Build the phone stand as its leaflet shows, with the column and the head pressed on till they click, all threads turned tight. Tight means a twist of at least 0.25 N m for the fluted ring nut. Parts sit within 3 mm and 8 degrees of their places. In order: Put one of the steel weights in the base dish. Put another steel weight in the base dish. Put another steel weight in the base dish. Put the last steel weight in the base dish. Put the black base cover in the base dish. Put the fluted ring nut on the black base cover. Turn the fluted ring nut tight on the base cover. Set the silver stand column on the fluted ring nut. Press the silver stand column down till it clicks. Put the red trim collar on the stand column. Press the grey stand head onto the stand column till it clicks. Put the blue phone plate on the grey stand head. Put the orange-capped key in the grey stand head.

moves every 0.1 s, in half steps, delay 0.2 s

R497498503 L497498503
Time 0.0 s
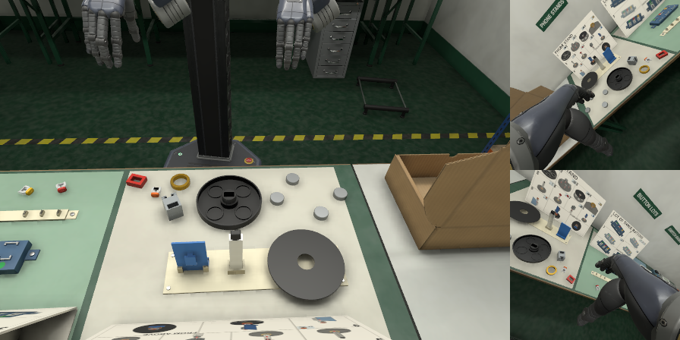C545 R437574415500600500490500401096t515488623i521606624m504606625r487607622l472604602e444579494 L521582435500600500510500599096t515512623i521394624m504394625r487393622l472396602e553584509

hold
R493498498497500500500
R487496493496502501500e486506491
R479492487494502503500e476508484
R471490481491502503500e468510481
R465490478490502504500e461514480
R461492477489502505500e452518479
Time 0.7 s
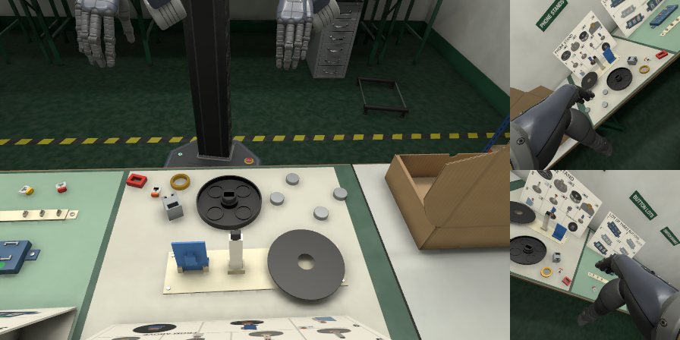C545 R434573413498600497489496401096t515488623i521606624m504606625r487607622l472604602e441580492 L521582435500600500510500599096t515512623i521394624m504394625r487393622l472396602e554584509

R458494477487502507500e442520481
R454498478487502507500e437520483
R452504479490502507500e432520488
R451514484493500507500e428520492
R452524488e425522500
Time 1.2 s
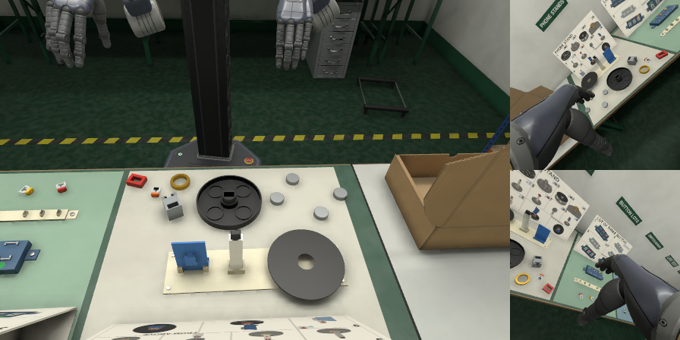C545 R422572405492599486488485402096t515488623i521606624m504606625r487607622l472604602e427584487 L521582435500600500510500599096t515512623i521394624m504394625r487393622l472396602e554584509

R455532494499500504500e426520507
R458540502500498503500e428518514
R460546508503498500500e430520523
R466552514506498500500e437516527
R471556517509498497500e446514530
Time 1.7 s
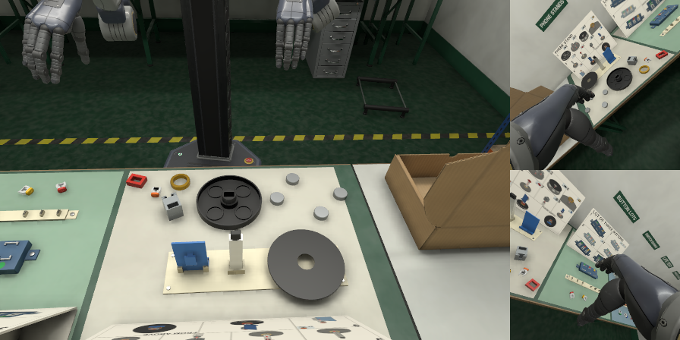C545 R411579403488598484489483402096t515488623i521606624m504606625r487607622l472604602e407590488 L521582435500600500510500599096t515512623i521394624m504394625r487393622l472396602e553584509

R477558522509498494500e451514533
R481556527510498493500e458512535
R487552527510500490500e467510532
R491546525509500492500e473508529
R494542525509500492500e478508527
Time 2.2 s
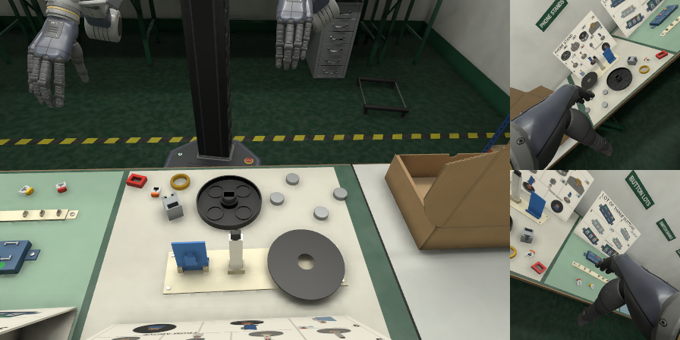C545 R404595408491599492490491401096t515488623i521606624m504606625r487607622l472604602e393594496 L521582435500600500510500599096t515512623i521394624m504394625r487393622l472396602e553584509

R497534523507500493500e485506522
R498524518504500493500e490504518
R500516514503500494500e491502511
R500508508503500497500e496500504
hold
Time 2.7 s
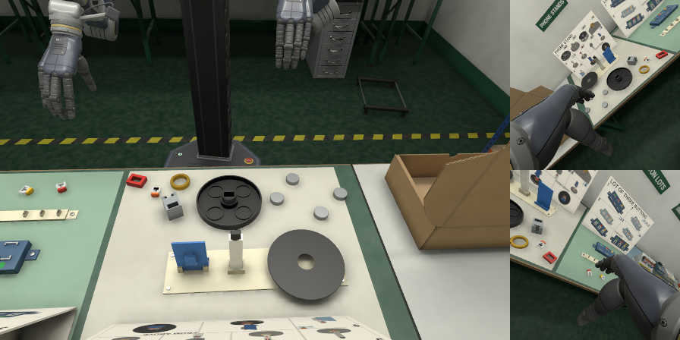C545 R404606414499600499490499401096t515488623i521606624m504606625r487607622l472604602e388596504 L521582435500600500510500599096t515512623i521394624m504394625r487393622l472396602e554584509

hold
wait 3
R499498504
hold
hold
hold
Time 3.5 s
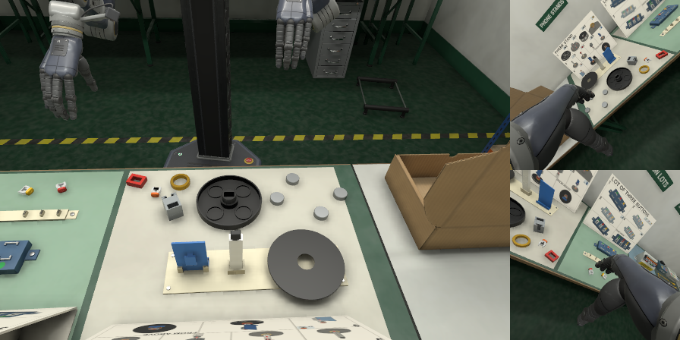C545 R404607415500600500490500400096t515488623i521606624m504606625r487607622l472604602e387596505 L521582435500600500510500599096t515512623i521394624m504394625r487393622l472396602e554584509

B503501501
B511505505
B522510510
B533515514
B542519518
B548522521
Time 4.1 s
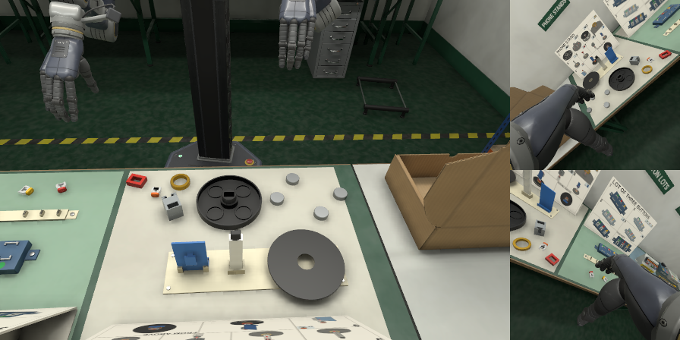C545 R406606410500600500491500400096t515488623i521606624m504606625r487607622l472604602e389596499 L524581432500600500509500600096t515512623i521394624m504394625r487393622l472396602e556584505

L503502497 B551524523
R500498503 B553525523
B552525523
B549523522
B544520520
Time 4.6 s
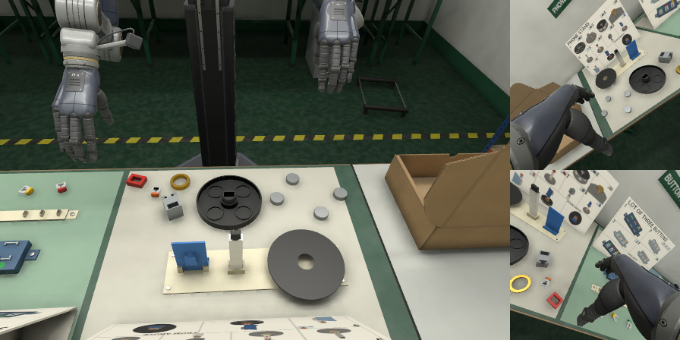C545 R425607381500600500499500400096t515488623i521606624m504606625r487607622l472604602e403596466 L541582411500600500502500600096t515512623i521394624m504394625r487393622l472396602e568584486

B537517517
B528513513
B518508508
hold
hold
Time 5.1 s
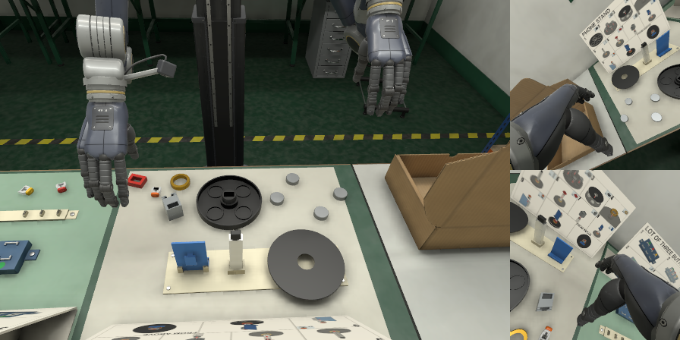C545 R447607354500600500506500400096t515488623i521606624m504606625r487607622l472604602e417596440 L560582393500600500494500600096t515512623i521394624m504394625r487393622l472396602e580584471

hold
hold
hold
hold
hold
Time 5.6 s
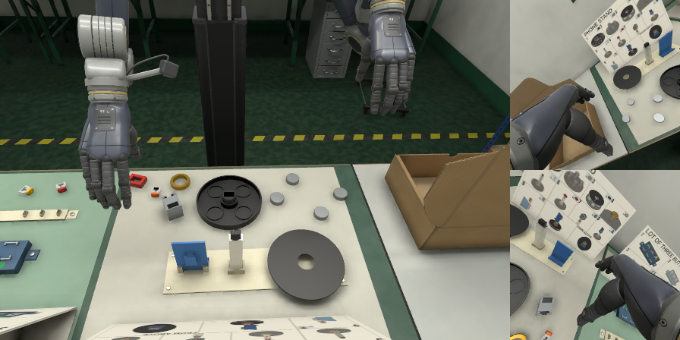C545 R449606353500600500507500400096t515488623i521606624m504606625r487607622l472604602e418596438 L561581392500600500493500600096t515512623i521394624m504394625r487393622l472396602e581584470

hold
hold
hold
R499500501 L499500501
R500508500e500508497 L500508500e501508499
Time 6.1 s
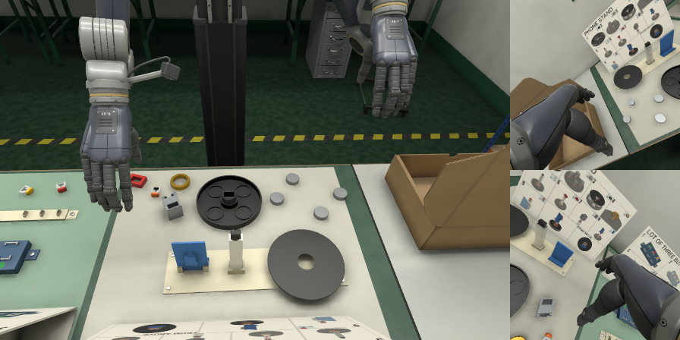C545 R449606352500600500507500400096t515488623i521606624m504606625r487607622l472604602e418596438 L562582391500600500493500600096t515512623i521394624m504394625r487393622l472396602e581584470

R499522501e500522497 L499522501e501522499
R499536501e499536499 L499534501e501536499
R499546501e500542503 L499546501e496544501
R500550503e503544506 L499552501e490550507
R500544503e500542503 L499546504e494544503
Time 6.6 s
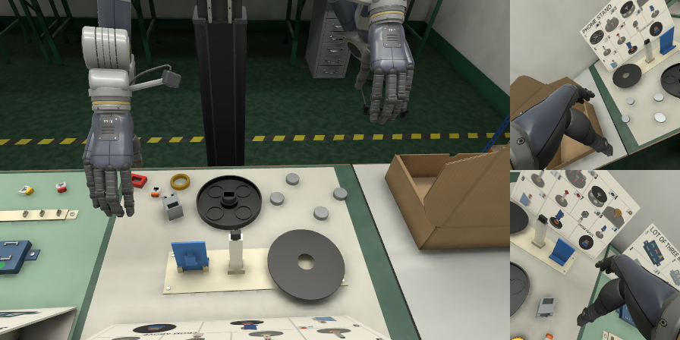C545 R449611352500600500507500400096t515488623i521606624m504606625r487607622l472604602e418601438 L562587391500600500493500600096t515512623i521394624m504394625r487393622l472396602e581588470

R499540501e500540500 L499540504e500542500
R499538501e500540497 L499536501e503538497
R499538501e500540497 L499536501e503538497
R499538501e500540497 L499538501e503540497
R499538501e500540497 L499538501e501540499
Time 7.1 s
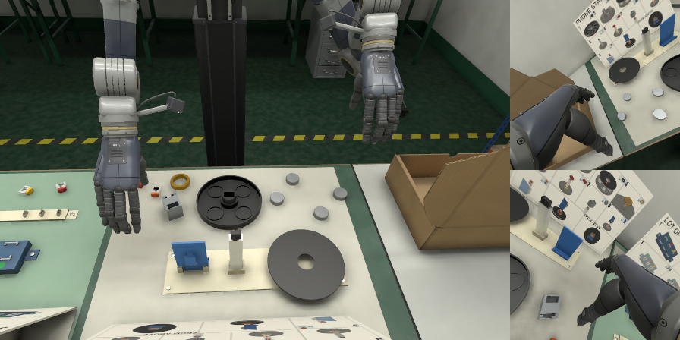C545 R449624352500600500507500400096t515488623i521606624m504606625r487607622l472604602e418612439 L562600391500600500493500600096t515512623i521394624m504394625r487393622l472396602e580601471

R499532501e497538494 L499532501e506534494
R499518501e497530491 L500518503e511524492
hold
hold
L497500503
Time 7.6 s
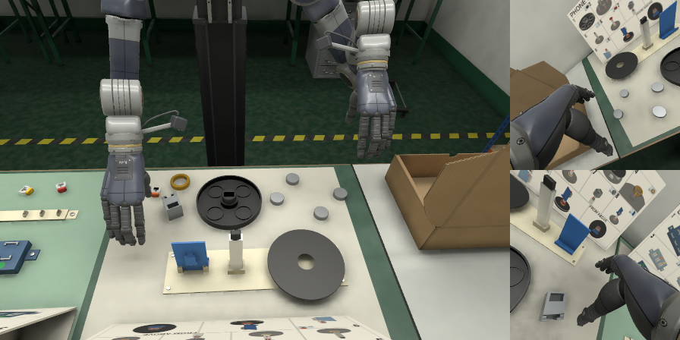C545 R449633352500600500507500400096t515488623i521606624m504606625r487607622l472604602e418623438 L562608391500600500493500600096t515512623i521394624m504394625r487393622l472396602e581610470

hold
hold
hold
Li501500500r500507501l500501500
Li502500500m501500500r500533498l502518507
Lm502500500r502562474l505549500
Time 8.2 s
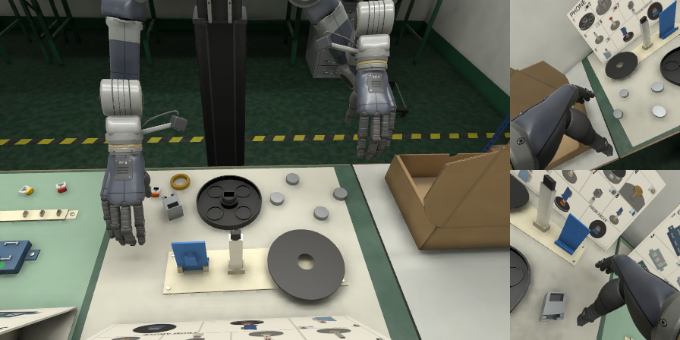C545 R449633352500600500507500400096t515488623i521606624m504606625r487607622l472604602e418623437 L562609391500600500493500600096t515512623i521394624m504394625r487393622l472396602e581610470

Li502500500r502556453l507563475
Lr503532451l505546453
Lr502508471l503518460
Lr500501490l500501479
Ll501500496
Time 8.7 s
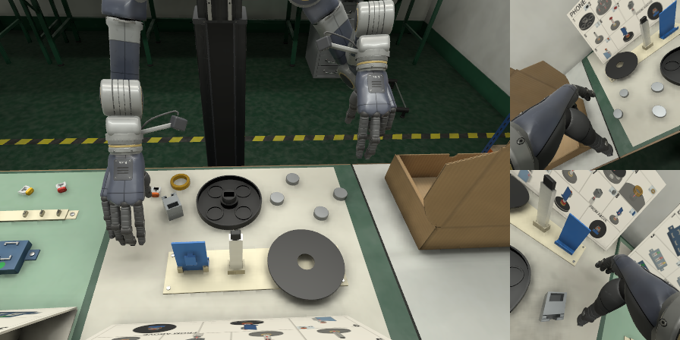C545 R449633352500600500507500400096t515488623i521606624m504606625r487607622l472604602e418623437 L562609391500600500493500600096t515512623i523395624m506394625r490458588l477455593e581610470

Lr500499496l501499497
Ri501500500r500494501l500499500 Lr500500498l501500498
Ri502500500m501500500r500467498l502482507 Lr500500498
Rm502500500r502438474l505451500 Lr500500499l500499499
Ri502500500m502500500r502444453l507437475
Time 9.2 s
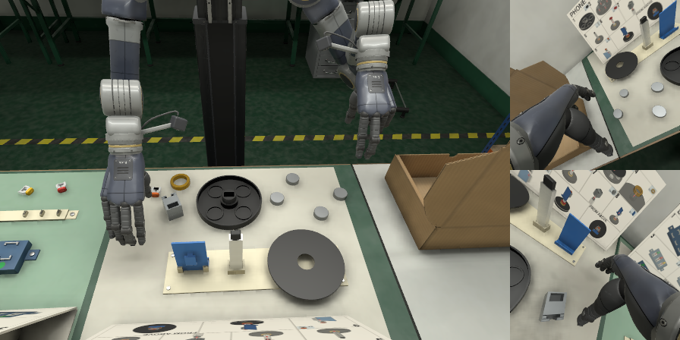C545 R449633352500600500507500400096t515488623i521606624m504606625r487606622l472604602e418623437 L562609391500600500493500600096t515512623i524395624m506394625r490460568l479462561e581610470

Rr503468451l505454452
Rr502492471l503482460 Lr500500499
Rr500499490l501500479
Rl501500496
Rr500500498l501500498 L499504499500498500500t500493501i500510501m500508500
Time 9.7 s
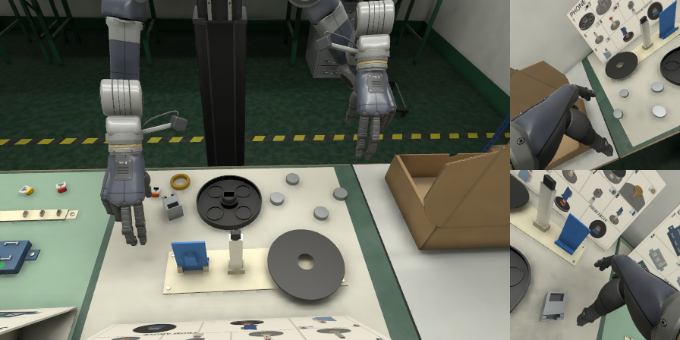C545 R449633352500600500507500400096t515488623i524605624m506606625r490540572l478537566e418623437 L562609391500600500493500600096t515512623i524395624m506394625r490460567l479461560e581610470

Rr500500498l500500498 L496516490500494500500t500488501i500515501m500512500
Rr500500498l500500499 L495538480500488500500t500488501i500514500m500512500
Rr500500498l500501499 L493568473500484500500t500487500i500511500m500512500
L492586469499484499500t500487500i500512500m500512500e442538520
L492590472499484499500t500487500i500512500m500512500e439534523
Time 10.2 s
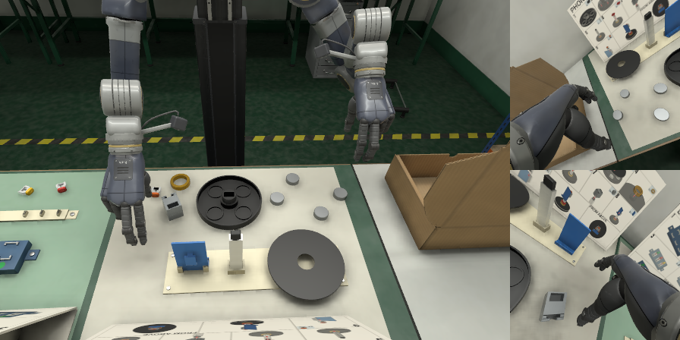C545 R449633352500600500507500400096t515488623i524605624m506606625r490540568l479538560e418623437 L562611389500600500490500599084t515503624i524407626m506403625r490460566l479461559e578613470

Rr500501499 L493580479499488499500t500489500i500505500m500511500e443528519
L496558487499492499500t500496500i500503500m500505500
L497534494t500497500m500504500
L499516499t500497500i500504500
Lt501480496i499512498m500510497r500499498l500500498
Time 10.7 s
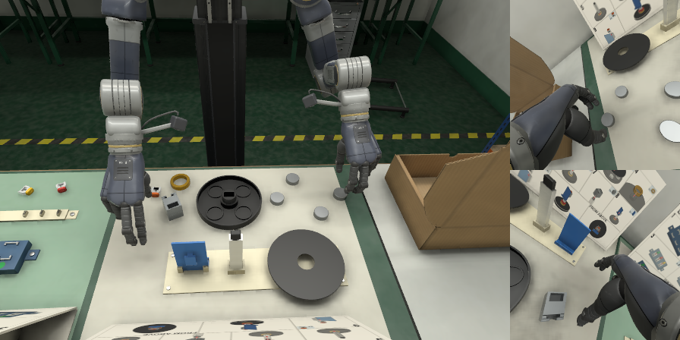C545 R449633352500600500507500400096t515488623i524605624m506606625r490540566l479539560e418623437 L560635382500600500476500597049t515485624i524421625m506421625r490460566l479461559e563621475

L500500503t500494499i500503499m500503499r500499500l500501500
Lt500503500i500497500m500499500
Lr500500501l500500501
hold
hold
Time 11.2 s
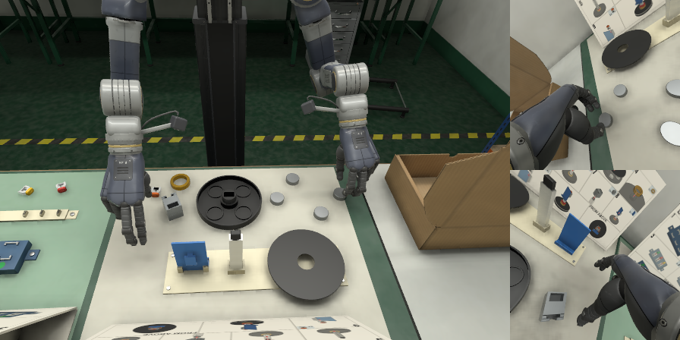C545 R449633352500600500507500400096t515488623i524605624m506606625r490540566l479539560e418623437 L560637381500600500476500597035t515476623i524427625m506426624r490459566l479461559e561622476

hold
hold
hold
L499498504
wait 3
L501516501
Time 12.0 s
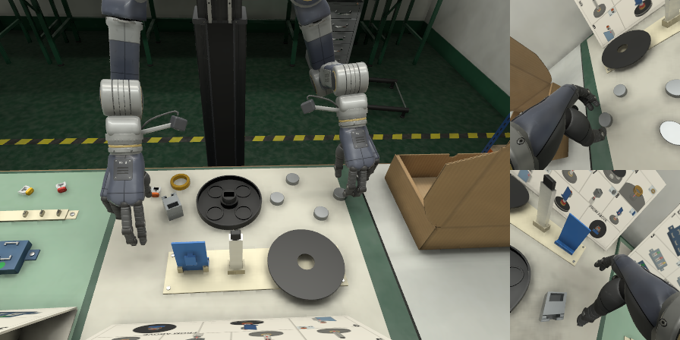C545 R449633352500600500507500400096t515488623i524605624m506606625r490540566l479539560e418623437 L560637382500600500476500597045t515483624i524423625m506423625r490459566l478461559e561622476

L503532500501498501500
L500536500
L499532501
L499518501
hold
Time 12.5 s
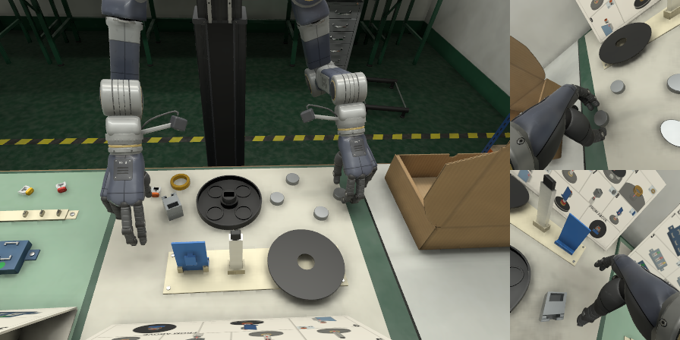C545 R449633352500600500507500400096t515488623i524605624m506606625r490540566l479539560e418623437 L560642381500600501475499597045t515483624i524423625m506423625r490459566l478461559e558623478

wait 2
Lt500492500i500508500m500508500
Lt500488500i500511500m500511500
Li500512500m500511500
Lt500501500i500499500m500499500
Lt500495498i499501499m500500499r500500499l501500499
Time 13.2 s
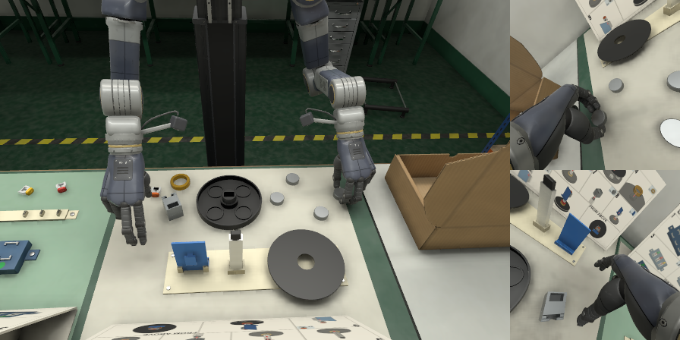C545 R449633352500600500507500400096t515488623i524605624m506606625r490540566l479539560e418623437 L560645381500600501475499597030t515476624i524431625m506431625r490459566l478461559e556623479

L500500503t501486496i499504498m500504497r500500497l501500497
Lt502481495i499509498m500508497
Lr500500497
L496488501497502500500t501483496i499510498m500510498r500500497l501500498
L492472500497504500500t501483495i499511497l501499498
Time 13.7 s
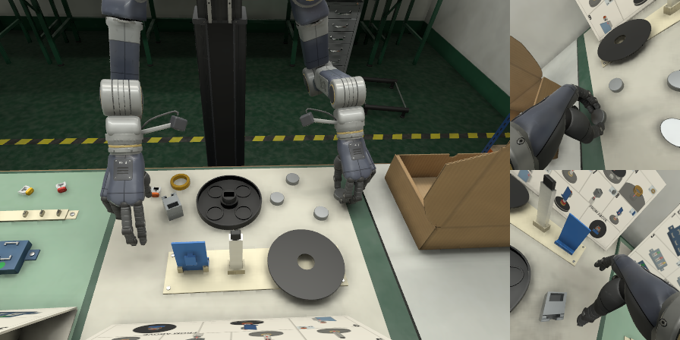C545 R449633352500600500507500400096t515488623i524605624m506606625r490540566l479539560e418623437 L560645381500600501475499597027t515473623i524431625m506431624r490459563l479461557e556623479

L477464497500510500500t501482495m500510497r500500497l500499498
L453468489500520500500r500500497l500500498
L442478486500528500500
L444486488500532500500i498510498r500499497l500499498
L444490488500536500500e537484472
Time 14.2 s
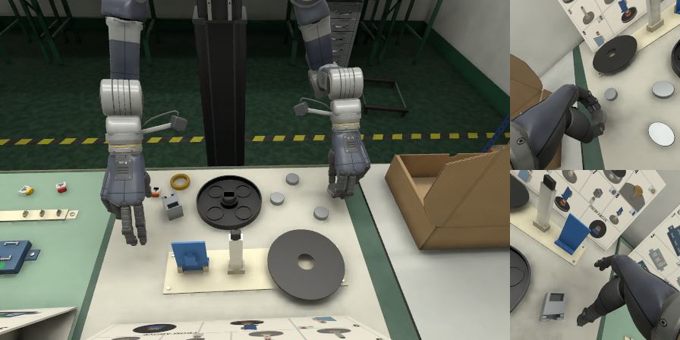C545 R449633352500600500507500400096t515488623i524605624m506606625r490540566l479539560e418623437 L553638379500600500486500599026t515473624i524432625m506432625r490460559l479460554e560622475

L439490486500536500500e537482467
L432490485500536500500r499499499l500499499e532484458
L427490482499536501500e528484451
L424490482499536501500
L422490483500536500500r500499499l500500499
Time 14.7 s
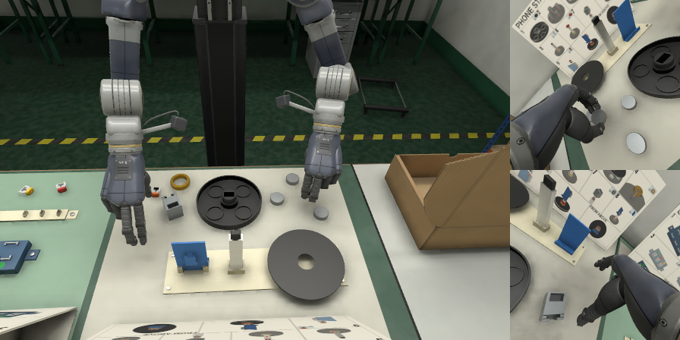C545 R449633352500600500507500400096t515488623i524605624m506606625r490540566l479539560e418623438 L536636375500600500520500598026t515474624i523432625m506432625r490458557l478459552e569618466

L425490483500536500500
L431492483499536501500
L437494486499536501500
L444496488499536501500
L445498486499532501500
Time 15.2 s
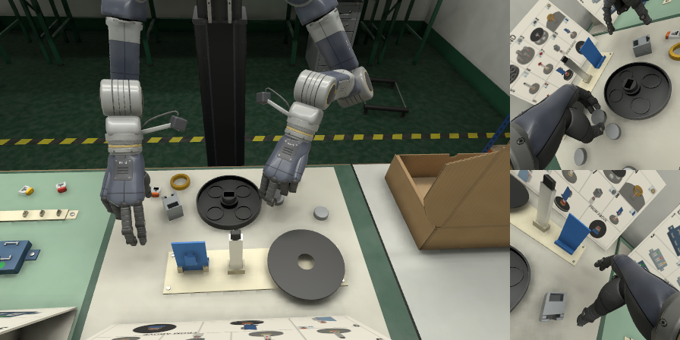C545 R449633352500600500507500400096t515488623i524605624m506606625r490540566l479539560e418623437 L516634370500600500552500585026t515474624i523432625m506432625r490457556l478458551e573613450

L444502488500528500500e497476448
L451508489500522500500
L469516494500514500500
L484516498499508501500
L493510501
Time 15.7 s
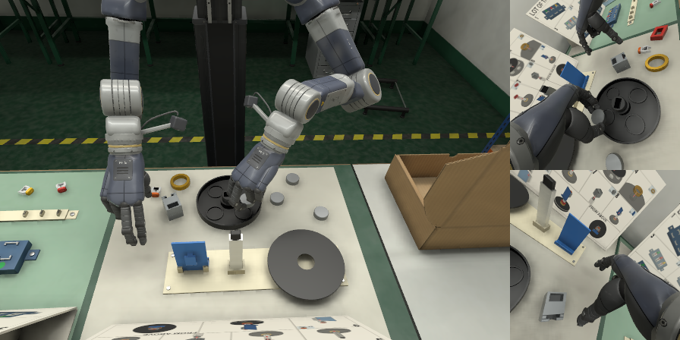C545 R449633352500600500507500400096t515488623i524605624m506606625r490540566l479539560e418623438 L502635366500600501573499569026t515473624i523432625m506432625r490457556l478458551e573607436

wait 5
R500498503
hold
hold
L503508500511500509500
L503516497521500516500
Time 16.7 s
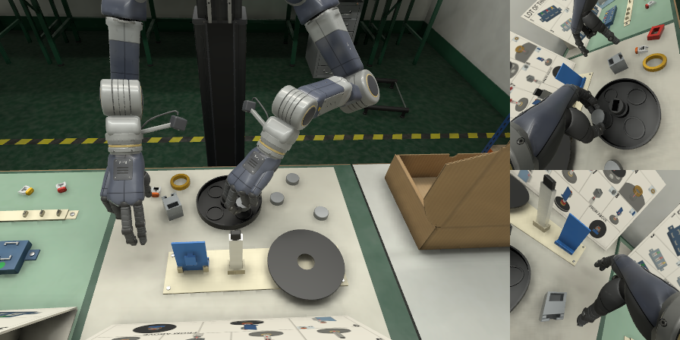C545 R449633352500600500507500400096t515488623i524605624m506606625r490540566l479539560e418623438 L500637366500600500574500567026t515474624i523432625m506432625r490457556l478458551e572608436

L504520496522500517500
L503520497518500516500
L501516501510500510500
L501512501
L503506500499500499500
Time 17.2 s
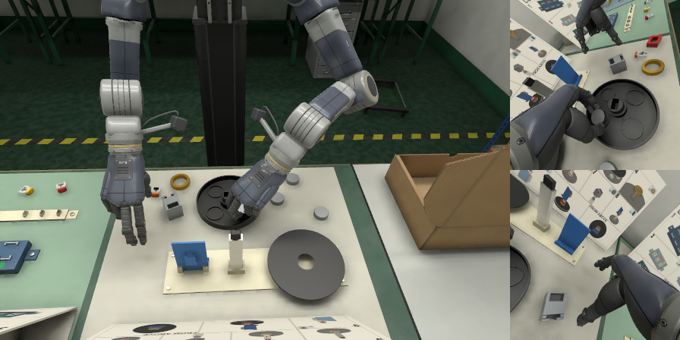C545 R449633352500600500507500400096t515488623i524605624m506606625r490540566l479539560e418623438 L501642365488598516574499567026t515474624i523432625m506432625r490457556l478458551e571608435

L503502497496500496500
L501500499490500490500
L500500503485500487500
L497500506482500484500
L494500508483500486500
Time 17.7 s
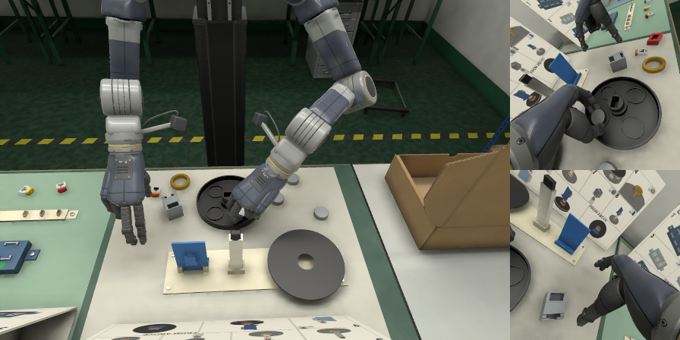C545 R449633352500600500507500400096t515488623i524605624m506606625r490540566l479539560e418623438 L501643365490599513574499567026t515474624i523432625m506432625r490457556l478458551e571609436

L496500507490500490500e503498500
hold
L499498501500500500500
hold
Lt501486497i499508498m500507498
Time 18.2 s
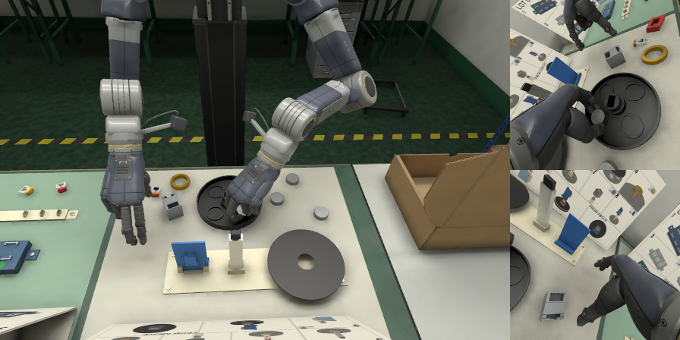C545 R449633352500600500507500400096t515488623i524605624m506606625r490540566l479539560e418623438 L501644366500600502574499567026t515474624i523432625m506432625r490457556l478458551e571609437

L500500503t500495499i500503499m500502499
Lt500501500i500499500m500499500
Lt500502500i500497500m500498500
Lt500503500i500496500m500496500
Lt500503500i500496500m500495500
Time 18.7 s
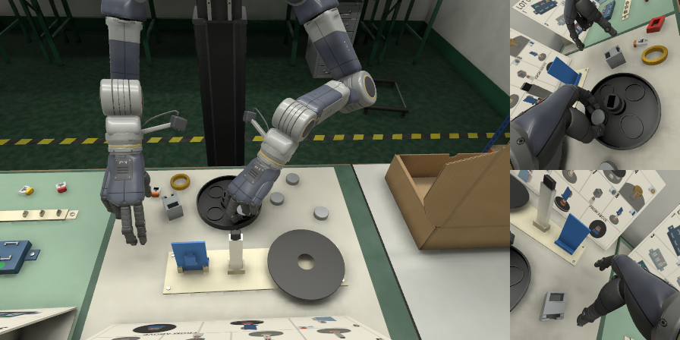C545 R449633352500600500507500400096t515488623i524605624m506606625r490540566l479539560e418623438 L501644366500600502574499567029t515476624i524431625m506432624r490457556l478458551e571610438

Lt500507500i500493500m500491501r500500503l500501504
Lr500501504l500501503
Lm500496500r500502507l501502506
Li500499500r500501504l500500503
Lr500499503l500499503
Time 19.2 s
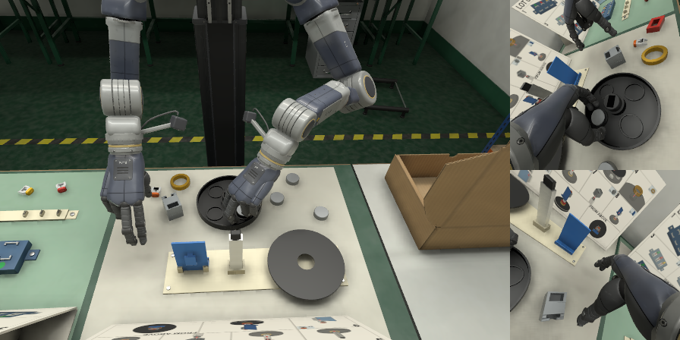C545 R449633352500600500507500400096t515488623i524605624m506606625r490540566l479539560e418623438 L501644366500600502574499567043t515482624i524424625m506423625r490458558l478459553e571610438

Lr500500502l500500502
L500496500r500500502
L501480501500498500500
L504466504500494500500r500500502l501500501
L514464512499484499500r500501501l501500501
L529468519499474499500r500501501
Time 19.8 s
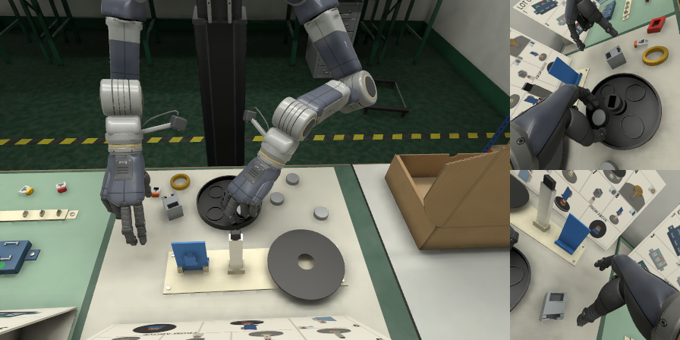C545 R449633352500600500507500400096t515488623i524605624m506606625r490540566l479539560e418623438 L501642365500600502574499567046t515484624i524423625m506422625r490459564l478460558e571609437

L541478525500468500500r500501501l500501501
L543486528500466500500
L545492529499466499500e499520548
L546494528499466499500e498518549
L543500525499468499500
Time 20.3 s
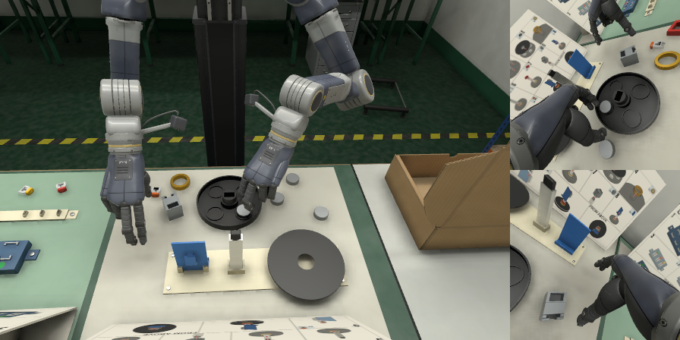C545 R449633352500600500507500400096t515488623i524605624m506606625r490540566l479539560e418623438 L509635370499600501555499583046t515484624i524423625m506422625r490460566l478461560e572612445

L535504522500472500500
L524510516501478499500
L514514509500486497500
L506510506499494499500
L501502504500498500500
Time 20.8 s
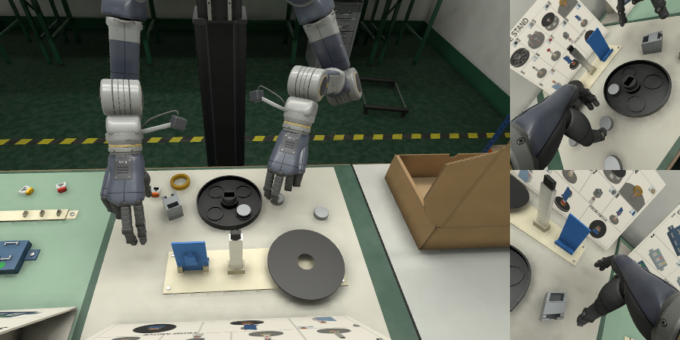C545 R449633352500600500507500400096t515488623i524605624m506606625r490540566l479539560e418623438 L520636376499600500530500595046t515484624i524423625m506422625r490460566l478461560e569618458

hold
L500500500
hold
hold
hold
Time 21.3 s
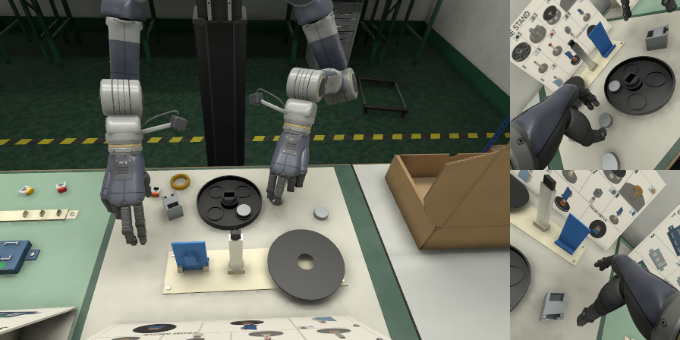C545 R449633352500600500507500400096t515488623i524605624m506606625r490540566l479539560e418623438 L520637376500600500527500596046t515484624i524423625m506422625r490460566l478461560e567619460

L499514501
L499530501
L500536503
L500532503
L499520501
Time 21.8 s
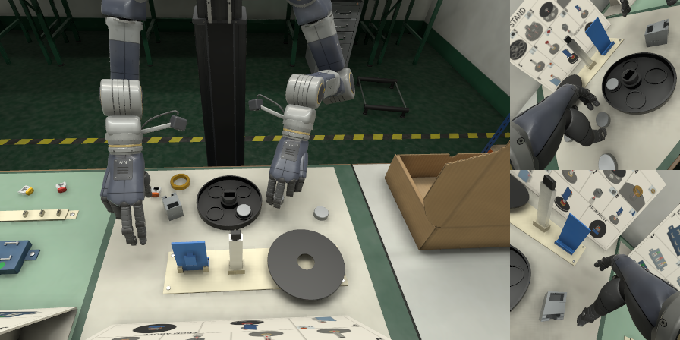C545 R449633352500600500507500400096t515488623i524605624m506606625r490540566l479539560e418623438 L520641376500600500527500596046t515484624i524423625m506422625r490460566l478461560e566620462

L499506501
hold
hold
Lt500492500i500508500m500508500
Lt500488500i500512500m500511500
Lt500489500i500512500m500511500
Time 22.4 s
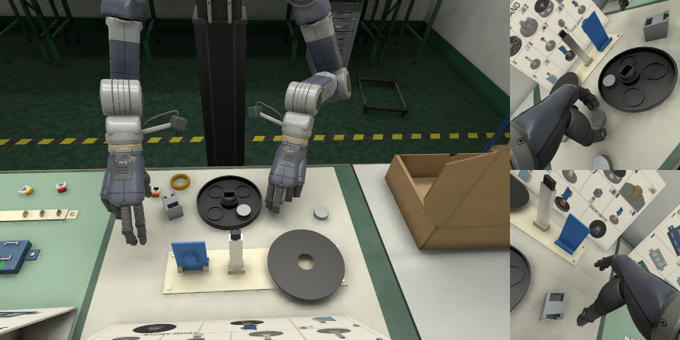C545 R449633352500600500507500400096t515488623i524605624m506606625r490540566l479539560e418623438 L520645376500600500527500596046t515483624i524423625m506423625r490460566l478461560e564621465

Lt500499500i500499500m500501500
Lt501495499i499502499m500501499r500500499l501500499
Lt501486496i499505498m500504498r500500497l501500497
Lt502480494i499510497m500509497
Lr500500497
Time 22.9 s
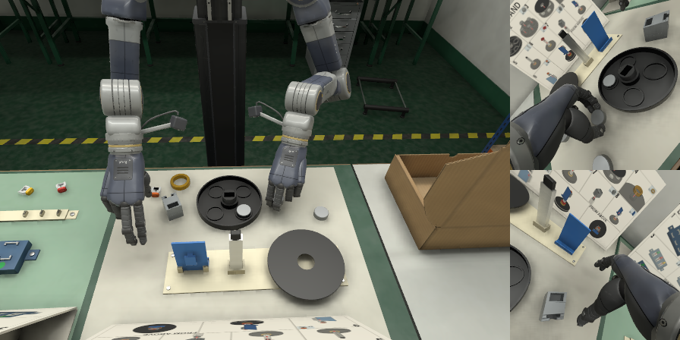C545 R449633352500600500507500400096t515488623i524605624m506606625r490540566l479539560e418623438 L520645376500600500527500596029t515475624i523431625m506431625r490460566l479461559e564621465

L500490503500502500500t502482495i499511497m500510497r500500497l501499497
L500476503500508500500
L493468504500524500500r500500497
L484470507500542500500r500500497l500500498
L479476507500554500500e552466464
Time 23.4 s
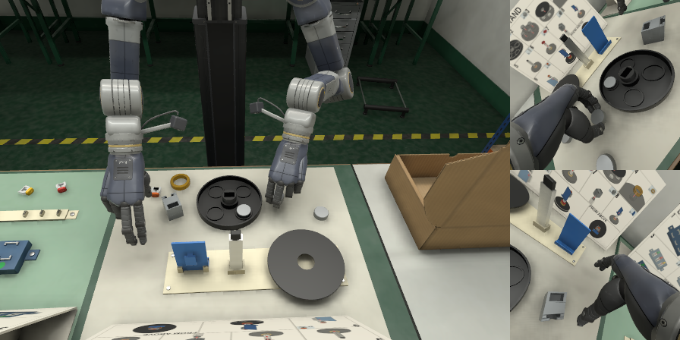C545 R449633352500600500507500400096t515488623i524605624m506606625r490540566l479539560e418623438 L520642376500600500532500595026t515473624i524432625m507432625r490460561l479460555e566620463

L479482507499558501500t502481495r500499497l500500498e549462461
L482486507499560501500
L479490507500560500500
L474490508500560500500r499499499l500499499
L473488509500560500500
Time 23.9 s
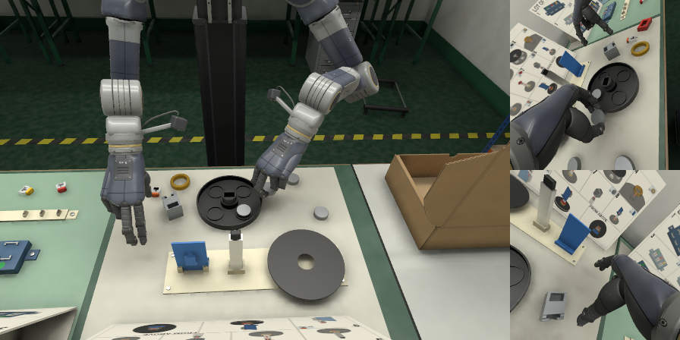C545 R449633352500600500507500400096t515488623i524605624m506606625r490540566l479539560e418623438 L515637378500600500575500566026t515473624i524432625m507432625r490459557l479460552e578611454

L473488509500560500500
L472492511501560501500r500499499l500499499
L473492509500560503500
L474492508499560501500
L477494508500560500500e487468440
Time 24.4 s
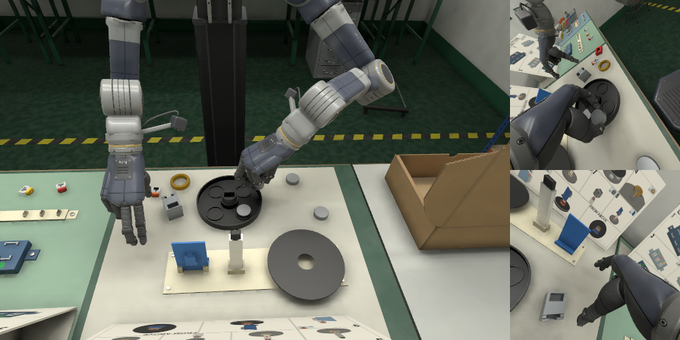C545 R449633352500600500507500400096t515488623i524605624m506606625r490540566l479539560e418623438 L507634380500600501599500514026t515473624i524432625m507432625r490458556l478459551e581603439

L480498508500558500500e481468440
L482500507500558500500e474472444
L479504507500556500500e468476447
L482510507500546500500
L490516504500530500500
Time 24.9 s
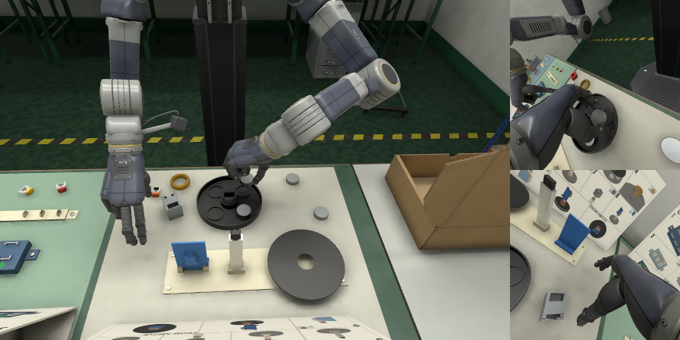C545 R449633352500600500507500400096t515488623i524605624m506606625r490540566l479539560e418623438 L502634381500600500591500459026t515473624i524432625m507432625r490458556l478458551e576595424

L497514503500516500500
hold
L501502504
L500500503
hold
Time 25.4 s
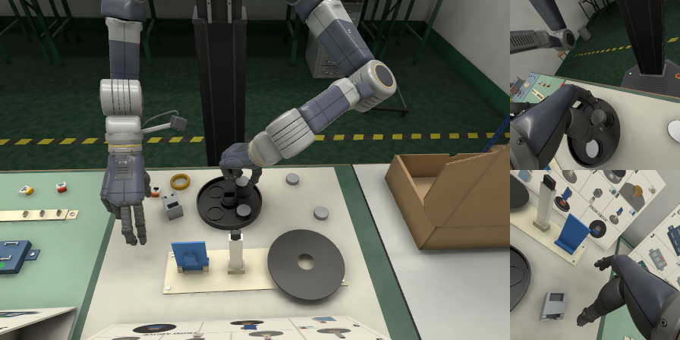C545 R449633352500600500507500400096t515488623i524605624m506606625r490540566l479539560e418623438 L500637382500600501581500441026t515473624i524432625m507432625r490458556l478458551e571593418

hold
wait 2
L500508503490500504500
L500516503481502510500
L503520506480500514500
L503522506481500512500
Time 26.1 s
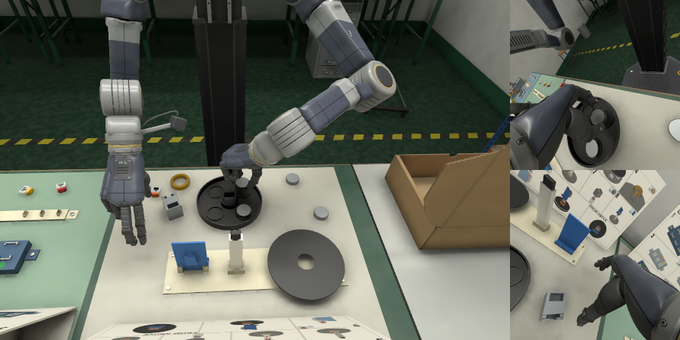C545 R449633352500600500507500400096t515488623i524605624m506606625r490540566l479539560e418623438 L499639382498600496581499442026t515473624i524432625m507432625r490458556l478458551e572594419

L501518504489500508500
L500510503
L501504504501500499500
L503502506504500496500
L501500504511500492500
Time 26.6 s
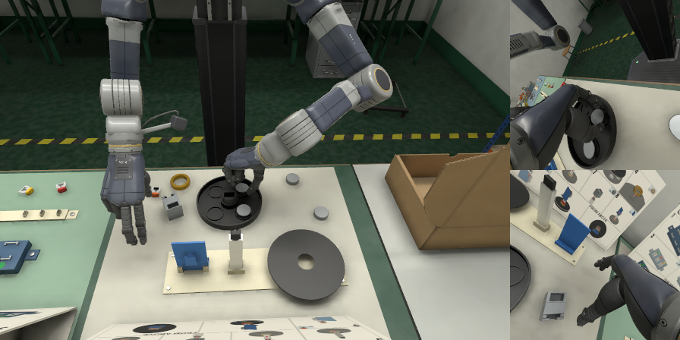C545 R449633352500600500507500400096t515488623i524605624m506606625r490540566l479539560e418623438 L500643382490598485581499442026t515474624i524432625m507432625r490458556l478458551e574600427

L499500501517500489500
L496500499519500488500
L493498496516500488500
L494498497509500492500
L499498501503500497500
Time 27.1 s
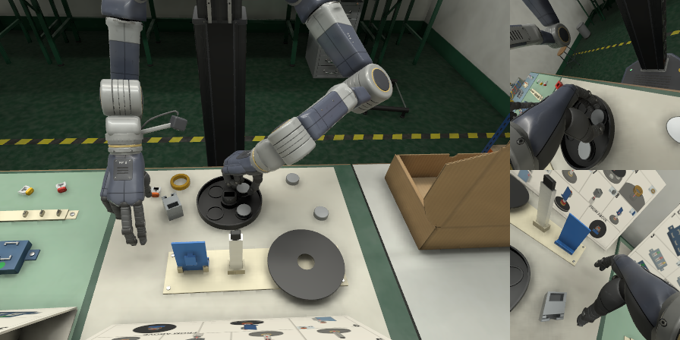C545 R449633352500600500507500400096t515488623i524605624m506606625r490540566l479539560e418623438 L500644382499600498581500441026t515474624i524433625m507432625r490458556l478458551e571597422

hold
L501500501
hold
Rt500504501i500493501m500496500 Lt502485496i499507499m499507498r500499500
Rt500512501i500485501m500488500 Lt501495499i500503499m500503499
Rt500511501i500486501m500488500 Lt500501500i500499500m500499500r500501500
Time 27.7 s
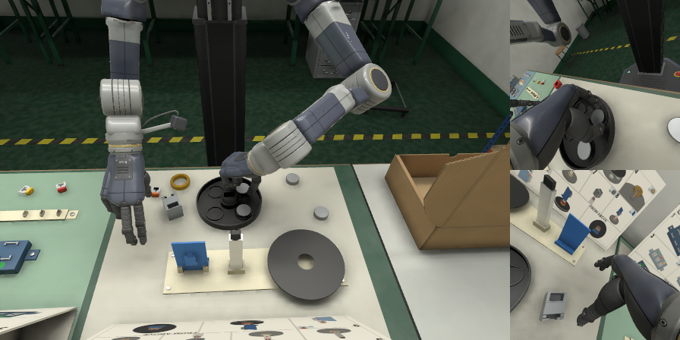C545 R449633352500600500507500400096t515488623i524605624m506606625r490540566l479539560e418623438 L500644382502600501581499441026t515474624i524433625m507432625r490458556l478458551e569596419

Rt500513500i500489500m500488500 Lt500502500i500498500m500498500r500501500
Rt500512500i500489500m500488500 Lt500503500i500496500m500496500
Rt500513500i500489500m500488500 Lt500503500i500496500m500495500
Rt500512500i500491500m500488500 Lt500507500i500494500m500491501r500500503l500501503
Rt500505500m500495500 Li499495500m500494500r500501503
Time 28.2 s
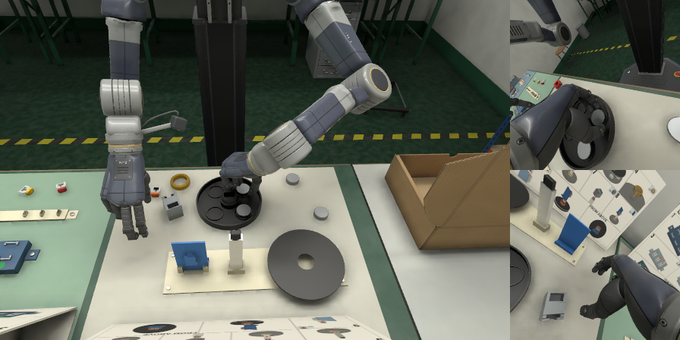C545 R449633352500600500507500400069t515504624i524587626m506590625r490540566l479539560e418623438 L500644382501600501581499442031t515477624i524430625m506430624r490458556l478458551e569596419

Rt500503500m500495500 Li499496500m500497500r500501507l501502506
Rt500499500i500498500m500499500 Ll500501503
Rt500507499i500495499m500495499r500500498l500500499
Rt500502500i500498500m500499500r500500499 Lr500500502l500500502
Rt500510499i499496499m500495499r500500498l500500498 Lr500500502
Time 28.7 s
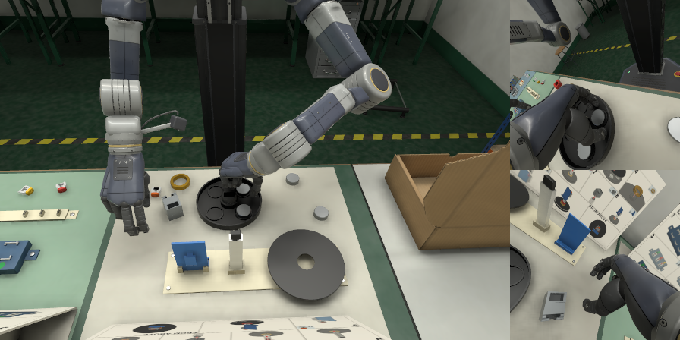C545 R449633352500600500507500400049t515514624i524578626m506579625r490540566l479539560e418623438 L500644382502600501581499441045t515483624i524423625m506423625r490460562l478461556e569596419

Rt500499500i500503500m500501500r500500501l500500501 Lr500500502
R503498503l500500501 L500496503r500500502l501500502
R517490512500498500500 L504478501500498500500e507486493
R536482520500494500500 L511462497500494500500
R563484534500488500500 L536464491500486500500
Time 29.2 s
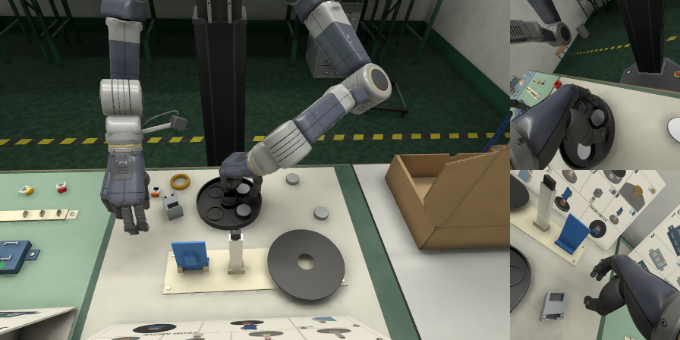C545 R449633352500600500507500400041t515520624i523575625m506576625r490540565l479539559e418623438 L500644382502600501581499441045t515483624i523423625m506423625r490460565l478461558e569596419

R584490544500482500500 L560472481500478500500
R595498550500480500500 L571482479500470500500
R597502551500482500500 L575488477499464501500
R598504553500482500500 L581492474499462501500e539498540
R597502551500482500500 L587492472500462500500e536494537
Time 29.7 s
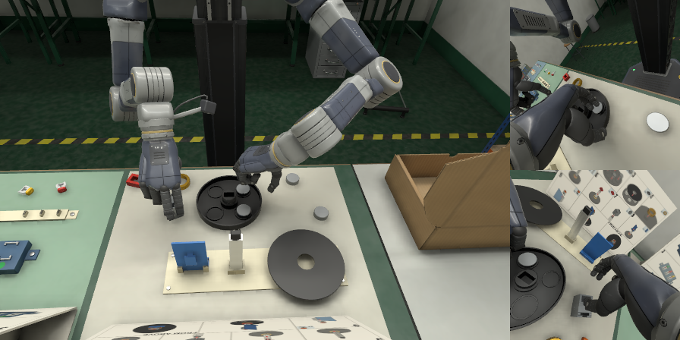C545 R465630360500600500518500402045t515517624i524577625m506577625r490540566l478539560e421623437 L509636379501600501588499453045t515483624i523423625m506423625r490460566l479461559e577593423

R595504550500482500500 L584496472499464499500e529496536
R597504551501484499500 L577498473499464499500e524500533
R597502551500484497500 L568500478500466500500e518502530
R595504550499482499500 L560502481499470501500e514502526
R595504550500482500500 L545508487497480500500
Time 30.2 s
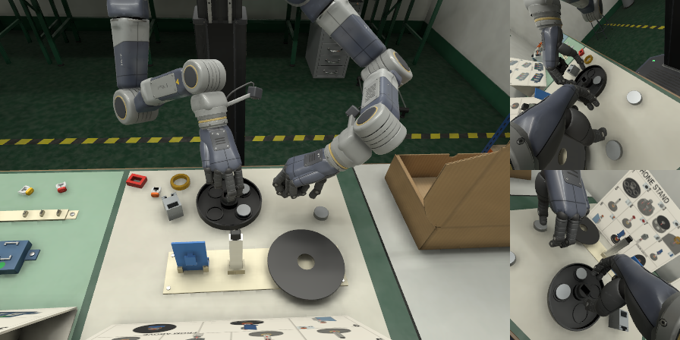C545 R495632375499600500535500406045t515517624i524577625m506577625r490540566l478539560e428622432 L534634370500600500599500490045t515483624i523423625m506423625r490460566l479461559e586593434

R595506550501482499500 L531514492499488499500
R593508550500482497500 L517510495
R583512545500482497500e540482478 L506502497500498500500
R560516534500486500500
R534516520
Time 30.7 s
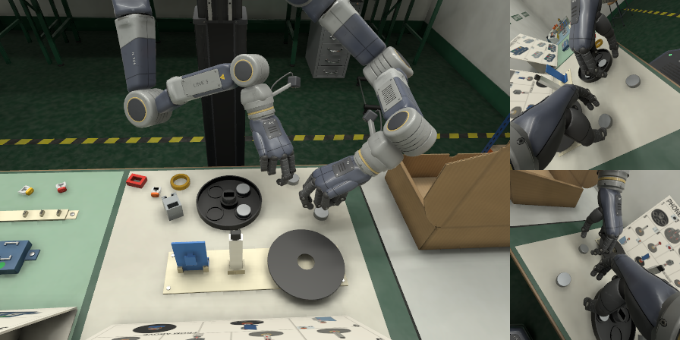C545 R522634388500600500551500414045t515517624i524577625m506577625r490540566l478539560e439617425 L546637366500600500600500507045t515483624i523423625m506423625r490460566l479461559e588594439

R515510510500498497500
R504504504
hold
R499500501 L499500501
hold
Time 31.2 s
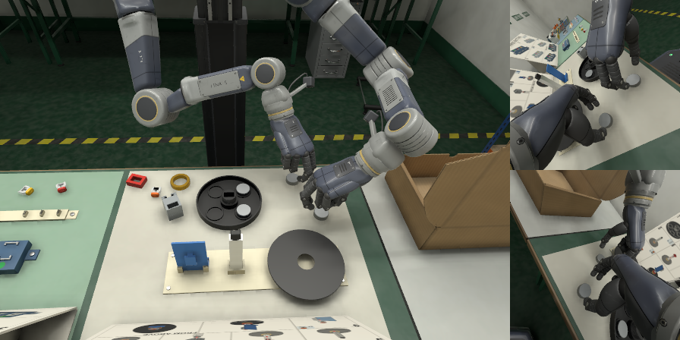C545 R531637393500600500556500417045t515517624i524577625m506577625r490540566l478539560e444615423 L546637366500600500600500508045t515483624i523423625m506423625r490460566l479461559e588594438

hold
hold
R496514501 L496514501
R496530501 L494530503
R496534501499498501500 L496536504
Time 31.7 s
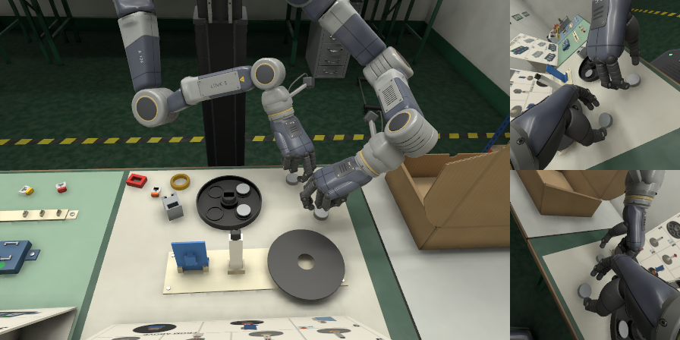C545 R532637393500600500556500417045t515517624i524577625m506577625r490540566l478539560e444615423 L546637366500600500600500508045t515483624i523423625m506423625r490460566l479461559e588594438

R496530501 L497530503
R499518501 L499518501
L499506501500500497500
hold
R497498503
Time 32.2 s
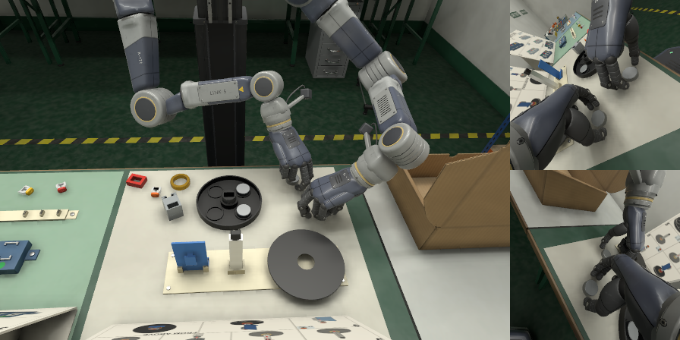C545 R531645393500600500557500418045t515517624i524577625m506577625r490540566l478539560e442617426 L545645366500600500600500508045t515483624i523423625m506423625r490460566l479461559e586597439

hold
hold
L499496501
hold
hold
L496498501
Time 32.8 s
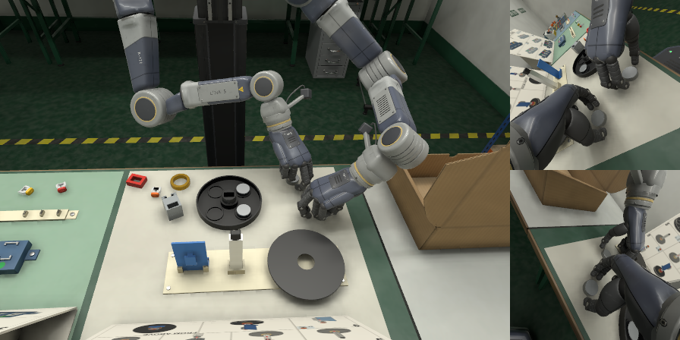C545 R531645393500600500557500418045t515517624i524577625m506577625r490540566l478539560e441617426 L545645366501600500600499508045t515483624i523423625m506423625r490460566l479461559e586597439

hold
hold
Rt500508500i500492500m500492500 Lt500492500i500508500m500507500
Rt500512500i500489500m500489500 Lt500488500i500511500m500511500
Ri500488500m500489500 Lt500488500i500511500m500511500
Rt500499500i500501500m500501500 Lt500501500i500499500m500499500
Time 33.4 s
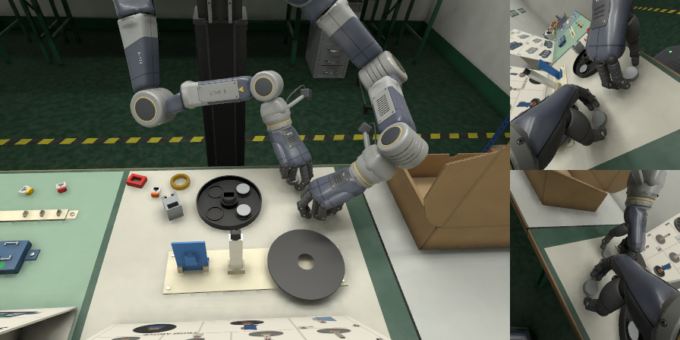C545 R531645393500600500557500418038t515520624i524574625m506574625r490540566l478539560e441617426 L545645366501600500600499508039t515480624i524427625m506426625r490460566l479461559e586597439

Rt501504499i499500499m500500499r500500499l501500499 Lt500493498i500502499m500501499r500500498l500500499
Rt501514496i499496498m500497498r500500497l501500497 Lt501485495i499506498m500505497r500500497l500500497
Rt502521494i499489498m500490497 Lt502480494i499510498m499509497
Ri499489498m500490497r500500497 Lr500500497
R496488501r500500497l501500497 Lt502482495i499511497m500510497r500500497l501499498
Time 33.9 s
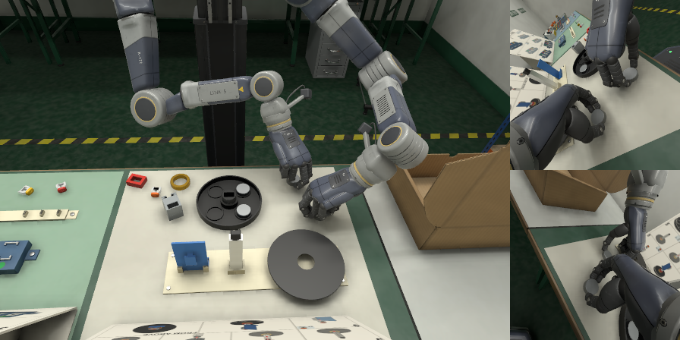C545 R531645393500600500557500418028t515527623i524570625m506569625r490540564l479539558e441617426 L545645366501600500600499508027t515473624i524431625m506431624r490460564l479461557e586597439

R492472500 Ll501499498
R470462492500498500500r500500497 L499486501r500500497l501499498
R437462486500494500500r500500497l500500498 L499466501r500500497l500500498
R411470480500490500500 L484454507500496500500e511486500
R403478477500488500500 L459452512500490500500i498510498r500499497l500500498e507492504
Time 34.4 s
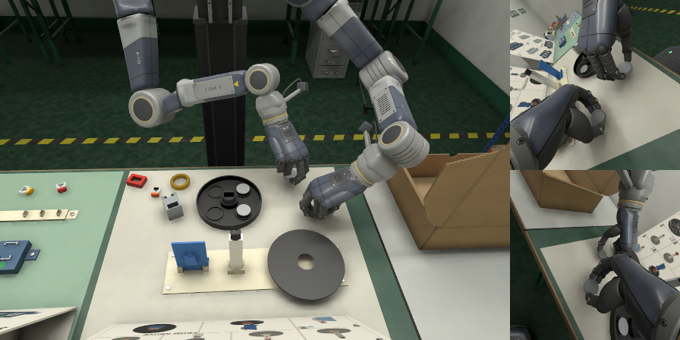C545 R527639392500600500558500419027t515527624i524569625m506568624r490540560l479539554e440617425 L545643366501600500600499507026t515473624i524432625m507432624r490460560l479460554e586597439

R400482477500488500500r500501498l500501498 L440462516500480500500e500506511
R400484477500488500500 L433478517500470500500e494518517
R401486476500490500500 L429490519500466500500r499499499l500499499e490526518
R401486476500490500500r499501499l500501499 L419492520499464501500e484526515
R400486477500490500500 L411492523499464501500
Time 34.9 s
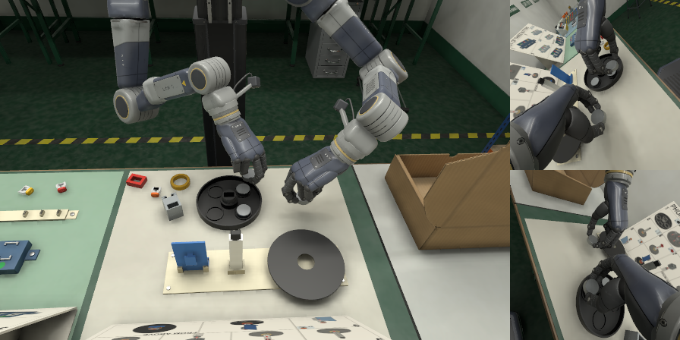C545 R500634385500600500566500425027t515527624i524569625m506568624r491541557l479540552e426623436 L532634369501600500597499525026t515473624i524432625m507432624r491459557l479459552e587597441

R400486477500490500500 L402494525500464500500r500499499
R400486477500490503500t502518495i499490497r500502499l500501500 L399494525500464500500
R399486476500490503500 L402494525500464500500
R400486474500490500500e476496495 L409496524501464501500
R401488476500488500500 L418498521500464500500
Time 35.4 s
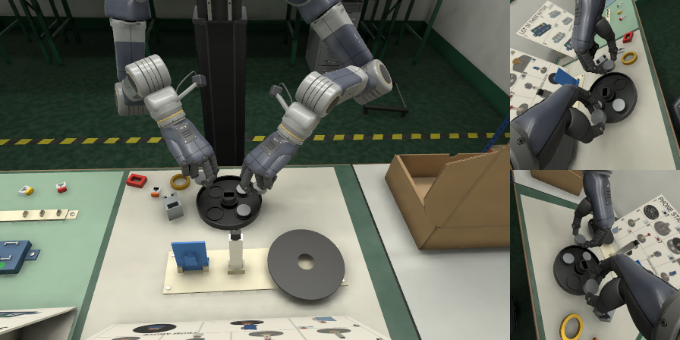C545 R473630378500600500573500432027t515527624i524568625m506568624r490542556l478542551e420625446 L507633375501600500583500556026t515473624i524432625m507432624r490458556l478459551e581604442

R403492477501488501500 L426502519500466500500
R407494479501488501500 L432506519500470500500
R425500483499490501500 L447512515499478501500e462512481
R449508488 L467520509499488501500
R473510495500498500500 L484518504500494500500
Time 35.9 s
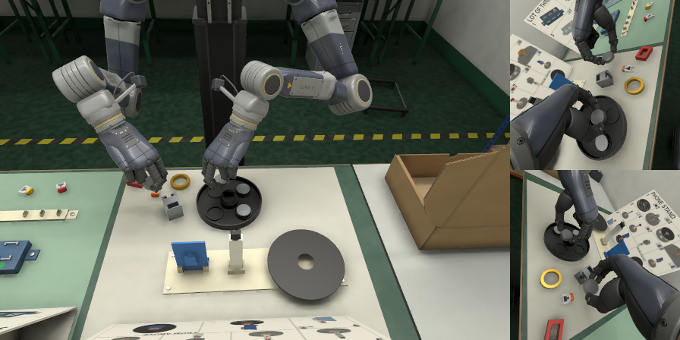C545 R447628371500600500580500440027t515527624i524568625m506568624r490543556l478542551e414624444 L486633381500600501562499578026t515473624i524432625m507432624r490458556l478459551e567611436

R492504500 L494510503
hold
hold
hold
hold
hold
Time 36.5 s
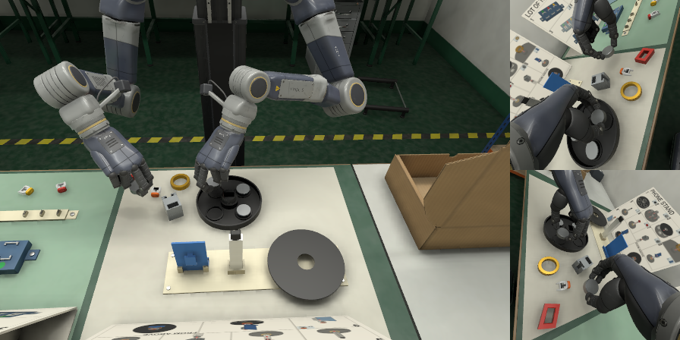C545 R441630370500600500581500441027t515527624i524568625m506568624r490543556l478542551e413624444 L482637381500600500559499581026t515473624i524432625m507432624r490458556l478459551e564612435

hold
hold
L500500503
R501500501 L503500503
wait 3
L500506503494500491500
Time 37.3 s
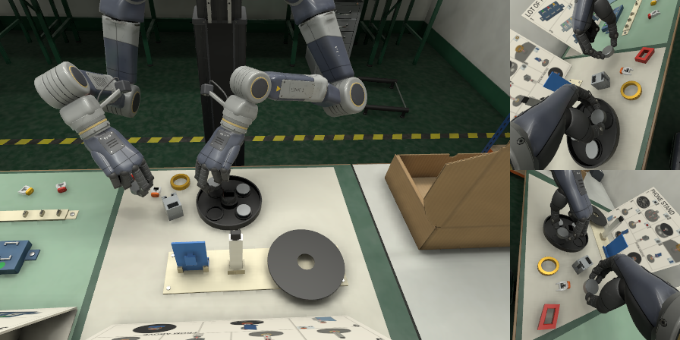C545 R442630370500600500581500441027t515527624i524568625m506568624r490543556l478542551e413624444 L483637381500600500559499581026t515473624i524432625m507432624r490458556l478459551e564612435

L501516504488498481500
L499520504486498477500
L496520504486500480500
L499518504490500487500
L499512504497500497500
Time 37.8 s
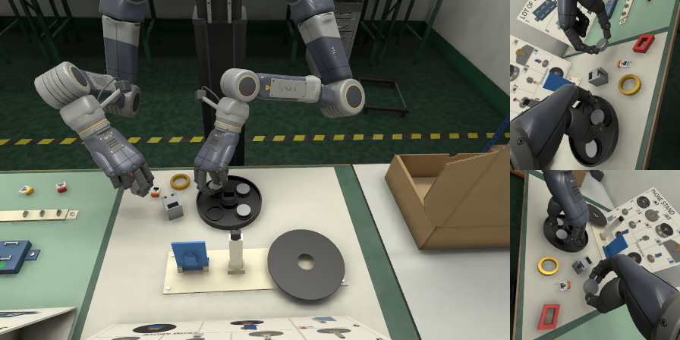C545 R442630370500600500581500441027t515527624i524568625m506568624r490543556l478542551e413624444 L483641381513599493558498581026t515473624i524432625m507432624r490458556l478459551e562612434

L499506504501500501500
L499502504503500506500
L499500504508500511500
L500500503512500516500
L504500499512500519500
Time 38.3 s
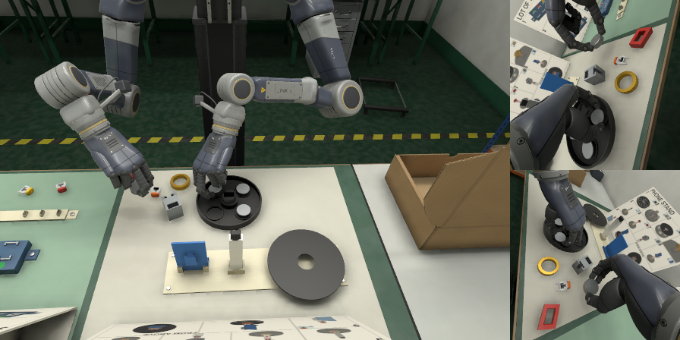C545 R442630370500600500581500441027t515527624i524568625m506568624r490543556l478542551e413624444 L483643382515598491558499581026t515473624i524432625m507432624r490458556l478459551e561613434

Rt503519495i498490498 L506500497512500519500
L504498499508500511500
hold
L501498501i498511496r500499500
hold
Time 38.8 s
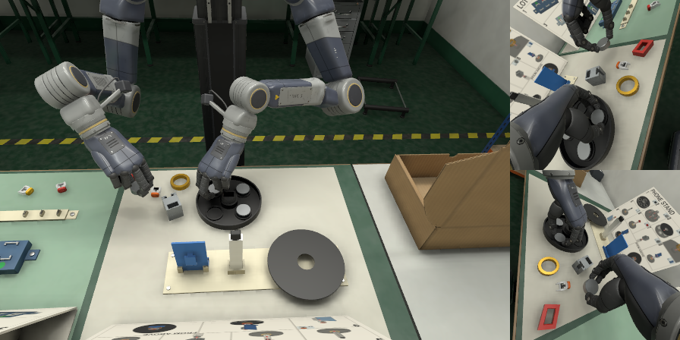C545 R442630370500600500581500441027t516527624i524569625m506568624r490543556l478542551e413624444 L483643381500600502558498581026t515473624i524432625m507432624r490458556l478459551e564614438

Lt502486497i499508498m499506499
Lt501495499i500503500m500502500r500501500
Lt500501500i500499501m500499500
Lt500502499i500498500m501498499
Lt500503500i500497500m500497500
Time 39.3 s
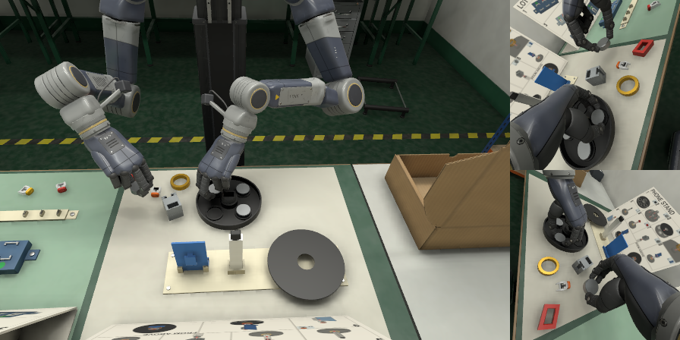C545 R442630370500600500581500441027t516527624i524569625m506568624r490543556l478542551e413624444 L483643381501600502558498581028t516474624i524432625m506431625r490457556l478459551e564614438

Lt500504500i500496500m500496500
Lt500507501i500493500m500493501r500500503l500501501
Lr500501504l500502505
Lr500501507l500501504
Ll500501503
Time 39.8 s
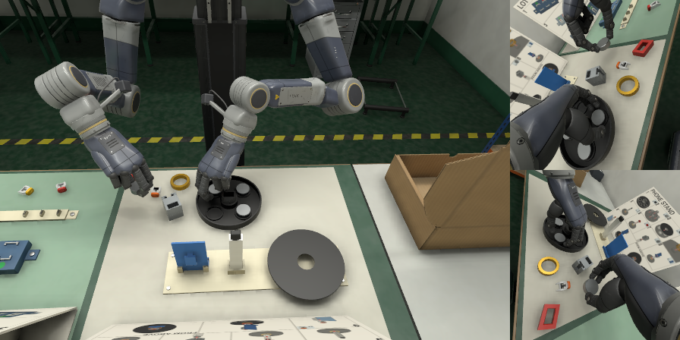C545 R442630370500600500581500441027t516527624i524569625m506568624r490543556l478542551e413624444 L483643381501600502558498581038t515479624i524427626m507426625r490458557l478459551e564614438

Lt500501500r500501505l500500502
Lr500500502
R501496501 L501496501r500500502l501500502
R506482503 L500480503
R516468502 L503462500l500500502e506484477
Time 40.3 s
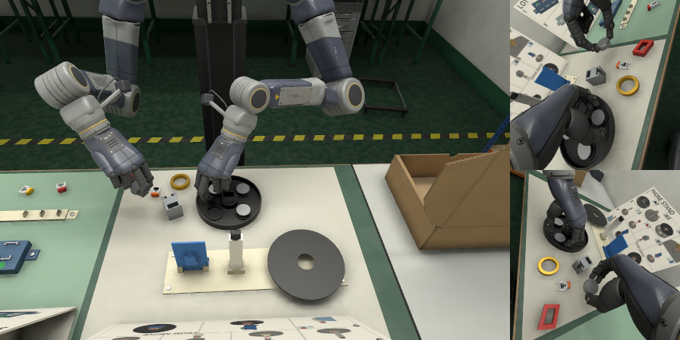C545 R442630370500600500581500441027t516527624i524569625m506568624r490543556l478542551e413624444 L483643381501600502558498581045t515483624i524423625m507423625r490460565l478460557e564614438

R544476496 L520452492500494503500l500500502e514482480
R575492491 L540454481501486504500
R594506490 L556468474500470508500
R596512490t501518495i498489497 L566482470500456511500
R596518490 L576492466501450513500
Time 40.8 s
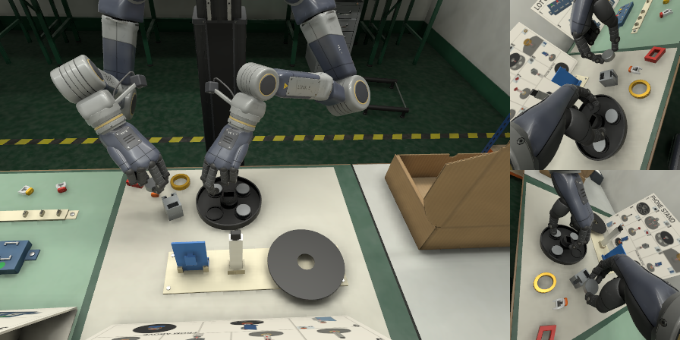C545 R453626369500600500581500441027t516527624i524569625m506568624r490543556l478542551e412622439 L489633378498600502552500585045t515483624i524423625m507423625r490459566l479461559e566611435

R594522490 L584494460500450514500
R586524492 L588498459498452513500e505510540
R576528493 L590498458500454511500
R550530497 L590498458500454511500
R523526498 L590498458500454511500
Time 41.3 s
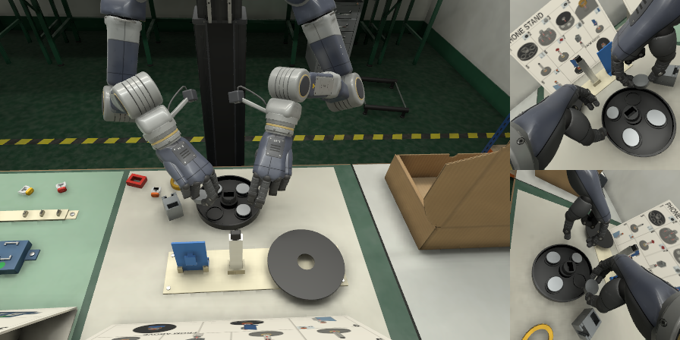C545 R479632365500600500581500441027t515527624i523568625m506568624r490543556l478542551e417621433 L510632367485599498508503600045t515483624i524423625m507423625r490459566l479461559e568616447

R506516500 L587498458500454511500
L587498458501454513500e509494494
R499500501 L584500460501452513500e509492489
L581502463500450511500e504494487
L571504467498454510500
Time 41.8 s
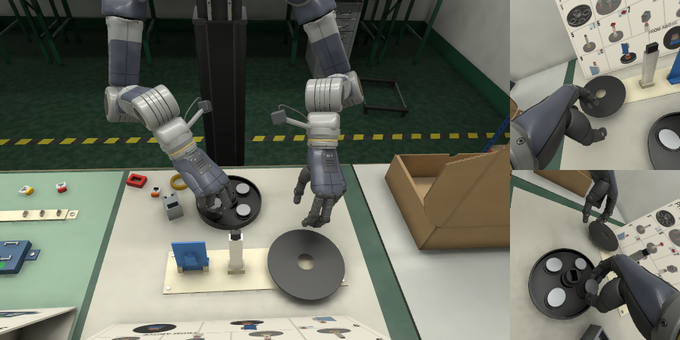C545 R484637365500600500581500441027t515527624i523568625m506568624r490543556l478542551e419621433 L535631355475596490464501593045t515483624i524423625m507423625r490459566l479461559e568616450

L560506473498462510500
L543512481500474506500
L529516486500486503500
L513510493
L503502500500498500500
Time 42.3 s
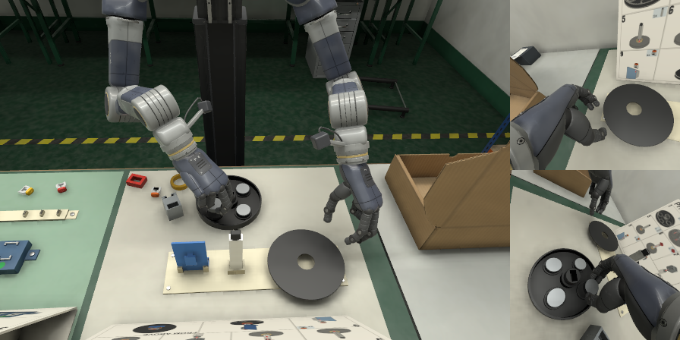C545 R484637365500600500581500441027t515527624i523568625m506568624r490543556l478542551e419621433 L550633347472594481436496577045t515483624i524423625m507423625r490459566l479461559e568615447

hold
hold
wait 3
L497496503
R497498503
L499498501
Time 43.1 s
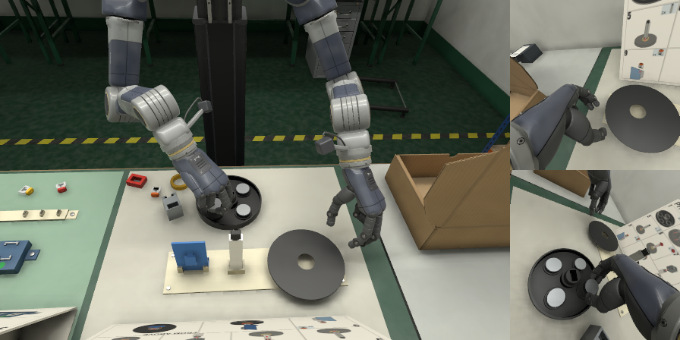C545 R484637365500600500581500441027t515527624i523568625m506568624r490543556l478542551e419621433 L552635346472594481434496575045t515483624i524423625m507423625r490459566l479461559e568615447

R499498501
hold
R497504500506500497500 L499498501
R494512500516500490500
R493518498521500485500
R494520497523500483500
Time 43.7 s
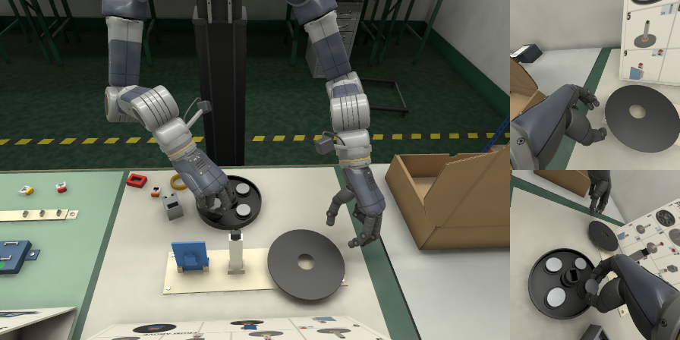C545 R484637365501600500581500441027t515527624i523568625m506568624r490543556l478542551e419621432 L552635346472594481434496575045t515483624i524423625m507423625r490459566l479461559e568615447

R496518499517500489500
R499514501
R499508501
R497504500496500501500
R496500499491500506500
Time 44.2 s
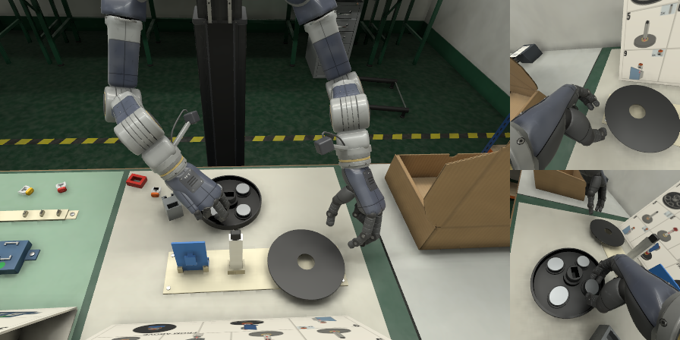C545 R483642365511598518581501441027t515527624i523568625m506568624r490543556l478542551e419620431 L552635346472594481434496575045t515483624i524423625m507423625r490459566l479461559e568615447

R497500500486500511500t500518495i499489497m500493498
R500502503481500512500
R503500506481500512500
R503500506486500511500
hold
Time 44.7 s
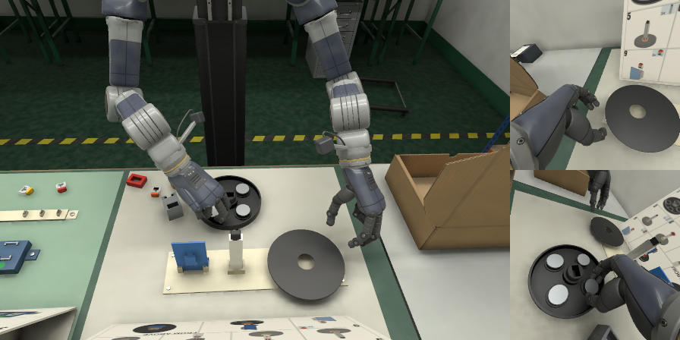C545 R483644364505600508581501442027t516527624i524568625m506568625r490543556l478542551e419621434 L552635346472594481434496575045t515483624i524423625m507423625r490459566l479461559e568615447

R499498501
hold
hold
Rt501509498i499495499m500496499
Rt501500500i500499500m500499500
Rt500499500i500502500m500502500
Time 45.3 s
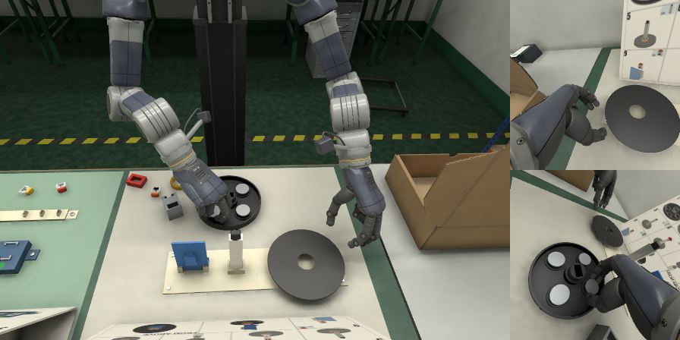C545 R483644364500600502581501441027t514527624i524568625m506568625r490543556l478542551e420622435 L552635346472594481434496575045t515483624i524423625m507423625r490459566l479461559e568615447

Rt500498500i500503500m500503500
Rt499497500i500504500m500504500
Rt500492500i500507500m500507500r500499502l500499501
Rr500497503l500500503
R500500503r500498506l500499503
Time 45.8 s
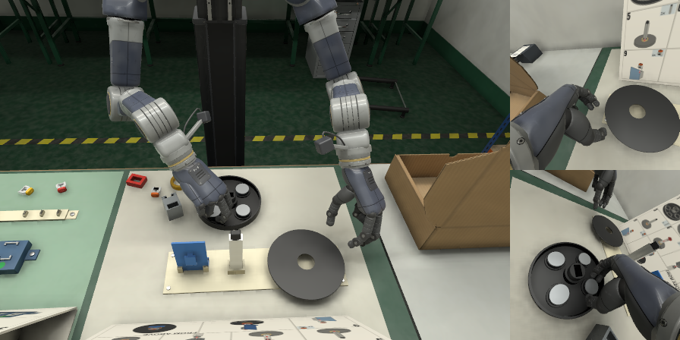C545 R483644364500600502581501441034t515523624i524572625m506572625r490543556l478542551e420622435 L552635346472594481434496575045t515483624i524423625m507423625r490459566l479461559e568615447

Rr500499504l501498506
hold
Rr500500502l500500503
Rr500500502l500500502
R499488501r500500502
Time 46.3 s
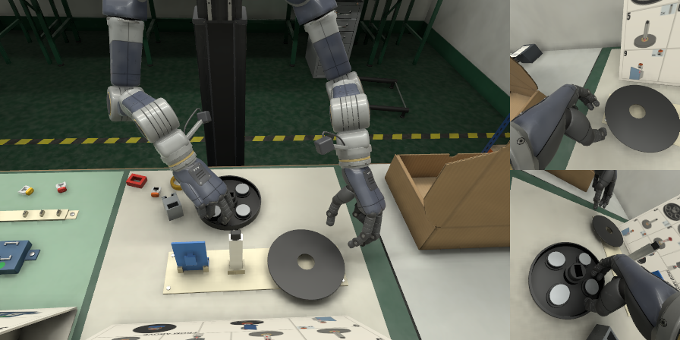C545 R483644365500600502581501441046t515517624i524577625m506577625r490541562l479539557e420622435 L552635346472594481434496575045t515483624i524423625m507423625r490459566l479461559e568615447

R499468501r500500502e492492483
R499444501499504499500r500500502e491486470
R500422500497506500500r500500502l501500501e495482457
R507410493499508501500
R514406480500510500500
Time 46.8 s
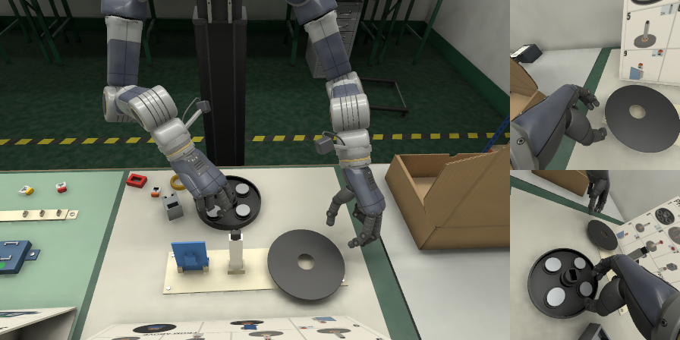C545 R483635364501600501580500440046t515517624i524577625m506577625r490540565l478539559e419621432 L552635346472594481434496575045t515483624i524423625m507423625r490459566l479461559e568615447

R525414465500510500500
R536428448500510500500
R546448433499512499500
R554468426499510499500
R555484422499510499500
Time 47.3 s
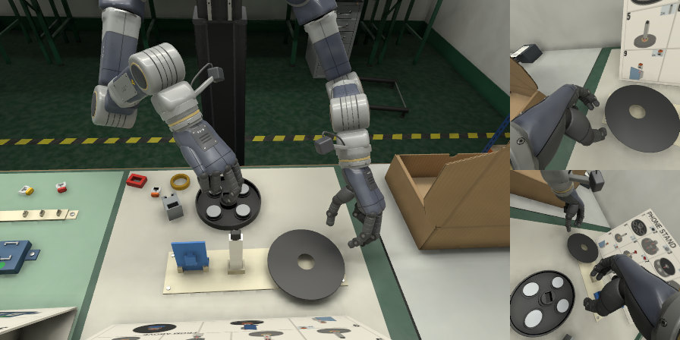C545 R490613354500600501574500433046t515517624i524577625m506577625r490541566l479539560e422609413 L552635346472594481434496575045t515483624i524423625m507423625r490459566l479461559e568615447

R555494419499510499500
R557502417497510500500
R557508417496510499500
R554518420496510499500
R551534426497510500500
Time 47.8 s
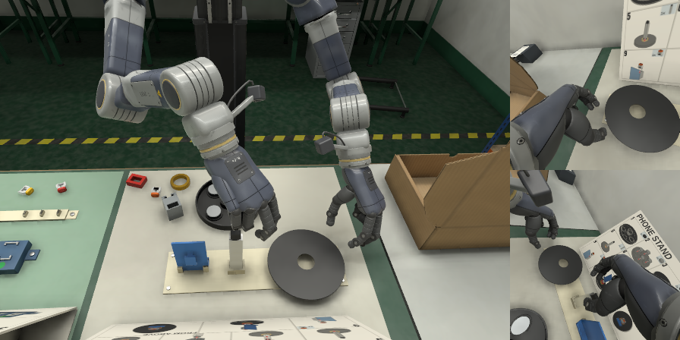C545 R504610334500600501568500427046t515517624i524577625m506577625r490541566l479539560e435594399 L552635346472594481434496575045t515483624i524423625m507423625r490459566l479461559e568615447

R539550443497510500500
R520564466496508499500
R504568485
R496566496
R496556501
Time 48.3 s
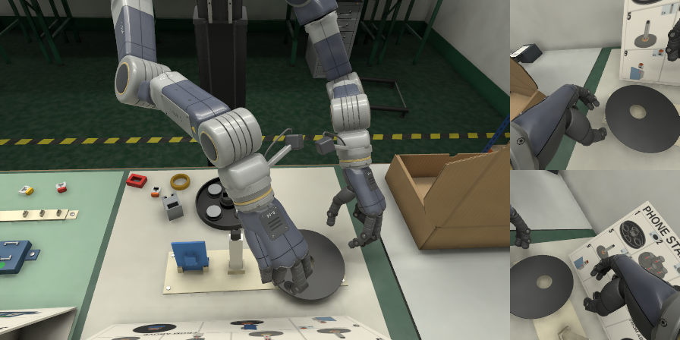C545 R517622317501600500561499421046t515517624i524577625m506577625r490541566l479539560e449583396 L552635346472594481434496575045t515483624i524423625m507423625r490459566l479461559e568615447

R497546503
R497528503
R497514503
hold
hold
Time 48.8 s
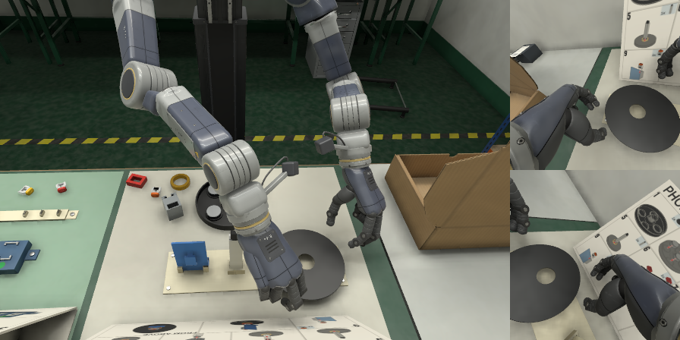C545 R517634316501600499561498421046t515517624i524577625m506577625r490541566l479539560e450586398 L552635346472594481434496575045t515483624i524423625m507423625r490459566l479461559e568615447

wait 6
R496498504
hold
hold
hold
R499506504t500503500i500499500m500499500 L497508500t500497500i500502500m500502500
R500516506t501510499i499495499m500496499r500500498l500500498 L494516500t500490499i499505500m499505499r500500499l500500499
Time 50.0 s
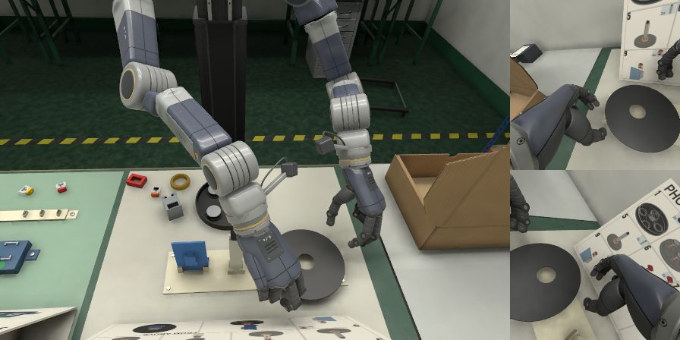C545 R516634316501600499561498421046t515517624i524577625m506577625r490541566l479539560e450587398 L552635346472594481434496575045t515483624i524423625m507423625r490459566l479461559e568615447

R500520506t500504500i500498500m500498500r500499500l500499500 L494520500t500496500i500502500m500502500r500501500l500501500
R501520504t501511498i499494499m500495499r500500498l500500498 L496520501t500501500
R499520504t500496501i500501501m500501501r500500501l500500501 L496520501r500500501
R499518504 L499520501
R497516503m500502501 L499516501
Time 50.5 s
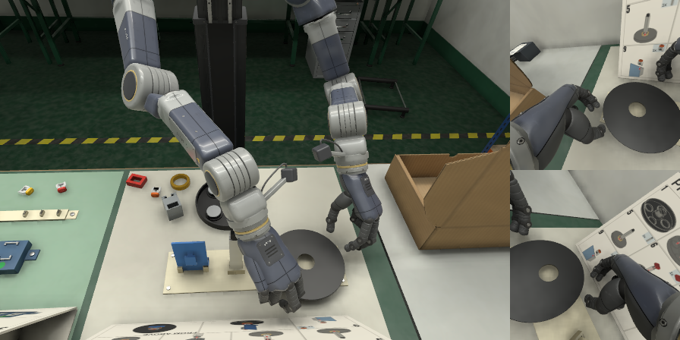C545 R517639317501600499561498421036t515523624i523574625m506574625r490540565l479539559e451588399 L551639345472594481434496575037t515478624i524426625m506426625r490460566l478461559e567617448

R497514503 L497512503e501500504
L497506503e503498503
R499500504 Le503498500
R501498507 L496500499
R506498509 L492498494
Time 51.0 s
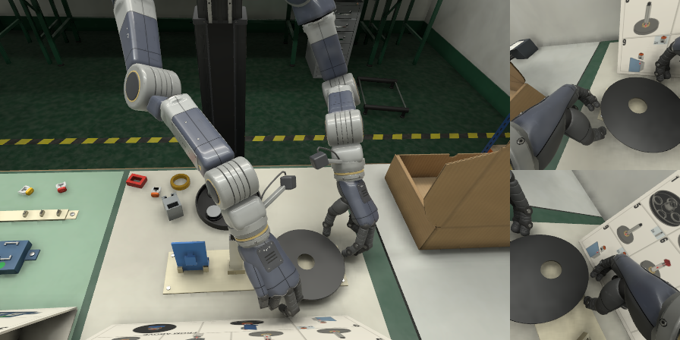C545 R517643317501600499561498421041t515519625i523575626m506575625r490540566l479539560e452588399 L551643345472594481434496575041t515481624i524425625m507425625r490460566l478461559e566617449

R506498509 L489498494
R504498507 L492498497
R503498509 L493498498
R503498509 L493498498
hold
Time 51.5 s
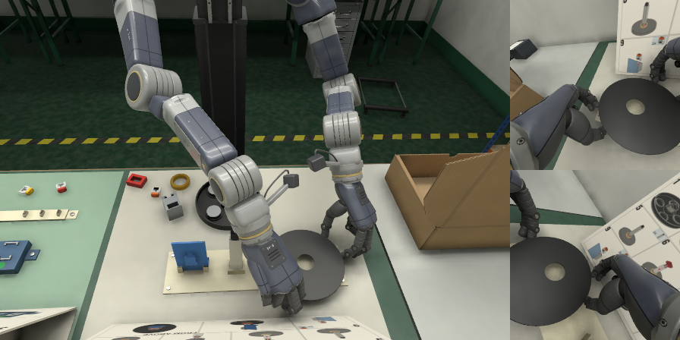C545 R518643318501600499561498421041t514519625i523575626m506575625r490540566l479539560e452588400 L550643344472594481434496575041t514481624i524425625m507425625r490460566l478461559e566617448

Rt503500500
Ri501499499 L494498500t503500500
Rt504500499 Lt504500500
R503494506 L494496500
R503482506t505500500i501500500 L494484500t505499500
R503470509 L494470503
R503460520t505500500e483504497 L493460515
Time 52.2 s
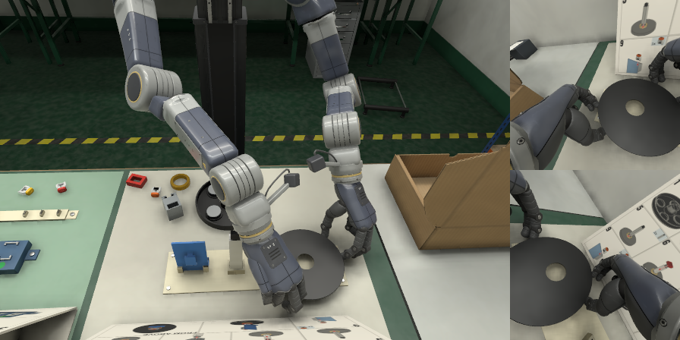C545 R518643318501600499561499421041t513518624i523575625m506575625r490540566l479539560e452589400 L550643344472594481434495575042t513482624i523425625m507425625r490460566l478461559e566617447

R499460537t506501500i501500500 L492460532t506499501
R498470558 L489472552
R496486573 L488488568t506499501e478524552
R494494578 L485496573t507499500e466528560
R489498578t506501501 L480498572499502501500i501500500e455528560
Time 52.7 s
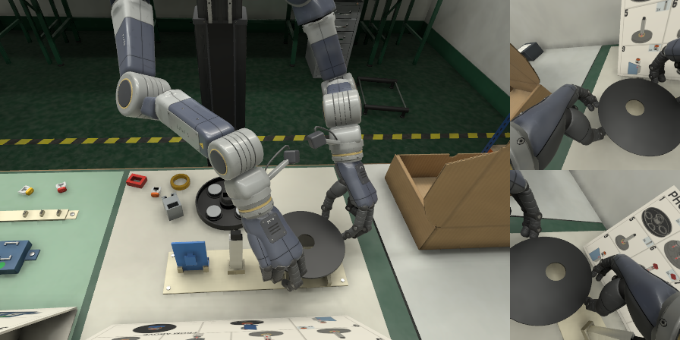C545 R518635327501600498561498421041t514519624i524575625m506575625r490540566l479539560e446594401 L549635352472594481434496575041t513481625i523425625m507425625r490460566l478461559e566618450

R478498572501504499500 L471498562499504501500
R466498566501510499500 L462498550500508500500t507499500
R451498561503516500500i501499501 L450498537500516500500
R435500557503520500500 L442500526500524500500
R427500554500524500500 L433500517500526500500t508499500i500501500
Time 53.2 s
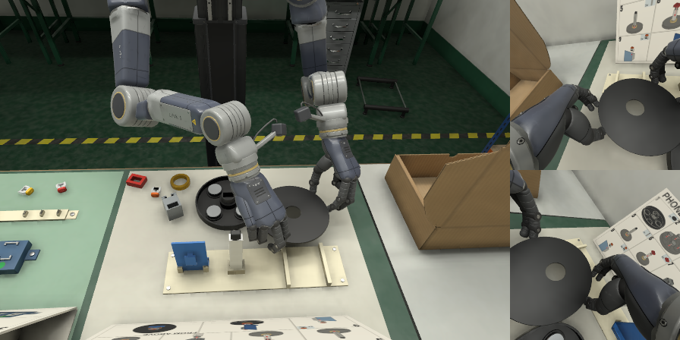C545 R511634345501600498557498418041t514519625i524575625m506575625r490540566l479539560e436607410 L544635369472594481437496577041t514481624i524425625m507425625r490460566l478461559e553625466

R423500550500524500500t506501500 L428500514501526501500
R421498548503524500500t507501500 L425498512500524503500
R423498547503524500500i500499499 L425498512499524501500e506498494
R426500547500522500500 L425498512499524501500
R431500544500522500500 L429500510499524501500t508499500
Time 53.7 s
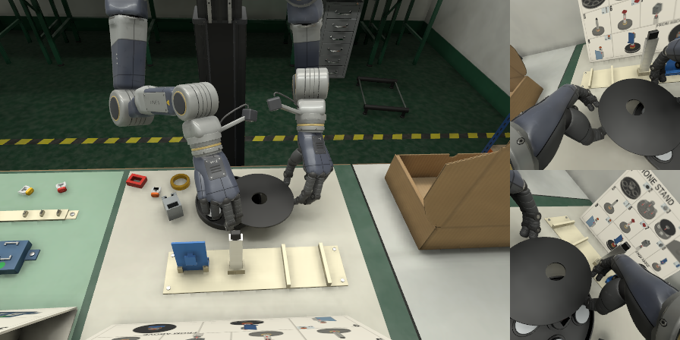C545 R492634356501600498539498408041t514519625i524575626m506575625r490540566l479539560e427618426 L529635373468594488454496589041t514481624i524425625m507425625r490460566l478461559e546626469

R446502536501520501500 L440502508500522503500
R461506529503516500500 L456506504501518501500
R477510522501512499500i500499500 L469512502500512500500t508498500
R488512514500508500500 L477514502499508501500
R496510510500504500500t507500499 L483510503t508498500
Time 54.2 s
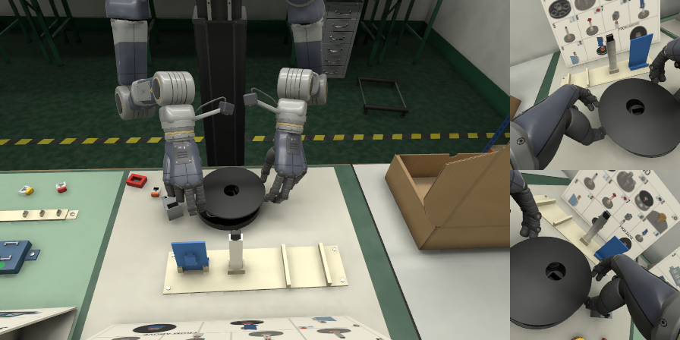C545 R473635366500600499519499402041t515519625i524575625m506575625r490540566l479539560e424625441 L513636375467594495474496596041t515481624i524425625m507425625r490460566l478461559e549626466

L489504503500502503500
Lt509499500
Rt507501500
Li499501499
hold
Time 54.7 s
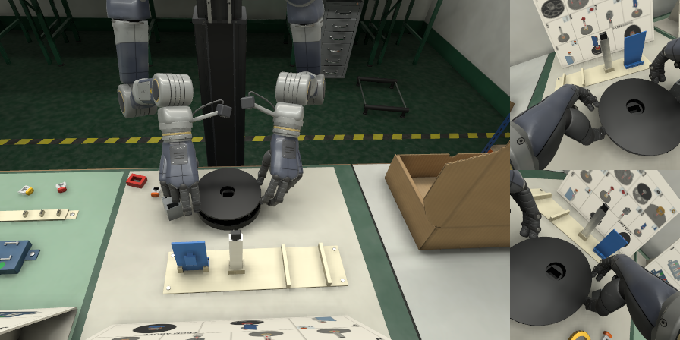C545 R472637367500600499517499401042t515518624i524575625m506575625r490540566l479539560e424626445 L512638375466594496477496597041t515481624i524425625m507425625r490460566l478461559e547626467

hold
R506506506 L493506504i500501500
R507512507t508501501 L494514506i501500501
R508514506 L493516504
R507516504 L491514503
R507516504t508502500 L493514501
R507514504 L491514503
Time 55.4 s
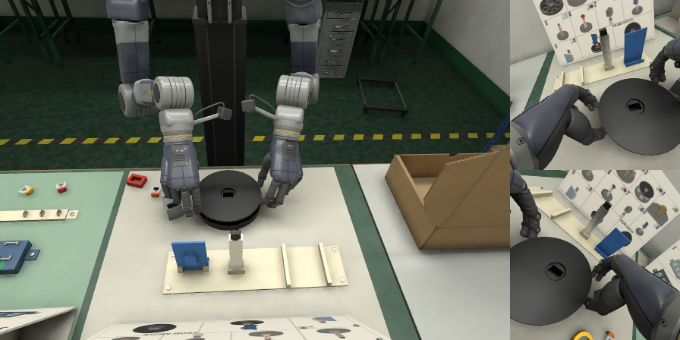C545 R472640367500600499517499401041t515518625i524575625m506575625r490540566l479539560e424626447 L512640375466594496477496597041t515481624i524425625m507425625r490460566l478461559e543627470

R507508504 L493510504
L491508503
hold
hold
R496492501t508497500i500503500m500504500 L501498504t506505501i500496500m500496500
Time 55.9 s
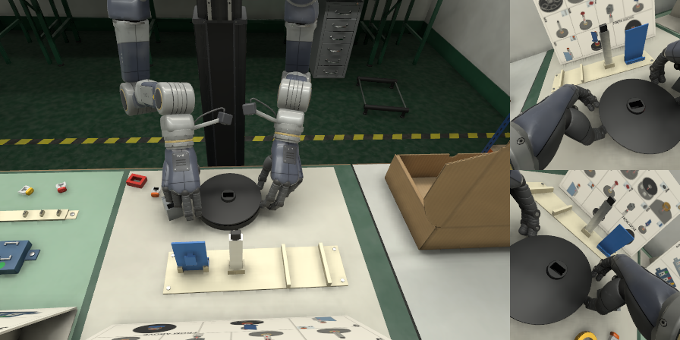C545 R472642367500600498517498401041t515519625i524575625m506575625r490540566l479539560e424626449 L512642375466594496477496597040t517480624i524425626m507425625r490460566l478461559e538627472

R483484500500498500500t508490500i500510500m500510500 L511488506499502499500t506515501i500487500m500487500
R482472507500486500500t506488499m500509500 L515474504494518497500t505527500i500479500m500480500
R487466515500470500500t500490499 L515468507490534496500t500530497i500477500m500477500
R491474522500456500500t494497500i500502500 L517472509487546493500t494517498
R488484528500448500500t493501500 L520480509486554491500t493505499
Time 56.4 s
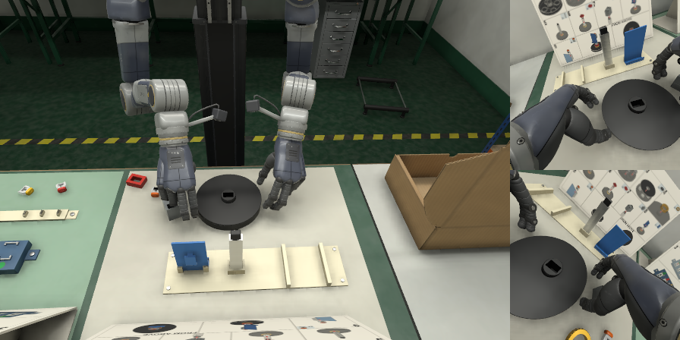C545 R470641367500600499519499402052t522514625i524581625m506581626r490540566l479539560e424626449 L514641376466594497479496598057t522489625i524417626m507417625r490460566l478461559e540627472

R485490528500444500500 L522486509486556491500t494498501
R485492528500444500500e487498501 L522488512487556493500
R485494531500444500500 L524490513487558493500
R484496535501444501500 L527490513486558491500e574474487
R485496537501444501500 L527490513485556493500e568472484
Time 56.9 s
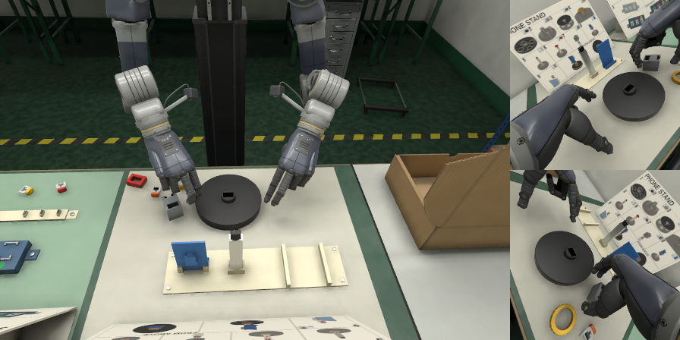C545 R467635373501600499560499420061t516509624i524585625m506584625r490540566l479539560e422627452 L519635378473596500526508596096t516510624i524398626m507398625r490460566l478461559e554625469

R485498534500444500500 L525492515486556494500
R485500531500444500500 L521496513487558493500
R485500528501444501500 L520498512486558491500
R485504528501446501500 L518502510487554493500
R487510527500452500500 L518506510487550493500
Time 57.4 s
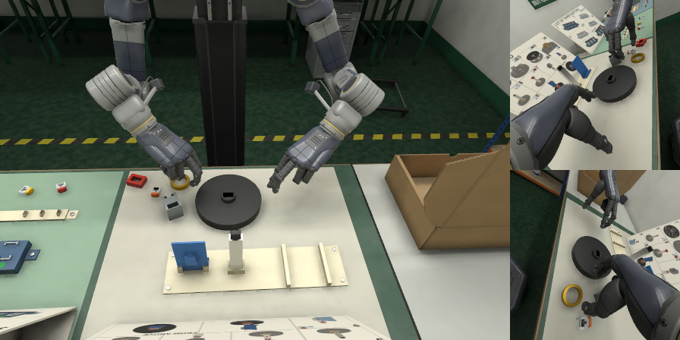C545 R463634383501600499594499467061t515509624i524585625m506584625r490540566l479539560e419626450 L528633381481598500577515563096t515509624i524398626m507398625r490460566l478461559e572617464

R491512520500464500500 L511508509492538494500
R497510511500476500500 L506508506494524497500
R497508506501488501500 L501506504497514497500
hold
R499500501500498500500 L499500501
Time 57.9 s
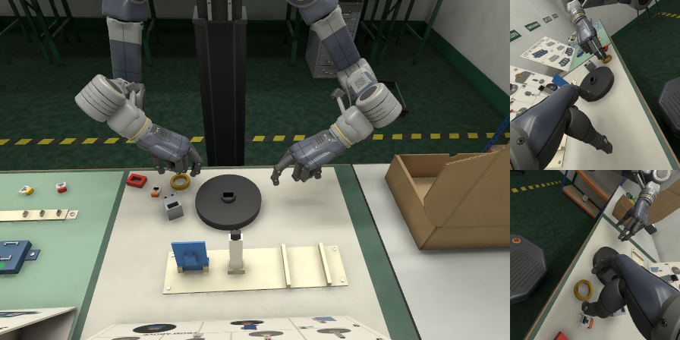C545 R460637389500600500600500506061t515509624i524585625m506584625r490540566l479539560e417625446 L532635383486599497595514526096t515509624i524398626m507398625r490460566l478461559e578612459

hold
hold
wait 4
R501500501
hold
hold
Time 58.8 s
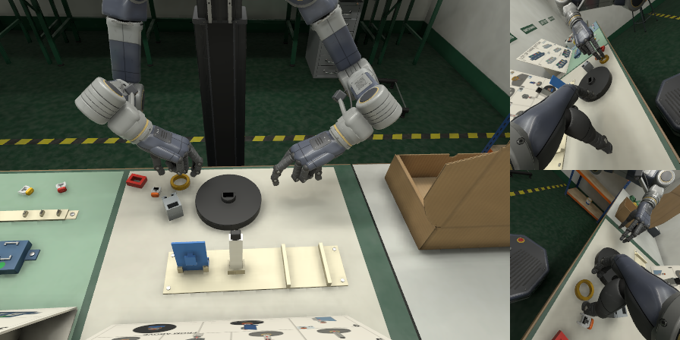C545 R460637389500600500600500508061t515509624i524585625m506584625r490540566l479539560e416625445 L532635383487599497596514524096t515509624i524398626m507398625r490460566l478461559e579612458

hold
R499516501
R499532501
R500536503
R500532503
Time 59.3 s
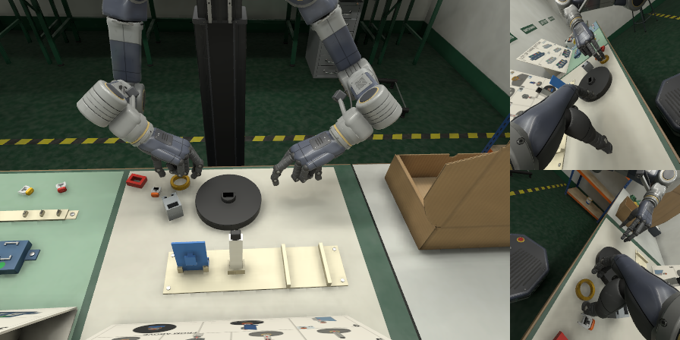C545 R460640389500600500600500508061t515509624i524585625m506584625r490540566l479539560e417625446 L532635383487599497596514524096t515509624i524398626m507398625r490460566l478461559e579612458

R500518503
R499504501
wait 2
Rt500509500i500492500m500491500
Rt500513500i500488500m500488500
Rt500512500i500488500m500488500
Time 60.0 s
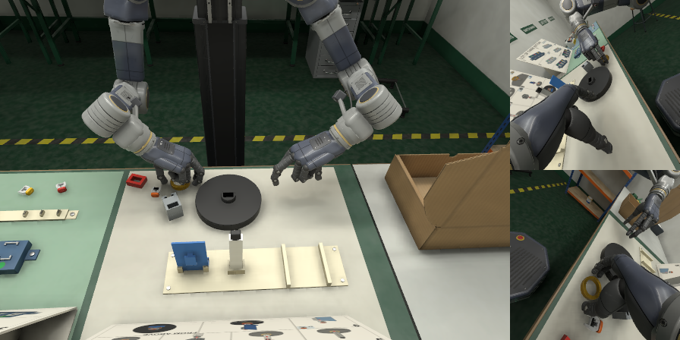C545 R460645389500600500600500508061t515509624i524585625m506584625r490540566l479539560e418626450 L532635383487599497596514524096t515509624i524398626m507398625r490460566l478461559e579612458

Rt500503500i500499500m500498500
Rt501513498i499496499m500494498r500500498l500500498
Rt502525494i499491498m500489496r500500497
Rt502530492i499486497m499486495l501500497
Rr500500497
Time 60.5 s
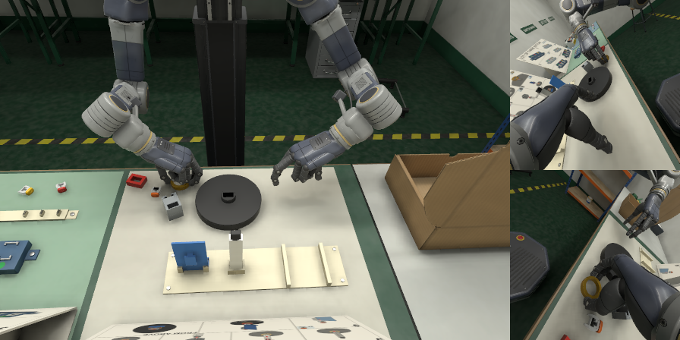C545 R460645389500600500600500508043t515518624i524576626m506575626r490540565l479539559e418626450 L532635383487599497596514524096t515509624i524398626m507398625r490460566l478461559e579612458

R501490501500498500500t501530491i498483496m499482494r500500497l501501497
R503474500500494500500
R513464493500480500500i498484497r500500497l500500498
R530464485500464500500t502531491l500500498
R540472481500452500500i499485497r500501497l500500498
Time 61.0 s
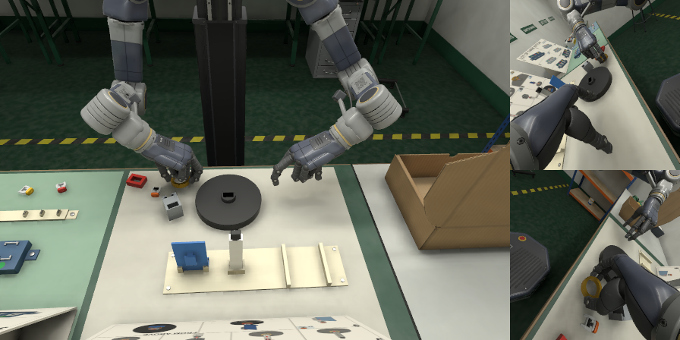C545 R461642388500600500599500512039t515520624i524574625m505574625r490540560l479540555e417625447 L532635383487599497596514524096t515509624i524398626m507398625r490460566l478461559e579612458

R543478481499446499500
R543482481499444499500m501484495l500501498e483448405
R546484481500444500500e479430398
R546484478500444500500r499501499e493422398
R547486477500444497500e517420406
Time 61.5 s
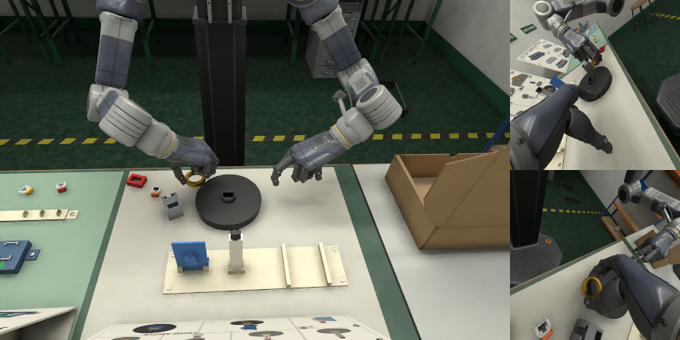C545 R472635383500600500582500557039t515520624i524573625m506574625r490541557l479541552e413616424 L532635383487599497596514524096t515509624i524398626m507398625r490460566l478461559e579612458

R546488478500444497500e535424419
R543490481500444500500r500501499l500501499e548424431
R538492482500446500500e562430443
R540496481499450499500e574442459
R533504485499460499500e567458474
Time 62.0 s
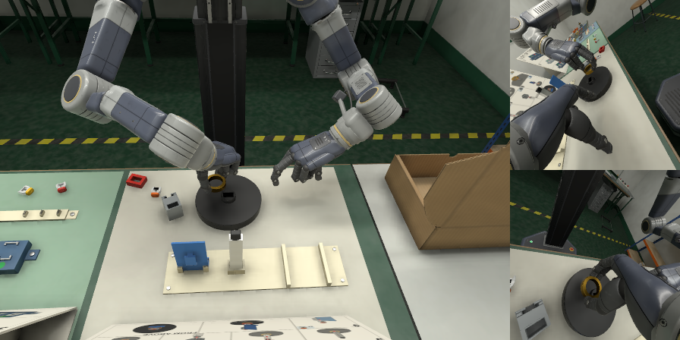C545 R484633377500600500546500589039t515520624i525573625m507574625r490542556l478541551e419594400 L532635383487599497596514524096t515509624i524398626m507398625r490460566l478461559e579612458

R520514492499474499500
R506516497499486499500
R500508500
R499502501
R497500503500500500500
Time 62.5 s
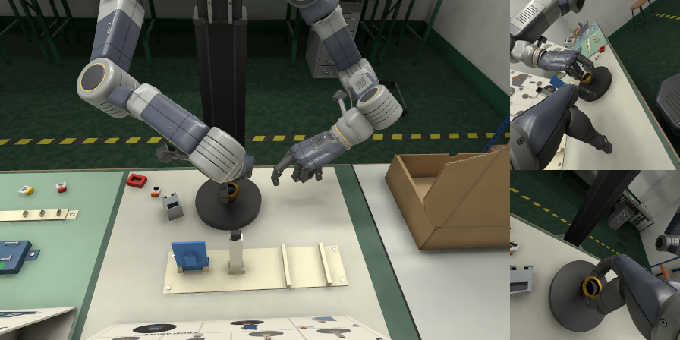C545 R491635373501600500515500599039t515520624i525573625m507574625r490543556l478542551e432585394 L532635383487599497596514524096t515509624i524398626m507398625r490460566l478461559e579612458

hold
hold
R500498503
Rt503532490r500501500
hold
hold
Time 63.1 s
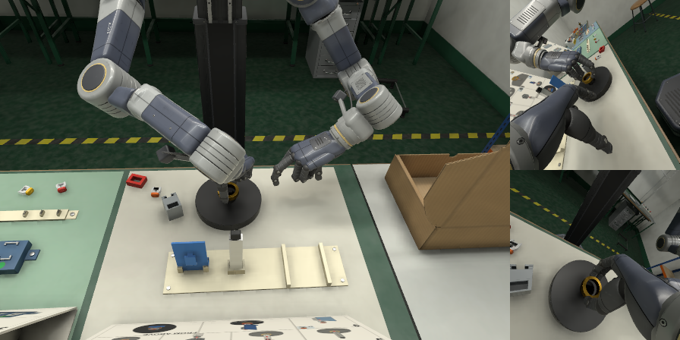C545 R491635373501600500515500599039t515520624i525573625m507574625r490543556l478542551e433585394 L532635383487599497596514524096t515509624i524398626m507398625r490460566l478461559e579612458

R499504501499500501500
R499510501497500503500
R497512503
R497512503499500501500
hold
hold
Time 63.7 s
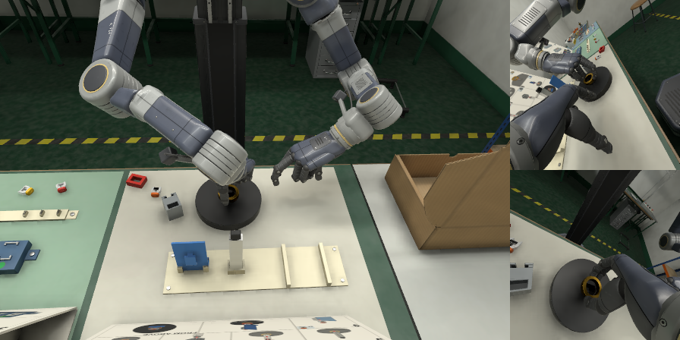C545 R491638373499600499515501599039t515520624i525573625m507575625r490543556l478542551e433586394 L532635383487599497596514524096t515509624i524398626m507398625r490460566l478461559e579612458

R499500501
hold
R499500501500502500500t504531490i497485496
R499500501500520500500
R499500501500544500500
R499500501499570499500
R499500501499588499500e429548533
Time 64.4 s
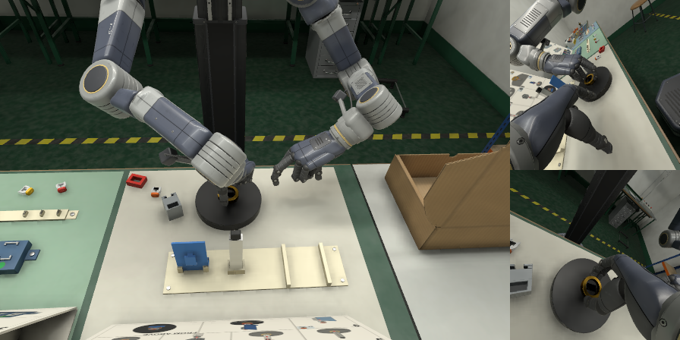C545 R491638373498600499517501598039t516520624i524573625m507574625r490543556l478542551e432587395 L532635383487599497596514524096t515509624i524398626m507398625r490460566l478461559e579612458

R499500501500596500500
R499500501500598500500
R499500501500600500500
R497500503500600500500e455554566
R497500503500598500500
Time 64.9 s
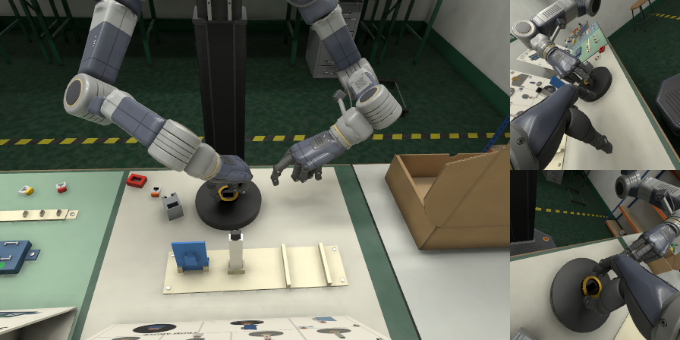C545 R491638373498600500585501553039t517520624i524574625m507574625r490543556l478542551e415600405 L532635383487599497596514524096t515509624i524398626m507398625r490460566l478461559e578611458

R499500501500598500500
R499500501501600501500
R499500501501600501500
R499500501499598501500
R499500501499598501500t501531491
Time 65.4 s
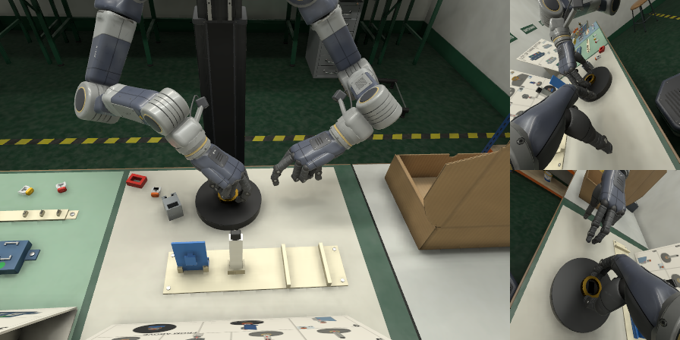C545 R491639373499600502593501463039t517520624i524574625m507575625r490543556l478542551e409614424 L532635383487599497596514524096t515509624i524398626m507398625r490460566l478461559e579612458

R499500501501600501500
R499500501501600501500
R497500500500600503500e551490467
R496500501499600501500
R496500501500600500500
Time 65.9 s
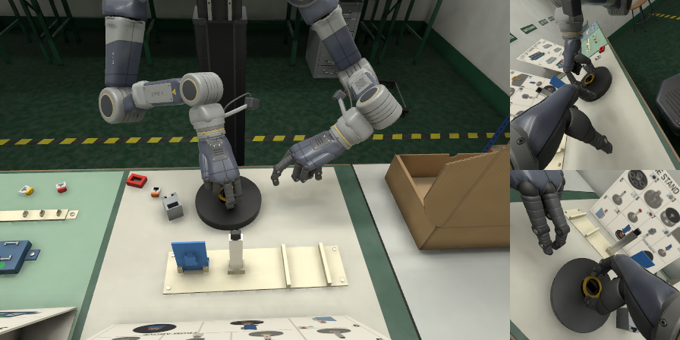C545 R491639373501600502534502406039t516520624i524574625m507575625r490543556l478542551e420620430 L532635383487599497596514524096t515509624i524398626m507398625r490460566l478461559e579611458

R499500501500594500500
R499500501500566500500
R497500503500536500500
R497498503500522500500
R500496500501520499500e536506520
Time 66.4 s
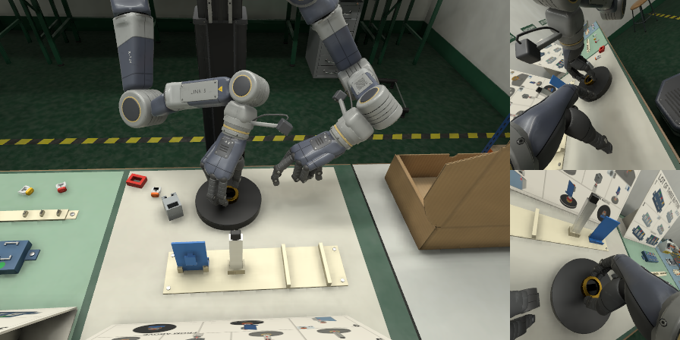C545 R491639373502600500445501416039t515520624i524573625m507574625r490543556l478542551e437615422 L532635383487599497596514524096t515509624i524398626m507398625r490460566l478461559e579611458

R499498501501522499500e554518550
R497500503500520500500e553516552
R497500503499520501500e547506540
R497498503500520500500e543500533
R497500503500520500500e542498529
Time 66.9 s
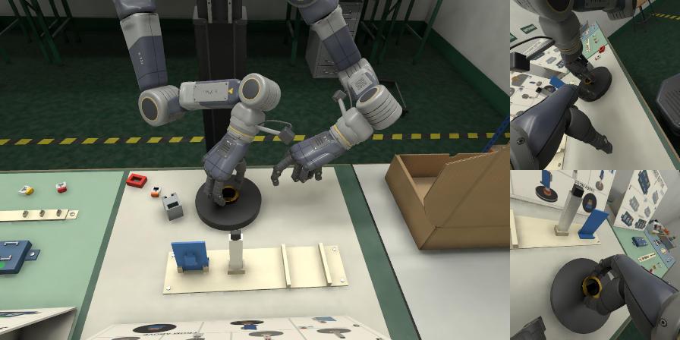C545 R491639373502600500429502430039t515520624i524573625m507574625r490543556l478542551e447617429 L532635383487599497596514524096t515509624i524398626m507398625r490460566l478461559e579612458

R497498503500528500500e553492532
R496498501500540500500e570480535
R497500503500534500500e556480526
R499500504500516500500
hold
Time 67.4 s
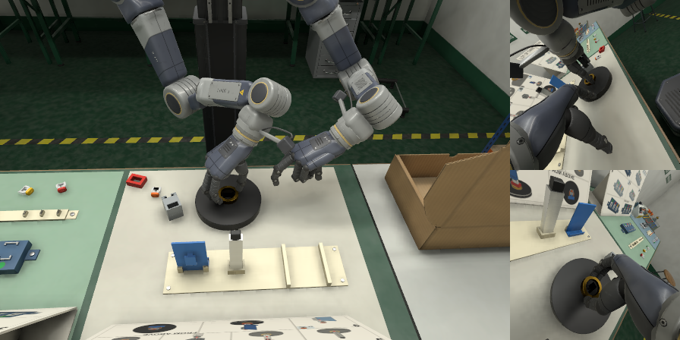C545 R491639373502600500415502447039t515520624i524573625m507574625r490543556l478542551e462615438 L532635383487599497596514524096t515509624i524398626m507398625r490460566l478461559e579611458

hold
Rt502530491i498486497
Rt501515497i499493499m499492498
Rt500499500i499500500m500500501
R499500501t500498500i500501500m500502500
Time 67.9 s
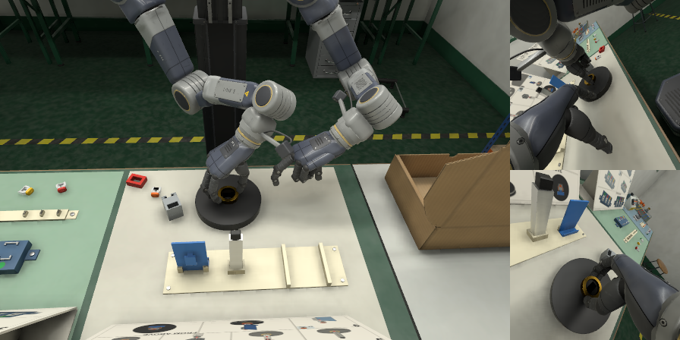C545 R491639373501600500410501457039t516520624i524574625m507574625r490543556l478542551e465614439 L532635383487599497596514524096t515509624i524398626m507398625r490460566l478461559e579612458

Rt499497500i500503500m500503500
Rt499497500i500503500m500504499
R499498501499500499500t499491500i500508500m500508500r500498502l500499502
Ri500509500m500507500r500498504l500499503
Ri500505500r500498507l501498506
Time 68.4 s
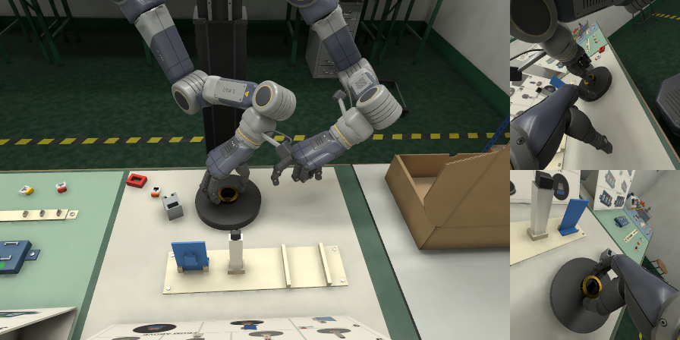C545 R491639373501600500410501457048t516516624i524578625m506579625r490543556l478542551e465614439 L532635383487599497596514524096t515509624i524398626m507398625r490460566l478461559e579612458

Rt500498500l500499504
Rr500500503
Rt500501500r500500502l500500502
Rr500500502
R497498500500486500500
R497500500500466503500r500500502l501500501
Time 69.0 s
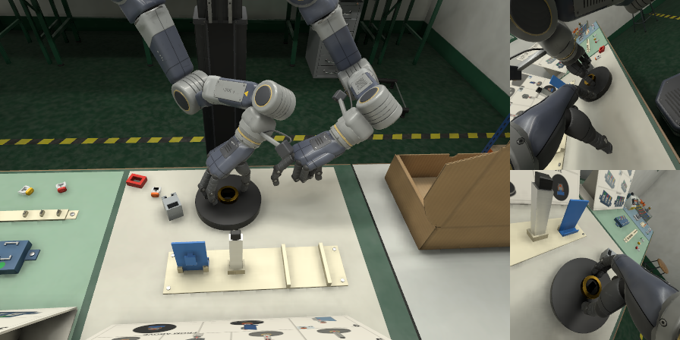C545 R491639373502600500410501457061t515508624i524584625m507585626r490541563l478540556e465614439 L532635383487599497596514524096t515509624i524398626m507398625r490460566l478461559e579611458

R496502501500442503500
R497500500499420501500r500499501l500500501
R497500500500406500500l500499501
R499500501500402500500
R500498503500402500500
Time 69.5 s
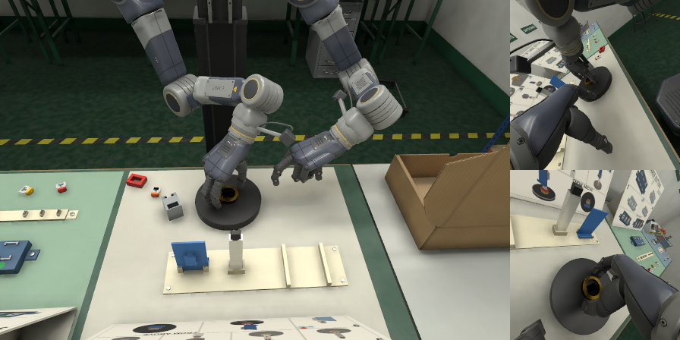C545 R491639373500600500435500424060t515509624i524584625m506585626r490541566l479540558e456620443 L532635383487599497596514524096t515509624i524398626m507398625r490460566l478461559e579611458

R500498503500402500500
R499500501500402500500
R499500501499402499500
R497500503499402499500
R496500501500402500500
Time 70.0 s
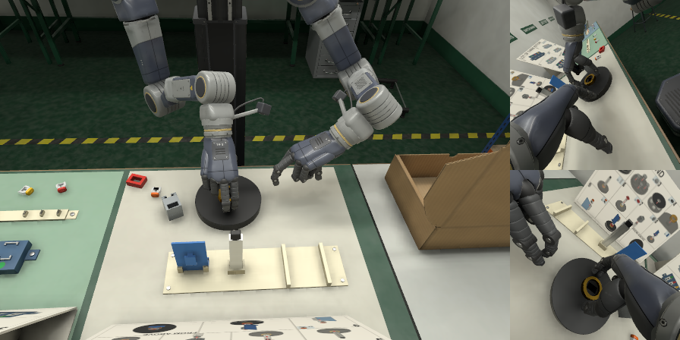C545 R491639373499600501522501403060t515509624i524584625m506585626r490540566l478539559e441626450 L532635383487599497596514524096t515509624i524398626m507398625r490460566l478461559e579611458

R499500501500400500500
R499500501500400500500
R499500501500402500500e524478435
R500498503501400499500
R500498503501400499500
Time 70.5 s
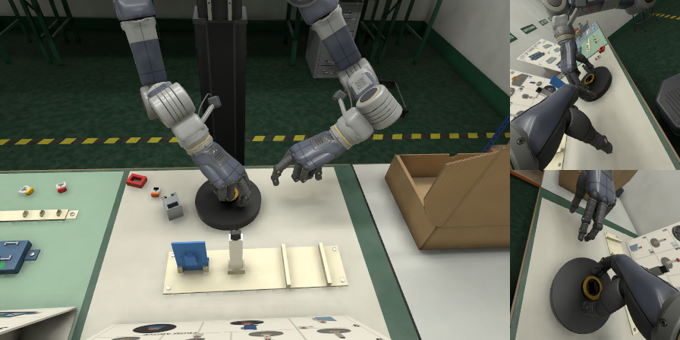C545 R491639373499600500592501460060t515509624i524584625m506585626r490540566l478539559e440624442 L532635383487599497596514524096t515509624i524398626m507398625r490460566l478461559e579611458

R497498503499402499500
R497500503499406499500
R499500501500410500500
R499498501500416500500e498452432
R500498503499426499500e476450432
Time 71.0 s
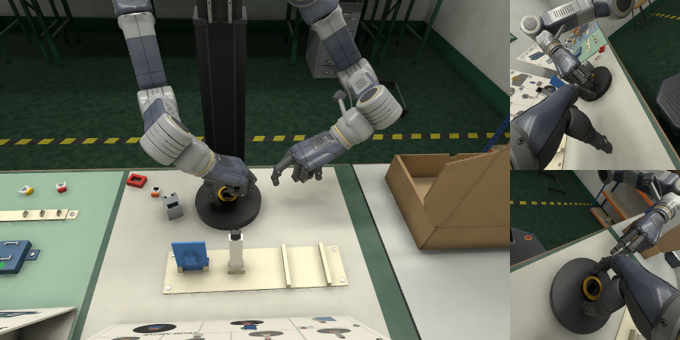C545 R491639373500600500587500549060t515509624i524584625m506585626r490540566l478539559e445615423 L532635383487599497596514524096t515509624i524398626m507398625r490460566l478461559e579612458

R497500503500432500500e466446433
R496500501500438500500e476442437
R496500501500448500500e489446452
R499500501500462500500e498458466
R499500501500478500500
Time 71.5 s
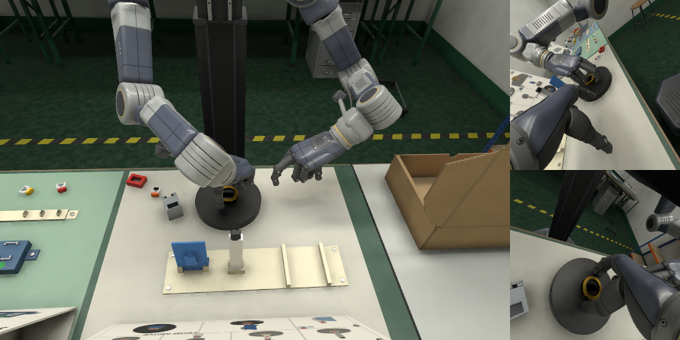C545 R491639373500600500534500594060t515509624i524584625m506585626r490540566l478539559e440601405 L532635383487599497596514524096t515509624i524398626m507398625r490460566l478461559e579612458

hold
hold
R497498503500500500500
hold
hold
hold
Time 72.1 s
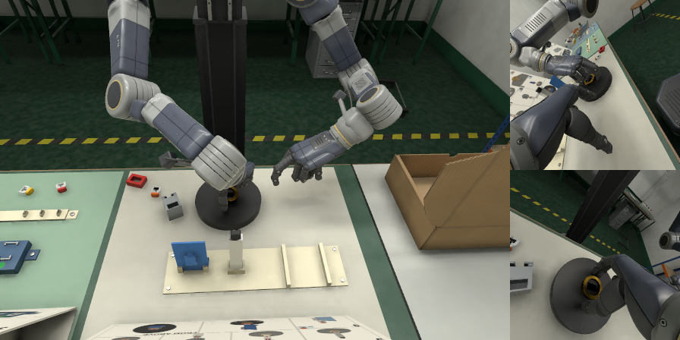C545 R491639373500600500515500599060t515509624i524584625m506585626r490540566l478539559e440595401 L532635383487599497596514524096t515509624i524398626m507398625r490460566l478461559e579612458

Rt500506500i500493500m500493500
Rt500512500i500488500m500488500
Rm500488500
Rt500512498i499495499m500495498r500500499
Rt502532491i498486497m499486495r500500498l500501498
Rt506551477i497475492m499476490r500500497l501500497
R500498503500508500500t507556470i497470490m499472488r500500497l501501497
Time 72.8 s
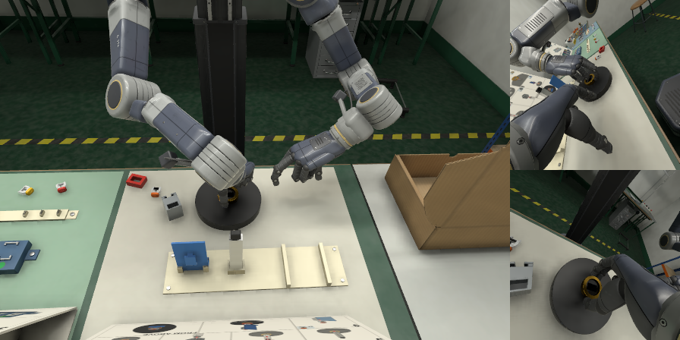C545 R491639373500600500515500599042t515517625i524575625m507575626r490540566l478539559e440595401 L532635383487599497596514524096t515509624i524398626m507398625r490460566l478461559e579612458

R499498504499526499500t508556469i497468489m499470487r500500497l501501498
R499500504499550499500t507553472i496470490m499471488r500500497l501501498
R499500504500576500500t506547478i495475492m500476491r500500497l500500498
R499500504500592500500t506541483i494479494m501481493r500500497l500500498e451556547
R499500504501598499500t505534489i496482496m501484495l500500498
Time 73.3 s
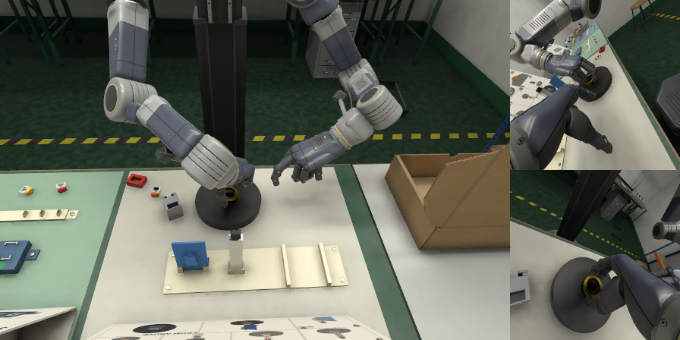C545 R491640373500600499529501596037t514521624i528573625m505573625r490540562l479540556e437599403 L532635383487599497596514524096t515509624i524398626m507398625r490460566l478461559e579612458

R500500503501600499500t505526493i496487497m501488497r500501497l500501498
R500500503500600500500t505518496i496491498m501492498l500501498
R500500503500600500500t504510498i497494499m501496499r500501497l500501498
R500502503500600500500t503508499i497495500m501497500l500501498
R500502503500600500500r499502499l500501499
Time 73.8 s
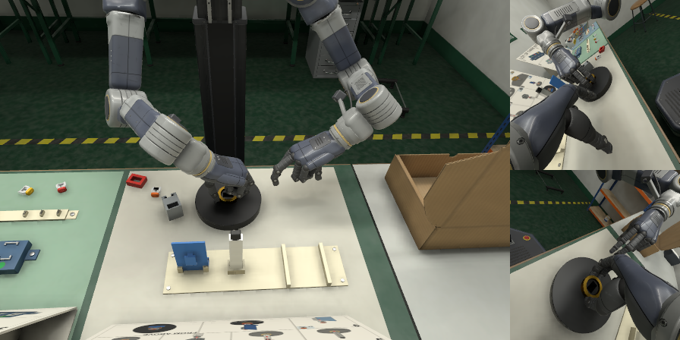C545 R491640373499600500595500531039t514519624i525574625m505573625r490541557l479541552e427615419 L532635383487599497596514524096t515509624i524398626m507398625r490460566l478461559e579612458

R499500501500600500500t503516498i498492499m501494499r499502501l500500501
R499500501499600501500t503528493i498486496m500488496
R499502501499598501500t504537488i498480495m500484494
R499500501497598500500t504535489i498481495
R499500501499600499500m500485495r500500499l500500499
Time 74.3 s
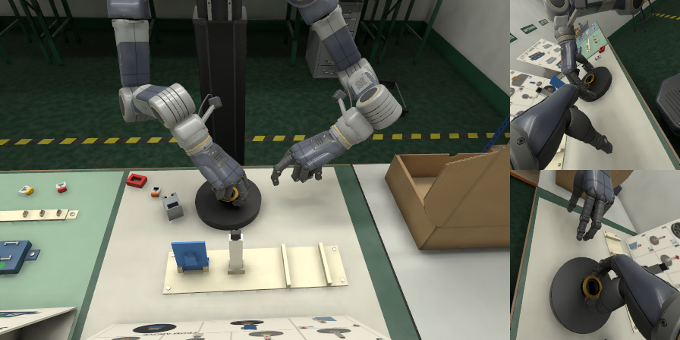C545 R491640373499600501581501442040t515519625i524574626m506574625r490542557l478542552e427624439 L532635383487599497596514524096t515509624i524398626m507398625r490460566l478461559e579612458

R499500501500600500500t504533490i497483496m500486496
R499500501499600501500t504529492i497485497m500488497
R500500500499600501500t503524494i497487497m500490497r500501499
R500500500500600500500t503519496i497490498m500493498
R499500501499590501500t503515497i498492498m501494498
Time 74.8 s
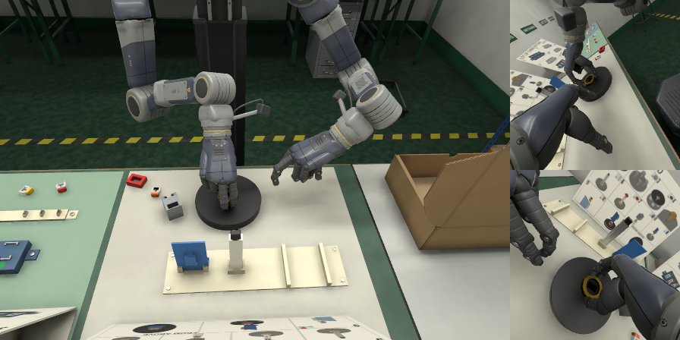C545 R491640373500600501502501400039t515519625i525574625m506573625r490542556l478542551e433624440 L532635383487599497596514524096t515509624i524398626m507398625r490460566l478461559e579612458

R499500501499564501500t503515498m501495499
R499500501500544500500t503517497i499491499m501494499
R497500500501536501500t504526494i498487497m500490497
R499498499500536500500t505536489i498482496m500485495e538486496
R499498499500536500500t505534489e556492524
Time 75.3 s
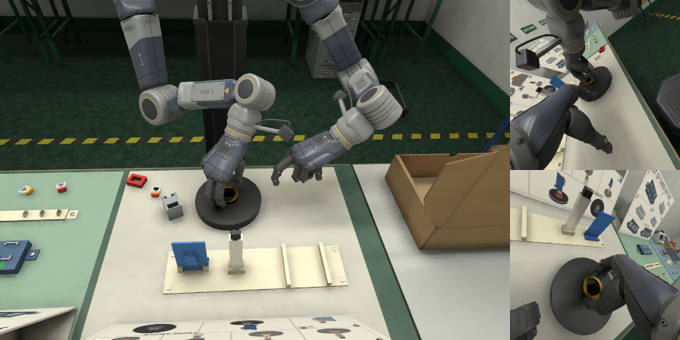C545 R491640373501600500437500423041t515518625i524574625m506574625r490543556l478542551e446619431 L532635383487599497596514524096t515509624i524398626m507398625r490460566l478461559e579612458

R497498500500538500500t505533490i498483496m500487496e573490541
R497498503500544500500t504531491i497484496e580480542
R499500504500534500500t504528493i497485497m500489497e559480529
Rt503523494i497488497m500491497
Rt502518496i498490498m500493498
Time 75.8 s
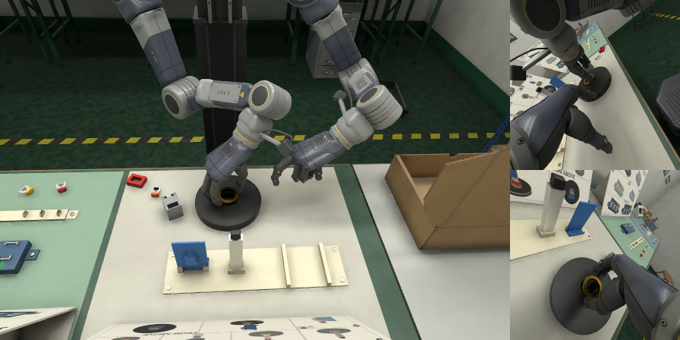C545 R491640373501600500413501451039t515519625i525573625m506573625r490543556l478542551e461616437 L532635383487599497596514524096t515509624i524398626m507398625r490460566l478461559e579611458

Rt502514497i498491498m501494498
hold
R497500503500502500500t502521495i498487497m500491497
Rt501517496i498490498m500492498
Rt500505500i499497500m500498500
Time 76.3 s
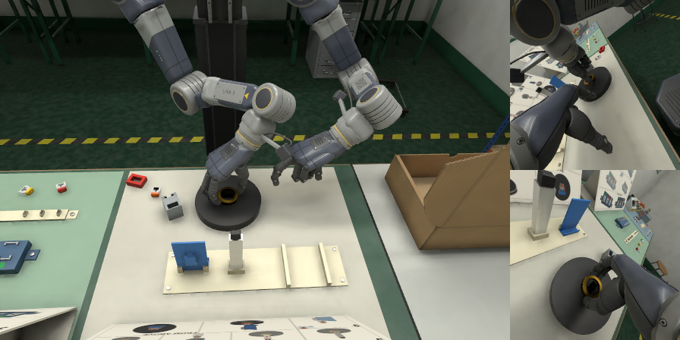C545 R491640373500600500410500456041t516519624i524575625m506574625r490543556l478542551e464614439 L532635383487599497596514524096t515509624i524398626m507398625r490460566l478461559e579611458

Rt500499500i500501500m500501500
Rt500498500i500503500m500503500
Rt500497500i500504500m500504500
Rt500495500i500504500m500505500r500500501
Rt499493500i500506500m500507500r500499502l500499501
Rr500498506l501498505
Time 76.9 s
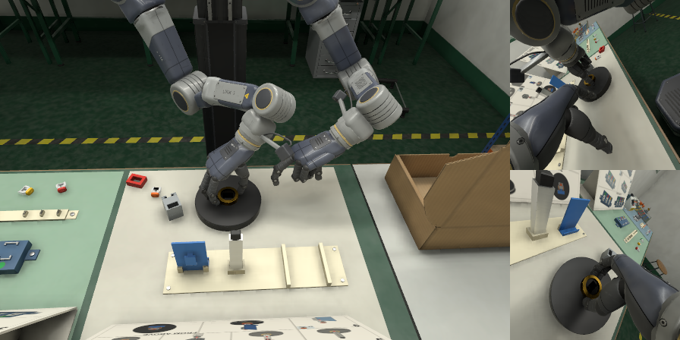C545 R491640373500600500410500457047t516516624i524578626m506577625r490543556l478542551e464614439 L532635383487599497596514524096t515509624i524398626m507398625r490460566l478461559e579611458

Rt499497500r500499504l501499504
Rr500498506l501499506
Rr500499505
Rl500499504
R499498501500494500500
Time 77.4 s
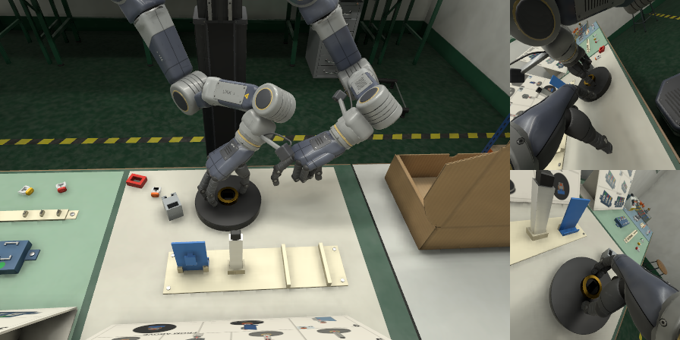C545 R491640373500600500410500457059t515510624i524583625m506583625r490541562l478540557e464614439 L532635383487599497596514524096t515509624i524398626m507398625r490460566l478461559e579611458

R499498501500474500500r500500501
R499500501500450500500
R499500501500422500500l501500500
R499498501500402500500
R499498501500394500500
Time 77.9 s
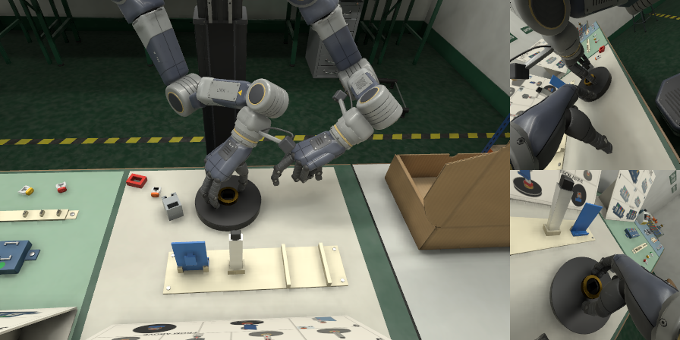C545 R491640373500600501425500434059t515510624i524583625m506583625r490540566l478539559e460617441 L532635383487599497596514524096t515509624i524398626m507398625r490460566l478461559e579611458

R499498501499392499500
R499498501499392499500
R499498501500392500500
R499500501500394500500
R499500501499394499500
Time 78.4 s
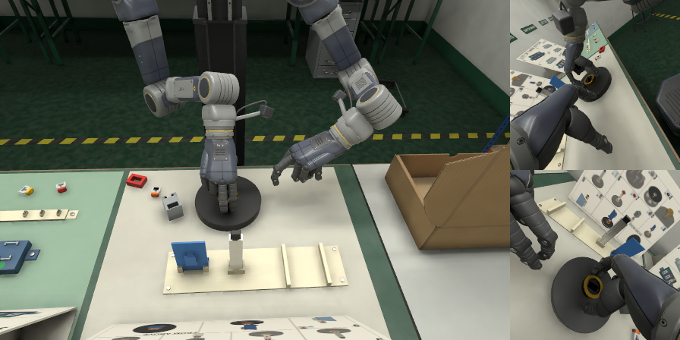C545 R491640373500600501516501401059t515510624i524583625m506583625r490540566l479539559e442625449 L532635383487599497596514524096t515509624i524398626m507398625r490460566l478461559e579611458

R499498501500392497500
R499498501501392499500
R497500500500392500500
R499498501500390500500e525472423
R497498503501390499500
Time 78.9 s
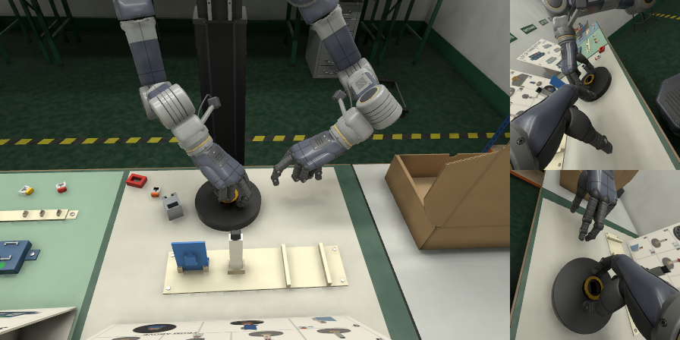C545 R491640373499600500588501452059t515510624i524583625m506583625r490540566l479539559e439625444 L532635383487599497596514524096t515509624i524398626m507398625r490460566l478461559e579611458

R497498503501392499500
R499498501500392500500
R499496501499396499500
R500496503499412499500e497448431
R500498503500428500500e474450433
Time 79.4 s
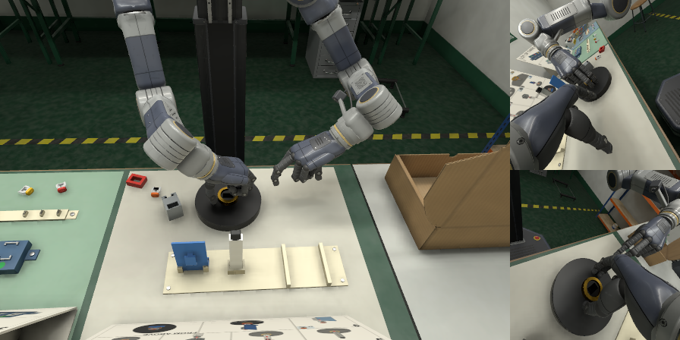C545 R491640373499600500580500560059t515510624i524583625m506583625r490540566l479539559e444614422 L532635383487599497596514524096t515509624i524398626m507398625r490460566l478461559e579611458

R496500501500434500500e469446433
R496500501500442500500e478444443
R496500501500450500500e491448456
R497500503500466500500
R497500503500486500500e500482486
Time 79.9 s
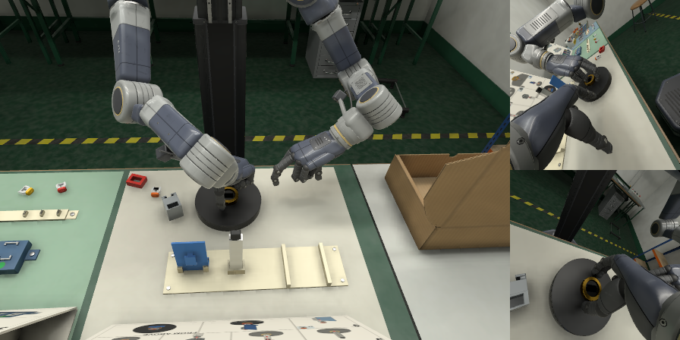C545 R491639373500600500527500596059t515510624i524583625m506583625r490540566l479539559e440600404 L532635383487599497596514524096t515509624i524398626m507398625r490460566l478461559e579612458

R500498503500496500500
hold
hold
R497500503
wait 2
Rt500503500i499497500m500498500
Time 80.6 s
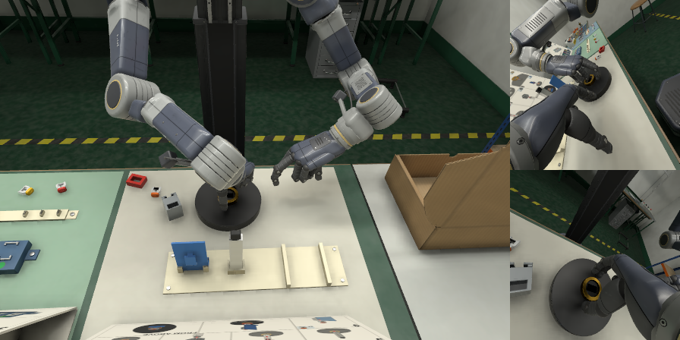C545 R491640373499600500516500599059t515510624i524583625m506583625r490540566l479539559e440595401 L532635383487599497596514524096t515509624i524398626m507398625r490460566l478461559e579612458

Rt500511500i499489500m500489500
Rt500511499i499495499m500495499
Rt500501500i500499500m500499500
Rt500498500i500496500m500496500
Rt502523495i499487498m500488497r500500499l500500499
Rt504546484i498475494m499477492r500500497l500500497
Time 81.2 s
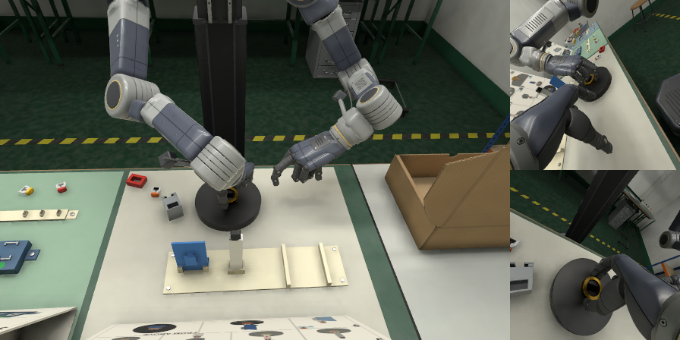C545 R491640373499600500516500599047t515515624i523577625m506577625r490540566l479539559e440595401 L532635383487599497596514524096t515509624i524398626m507398625r490460566l478461559e579612458

Rt507559470i497471490m499473488
Rm499475489r500500497
R499498501501518499500t508557470i497469489m500473489r500500497l501501498
R500498500500542500500t507553474i498472490m501475490l501501498
R500500500499570499500t505546481i499475492m501478492r500500497l501501498
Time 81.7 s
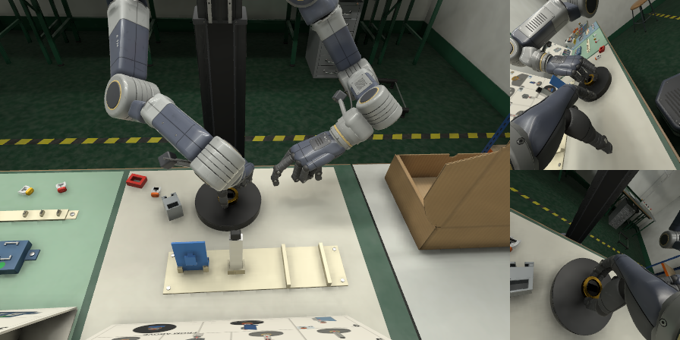C545 R491640373499600500516500599039t515518624i522572625m505571624r490540563l479539557e440595401 L532635383487599497596514524096t515509624i524398626m507398625r490460566l478461559e579612458

R497500500499594499500t504539486i498479494m500481493l500500498
R497500500500604500500t503531491i498483496m499485496r500501497l500500498
R497500500500608500500t503523494i497487497m499489497l500500498
R497500500500608500500t503515498i498492499m499493499r500501497l500501498
R497502500500608500500t503508499i499495499m500496499l500501498
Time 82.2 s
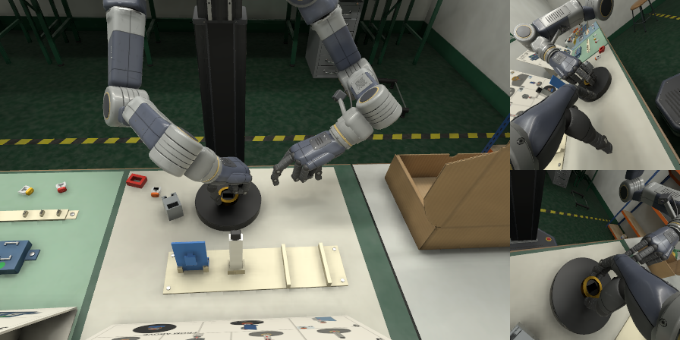C545 R491640373500600500576500565039t514519624i524573625m507573625r490540559l479540553e430608411 L532635383487599497596514524096t515509624i524398626m507398625r490460566l478461559e578612458

R497502500500608500500t502506500i499496500m500497500r499501498
R497500500500608500500i499494499m500496499r499502500l500501500
R499500501501608501500t502514498i499490498m500492498r500501501l500500501
R499502501501608501500t503526494i498484497m500487496r500500502
R497502503499608501500t504536489i498480495m500483494r500500501
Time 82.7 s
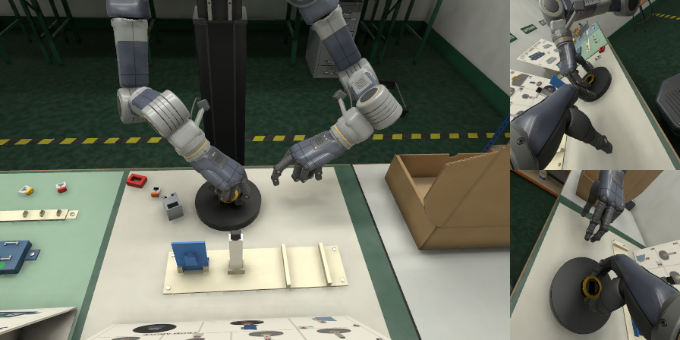C545 R491640372500600500595500469042t515517625i524574626m506574626r490542556l478541551e427622434 L532635383487599497596514524096t515509624i524398626m507398625r490460566l478461559e579611458

R497500503499608501500t504535489
R500500503500608500500t503533490r500501499l500501499
R500500503501608501500t503529492i498484496m499485495
R499500501500608503500t503525494i498486497m499488496r500501498
R499500501500606503500t503518496i498489497m499491497
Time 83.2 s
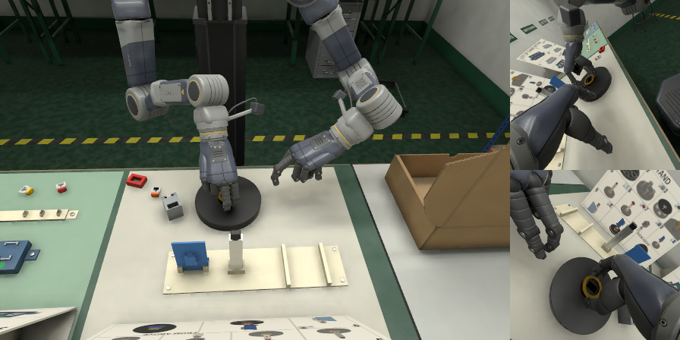C545 R491640372501600500523500403039t515519624i524573626m507572625r490543557l478541552e431625443 L532635383487599497596514524096t515509624i524398626m507398625r490460566l478461559e579611458

R499500501500584500500t503514497i498492498m500493498
R499500501500556500500t503511499i498493499m500495499
R499498501501540501500t503513498i499493499
R499500501501538501500t504521496i499489498m500491498r500499501l501499501
R500500500501538501500t504530493i498485497m500487496
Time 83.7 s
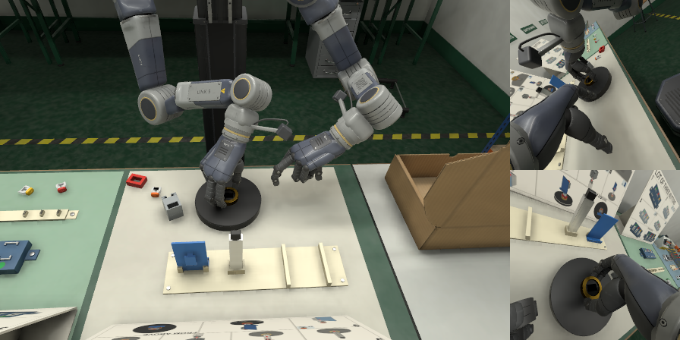C545 R491640372501600499441500419041t515517624i524573625m506572625r490543556l478542551e444620433 L532635383487599497596514524096t515509624i524398626m507398625r490460566l478461559e579611458

R500498500500536500500t505532491i498483496m500486495l501500500e547488508
R500498500500538500500t505533491r500501500e569490536
R499498501500540500500t505529493i498486496m499488496r500501499e578484544
R500500503500534500500t504525494i498487497m499490496e563482531
R499500504500518500500t504519497i499491498m500493498
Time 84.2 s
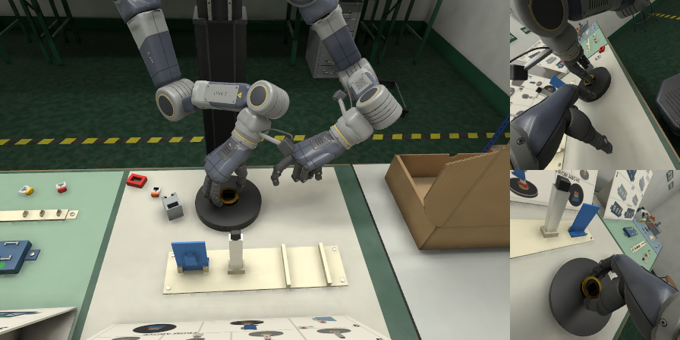C545 R491640372500600500416500446039t515517624i524572626m507571625r490543557l478542551e456617434 L532635383487599497596514524096t515509624i524398626m507398625r490460566l478461559e579611458

Rt503516497i499491498m500494498
Rt502513498i499492498m500495498
Rt501511499i499493499m500496499
Rt501506499i499496499m500498499
Rt500501500i500499500m500499500
Rt500499500i500501500m500501500
Rt500498500i500502500m500502500
Rt500497500i500504500m500504500
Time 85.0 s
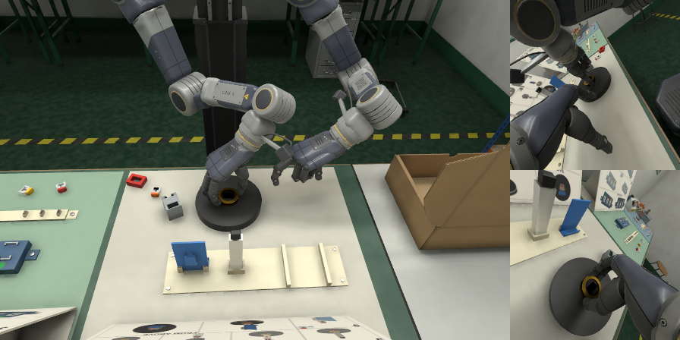C545 R491640373500600500410500456041t516516625i524573625m506572625r490543556l478542551e463615438 L532635383487599497596514524096t515509624i524398626m507398625r490460566l478461559e579611458

Rt500494500i500508500m500508500r500499502l500499501
Ri500510500m500509500r500497503l501498503
Rt499497500i500510500r500497505l501498505
Ri500504500r500499506l500499503
Ri500499500m500502500r500500505
Rr500499503l500500502
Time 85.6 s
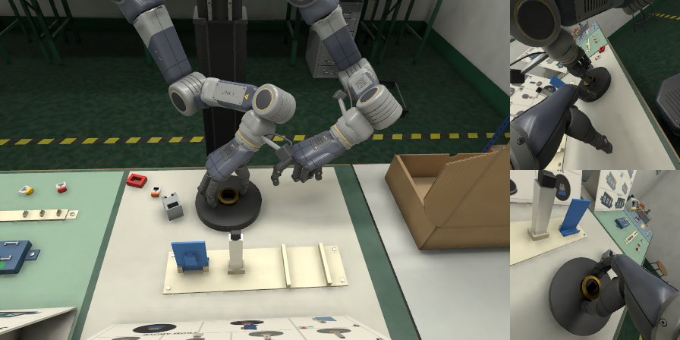C545 R491640373500600500410500456059t516510625i524585626m506582625r490541559l479540554e463615438 L532635383487599497596514524096t515509624i524398626m507398625r490460566l478461559e579611458

R499498501r500500502
R499498501500490500500r500500502
R499498501500468500500l500500502
R499500501500442500500
R499500501500416500500l500500502
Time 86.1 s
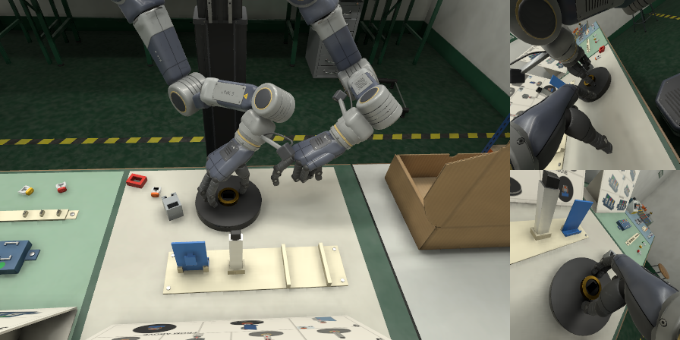C545 R491640372500600500413500450059t515510625i524584626m506584625r490540565l479540557e463615438 L532635383487599497596514524096t515509624i524398626m507398625r490460566l478461559e579611458

R499500501500400500500
R499500501501394499500t500505500i500497500m500497500
R499498501501392499500t500514499i499493500m500493499r500500498l501500498
R499500501499392499500t500500499i500500499m501500500r499500500l500499500
R499500501499392499500t500496500i500502500m500502500r500500501
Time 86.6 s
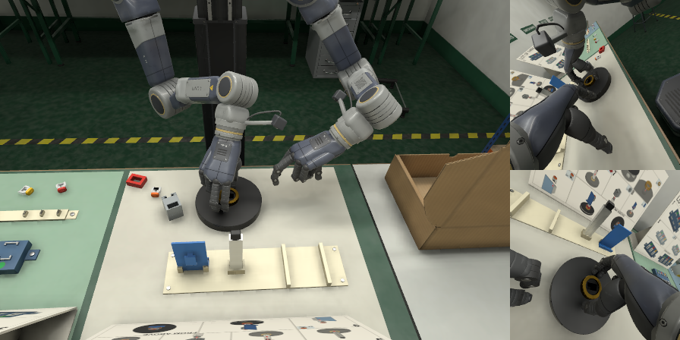C545 R491640372500600501481501402056t515512625i524583626m506583625r490540566l478540559e447623446 L532635383487599497596514524096t515509624i524398626m507398625r490460566l478461559e579611458

R497498503500394500500t500492500
R497498503500394500500t500496500
R499498501499392499500t500499500
R499500501500392500500
R499498501500392500500e524478430
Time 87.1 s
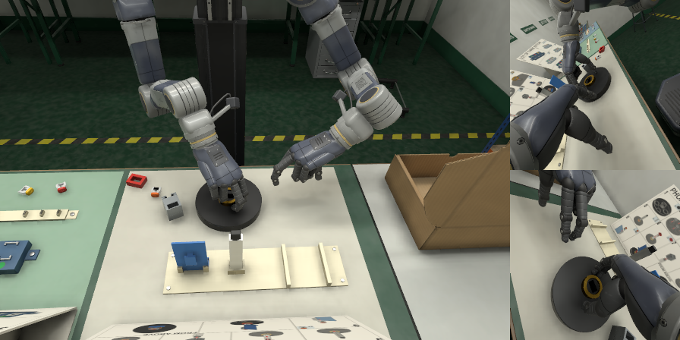C545 R491640373499600500573501432058t515510624i524583626m506583625r490540566l478539559e438626448 L532635383487599497596514524096t515509624i524398626m507398625r490460566l478461559e579611458

R499498501501392499500
R500498503501392499500
R499498501500392500500
R497498503500392500500
R497496503500400500500
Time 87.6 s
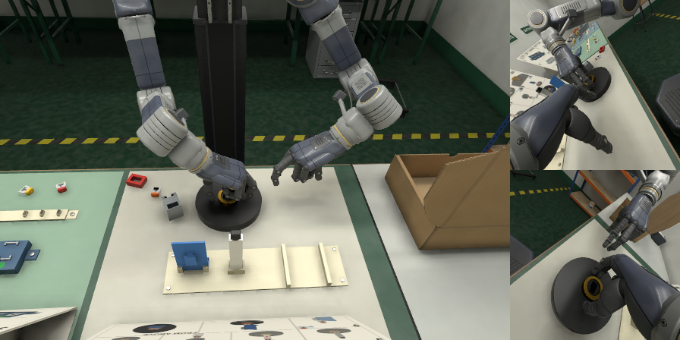C545 R491640373499600500596500527058t515510624i524583626m506583625r490540566l478539559e442619429 L532635383487599497596514524096t515509624i524398626m507398625r490460566l478461559e579612458

R499496501499416499500e500448434
R500498503499426499500e477446433
R497500503500434500500e473442434
R496500501500444500500e484444446
R496500501500458500500e494454462
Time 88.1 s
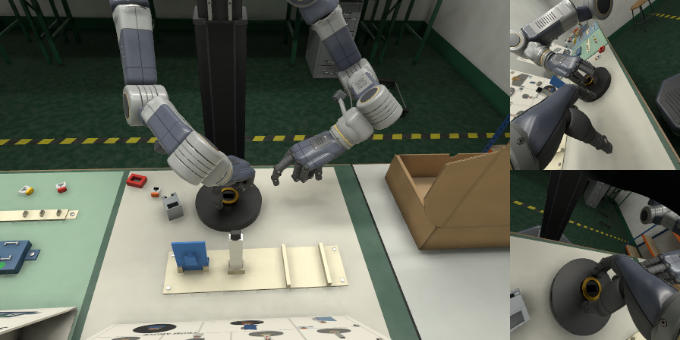C545 R491639373500600499543501590058t515510624i524583626m506583625r490540566l478539559e442605409 L532635383487599497596514524096t515509624i524398626m507398625r490460566l478461559e579611458

R497500503501478499500
R499500501501492499500
hold
hold
hold
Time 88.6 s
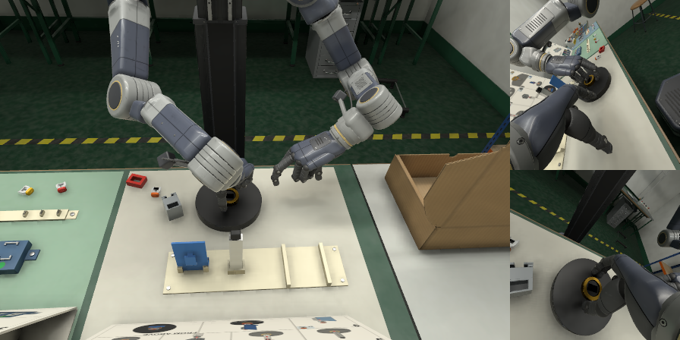C545 R491640373500600500518500598058t515510624i524583626m506583625r490540566l478539559e440596401 L532635383487599497596514524096t515509624i524398626m507398625r490460566l478461559e578611458

hold
R497498503
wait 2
Rt500503500i500498500m500498500
Rt500511500i500489500m500489500
Rt500512499i500495499m500495499r500500499
Rt500501500i500499500m500499500r499500500
Rt500498500i500496500m500496500
Rt502523495i499487498m500488498r500500499l501501499
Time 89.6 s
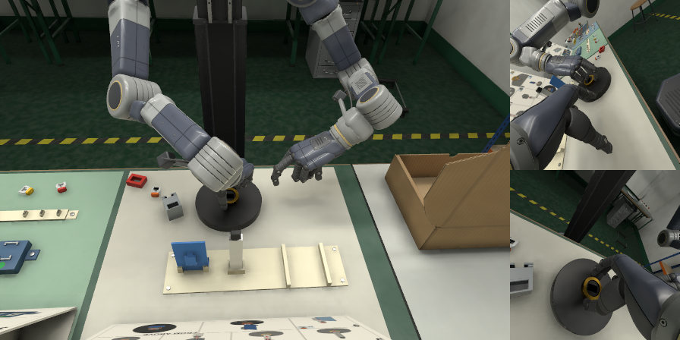C545 R491640373500600500519500598045t515516624i524576625m506576625r490540566l478539559e440596401 L532635383487599497596514524096t515509624i524398626m507398625r490460566l478461559e578611458

Rt504546483i498475493m499477492r500500497l501501498
Rt507559469i497471489m499472487l501501497
Rt507557471i497472490r500500497
R501498501500516500500t506556471i497470490m500471488r500500497l501500498
R504500501500540500500t505552475i497473491m500474489r500500497l500500498
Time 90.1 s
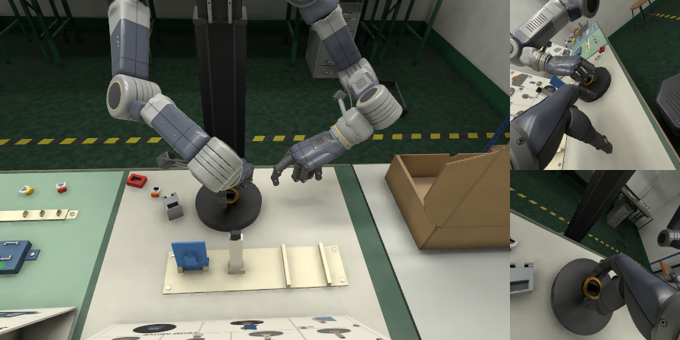C545 R491640373500600500519500598038t516519624i524572625m505573624r490540564l479540557e440596401 L532635383487599497596514524096t515509624i524398626m507398625r490460566l478461559e578611458

R503500500499570499500t503545481i497477493m500478492r500500497l500500498
R503500500499594499500t502539486i496482495m498481494r500500497l500500498
R500500500500606500500t501531491i497485496m500485495l500501498e451566561
R499502499500608500500t501523495i498490498m499489497r500501497l500501498
R499502499500608500500t500514498i498493499m500492499l500501498
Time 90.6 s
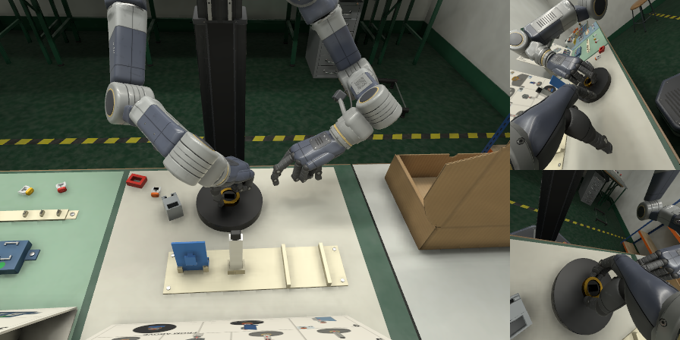C545 R491640373500600500562500579038t516519624i525571625m507573625r490540560l479540554e433605408 L532635383487599497596514524096t515509624i524398626m507398625r490460566l478461559e578611458

R497500497499608501500t500508499i499496499m500495499r500501497l500501498
R497502497499608501500t500506499i499497499m500496499r500501498
R496502496500610500500m500494498r500502500l500501500
R494500497500610500500t500513498i499493499m499491498l501500501
R496500499499608501500t501525494i498486497m499485495r500501502l501499502
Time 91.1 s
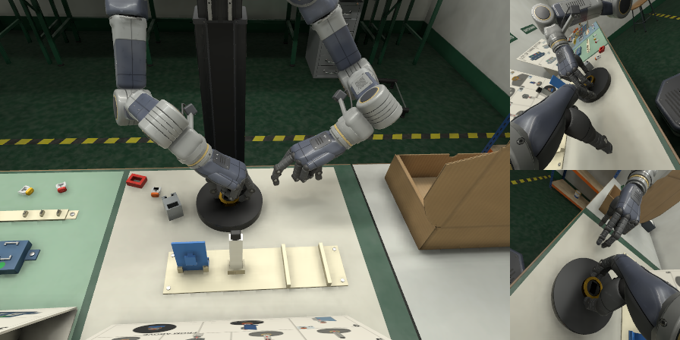C545 R492640373499600500600501500041t515518624i524573625m507575625r490541556l478541551e427620429 L532635383487599497596514524096t515509624i524398626m507398625r490460566l478461559e579611458

R497500500499606501500t504541485i497478494m499477492
R496500501499606501500t505547480i497475492m499474489r499500500
R494500500499608501500t505545481m499475490l500501499
R494500500500608500500t504542484i497477493m499476491r500501498
R494500500500608500500t503536488i497481495m499480493
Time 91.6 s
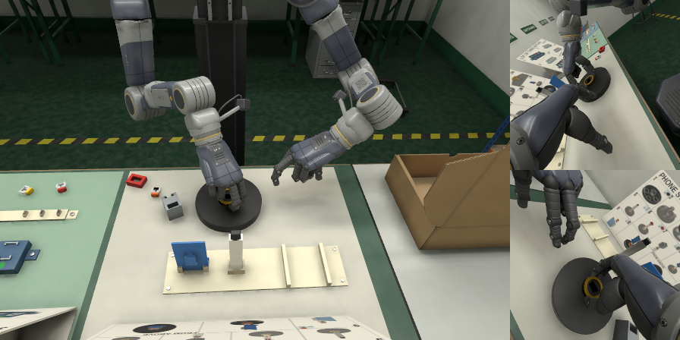C545 R492640372500600501544501410038t515520624i524572625m506574625r490543558l479541553e430625443 L532635383487599497596514524096t515509624i524398626m507398625r490460566l478461559e579611458

R494500503499608501500t502528492i497485497m500484495l500500499
R494500503499590501500t501520496i498489498m500488497
R497500503500566500500t501513498i498492499m500491498
R496500504500554500500t500509498i499494499m500493498
R497500503500550500500t500507499i499495499m500494499e543482487
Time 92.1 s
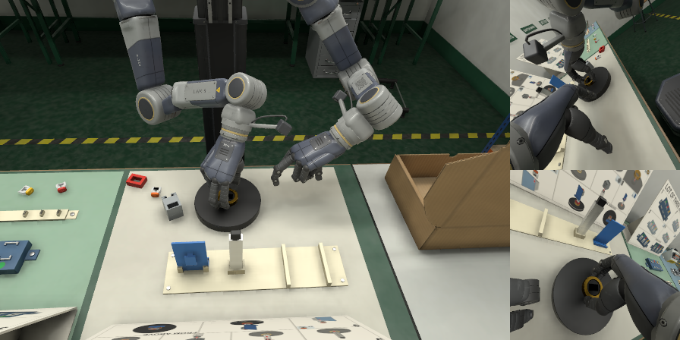C545 R491640372500600500451500413039t515520624i524573625m507574625r490543556l478542551e443620433 L532635383487599497596514524096t515509624i524398626m507398625r490460566l478461559e579611458

R499498501501548499500t500508499i499494499m500492498e561486514
R499498501501544499500t501516497i498491498m499489497r500499501l501500501e574486537
R500500506500538500500t503529493i498486497m499484495e569484536
R500500506500522500500t504537488i498482495m499480493
R499500504t503535489r499500500
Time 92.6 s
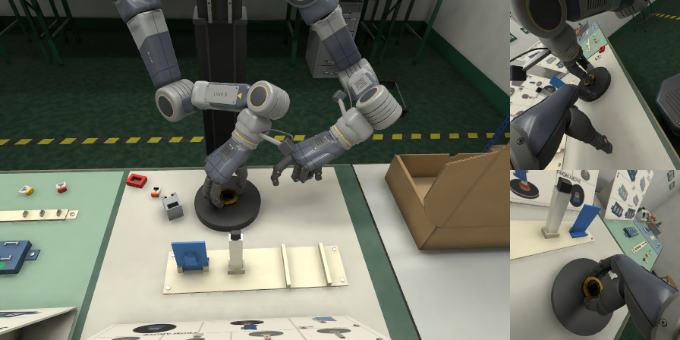C545 R491640372500600500418500442041t515518624i524572625m507574626r490543556l478542551e458616434 L532635383487599497596514524096t515509624i524398626m507398625r490460566l478461559e579612458

R497500503500500500500t502533490m500481493r499501499l500500499
Rt502529492i497484496m500483494
R499500501t501521496i498489498m499489497
Rt500507499i499496499m499496499r500499500l500500501
Rt500499500i500501500m500501500r500499501
Rt500498500i500502500m500502500
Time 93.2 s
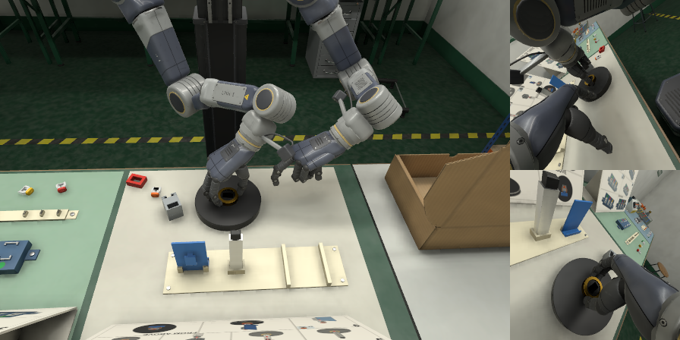C545 R491640372500600500411500454039t516519625i524572625m507574625r490543556l478542551e462615436 L532635383487599497596514524096t515509624i524398626m507398625r490460566l478461559e579612458

Rt500497500i500503500m500503500
Rt500496500i500504500m500504500
Rt500492500i500509500m500509500r500498503l501498502
Rt499494500m500510500r501497504l500499503
Ri499505500m500509500r500499506l501498505
Rt499499500
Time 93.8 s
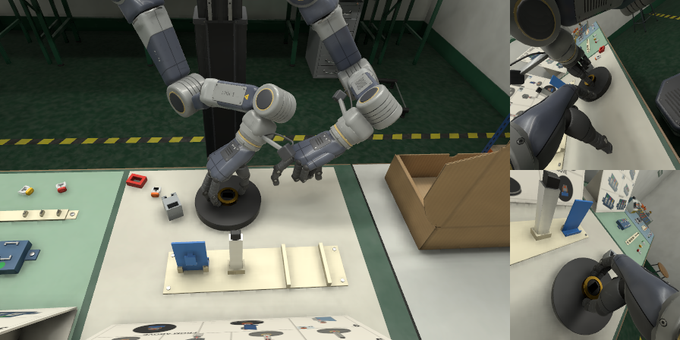C545 R491640372500600500411500454050t516513625i525578625m506579625r490542558l478541552e462615436 L532635383487599497596514524096t515509624i524398626m507398625r490460566l478461559e579612458

Rr500501503l501499504
Rm500501500r500500502l500500502
R497498500500496500500t500501500r500500502l500500502
R499498501500478500500m500499500
R499500501500454500500m500497500r500500501e471522522
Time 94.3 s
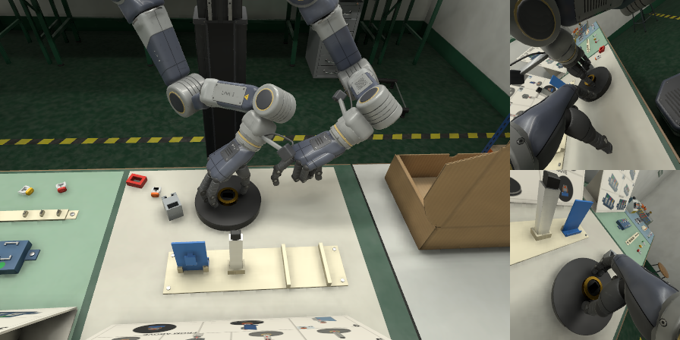C545 R491640372500600500411500454061t515510625i524583625m506587625r490541564l479539558e462615436 L532635383487599497596514524096t515509624i524398626m507398625r490460566l478461559e579612458

R497500503500426500500m500496500
R499500501499404499500t500503500i500498500m500498500
R499500501499396499500t501516498i500492499m500493499r500500498l500500498
R499498501500394500500t502527495i499486499m500488498r500500497l501500497
R499498501500394500500t501521496m500490498
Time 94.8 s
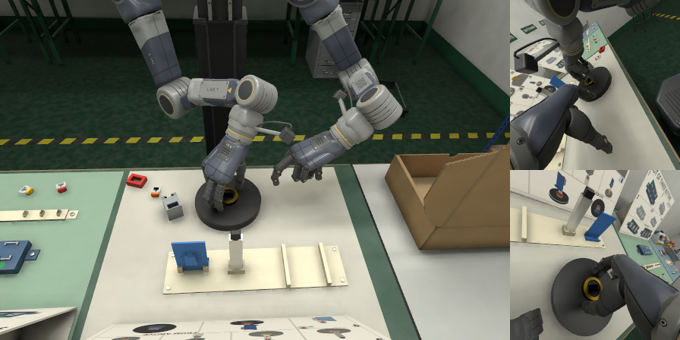C545 R491640372500600500447500415058t515511625i524583625m506584625r490540566l479539559e452621442 L532635383487599497596514524096t515509624i524398626m507398625r490460566l478461559e579612458

R497498500500394500500t498490501i500507501m500505501r500500502l500500502
R497498500500394500500t498485500i501510500m500507501r500500502l500500502
R499498499500392497500t497484500i501511500m500507501r500500502
R500500500500392497500t499494500i501505500m500502501r500500501l500500501
R499498501500394500500t500501500i500500501
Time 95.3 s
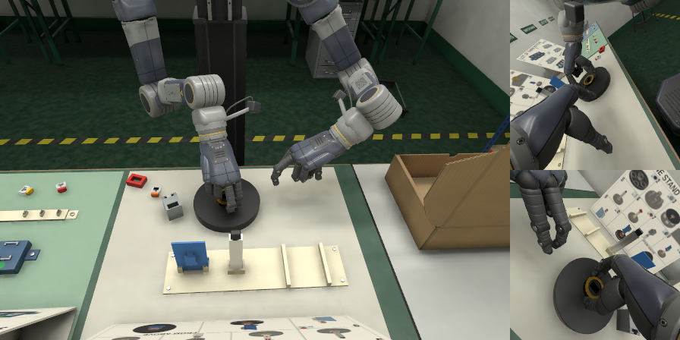C545 R492640373499600501534501406046t516518624i523578626m506580625r490540564l479539558e438626449 L532635383487599497596514524096t515509624i524398626m507398625r490460566l478461559e579611458

R499498501500394500500i500498500m500499500
R499500501501392499500
R499498501501392499500
R497498503500392500500
R497498503499394499500e523450420
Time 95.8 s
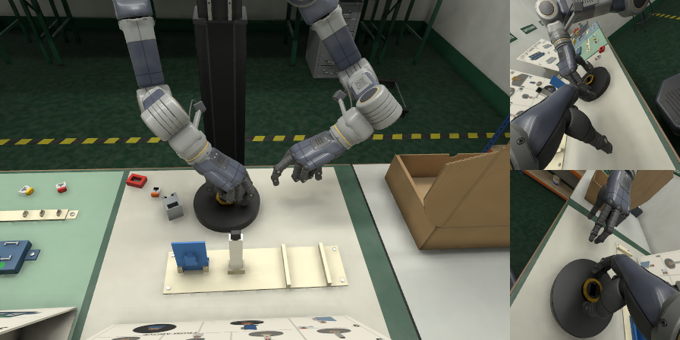C545 R492640372499600500599501489059t515509624i524584626m506583625r490540566l478539560e440622435 L532635383487599497596514524096t515509624i524398626m507398625r490460566l478461559e579612458

R499498501500396500500
R500498503500408500500
R499496501499420499500e493446435
R499498501499428499500e476442432
R494500500500440500500e480442442
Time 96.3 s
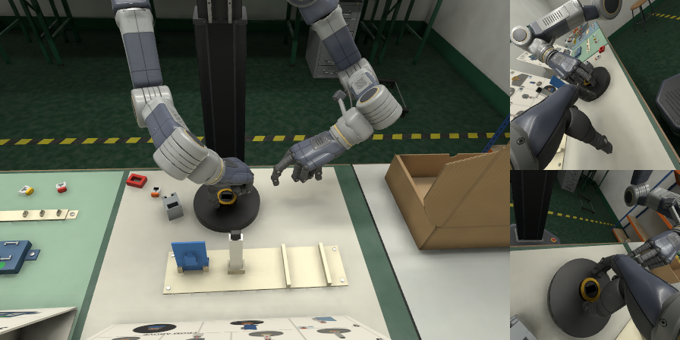C545 R492640372499600500565500576059t515510624i524584625m506583625r490540566l478539560e445609414 L532635383487599497596514524096t515509624i524398626m507398625r490460566l478461559e579611458

R496500501500454500500e492450457
R497500503500472500500
hold
R500498503501498499500
hold
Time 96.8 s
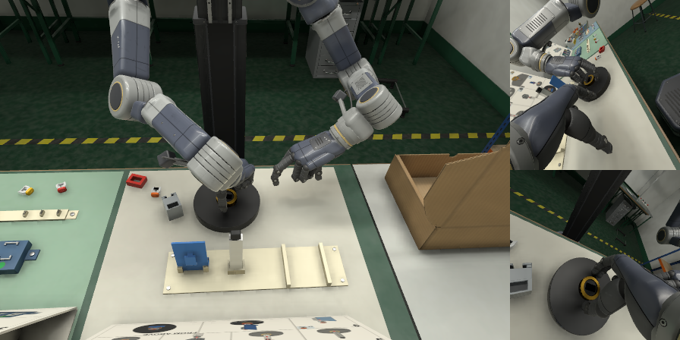C545 R491640372500600499521501598059t515510624i524584625m506583625r490540566l478539560e441596401 L532635383487599497596514524096t515509624i524398626m507398625r490460566l478461559e578611458

R497500503500500500500
R497500503
hold
hold
R494498500i500501500m500501500
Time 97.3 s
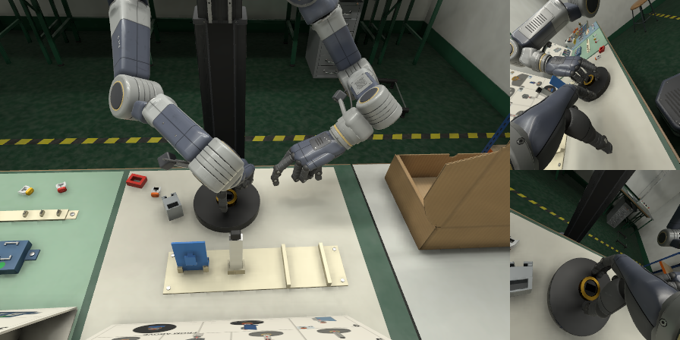C545 R491640372500600500519500598059t515510624i524584625m506583625r490540566l478539560e441596401 L532635383487599497596514524096t515509624i524398626m507398625r490460566l478461559e578611458

R493498498e493494493
R493498498
Rt500499500
hold
hold
hold
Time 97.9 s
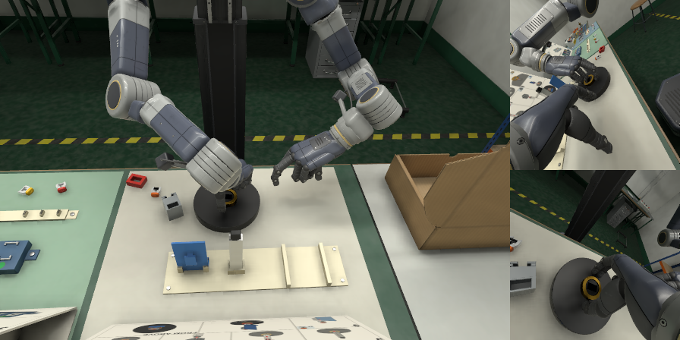C545 R490640372500600500519500598059t515510624i524584625m506584625r490540566l478539560e440595401 L532635383487599497596514524096t515509624i524398626m507398625r490460566l478461559e579612458

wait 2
Rt500509500i500492500m500492500
Rt500513500i500488500m500488500
Rt500512500i500488500m500488500
Rt501505500i499498500m500498500
Rt502524495i499491498m500491497r500500498l501501498
Rt505546482i498480494m499480492r500500497
Rt507557470i497471490m499473487l501500497
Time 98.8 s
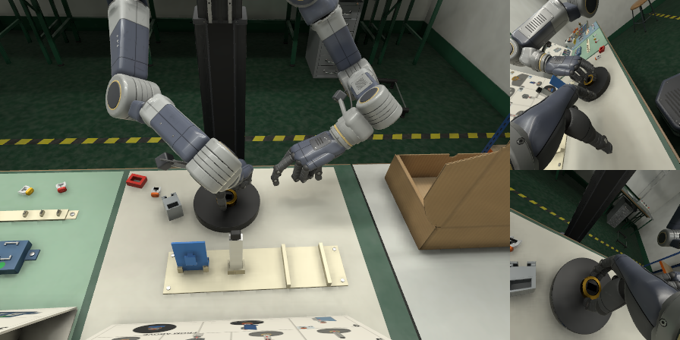C545 R490640372500600500519500598043t515517625i524575626m506575626r490540566l478539560e440595401 L532635383487599497596514524096t515509624i524398626m507398625r490460566l478461559e579612458

Rr500500497l500500497
R499498504500510500500t509557468i496468488m500469486r500500497
R499500504500530500500m500470487r500500497l500500498
R500500506500556500500t509552473i497470490m503473489r500500497l501501498
R497500506500580500500t506546479i498474493m507482493l501501498
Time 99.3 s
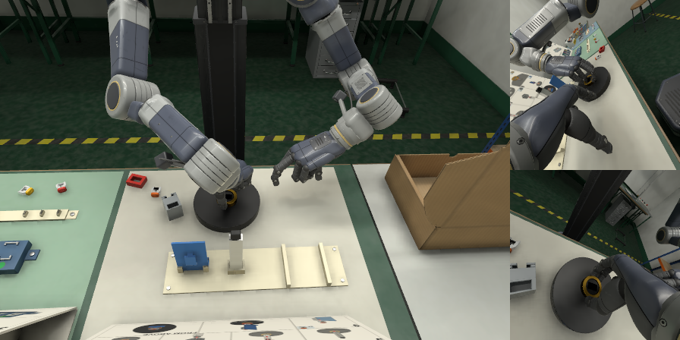C545 R491640371500600500525500597036t514521624i523574625m499570624r490540561l479540555e439596401 L532635383487599497596514524096t515509624i524398626m507398625r490460566l478461559e579612458

R494500503500594500500t506538485i499478494m499487495r500501497l500501498
R496500501499598499500t498472510i502512504m501515507r500500507l500499506
R499500501500598500500i502512504m500516507 L490502498
R499500501500580500500 L485506496
R499498501500540500500t499489503i501504501
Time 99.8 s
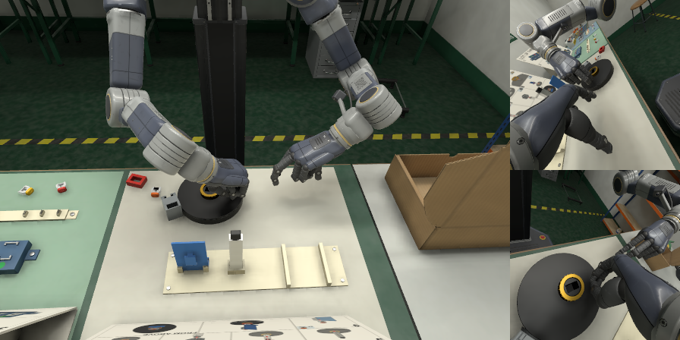C545 R490640372500600500587500550004t517543619i523563623m507562622r490540562l479540556e430610413 L532635383487599497596514524096t515509624i524398626m507398625r490460566l478461559e579612458

hold
hold
R503480500t500499500
R503462500500494500500t500491500i500509500m500509500
R489462508500476500500t500487500i500513500m500513500
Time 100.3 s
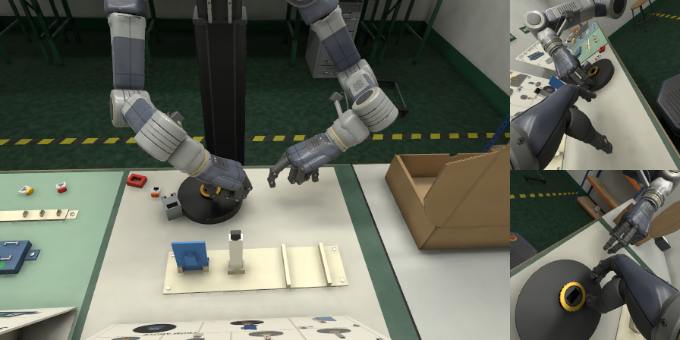C545 R490640372500600500597500525031t515524624i524570626m506570625r490540566l479539560e428616421 L530636382487599497596514524096t515509624i524398626m507398625r490460566l478461559e578612457

R470472518500458500500t500488500
R456486523500450500500
R453502526501450499500i500502500e478488485
R466516519501458499500e473488487
R480526511500470500500e478488488
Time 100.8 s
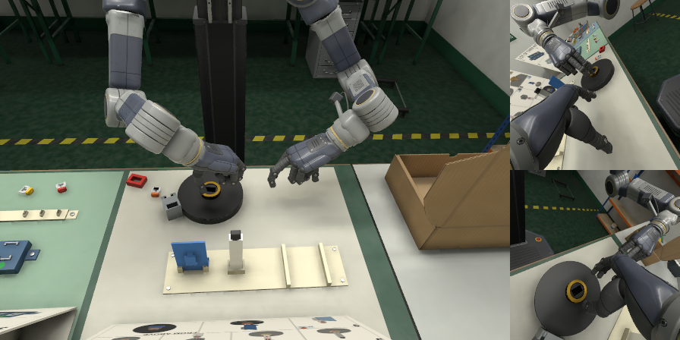C545 R484633375500600500584500554057t515511624i524583626m506583625r490540566l479539560e427612416 L530636382487599497596514524096t515509624i524398626m507398625r490460566l478461559e578612458

R490528507500484500500e483494494
R497524503e487498498
R499516501
R499506501
hold
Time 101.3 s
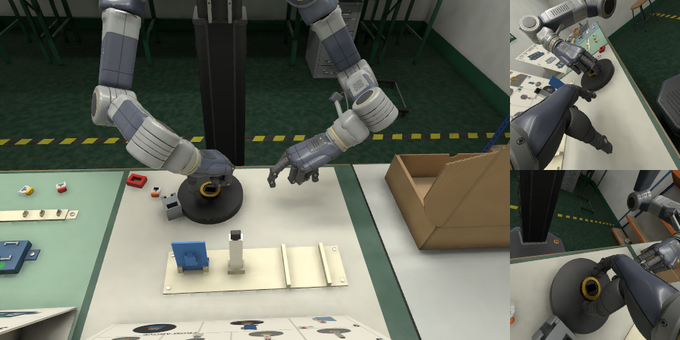C545 R481639377500600500572500569058t515510624i524583626m506583625r490540566l479539560e421610414 L530636382487599497596514524096t515509624i524398626m507398625r490460566l478461559e578612458

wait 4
Rt500509500i500492500m500492500
Rt500513500i500488500m500488500
Rt500512500i500488500m500488500
Rt500507499i499498499m500498499r500500499l500500499
Rt501519496i499494498m500494497r500500497l500500497
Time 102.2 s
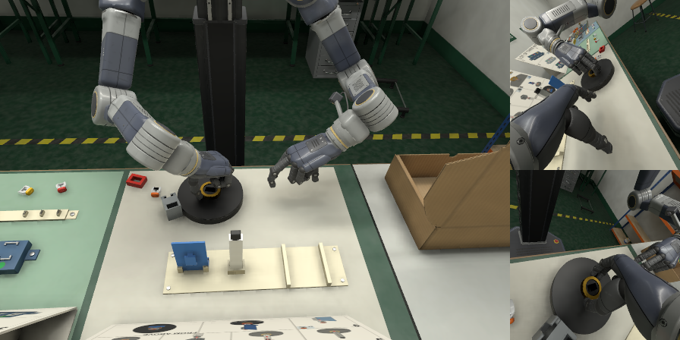C545 R480640377500600500573500569043t515517625i524575626m506575625r490540566l479539560e421611414 L530636382487599497596514524096t515509624i524398626m507398625r490460566l478461559e578612457

R499500501t502531491i498488497m500489496
R501500501t503532490i499486497m500487496r500500497
R506500503t503534489i498483496m499483495r500500497l501501498
R514500500i498482496l501501498
R523500498t502534489i498483496r500500497l501501498
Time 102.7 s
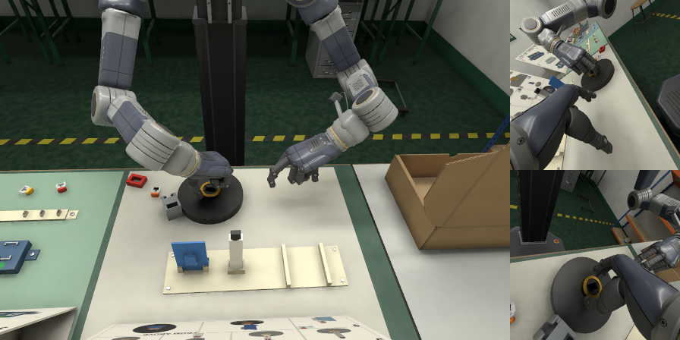C545 R480640377500600500573500569040t516520624i524574625m506575625r490540563l479539557e421610414 L530636382487599497596514524096t515509624i524398626m507398625r490460566l478461559e578612457

R527500493r500500497l500500498
R531500492
R533500491t501534489r500501497l500500498
R531500492
R524500493
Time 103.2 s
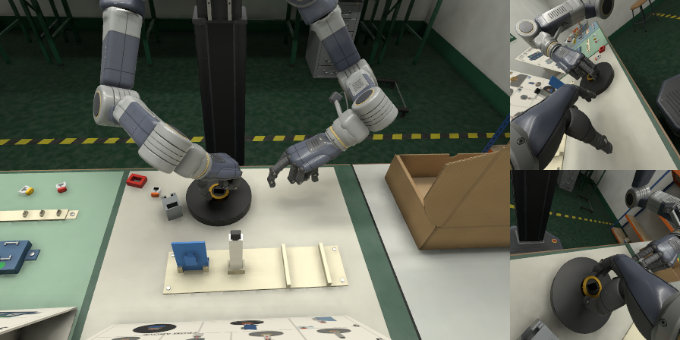C545 R486640375500600500573500569039t517520624i524574625m506574625r491540559l479540554e424609412 L530636382487599497596514524096t515509624i524398626m507398625r490460566l478461559e578612457

R517500497t500534489r499501499l500501498
R510500499
hold
Rr500501499
hold
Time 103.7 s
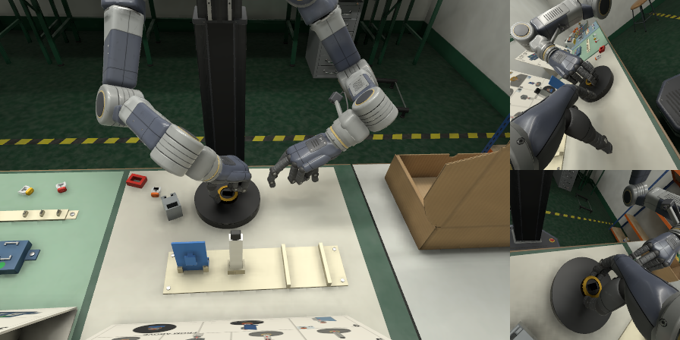C545 R491640374500600500573500569039t516519624i524574625m506574625r490542557l478541551e427607409 L530636382487599497596514524096t515509624i524398626m507398625r490460566l478461559e578612457

hold
R501500501500522500500
R500500503500546500500
R499500504500572500500
R499500501500594500500 L494500503
R499502501500602500500 L479506501
R499502501499604499500 L462514498
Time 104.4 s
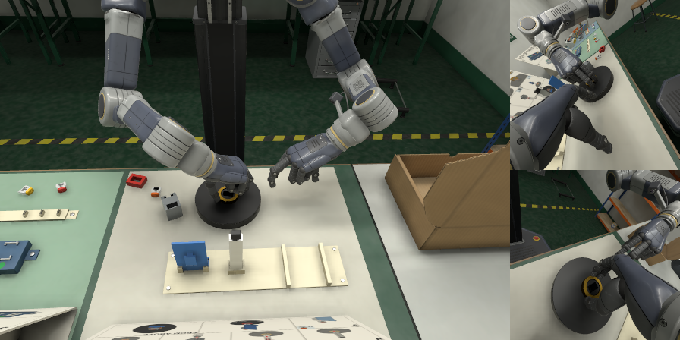C545 R491640374500600500587500550039t514520624i524573625m506574625r490542556l478541551e425613416 L530636382487599497596514524096t515509624i524398626m507398625r490460566l478461559e578612457

R497500500499604501500 L456522498
R497500500499604501500 L459526498
R497502500500602500500 L473526498
R497502500500600500500 L484522498497500500500
R496500499500588500500 L492514500
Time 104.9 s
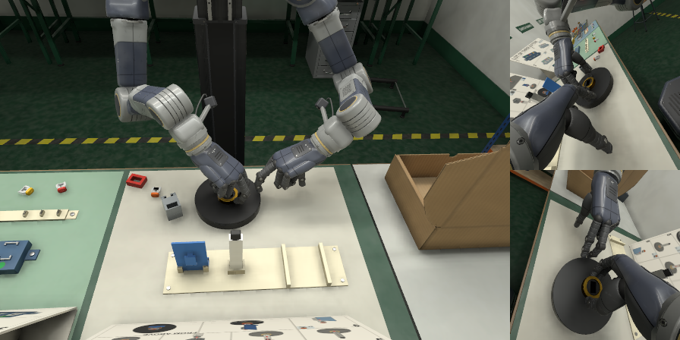C545 R491640374500600500586500449039t513520624i524573625m506575625r490542556l478541551e425624439 L522640382487599497596514524096t515509624i524398626m507398625r490460566l478461559e574614456

R497500500500574500500
R496500499500562500500 Lm499500501
R496500499500554500500
R496500501500550500500t505534489r500501500
R496500501501550501500
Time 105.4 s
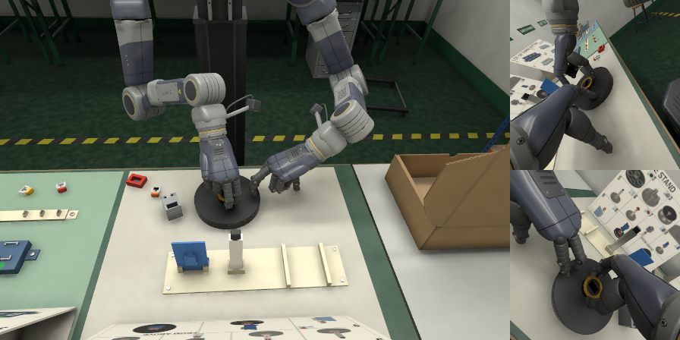C545 R491640374500600500526500403039t513520624i524573625m506575625r490542556l478541551e429625443 L519643381485599495596516523096t515509624i524398626m507397624r490460566l478461559e572616457

R496500501501552501500 Li499500499m499502501
R496500501500552500500
R496500501500550500500 Lm499502502
R497500503500546500500 Li500498499
R497500503500528500500 Li500498498m499502502
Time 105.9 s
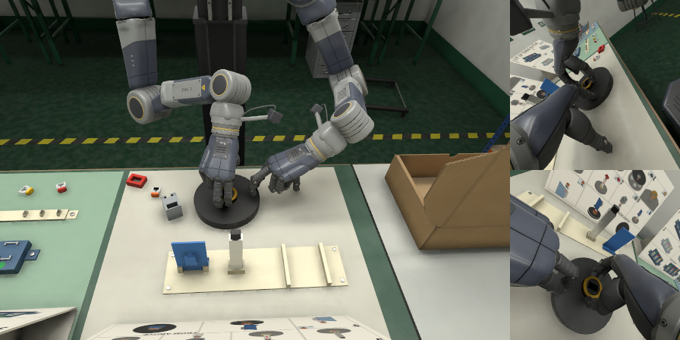C545 R491640374500600500478500402039t514520624i524574625m506575625r490543556l478541551e435623436 L519643381485599495596516523096t515509624i523399626m507397625r490460566l478461559e572616457

Li500497498
R497500503501502499500 Li500495497m499503501
Li501494497
Li501493496m498503501
R499500501501500501500 Li501492496
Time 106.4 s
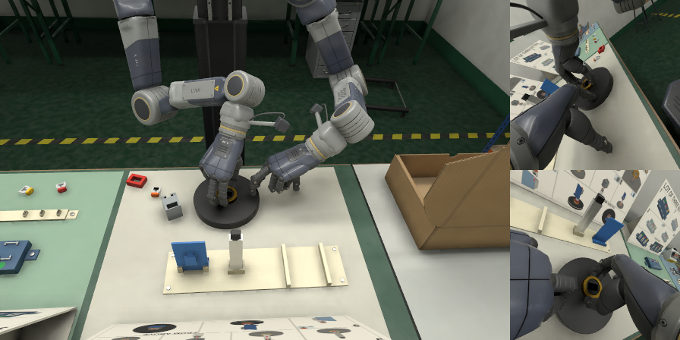C545 R491640374500600499457500410039t514520624i524574625m506575625r490543556l478541551e439621433 L519643381484599495596516523096t515509624i523400626m507397625r490460566l478461559e572616457

R499500501501514501500e507492485 Li501496498m498504501
R499500501500526500500 Li500502501
R499500501500528500500 Li500505503
R497500503501524499500
R497500503501514499500t505534489 Lm499505502
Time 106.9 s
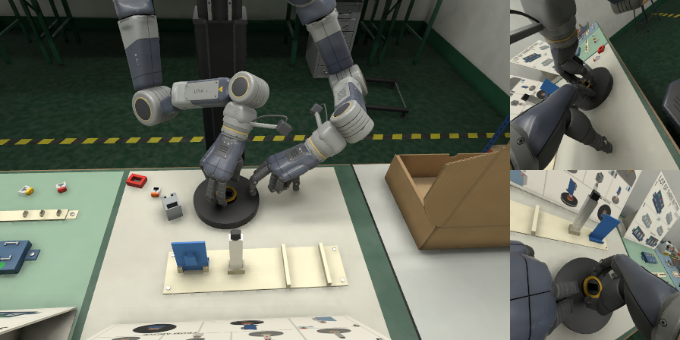C545 R491640374500600500447499415039t514520624i524574625m506575625r490543556l478541551e441620431 L519643381484599495596516523096t515509624i524393623m506396625r490460566l478461559e572616457

hold
hold
R499500501500516500500 L501508501503500494500
R499498501500530500500e537494509 Lm499506501
R500498500500530500500e550498529
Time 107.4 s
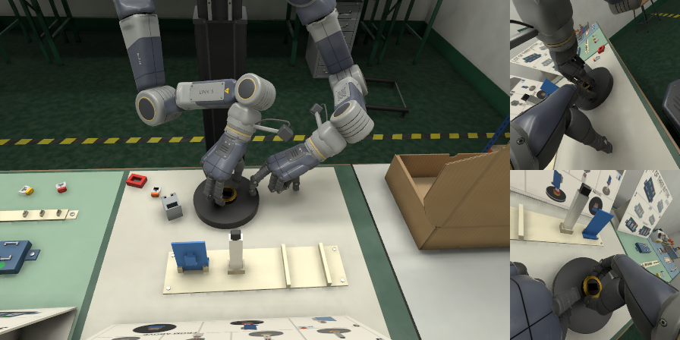C545 R491640374500600500438500422039t515520624i524574625m506574625r490543556l478541551e443619429 L519643381484599495596516523096t515509624i524397625m506397625r490460566l478461559e572616457

R499500501500524500500e548500535
R499500501500514500500
hold
Lm500507501
hold
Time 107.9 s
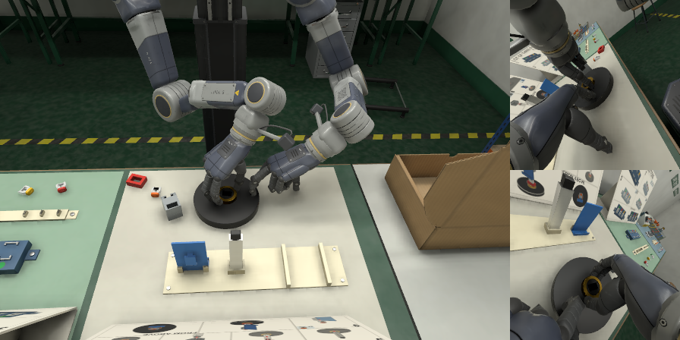C545 R491640374500600500422500437039t515520624i524574625m506575625r490543556l478541551e453618434 L519643381484599496596516523096t515509624i524397625m506397625r490460566l478461559e572615457

R499500501499502499500e506500506
R497498500499516499500e531496520
R497498500500528500500e552488528
R499500501500530500500e552484525 Lm501506502
R497500503500526500500e541484516
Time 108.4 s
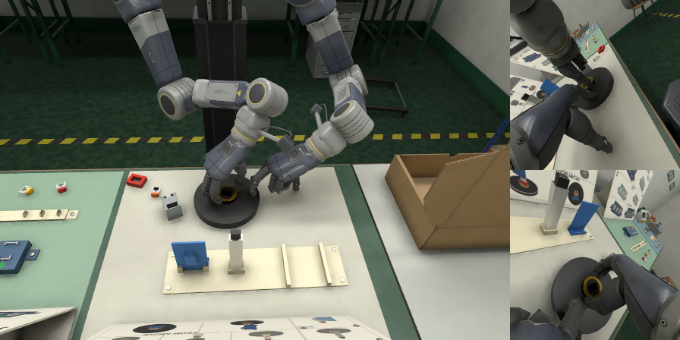C545 R491640374500600500419500441039t514520624i524573625m506574625r490543556l478541551e456618436 L519643381485599496596516523096t515509624i524397625m506397625r490460566l478461559e572616457

R497500503500516500500 Lm501507502
hold
hold
Rt506526493i498488498m500487496
Rt502509499i499496500m500495499
Rt500499500i500501500m500501500
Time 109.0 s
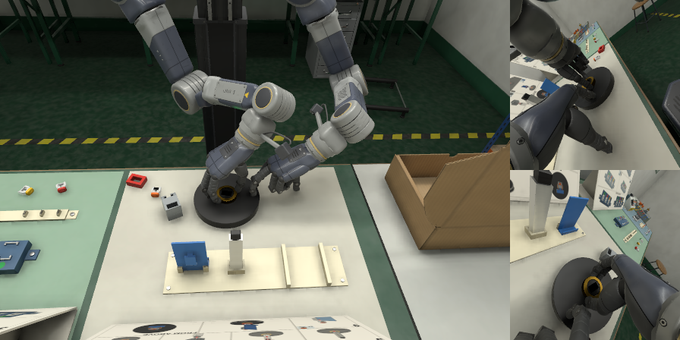C545 R491640374500600500410500457039t513520624i524573625m506575625r490543556l478541551e465615440 L519643381484599495596516523096t515509624i524397625m506397625r490460566l478461559e572615457

Rt500498500i500502500m500502500 L500508503m500508501
R499500501t500497500i500503500m500503500
Rt500497500i500504500m500504500
Rt501490500i500509500m500508500r500498503l500500503
Rt502493500i499507500m500505500r500497504l500499503
Rt502496500r500498507l501498506
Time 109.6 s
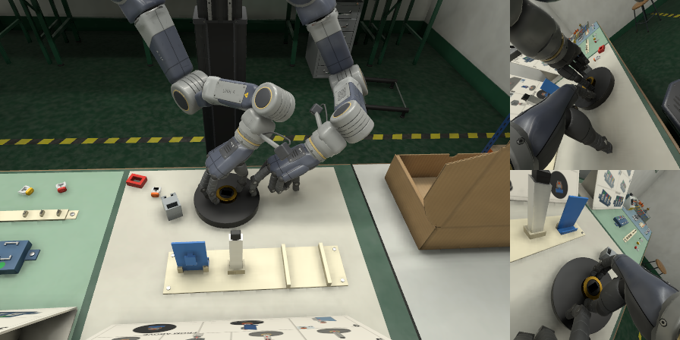C545 R490640374500600500410500457048t513515624i525577625m506579625r490543556l478541551e465615440 L519642381484599496596516523096t515509624i524397625m506398625r490460566l478461559e572615457

Rl500499504 Lm500507502
Rr500500504l500500503
Rl500500502
R499498501500496500500r500500502
R499498501500480500500r500500502 Lm500507501
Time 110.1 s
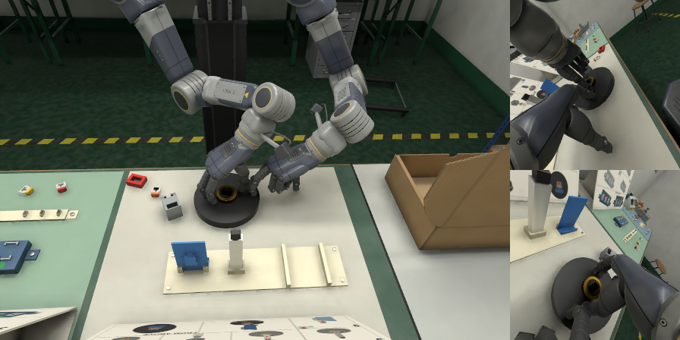C545 R491640374500600500410500457059t515510624i524583625m506583625r490541563l478540557e465615440 L519642381484599496596516523096t515509624i524397625m506398625r490460566l478461559e572615457

R499500501500460500500l500500501
R497500500500438500500
R497500500500420500500
R499500501500412500500l501499501
R499498501500410500500 Lm500506501
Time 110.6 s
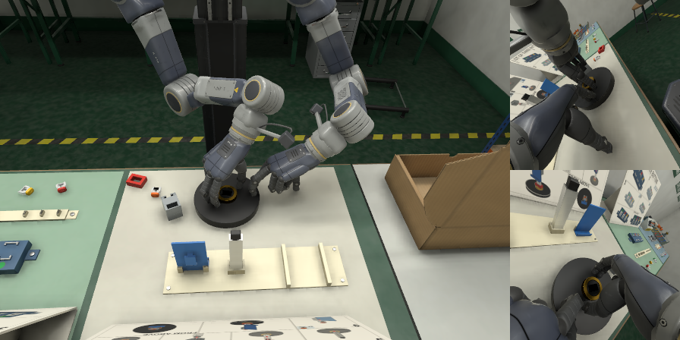C545 R491640374500600500432500427059t515510624i524583625m506583625r490540566l478540559e459619443 L519642381484599496596516523096t515509624i524397625m506398625r490460566l478461559e572615457

R499498501499410499500
R499500501499410499500
R499500501500410500500
R499500501500410500500
R499500501500410500500
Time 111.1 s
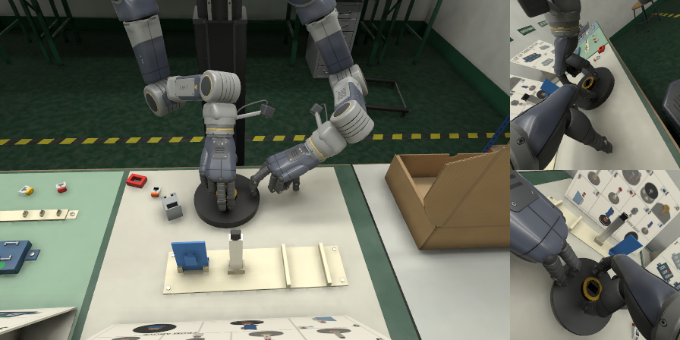C545 R491640374500600500510500401059t515510624i524583625m506583625r490540566l479539560e442625450 L519642381485599496596516523096t515509624i524397625m506398625r490460566l478461559e572615457

R500498500500414500500
R500498500499430499500
R499500501499450499500
R499500501500472500500 Lm500505502
hold
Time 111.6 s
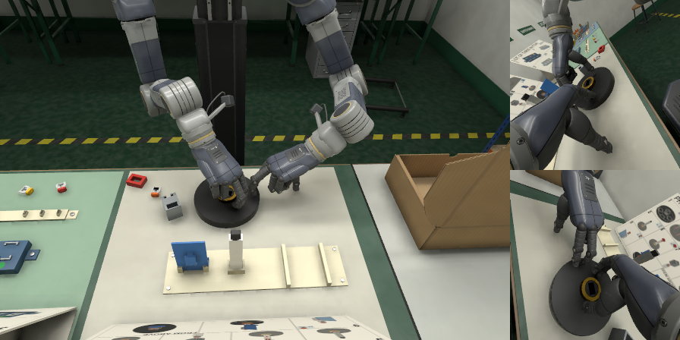C545 R491640374500600500572500431059t515510624i524583625m506583625r490540566l479539560e438626449 L519642381485599496596516523096t515509624i524397625m506398625r490460566l478461559e572615457

R499500501500498500500
hold
hold
Lm499505501
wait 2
Rt500509500i500492500m500492500
Rt500512500i500488500m500488500
Rt500512500i500488500m500488500 Lm500505501
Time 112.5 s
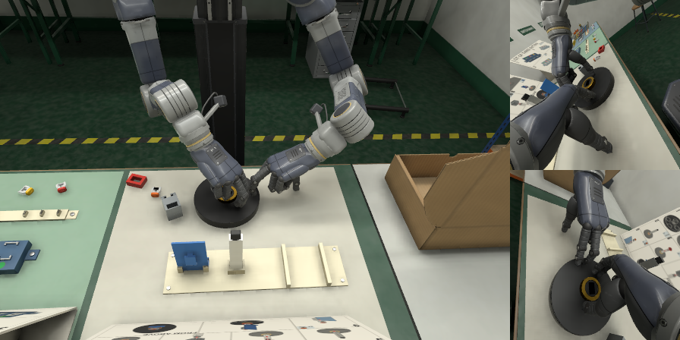C545 R491640374500600500580500440058t515510624i524583625m506583625r490540566l479539560e439626448 L519642381485599496596516523096t515509624i524397625m506398625r490460566l478461559e572615457

Rt501502500i500501500m500501500
Rt501513498i499499499m500499499r500500498l500501498
Rt502526494i499492498m500493497r500500497l500500497
Rt503533491i499487497m499487496
Rt503531491i499487497r500500497l501500497
R501498501500508500500t503534489i498482496m499483495r500500497 Lm500504501
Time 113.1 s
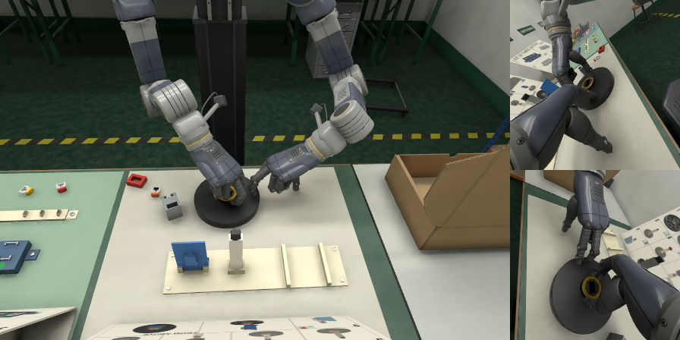C545 R490640374500600500580500440042t515518624i523575625m506574625r490540564l479539558e439626448 L519642381485599496596516523096t515509624i524397625m506398625r490460566l478461559e572615457

R499498501500522500500m500484495l501501498
R499500501500540500500r500500497l500500498
R499500501500560500500t506534489l500500498
R497500500500566500500
R499500501500560500500t511533490r499501497l500501498 Lm501504501
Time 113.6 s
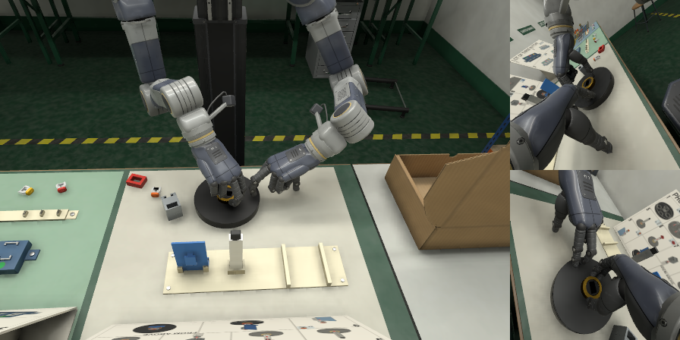C545 R491640375500600500570500428039t511520624i525573625m506574625r491540561l479540554e438626450 L519643381485599496596516523096t515509624i524397625m506398625r490460566l478461559e572615457

R499500501500554500500t514533490 Lm501504502
R499498501500552500500e520498500
R503498503500552500500t517533490i497482496r500501499l500501499
R507498504500552500500t516530490m500491497
R508498503500552500500t517526492i497484496m500494498r500502499l500501499
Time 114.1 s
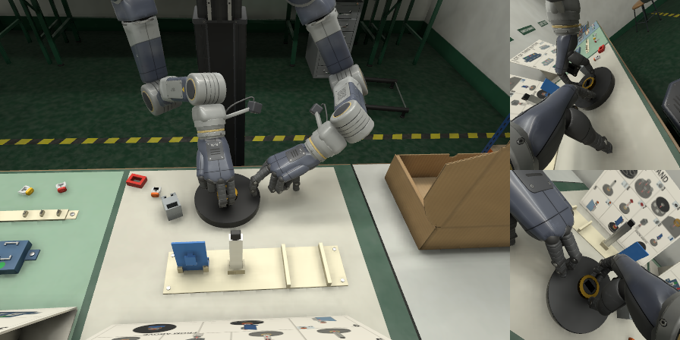C545 R489640374500600500522500402034t507522623i524573625m506569624r490541557l479540552e439626452 L519642381485599495596516523096t515509624i524397625m506399625r490460566l478461559e573615457

R513498502500550500500t518520495i497488497m500500501 Lm501501501
R514498500500550500500t516512498i498492498m500506502 Lm501500501
R511498500500550500500t513506500i499495499m500505502 Lm501499501
R511498500500538497500t512502500i500498500m501504501 Lm501499501
R513496502500518497500t506502500i501496500m501498500 Lm501498501
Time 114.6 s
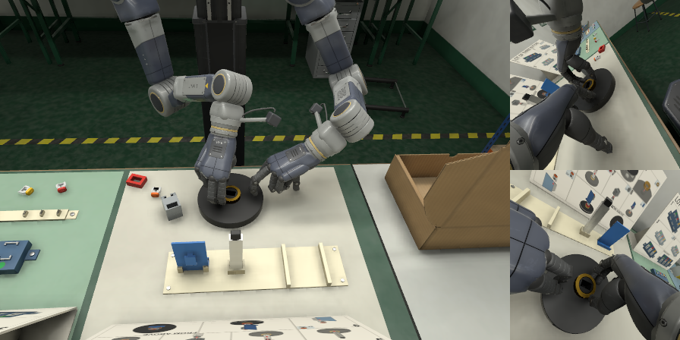C545 R488640375499600500469500405026t509528623i522570625m506567624r490543556l478542551e446625449 L519642381485599495596516524095t515509624i524397625m506400626r490460566l478461559e572616457

R511496500t506501501i501497501m500498501r500500501l500500501
R510498499500500500500t507501501i501497500r500499502l500499502 Lm501499500
Rt507500501m500500501r500499503l501499503
Rt507500501i500498500m500501500r500499503l501499503
Rt507498501i500500499m500502500
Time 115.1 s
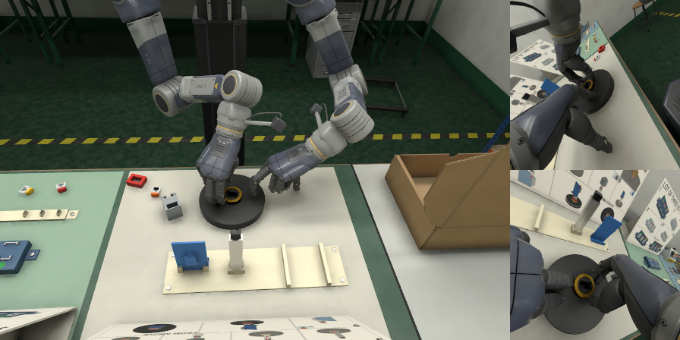C545 R489640374499600499457499410026t508527623i523569626m506567625r490542557l478541552e449623448 L519642381485599495596516524096t515509624i524397625m506397625r490460566l478461559e573616457

Rt507492501i500506500m500508500r500499503l500499503 Lm501501501
Rt507486501i500512500m500514500r500498504l500499504
Rt506487500i500512500m500514500r500498504l500499504
Rt504490500i500509500r500499503l500500503
Rt501495500i500504500r500500502 Lm500503502
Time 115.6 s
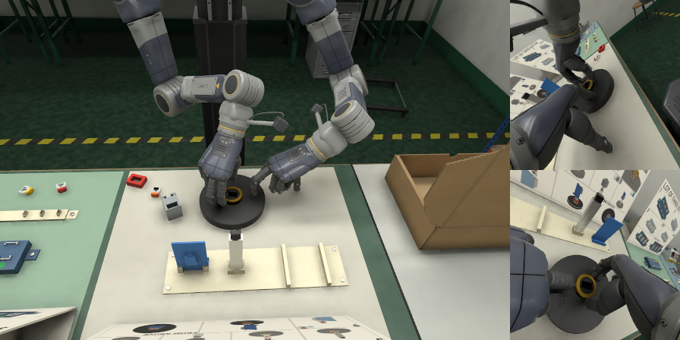C545 R490640374500600499457499410046t513516624i524577626m506577625r490540563l478539557e450623447 L520643381485599496596516524096t515509624i524397625m507396625r490460566l478461559e573616457

hold
Rt499500500r500501501
Rt500501500
Rt500501500 Lm501503501
R499498501500490500500
R499498501500468500500 Lm501504501
R499500501501442499500 Lm500504501
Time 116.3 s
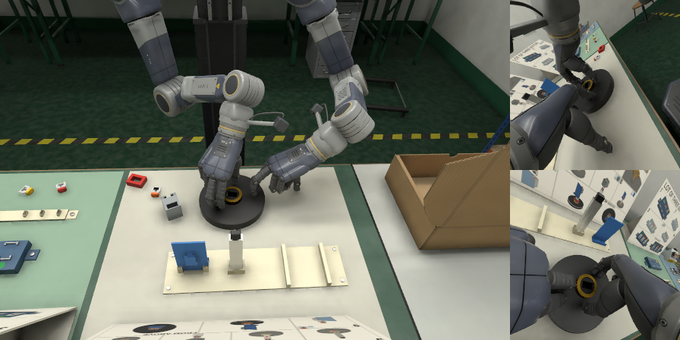C545 R490640374500600500457500410058t515510624i524583625m506583625r490540566l478539559e450623447 L520642381485599495596516524096t515509624i524397625m506396625r490460566l478461559e573616457

R499500501501418499500
R499498501500416500500
R497498500497434500500 Lm500504501
R499498501499460499500
R499500501500480500500
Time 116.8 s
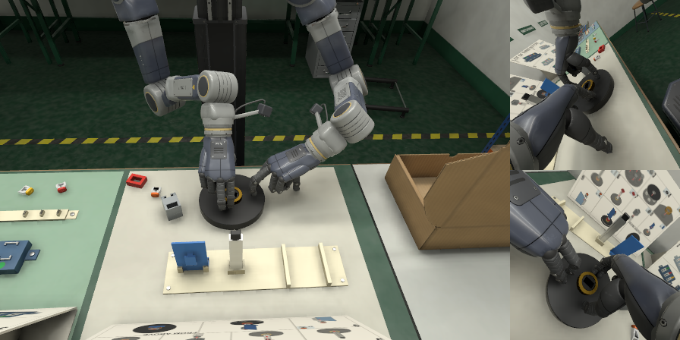C545 R490640375500600501512501401058t515510624i524583625m506583625r490540566l478539559e441626451 L519642381485599495596516523096t515509624i524397625m506397625r490460566l478461559e572616457

Lm501504501
Lm501505501
hold
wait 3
R500476500 Lm500505502
R503460500
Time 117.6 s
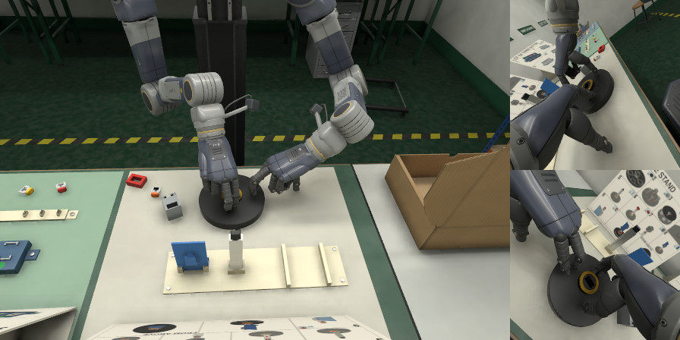C545 R490640374500600500532500405058t515510624i524584626m506583625r490540566l478539559e439626452 L519643381485599496596516523096t515509624i524397625m507397625r490460566l478461559e572616457

R511478497
R518508496 Lm500506501
R513522496
R503524500
R499516501
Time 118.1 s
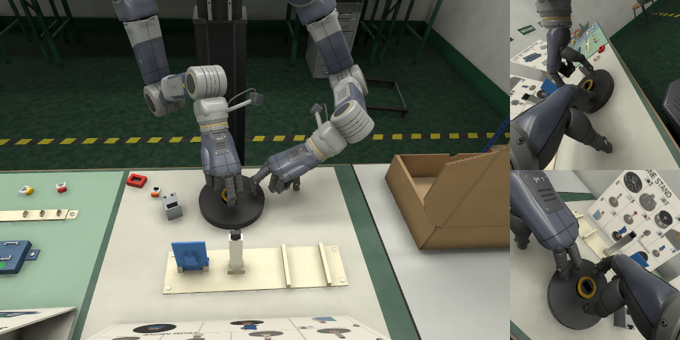C545 R493636374499600500531500405058t515510624i524584626m506583625r490540566l478539559e442625449 L519642381485599496596516523096t515509624i524397625m506397625r490460566l478461559e572616457

R499506501
hold
hold
Lm500506502
hold
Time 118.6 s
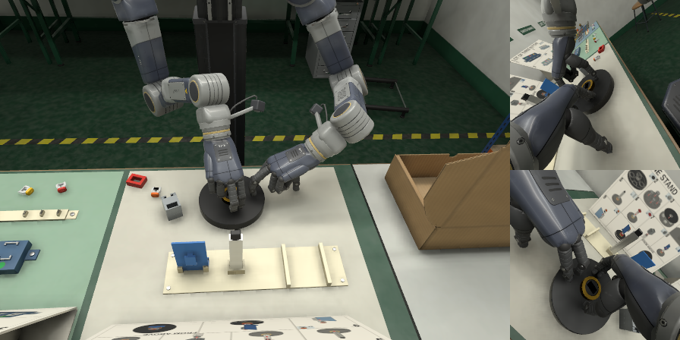C545 R493640374500600500532500405058t515510624i524584626m506583625r490540566l478539559e441626450 L519643381485599496596516523096t515509624i524397625m506397625r490460566l478461559e572616457

hold
Rt500509500i500492500m500492500
Rt500512500i500488500m500488500
Rt500512500i500488500m500488500 Lm500507501
Rt500503500i500499500m500500499
Rt501515497i499496499m500496498r500500498l501500499
Rt502528492i499490497m500490496r500500497l501500497
Rt503533490i498486496m500487496
Rt503534489i498482496m500484495r500500497
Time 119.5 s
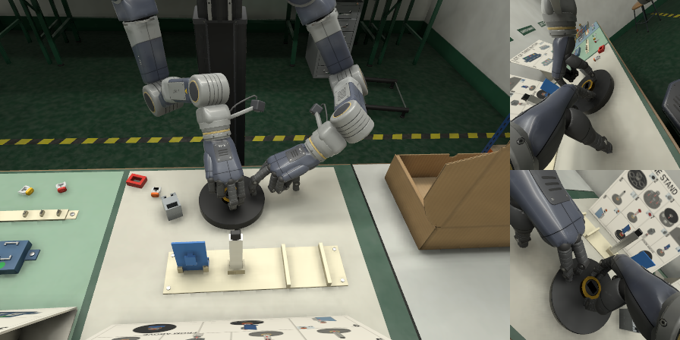C545 R493640374500600500532500405043t515518625i524575626m506575625r490540565l478539559e441626450 L519642381485599496596516523096t515509624i524397625m506398625r490460566l478461559e572616457

R499500499499506499500m500483495r500500497l500500498
R499500499499516499500l501501498
R500500500500532500500r500500497l501501498
R499500499500552500500l500501498
R497500500500548500500t507534489r500501497l500500498 Lm501507501
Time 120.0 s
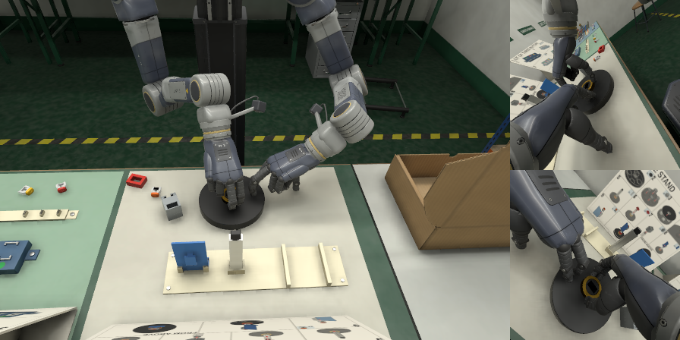C545 R493640374500600500527500404039t514520624i524574625m506574624r490540561l479540555e441626451 L519642381485599496596516523096t515509624i524397625m506398625r490460566l478461559e572616457

R499500501500524500500t510534489l500500498
R497500500500508500500
Rt514534489r499501498l500501499
hold
R500500500500506500500t515534489r499501499l500501499
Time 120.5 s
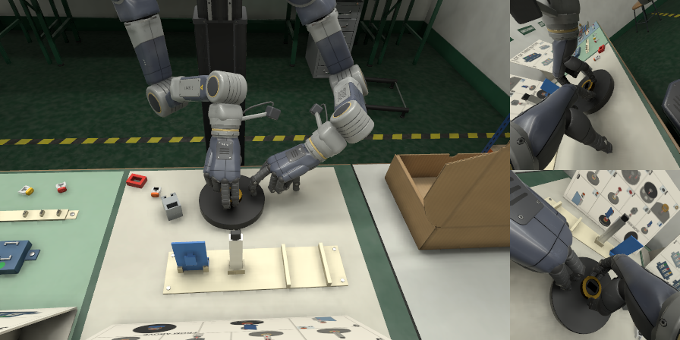C545 R493640374500600500498500400038t508520624i524573625m507573624r490541557l479541552e444625449 L519643381485599495596516523096t515509624i524397625m506397625r490460566l478461559e572616457

R500500500500516500500
R500500500500520500500
R500500500500520500500t516534489r500501500
R500500500500514500500 Lm501506502
R501500499500508500500t517535488m498485495
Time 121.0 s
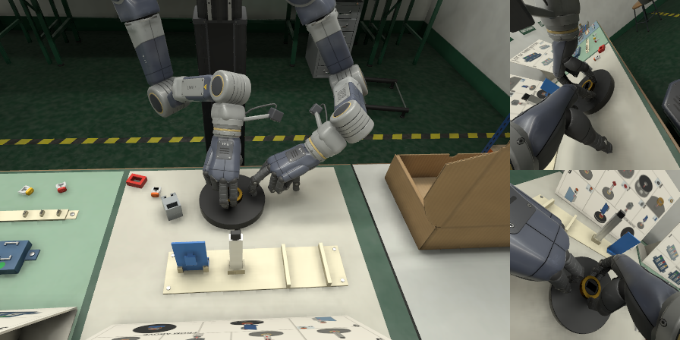C545 R493640374500600500490500400038t509520624i525573625m507573624r490542556l478542551e445625449 L519642381485599495596516524096t515509624i524397625m506398625r490460566l478461559e572616457

hold
Rt518535488i497483496m499486496
Rt518535488m500489496
R504500499499494499500t510518496i498491498m500495498
R504500499499482499500t499500500i499500500m500501500 Lm502505501
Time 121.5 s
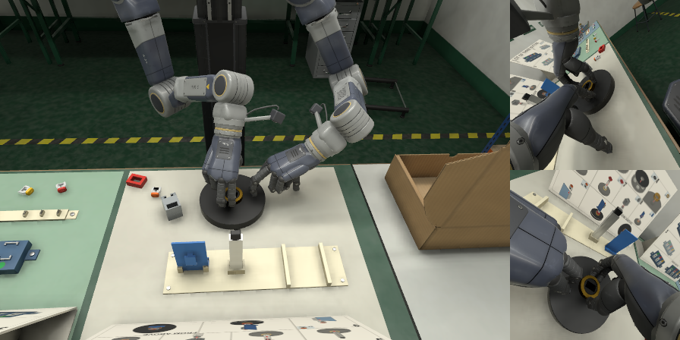C545 R493640374500600501485500401037t511520624i525573625m505570624r490543556l478542551e446624448 L519642381485599495596516524096t515509624i524397625m506399626r490460566l478461559e572616457

R504500499499478499500t499499500i500501500m500502500 Lm502504501
R503500500500480500500t498498500i500503500m500503500
R501500501500486500500t499498500i500504500m500504500
Rt501493500i500508500m500508501r500499502l500499501 Lm501504501
R499498501500498500500t504490500i499510500m501511501r500499504l500499503 Lm501504501
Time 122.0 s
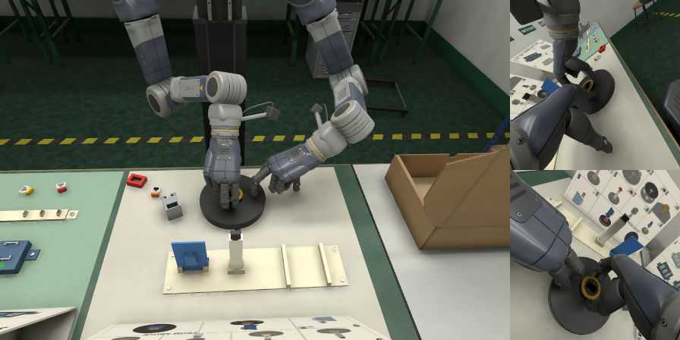C545 R493640373500600500500500400043t510516624i525576625m505573624r490543556l478542551e444625449 L519642381485599495596516524096t515509624i524397625m507398625r490460566l478461559e573616457

R499496501500498500500t504493500i499507500m501508501l500499503
R499496501t503498500i499502500r500499507l501498505
Rt502501500r500499505l500500503
Rr500499505l500500503
Rr500500502l500500502 Lm501504501
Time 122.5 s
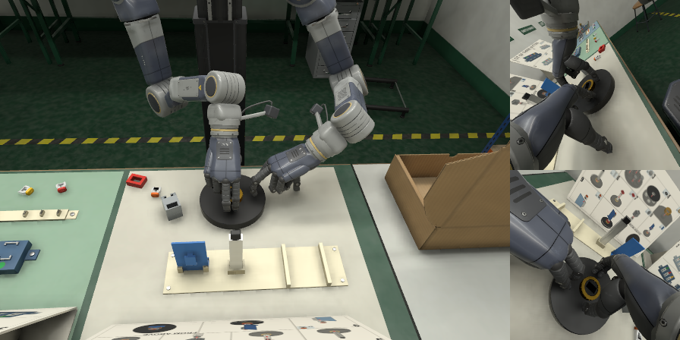C545 R493640374500600500502500400061t514508624i524585625m506584625r490541561l478540555e444625449 L519642381485599495596516524096t515509624i524397625m507398625r490460566l478461559e572616457

hold
R499488501r500500501 L499496504
R499468501l501500501 L500474503503500497500m501503502
R499446499 L504450493508490503500
R499428493500498500500 L515434478515476513500m499498499e523478475
R500420477 L522434465521464519500m499497499e522478476
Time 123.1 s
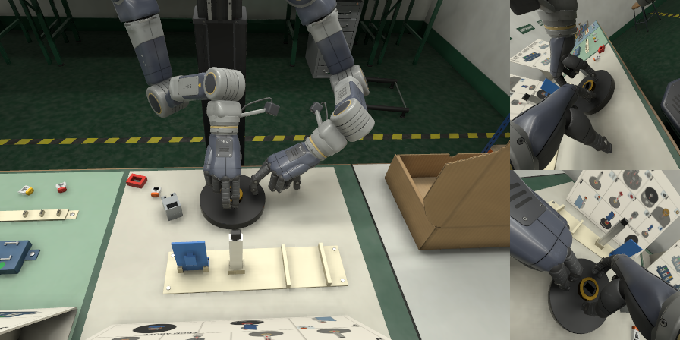C545 R493636373500600500502500400060t515509624i524584625m506584625r490540566l478539558e445625448 L519640381485599496596515524095t515509624i524397625m507401626r490460566l478461559e573615456

R504422455500498500500 L526440458525456523500e514484480
R505434434e555458441 L526444455526454527500e509488483
R507448418500498500500 L528444454526454527500e510488485
R509460411500496500500 L526448458525454526500e507490487
R507470407 L522460465525456526500e503496497
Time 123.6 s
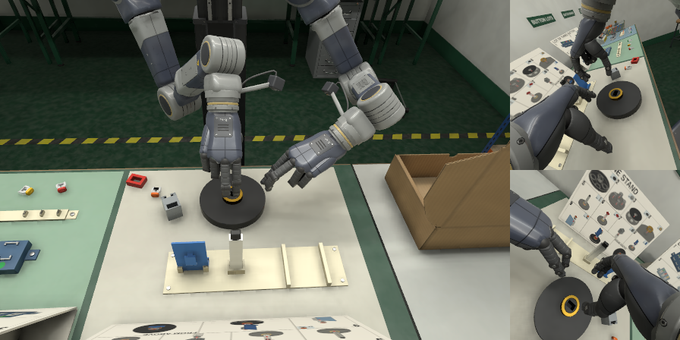C545 R494617364500600500504500400060t515509624i524584625m506584625r490540566l479540559e457617436 L525623372466594508578523558096t515509624i524397625m507398626r490460566l478461559e578610450

R507478407497498500500 L517474472521462522500
R507484412 L513488479514474514500
R505494428499498499500 L509496486507484507500
R504504452 L503500494503494503500
R500508475 L500498500501498501500
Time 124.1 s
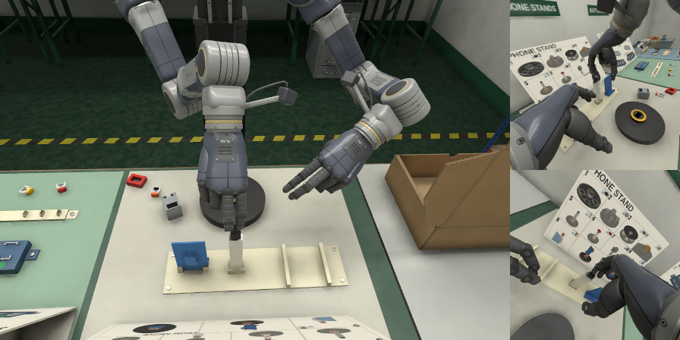C545 R497609338499600501506501400060t515509624i524584625m506584625r490540566l479540559e464603419 L530614362444582510547522586096t515509624i524397625m507398626r490460566l478461559e579609449

R500506492 L499498501
R499502499
hold
hold
hold
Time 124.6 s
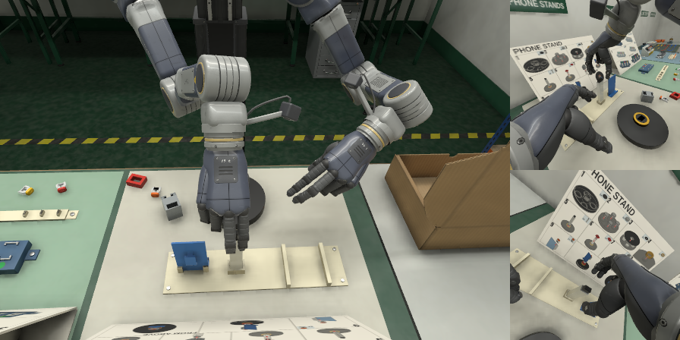C545 R498610331500600500507500400060t515509624i524584625m506584625r490540566l479540559e464600415 L531614361442581510544521588096t515509624i524397625m507398626r490460566l478461559e578609449

hold
hold
L497498503
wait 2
L497498503
hold
L497500503
hold
R497502503t500505500i500496500m501496500
R497514503t500512500i500488500m501488500
R499530501t500512500i500488500m500488500
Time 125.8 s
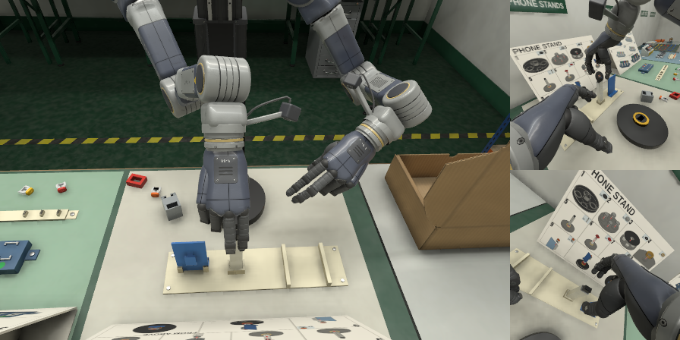C545 R498610331500600500507500400060t515509624i524584625m506584625r490540566l479540559e464600415 L531614361442581510544521588096t515509624i524397625m507398626r490460566l478461559e578609449

R499538501t500511500i500488500m500488500
R497538503t500508500i500494500m500495500
R497538503t500502500i500495500m500496500
R499538501t500503500i500498500
R497534503t500503499i500497499m500497499
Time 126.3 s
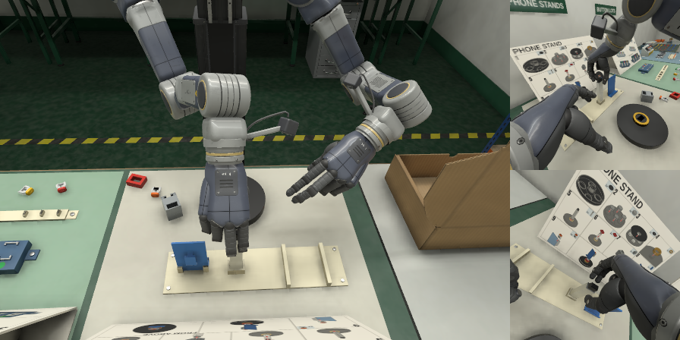C545 R498618331500600500507500400031t515523624i524569626m506569625r490540566l479540559e463603418 L531614361442581510544521588096t515509624i524397625m507398626r490460566l478461559e578609449

R497528503t501514497i499492498m500493498r500500497l500500499
R499516501t500501500i500501500m500501500r500499500l500499501
R499504501i500502501m500502501r500500501
Rr500500501
hold
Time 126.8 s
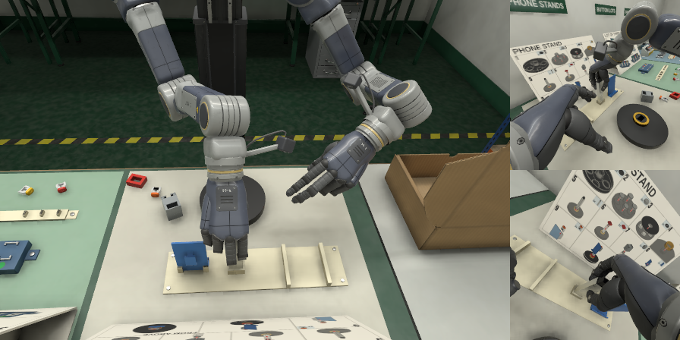C545 R498627331500600500507500400016t515533623i523563624m506564624r490540565l479539559e461606420 L531614361442581510544521588096t515509624i524397625m507398626r490460566l478461559e578609449

hold
hold
hold
R497498503
hold
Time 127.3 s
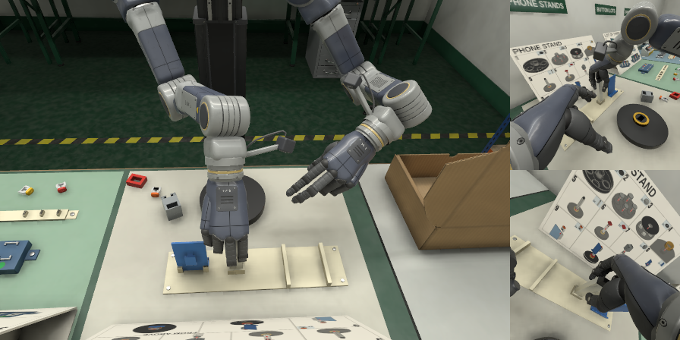C545 R498627331500600500507500400026t515527624i524567626m506567625r490540566l479539560e461606420 L531614361442581510544521588096t515509624i524397625m507398626r490460566l478461559e578609449

hold
hold
Rt500501500i500498500m500499500
Rt500505500i500494500m500495500
hold
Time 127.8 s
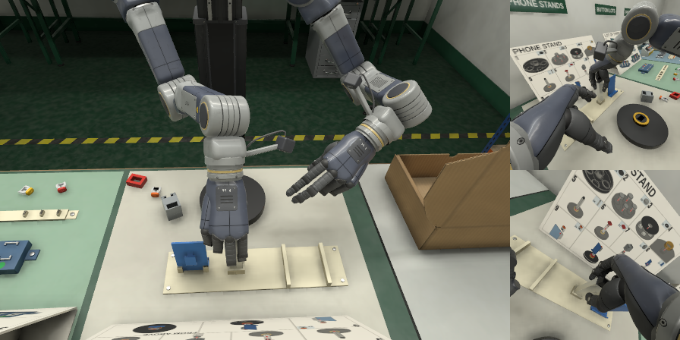C545 R498627331500600500507500400026t515527624i524567626m506567625r490540566l479539560e461606420 L531614361442581510544521588096t515509624i524397625m507398626r490460566l478461559e578609449

Rt500505500i500494500m500495500
Rt500504500i500494500m500495500
Rt500504500i500494500m500495500
Rt500502500m500494500
Rt500501500i500497499m500499500
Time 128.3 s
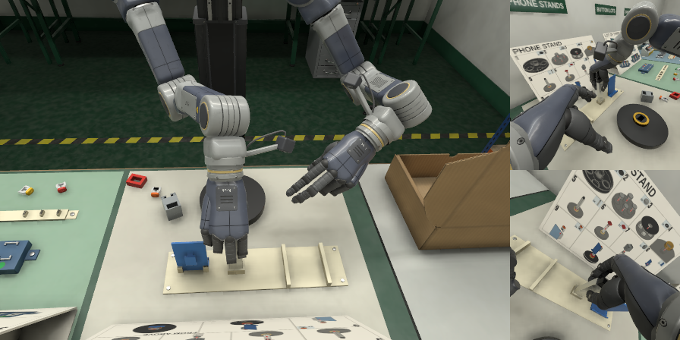C545 R498627331500600500507500400013t515532624i524560626m506561626r490540566l479539560e461606420 L531614361442581510544521588096t515509624i524397625m507398626r490460566l478461559e578609449

Rt502518494i498490496m499493496r500500499l500501499
Rt504533485i497484493m499487492r500500497l501500497
Rt506542478i495479490m499482489
R499486501t506540479r500500497l501501497
R497466503i494479490m500482490r500500497l501501497
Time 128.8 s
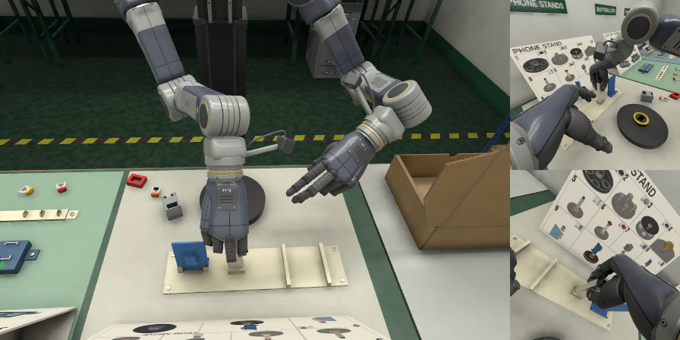C545 R498627331500600500507500400009t515533624i524557626m506557625r490540565l479539559e461606420 L531614361442581510544521588096t515509624i524397625m507398626r490460566l478461559e578609449

R497450525499504499500t503537479i490475488m503489494
R493448559499508499500i490471486m502497500r500500497l500500498
R489466586500510500500t501533481i492468484r500500497l500500498
R489476597501512501500
R488484600503514500500t499532482m501495498r500501497l500501498
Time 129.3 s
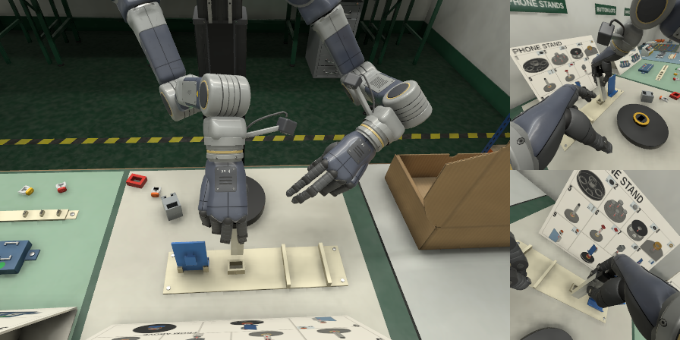C545 R497619336500600500503500400000t519540623i526561627m504548620r490540561l479540555e462607422 L531614361442581510544521588096t515509624i524397625m507398626r490460566l478461559e578609449

R488488603503514500500
R487492602501514501500
R489498597501514501500
R490508573503510500500i491468484m501495498r499501499l500501499
R494520542503506500500
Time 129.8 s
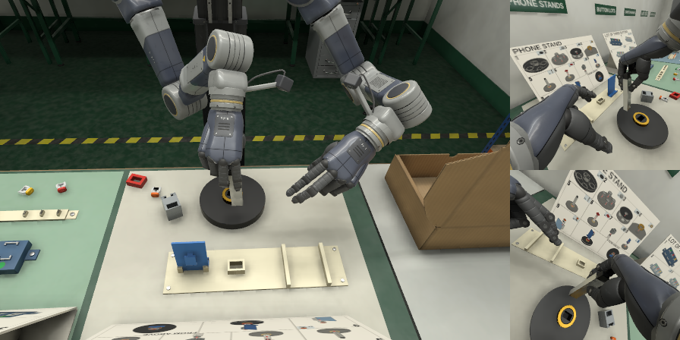C545 R494614363500600499491499400000t519540623i527561627m505550622r490541557l479541552e459615434 L531614361442581510544521588096t515509624i524397625m507398626r490460566l478461559e578609449

R497520520
R498510507t496525488i493471486m500500501r500502499
R497502503t495521490i493473487m500503502
hold
Rt496522490
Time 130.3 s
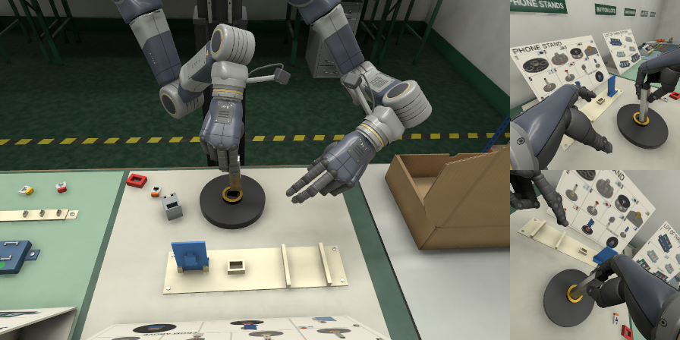C545 R493617374500600500486501401001t519540623i525561627m506550622r490542556l478542551e456619440 L531614361442581510544521588096t515509624i524397625m507398626r490460566l478461559e578609449

Rm500498500
Rt505519492i493478490m500493497
Rt512522491i495487495m499484492
Rt516520492m499483491
Rt517522492i497488495
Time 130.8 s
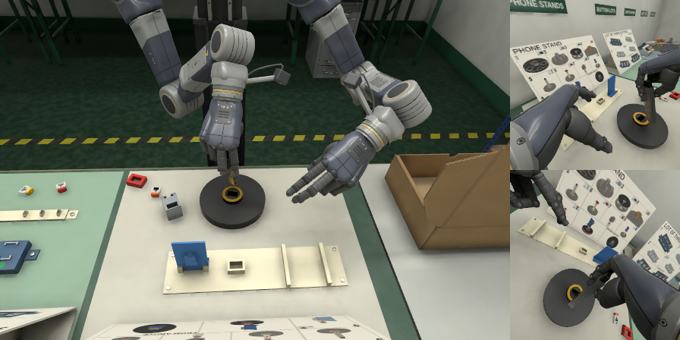C545 R493617374500600501486501401000t503543620i525551624m506558626r490543556l478542551e456619440 L531614361442581510544521588096t515509624i524397625m507398626r490460566l478461559e578609449

Rt516522491i497486494m501483491
R500500503499502504500t515521492i497486494m502484492
R503502503497504511500
R506502506496504515500
R506504506493506518500
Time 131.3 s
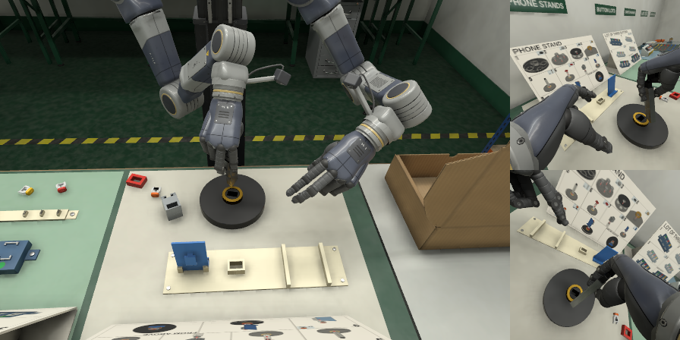C545 R493617374499600500485500401000t503543620i524552625m502556626r490543556l478542551e456619440 L531614361442581510544521588096t515509624i524397625m507398626r490460566l478461559e578609449

R504506504494504517500t515522491i496485494m500483491
R501508504497502508500t515523490i496485493
R500510503
R499514501499500501500t518526489i500486493m496482490
R499512501t520527489
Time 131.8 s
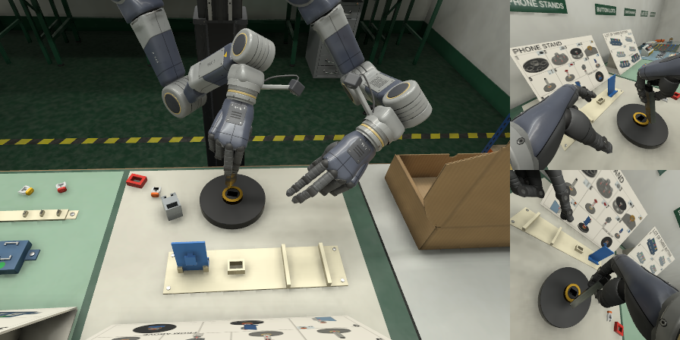C545 R494619374486599496482494402000t501542621i521551625m508558627r490543556l478542551e458618440 L531614361442581510544521588096t515509624i524397625m507398626r490460566l478461559e578609449

R499504501500500500500t521528488i501488494m498483490
Ri500487494
Rt520523492i500490496m504487493
hold
R497508503t520531484i496485492m497481488
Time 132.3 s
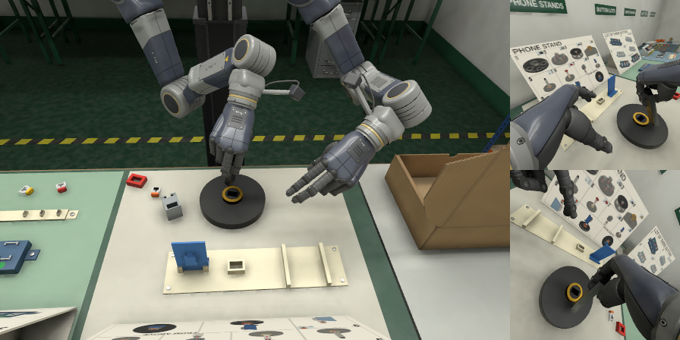C545 R495621374485599496482493402000t498545619i521547623m505554625r490543556l478542551e457619441 L531614361442581510544521588096t515509624i524397625m507398626r490460566l478461559e578609449

R497522503t519534480i495483490m495480486
R497526503t520536479i493481490m495478486
R499522501t521534479m497477485
R497524503t522533478i494481489m498477485
R497528506t524536475i493480487m498475483
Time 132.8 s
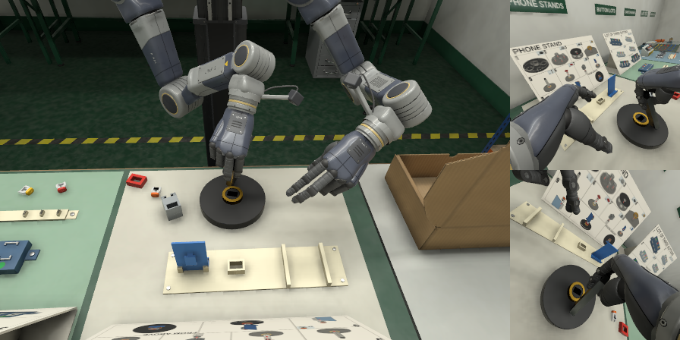C545 R494624374485599496482493402000t498549617i523546623m507553625r490543556l478542551e455620442 L531614361442581510544521588096t515509624i524397625m507398626r490460566l478461559e578609449

R497532506t525536473i493479486m498475482
R497530506t525532476
R497530506t526530478i494483489m498479484
R498534507
R498526507t526527481i495485490m498483487
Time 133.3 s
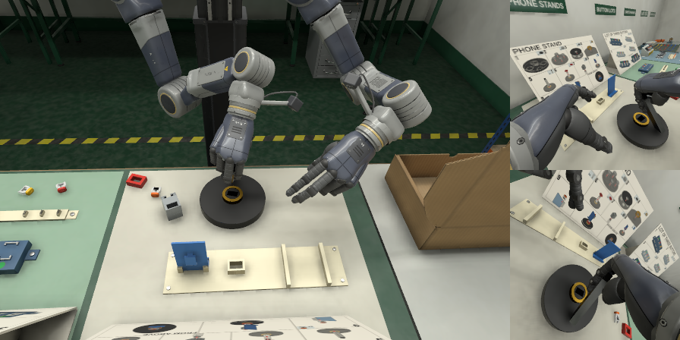C545 R494627374485599496482493402000t495559611i521539620m506546622r490543556l478542551e454620443 L531614361442581510544521588096t515509624i524397625m507398626r490460566l478461559e578609449

R497520506
hold
hold
hold
R496504504t526525483m499487491
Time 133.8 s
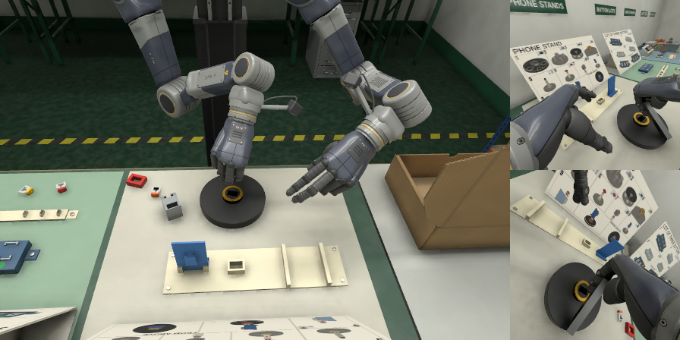C545 R495630374485599497482495402000t494562609i520537619m505541618r490543556l478542551e454621443 L531614361442581510544521588096t515509624i524397625m507398626r490460566l478461559e578609449

R496498504
R497496503
R497496500
R497496500
hold
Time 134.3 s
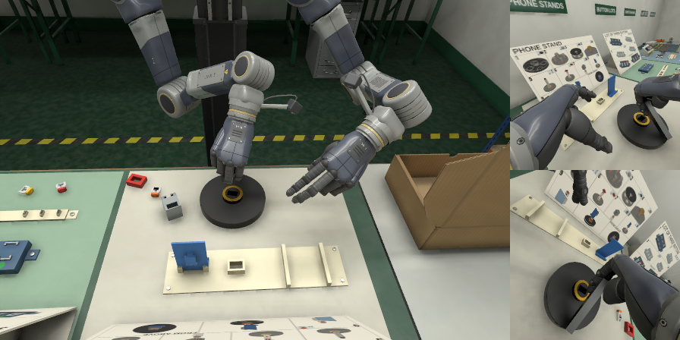C545 R495630375485599497482495402000t494561609i520538620m505541619r490543556l478542551e454621443 L531614361442581510544521588096t515509624i524397625m507398626r490460566l478461559e578609449

hold
Rm499486489
R497500503
R497506503
R499510501
R499516501
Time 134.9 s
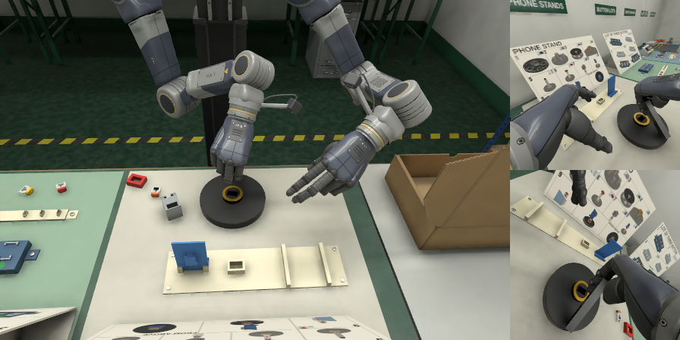C545 R494629374485599496482493402000t494562609i520538620m505541619r490543556l478542551e453621443 L531614361442581510544521588096t515509624i524397625m507398626r490460566l478461559e578609449

R499520504
R497522506
R497528506
R498532507 L499498501
R497534508
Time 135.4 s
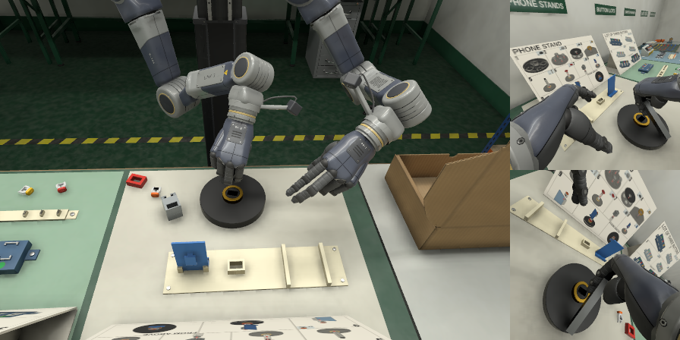C545 R495630374485599496482494402000t494562609i520538619m505541618r490543556l478542551e453621443 L531614361442581510544521588096t515509624i524397625m507398626r490460566l478461559e578609449

R498538510
R497540511
hold
hold
R497506500
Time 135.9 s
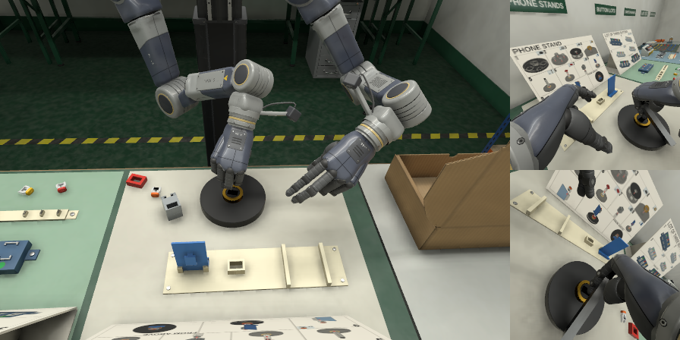C545 R495634374485599499482496402000t494563609i519536618m505539617r490543556l478542551e452622444 L530614361442581510544521588096t515509624i524397625m507398626r490460566l478461559e578609449

hold
hold
R497502500
R497498500
R497496500
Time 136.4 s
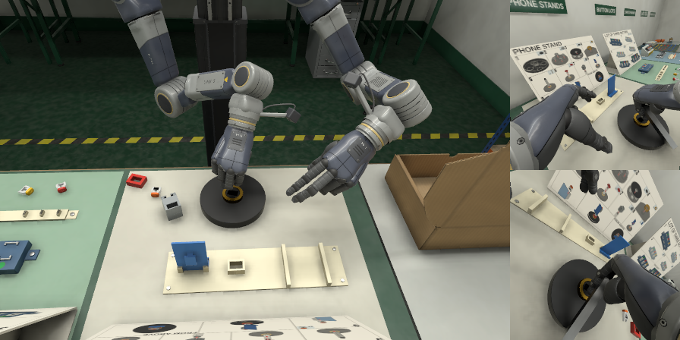C545 R495635375485599498482495402000t494562609i519535618m505539617r490543556l478542551e451622445 L531614361442581510544521588096t515509624i524397625m507398626r490460566l478461559e578609449

R496496499
hold
hold
R499500499
hold
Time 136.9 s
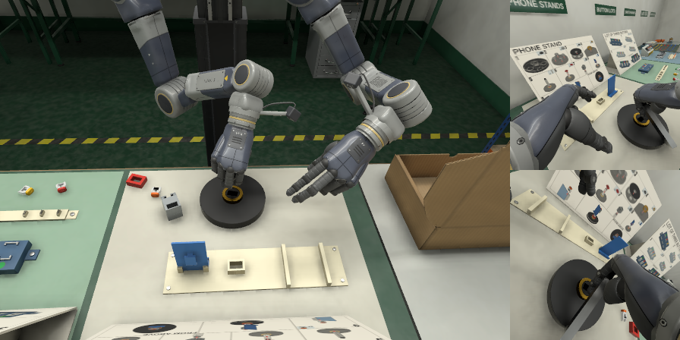C545 R495634375485599497482494402000t494562609i519535618m505539617r490543556l478542551e452622445 L531614361442581510544521588096t515509624i524397625m507398626r490460566l478461559e578609449

hold
R497506500
R497512500
R497516500
R497518500
R496520499
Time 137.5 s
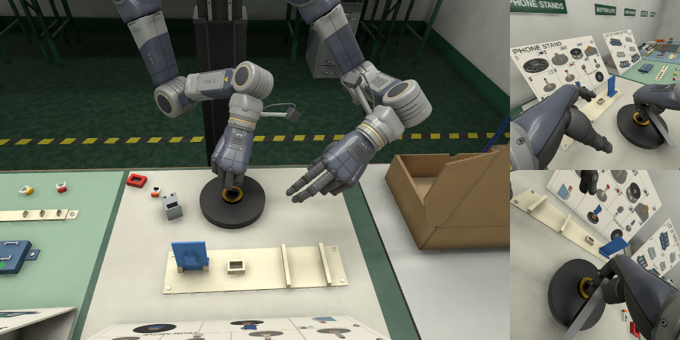C545 R495635375485599497482494402000t494562609i519535618m505539617r490543556l478542551e451622445 L531614361442581510544521588096t515509624i524397625m507398626r490460566l478461559e578609449

R496520499
R496520499
R496522499
R497526500
R497526503
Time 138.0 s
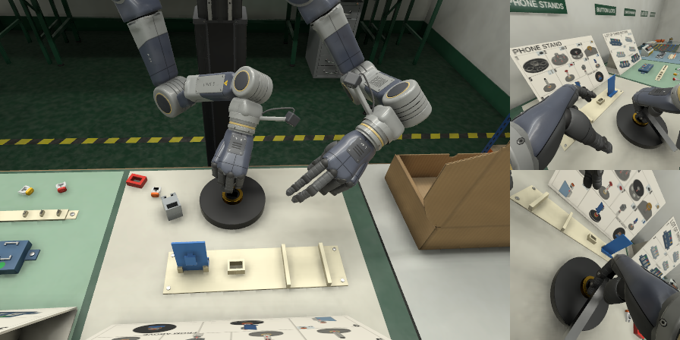C545 R495638375486599498482495402000t493563608i519534617m505539617r490543556l478542551e450622445 L531614361442581510544521588096t515509624i524397625m507398626r490460566l478461559e578609449

R497524503
Ri497491494m499489492
hold
hold
R496510504
R496500504
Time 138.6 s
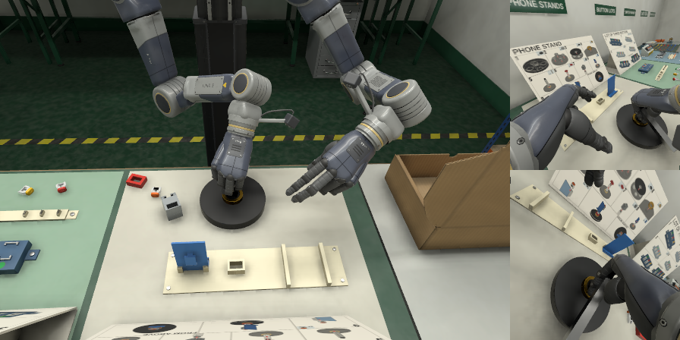C545 R495639374487599498482496402000t493563608i518533616m505539616r490543556l478542551e450622445 L531614361442581510544521588096t515509624i524397625m507398626r490460566l478461559e578609449

R497496503
R497494500
hold
hold
hold
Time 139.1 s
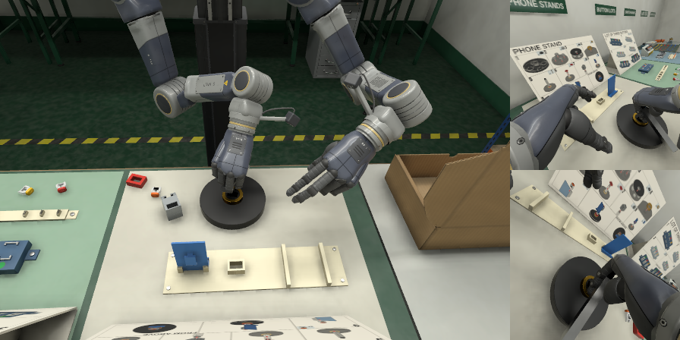C545 R495638375485599498482495402000t494563608i519535618m505539616r490543556l478542551e450622445 L531614361442581510544521588096t515509624i524397625m507398626r490460566l478461559e578609449

R497492500
R497484500
R499478499
R497476497
R499472496
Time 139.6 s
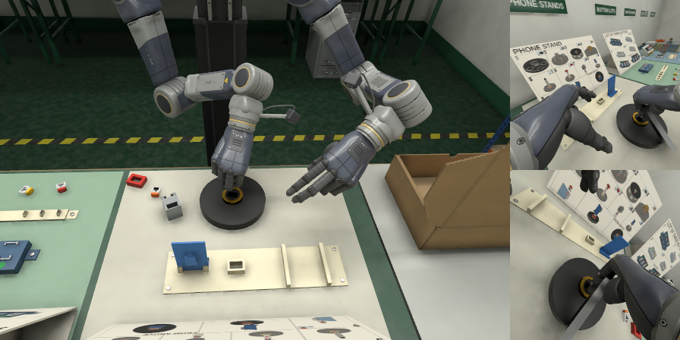C545 R495636375485599496482494402000t494563608i519536618m505538616r490543556l478542551e451622445 L531614361442581510544521588096t515509624i524397625m507398626r490460566l478461559e578609449

R499468493e520492492
R499470493
R500476494
R499484496
hold
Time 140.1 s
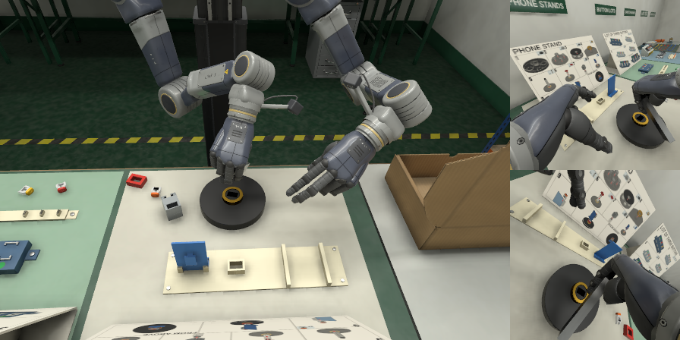C545 R495629373485599496482493402000t494563608i520536619m505538616r490543556l478542551e455621443 L531614361442581510544521588096t515509624i524397625m507398626r490460566l478461559e578609449

hold
R499498501
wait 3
R497494503497494497500
R497488503494488494500
R497484503492480491500
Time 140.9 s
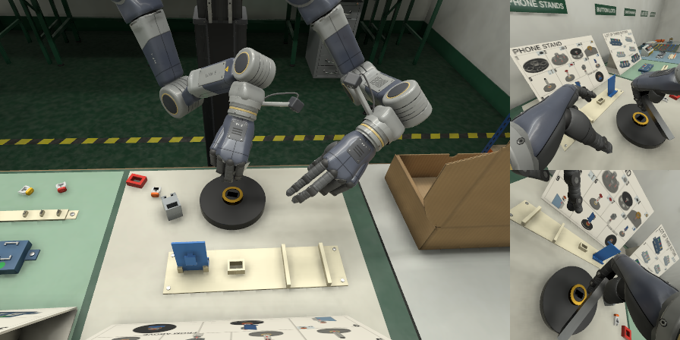C545 R495627372485599496482493402000t494563608i520536619m505538616r490543556l478542551e456620442 L531614361442581510544521588096t515509624i524397625m507398626r490460566l478461559e578609449

R497484506490474490500
R497484506487470487500
R497486506486466486500
R500486506485464484500
R499486504485462484500
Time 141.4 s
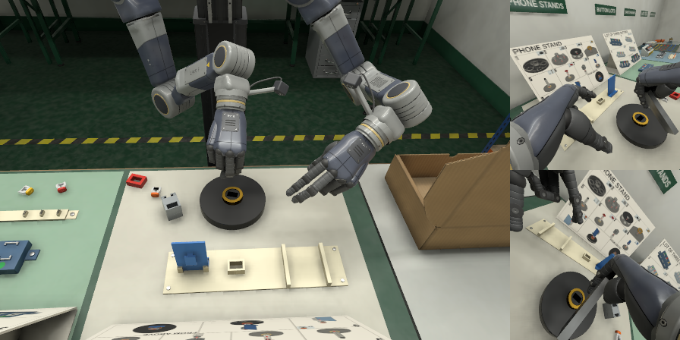C545 R495623372497599484504484401000t494563608i520536619m505538616r490543556l478542551e449623446 L531614361442581510544521588096t515509624i524397625m507398626r490460566l478461559e578609449

R499488504485462484500
R499490504485464484500
R500490506483464486500
R500490506483462486500
R500490506485462484500
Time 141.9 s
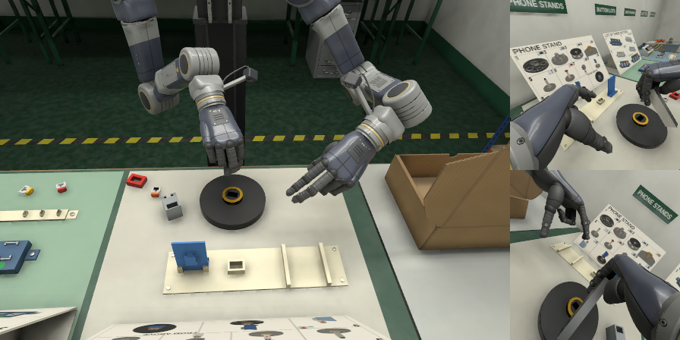C545 R496619373518595473534468412000t494563608i520536619m505538616r490543556l478542551e436627454 L531614361442581510544521588096t515509624i524397625m507398626r490460566l478461559e578609449

R501488504485462484500
R501490504485462484500
R501490504485462484500
R500490503485464484500
R501492504485462484500
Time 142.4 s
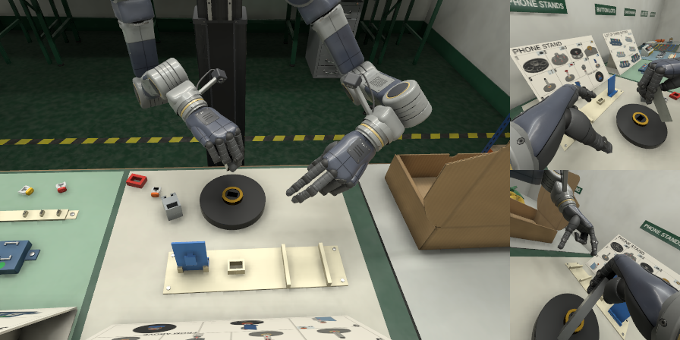C545 R498617373541586470557450435000t494563608i520536619m505538616r490543556l478542551e429628461 L531614361442581510544521588096t515509624i524397625m507398626r490460566l478461559e578609449

R503494503485462484500
R503494503485462484500
R501494501485462484500
R501494501485462484500
R501496501485462484500
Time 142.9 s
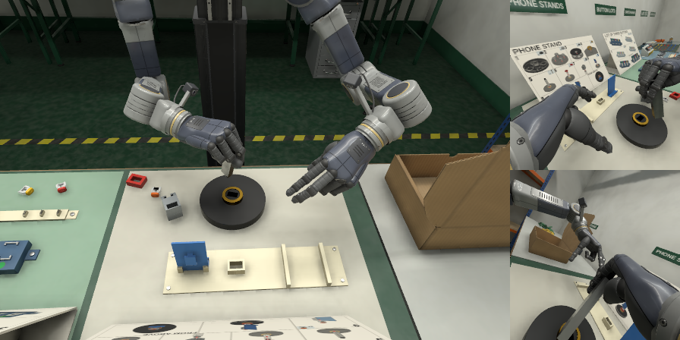C545 R499615374563575477566434465000t494563608i520536619m505538616r490543556l478542551e431627460 L531614361442581510544521588096t515509624i524397625m507398626r490460566l478461559e578609449

R501498501485462484500
R500500500485462484500
R500504500485464487500
R500506500486470488500
R500508500490474490500
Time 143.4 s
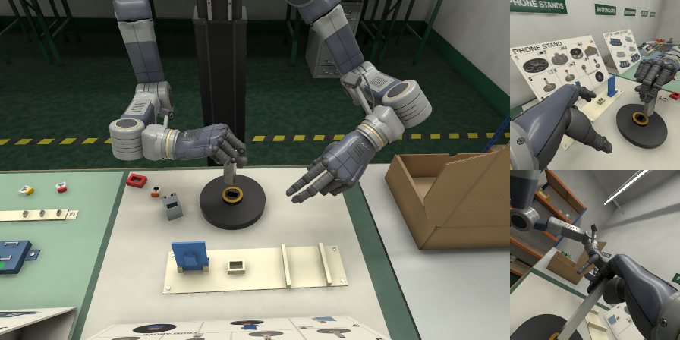C545 R500614374578562492562421499000t494563608i520536619m505538616r490543556l478542551e435626448 L531614361442581510544521588096t515509624i524397625m507398626r490460566l478461559e578609449

R499510501493480493500
R499510501496488496500
R499506501499494499500
R499502501
hold
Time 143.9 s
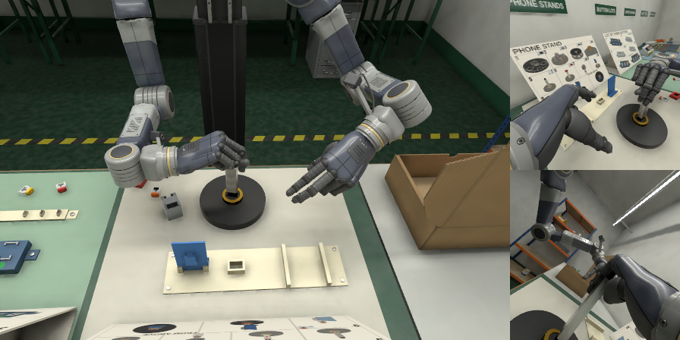C545 R501616374583556503555418516000t494563608i520536619m505538616r490543556l478542551e438624439 L531614361442581510544521588096t515509624i524397625m507398626r490460566l478461559e578609449

hold
hold
hold
R497500503499500499500
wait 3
R500506503500500503500
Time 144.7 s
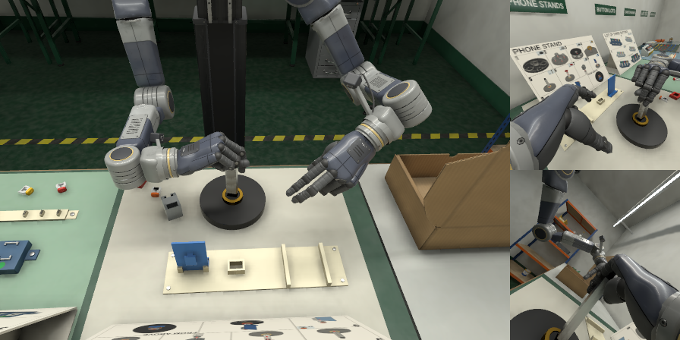C545 R501617374583555503554417517000t494563608i520536619m505538616r490543556l478542551e438623439 L531614361442581510544521588096t515509624i524397625m507398626r490460566l478461559e578609449

R500514503500498503500
R499516501
R497514500
R499514501
R499514501
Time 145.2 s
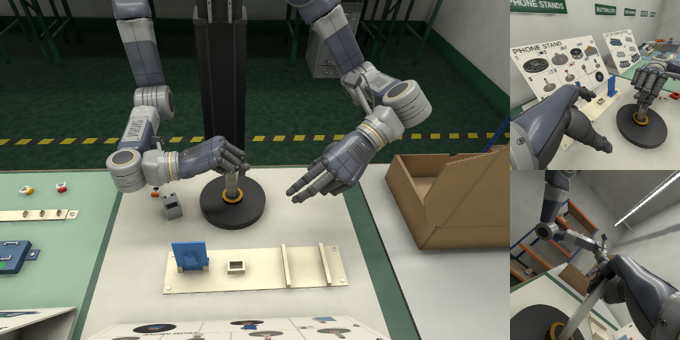C545 R501619374583556504555418517000t494563608i520536619m505538616r490543556l478542551e438623438 L531614361442581510544521588096t515509624i524397625m507398626r490460566l478461559e578609449

hold
R497500503
hold
hold
R499506501
R499514501
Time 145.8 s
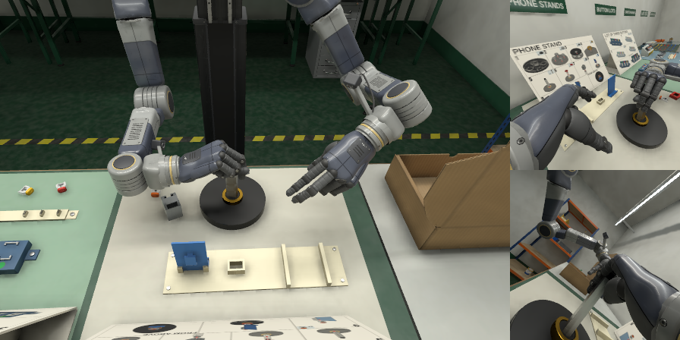C545 R501622374583556504555418517000t494563608i520536619m505538616r490543556l478542551e438624439 L531614361442581510544521588096t515509624i524397625m507398626r490460566l478461559e578609449

R499518501
R499516501
R499508501
hold
hold
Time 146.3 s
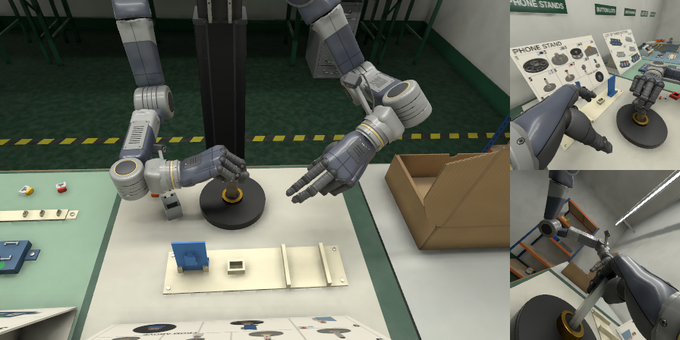C545 R501626374583556504555418517000t494563608i520536619m505538616r490543556l478542551e437624439 L531614361442581510544521588096t515509624i524397625m507398626r490460566l478461559e578609449

Rt525523484m499491494
Rt520511496i500499498m500503501r500499502l500499501
Rt517481512i504524507m502527509r500498506l501499503
Rt513454515i505544507m501539509r500497507l501497506
R499500504t521444515i504545505m500538508r500498508l501498507
R499500504t520444507i502534498m501528503
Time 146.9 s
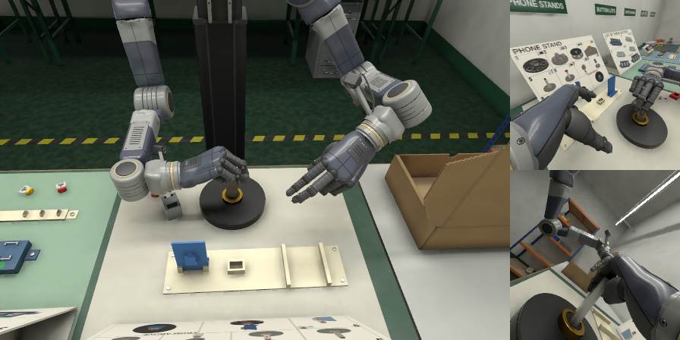C545 R501626374583556504555418517000t495560611i521548623m505546619r490541559l478541553e437624439 L531614361442581510544521588096t515509624i524397625m507398626r490460566l478461559e578609449

Rt520463498i500513499m501513500r500500502
Rt518477496i500502500r500500501l500500501
Rt513489497i500497501r500500501l500500501
R499502504t513498499
R497502503t507505500i500498500
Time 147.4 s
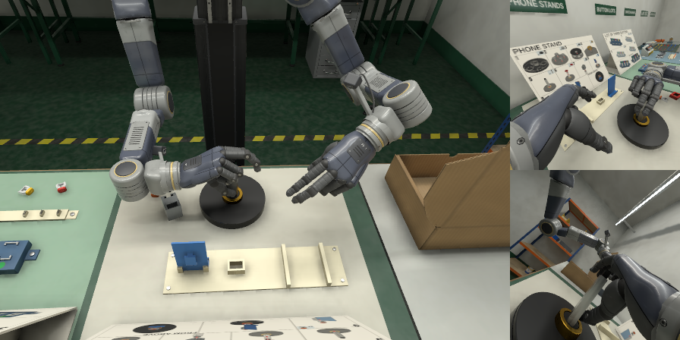C545 R501626373583556503555418517077t515494622i524587625m506584625r490540565l479539559e437623439 L531614361442581510544521588096t515509624i524397625m507398626r490460566l478461559e578609449

R496500499t507508500
R496500496t502511500
R497498491t500512500
R496498490t498511500
R497498489t498508501
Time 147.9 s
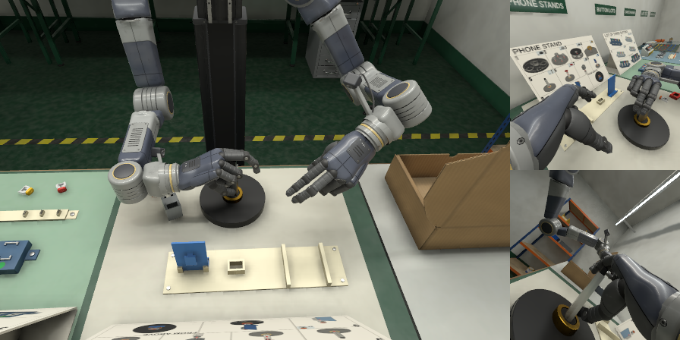C545 R500626372583556504555418518070t521500621i524584625m507585625r490540566l479539560e438623437 L531614361442581510544521588096t515509624i524397625m507398626r490460566l478461559e578609449

R496496487t496504502
R496494487t497501502
R495490486t497500502
R495484486
R495476486
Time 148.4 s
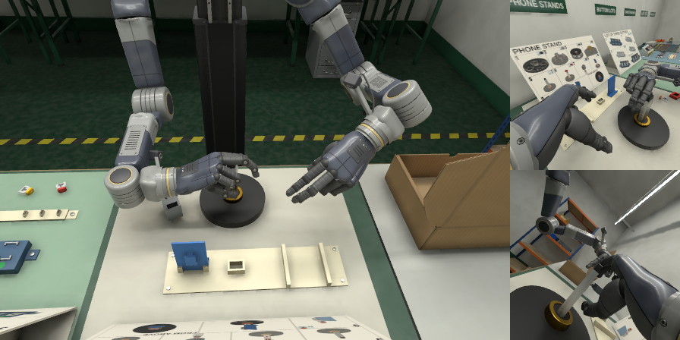C545 R500625368583556504555418517061t516509623i524584625m507585625r490540566l479539560e438622434 L531614361442581510544521588096t515509624i524397625m507398626r490460566l478461559e578609449

R497466486
R497458489
R496454493
R496454496
R499462499
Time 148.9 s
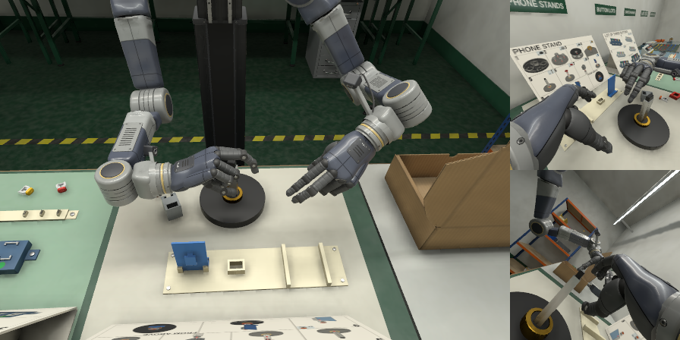C545 R499617364583556504555418517060t515509624i524584625m507585625r490540566l479539560e439620429 L531614361442581510544521588096t515509624i524397625m507398626r490460566l478461559e578609449

R499472501
hold
R499494501
R499498501
hold
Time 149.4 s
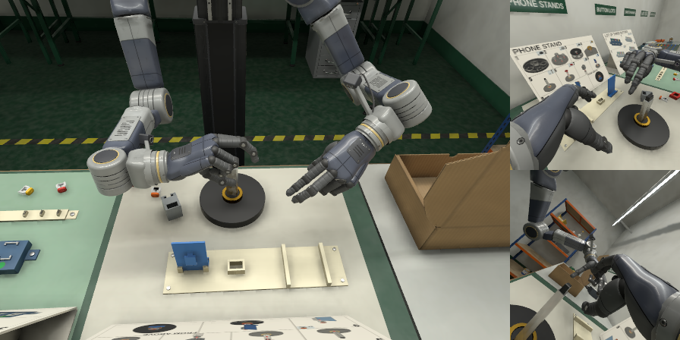C545 R499610364583556504555418517060t515509624i524584625m507585625r490540566l479539560e439619427 L531614361442581510544521588096t515509624i524397625m507398626r490460566l478461559e578609449

hold
hold
R482490501507506504500 L484488507500498494500t500491500i500507500m500507499
R463482497515514507500 L470476512500494489500t500487500i500511500m500511499
R453484495525522512500 L457476516499490482500t500488500i500510500m500511500
R451492495535528516500 L450482520499488476500t500489499i500510499m500512500
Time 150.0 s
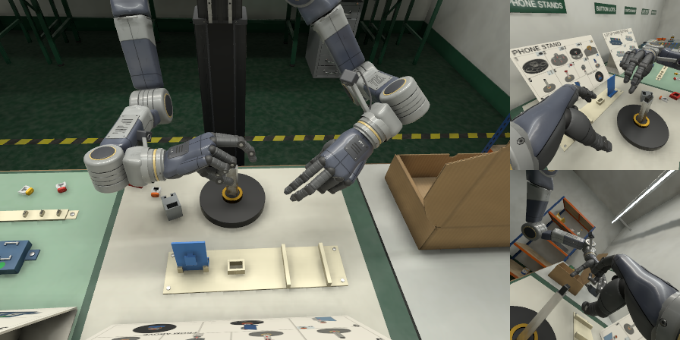C545 R496608363581558503557419512060t515509624i524584625m507585625r490540566l479539560e439619428 L529612362444583509543519588087t515504625i524402626m506402625r490460566l478461559e579609449

R445498495541532519500e494510520 L442486523500486472500t500487500i500511500m500512500
R439500492542534520500 L436488523502484470500t500486500i500511500m500512500
R432502490543534522500 L430490526501484469500t500488500i500512500m500512500
R427504490543534522500 L427490529499484470500t500490500i500512500m500512500e497468436
R432506490542534520500 L430492526499484470500t500491500i500512500m500510500
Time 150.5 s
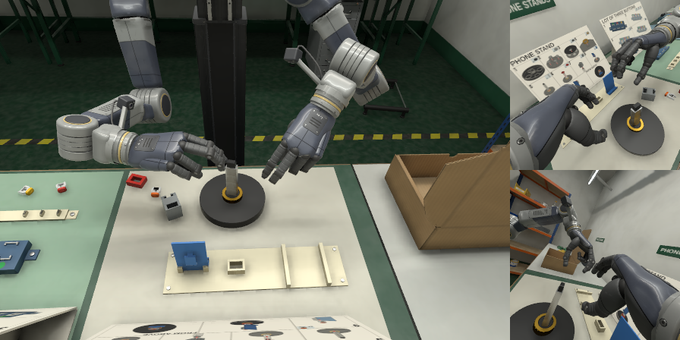C545 R481608361572570504567433467060t515509624i524584625m507585625r490540566l479539560e436622433 L515609367465594504535509593050t515484624i524419626m506420625r490460566l478461559e580606444

R438508490542534520500 L436496523502484470500t501488498i499507499m500506498r500500499l501499499
R444508491539532520500 L442498520500486472500t500501500i500503500m500502500r499500500l501500500
R451510492535528519500 L449502519499488476500t500494499i499505499m500504499
R462516495527520513500 L460508516500490483500t502475491i499515496m499514496r500500498l500500498
R470518498515514507500 L473512512500494489500t500494499i500503499m500503499r501500500l500499500
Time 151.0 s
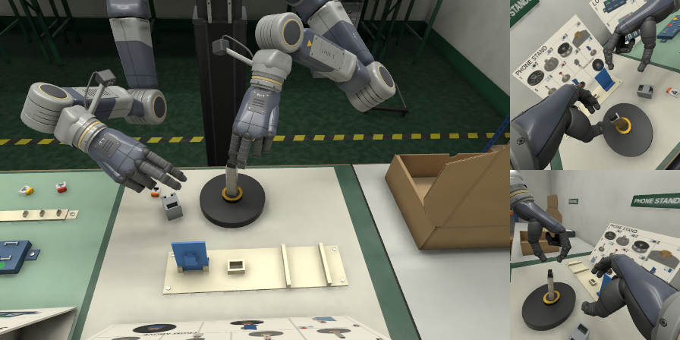C545 R463610358559579513559467427060t515509624i524584625m507585625r490540566l479539560e433621431 L498608373492600500523502597026t515473624i524432625m506432625r490460566l479461559e574597424

R483512500507506504500 L487508507t499507502i501496501m500496502l500500501
R494504500503502503500 L496504504r500500501
L500502503500500500500
Lm500499500
hold
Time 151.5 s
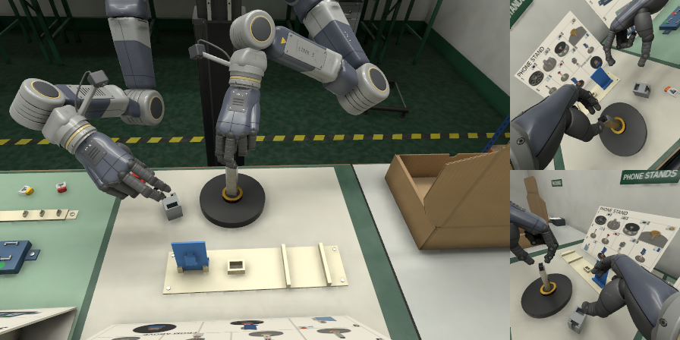C545 R458614357556581516554479418060t515509624i524584625m507585625r490540566l479539560e432621430 L493610375499600500519500598024t515472624i524434625m506433625r491460566l479461560e567594416

hold
hold
hold
R500500503
hold
R501500504 L501500501
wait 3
L501516501
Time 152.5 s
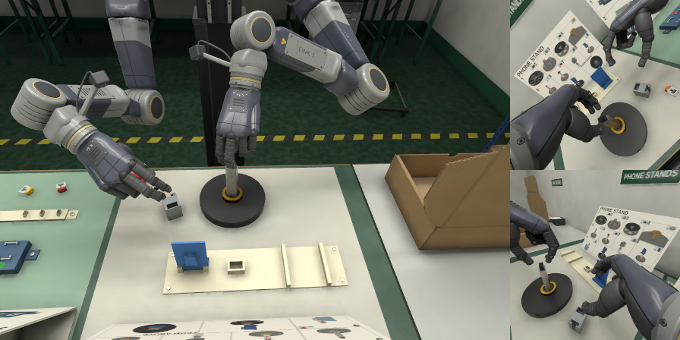C545 R458614358556581516554479419060t515509624i524584625m507585625r490540566l479539560e432621430 L493610375499600500519500598026t514474624i524433625m506433625r490460566l479461560e567595416

L500532503e507510516
L500538503
L500538503
L500538503
L500538503
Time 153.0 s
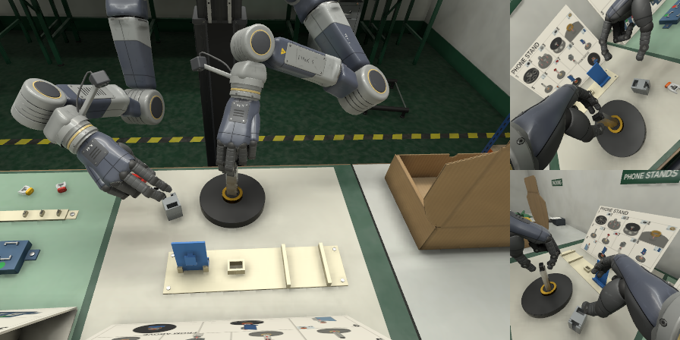C545 R458614358556581516554479419060t515509624i524584625m507585625r490540566l479539560e432621430 L493617375499600500519500598026t514474624i524433625m506433625r490460566l479461560e568597419

L501536501
L500528500
L499516501
hold
L500500503
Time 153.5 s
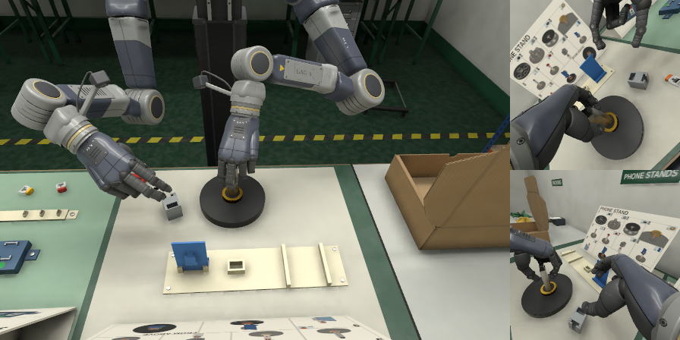C545 R458614358556581516554479419060t515509624i524584625m507585625r490540566l479539560e432621430 L493626375499600500519500598026t514474624i524433625m506433625r490460566l479461560e569602425

hold
Lt501495500i500503500m500504500
Lt501494500i500504500m500505500
Lt500494500i500504500
Lt500495500i500504500m500505500
Lt500495500i500504500m500505500
Lt500495500i500505500m500505500
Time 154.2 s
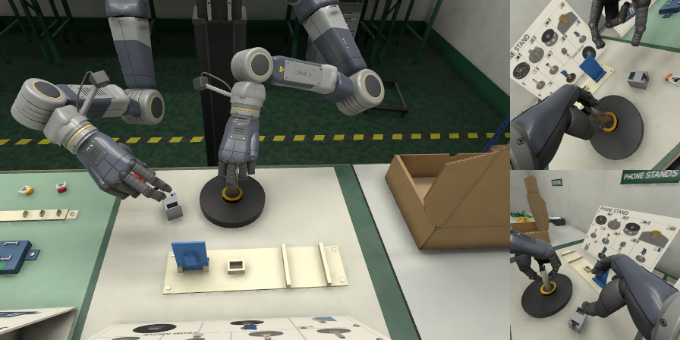C545 R458614358556581516554479419060t515509624i524584625m507585625r490540566l479539560e432621430 L493627375499600500519500598018t515469625i524436625m506436625r490460566l479461560e569602425

Lt500500499i500505500m500500499
Lt501492497i499503499m500504498l500500499
Lt502476490i498509496m499511495r500500498l500500498
Lt505462482i497516493m499517492r500500497l501500497
Lt505460478i496519491m499519490
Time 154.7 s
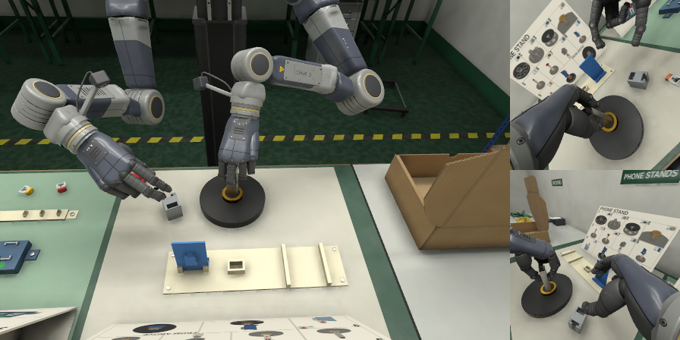C545 R458614358556581516554479419060t515509624i524584625m507585625r490540566l479539560e432621430 L493627375499600500519500598012t515467625i524441626m506440625r490460566l479461560e569602425

Lt505461479r500500497l501499497
Lr500500497
Lm504519490l500500498
Lt508462479r500500497l500500498
hold
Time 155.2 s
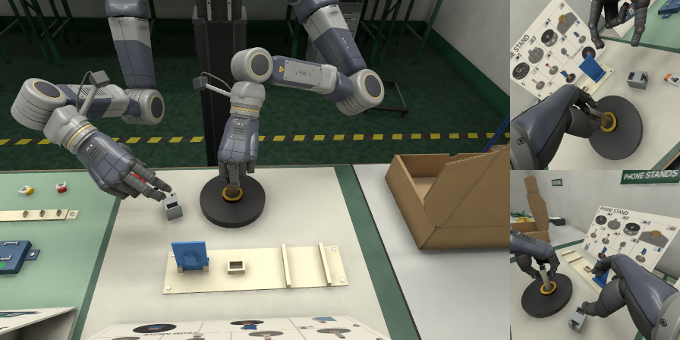C545 R458614358556581516554479419060t515509624i524584625m507585625r490540566l479539560e432621430 L493627375499600500520500598008t513464624i520441625m500442625r490460562l479460556e569602425

Lr500499497l500499498
Lt507460477i499521491m502521489l500499498
L501502501500498497500t507458475i499522490m501522488
L501508501t507458474r499499498
L500512500i501523489l500499499
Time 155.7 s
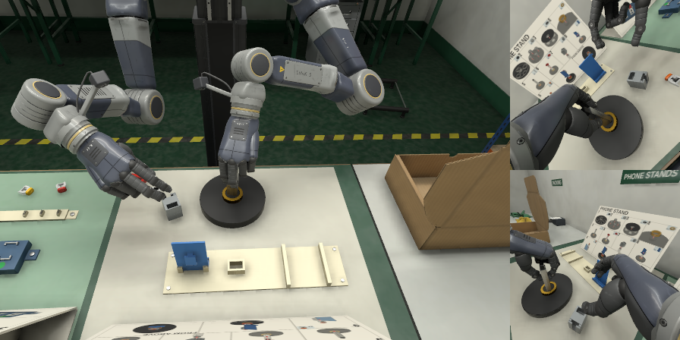C545 R458614358556581516554479419060t515509624i524584625m507585625r490540566l479539560e432621430 L493627375499600500519500598007t514463624i520441625m503441625r491459558l479460553e569602425

L500518503i496521490r499499499e503500503
L500524503
L500528503t506457474r500498499
L500534503
L500538503
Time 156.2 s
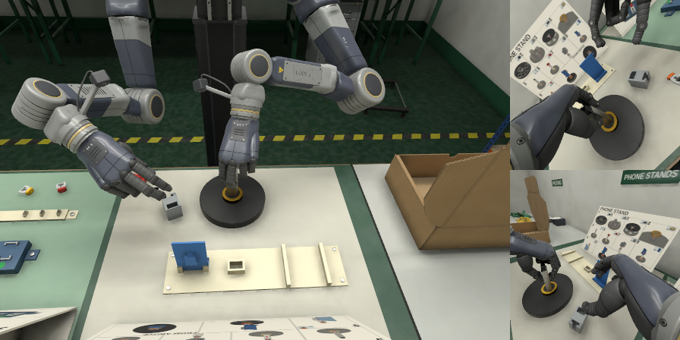C545 R458614358556581516554479419060t515509624i524584625m507585625r490540566l479539560e432621430 L494627374500600499519501598007t516463624i524441625m508441625r490458556l478459551e569602425

L499538504
L499536504
R500500497
hold
L499532504
L499524504
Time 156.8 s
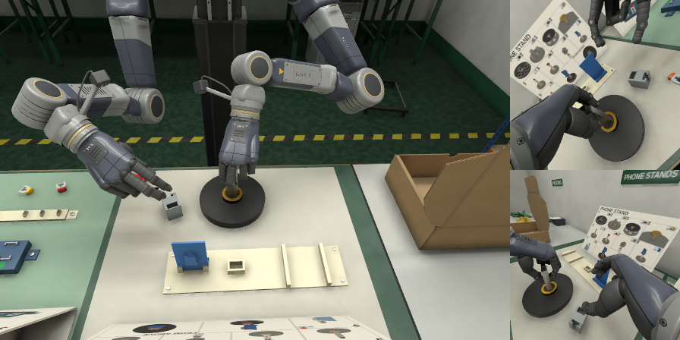C545 R458614358556581516554479419060t515509624i524584625m507585625r490540566l479539560e432621430 L494628374500600498519502598007t516464624i524442624m508442624r490457556l478459551e570602426

L499514504
L499506504
L499498504
L499494504
L499494504
L499494504
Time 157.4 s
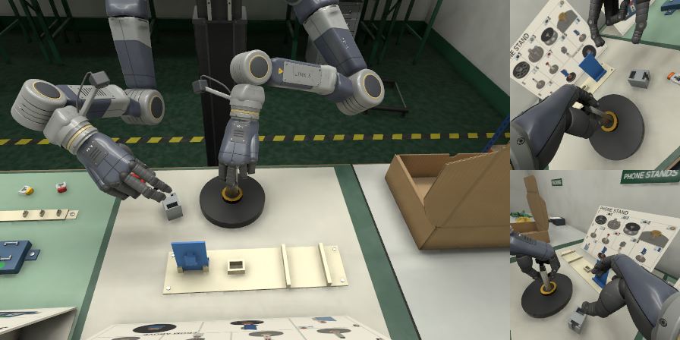C545 R458614357556581516554479418060t515509624i524584625m507585625r490540566l479539560e432621430 L494628374500600500519500598007t516464624i524442624m508442624r490457556l478459551e569602425

hold
hold
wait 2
L500494503
L500492503
hold
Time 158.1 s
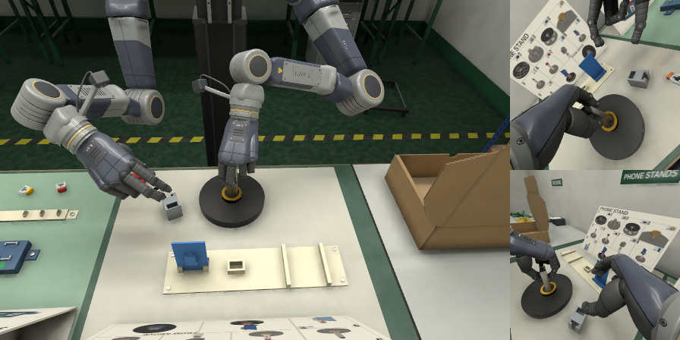C545 R458614357556581516554479419060t515509624i524584625m507585625r490540566l479539560e432621430 L494628374501600500519500598007t516464624i524442624m508442624r490457556l478459551e569602425

hold
hold
L501492501
L501490501
hold
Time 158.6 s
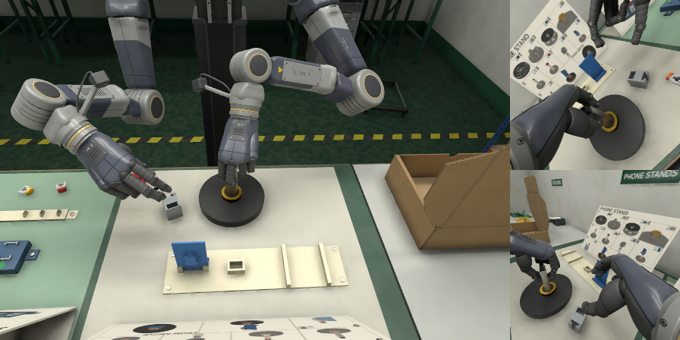C545 R458614357556581516554479419060t515509624i524584625m507585625r490540566l479539560e432621430 L494627375501600500519500598007t516464624i524442624m508442624r490457556l478459551e569602425

hold
hold
hold
hold
L500500503
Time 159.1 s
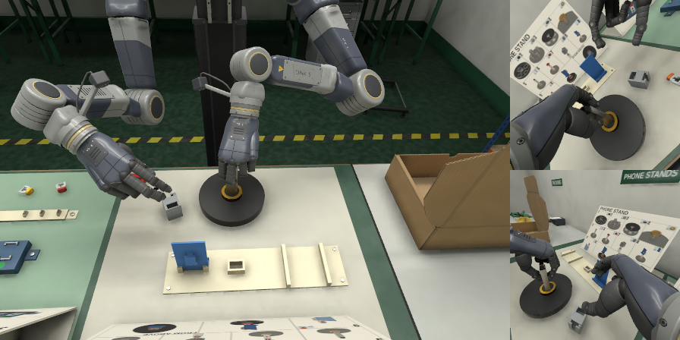C545 R458614357556581516554479419060t515509624i524584625m507585625r490540566l479539560e432621430 L494627374501600500519500598007t516464624i524442624m508442624r490457556l478459551e569602425

L500504503
hold
hold
hold
hold
hold
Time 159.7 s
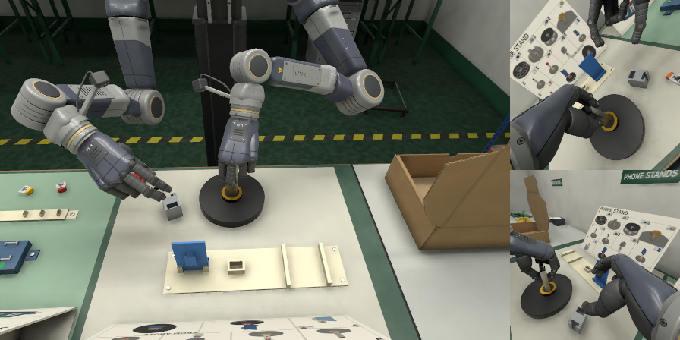C545 R458614357556581516554479419060t515509624i524584625m507585625r490540566l479539560e432621430 L494628375501600500519500598007t516465624i524442624m508442624r490457556l478459551e569602425

L500498500
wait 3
Ri499501501m500499500
Rt500495500i498507501m499489498
Rt500488501i495514501m498468479
Rt500482499i493518498m499462460
Rt500484498i493514497m501473455
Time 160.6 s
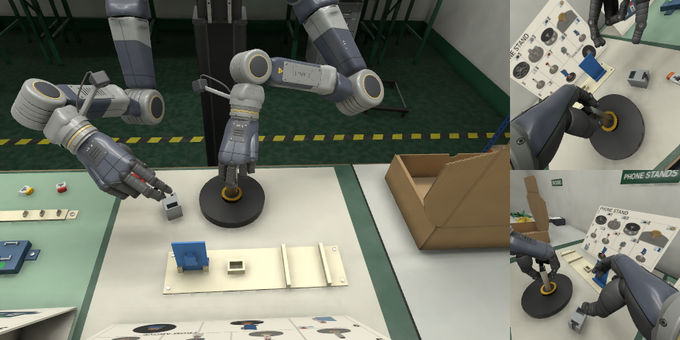C545 R458614357556581516554479419061t515508625i523586626m506582625r490540566l479539560e432621430 L494628374501600500519500598007t516465624i524442624m508442624r490457556l478459551e569602425

Rt500490498
Rm501498487
Rm500499496
hold
Rm500500499
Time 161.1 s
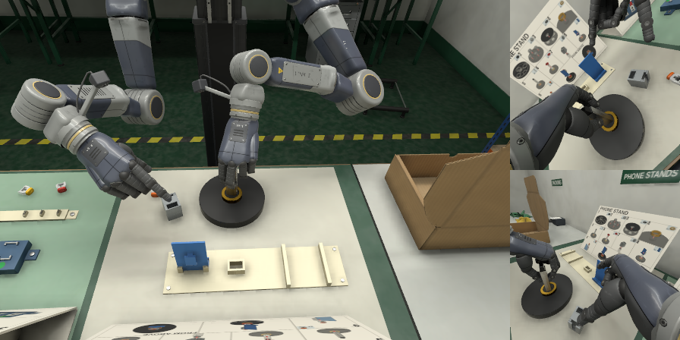C545 R458614357556581516554479419072t515488623i515605624m506544576r490540566l479539560e432621430 L494628374501600500519500598007t516465624i524442624m508442624r490457556l478459551e569602425

R494498508500498500500t500508501i500486502 Lt502475490i497510496m498511494
R484498521500492503500t500511501i500482502 Lt499500500i500501500m500501500
R474504531500484506500t500513501i500484501 Lt500501500i500498500m500499500
R474510534500474508500t500513500i500488500 Lt500502499i501497500m500497500
R471520536500468511500t500512500i500495500 L500486503t500502499i500496500m500496500
R467528540500466514500t500511500i500495500e476498493 L500464503t500508499i500492500m500492500r500501502l500501502e499482479
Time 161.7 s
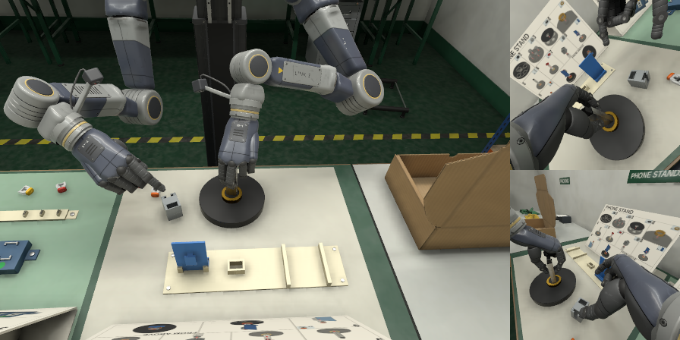C545 R454615362552583521561481423051t515500624i515588625m506544574r490540566l479539560e431621430 L494627374500600500519500598012t516468625i524441625m508441625r490457556l478459551e569602425

R462532545500466514500t500505500i500497500e453502506 L503458503501502501500t499508500m499494500r500504503l500501504e503480480
R461534549500468514500t500504500i500497500e429504519 L510466502501502504500t499505500i500496500r500501505l500501503e511488497
R460536550501468513500t501512499i501487499m500500499r500500499l500500499e418502527 L528480495500504508500t499501501i499499501r500501503l501501505
R464538549500466511500t500501500i500498500m500500499r500501500l501500500e419496526 L558496483498510518500m499499501r500499505
R468538545500466511500t500499500i500502500m499500500r500500501e427490523 L587504472500514525500r500501505l501501504
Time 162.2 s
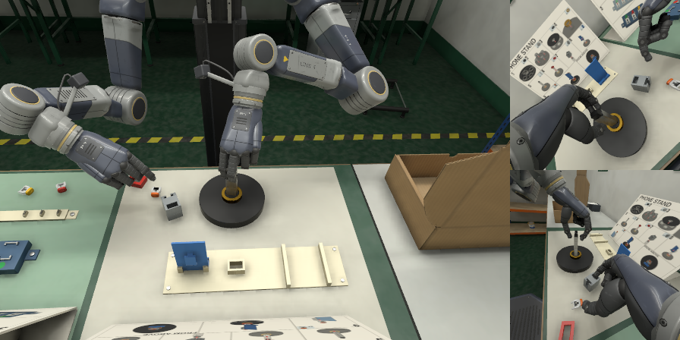C545 R443623374532588534584490447035t515512624i515581625m506544574r490540566l479539560e420621431 L495620374498600500520500598027t515475624i524433625m507433625r490459560l478460554e570599422

R471538542500470511500m500500501r500500501e440488522 L601496463501514530500t500499500r500501505
R474536536501476510500e457492519 L604486458501514530500r500500502
R480532525501484507500e477496517 L603478456498514527500r500500501l500500501
R487526515499490504500e489500511 L598476461498514527500
R494516508e493500507 L590478466500516528500
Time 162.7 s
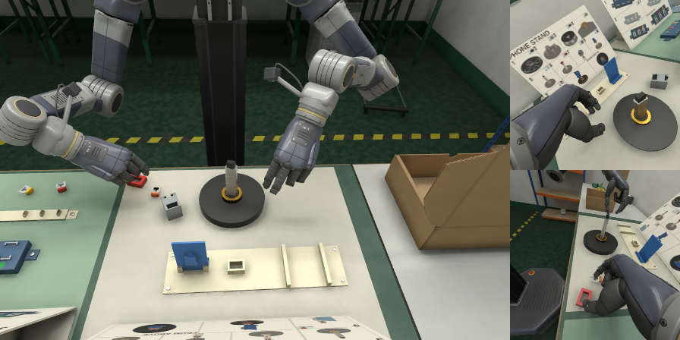C545 R435633385515590540595498470034t515513624i515580625m506544575r490540566l479539560e403619438 L516618366477597502530505595027t515474625i523433626m506432626r490460565l479461559e584602443

R497504506500498500500e491498503 L570482477499516531500
Re489494500 L533488496498516532500
R500500503 L501496513500516528500
L481502521500512520500
L474504519500506511500
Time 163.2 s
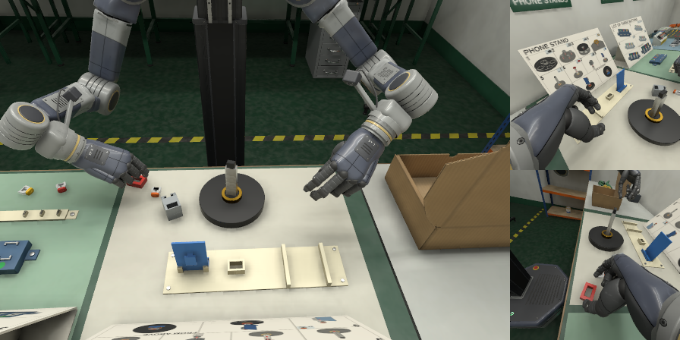C545 R433637387511591541597500474034t515513624i515580625m506544575r490540566l479539560e400619440 L536613358451587506540516590027t515474625i523433626m506432626r490460566l478461560e587601449

L481502512500502506500
L490500507
hold
hold
hold
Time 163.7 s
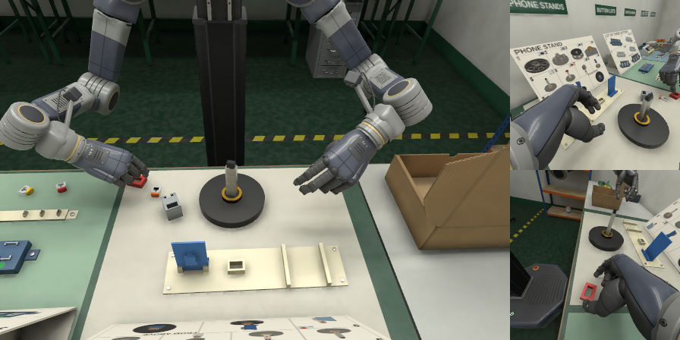C545 R433637387511591541597500474034t515513624i515580625m506544575r490540566l479539560e400619440 L531614362442581509543521588027t515474625i523433626m506432626r490460566l478461560e584605451

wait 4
L500500503
hold
hold
R499516501e490498504
R499534501e486496511
R499540501e484496512
R499534501e487496510
R499520501e491498506
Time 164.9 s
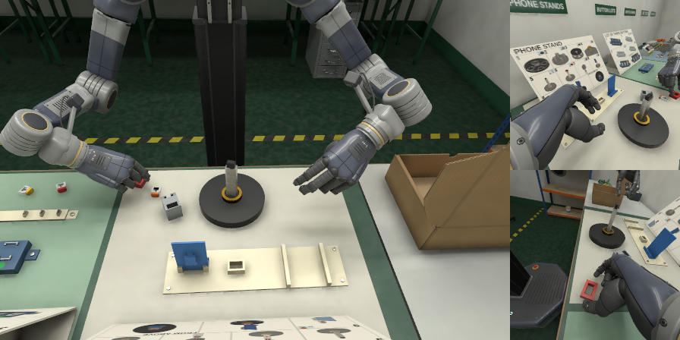C545 R433641387511591541597500474034t515513624i515580625m506544575r490540566l479539560e398618442 L531614362442581509543521588027t515474625i523433626m506432626r490460566l478461560e584605451

hold
hold
Rt500505500i500496500
Rt500513500i500488500
Ri500488500
Rt499504500i500496500
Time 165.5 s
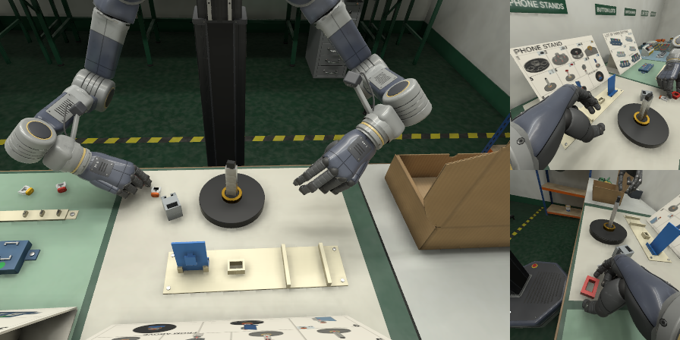C545 R433646387511591541597500474034t516513624i515580625m506544575r490540566l479539560e396618443 L531614362442581509543521588027t515474625i523433626m506432626r490460566l478461560e584605451

Rt499504499i500495499m500500499r500500499l500500499
Rt499509498i501489498m500500497r500500497l500500498
R500498503t500513497i502486497l500500497
R500478503m500500497r500500497e485492496
R503454500m500500497r500500497l501500497e469480488
R518434496t500508499i500492499m500500497r500500497e458468477
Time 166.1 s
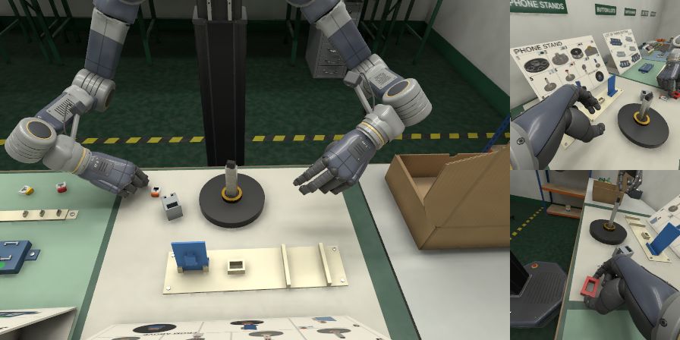C545 R433645387511591541597500474021t516521624i515571625m506544572r490540564l479539557e396618443 L531614362442581509543521588027t515474625i523433626m506432626r490460566l478461560e584605451

R541424494t500506499i500493499m500500497r500500497l501501498e454456461
R565428490500498500500t500507499m500500497r500500497l500501498e473460449
R584438483500496500500t501509499i501491498m500500497
R595448480500496500500t501511499i501489498m500500497r500501498l500500498
R596454482t501512498i501488497m500500497r500501498l500501498
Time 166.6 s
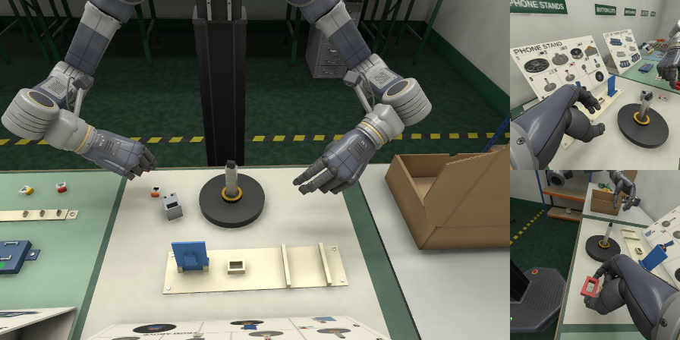C545 R443627384510591541597500476022t516521624i515572626m506544567r490540560l479540554e387609435 L531614362442581509543521588027t515474625i523433626m506432626r490460566l478461560e584605451

R596458482500498500500t501514497i501487497
R595458480t501515497i502485497m500501498r499501498e535466430
R597460479499498499500i502486497l500501499e541462430
R598462480500496497500r500501499e549464433
R596466482r500502499e555464439
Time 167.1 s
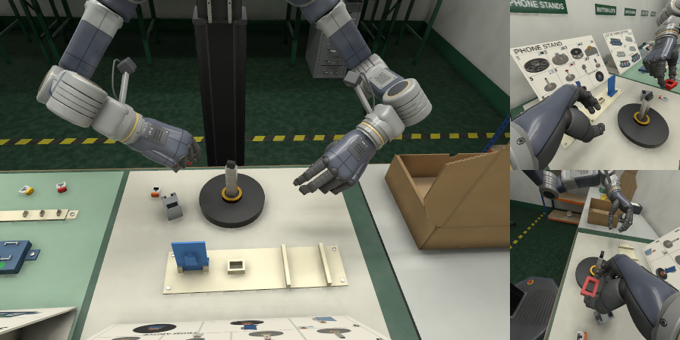C545 R470615378508591541598501478021t516522625i515571625m506544564r490541557l479541552e395602416 L531614362442581509543521588027t515474625i523433626m506432626r490460566l478461560e584605451

R587474483500498500500e562472452
R558494488e550490474
R531510495
R510512499499500499500t501512497i502488497
R501506501t500508498i501492498
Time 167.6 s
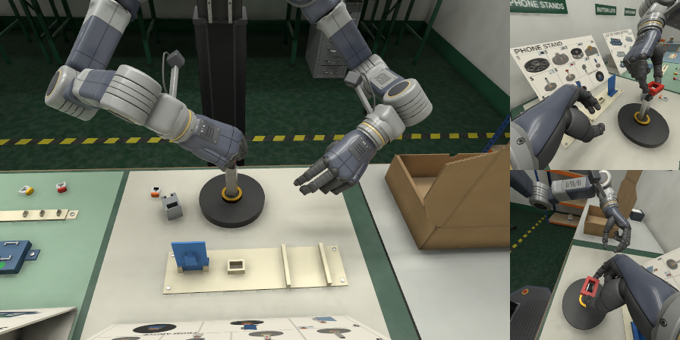C545 R491609374507590542598502481022t516522625i515571625m506545563r490543556l478542551e409594402 L531614362442581509543521588027t515474625i523433626m506432626r490460566l478461560e584605451

Rt500506499i501494499
Rm500500501r500500501l500500501
Rr500499501
Rt501507499m500500502
hold
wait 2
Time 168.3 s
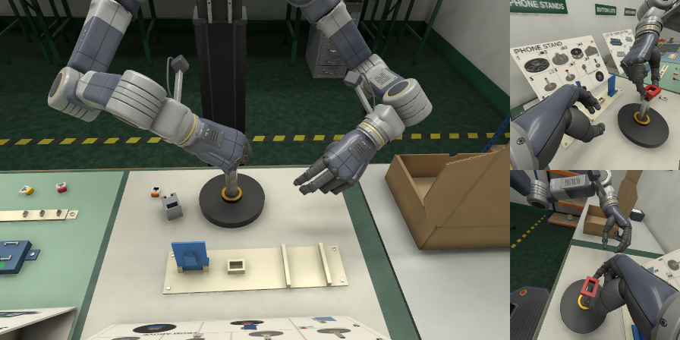C545 R493611373507591542598501481022t516521624i515572625m506545564r490542557l478542552e410594402 L531614362442581509543521588027t515474625i523433626m506432626r490460566l478461560e584605451

hold
R499498501
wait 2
R499508501
R499520501
R499524501501500499500
R499522501
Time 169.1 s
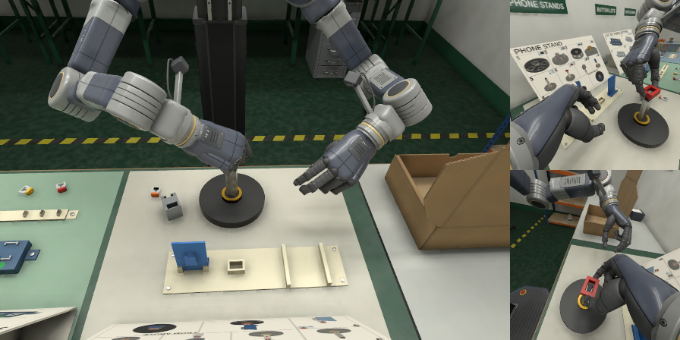C545 R493612373507591542598501481022t516521624i515572625m506545565r490542557l478542552e410595402 L531614362442581509543521588027t515474625i523433626m506432626r490460566l478461560e584605451

R499518501
R499514501
R497508503
hold
R499498501
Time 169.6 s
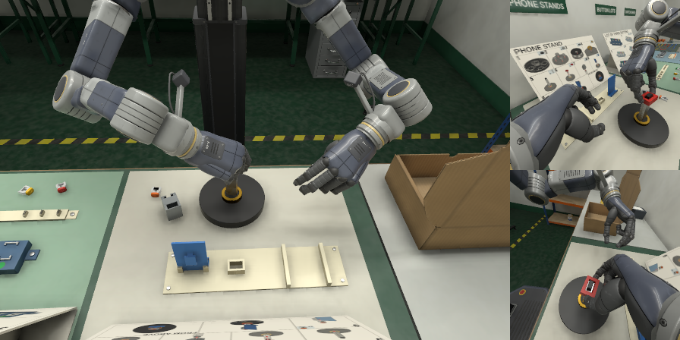C545 R493618373508590542598500481022t516521624i515572625m506545565r490542557l478542552e411597404 L531614362442581509543521588027t515474625i523433626m506432626r490460566l478461560e584605451

hold
R499500501
R499514501
R499530501
R499540501
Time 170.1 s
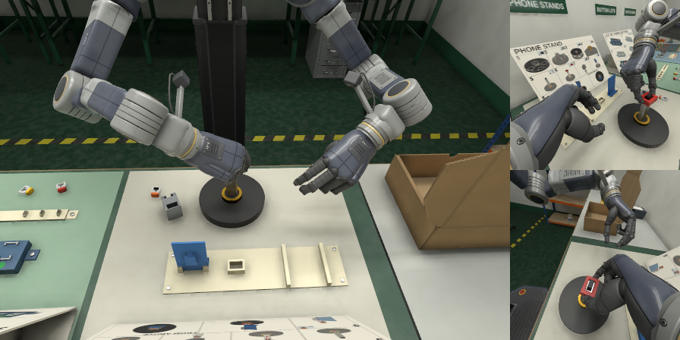C545 R493618373508590542598500481022t516521624i515572625m506545565r490542557l478542552e411598404 L531614362442581509543521588027t515474625i523433626m506432626r490460566l478461560e584605451

R499542501
R499542501
R499540501e500508506
R499534501
R497528503500500500500
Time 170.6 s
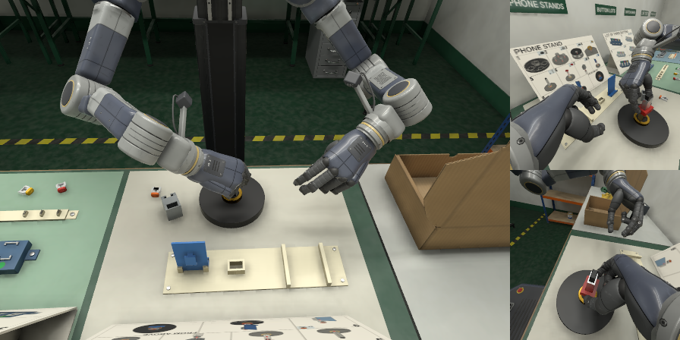C545 R493628373508590543598500481022t516521624i515572625m506545565r490542557l478542552e411602407 L531614362442581509543521588027t515474625i523433626m506432626r490460566l478461560e584605451

R497526503
R499522501
R499512501
hold
hold
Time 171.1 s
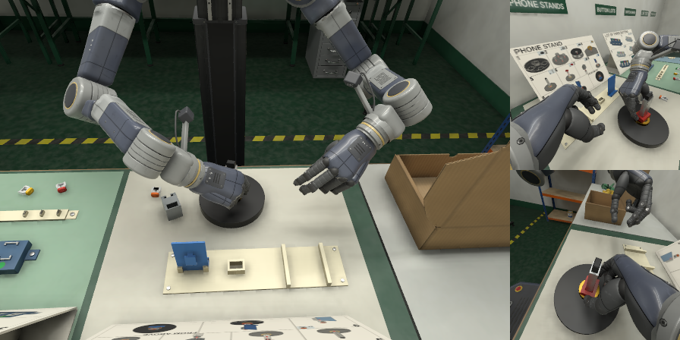C545 R493637373507590543598501482022t516521624i515572625m506545565r490542557l478542552e411604409 L531614362442581509543521588027t515474625i523433626m506432626r490460566l478461560e584605451

Rt500505499i501495499r500500501
Rt500502500i500498500r500500501
Rt500499500i500501500r500500499
Rt500498500i500502500r500500499
Rt500497500i500503500
Rt500495500i500504500
Rt500494500i500506500m500499504r500498503l500499501
Rt499495500m500500506r500498506l501497503
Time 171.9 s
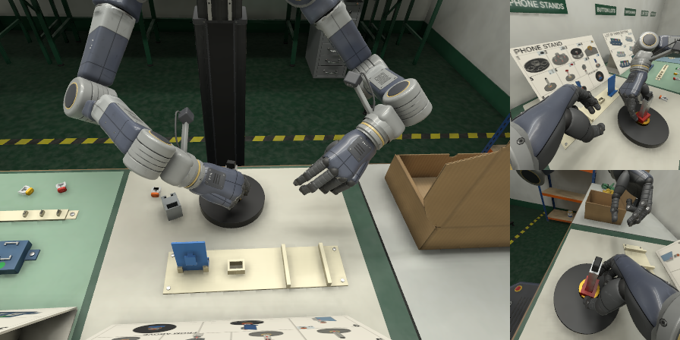C545 R493637373507590543598501482026t516519624i515575626m506545565r490542557l478542552e411604409 L531614362442581509543521588027t515474625i523433626m506432626r490460566l478461560e584605451

Rm500500506r500499506l500499503
Rt499499500m500500505r500500504l501498503
Rr500500502l501499503
Rm500499502r500500502l501499503
R499498499r500500502
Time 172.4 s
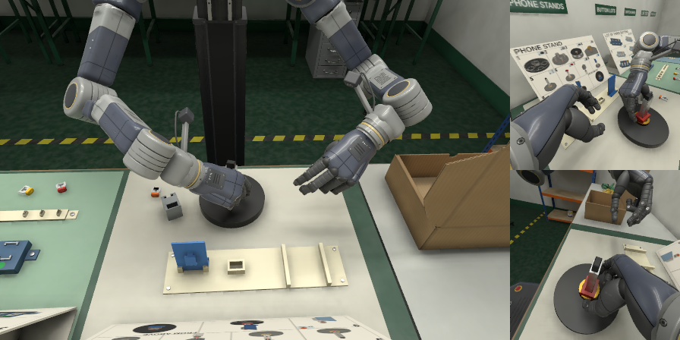C545 R493637373507590543598501482034t515513625i515580626m506544572r490540563l478540555e411604409 L531614362442581509543521588027t515474625i523433626m506432626r490460566l478461560e584605451

R496492487m500500501r500500502
R493486473l500500501
R492476472l500500501
R495462477
R497436489l500501501
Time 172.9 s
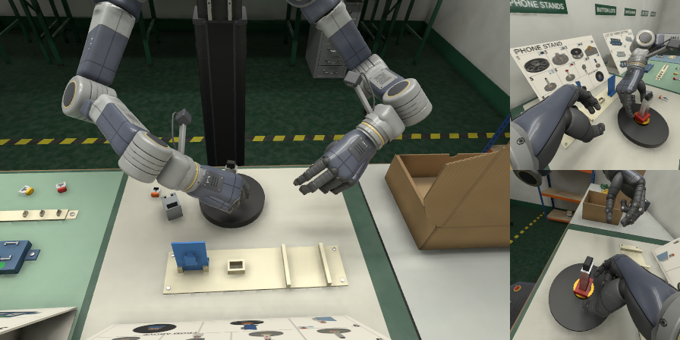C545 R492635369507590543598501481034t515513624i515580626m506544574r490540566l479538558e412602407 L531614362442581509543521588027t515474625i523433626m506432626r490460566l478461560e584605451

R499414499
R497404503e495458472
R497408503
R499432501
R500460503
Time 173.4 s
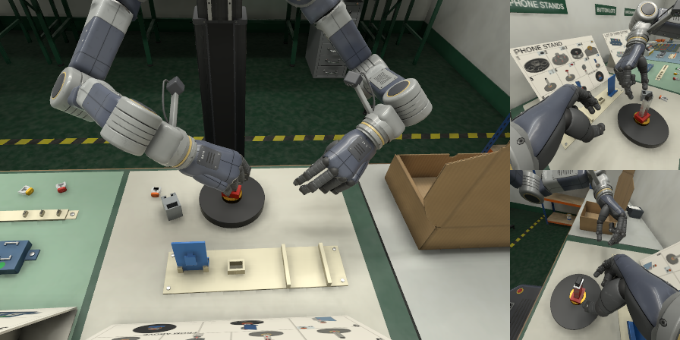C545 R492615366507590542598501482034t515513624i515580626m506544574r490540566l479539559e412594401 L531614362442581509543521588027t515474625i523433626m506432626r490460566l478461560e584605451

R500482503
R499494501
hold
hold
hold
Rt500498500i501504500m500500504
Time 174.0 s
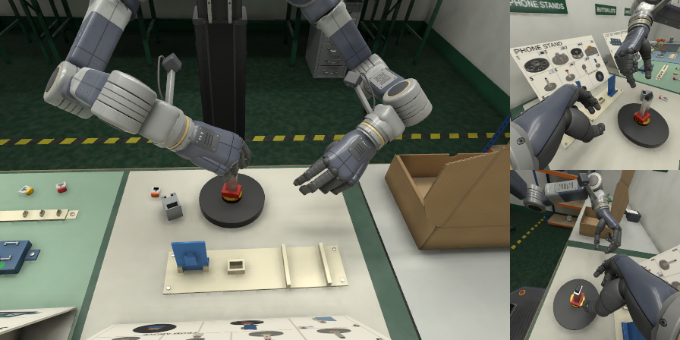C545 R492607366507590543598501482034t515513624i515580626m506544574r490540566l479539559e412590398 L531614362442581509543521588027t515474625i523433626m506432626r490460566l478461560e584605451

Rt500490501i503512501m499505522
Rt500481500i505517500m498525542
Rt500478498i506521498m499548544
Rt500484498i506515498m498556529
Rm502538509
Rm502520501
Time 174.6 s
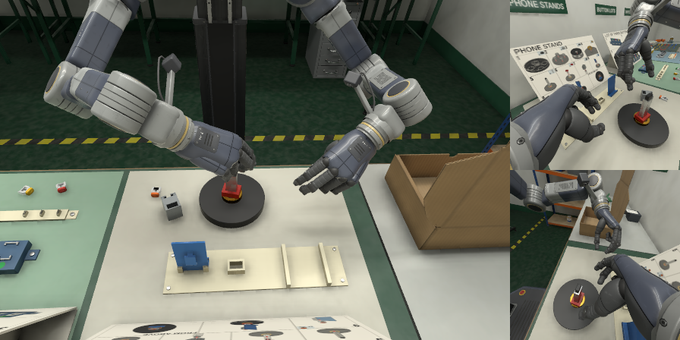C545 R492607366507590543598501482080t515493624i521601625m504576621r490540566l479539559e412590398 L531614362442581509543521588027t515474625i523433626m506432626r490460566l478461560e584605451

hold
hold
R483498503497494500500t500511502i500491502m500493500
R467500504492486500500t500517501i500485501m500489499
R457510505483476497500t500515501i500486501m500489500
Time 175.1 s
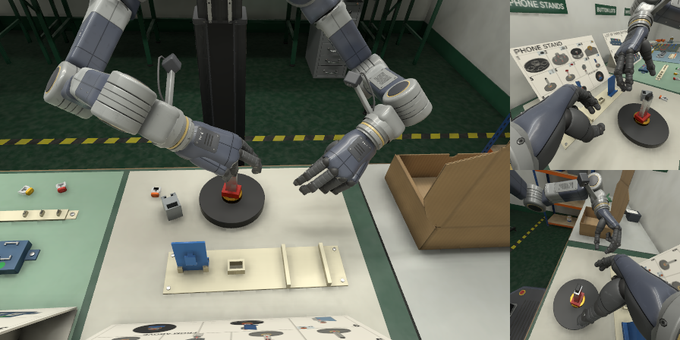C545 R492607366507590543598501482096t515488623i524606624m506606626r490540566l479539559e412590398 L531614362442581509543521588027t515474625i523433626m506432626r490460566l478461560e584605451

R450524506476466495500t500511500i500490500m500488500
R438538507473460495500t500512500i500489500m500488500
R429548510473458495500t500507500i500489500m500488500e463516525
R428552509470458495500t500505500i500490500m500489500
R429552507470460495500t500503500i500496500m500495500
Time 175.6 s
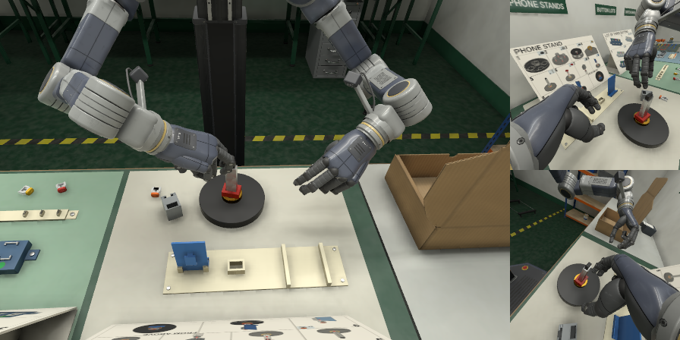C545 R479612367501596528600497507065t515508625i524587626m506589625r490540566l479539559e406592402 L531614362442581509543521588027t515474625i523433626m506432626r490460566l478461560e584605451

R439548506476464495500t500503500i500497500m500496500
R450544506480470497500t500503500
R465538504486480500500t500501500i500498500
R480528503492488500500t500506499i500496499m500496499r500500499l500500499
R490516501497494500500t500502500i500499500m500499500r499500500l500499500
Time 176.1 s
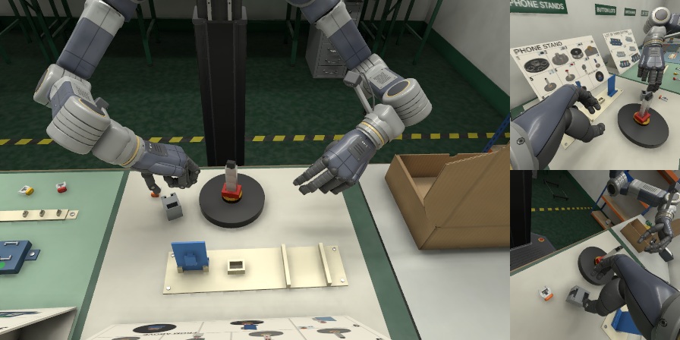C545 R462626367500600504591498541049t515514625i524578626m506578625r490540566l479539559e398598410 L531614362442581509543521588027t515474625i523433626m506432626r490460566l478461560e584605451

R496506501t500501500i500501500
Rr500500501l500500501
Rm500501500
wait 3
R499512501
R499526501499502499500
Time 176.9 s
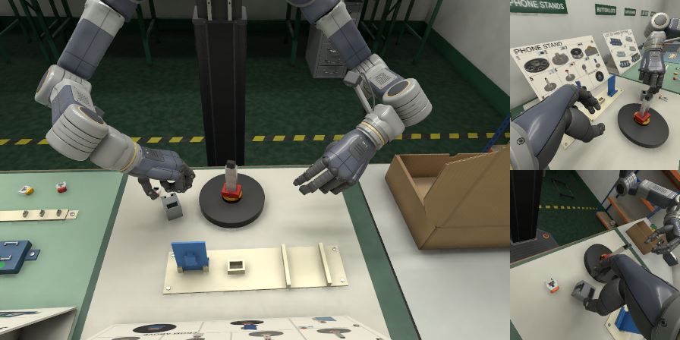C545 R459631367500600500589500547045t515517624i524577626m506577625r490540566l478539560e397599412 L531614362442581509543521588027t515474625i523433626m506432626r490460566l478461560e584605451

R497532503
R497532503
R499530501e500504503
R500526503
R499514501
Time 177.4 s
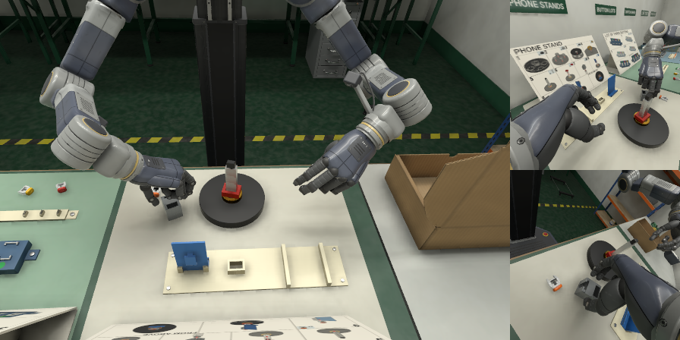C545 R459636367500600500589500546045t515517624i524577626m506577625r490540566l478539560e397602414 L531614362442581509543521588027t515474625i523433626m506432626r490460566l478461560e584605451

hold
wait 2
R500498503t500509500i500491500m500492500
Rt500512500i500488500m500488500
Rt500512500i500488500m500488500
Rt500504499i500498499m500499499r500500499l501500499
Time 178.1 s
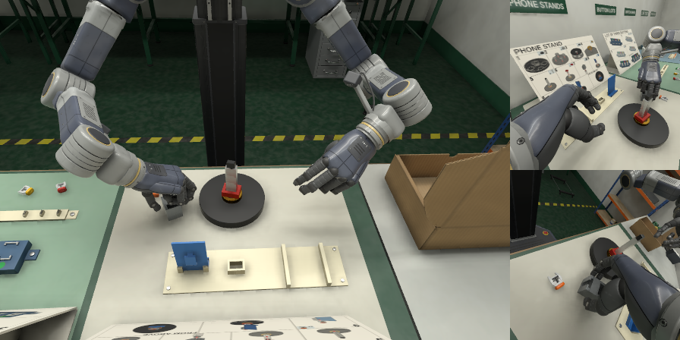C545 R459641367500600500589500546043t515518624i524576626m506576625r490540566l478539560e397602415 L531614362442581509543521588027t515474625i523433626m506432626r490460566l478461560e584605451

Rt502517495i499494497m500495497r500500497l501500498
Rt503530489i498488495m500489494l501500497
Rt504534487i498483495m499485494r500500497
Ri498481495m499483494r500500497l501500497
R499488501500502500500r500500497
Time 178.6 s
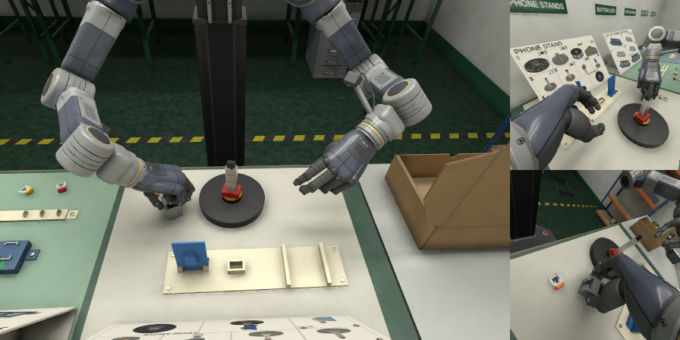C545 R459641367500600500589500546029t515526624i524569625m506570625r490540564l479539558e397602415 L531614362442581509543521588027t515474625i523433626m506432626r490460566l478461560e584605451

R500468503500504500500r500500497l500500498
R506444503500512500500r500500497l500500498
R517426506500522500500
R532418510500528500500r500501497l500501498
R546422513500532500500e503486483
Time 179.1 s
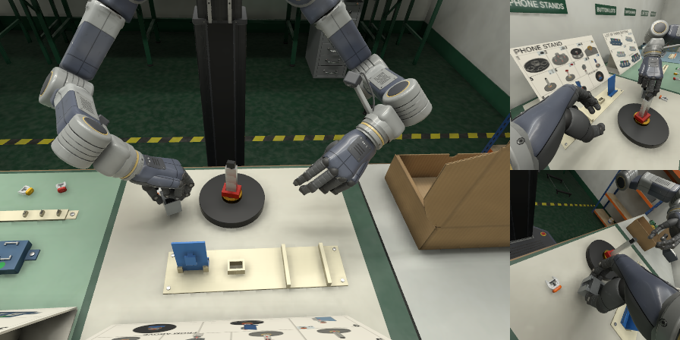C545 R459634367500600500591500542028t515526624i524569625m506569625r490540560l479539555e396601414 L531614362442581509543521588027t515474625i523433626m506432626r490460566l478461560e584605451

R559430515500534500500e507484479
R569436517500534500500r499501499l500501499
R573442518500534500500
R575448520500534500500
R570456518500534500500r500501499l500501499
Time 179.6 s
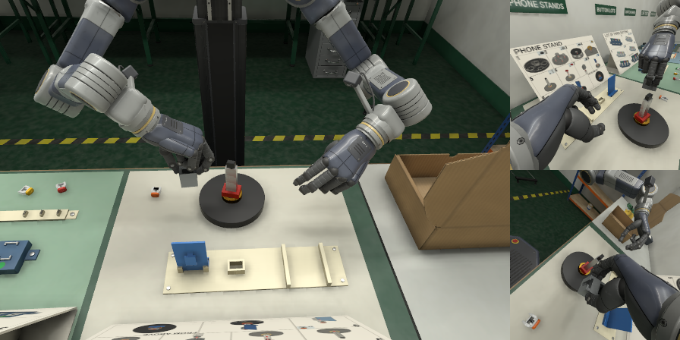C545 R473614370500600500599500513028t515526624i524569625m506569625r490541557l479540552e398598410 L531614362442581509543521588027t515474625i523433626m506432626r490460566l478461560e584605451

R563466517499530499500
R546482513499522499500
R528502509500514500500
R513512504500508500500
R504508504
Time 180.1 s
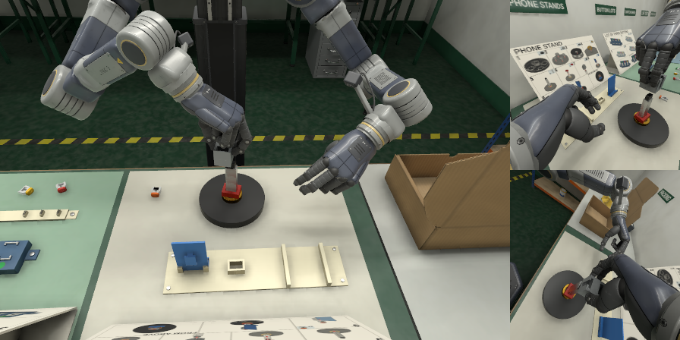C545 R491604374499600499599501485028t515526624i524569625m506569625r490542556l478542551e407594403 L531614362442581509543521588027t515474625i523433626m506432626r490460566l478461560e584605451

hold
hold
R499500501
hold
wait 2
R499504501501502499500
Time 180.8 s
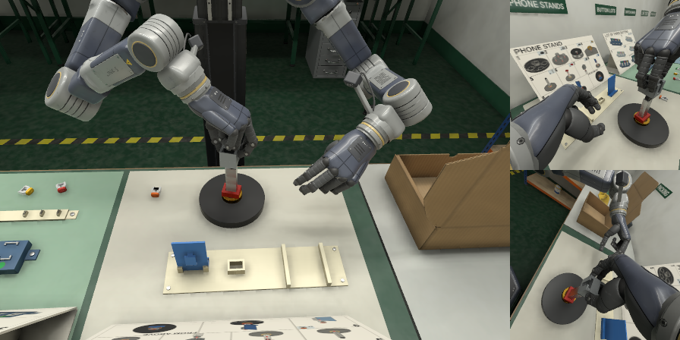C545 R493606375499600499598501482028t515526624i524569625m506569625r490542556l478542551e408595403 L531614362442581509543521588027t515474625i523433626m506432626r490460566l478461560e584605451

R499512501
R499514501
R499512501
hold
hold
R499502501
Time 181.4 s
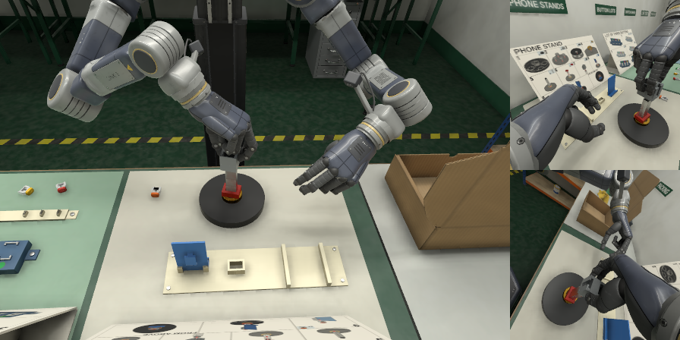C545 R493608375500600500598500481028t515526624i524569625m506569625r490542556l478542551e408597405 L531614362442581509543521588027t515474625i523433626m506432626r490460566l478461560e584605451

L499500501
R499504501t504538483i497479493m499481492r500501500
R499510501t505543479i496476491m499479490
R497518503t505544478i496475491m499478490
R499520501
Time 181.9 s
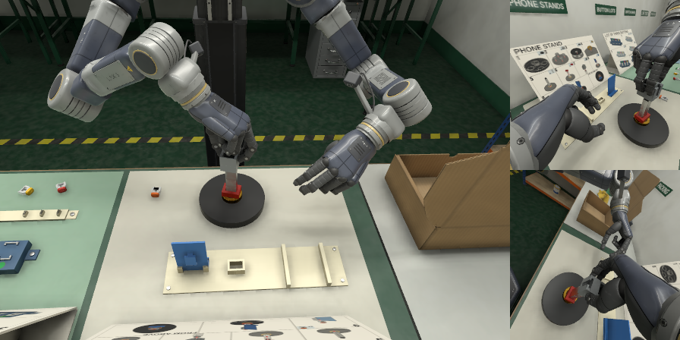C545 R493609375500600500598500481028t515526624i524569625m506569625r490542556l478542551e408597405 L531614362442581509543521588027t515474625i523433626m506432626r490460566l478461560e584605451

R499520501e497504506
R499524501e496504507
R499526501
R500526500
R500530500
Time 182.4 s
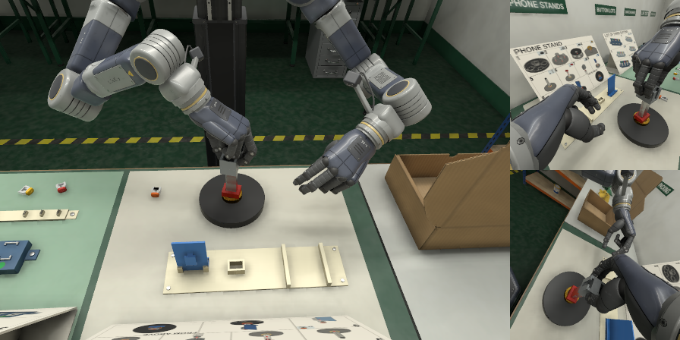C545 R493611375500600500598500481027t515526624i522569625m505569624r490543556l478542551e407598406 L531614362442581509543521588027t515474625i523433626m506432626r490460566l478461560e584605451

R497536500
R497540500
hold
R497538500
hold
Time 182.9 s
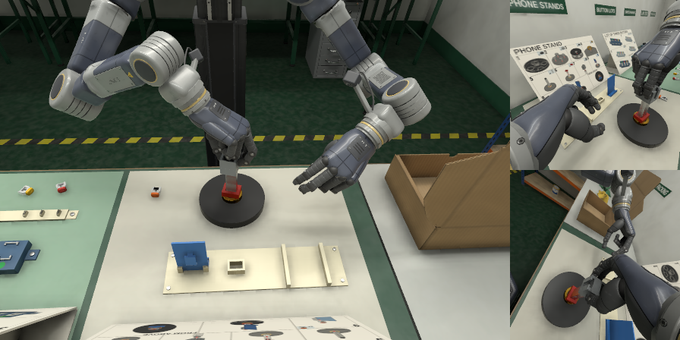C545 R493612375502600499598498481027t515526624i522568625m505568623r490543556l478542551e407599407 L531614362442581509543521588027t515474625i523433626m506432626r490460566l478461560e584605451

hold
R497526500
R497514500
R497506500
R497498500
R496494501
R496492501
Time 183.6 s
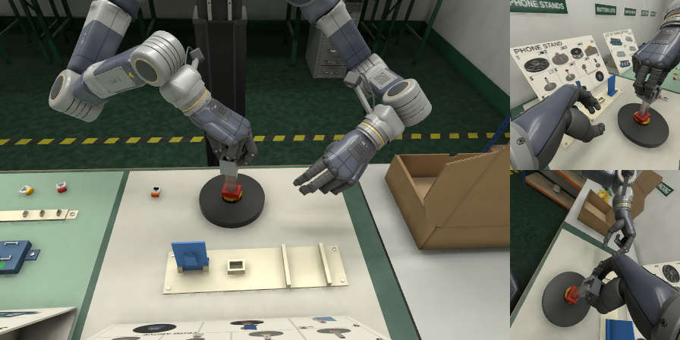C545 R494612375501600499598499481027t515525624i522568625m505567623r490543556l478542551e407599406 L531614362442581509543521588027t515474625i523433626m506432626r490460566l478461560e584605451

hold
hold
hold
R500494503
hold
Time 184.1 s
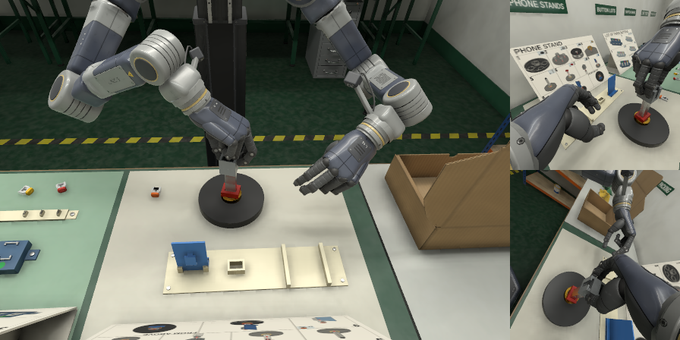C545 R493611375500600500598500481028t515525624i522568625m505568624r490543556l478542551e407598406 L531614362442581509543521588027t515474625i523433626m506432626r490460566l478461560e584605451

Rt504532488i499484495m500486495
R499498501t501508498i500496499m500497499
R497500503t500499500i500501500m500501500
Rt499498500i500503500m500502500
R499492501t499498500i499504500m500504500
R500472500500502500500t500495499i500505500m500505500r500500501l500500501
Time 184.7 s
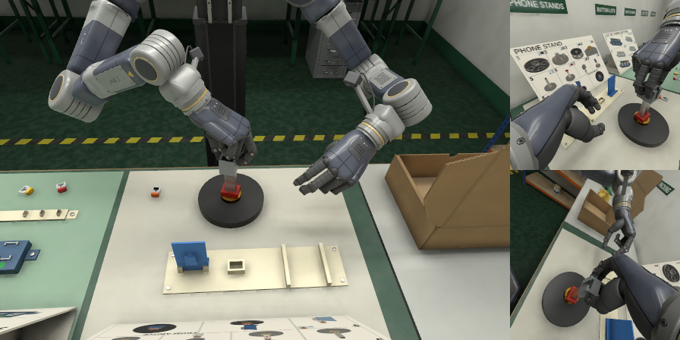C545 R493611375500600500598500481030t515523624i523568625m505568624r490543556l478542551e407598406 L531614362442581509543521588027t515474625i523433626m506432626r490460566l478461560e584605451

R494460491500510500500t500491500i500507500m500509501r500499502l501498503
R485470467497526497500t500494500i501505500m501506501r500498506l500499503
R477488447494540494500t500498500m501503501r500499504l501498505
R473500443494550494500t500501500i501501500l500499503e486506508
R474506444492556494500r500500502
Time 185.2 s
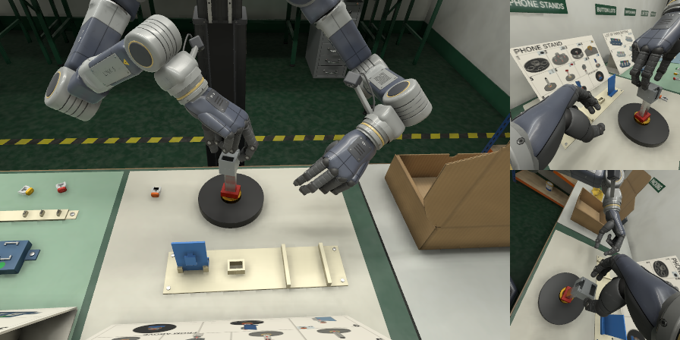C545 R492605371501600499596499471047t515515624i523576625m505577625r490542559l478540553e407596404 L531614362442581509543521588027t515474625i523433626m506432626r490460566l478461560e584605451

R476510440492558494500l500500502
R474512436492558494500r500500502
R473514434492556494500r500500502
R473516434492556494500r500500502l500500502
R474516439490558493500r500500502
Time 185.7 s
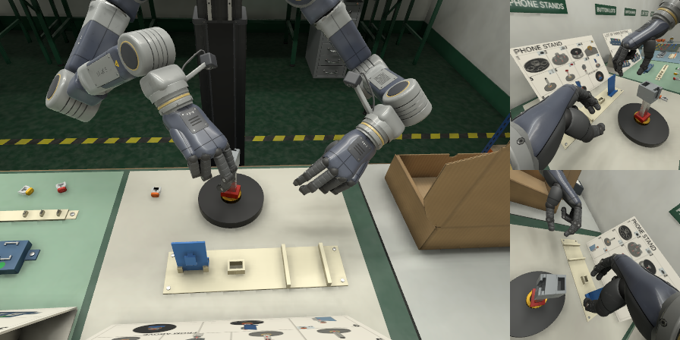C545 R485607354504600491569491428047t515516624i523577625m506577625r490541563l478540558e406599407 L531614362442581509543521588027t515474625i523433626m506432626r490460566l478461560e584605451

R477516444492556494500l501500501e520506497
R478518449493550496500r500499501e521500493
R481518454493542496500e521500493
R486522466494530497500
R489520477496518499500
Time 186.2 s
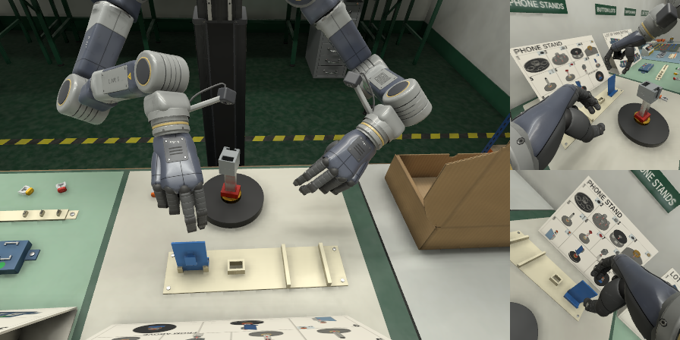C545 R479611336503598482523482404047t515516624i523577625m506577625r490541565l479540559e410601407 L531614362442581509543521588027t515474625i523433626m506432626r490460566l478461560e584605451

R495512489499508499500
R497504497
R499498501500502500500
hold
R499498501
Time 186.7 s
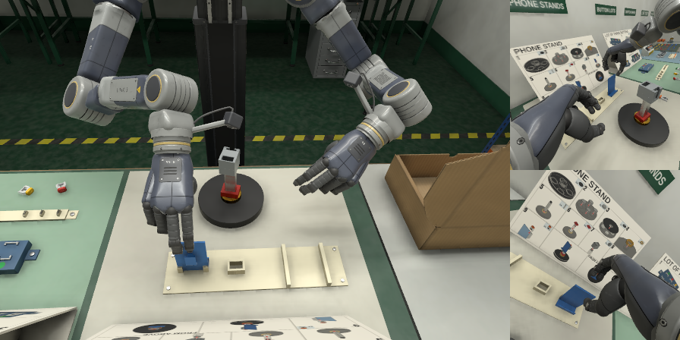C545 R476616330502598480507480402047t515516624i523577625m506577625r490540566l479540559e413602407 L531614362442581509543521588027t515474625i523433626m506432626r490460566l478461560e584605451

hold
hold
R499512501t500502500i500499500m500498500
R499526501500498500500t500510500i500490500m500490500
R499532504t500512500i500488500m500488500
R499532504t500511500i500488500m500488500
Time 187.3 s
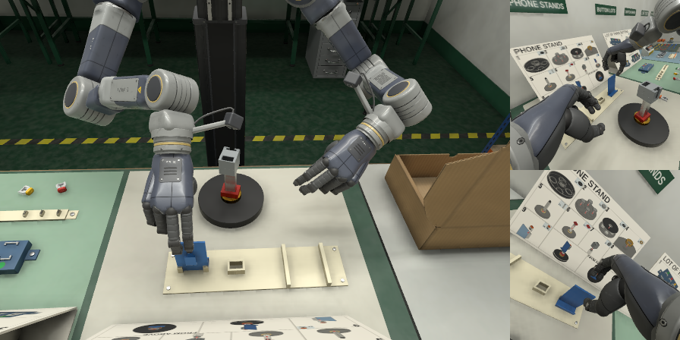C545 R476617330501598480506480402046t515516624i523577625m506577625r490540566l479540559e413602407 L531614362442581509543521588027t515474625i523433626m506432626r490460566l478461560e584605451

R499530501t500508500i500495500m500495500
R499526501t500502500i500496500m500496500
Rt500503500
R499504504t501509498i499494499m500494498r500500499l500500499
Rt500502500i500499500m500499500r500500501l500499500
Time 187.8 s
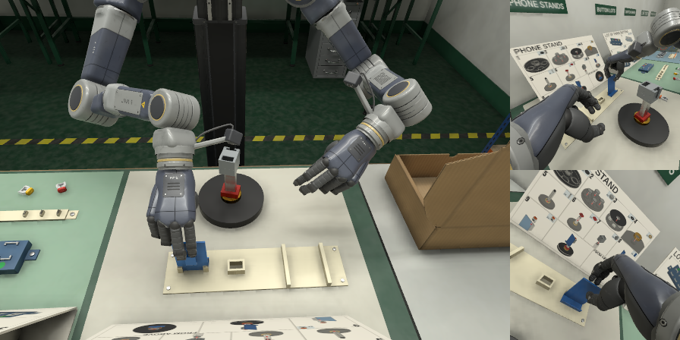C545 R476625330501598480507480402019t515530624i524564625m506564625r490540566l479540559e413606411 L531614362442581509543521588027t515474625i523433626m506432626r490460566l478461560e584605451

R499498501m500501500
Rt500500501i501498500m500498501r500500501
Rt500503500i500496500m500496500
Rt500504500i500495500
Rt500504500i500496500m500495500
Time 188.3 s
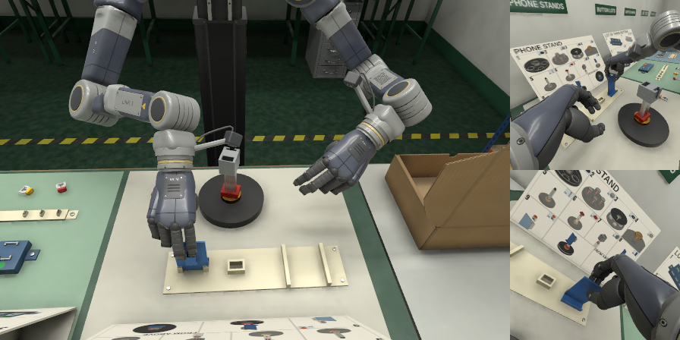C545 R476626330501598480507480402014t515533624i524561625m506561625r490540566l479539559e413606411 L531614362442581509543521588027t515474625i523433626m506432626r490460566l478461560e584605451

Rt500503500i500495500m500495500
Rt500504500i500495500
Rt499500500i500495500m500499500
Rt500505499i499498499m500498499r500500499
Rt501513495i498495497m499494497r500500497l500501498
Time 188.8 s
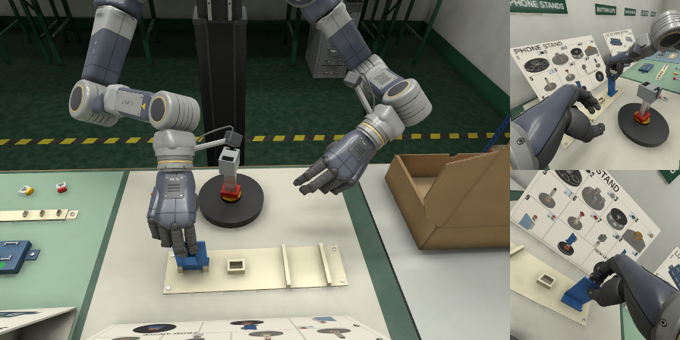C545 R476626330501598480507480402003t515537624i524555626m506554625r490540566l479539559e413606411 L531614362442581509543521588027t515474625i523433626m506432626r490460566l478461560e584605451

Rt503521491i498493496m499491495l501500497
R499496501t503521491i498492496m499490495r500500497
R499478501i498490496r500500497l501501497
R500454503m499490495r500500497l501500497e499480482
R500428503499504499500r500500497e503466469
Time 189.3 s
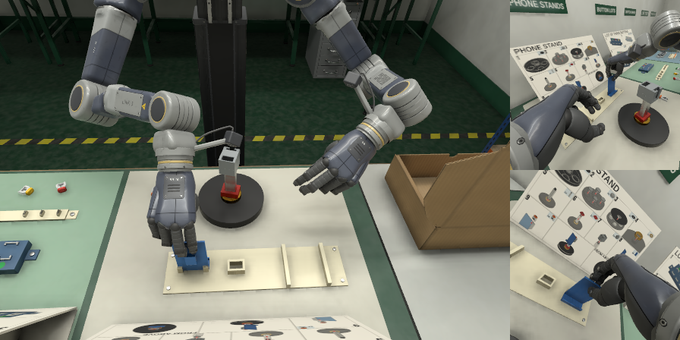C545 R476626330501598480507480402000t515540624i524554625m506554625r490540564l479539557e413606411 L531614362442581509543521588027t515474625i523433626m506432626r490460566l478461560e584605451

R500408503500508500500r500500497l500500498e509458461
R500398506499508501500e516452456
R503396514499508501500t502519492r500501497l500501498e519450456
R508400531500510500500e525450459
R516412551500512500500e532454467
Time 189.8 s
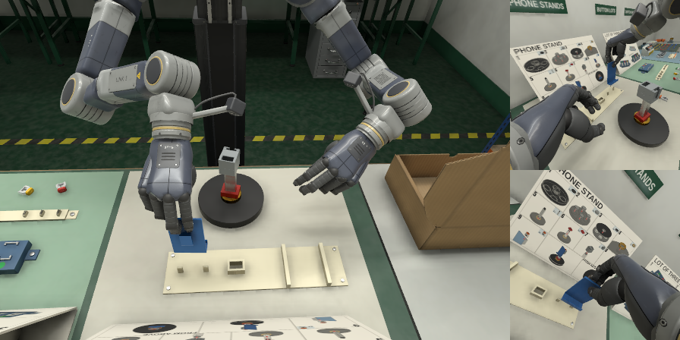C545 R477606330500598479503479402000t515540624i524554625m505553625r491540559l479540553e415597403 L531614362442581509543521588027t515474625i523433626m506432626r490460566l478461560e584605451

R521432571501512501500r499501499l500501499
R526452584501512501500
R523474573500508500500
R517490555500506500500r500502499l500501499
R515498550e511484492
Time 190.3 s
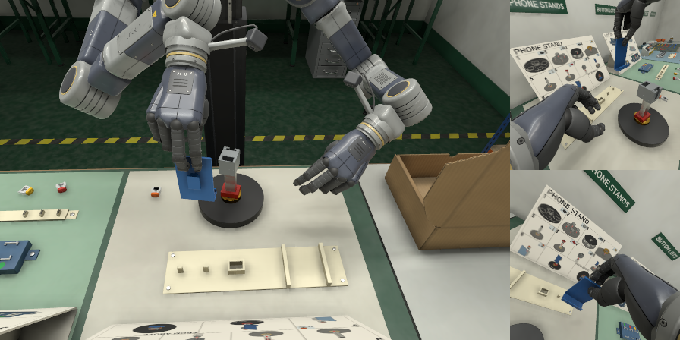C545 R481584345498598479493479402000t515540624i524554625m505553625r490541557l479541551e423587395 L531614362442581509543521588027t515474625i523433626m506432626r490460566l478461560e584605451

R519494551500502500500e474418467
R523496567500506500500e457352453
R523502584501510501500e484326463
R527506597503510500500e519336482 Le499500496
R531508601503510500500e550354499
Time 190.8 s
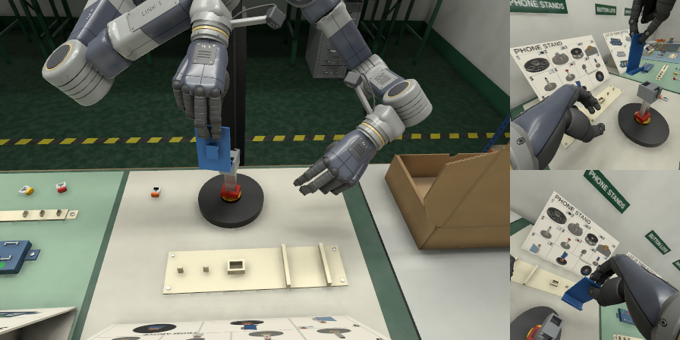C545 R488583361497598478488478403000t515540624i524554625m505553625r490543556l478542551e422570389 L531614362442581509543521588027t515474625i523433626m506432626r490460566l478461560e584605451

R526518584503510500500e559396509
R517532561503506500500e549442511
R509538536e530470508
R503538514e514478506
R499526504e504482504
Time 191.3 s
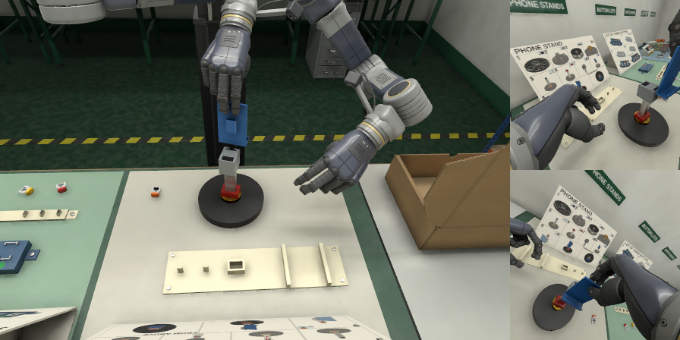C545 R494587383494598479480478404000t515540624i524554625m505553625r490543556l478542551e432537388 L531614362442581509543521588027t515474625i523433626m506432626r490460566l478461560e584605451

R497510503e501484504
R500502503500500500500e500484503
Re506484506
hold
Rt501518493i498489496
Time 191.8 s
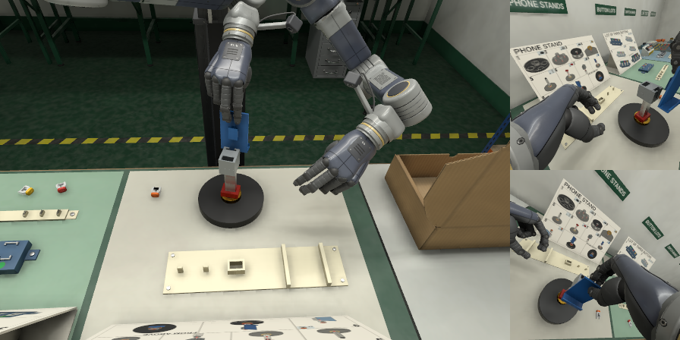C545 R495593385494598480480479404000t515540624i524554625m505553625r490543556l478542551e435532389 L531614362442581509543521588027t515474625i523433626m506432626r490460566l478461560e584605451

hold
hold
hold
R494502491501498499500
R492504483503498500500t502520492i497491496
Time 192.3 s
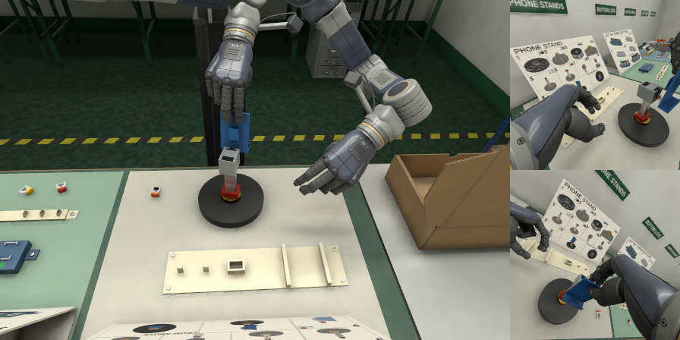C545 R495593385494598480480479404000t515539624i524552625m505553625r490543556l478542551e435531389 L531614362442581509543521588027t515474625i523433626m506432626r490460566l478461560e584605451

R492504480503498500500
R493504479503498500500
R496506484501498499500e486498500
R496510493501498499500
R497512500
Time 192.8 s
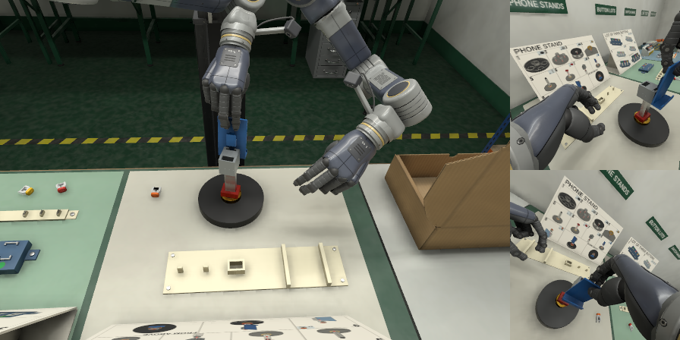C545 R494594381494598482481481404000t514539624i524552625m505553625r490543556l478542551e431532389 L531614362442581509543521588027t515474625i523433626m506432626r490460566l478461560e584605451

R497512503
R499508501
hold
hold
hold
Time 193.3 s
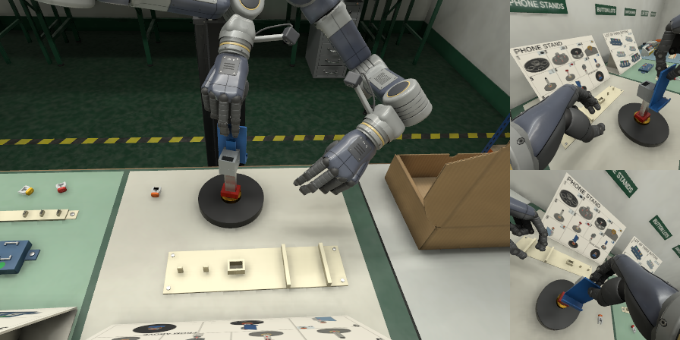C545 R494598379495598483482482403000t514539624i523553625m505553625r490543556l478542551e430533389 L531614362442581509543521588027t515474625i523433626m506432626r490460566l478461560e584605451

R497512503
R499526504
R499528504
R499522504
R499512504
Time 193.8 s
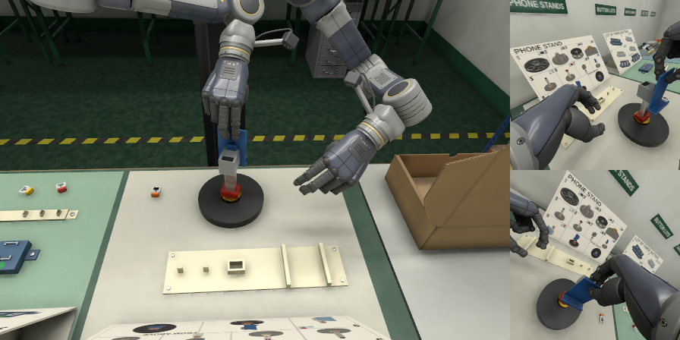C545 R494601379495598483482482403000t514539624i523553625m505553625r490543556l478542551e431535388 L531614362442581509543521588027t515474625i523433626m506432626r490460566l478461560e584605451

hold
R497500503
hold
Rt501515495i498492497m501493497
Rt500505498i499497499m500498499
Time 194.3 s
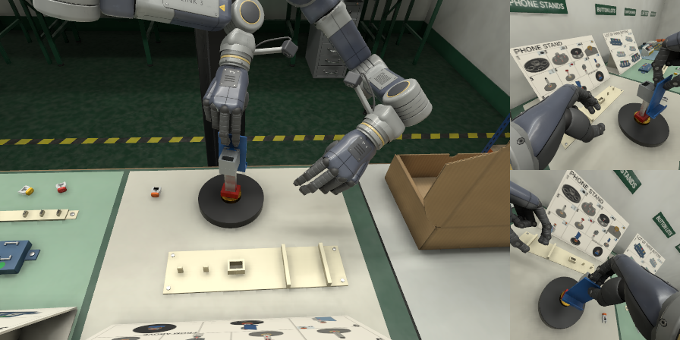C545 R494604380495598483482482403000t514539624i524553625m505553625r490543556l478542551e432537388 L531614362442581509543521588027t515474625i523433626m506432626r490460566l478461560e584605451

Rt500499500i500501500m500501500
Rt500498500i500502500m499502500
Rt500497500i500503500m499503500
Rt500496500i500504500m499504500
Rt500494500i500507500m500506500r500500503l500498504
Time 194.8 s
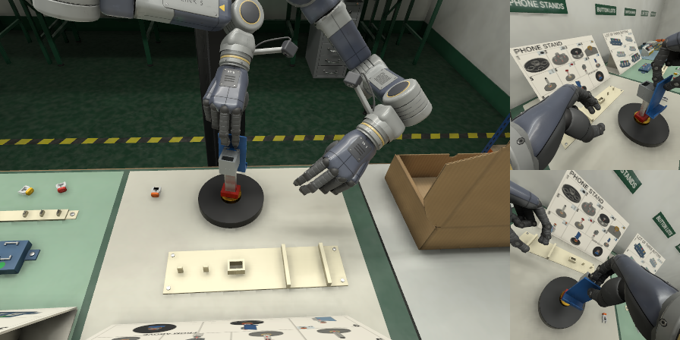C545 R494604380495598483482482403003t514537624i523555625m505555625r490543556l478542551e432537388 L531614362442581509543521588027t515474625i523433626m506432626r490460566l478461560e584605451

Rt500496500m501506500r500499504l500499503
Rr500498507l501498506
Rt501499500m501502500l500499503
Rr500500503
Rr500500502l500500502
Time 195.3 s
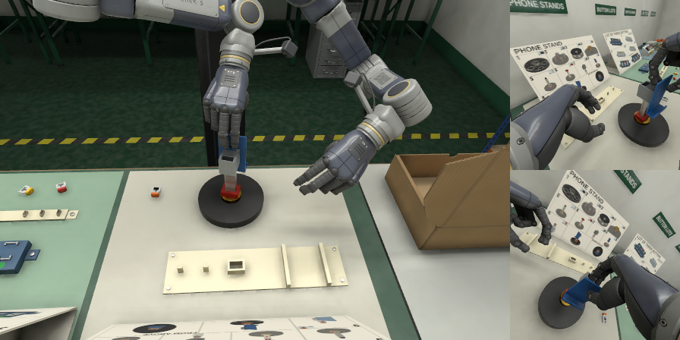C545 R494604380495598483482482403015t514532624i523562625m505562625r490542560l478540554e432537388 L531614362442581509543521588027t515474625i523433626m506432626r490460566l478461560e584605451

R497496503r500500502
R497480503e499484504
R499462501r500500502l500500502e496474507
R499444501r500499501e489468508
R497438503e487468510
R497458503
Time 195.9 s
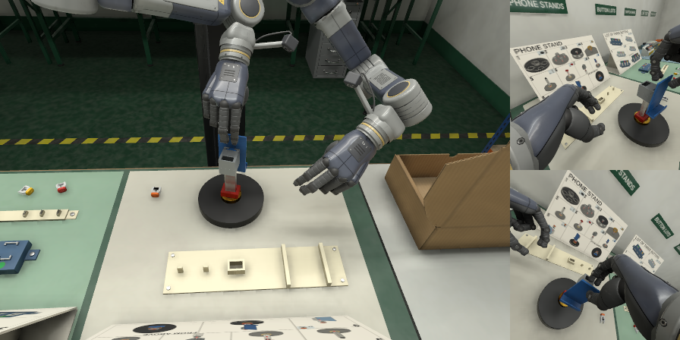C545 R494600380495598483482482403016t515531624i523562625m506562625r490541565l478539558e431533389 L531614362442581509543521588027t515474625i523433626m506432626r490460566l478461560e584605451

Rl501500500
hold
hold
hold
hold
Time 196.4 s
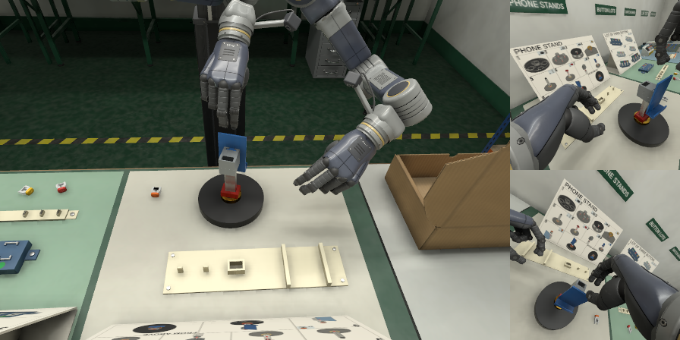C545 R494591380495598483482482403016t515531624i523562625m506562625r490540566l479539559e429529390 L531614362442581509543521588027t515474625i523433626m506432626r490460566l478461560e584605451

Rt500496501i500507501m500497498
Rt499483503i498521503m499486486
Rt499468501i497534501m499480467
Rt500463498i494535497m500487459
Rt501472496i494523495m501495465
Ri495511497
hold
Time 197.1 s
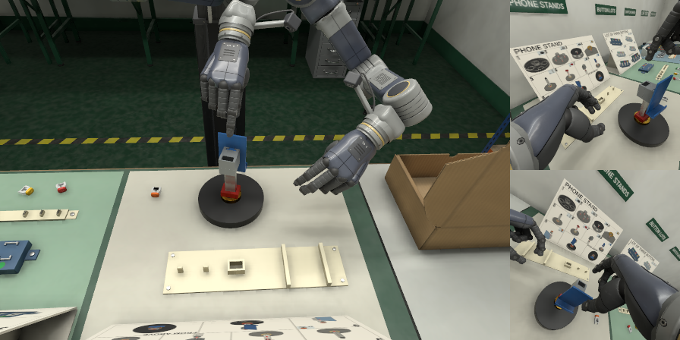C545 R494591380495598483482482403051t514503626i520595627m505543594r490540566l479539559e429529390 L531614362442581509543521588027t515474625i523433626m506432626r490460566l478461560e584605451

Rm500500497
hold
R496500501t500510502i500490502
R484502501503492497500t500518502i500483502
R470506498507482493500i500484501
R463514497514470489500t499511500i499489500
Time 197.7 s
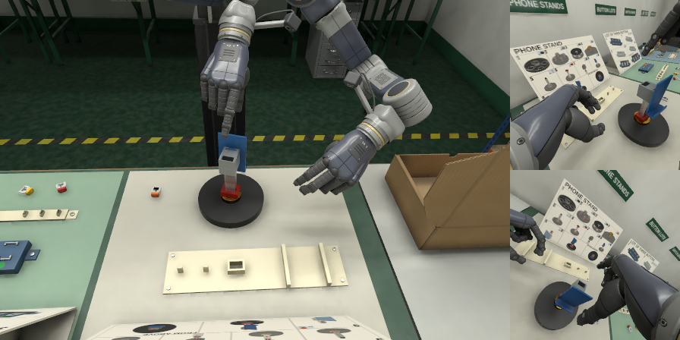C545 R494591380495598483482482403069t515490623i516604624m506543574r490540566l479539559e429529390 L531614362442581509543521588027t515474625i523433626m506432626r490460566l478461560e584605451

R460522497517462486500t499510500i499489500
R458526496520456483500t500512500i500488500e365532533
R458530496522452482500t500511500i500489500e361542549
R458536496522452482500t500509500i500489500
R453540495522452482500t500509500i500495500
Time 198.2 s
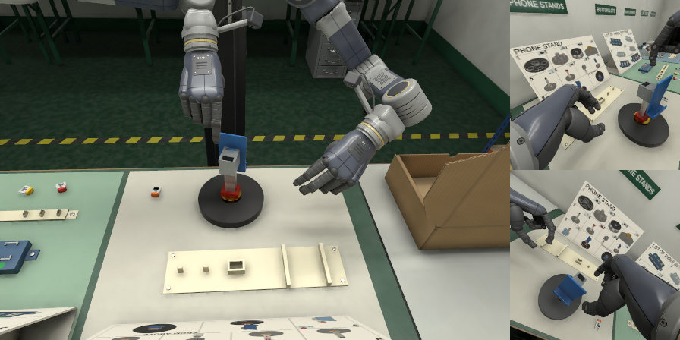C545 R485596379508600497510496401035t515512625i515580626m506543574r490540566l479539559e401534394 L531614362442581509543521588027t515474625i523433626m506432626r490460566l478461560e584605451

R449544494522452482500t500502500i500495500
R449544494520454483500t501504500
R451546492520454483500t500504499i500493499
R451548492519454482500t500503500i500498500
R451548492519454482500
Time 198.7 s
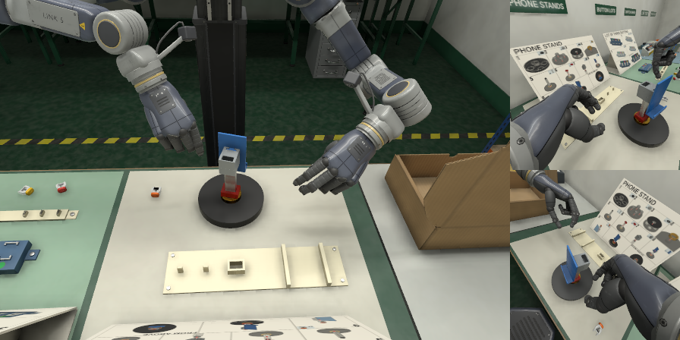C545 R474606378519596521549509414021t515522625i515571626m506543574r490540566l479539559e373550411 L531614362442581509543521588027t515474625i523433626m506432626r490460566l478461560e584605451

R451548495520450483500
R455546496520448483500
R459546498520450483500
R463542497520450483500e547536463
R466540497520452483500e556526454
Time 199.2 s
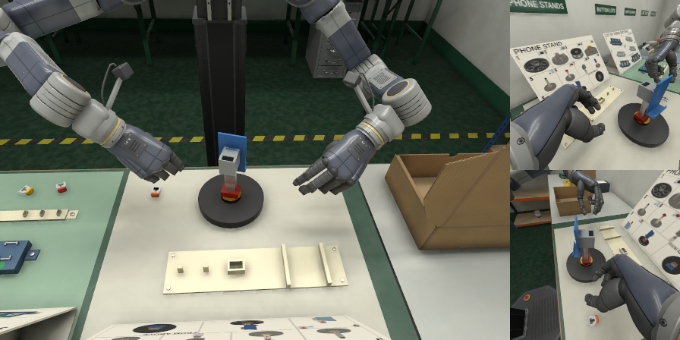C545 R460621377518584551586512450017t515525625i515569626m506543574r490540566l479539559e372573417 L531614362442581509543521588027t515474625i523433626m506432626r490460566l478461560e584605451

R468542495519456485500e562518452
R466546497516464488500
R470540498511474492500
R479532501506482494500
R489520500503490497500
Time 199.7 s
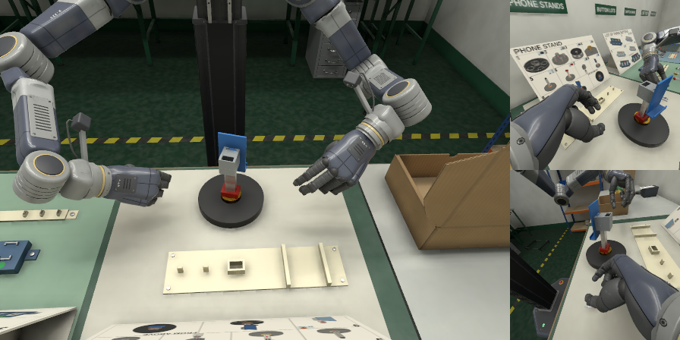C545 R450632376505571570599503490017t515525625i515569626m506543574r490540566l479539559e386580406 L531614362442581509543521588027t515474625i523433626m506432626r490460566l478461560e584605451

R496510501
R499502501500498500500
hold
hold
hold
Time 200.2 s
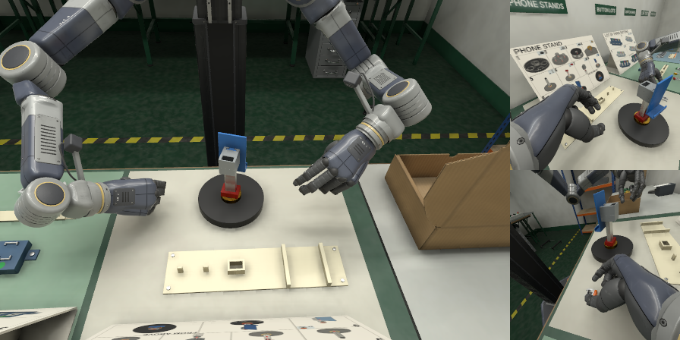C545 R446637376501568573600500499017t515525625i515569626m506543574r490540566l479539559e391583403 L531614362442581509543521588027t515474625i523433626m506432626r490460566l478461560e584605451

hold
R500518503499498501500
R503536503499496501500
R503540503500496500500
R500534503
R499520501
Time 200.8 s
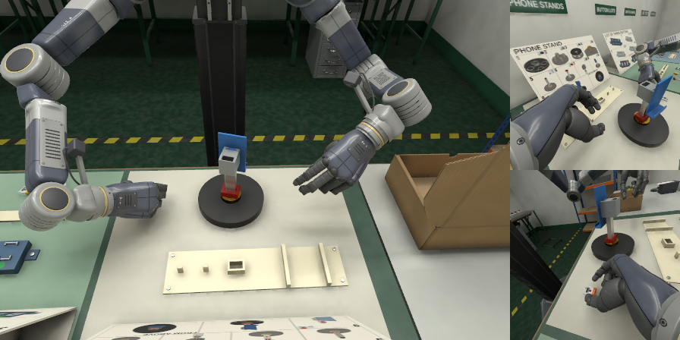C545 R447640376499568573600500501017t515525625i515569626m506543574r490540566l479539559e394584403 L531614362442581509543521588027t515474625i523433626m506432626r490460566l478461560e584605451

hold
hold
Rt499505500i500495500
Rt499506500i500494500
Rt499506499i500494499
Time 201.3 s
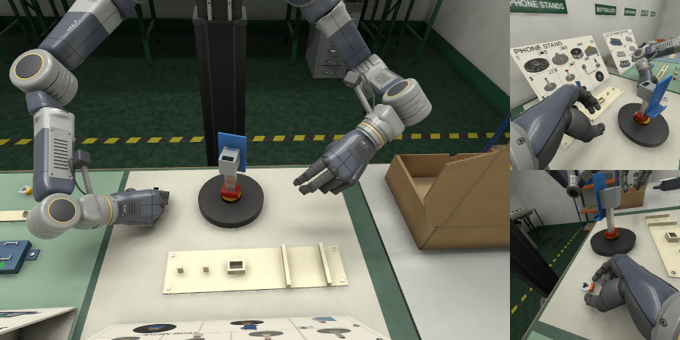C545 R447646376499568573600500502017t516525625i515569626m506543574r490540566l479539559e397586402 L531614362442581509543521588027t515474625i523433626m506432626r490460566l478461560e584605451

Rt499506499i500493499
Rt499506500i500494500
Rt499500500i500499500
Rt499504499i500497499
Rt500508497i501493497m500500497r500500497l500500498
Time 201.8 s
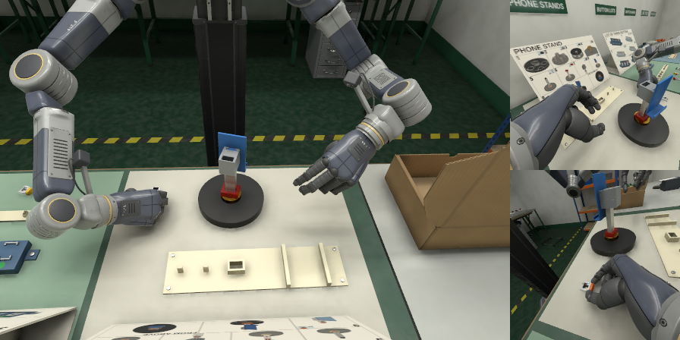C545 R447646376499568573600500502007t516531625i515562626m506543574r490540566l479539559e397586402 L531614362442581509543521588027t515474625i523433626m506432626r490460566l478461560e584605451

R500496503
R504478501496500501500t499504499i500497499r500500497l500500497e487484498
R510456502490502501500m500500497r500500497
R524440502477504502500t500504499m500500497l500500498
R538434502466506505500m500500497r500501498l500501498
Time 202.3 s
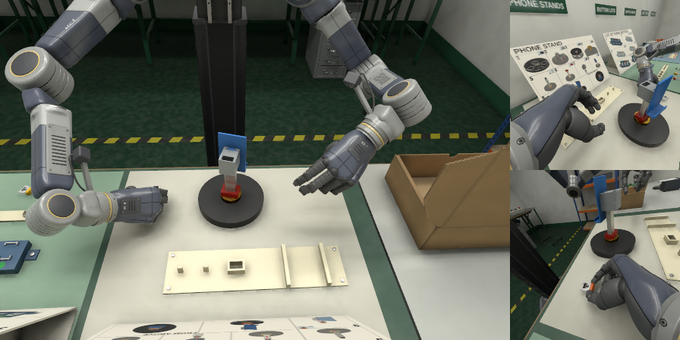C545 R447644376498569572600501502006t516531624i515561625m506544571r490540563l479540557e395585402 L531614362442581509543521588027t515474625i523433626m506432626r490460566l478461560e584605451

R547434505455506505500e449458519
R549434505448508506500i501496499m500500498r500501499
R555432505443508508500t501506498i501495498r499501498l500500499
R561428505443508508500t501505499i501496499m500501498l500500498
R565426504443510508500t501504499i500497499l500500499e490436490
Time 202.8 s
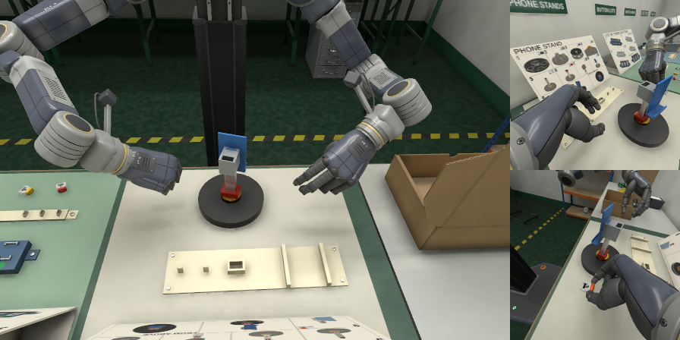C545 R459626375497592539600506494007t515531624i516562625m506544567r490541560l479541555e381574407 L531614362442581509543521588027t515474625i523433626m506432626r490460566l478461560e584605451

R568426504442510506500e503420480
R568426507442508506500t500505499i500495499
R565430507443508508500t500504499
R559440507445508506500i500496499
R554448504445508506500m500499501
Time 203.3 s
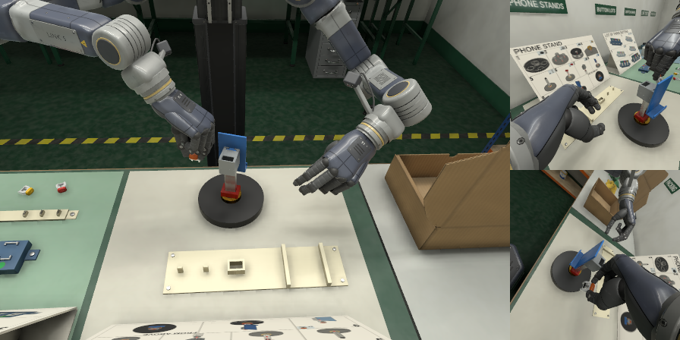C545 R476607373490598486598507482007t516532624i515562625m506545566r490541559l478541553e380555404 L531614362442581509543521588027t515474625i523433626m506432626r490460566l478461560e584605451

R549456502448508506500
R544464502455508505500r500500501
R532482502469506502500
R521500502482504501500
R508506500490502501500
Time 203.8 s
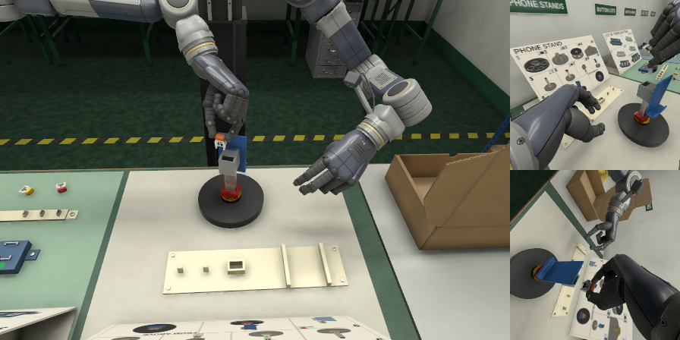C545 R490594372482581444596503473006t516531624i515562625m506544567r490541559l478541553e396541395 L531614362442581509543521588027t515474625i523433626m506432626r490460566l478461560e584605451

R501504501
hold
hold
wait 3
R499508501500498500500
R499516501
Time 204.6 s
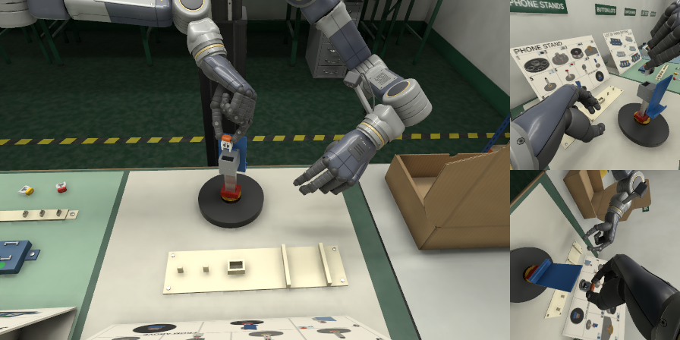C545 R492595372481577440596502472006t516531624i515562625m506544567r490541560l478541553e401541392 L531614362442581509543521588027t515474625i523433626m506432626r490460566l478461560e584605451

R497520503e499508499
R499520504500498500500
R499518504
R499516504
R499514501
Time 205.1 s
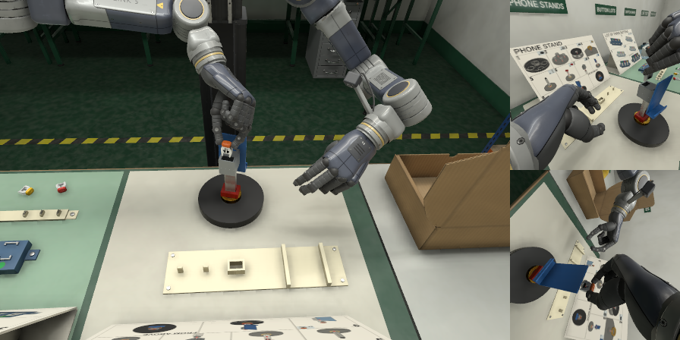C545 R492599372481577439596502473006t516531624i515562625m506544567r490541560l478541553e401543392 L531614362442581509543521588027t515474625i523433626m506432626r490460566l478461560e584605451

R499512499
hold
hold
hold
R497502503
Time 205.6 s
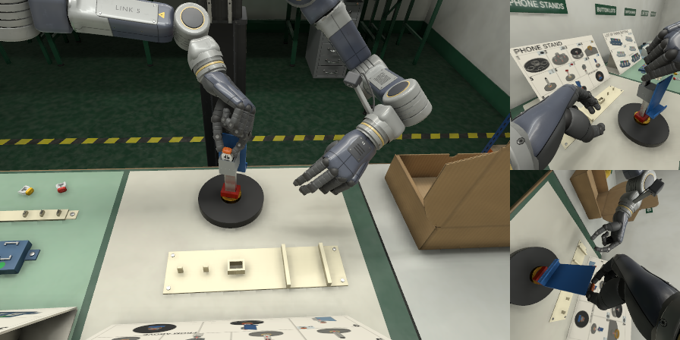C545 R492603372482577439596502474006t516531624i515562625m506544567r490541560l478541553e401546392 L531614362442581509543521588027t515474625i523433626m506432626r490460566l478461560e584605451

R497506503
R499508501
R500506503
R500504503
hold
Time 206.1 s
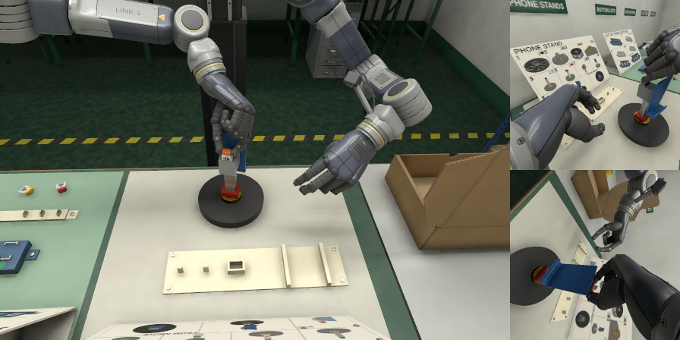C545 R492604372482577439596502474006t516531624i515562625m506544567r490541560l478541553e401547391 L531614362442581509543521588027t515474625i523433626m506432626r490460566l478461560e584605451

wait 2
Rt500502499i500498499
Rt500501500i500499500
Rt500498500i500502500
Rt500497500i500503500
Rt500496500i500504500
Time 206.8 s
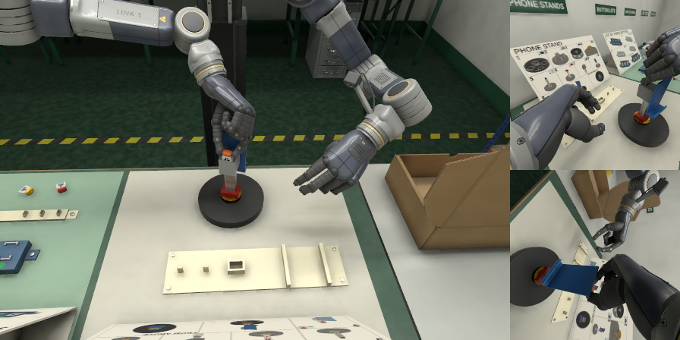C545 R492605372482577439596502474007t516531624i515562625m506544567r490541560l478541553e401548391 L531614362442581509543521588027t515474625i523433626m506432626r490460566l478461560e584605451

Rt500492500i500508500m500500502r500500502l500500501
Rt500491500i500509500l500500502
Rm500500502r500501503
Rm500500505r500500503l500500502
Rm500500505r500500502
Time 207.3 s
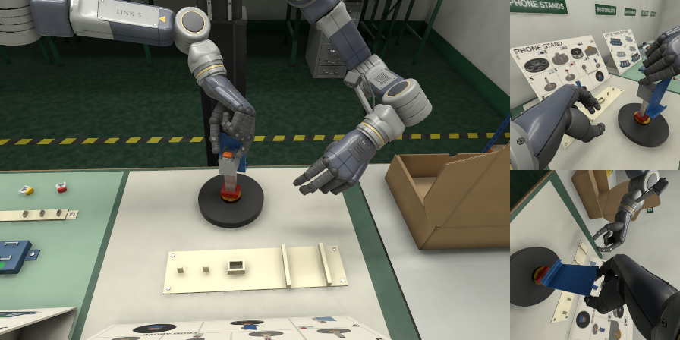C545 R492605372482577439596502474021t515522624i515572625m506544569r490541561l478540555e401548391 L531614362442581509543521588027t515474625i523433626m506432626r490460566l478461560e584605451

Rr500500502l500500502
Rm500500502r500500502
R499488501
R497470503r500499501l501500501
R484458504503502497500r500499501e481468512
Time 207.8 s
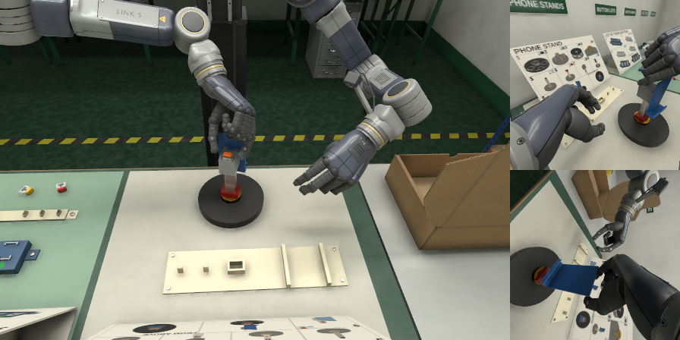C545 R492604372482577439596502474024t515520624i515574625m506543574r490541565l478540557e401548391 L531614362442581509543521588027t515474625i523433626m506432626r490460566l478461560e584605451

R462456506510508493500
R440462508517514489500l500499501
R429472510523516486500
R422478511526518486500e414498558
R416482511526518486500e415496571
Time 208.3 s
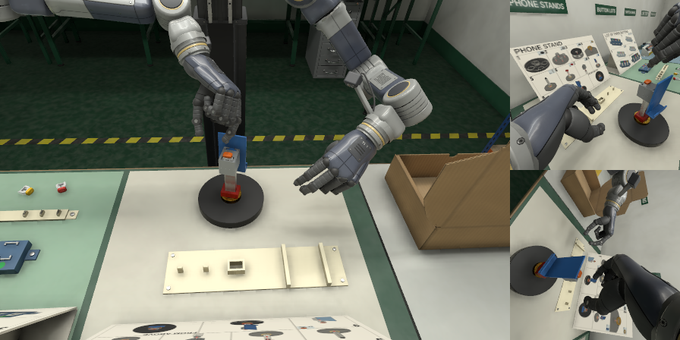C545 R483594373483584448594499467024t515519624i515574625m506543574r490540566l478540559e392542397 L531614362442581509543521588027t515474625i523433626m506432626r490460566l478461560e584606451

R421488510523518486500l501500501
R432494507521516488500
R449502508517512492500
R466508505511508495500
R479510504506506497500
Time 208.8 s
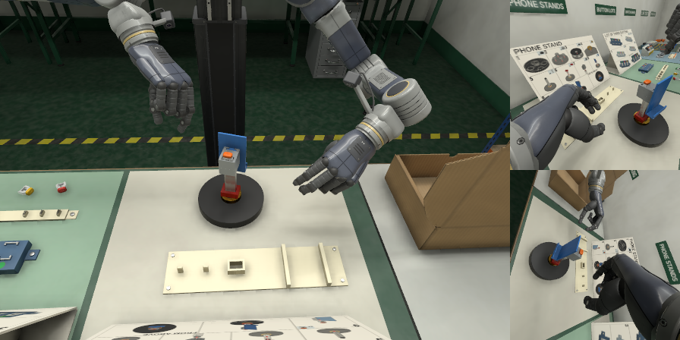C545 R463592376488595470587496452024t515519624i515574625m506543574r490540566l479539560e370543415 L531614362442581509543521588027t515474625i523433626m506432626r490460566l478461560e584605451

R489506503503502500500
hold
R499500501
hold
hold
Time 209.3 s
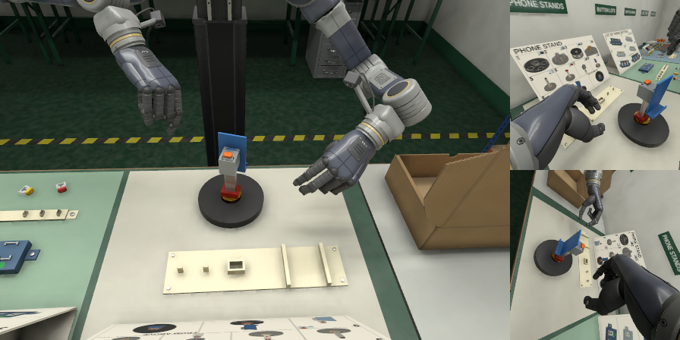C545 R459593377489596475586497449024t515519624i515574625m506543574r490540566l479539560e366546421 L531614362442581509543521588027t515474625i523433626m506432626r490460566l478461560e584605451

hold
hold
hold
hold
hold
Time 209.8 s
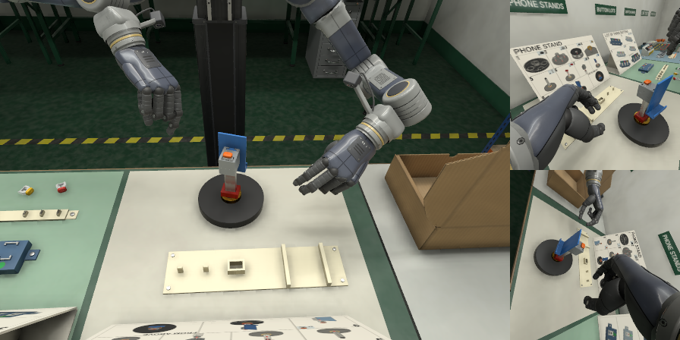C545 R459594377489596475586497449024t515519624i515574625m506543574r490540566l479539560e366546421 L531614362442581509543521588027t515474625i523433626m506432626r490460566l478461560e584605451

hold
hold
hold
hold
hold
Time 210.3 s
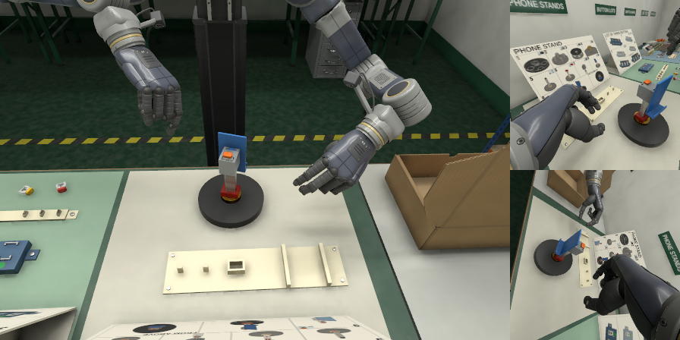C545 R459594377489596475586497449024t515519624i515574625m506543574r490540566l479539560e366546421 L531614362442581509543521588027t515474625i523433626m506432626r490460566l478461560e584605451

done
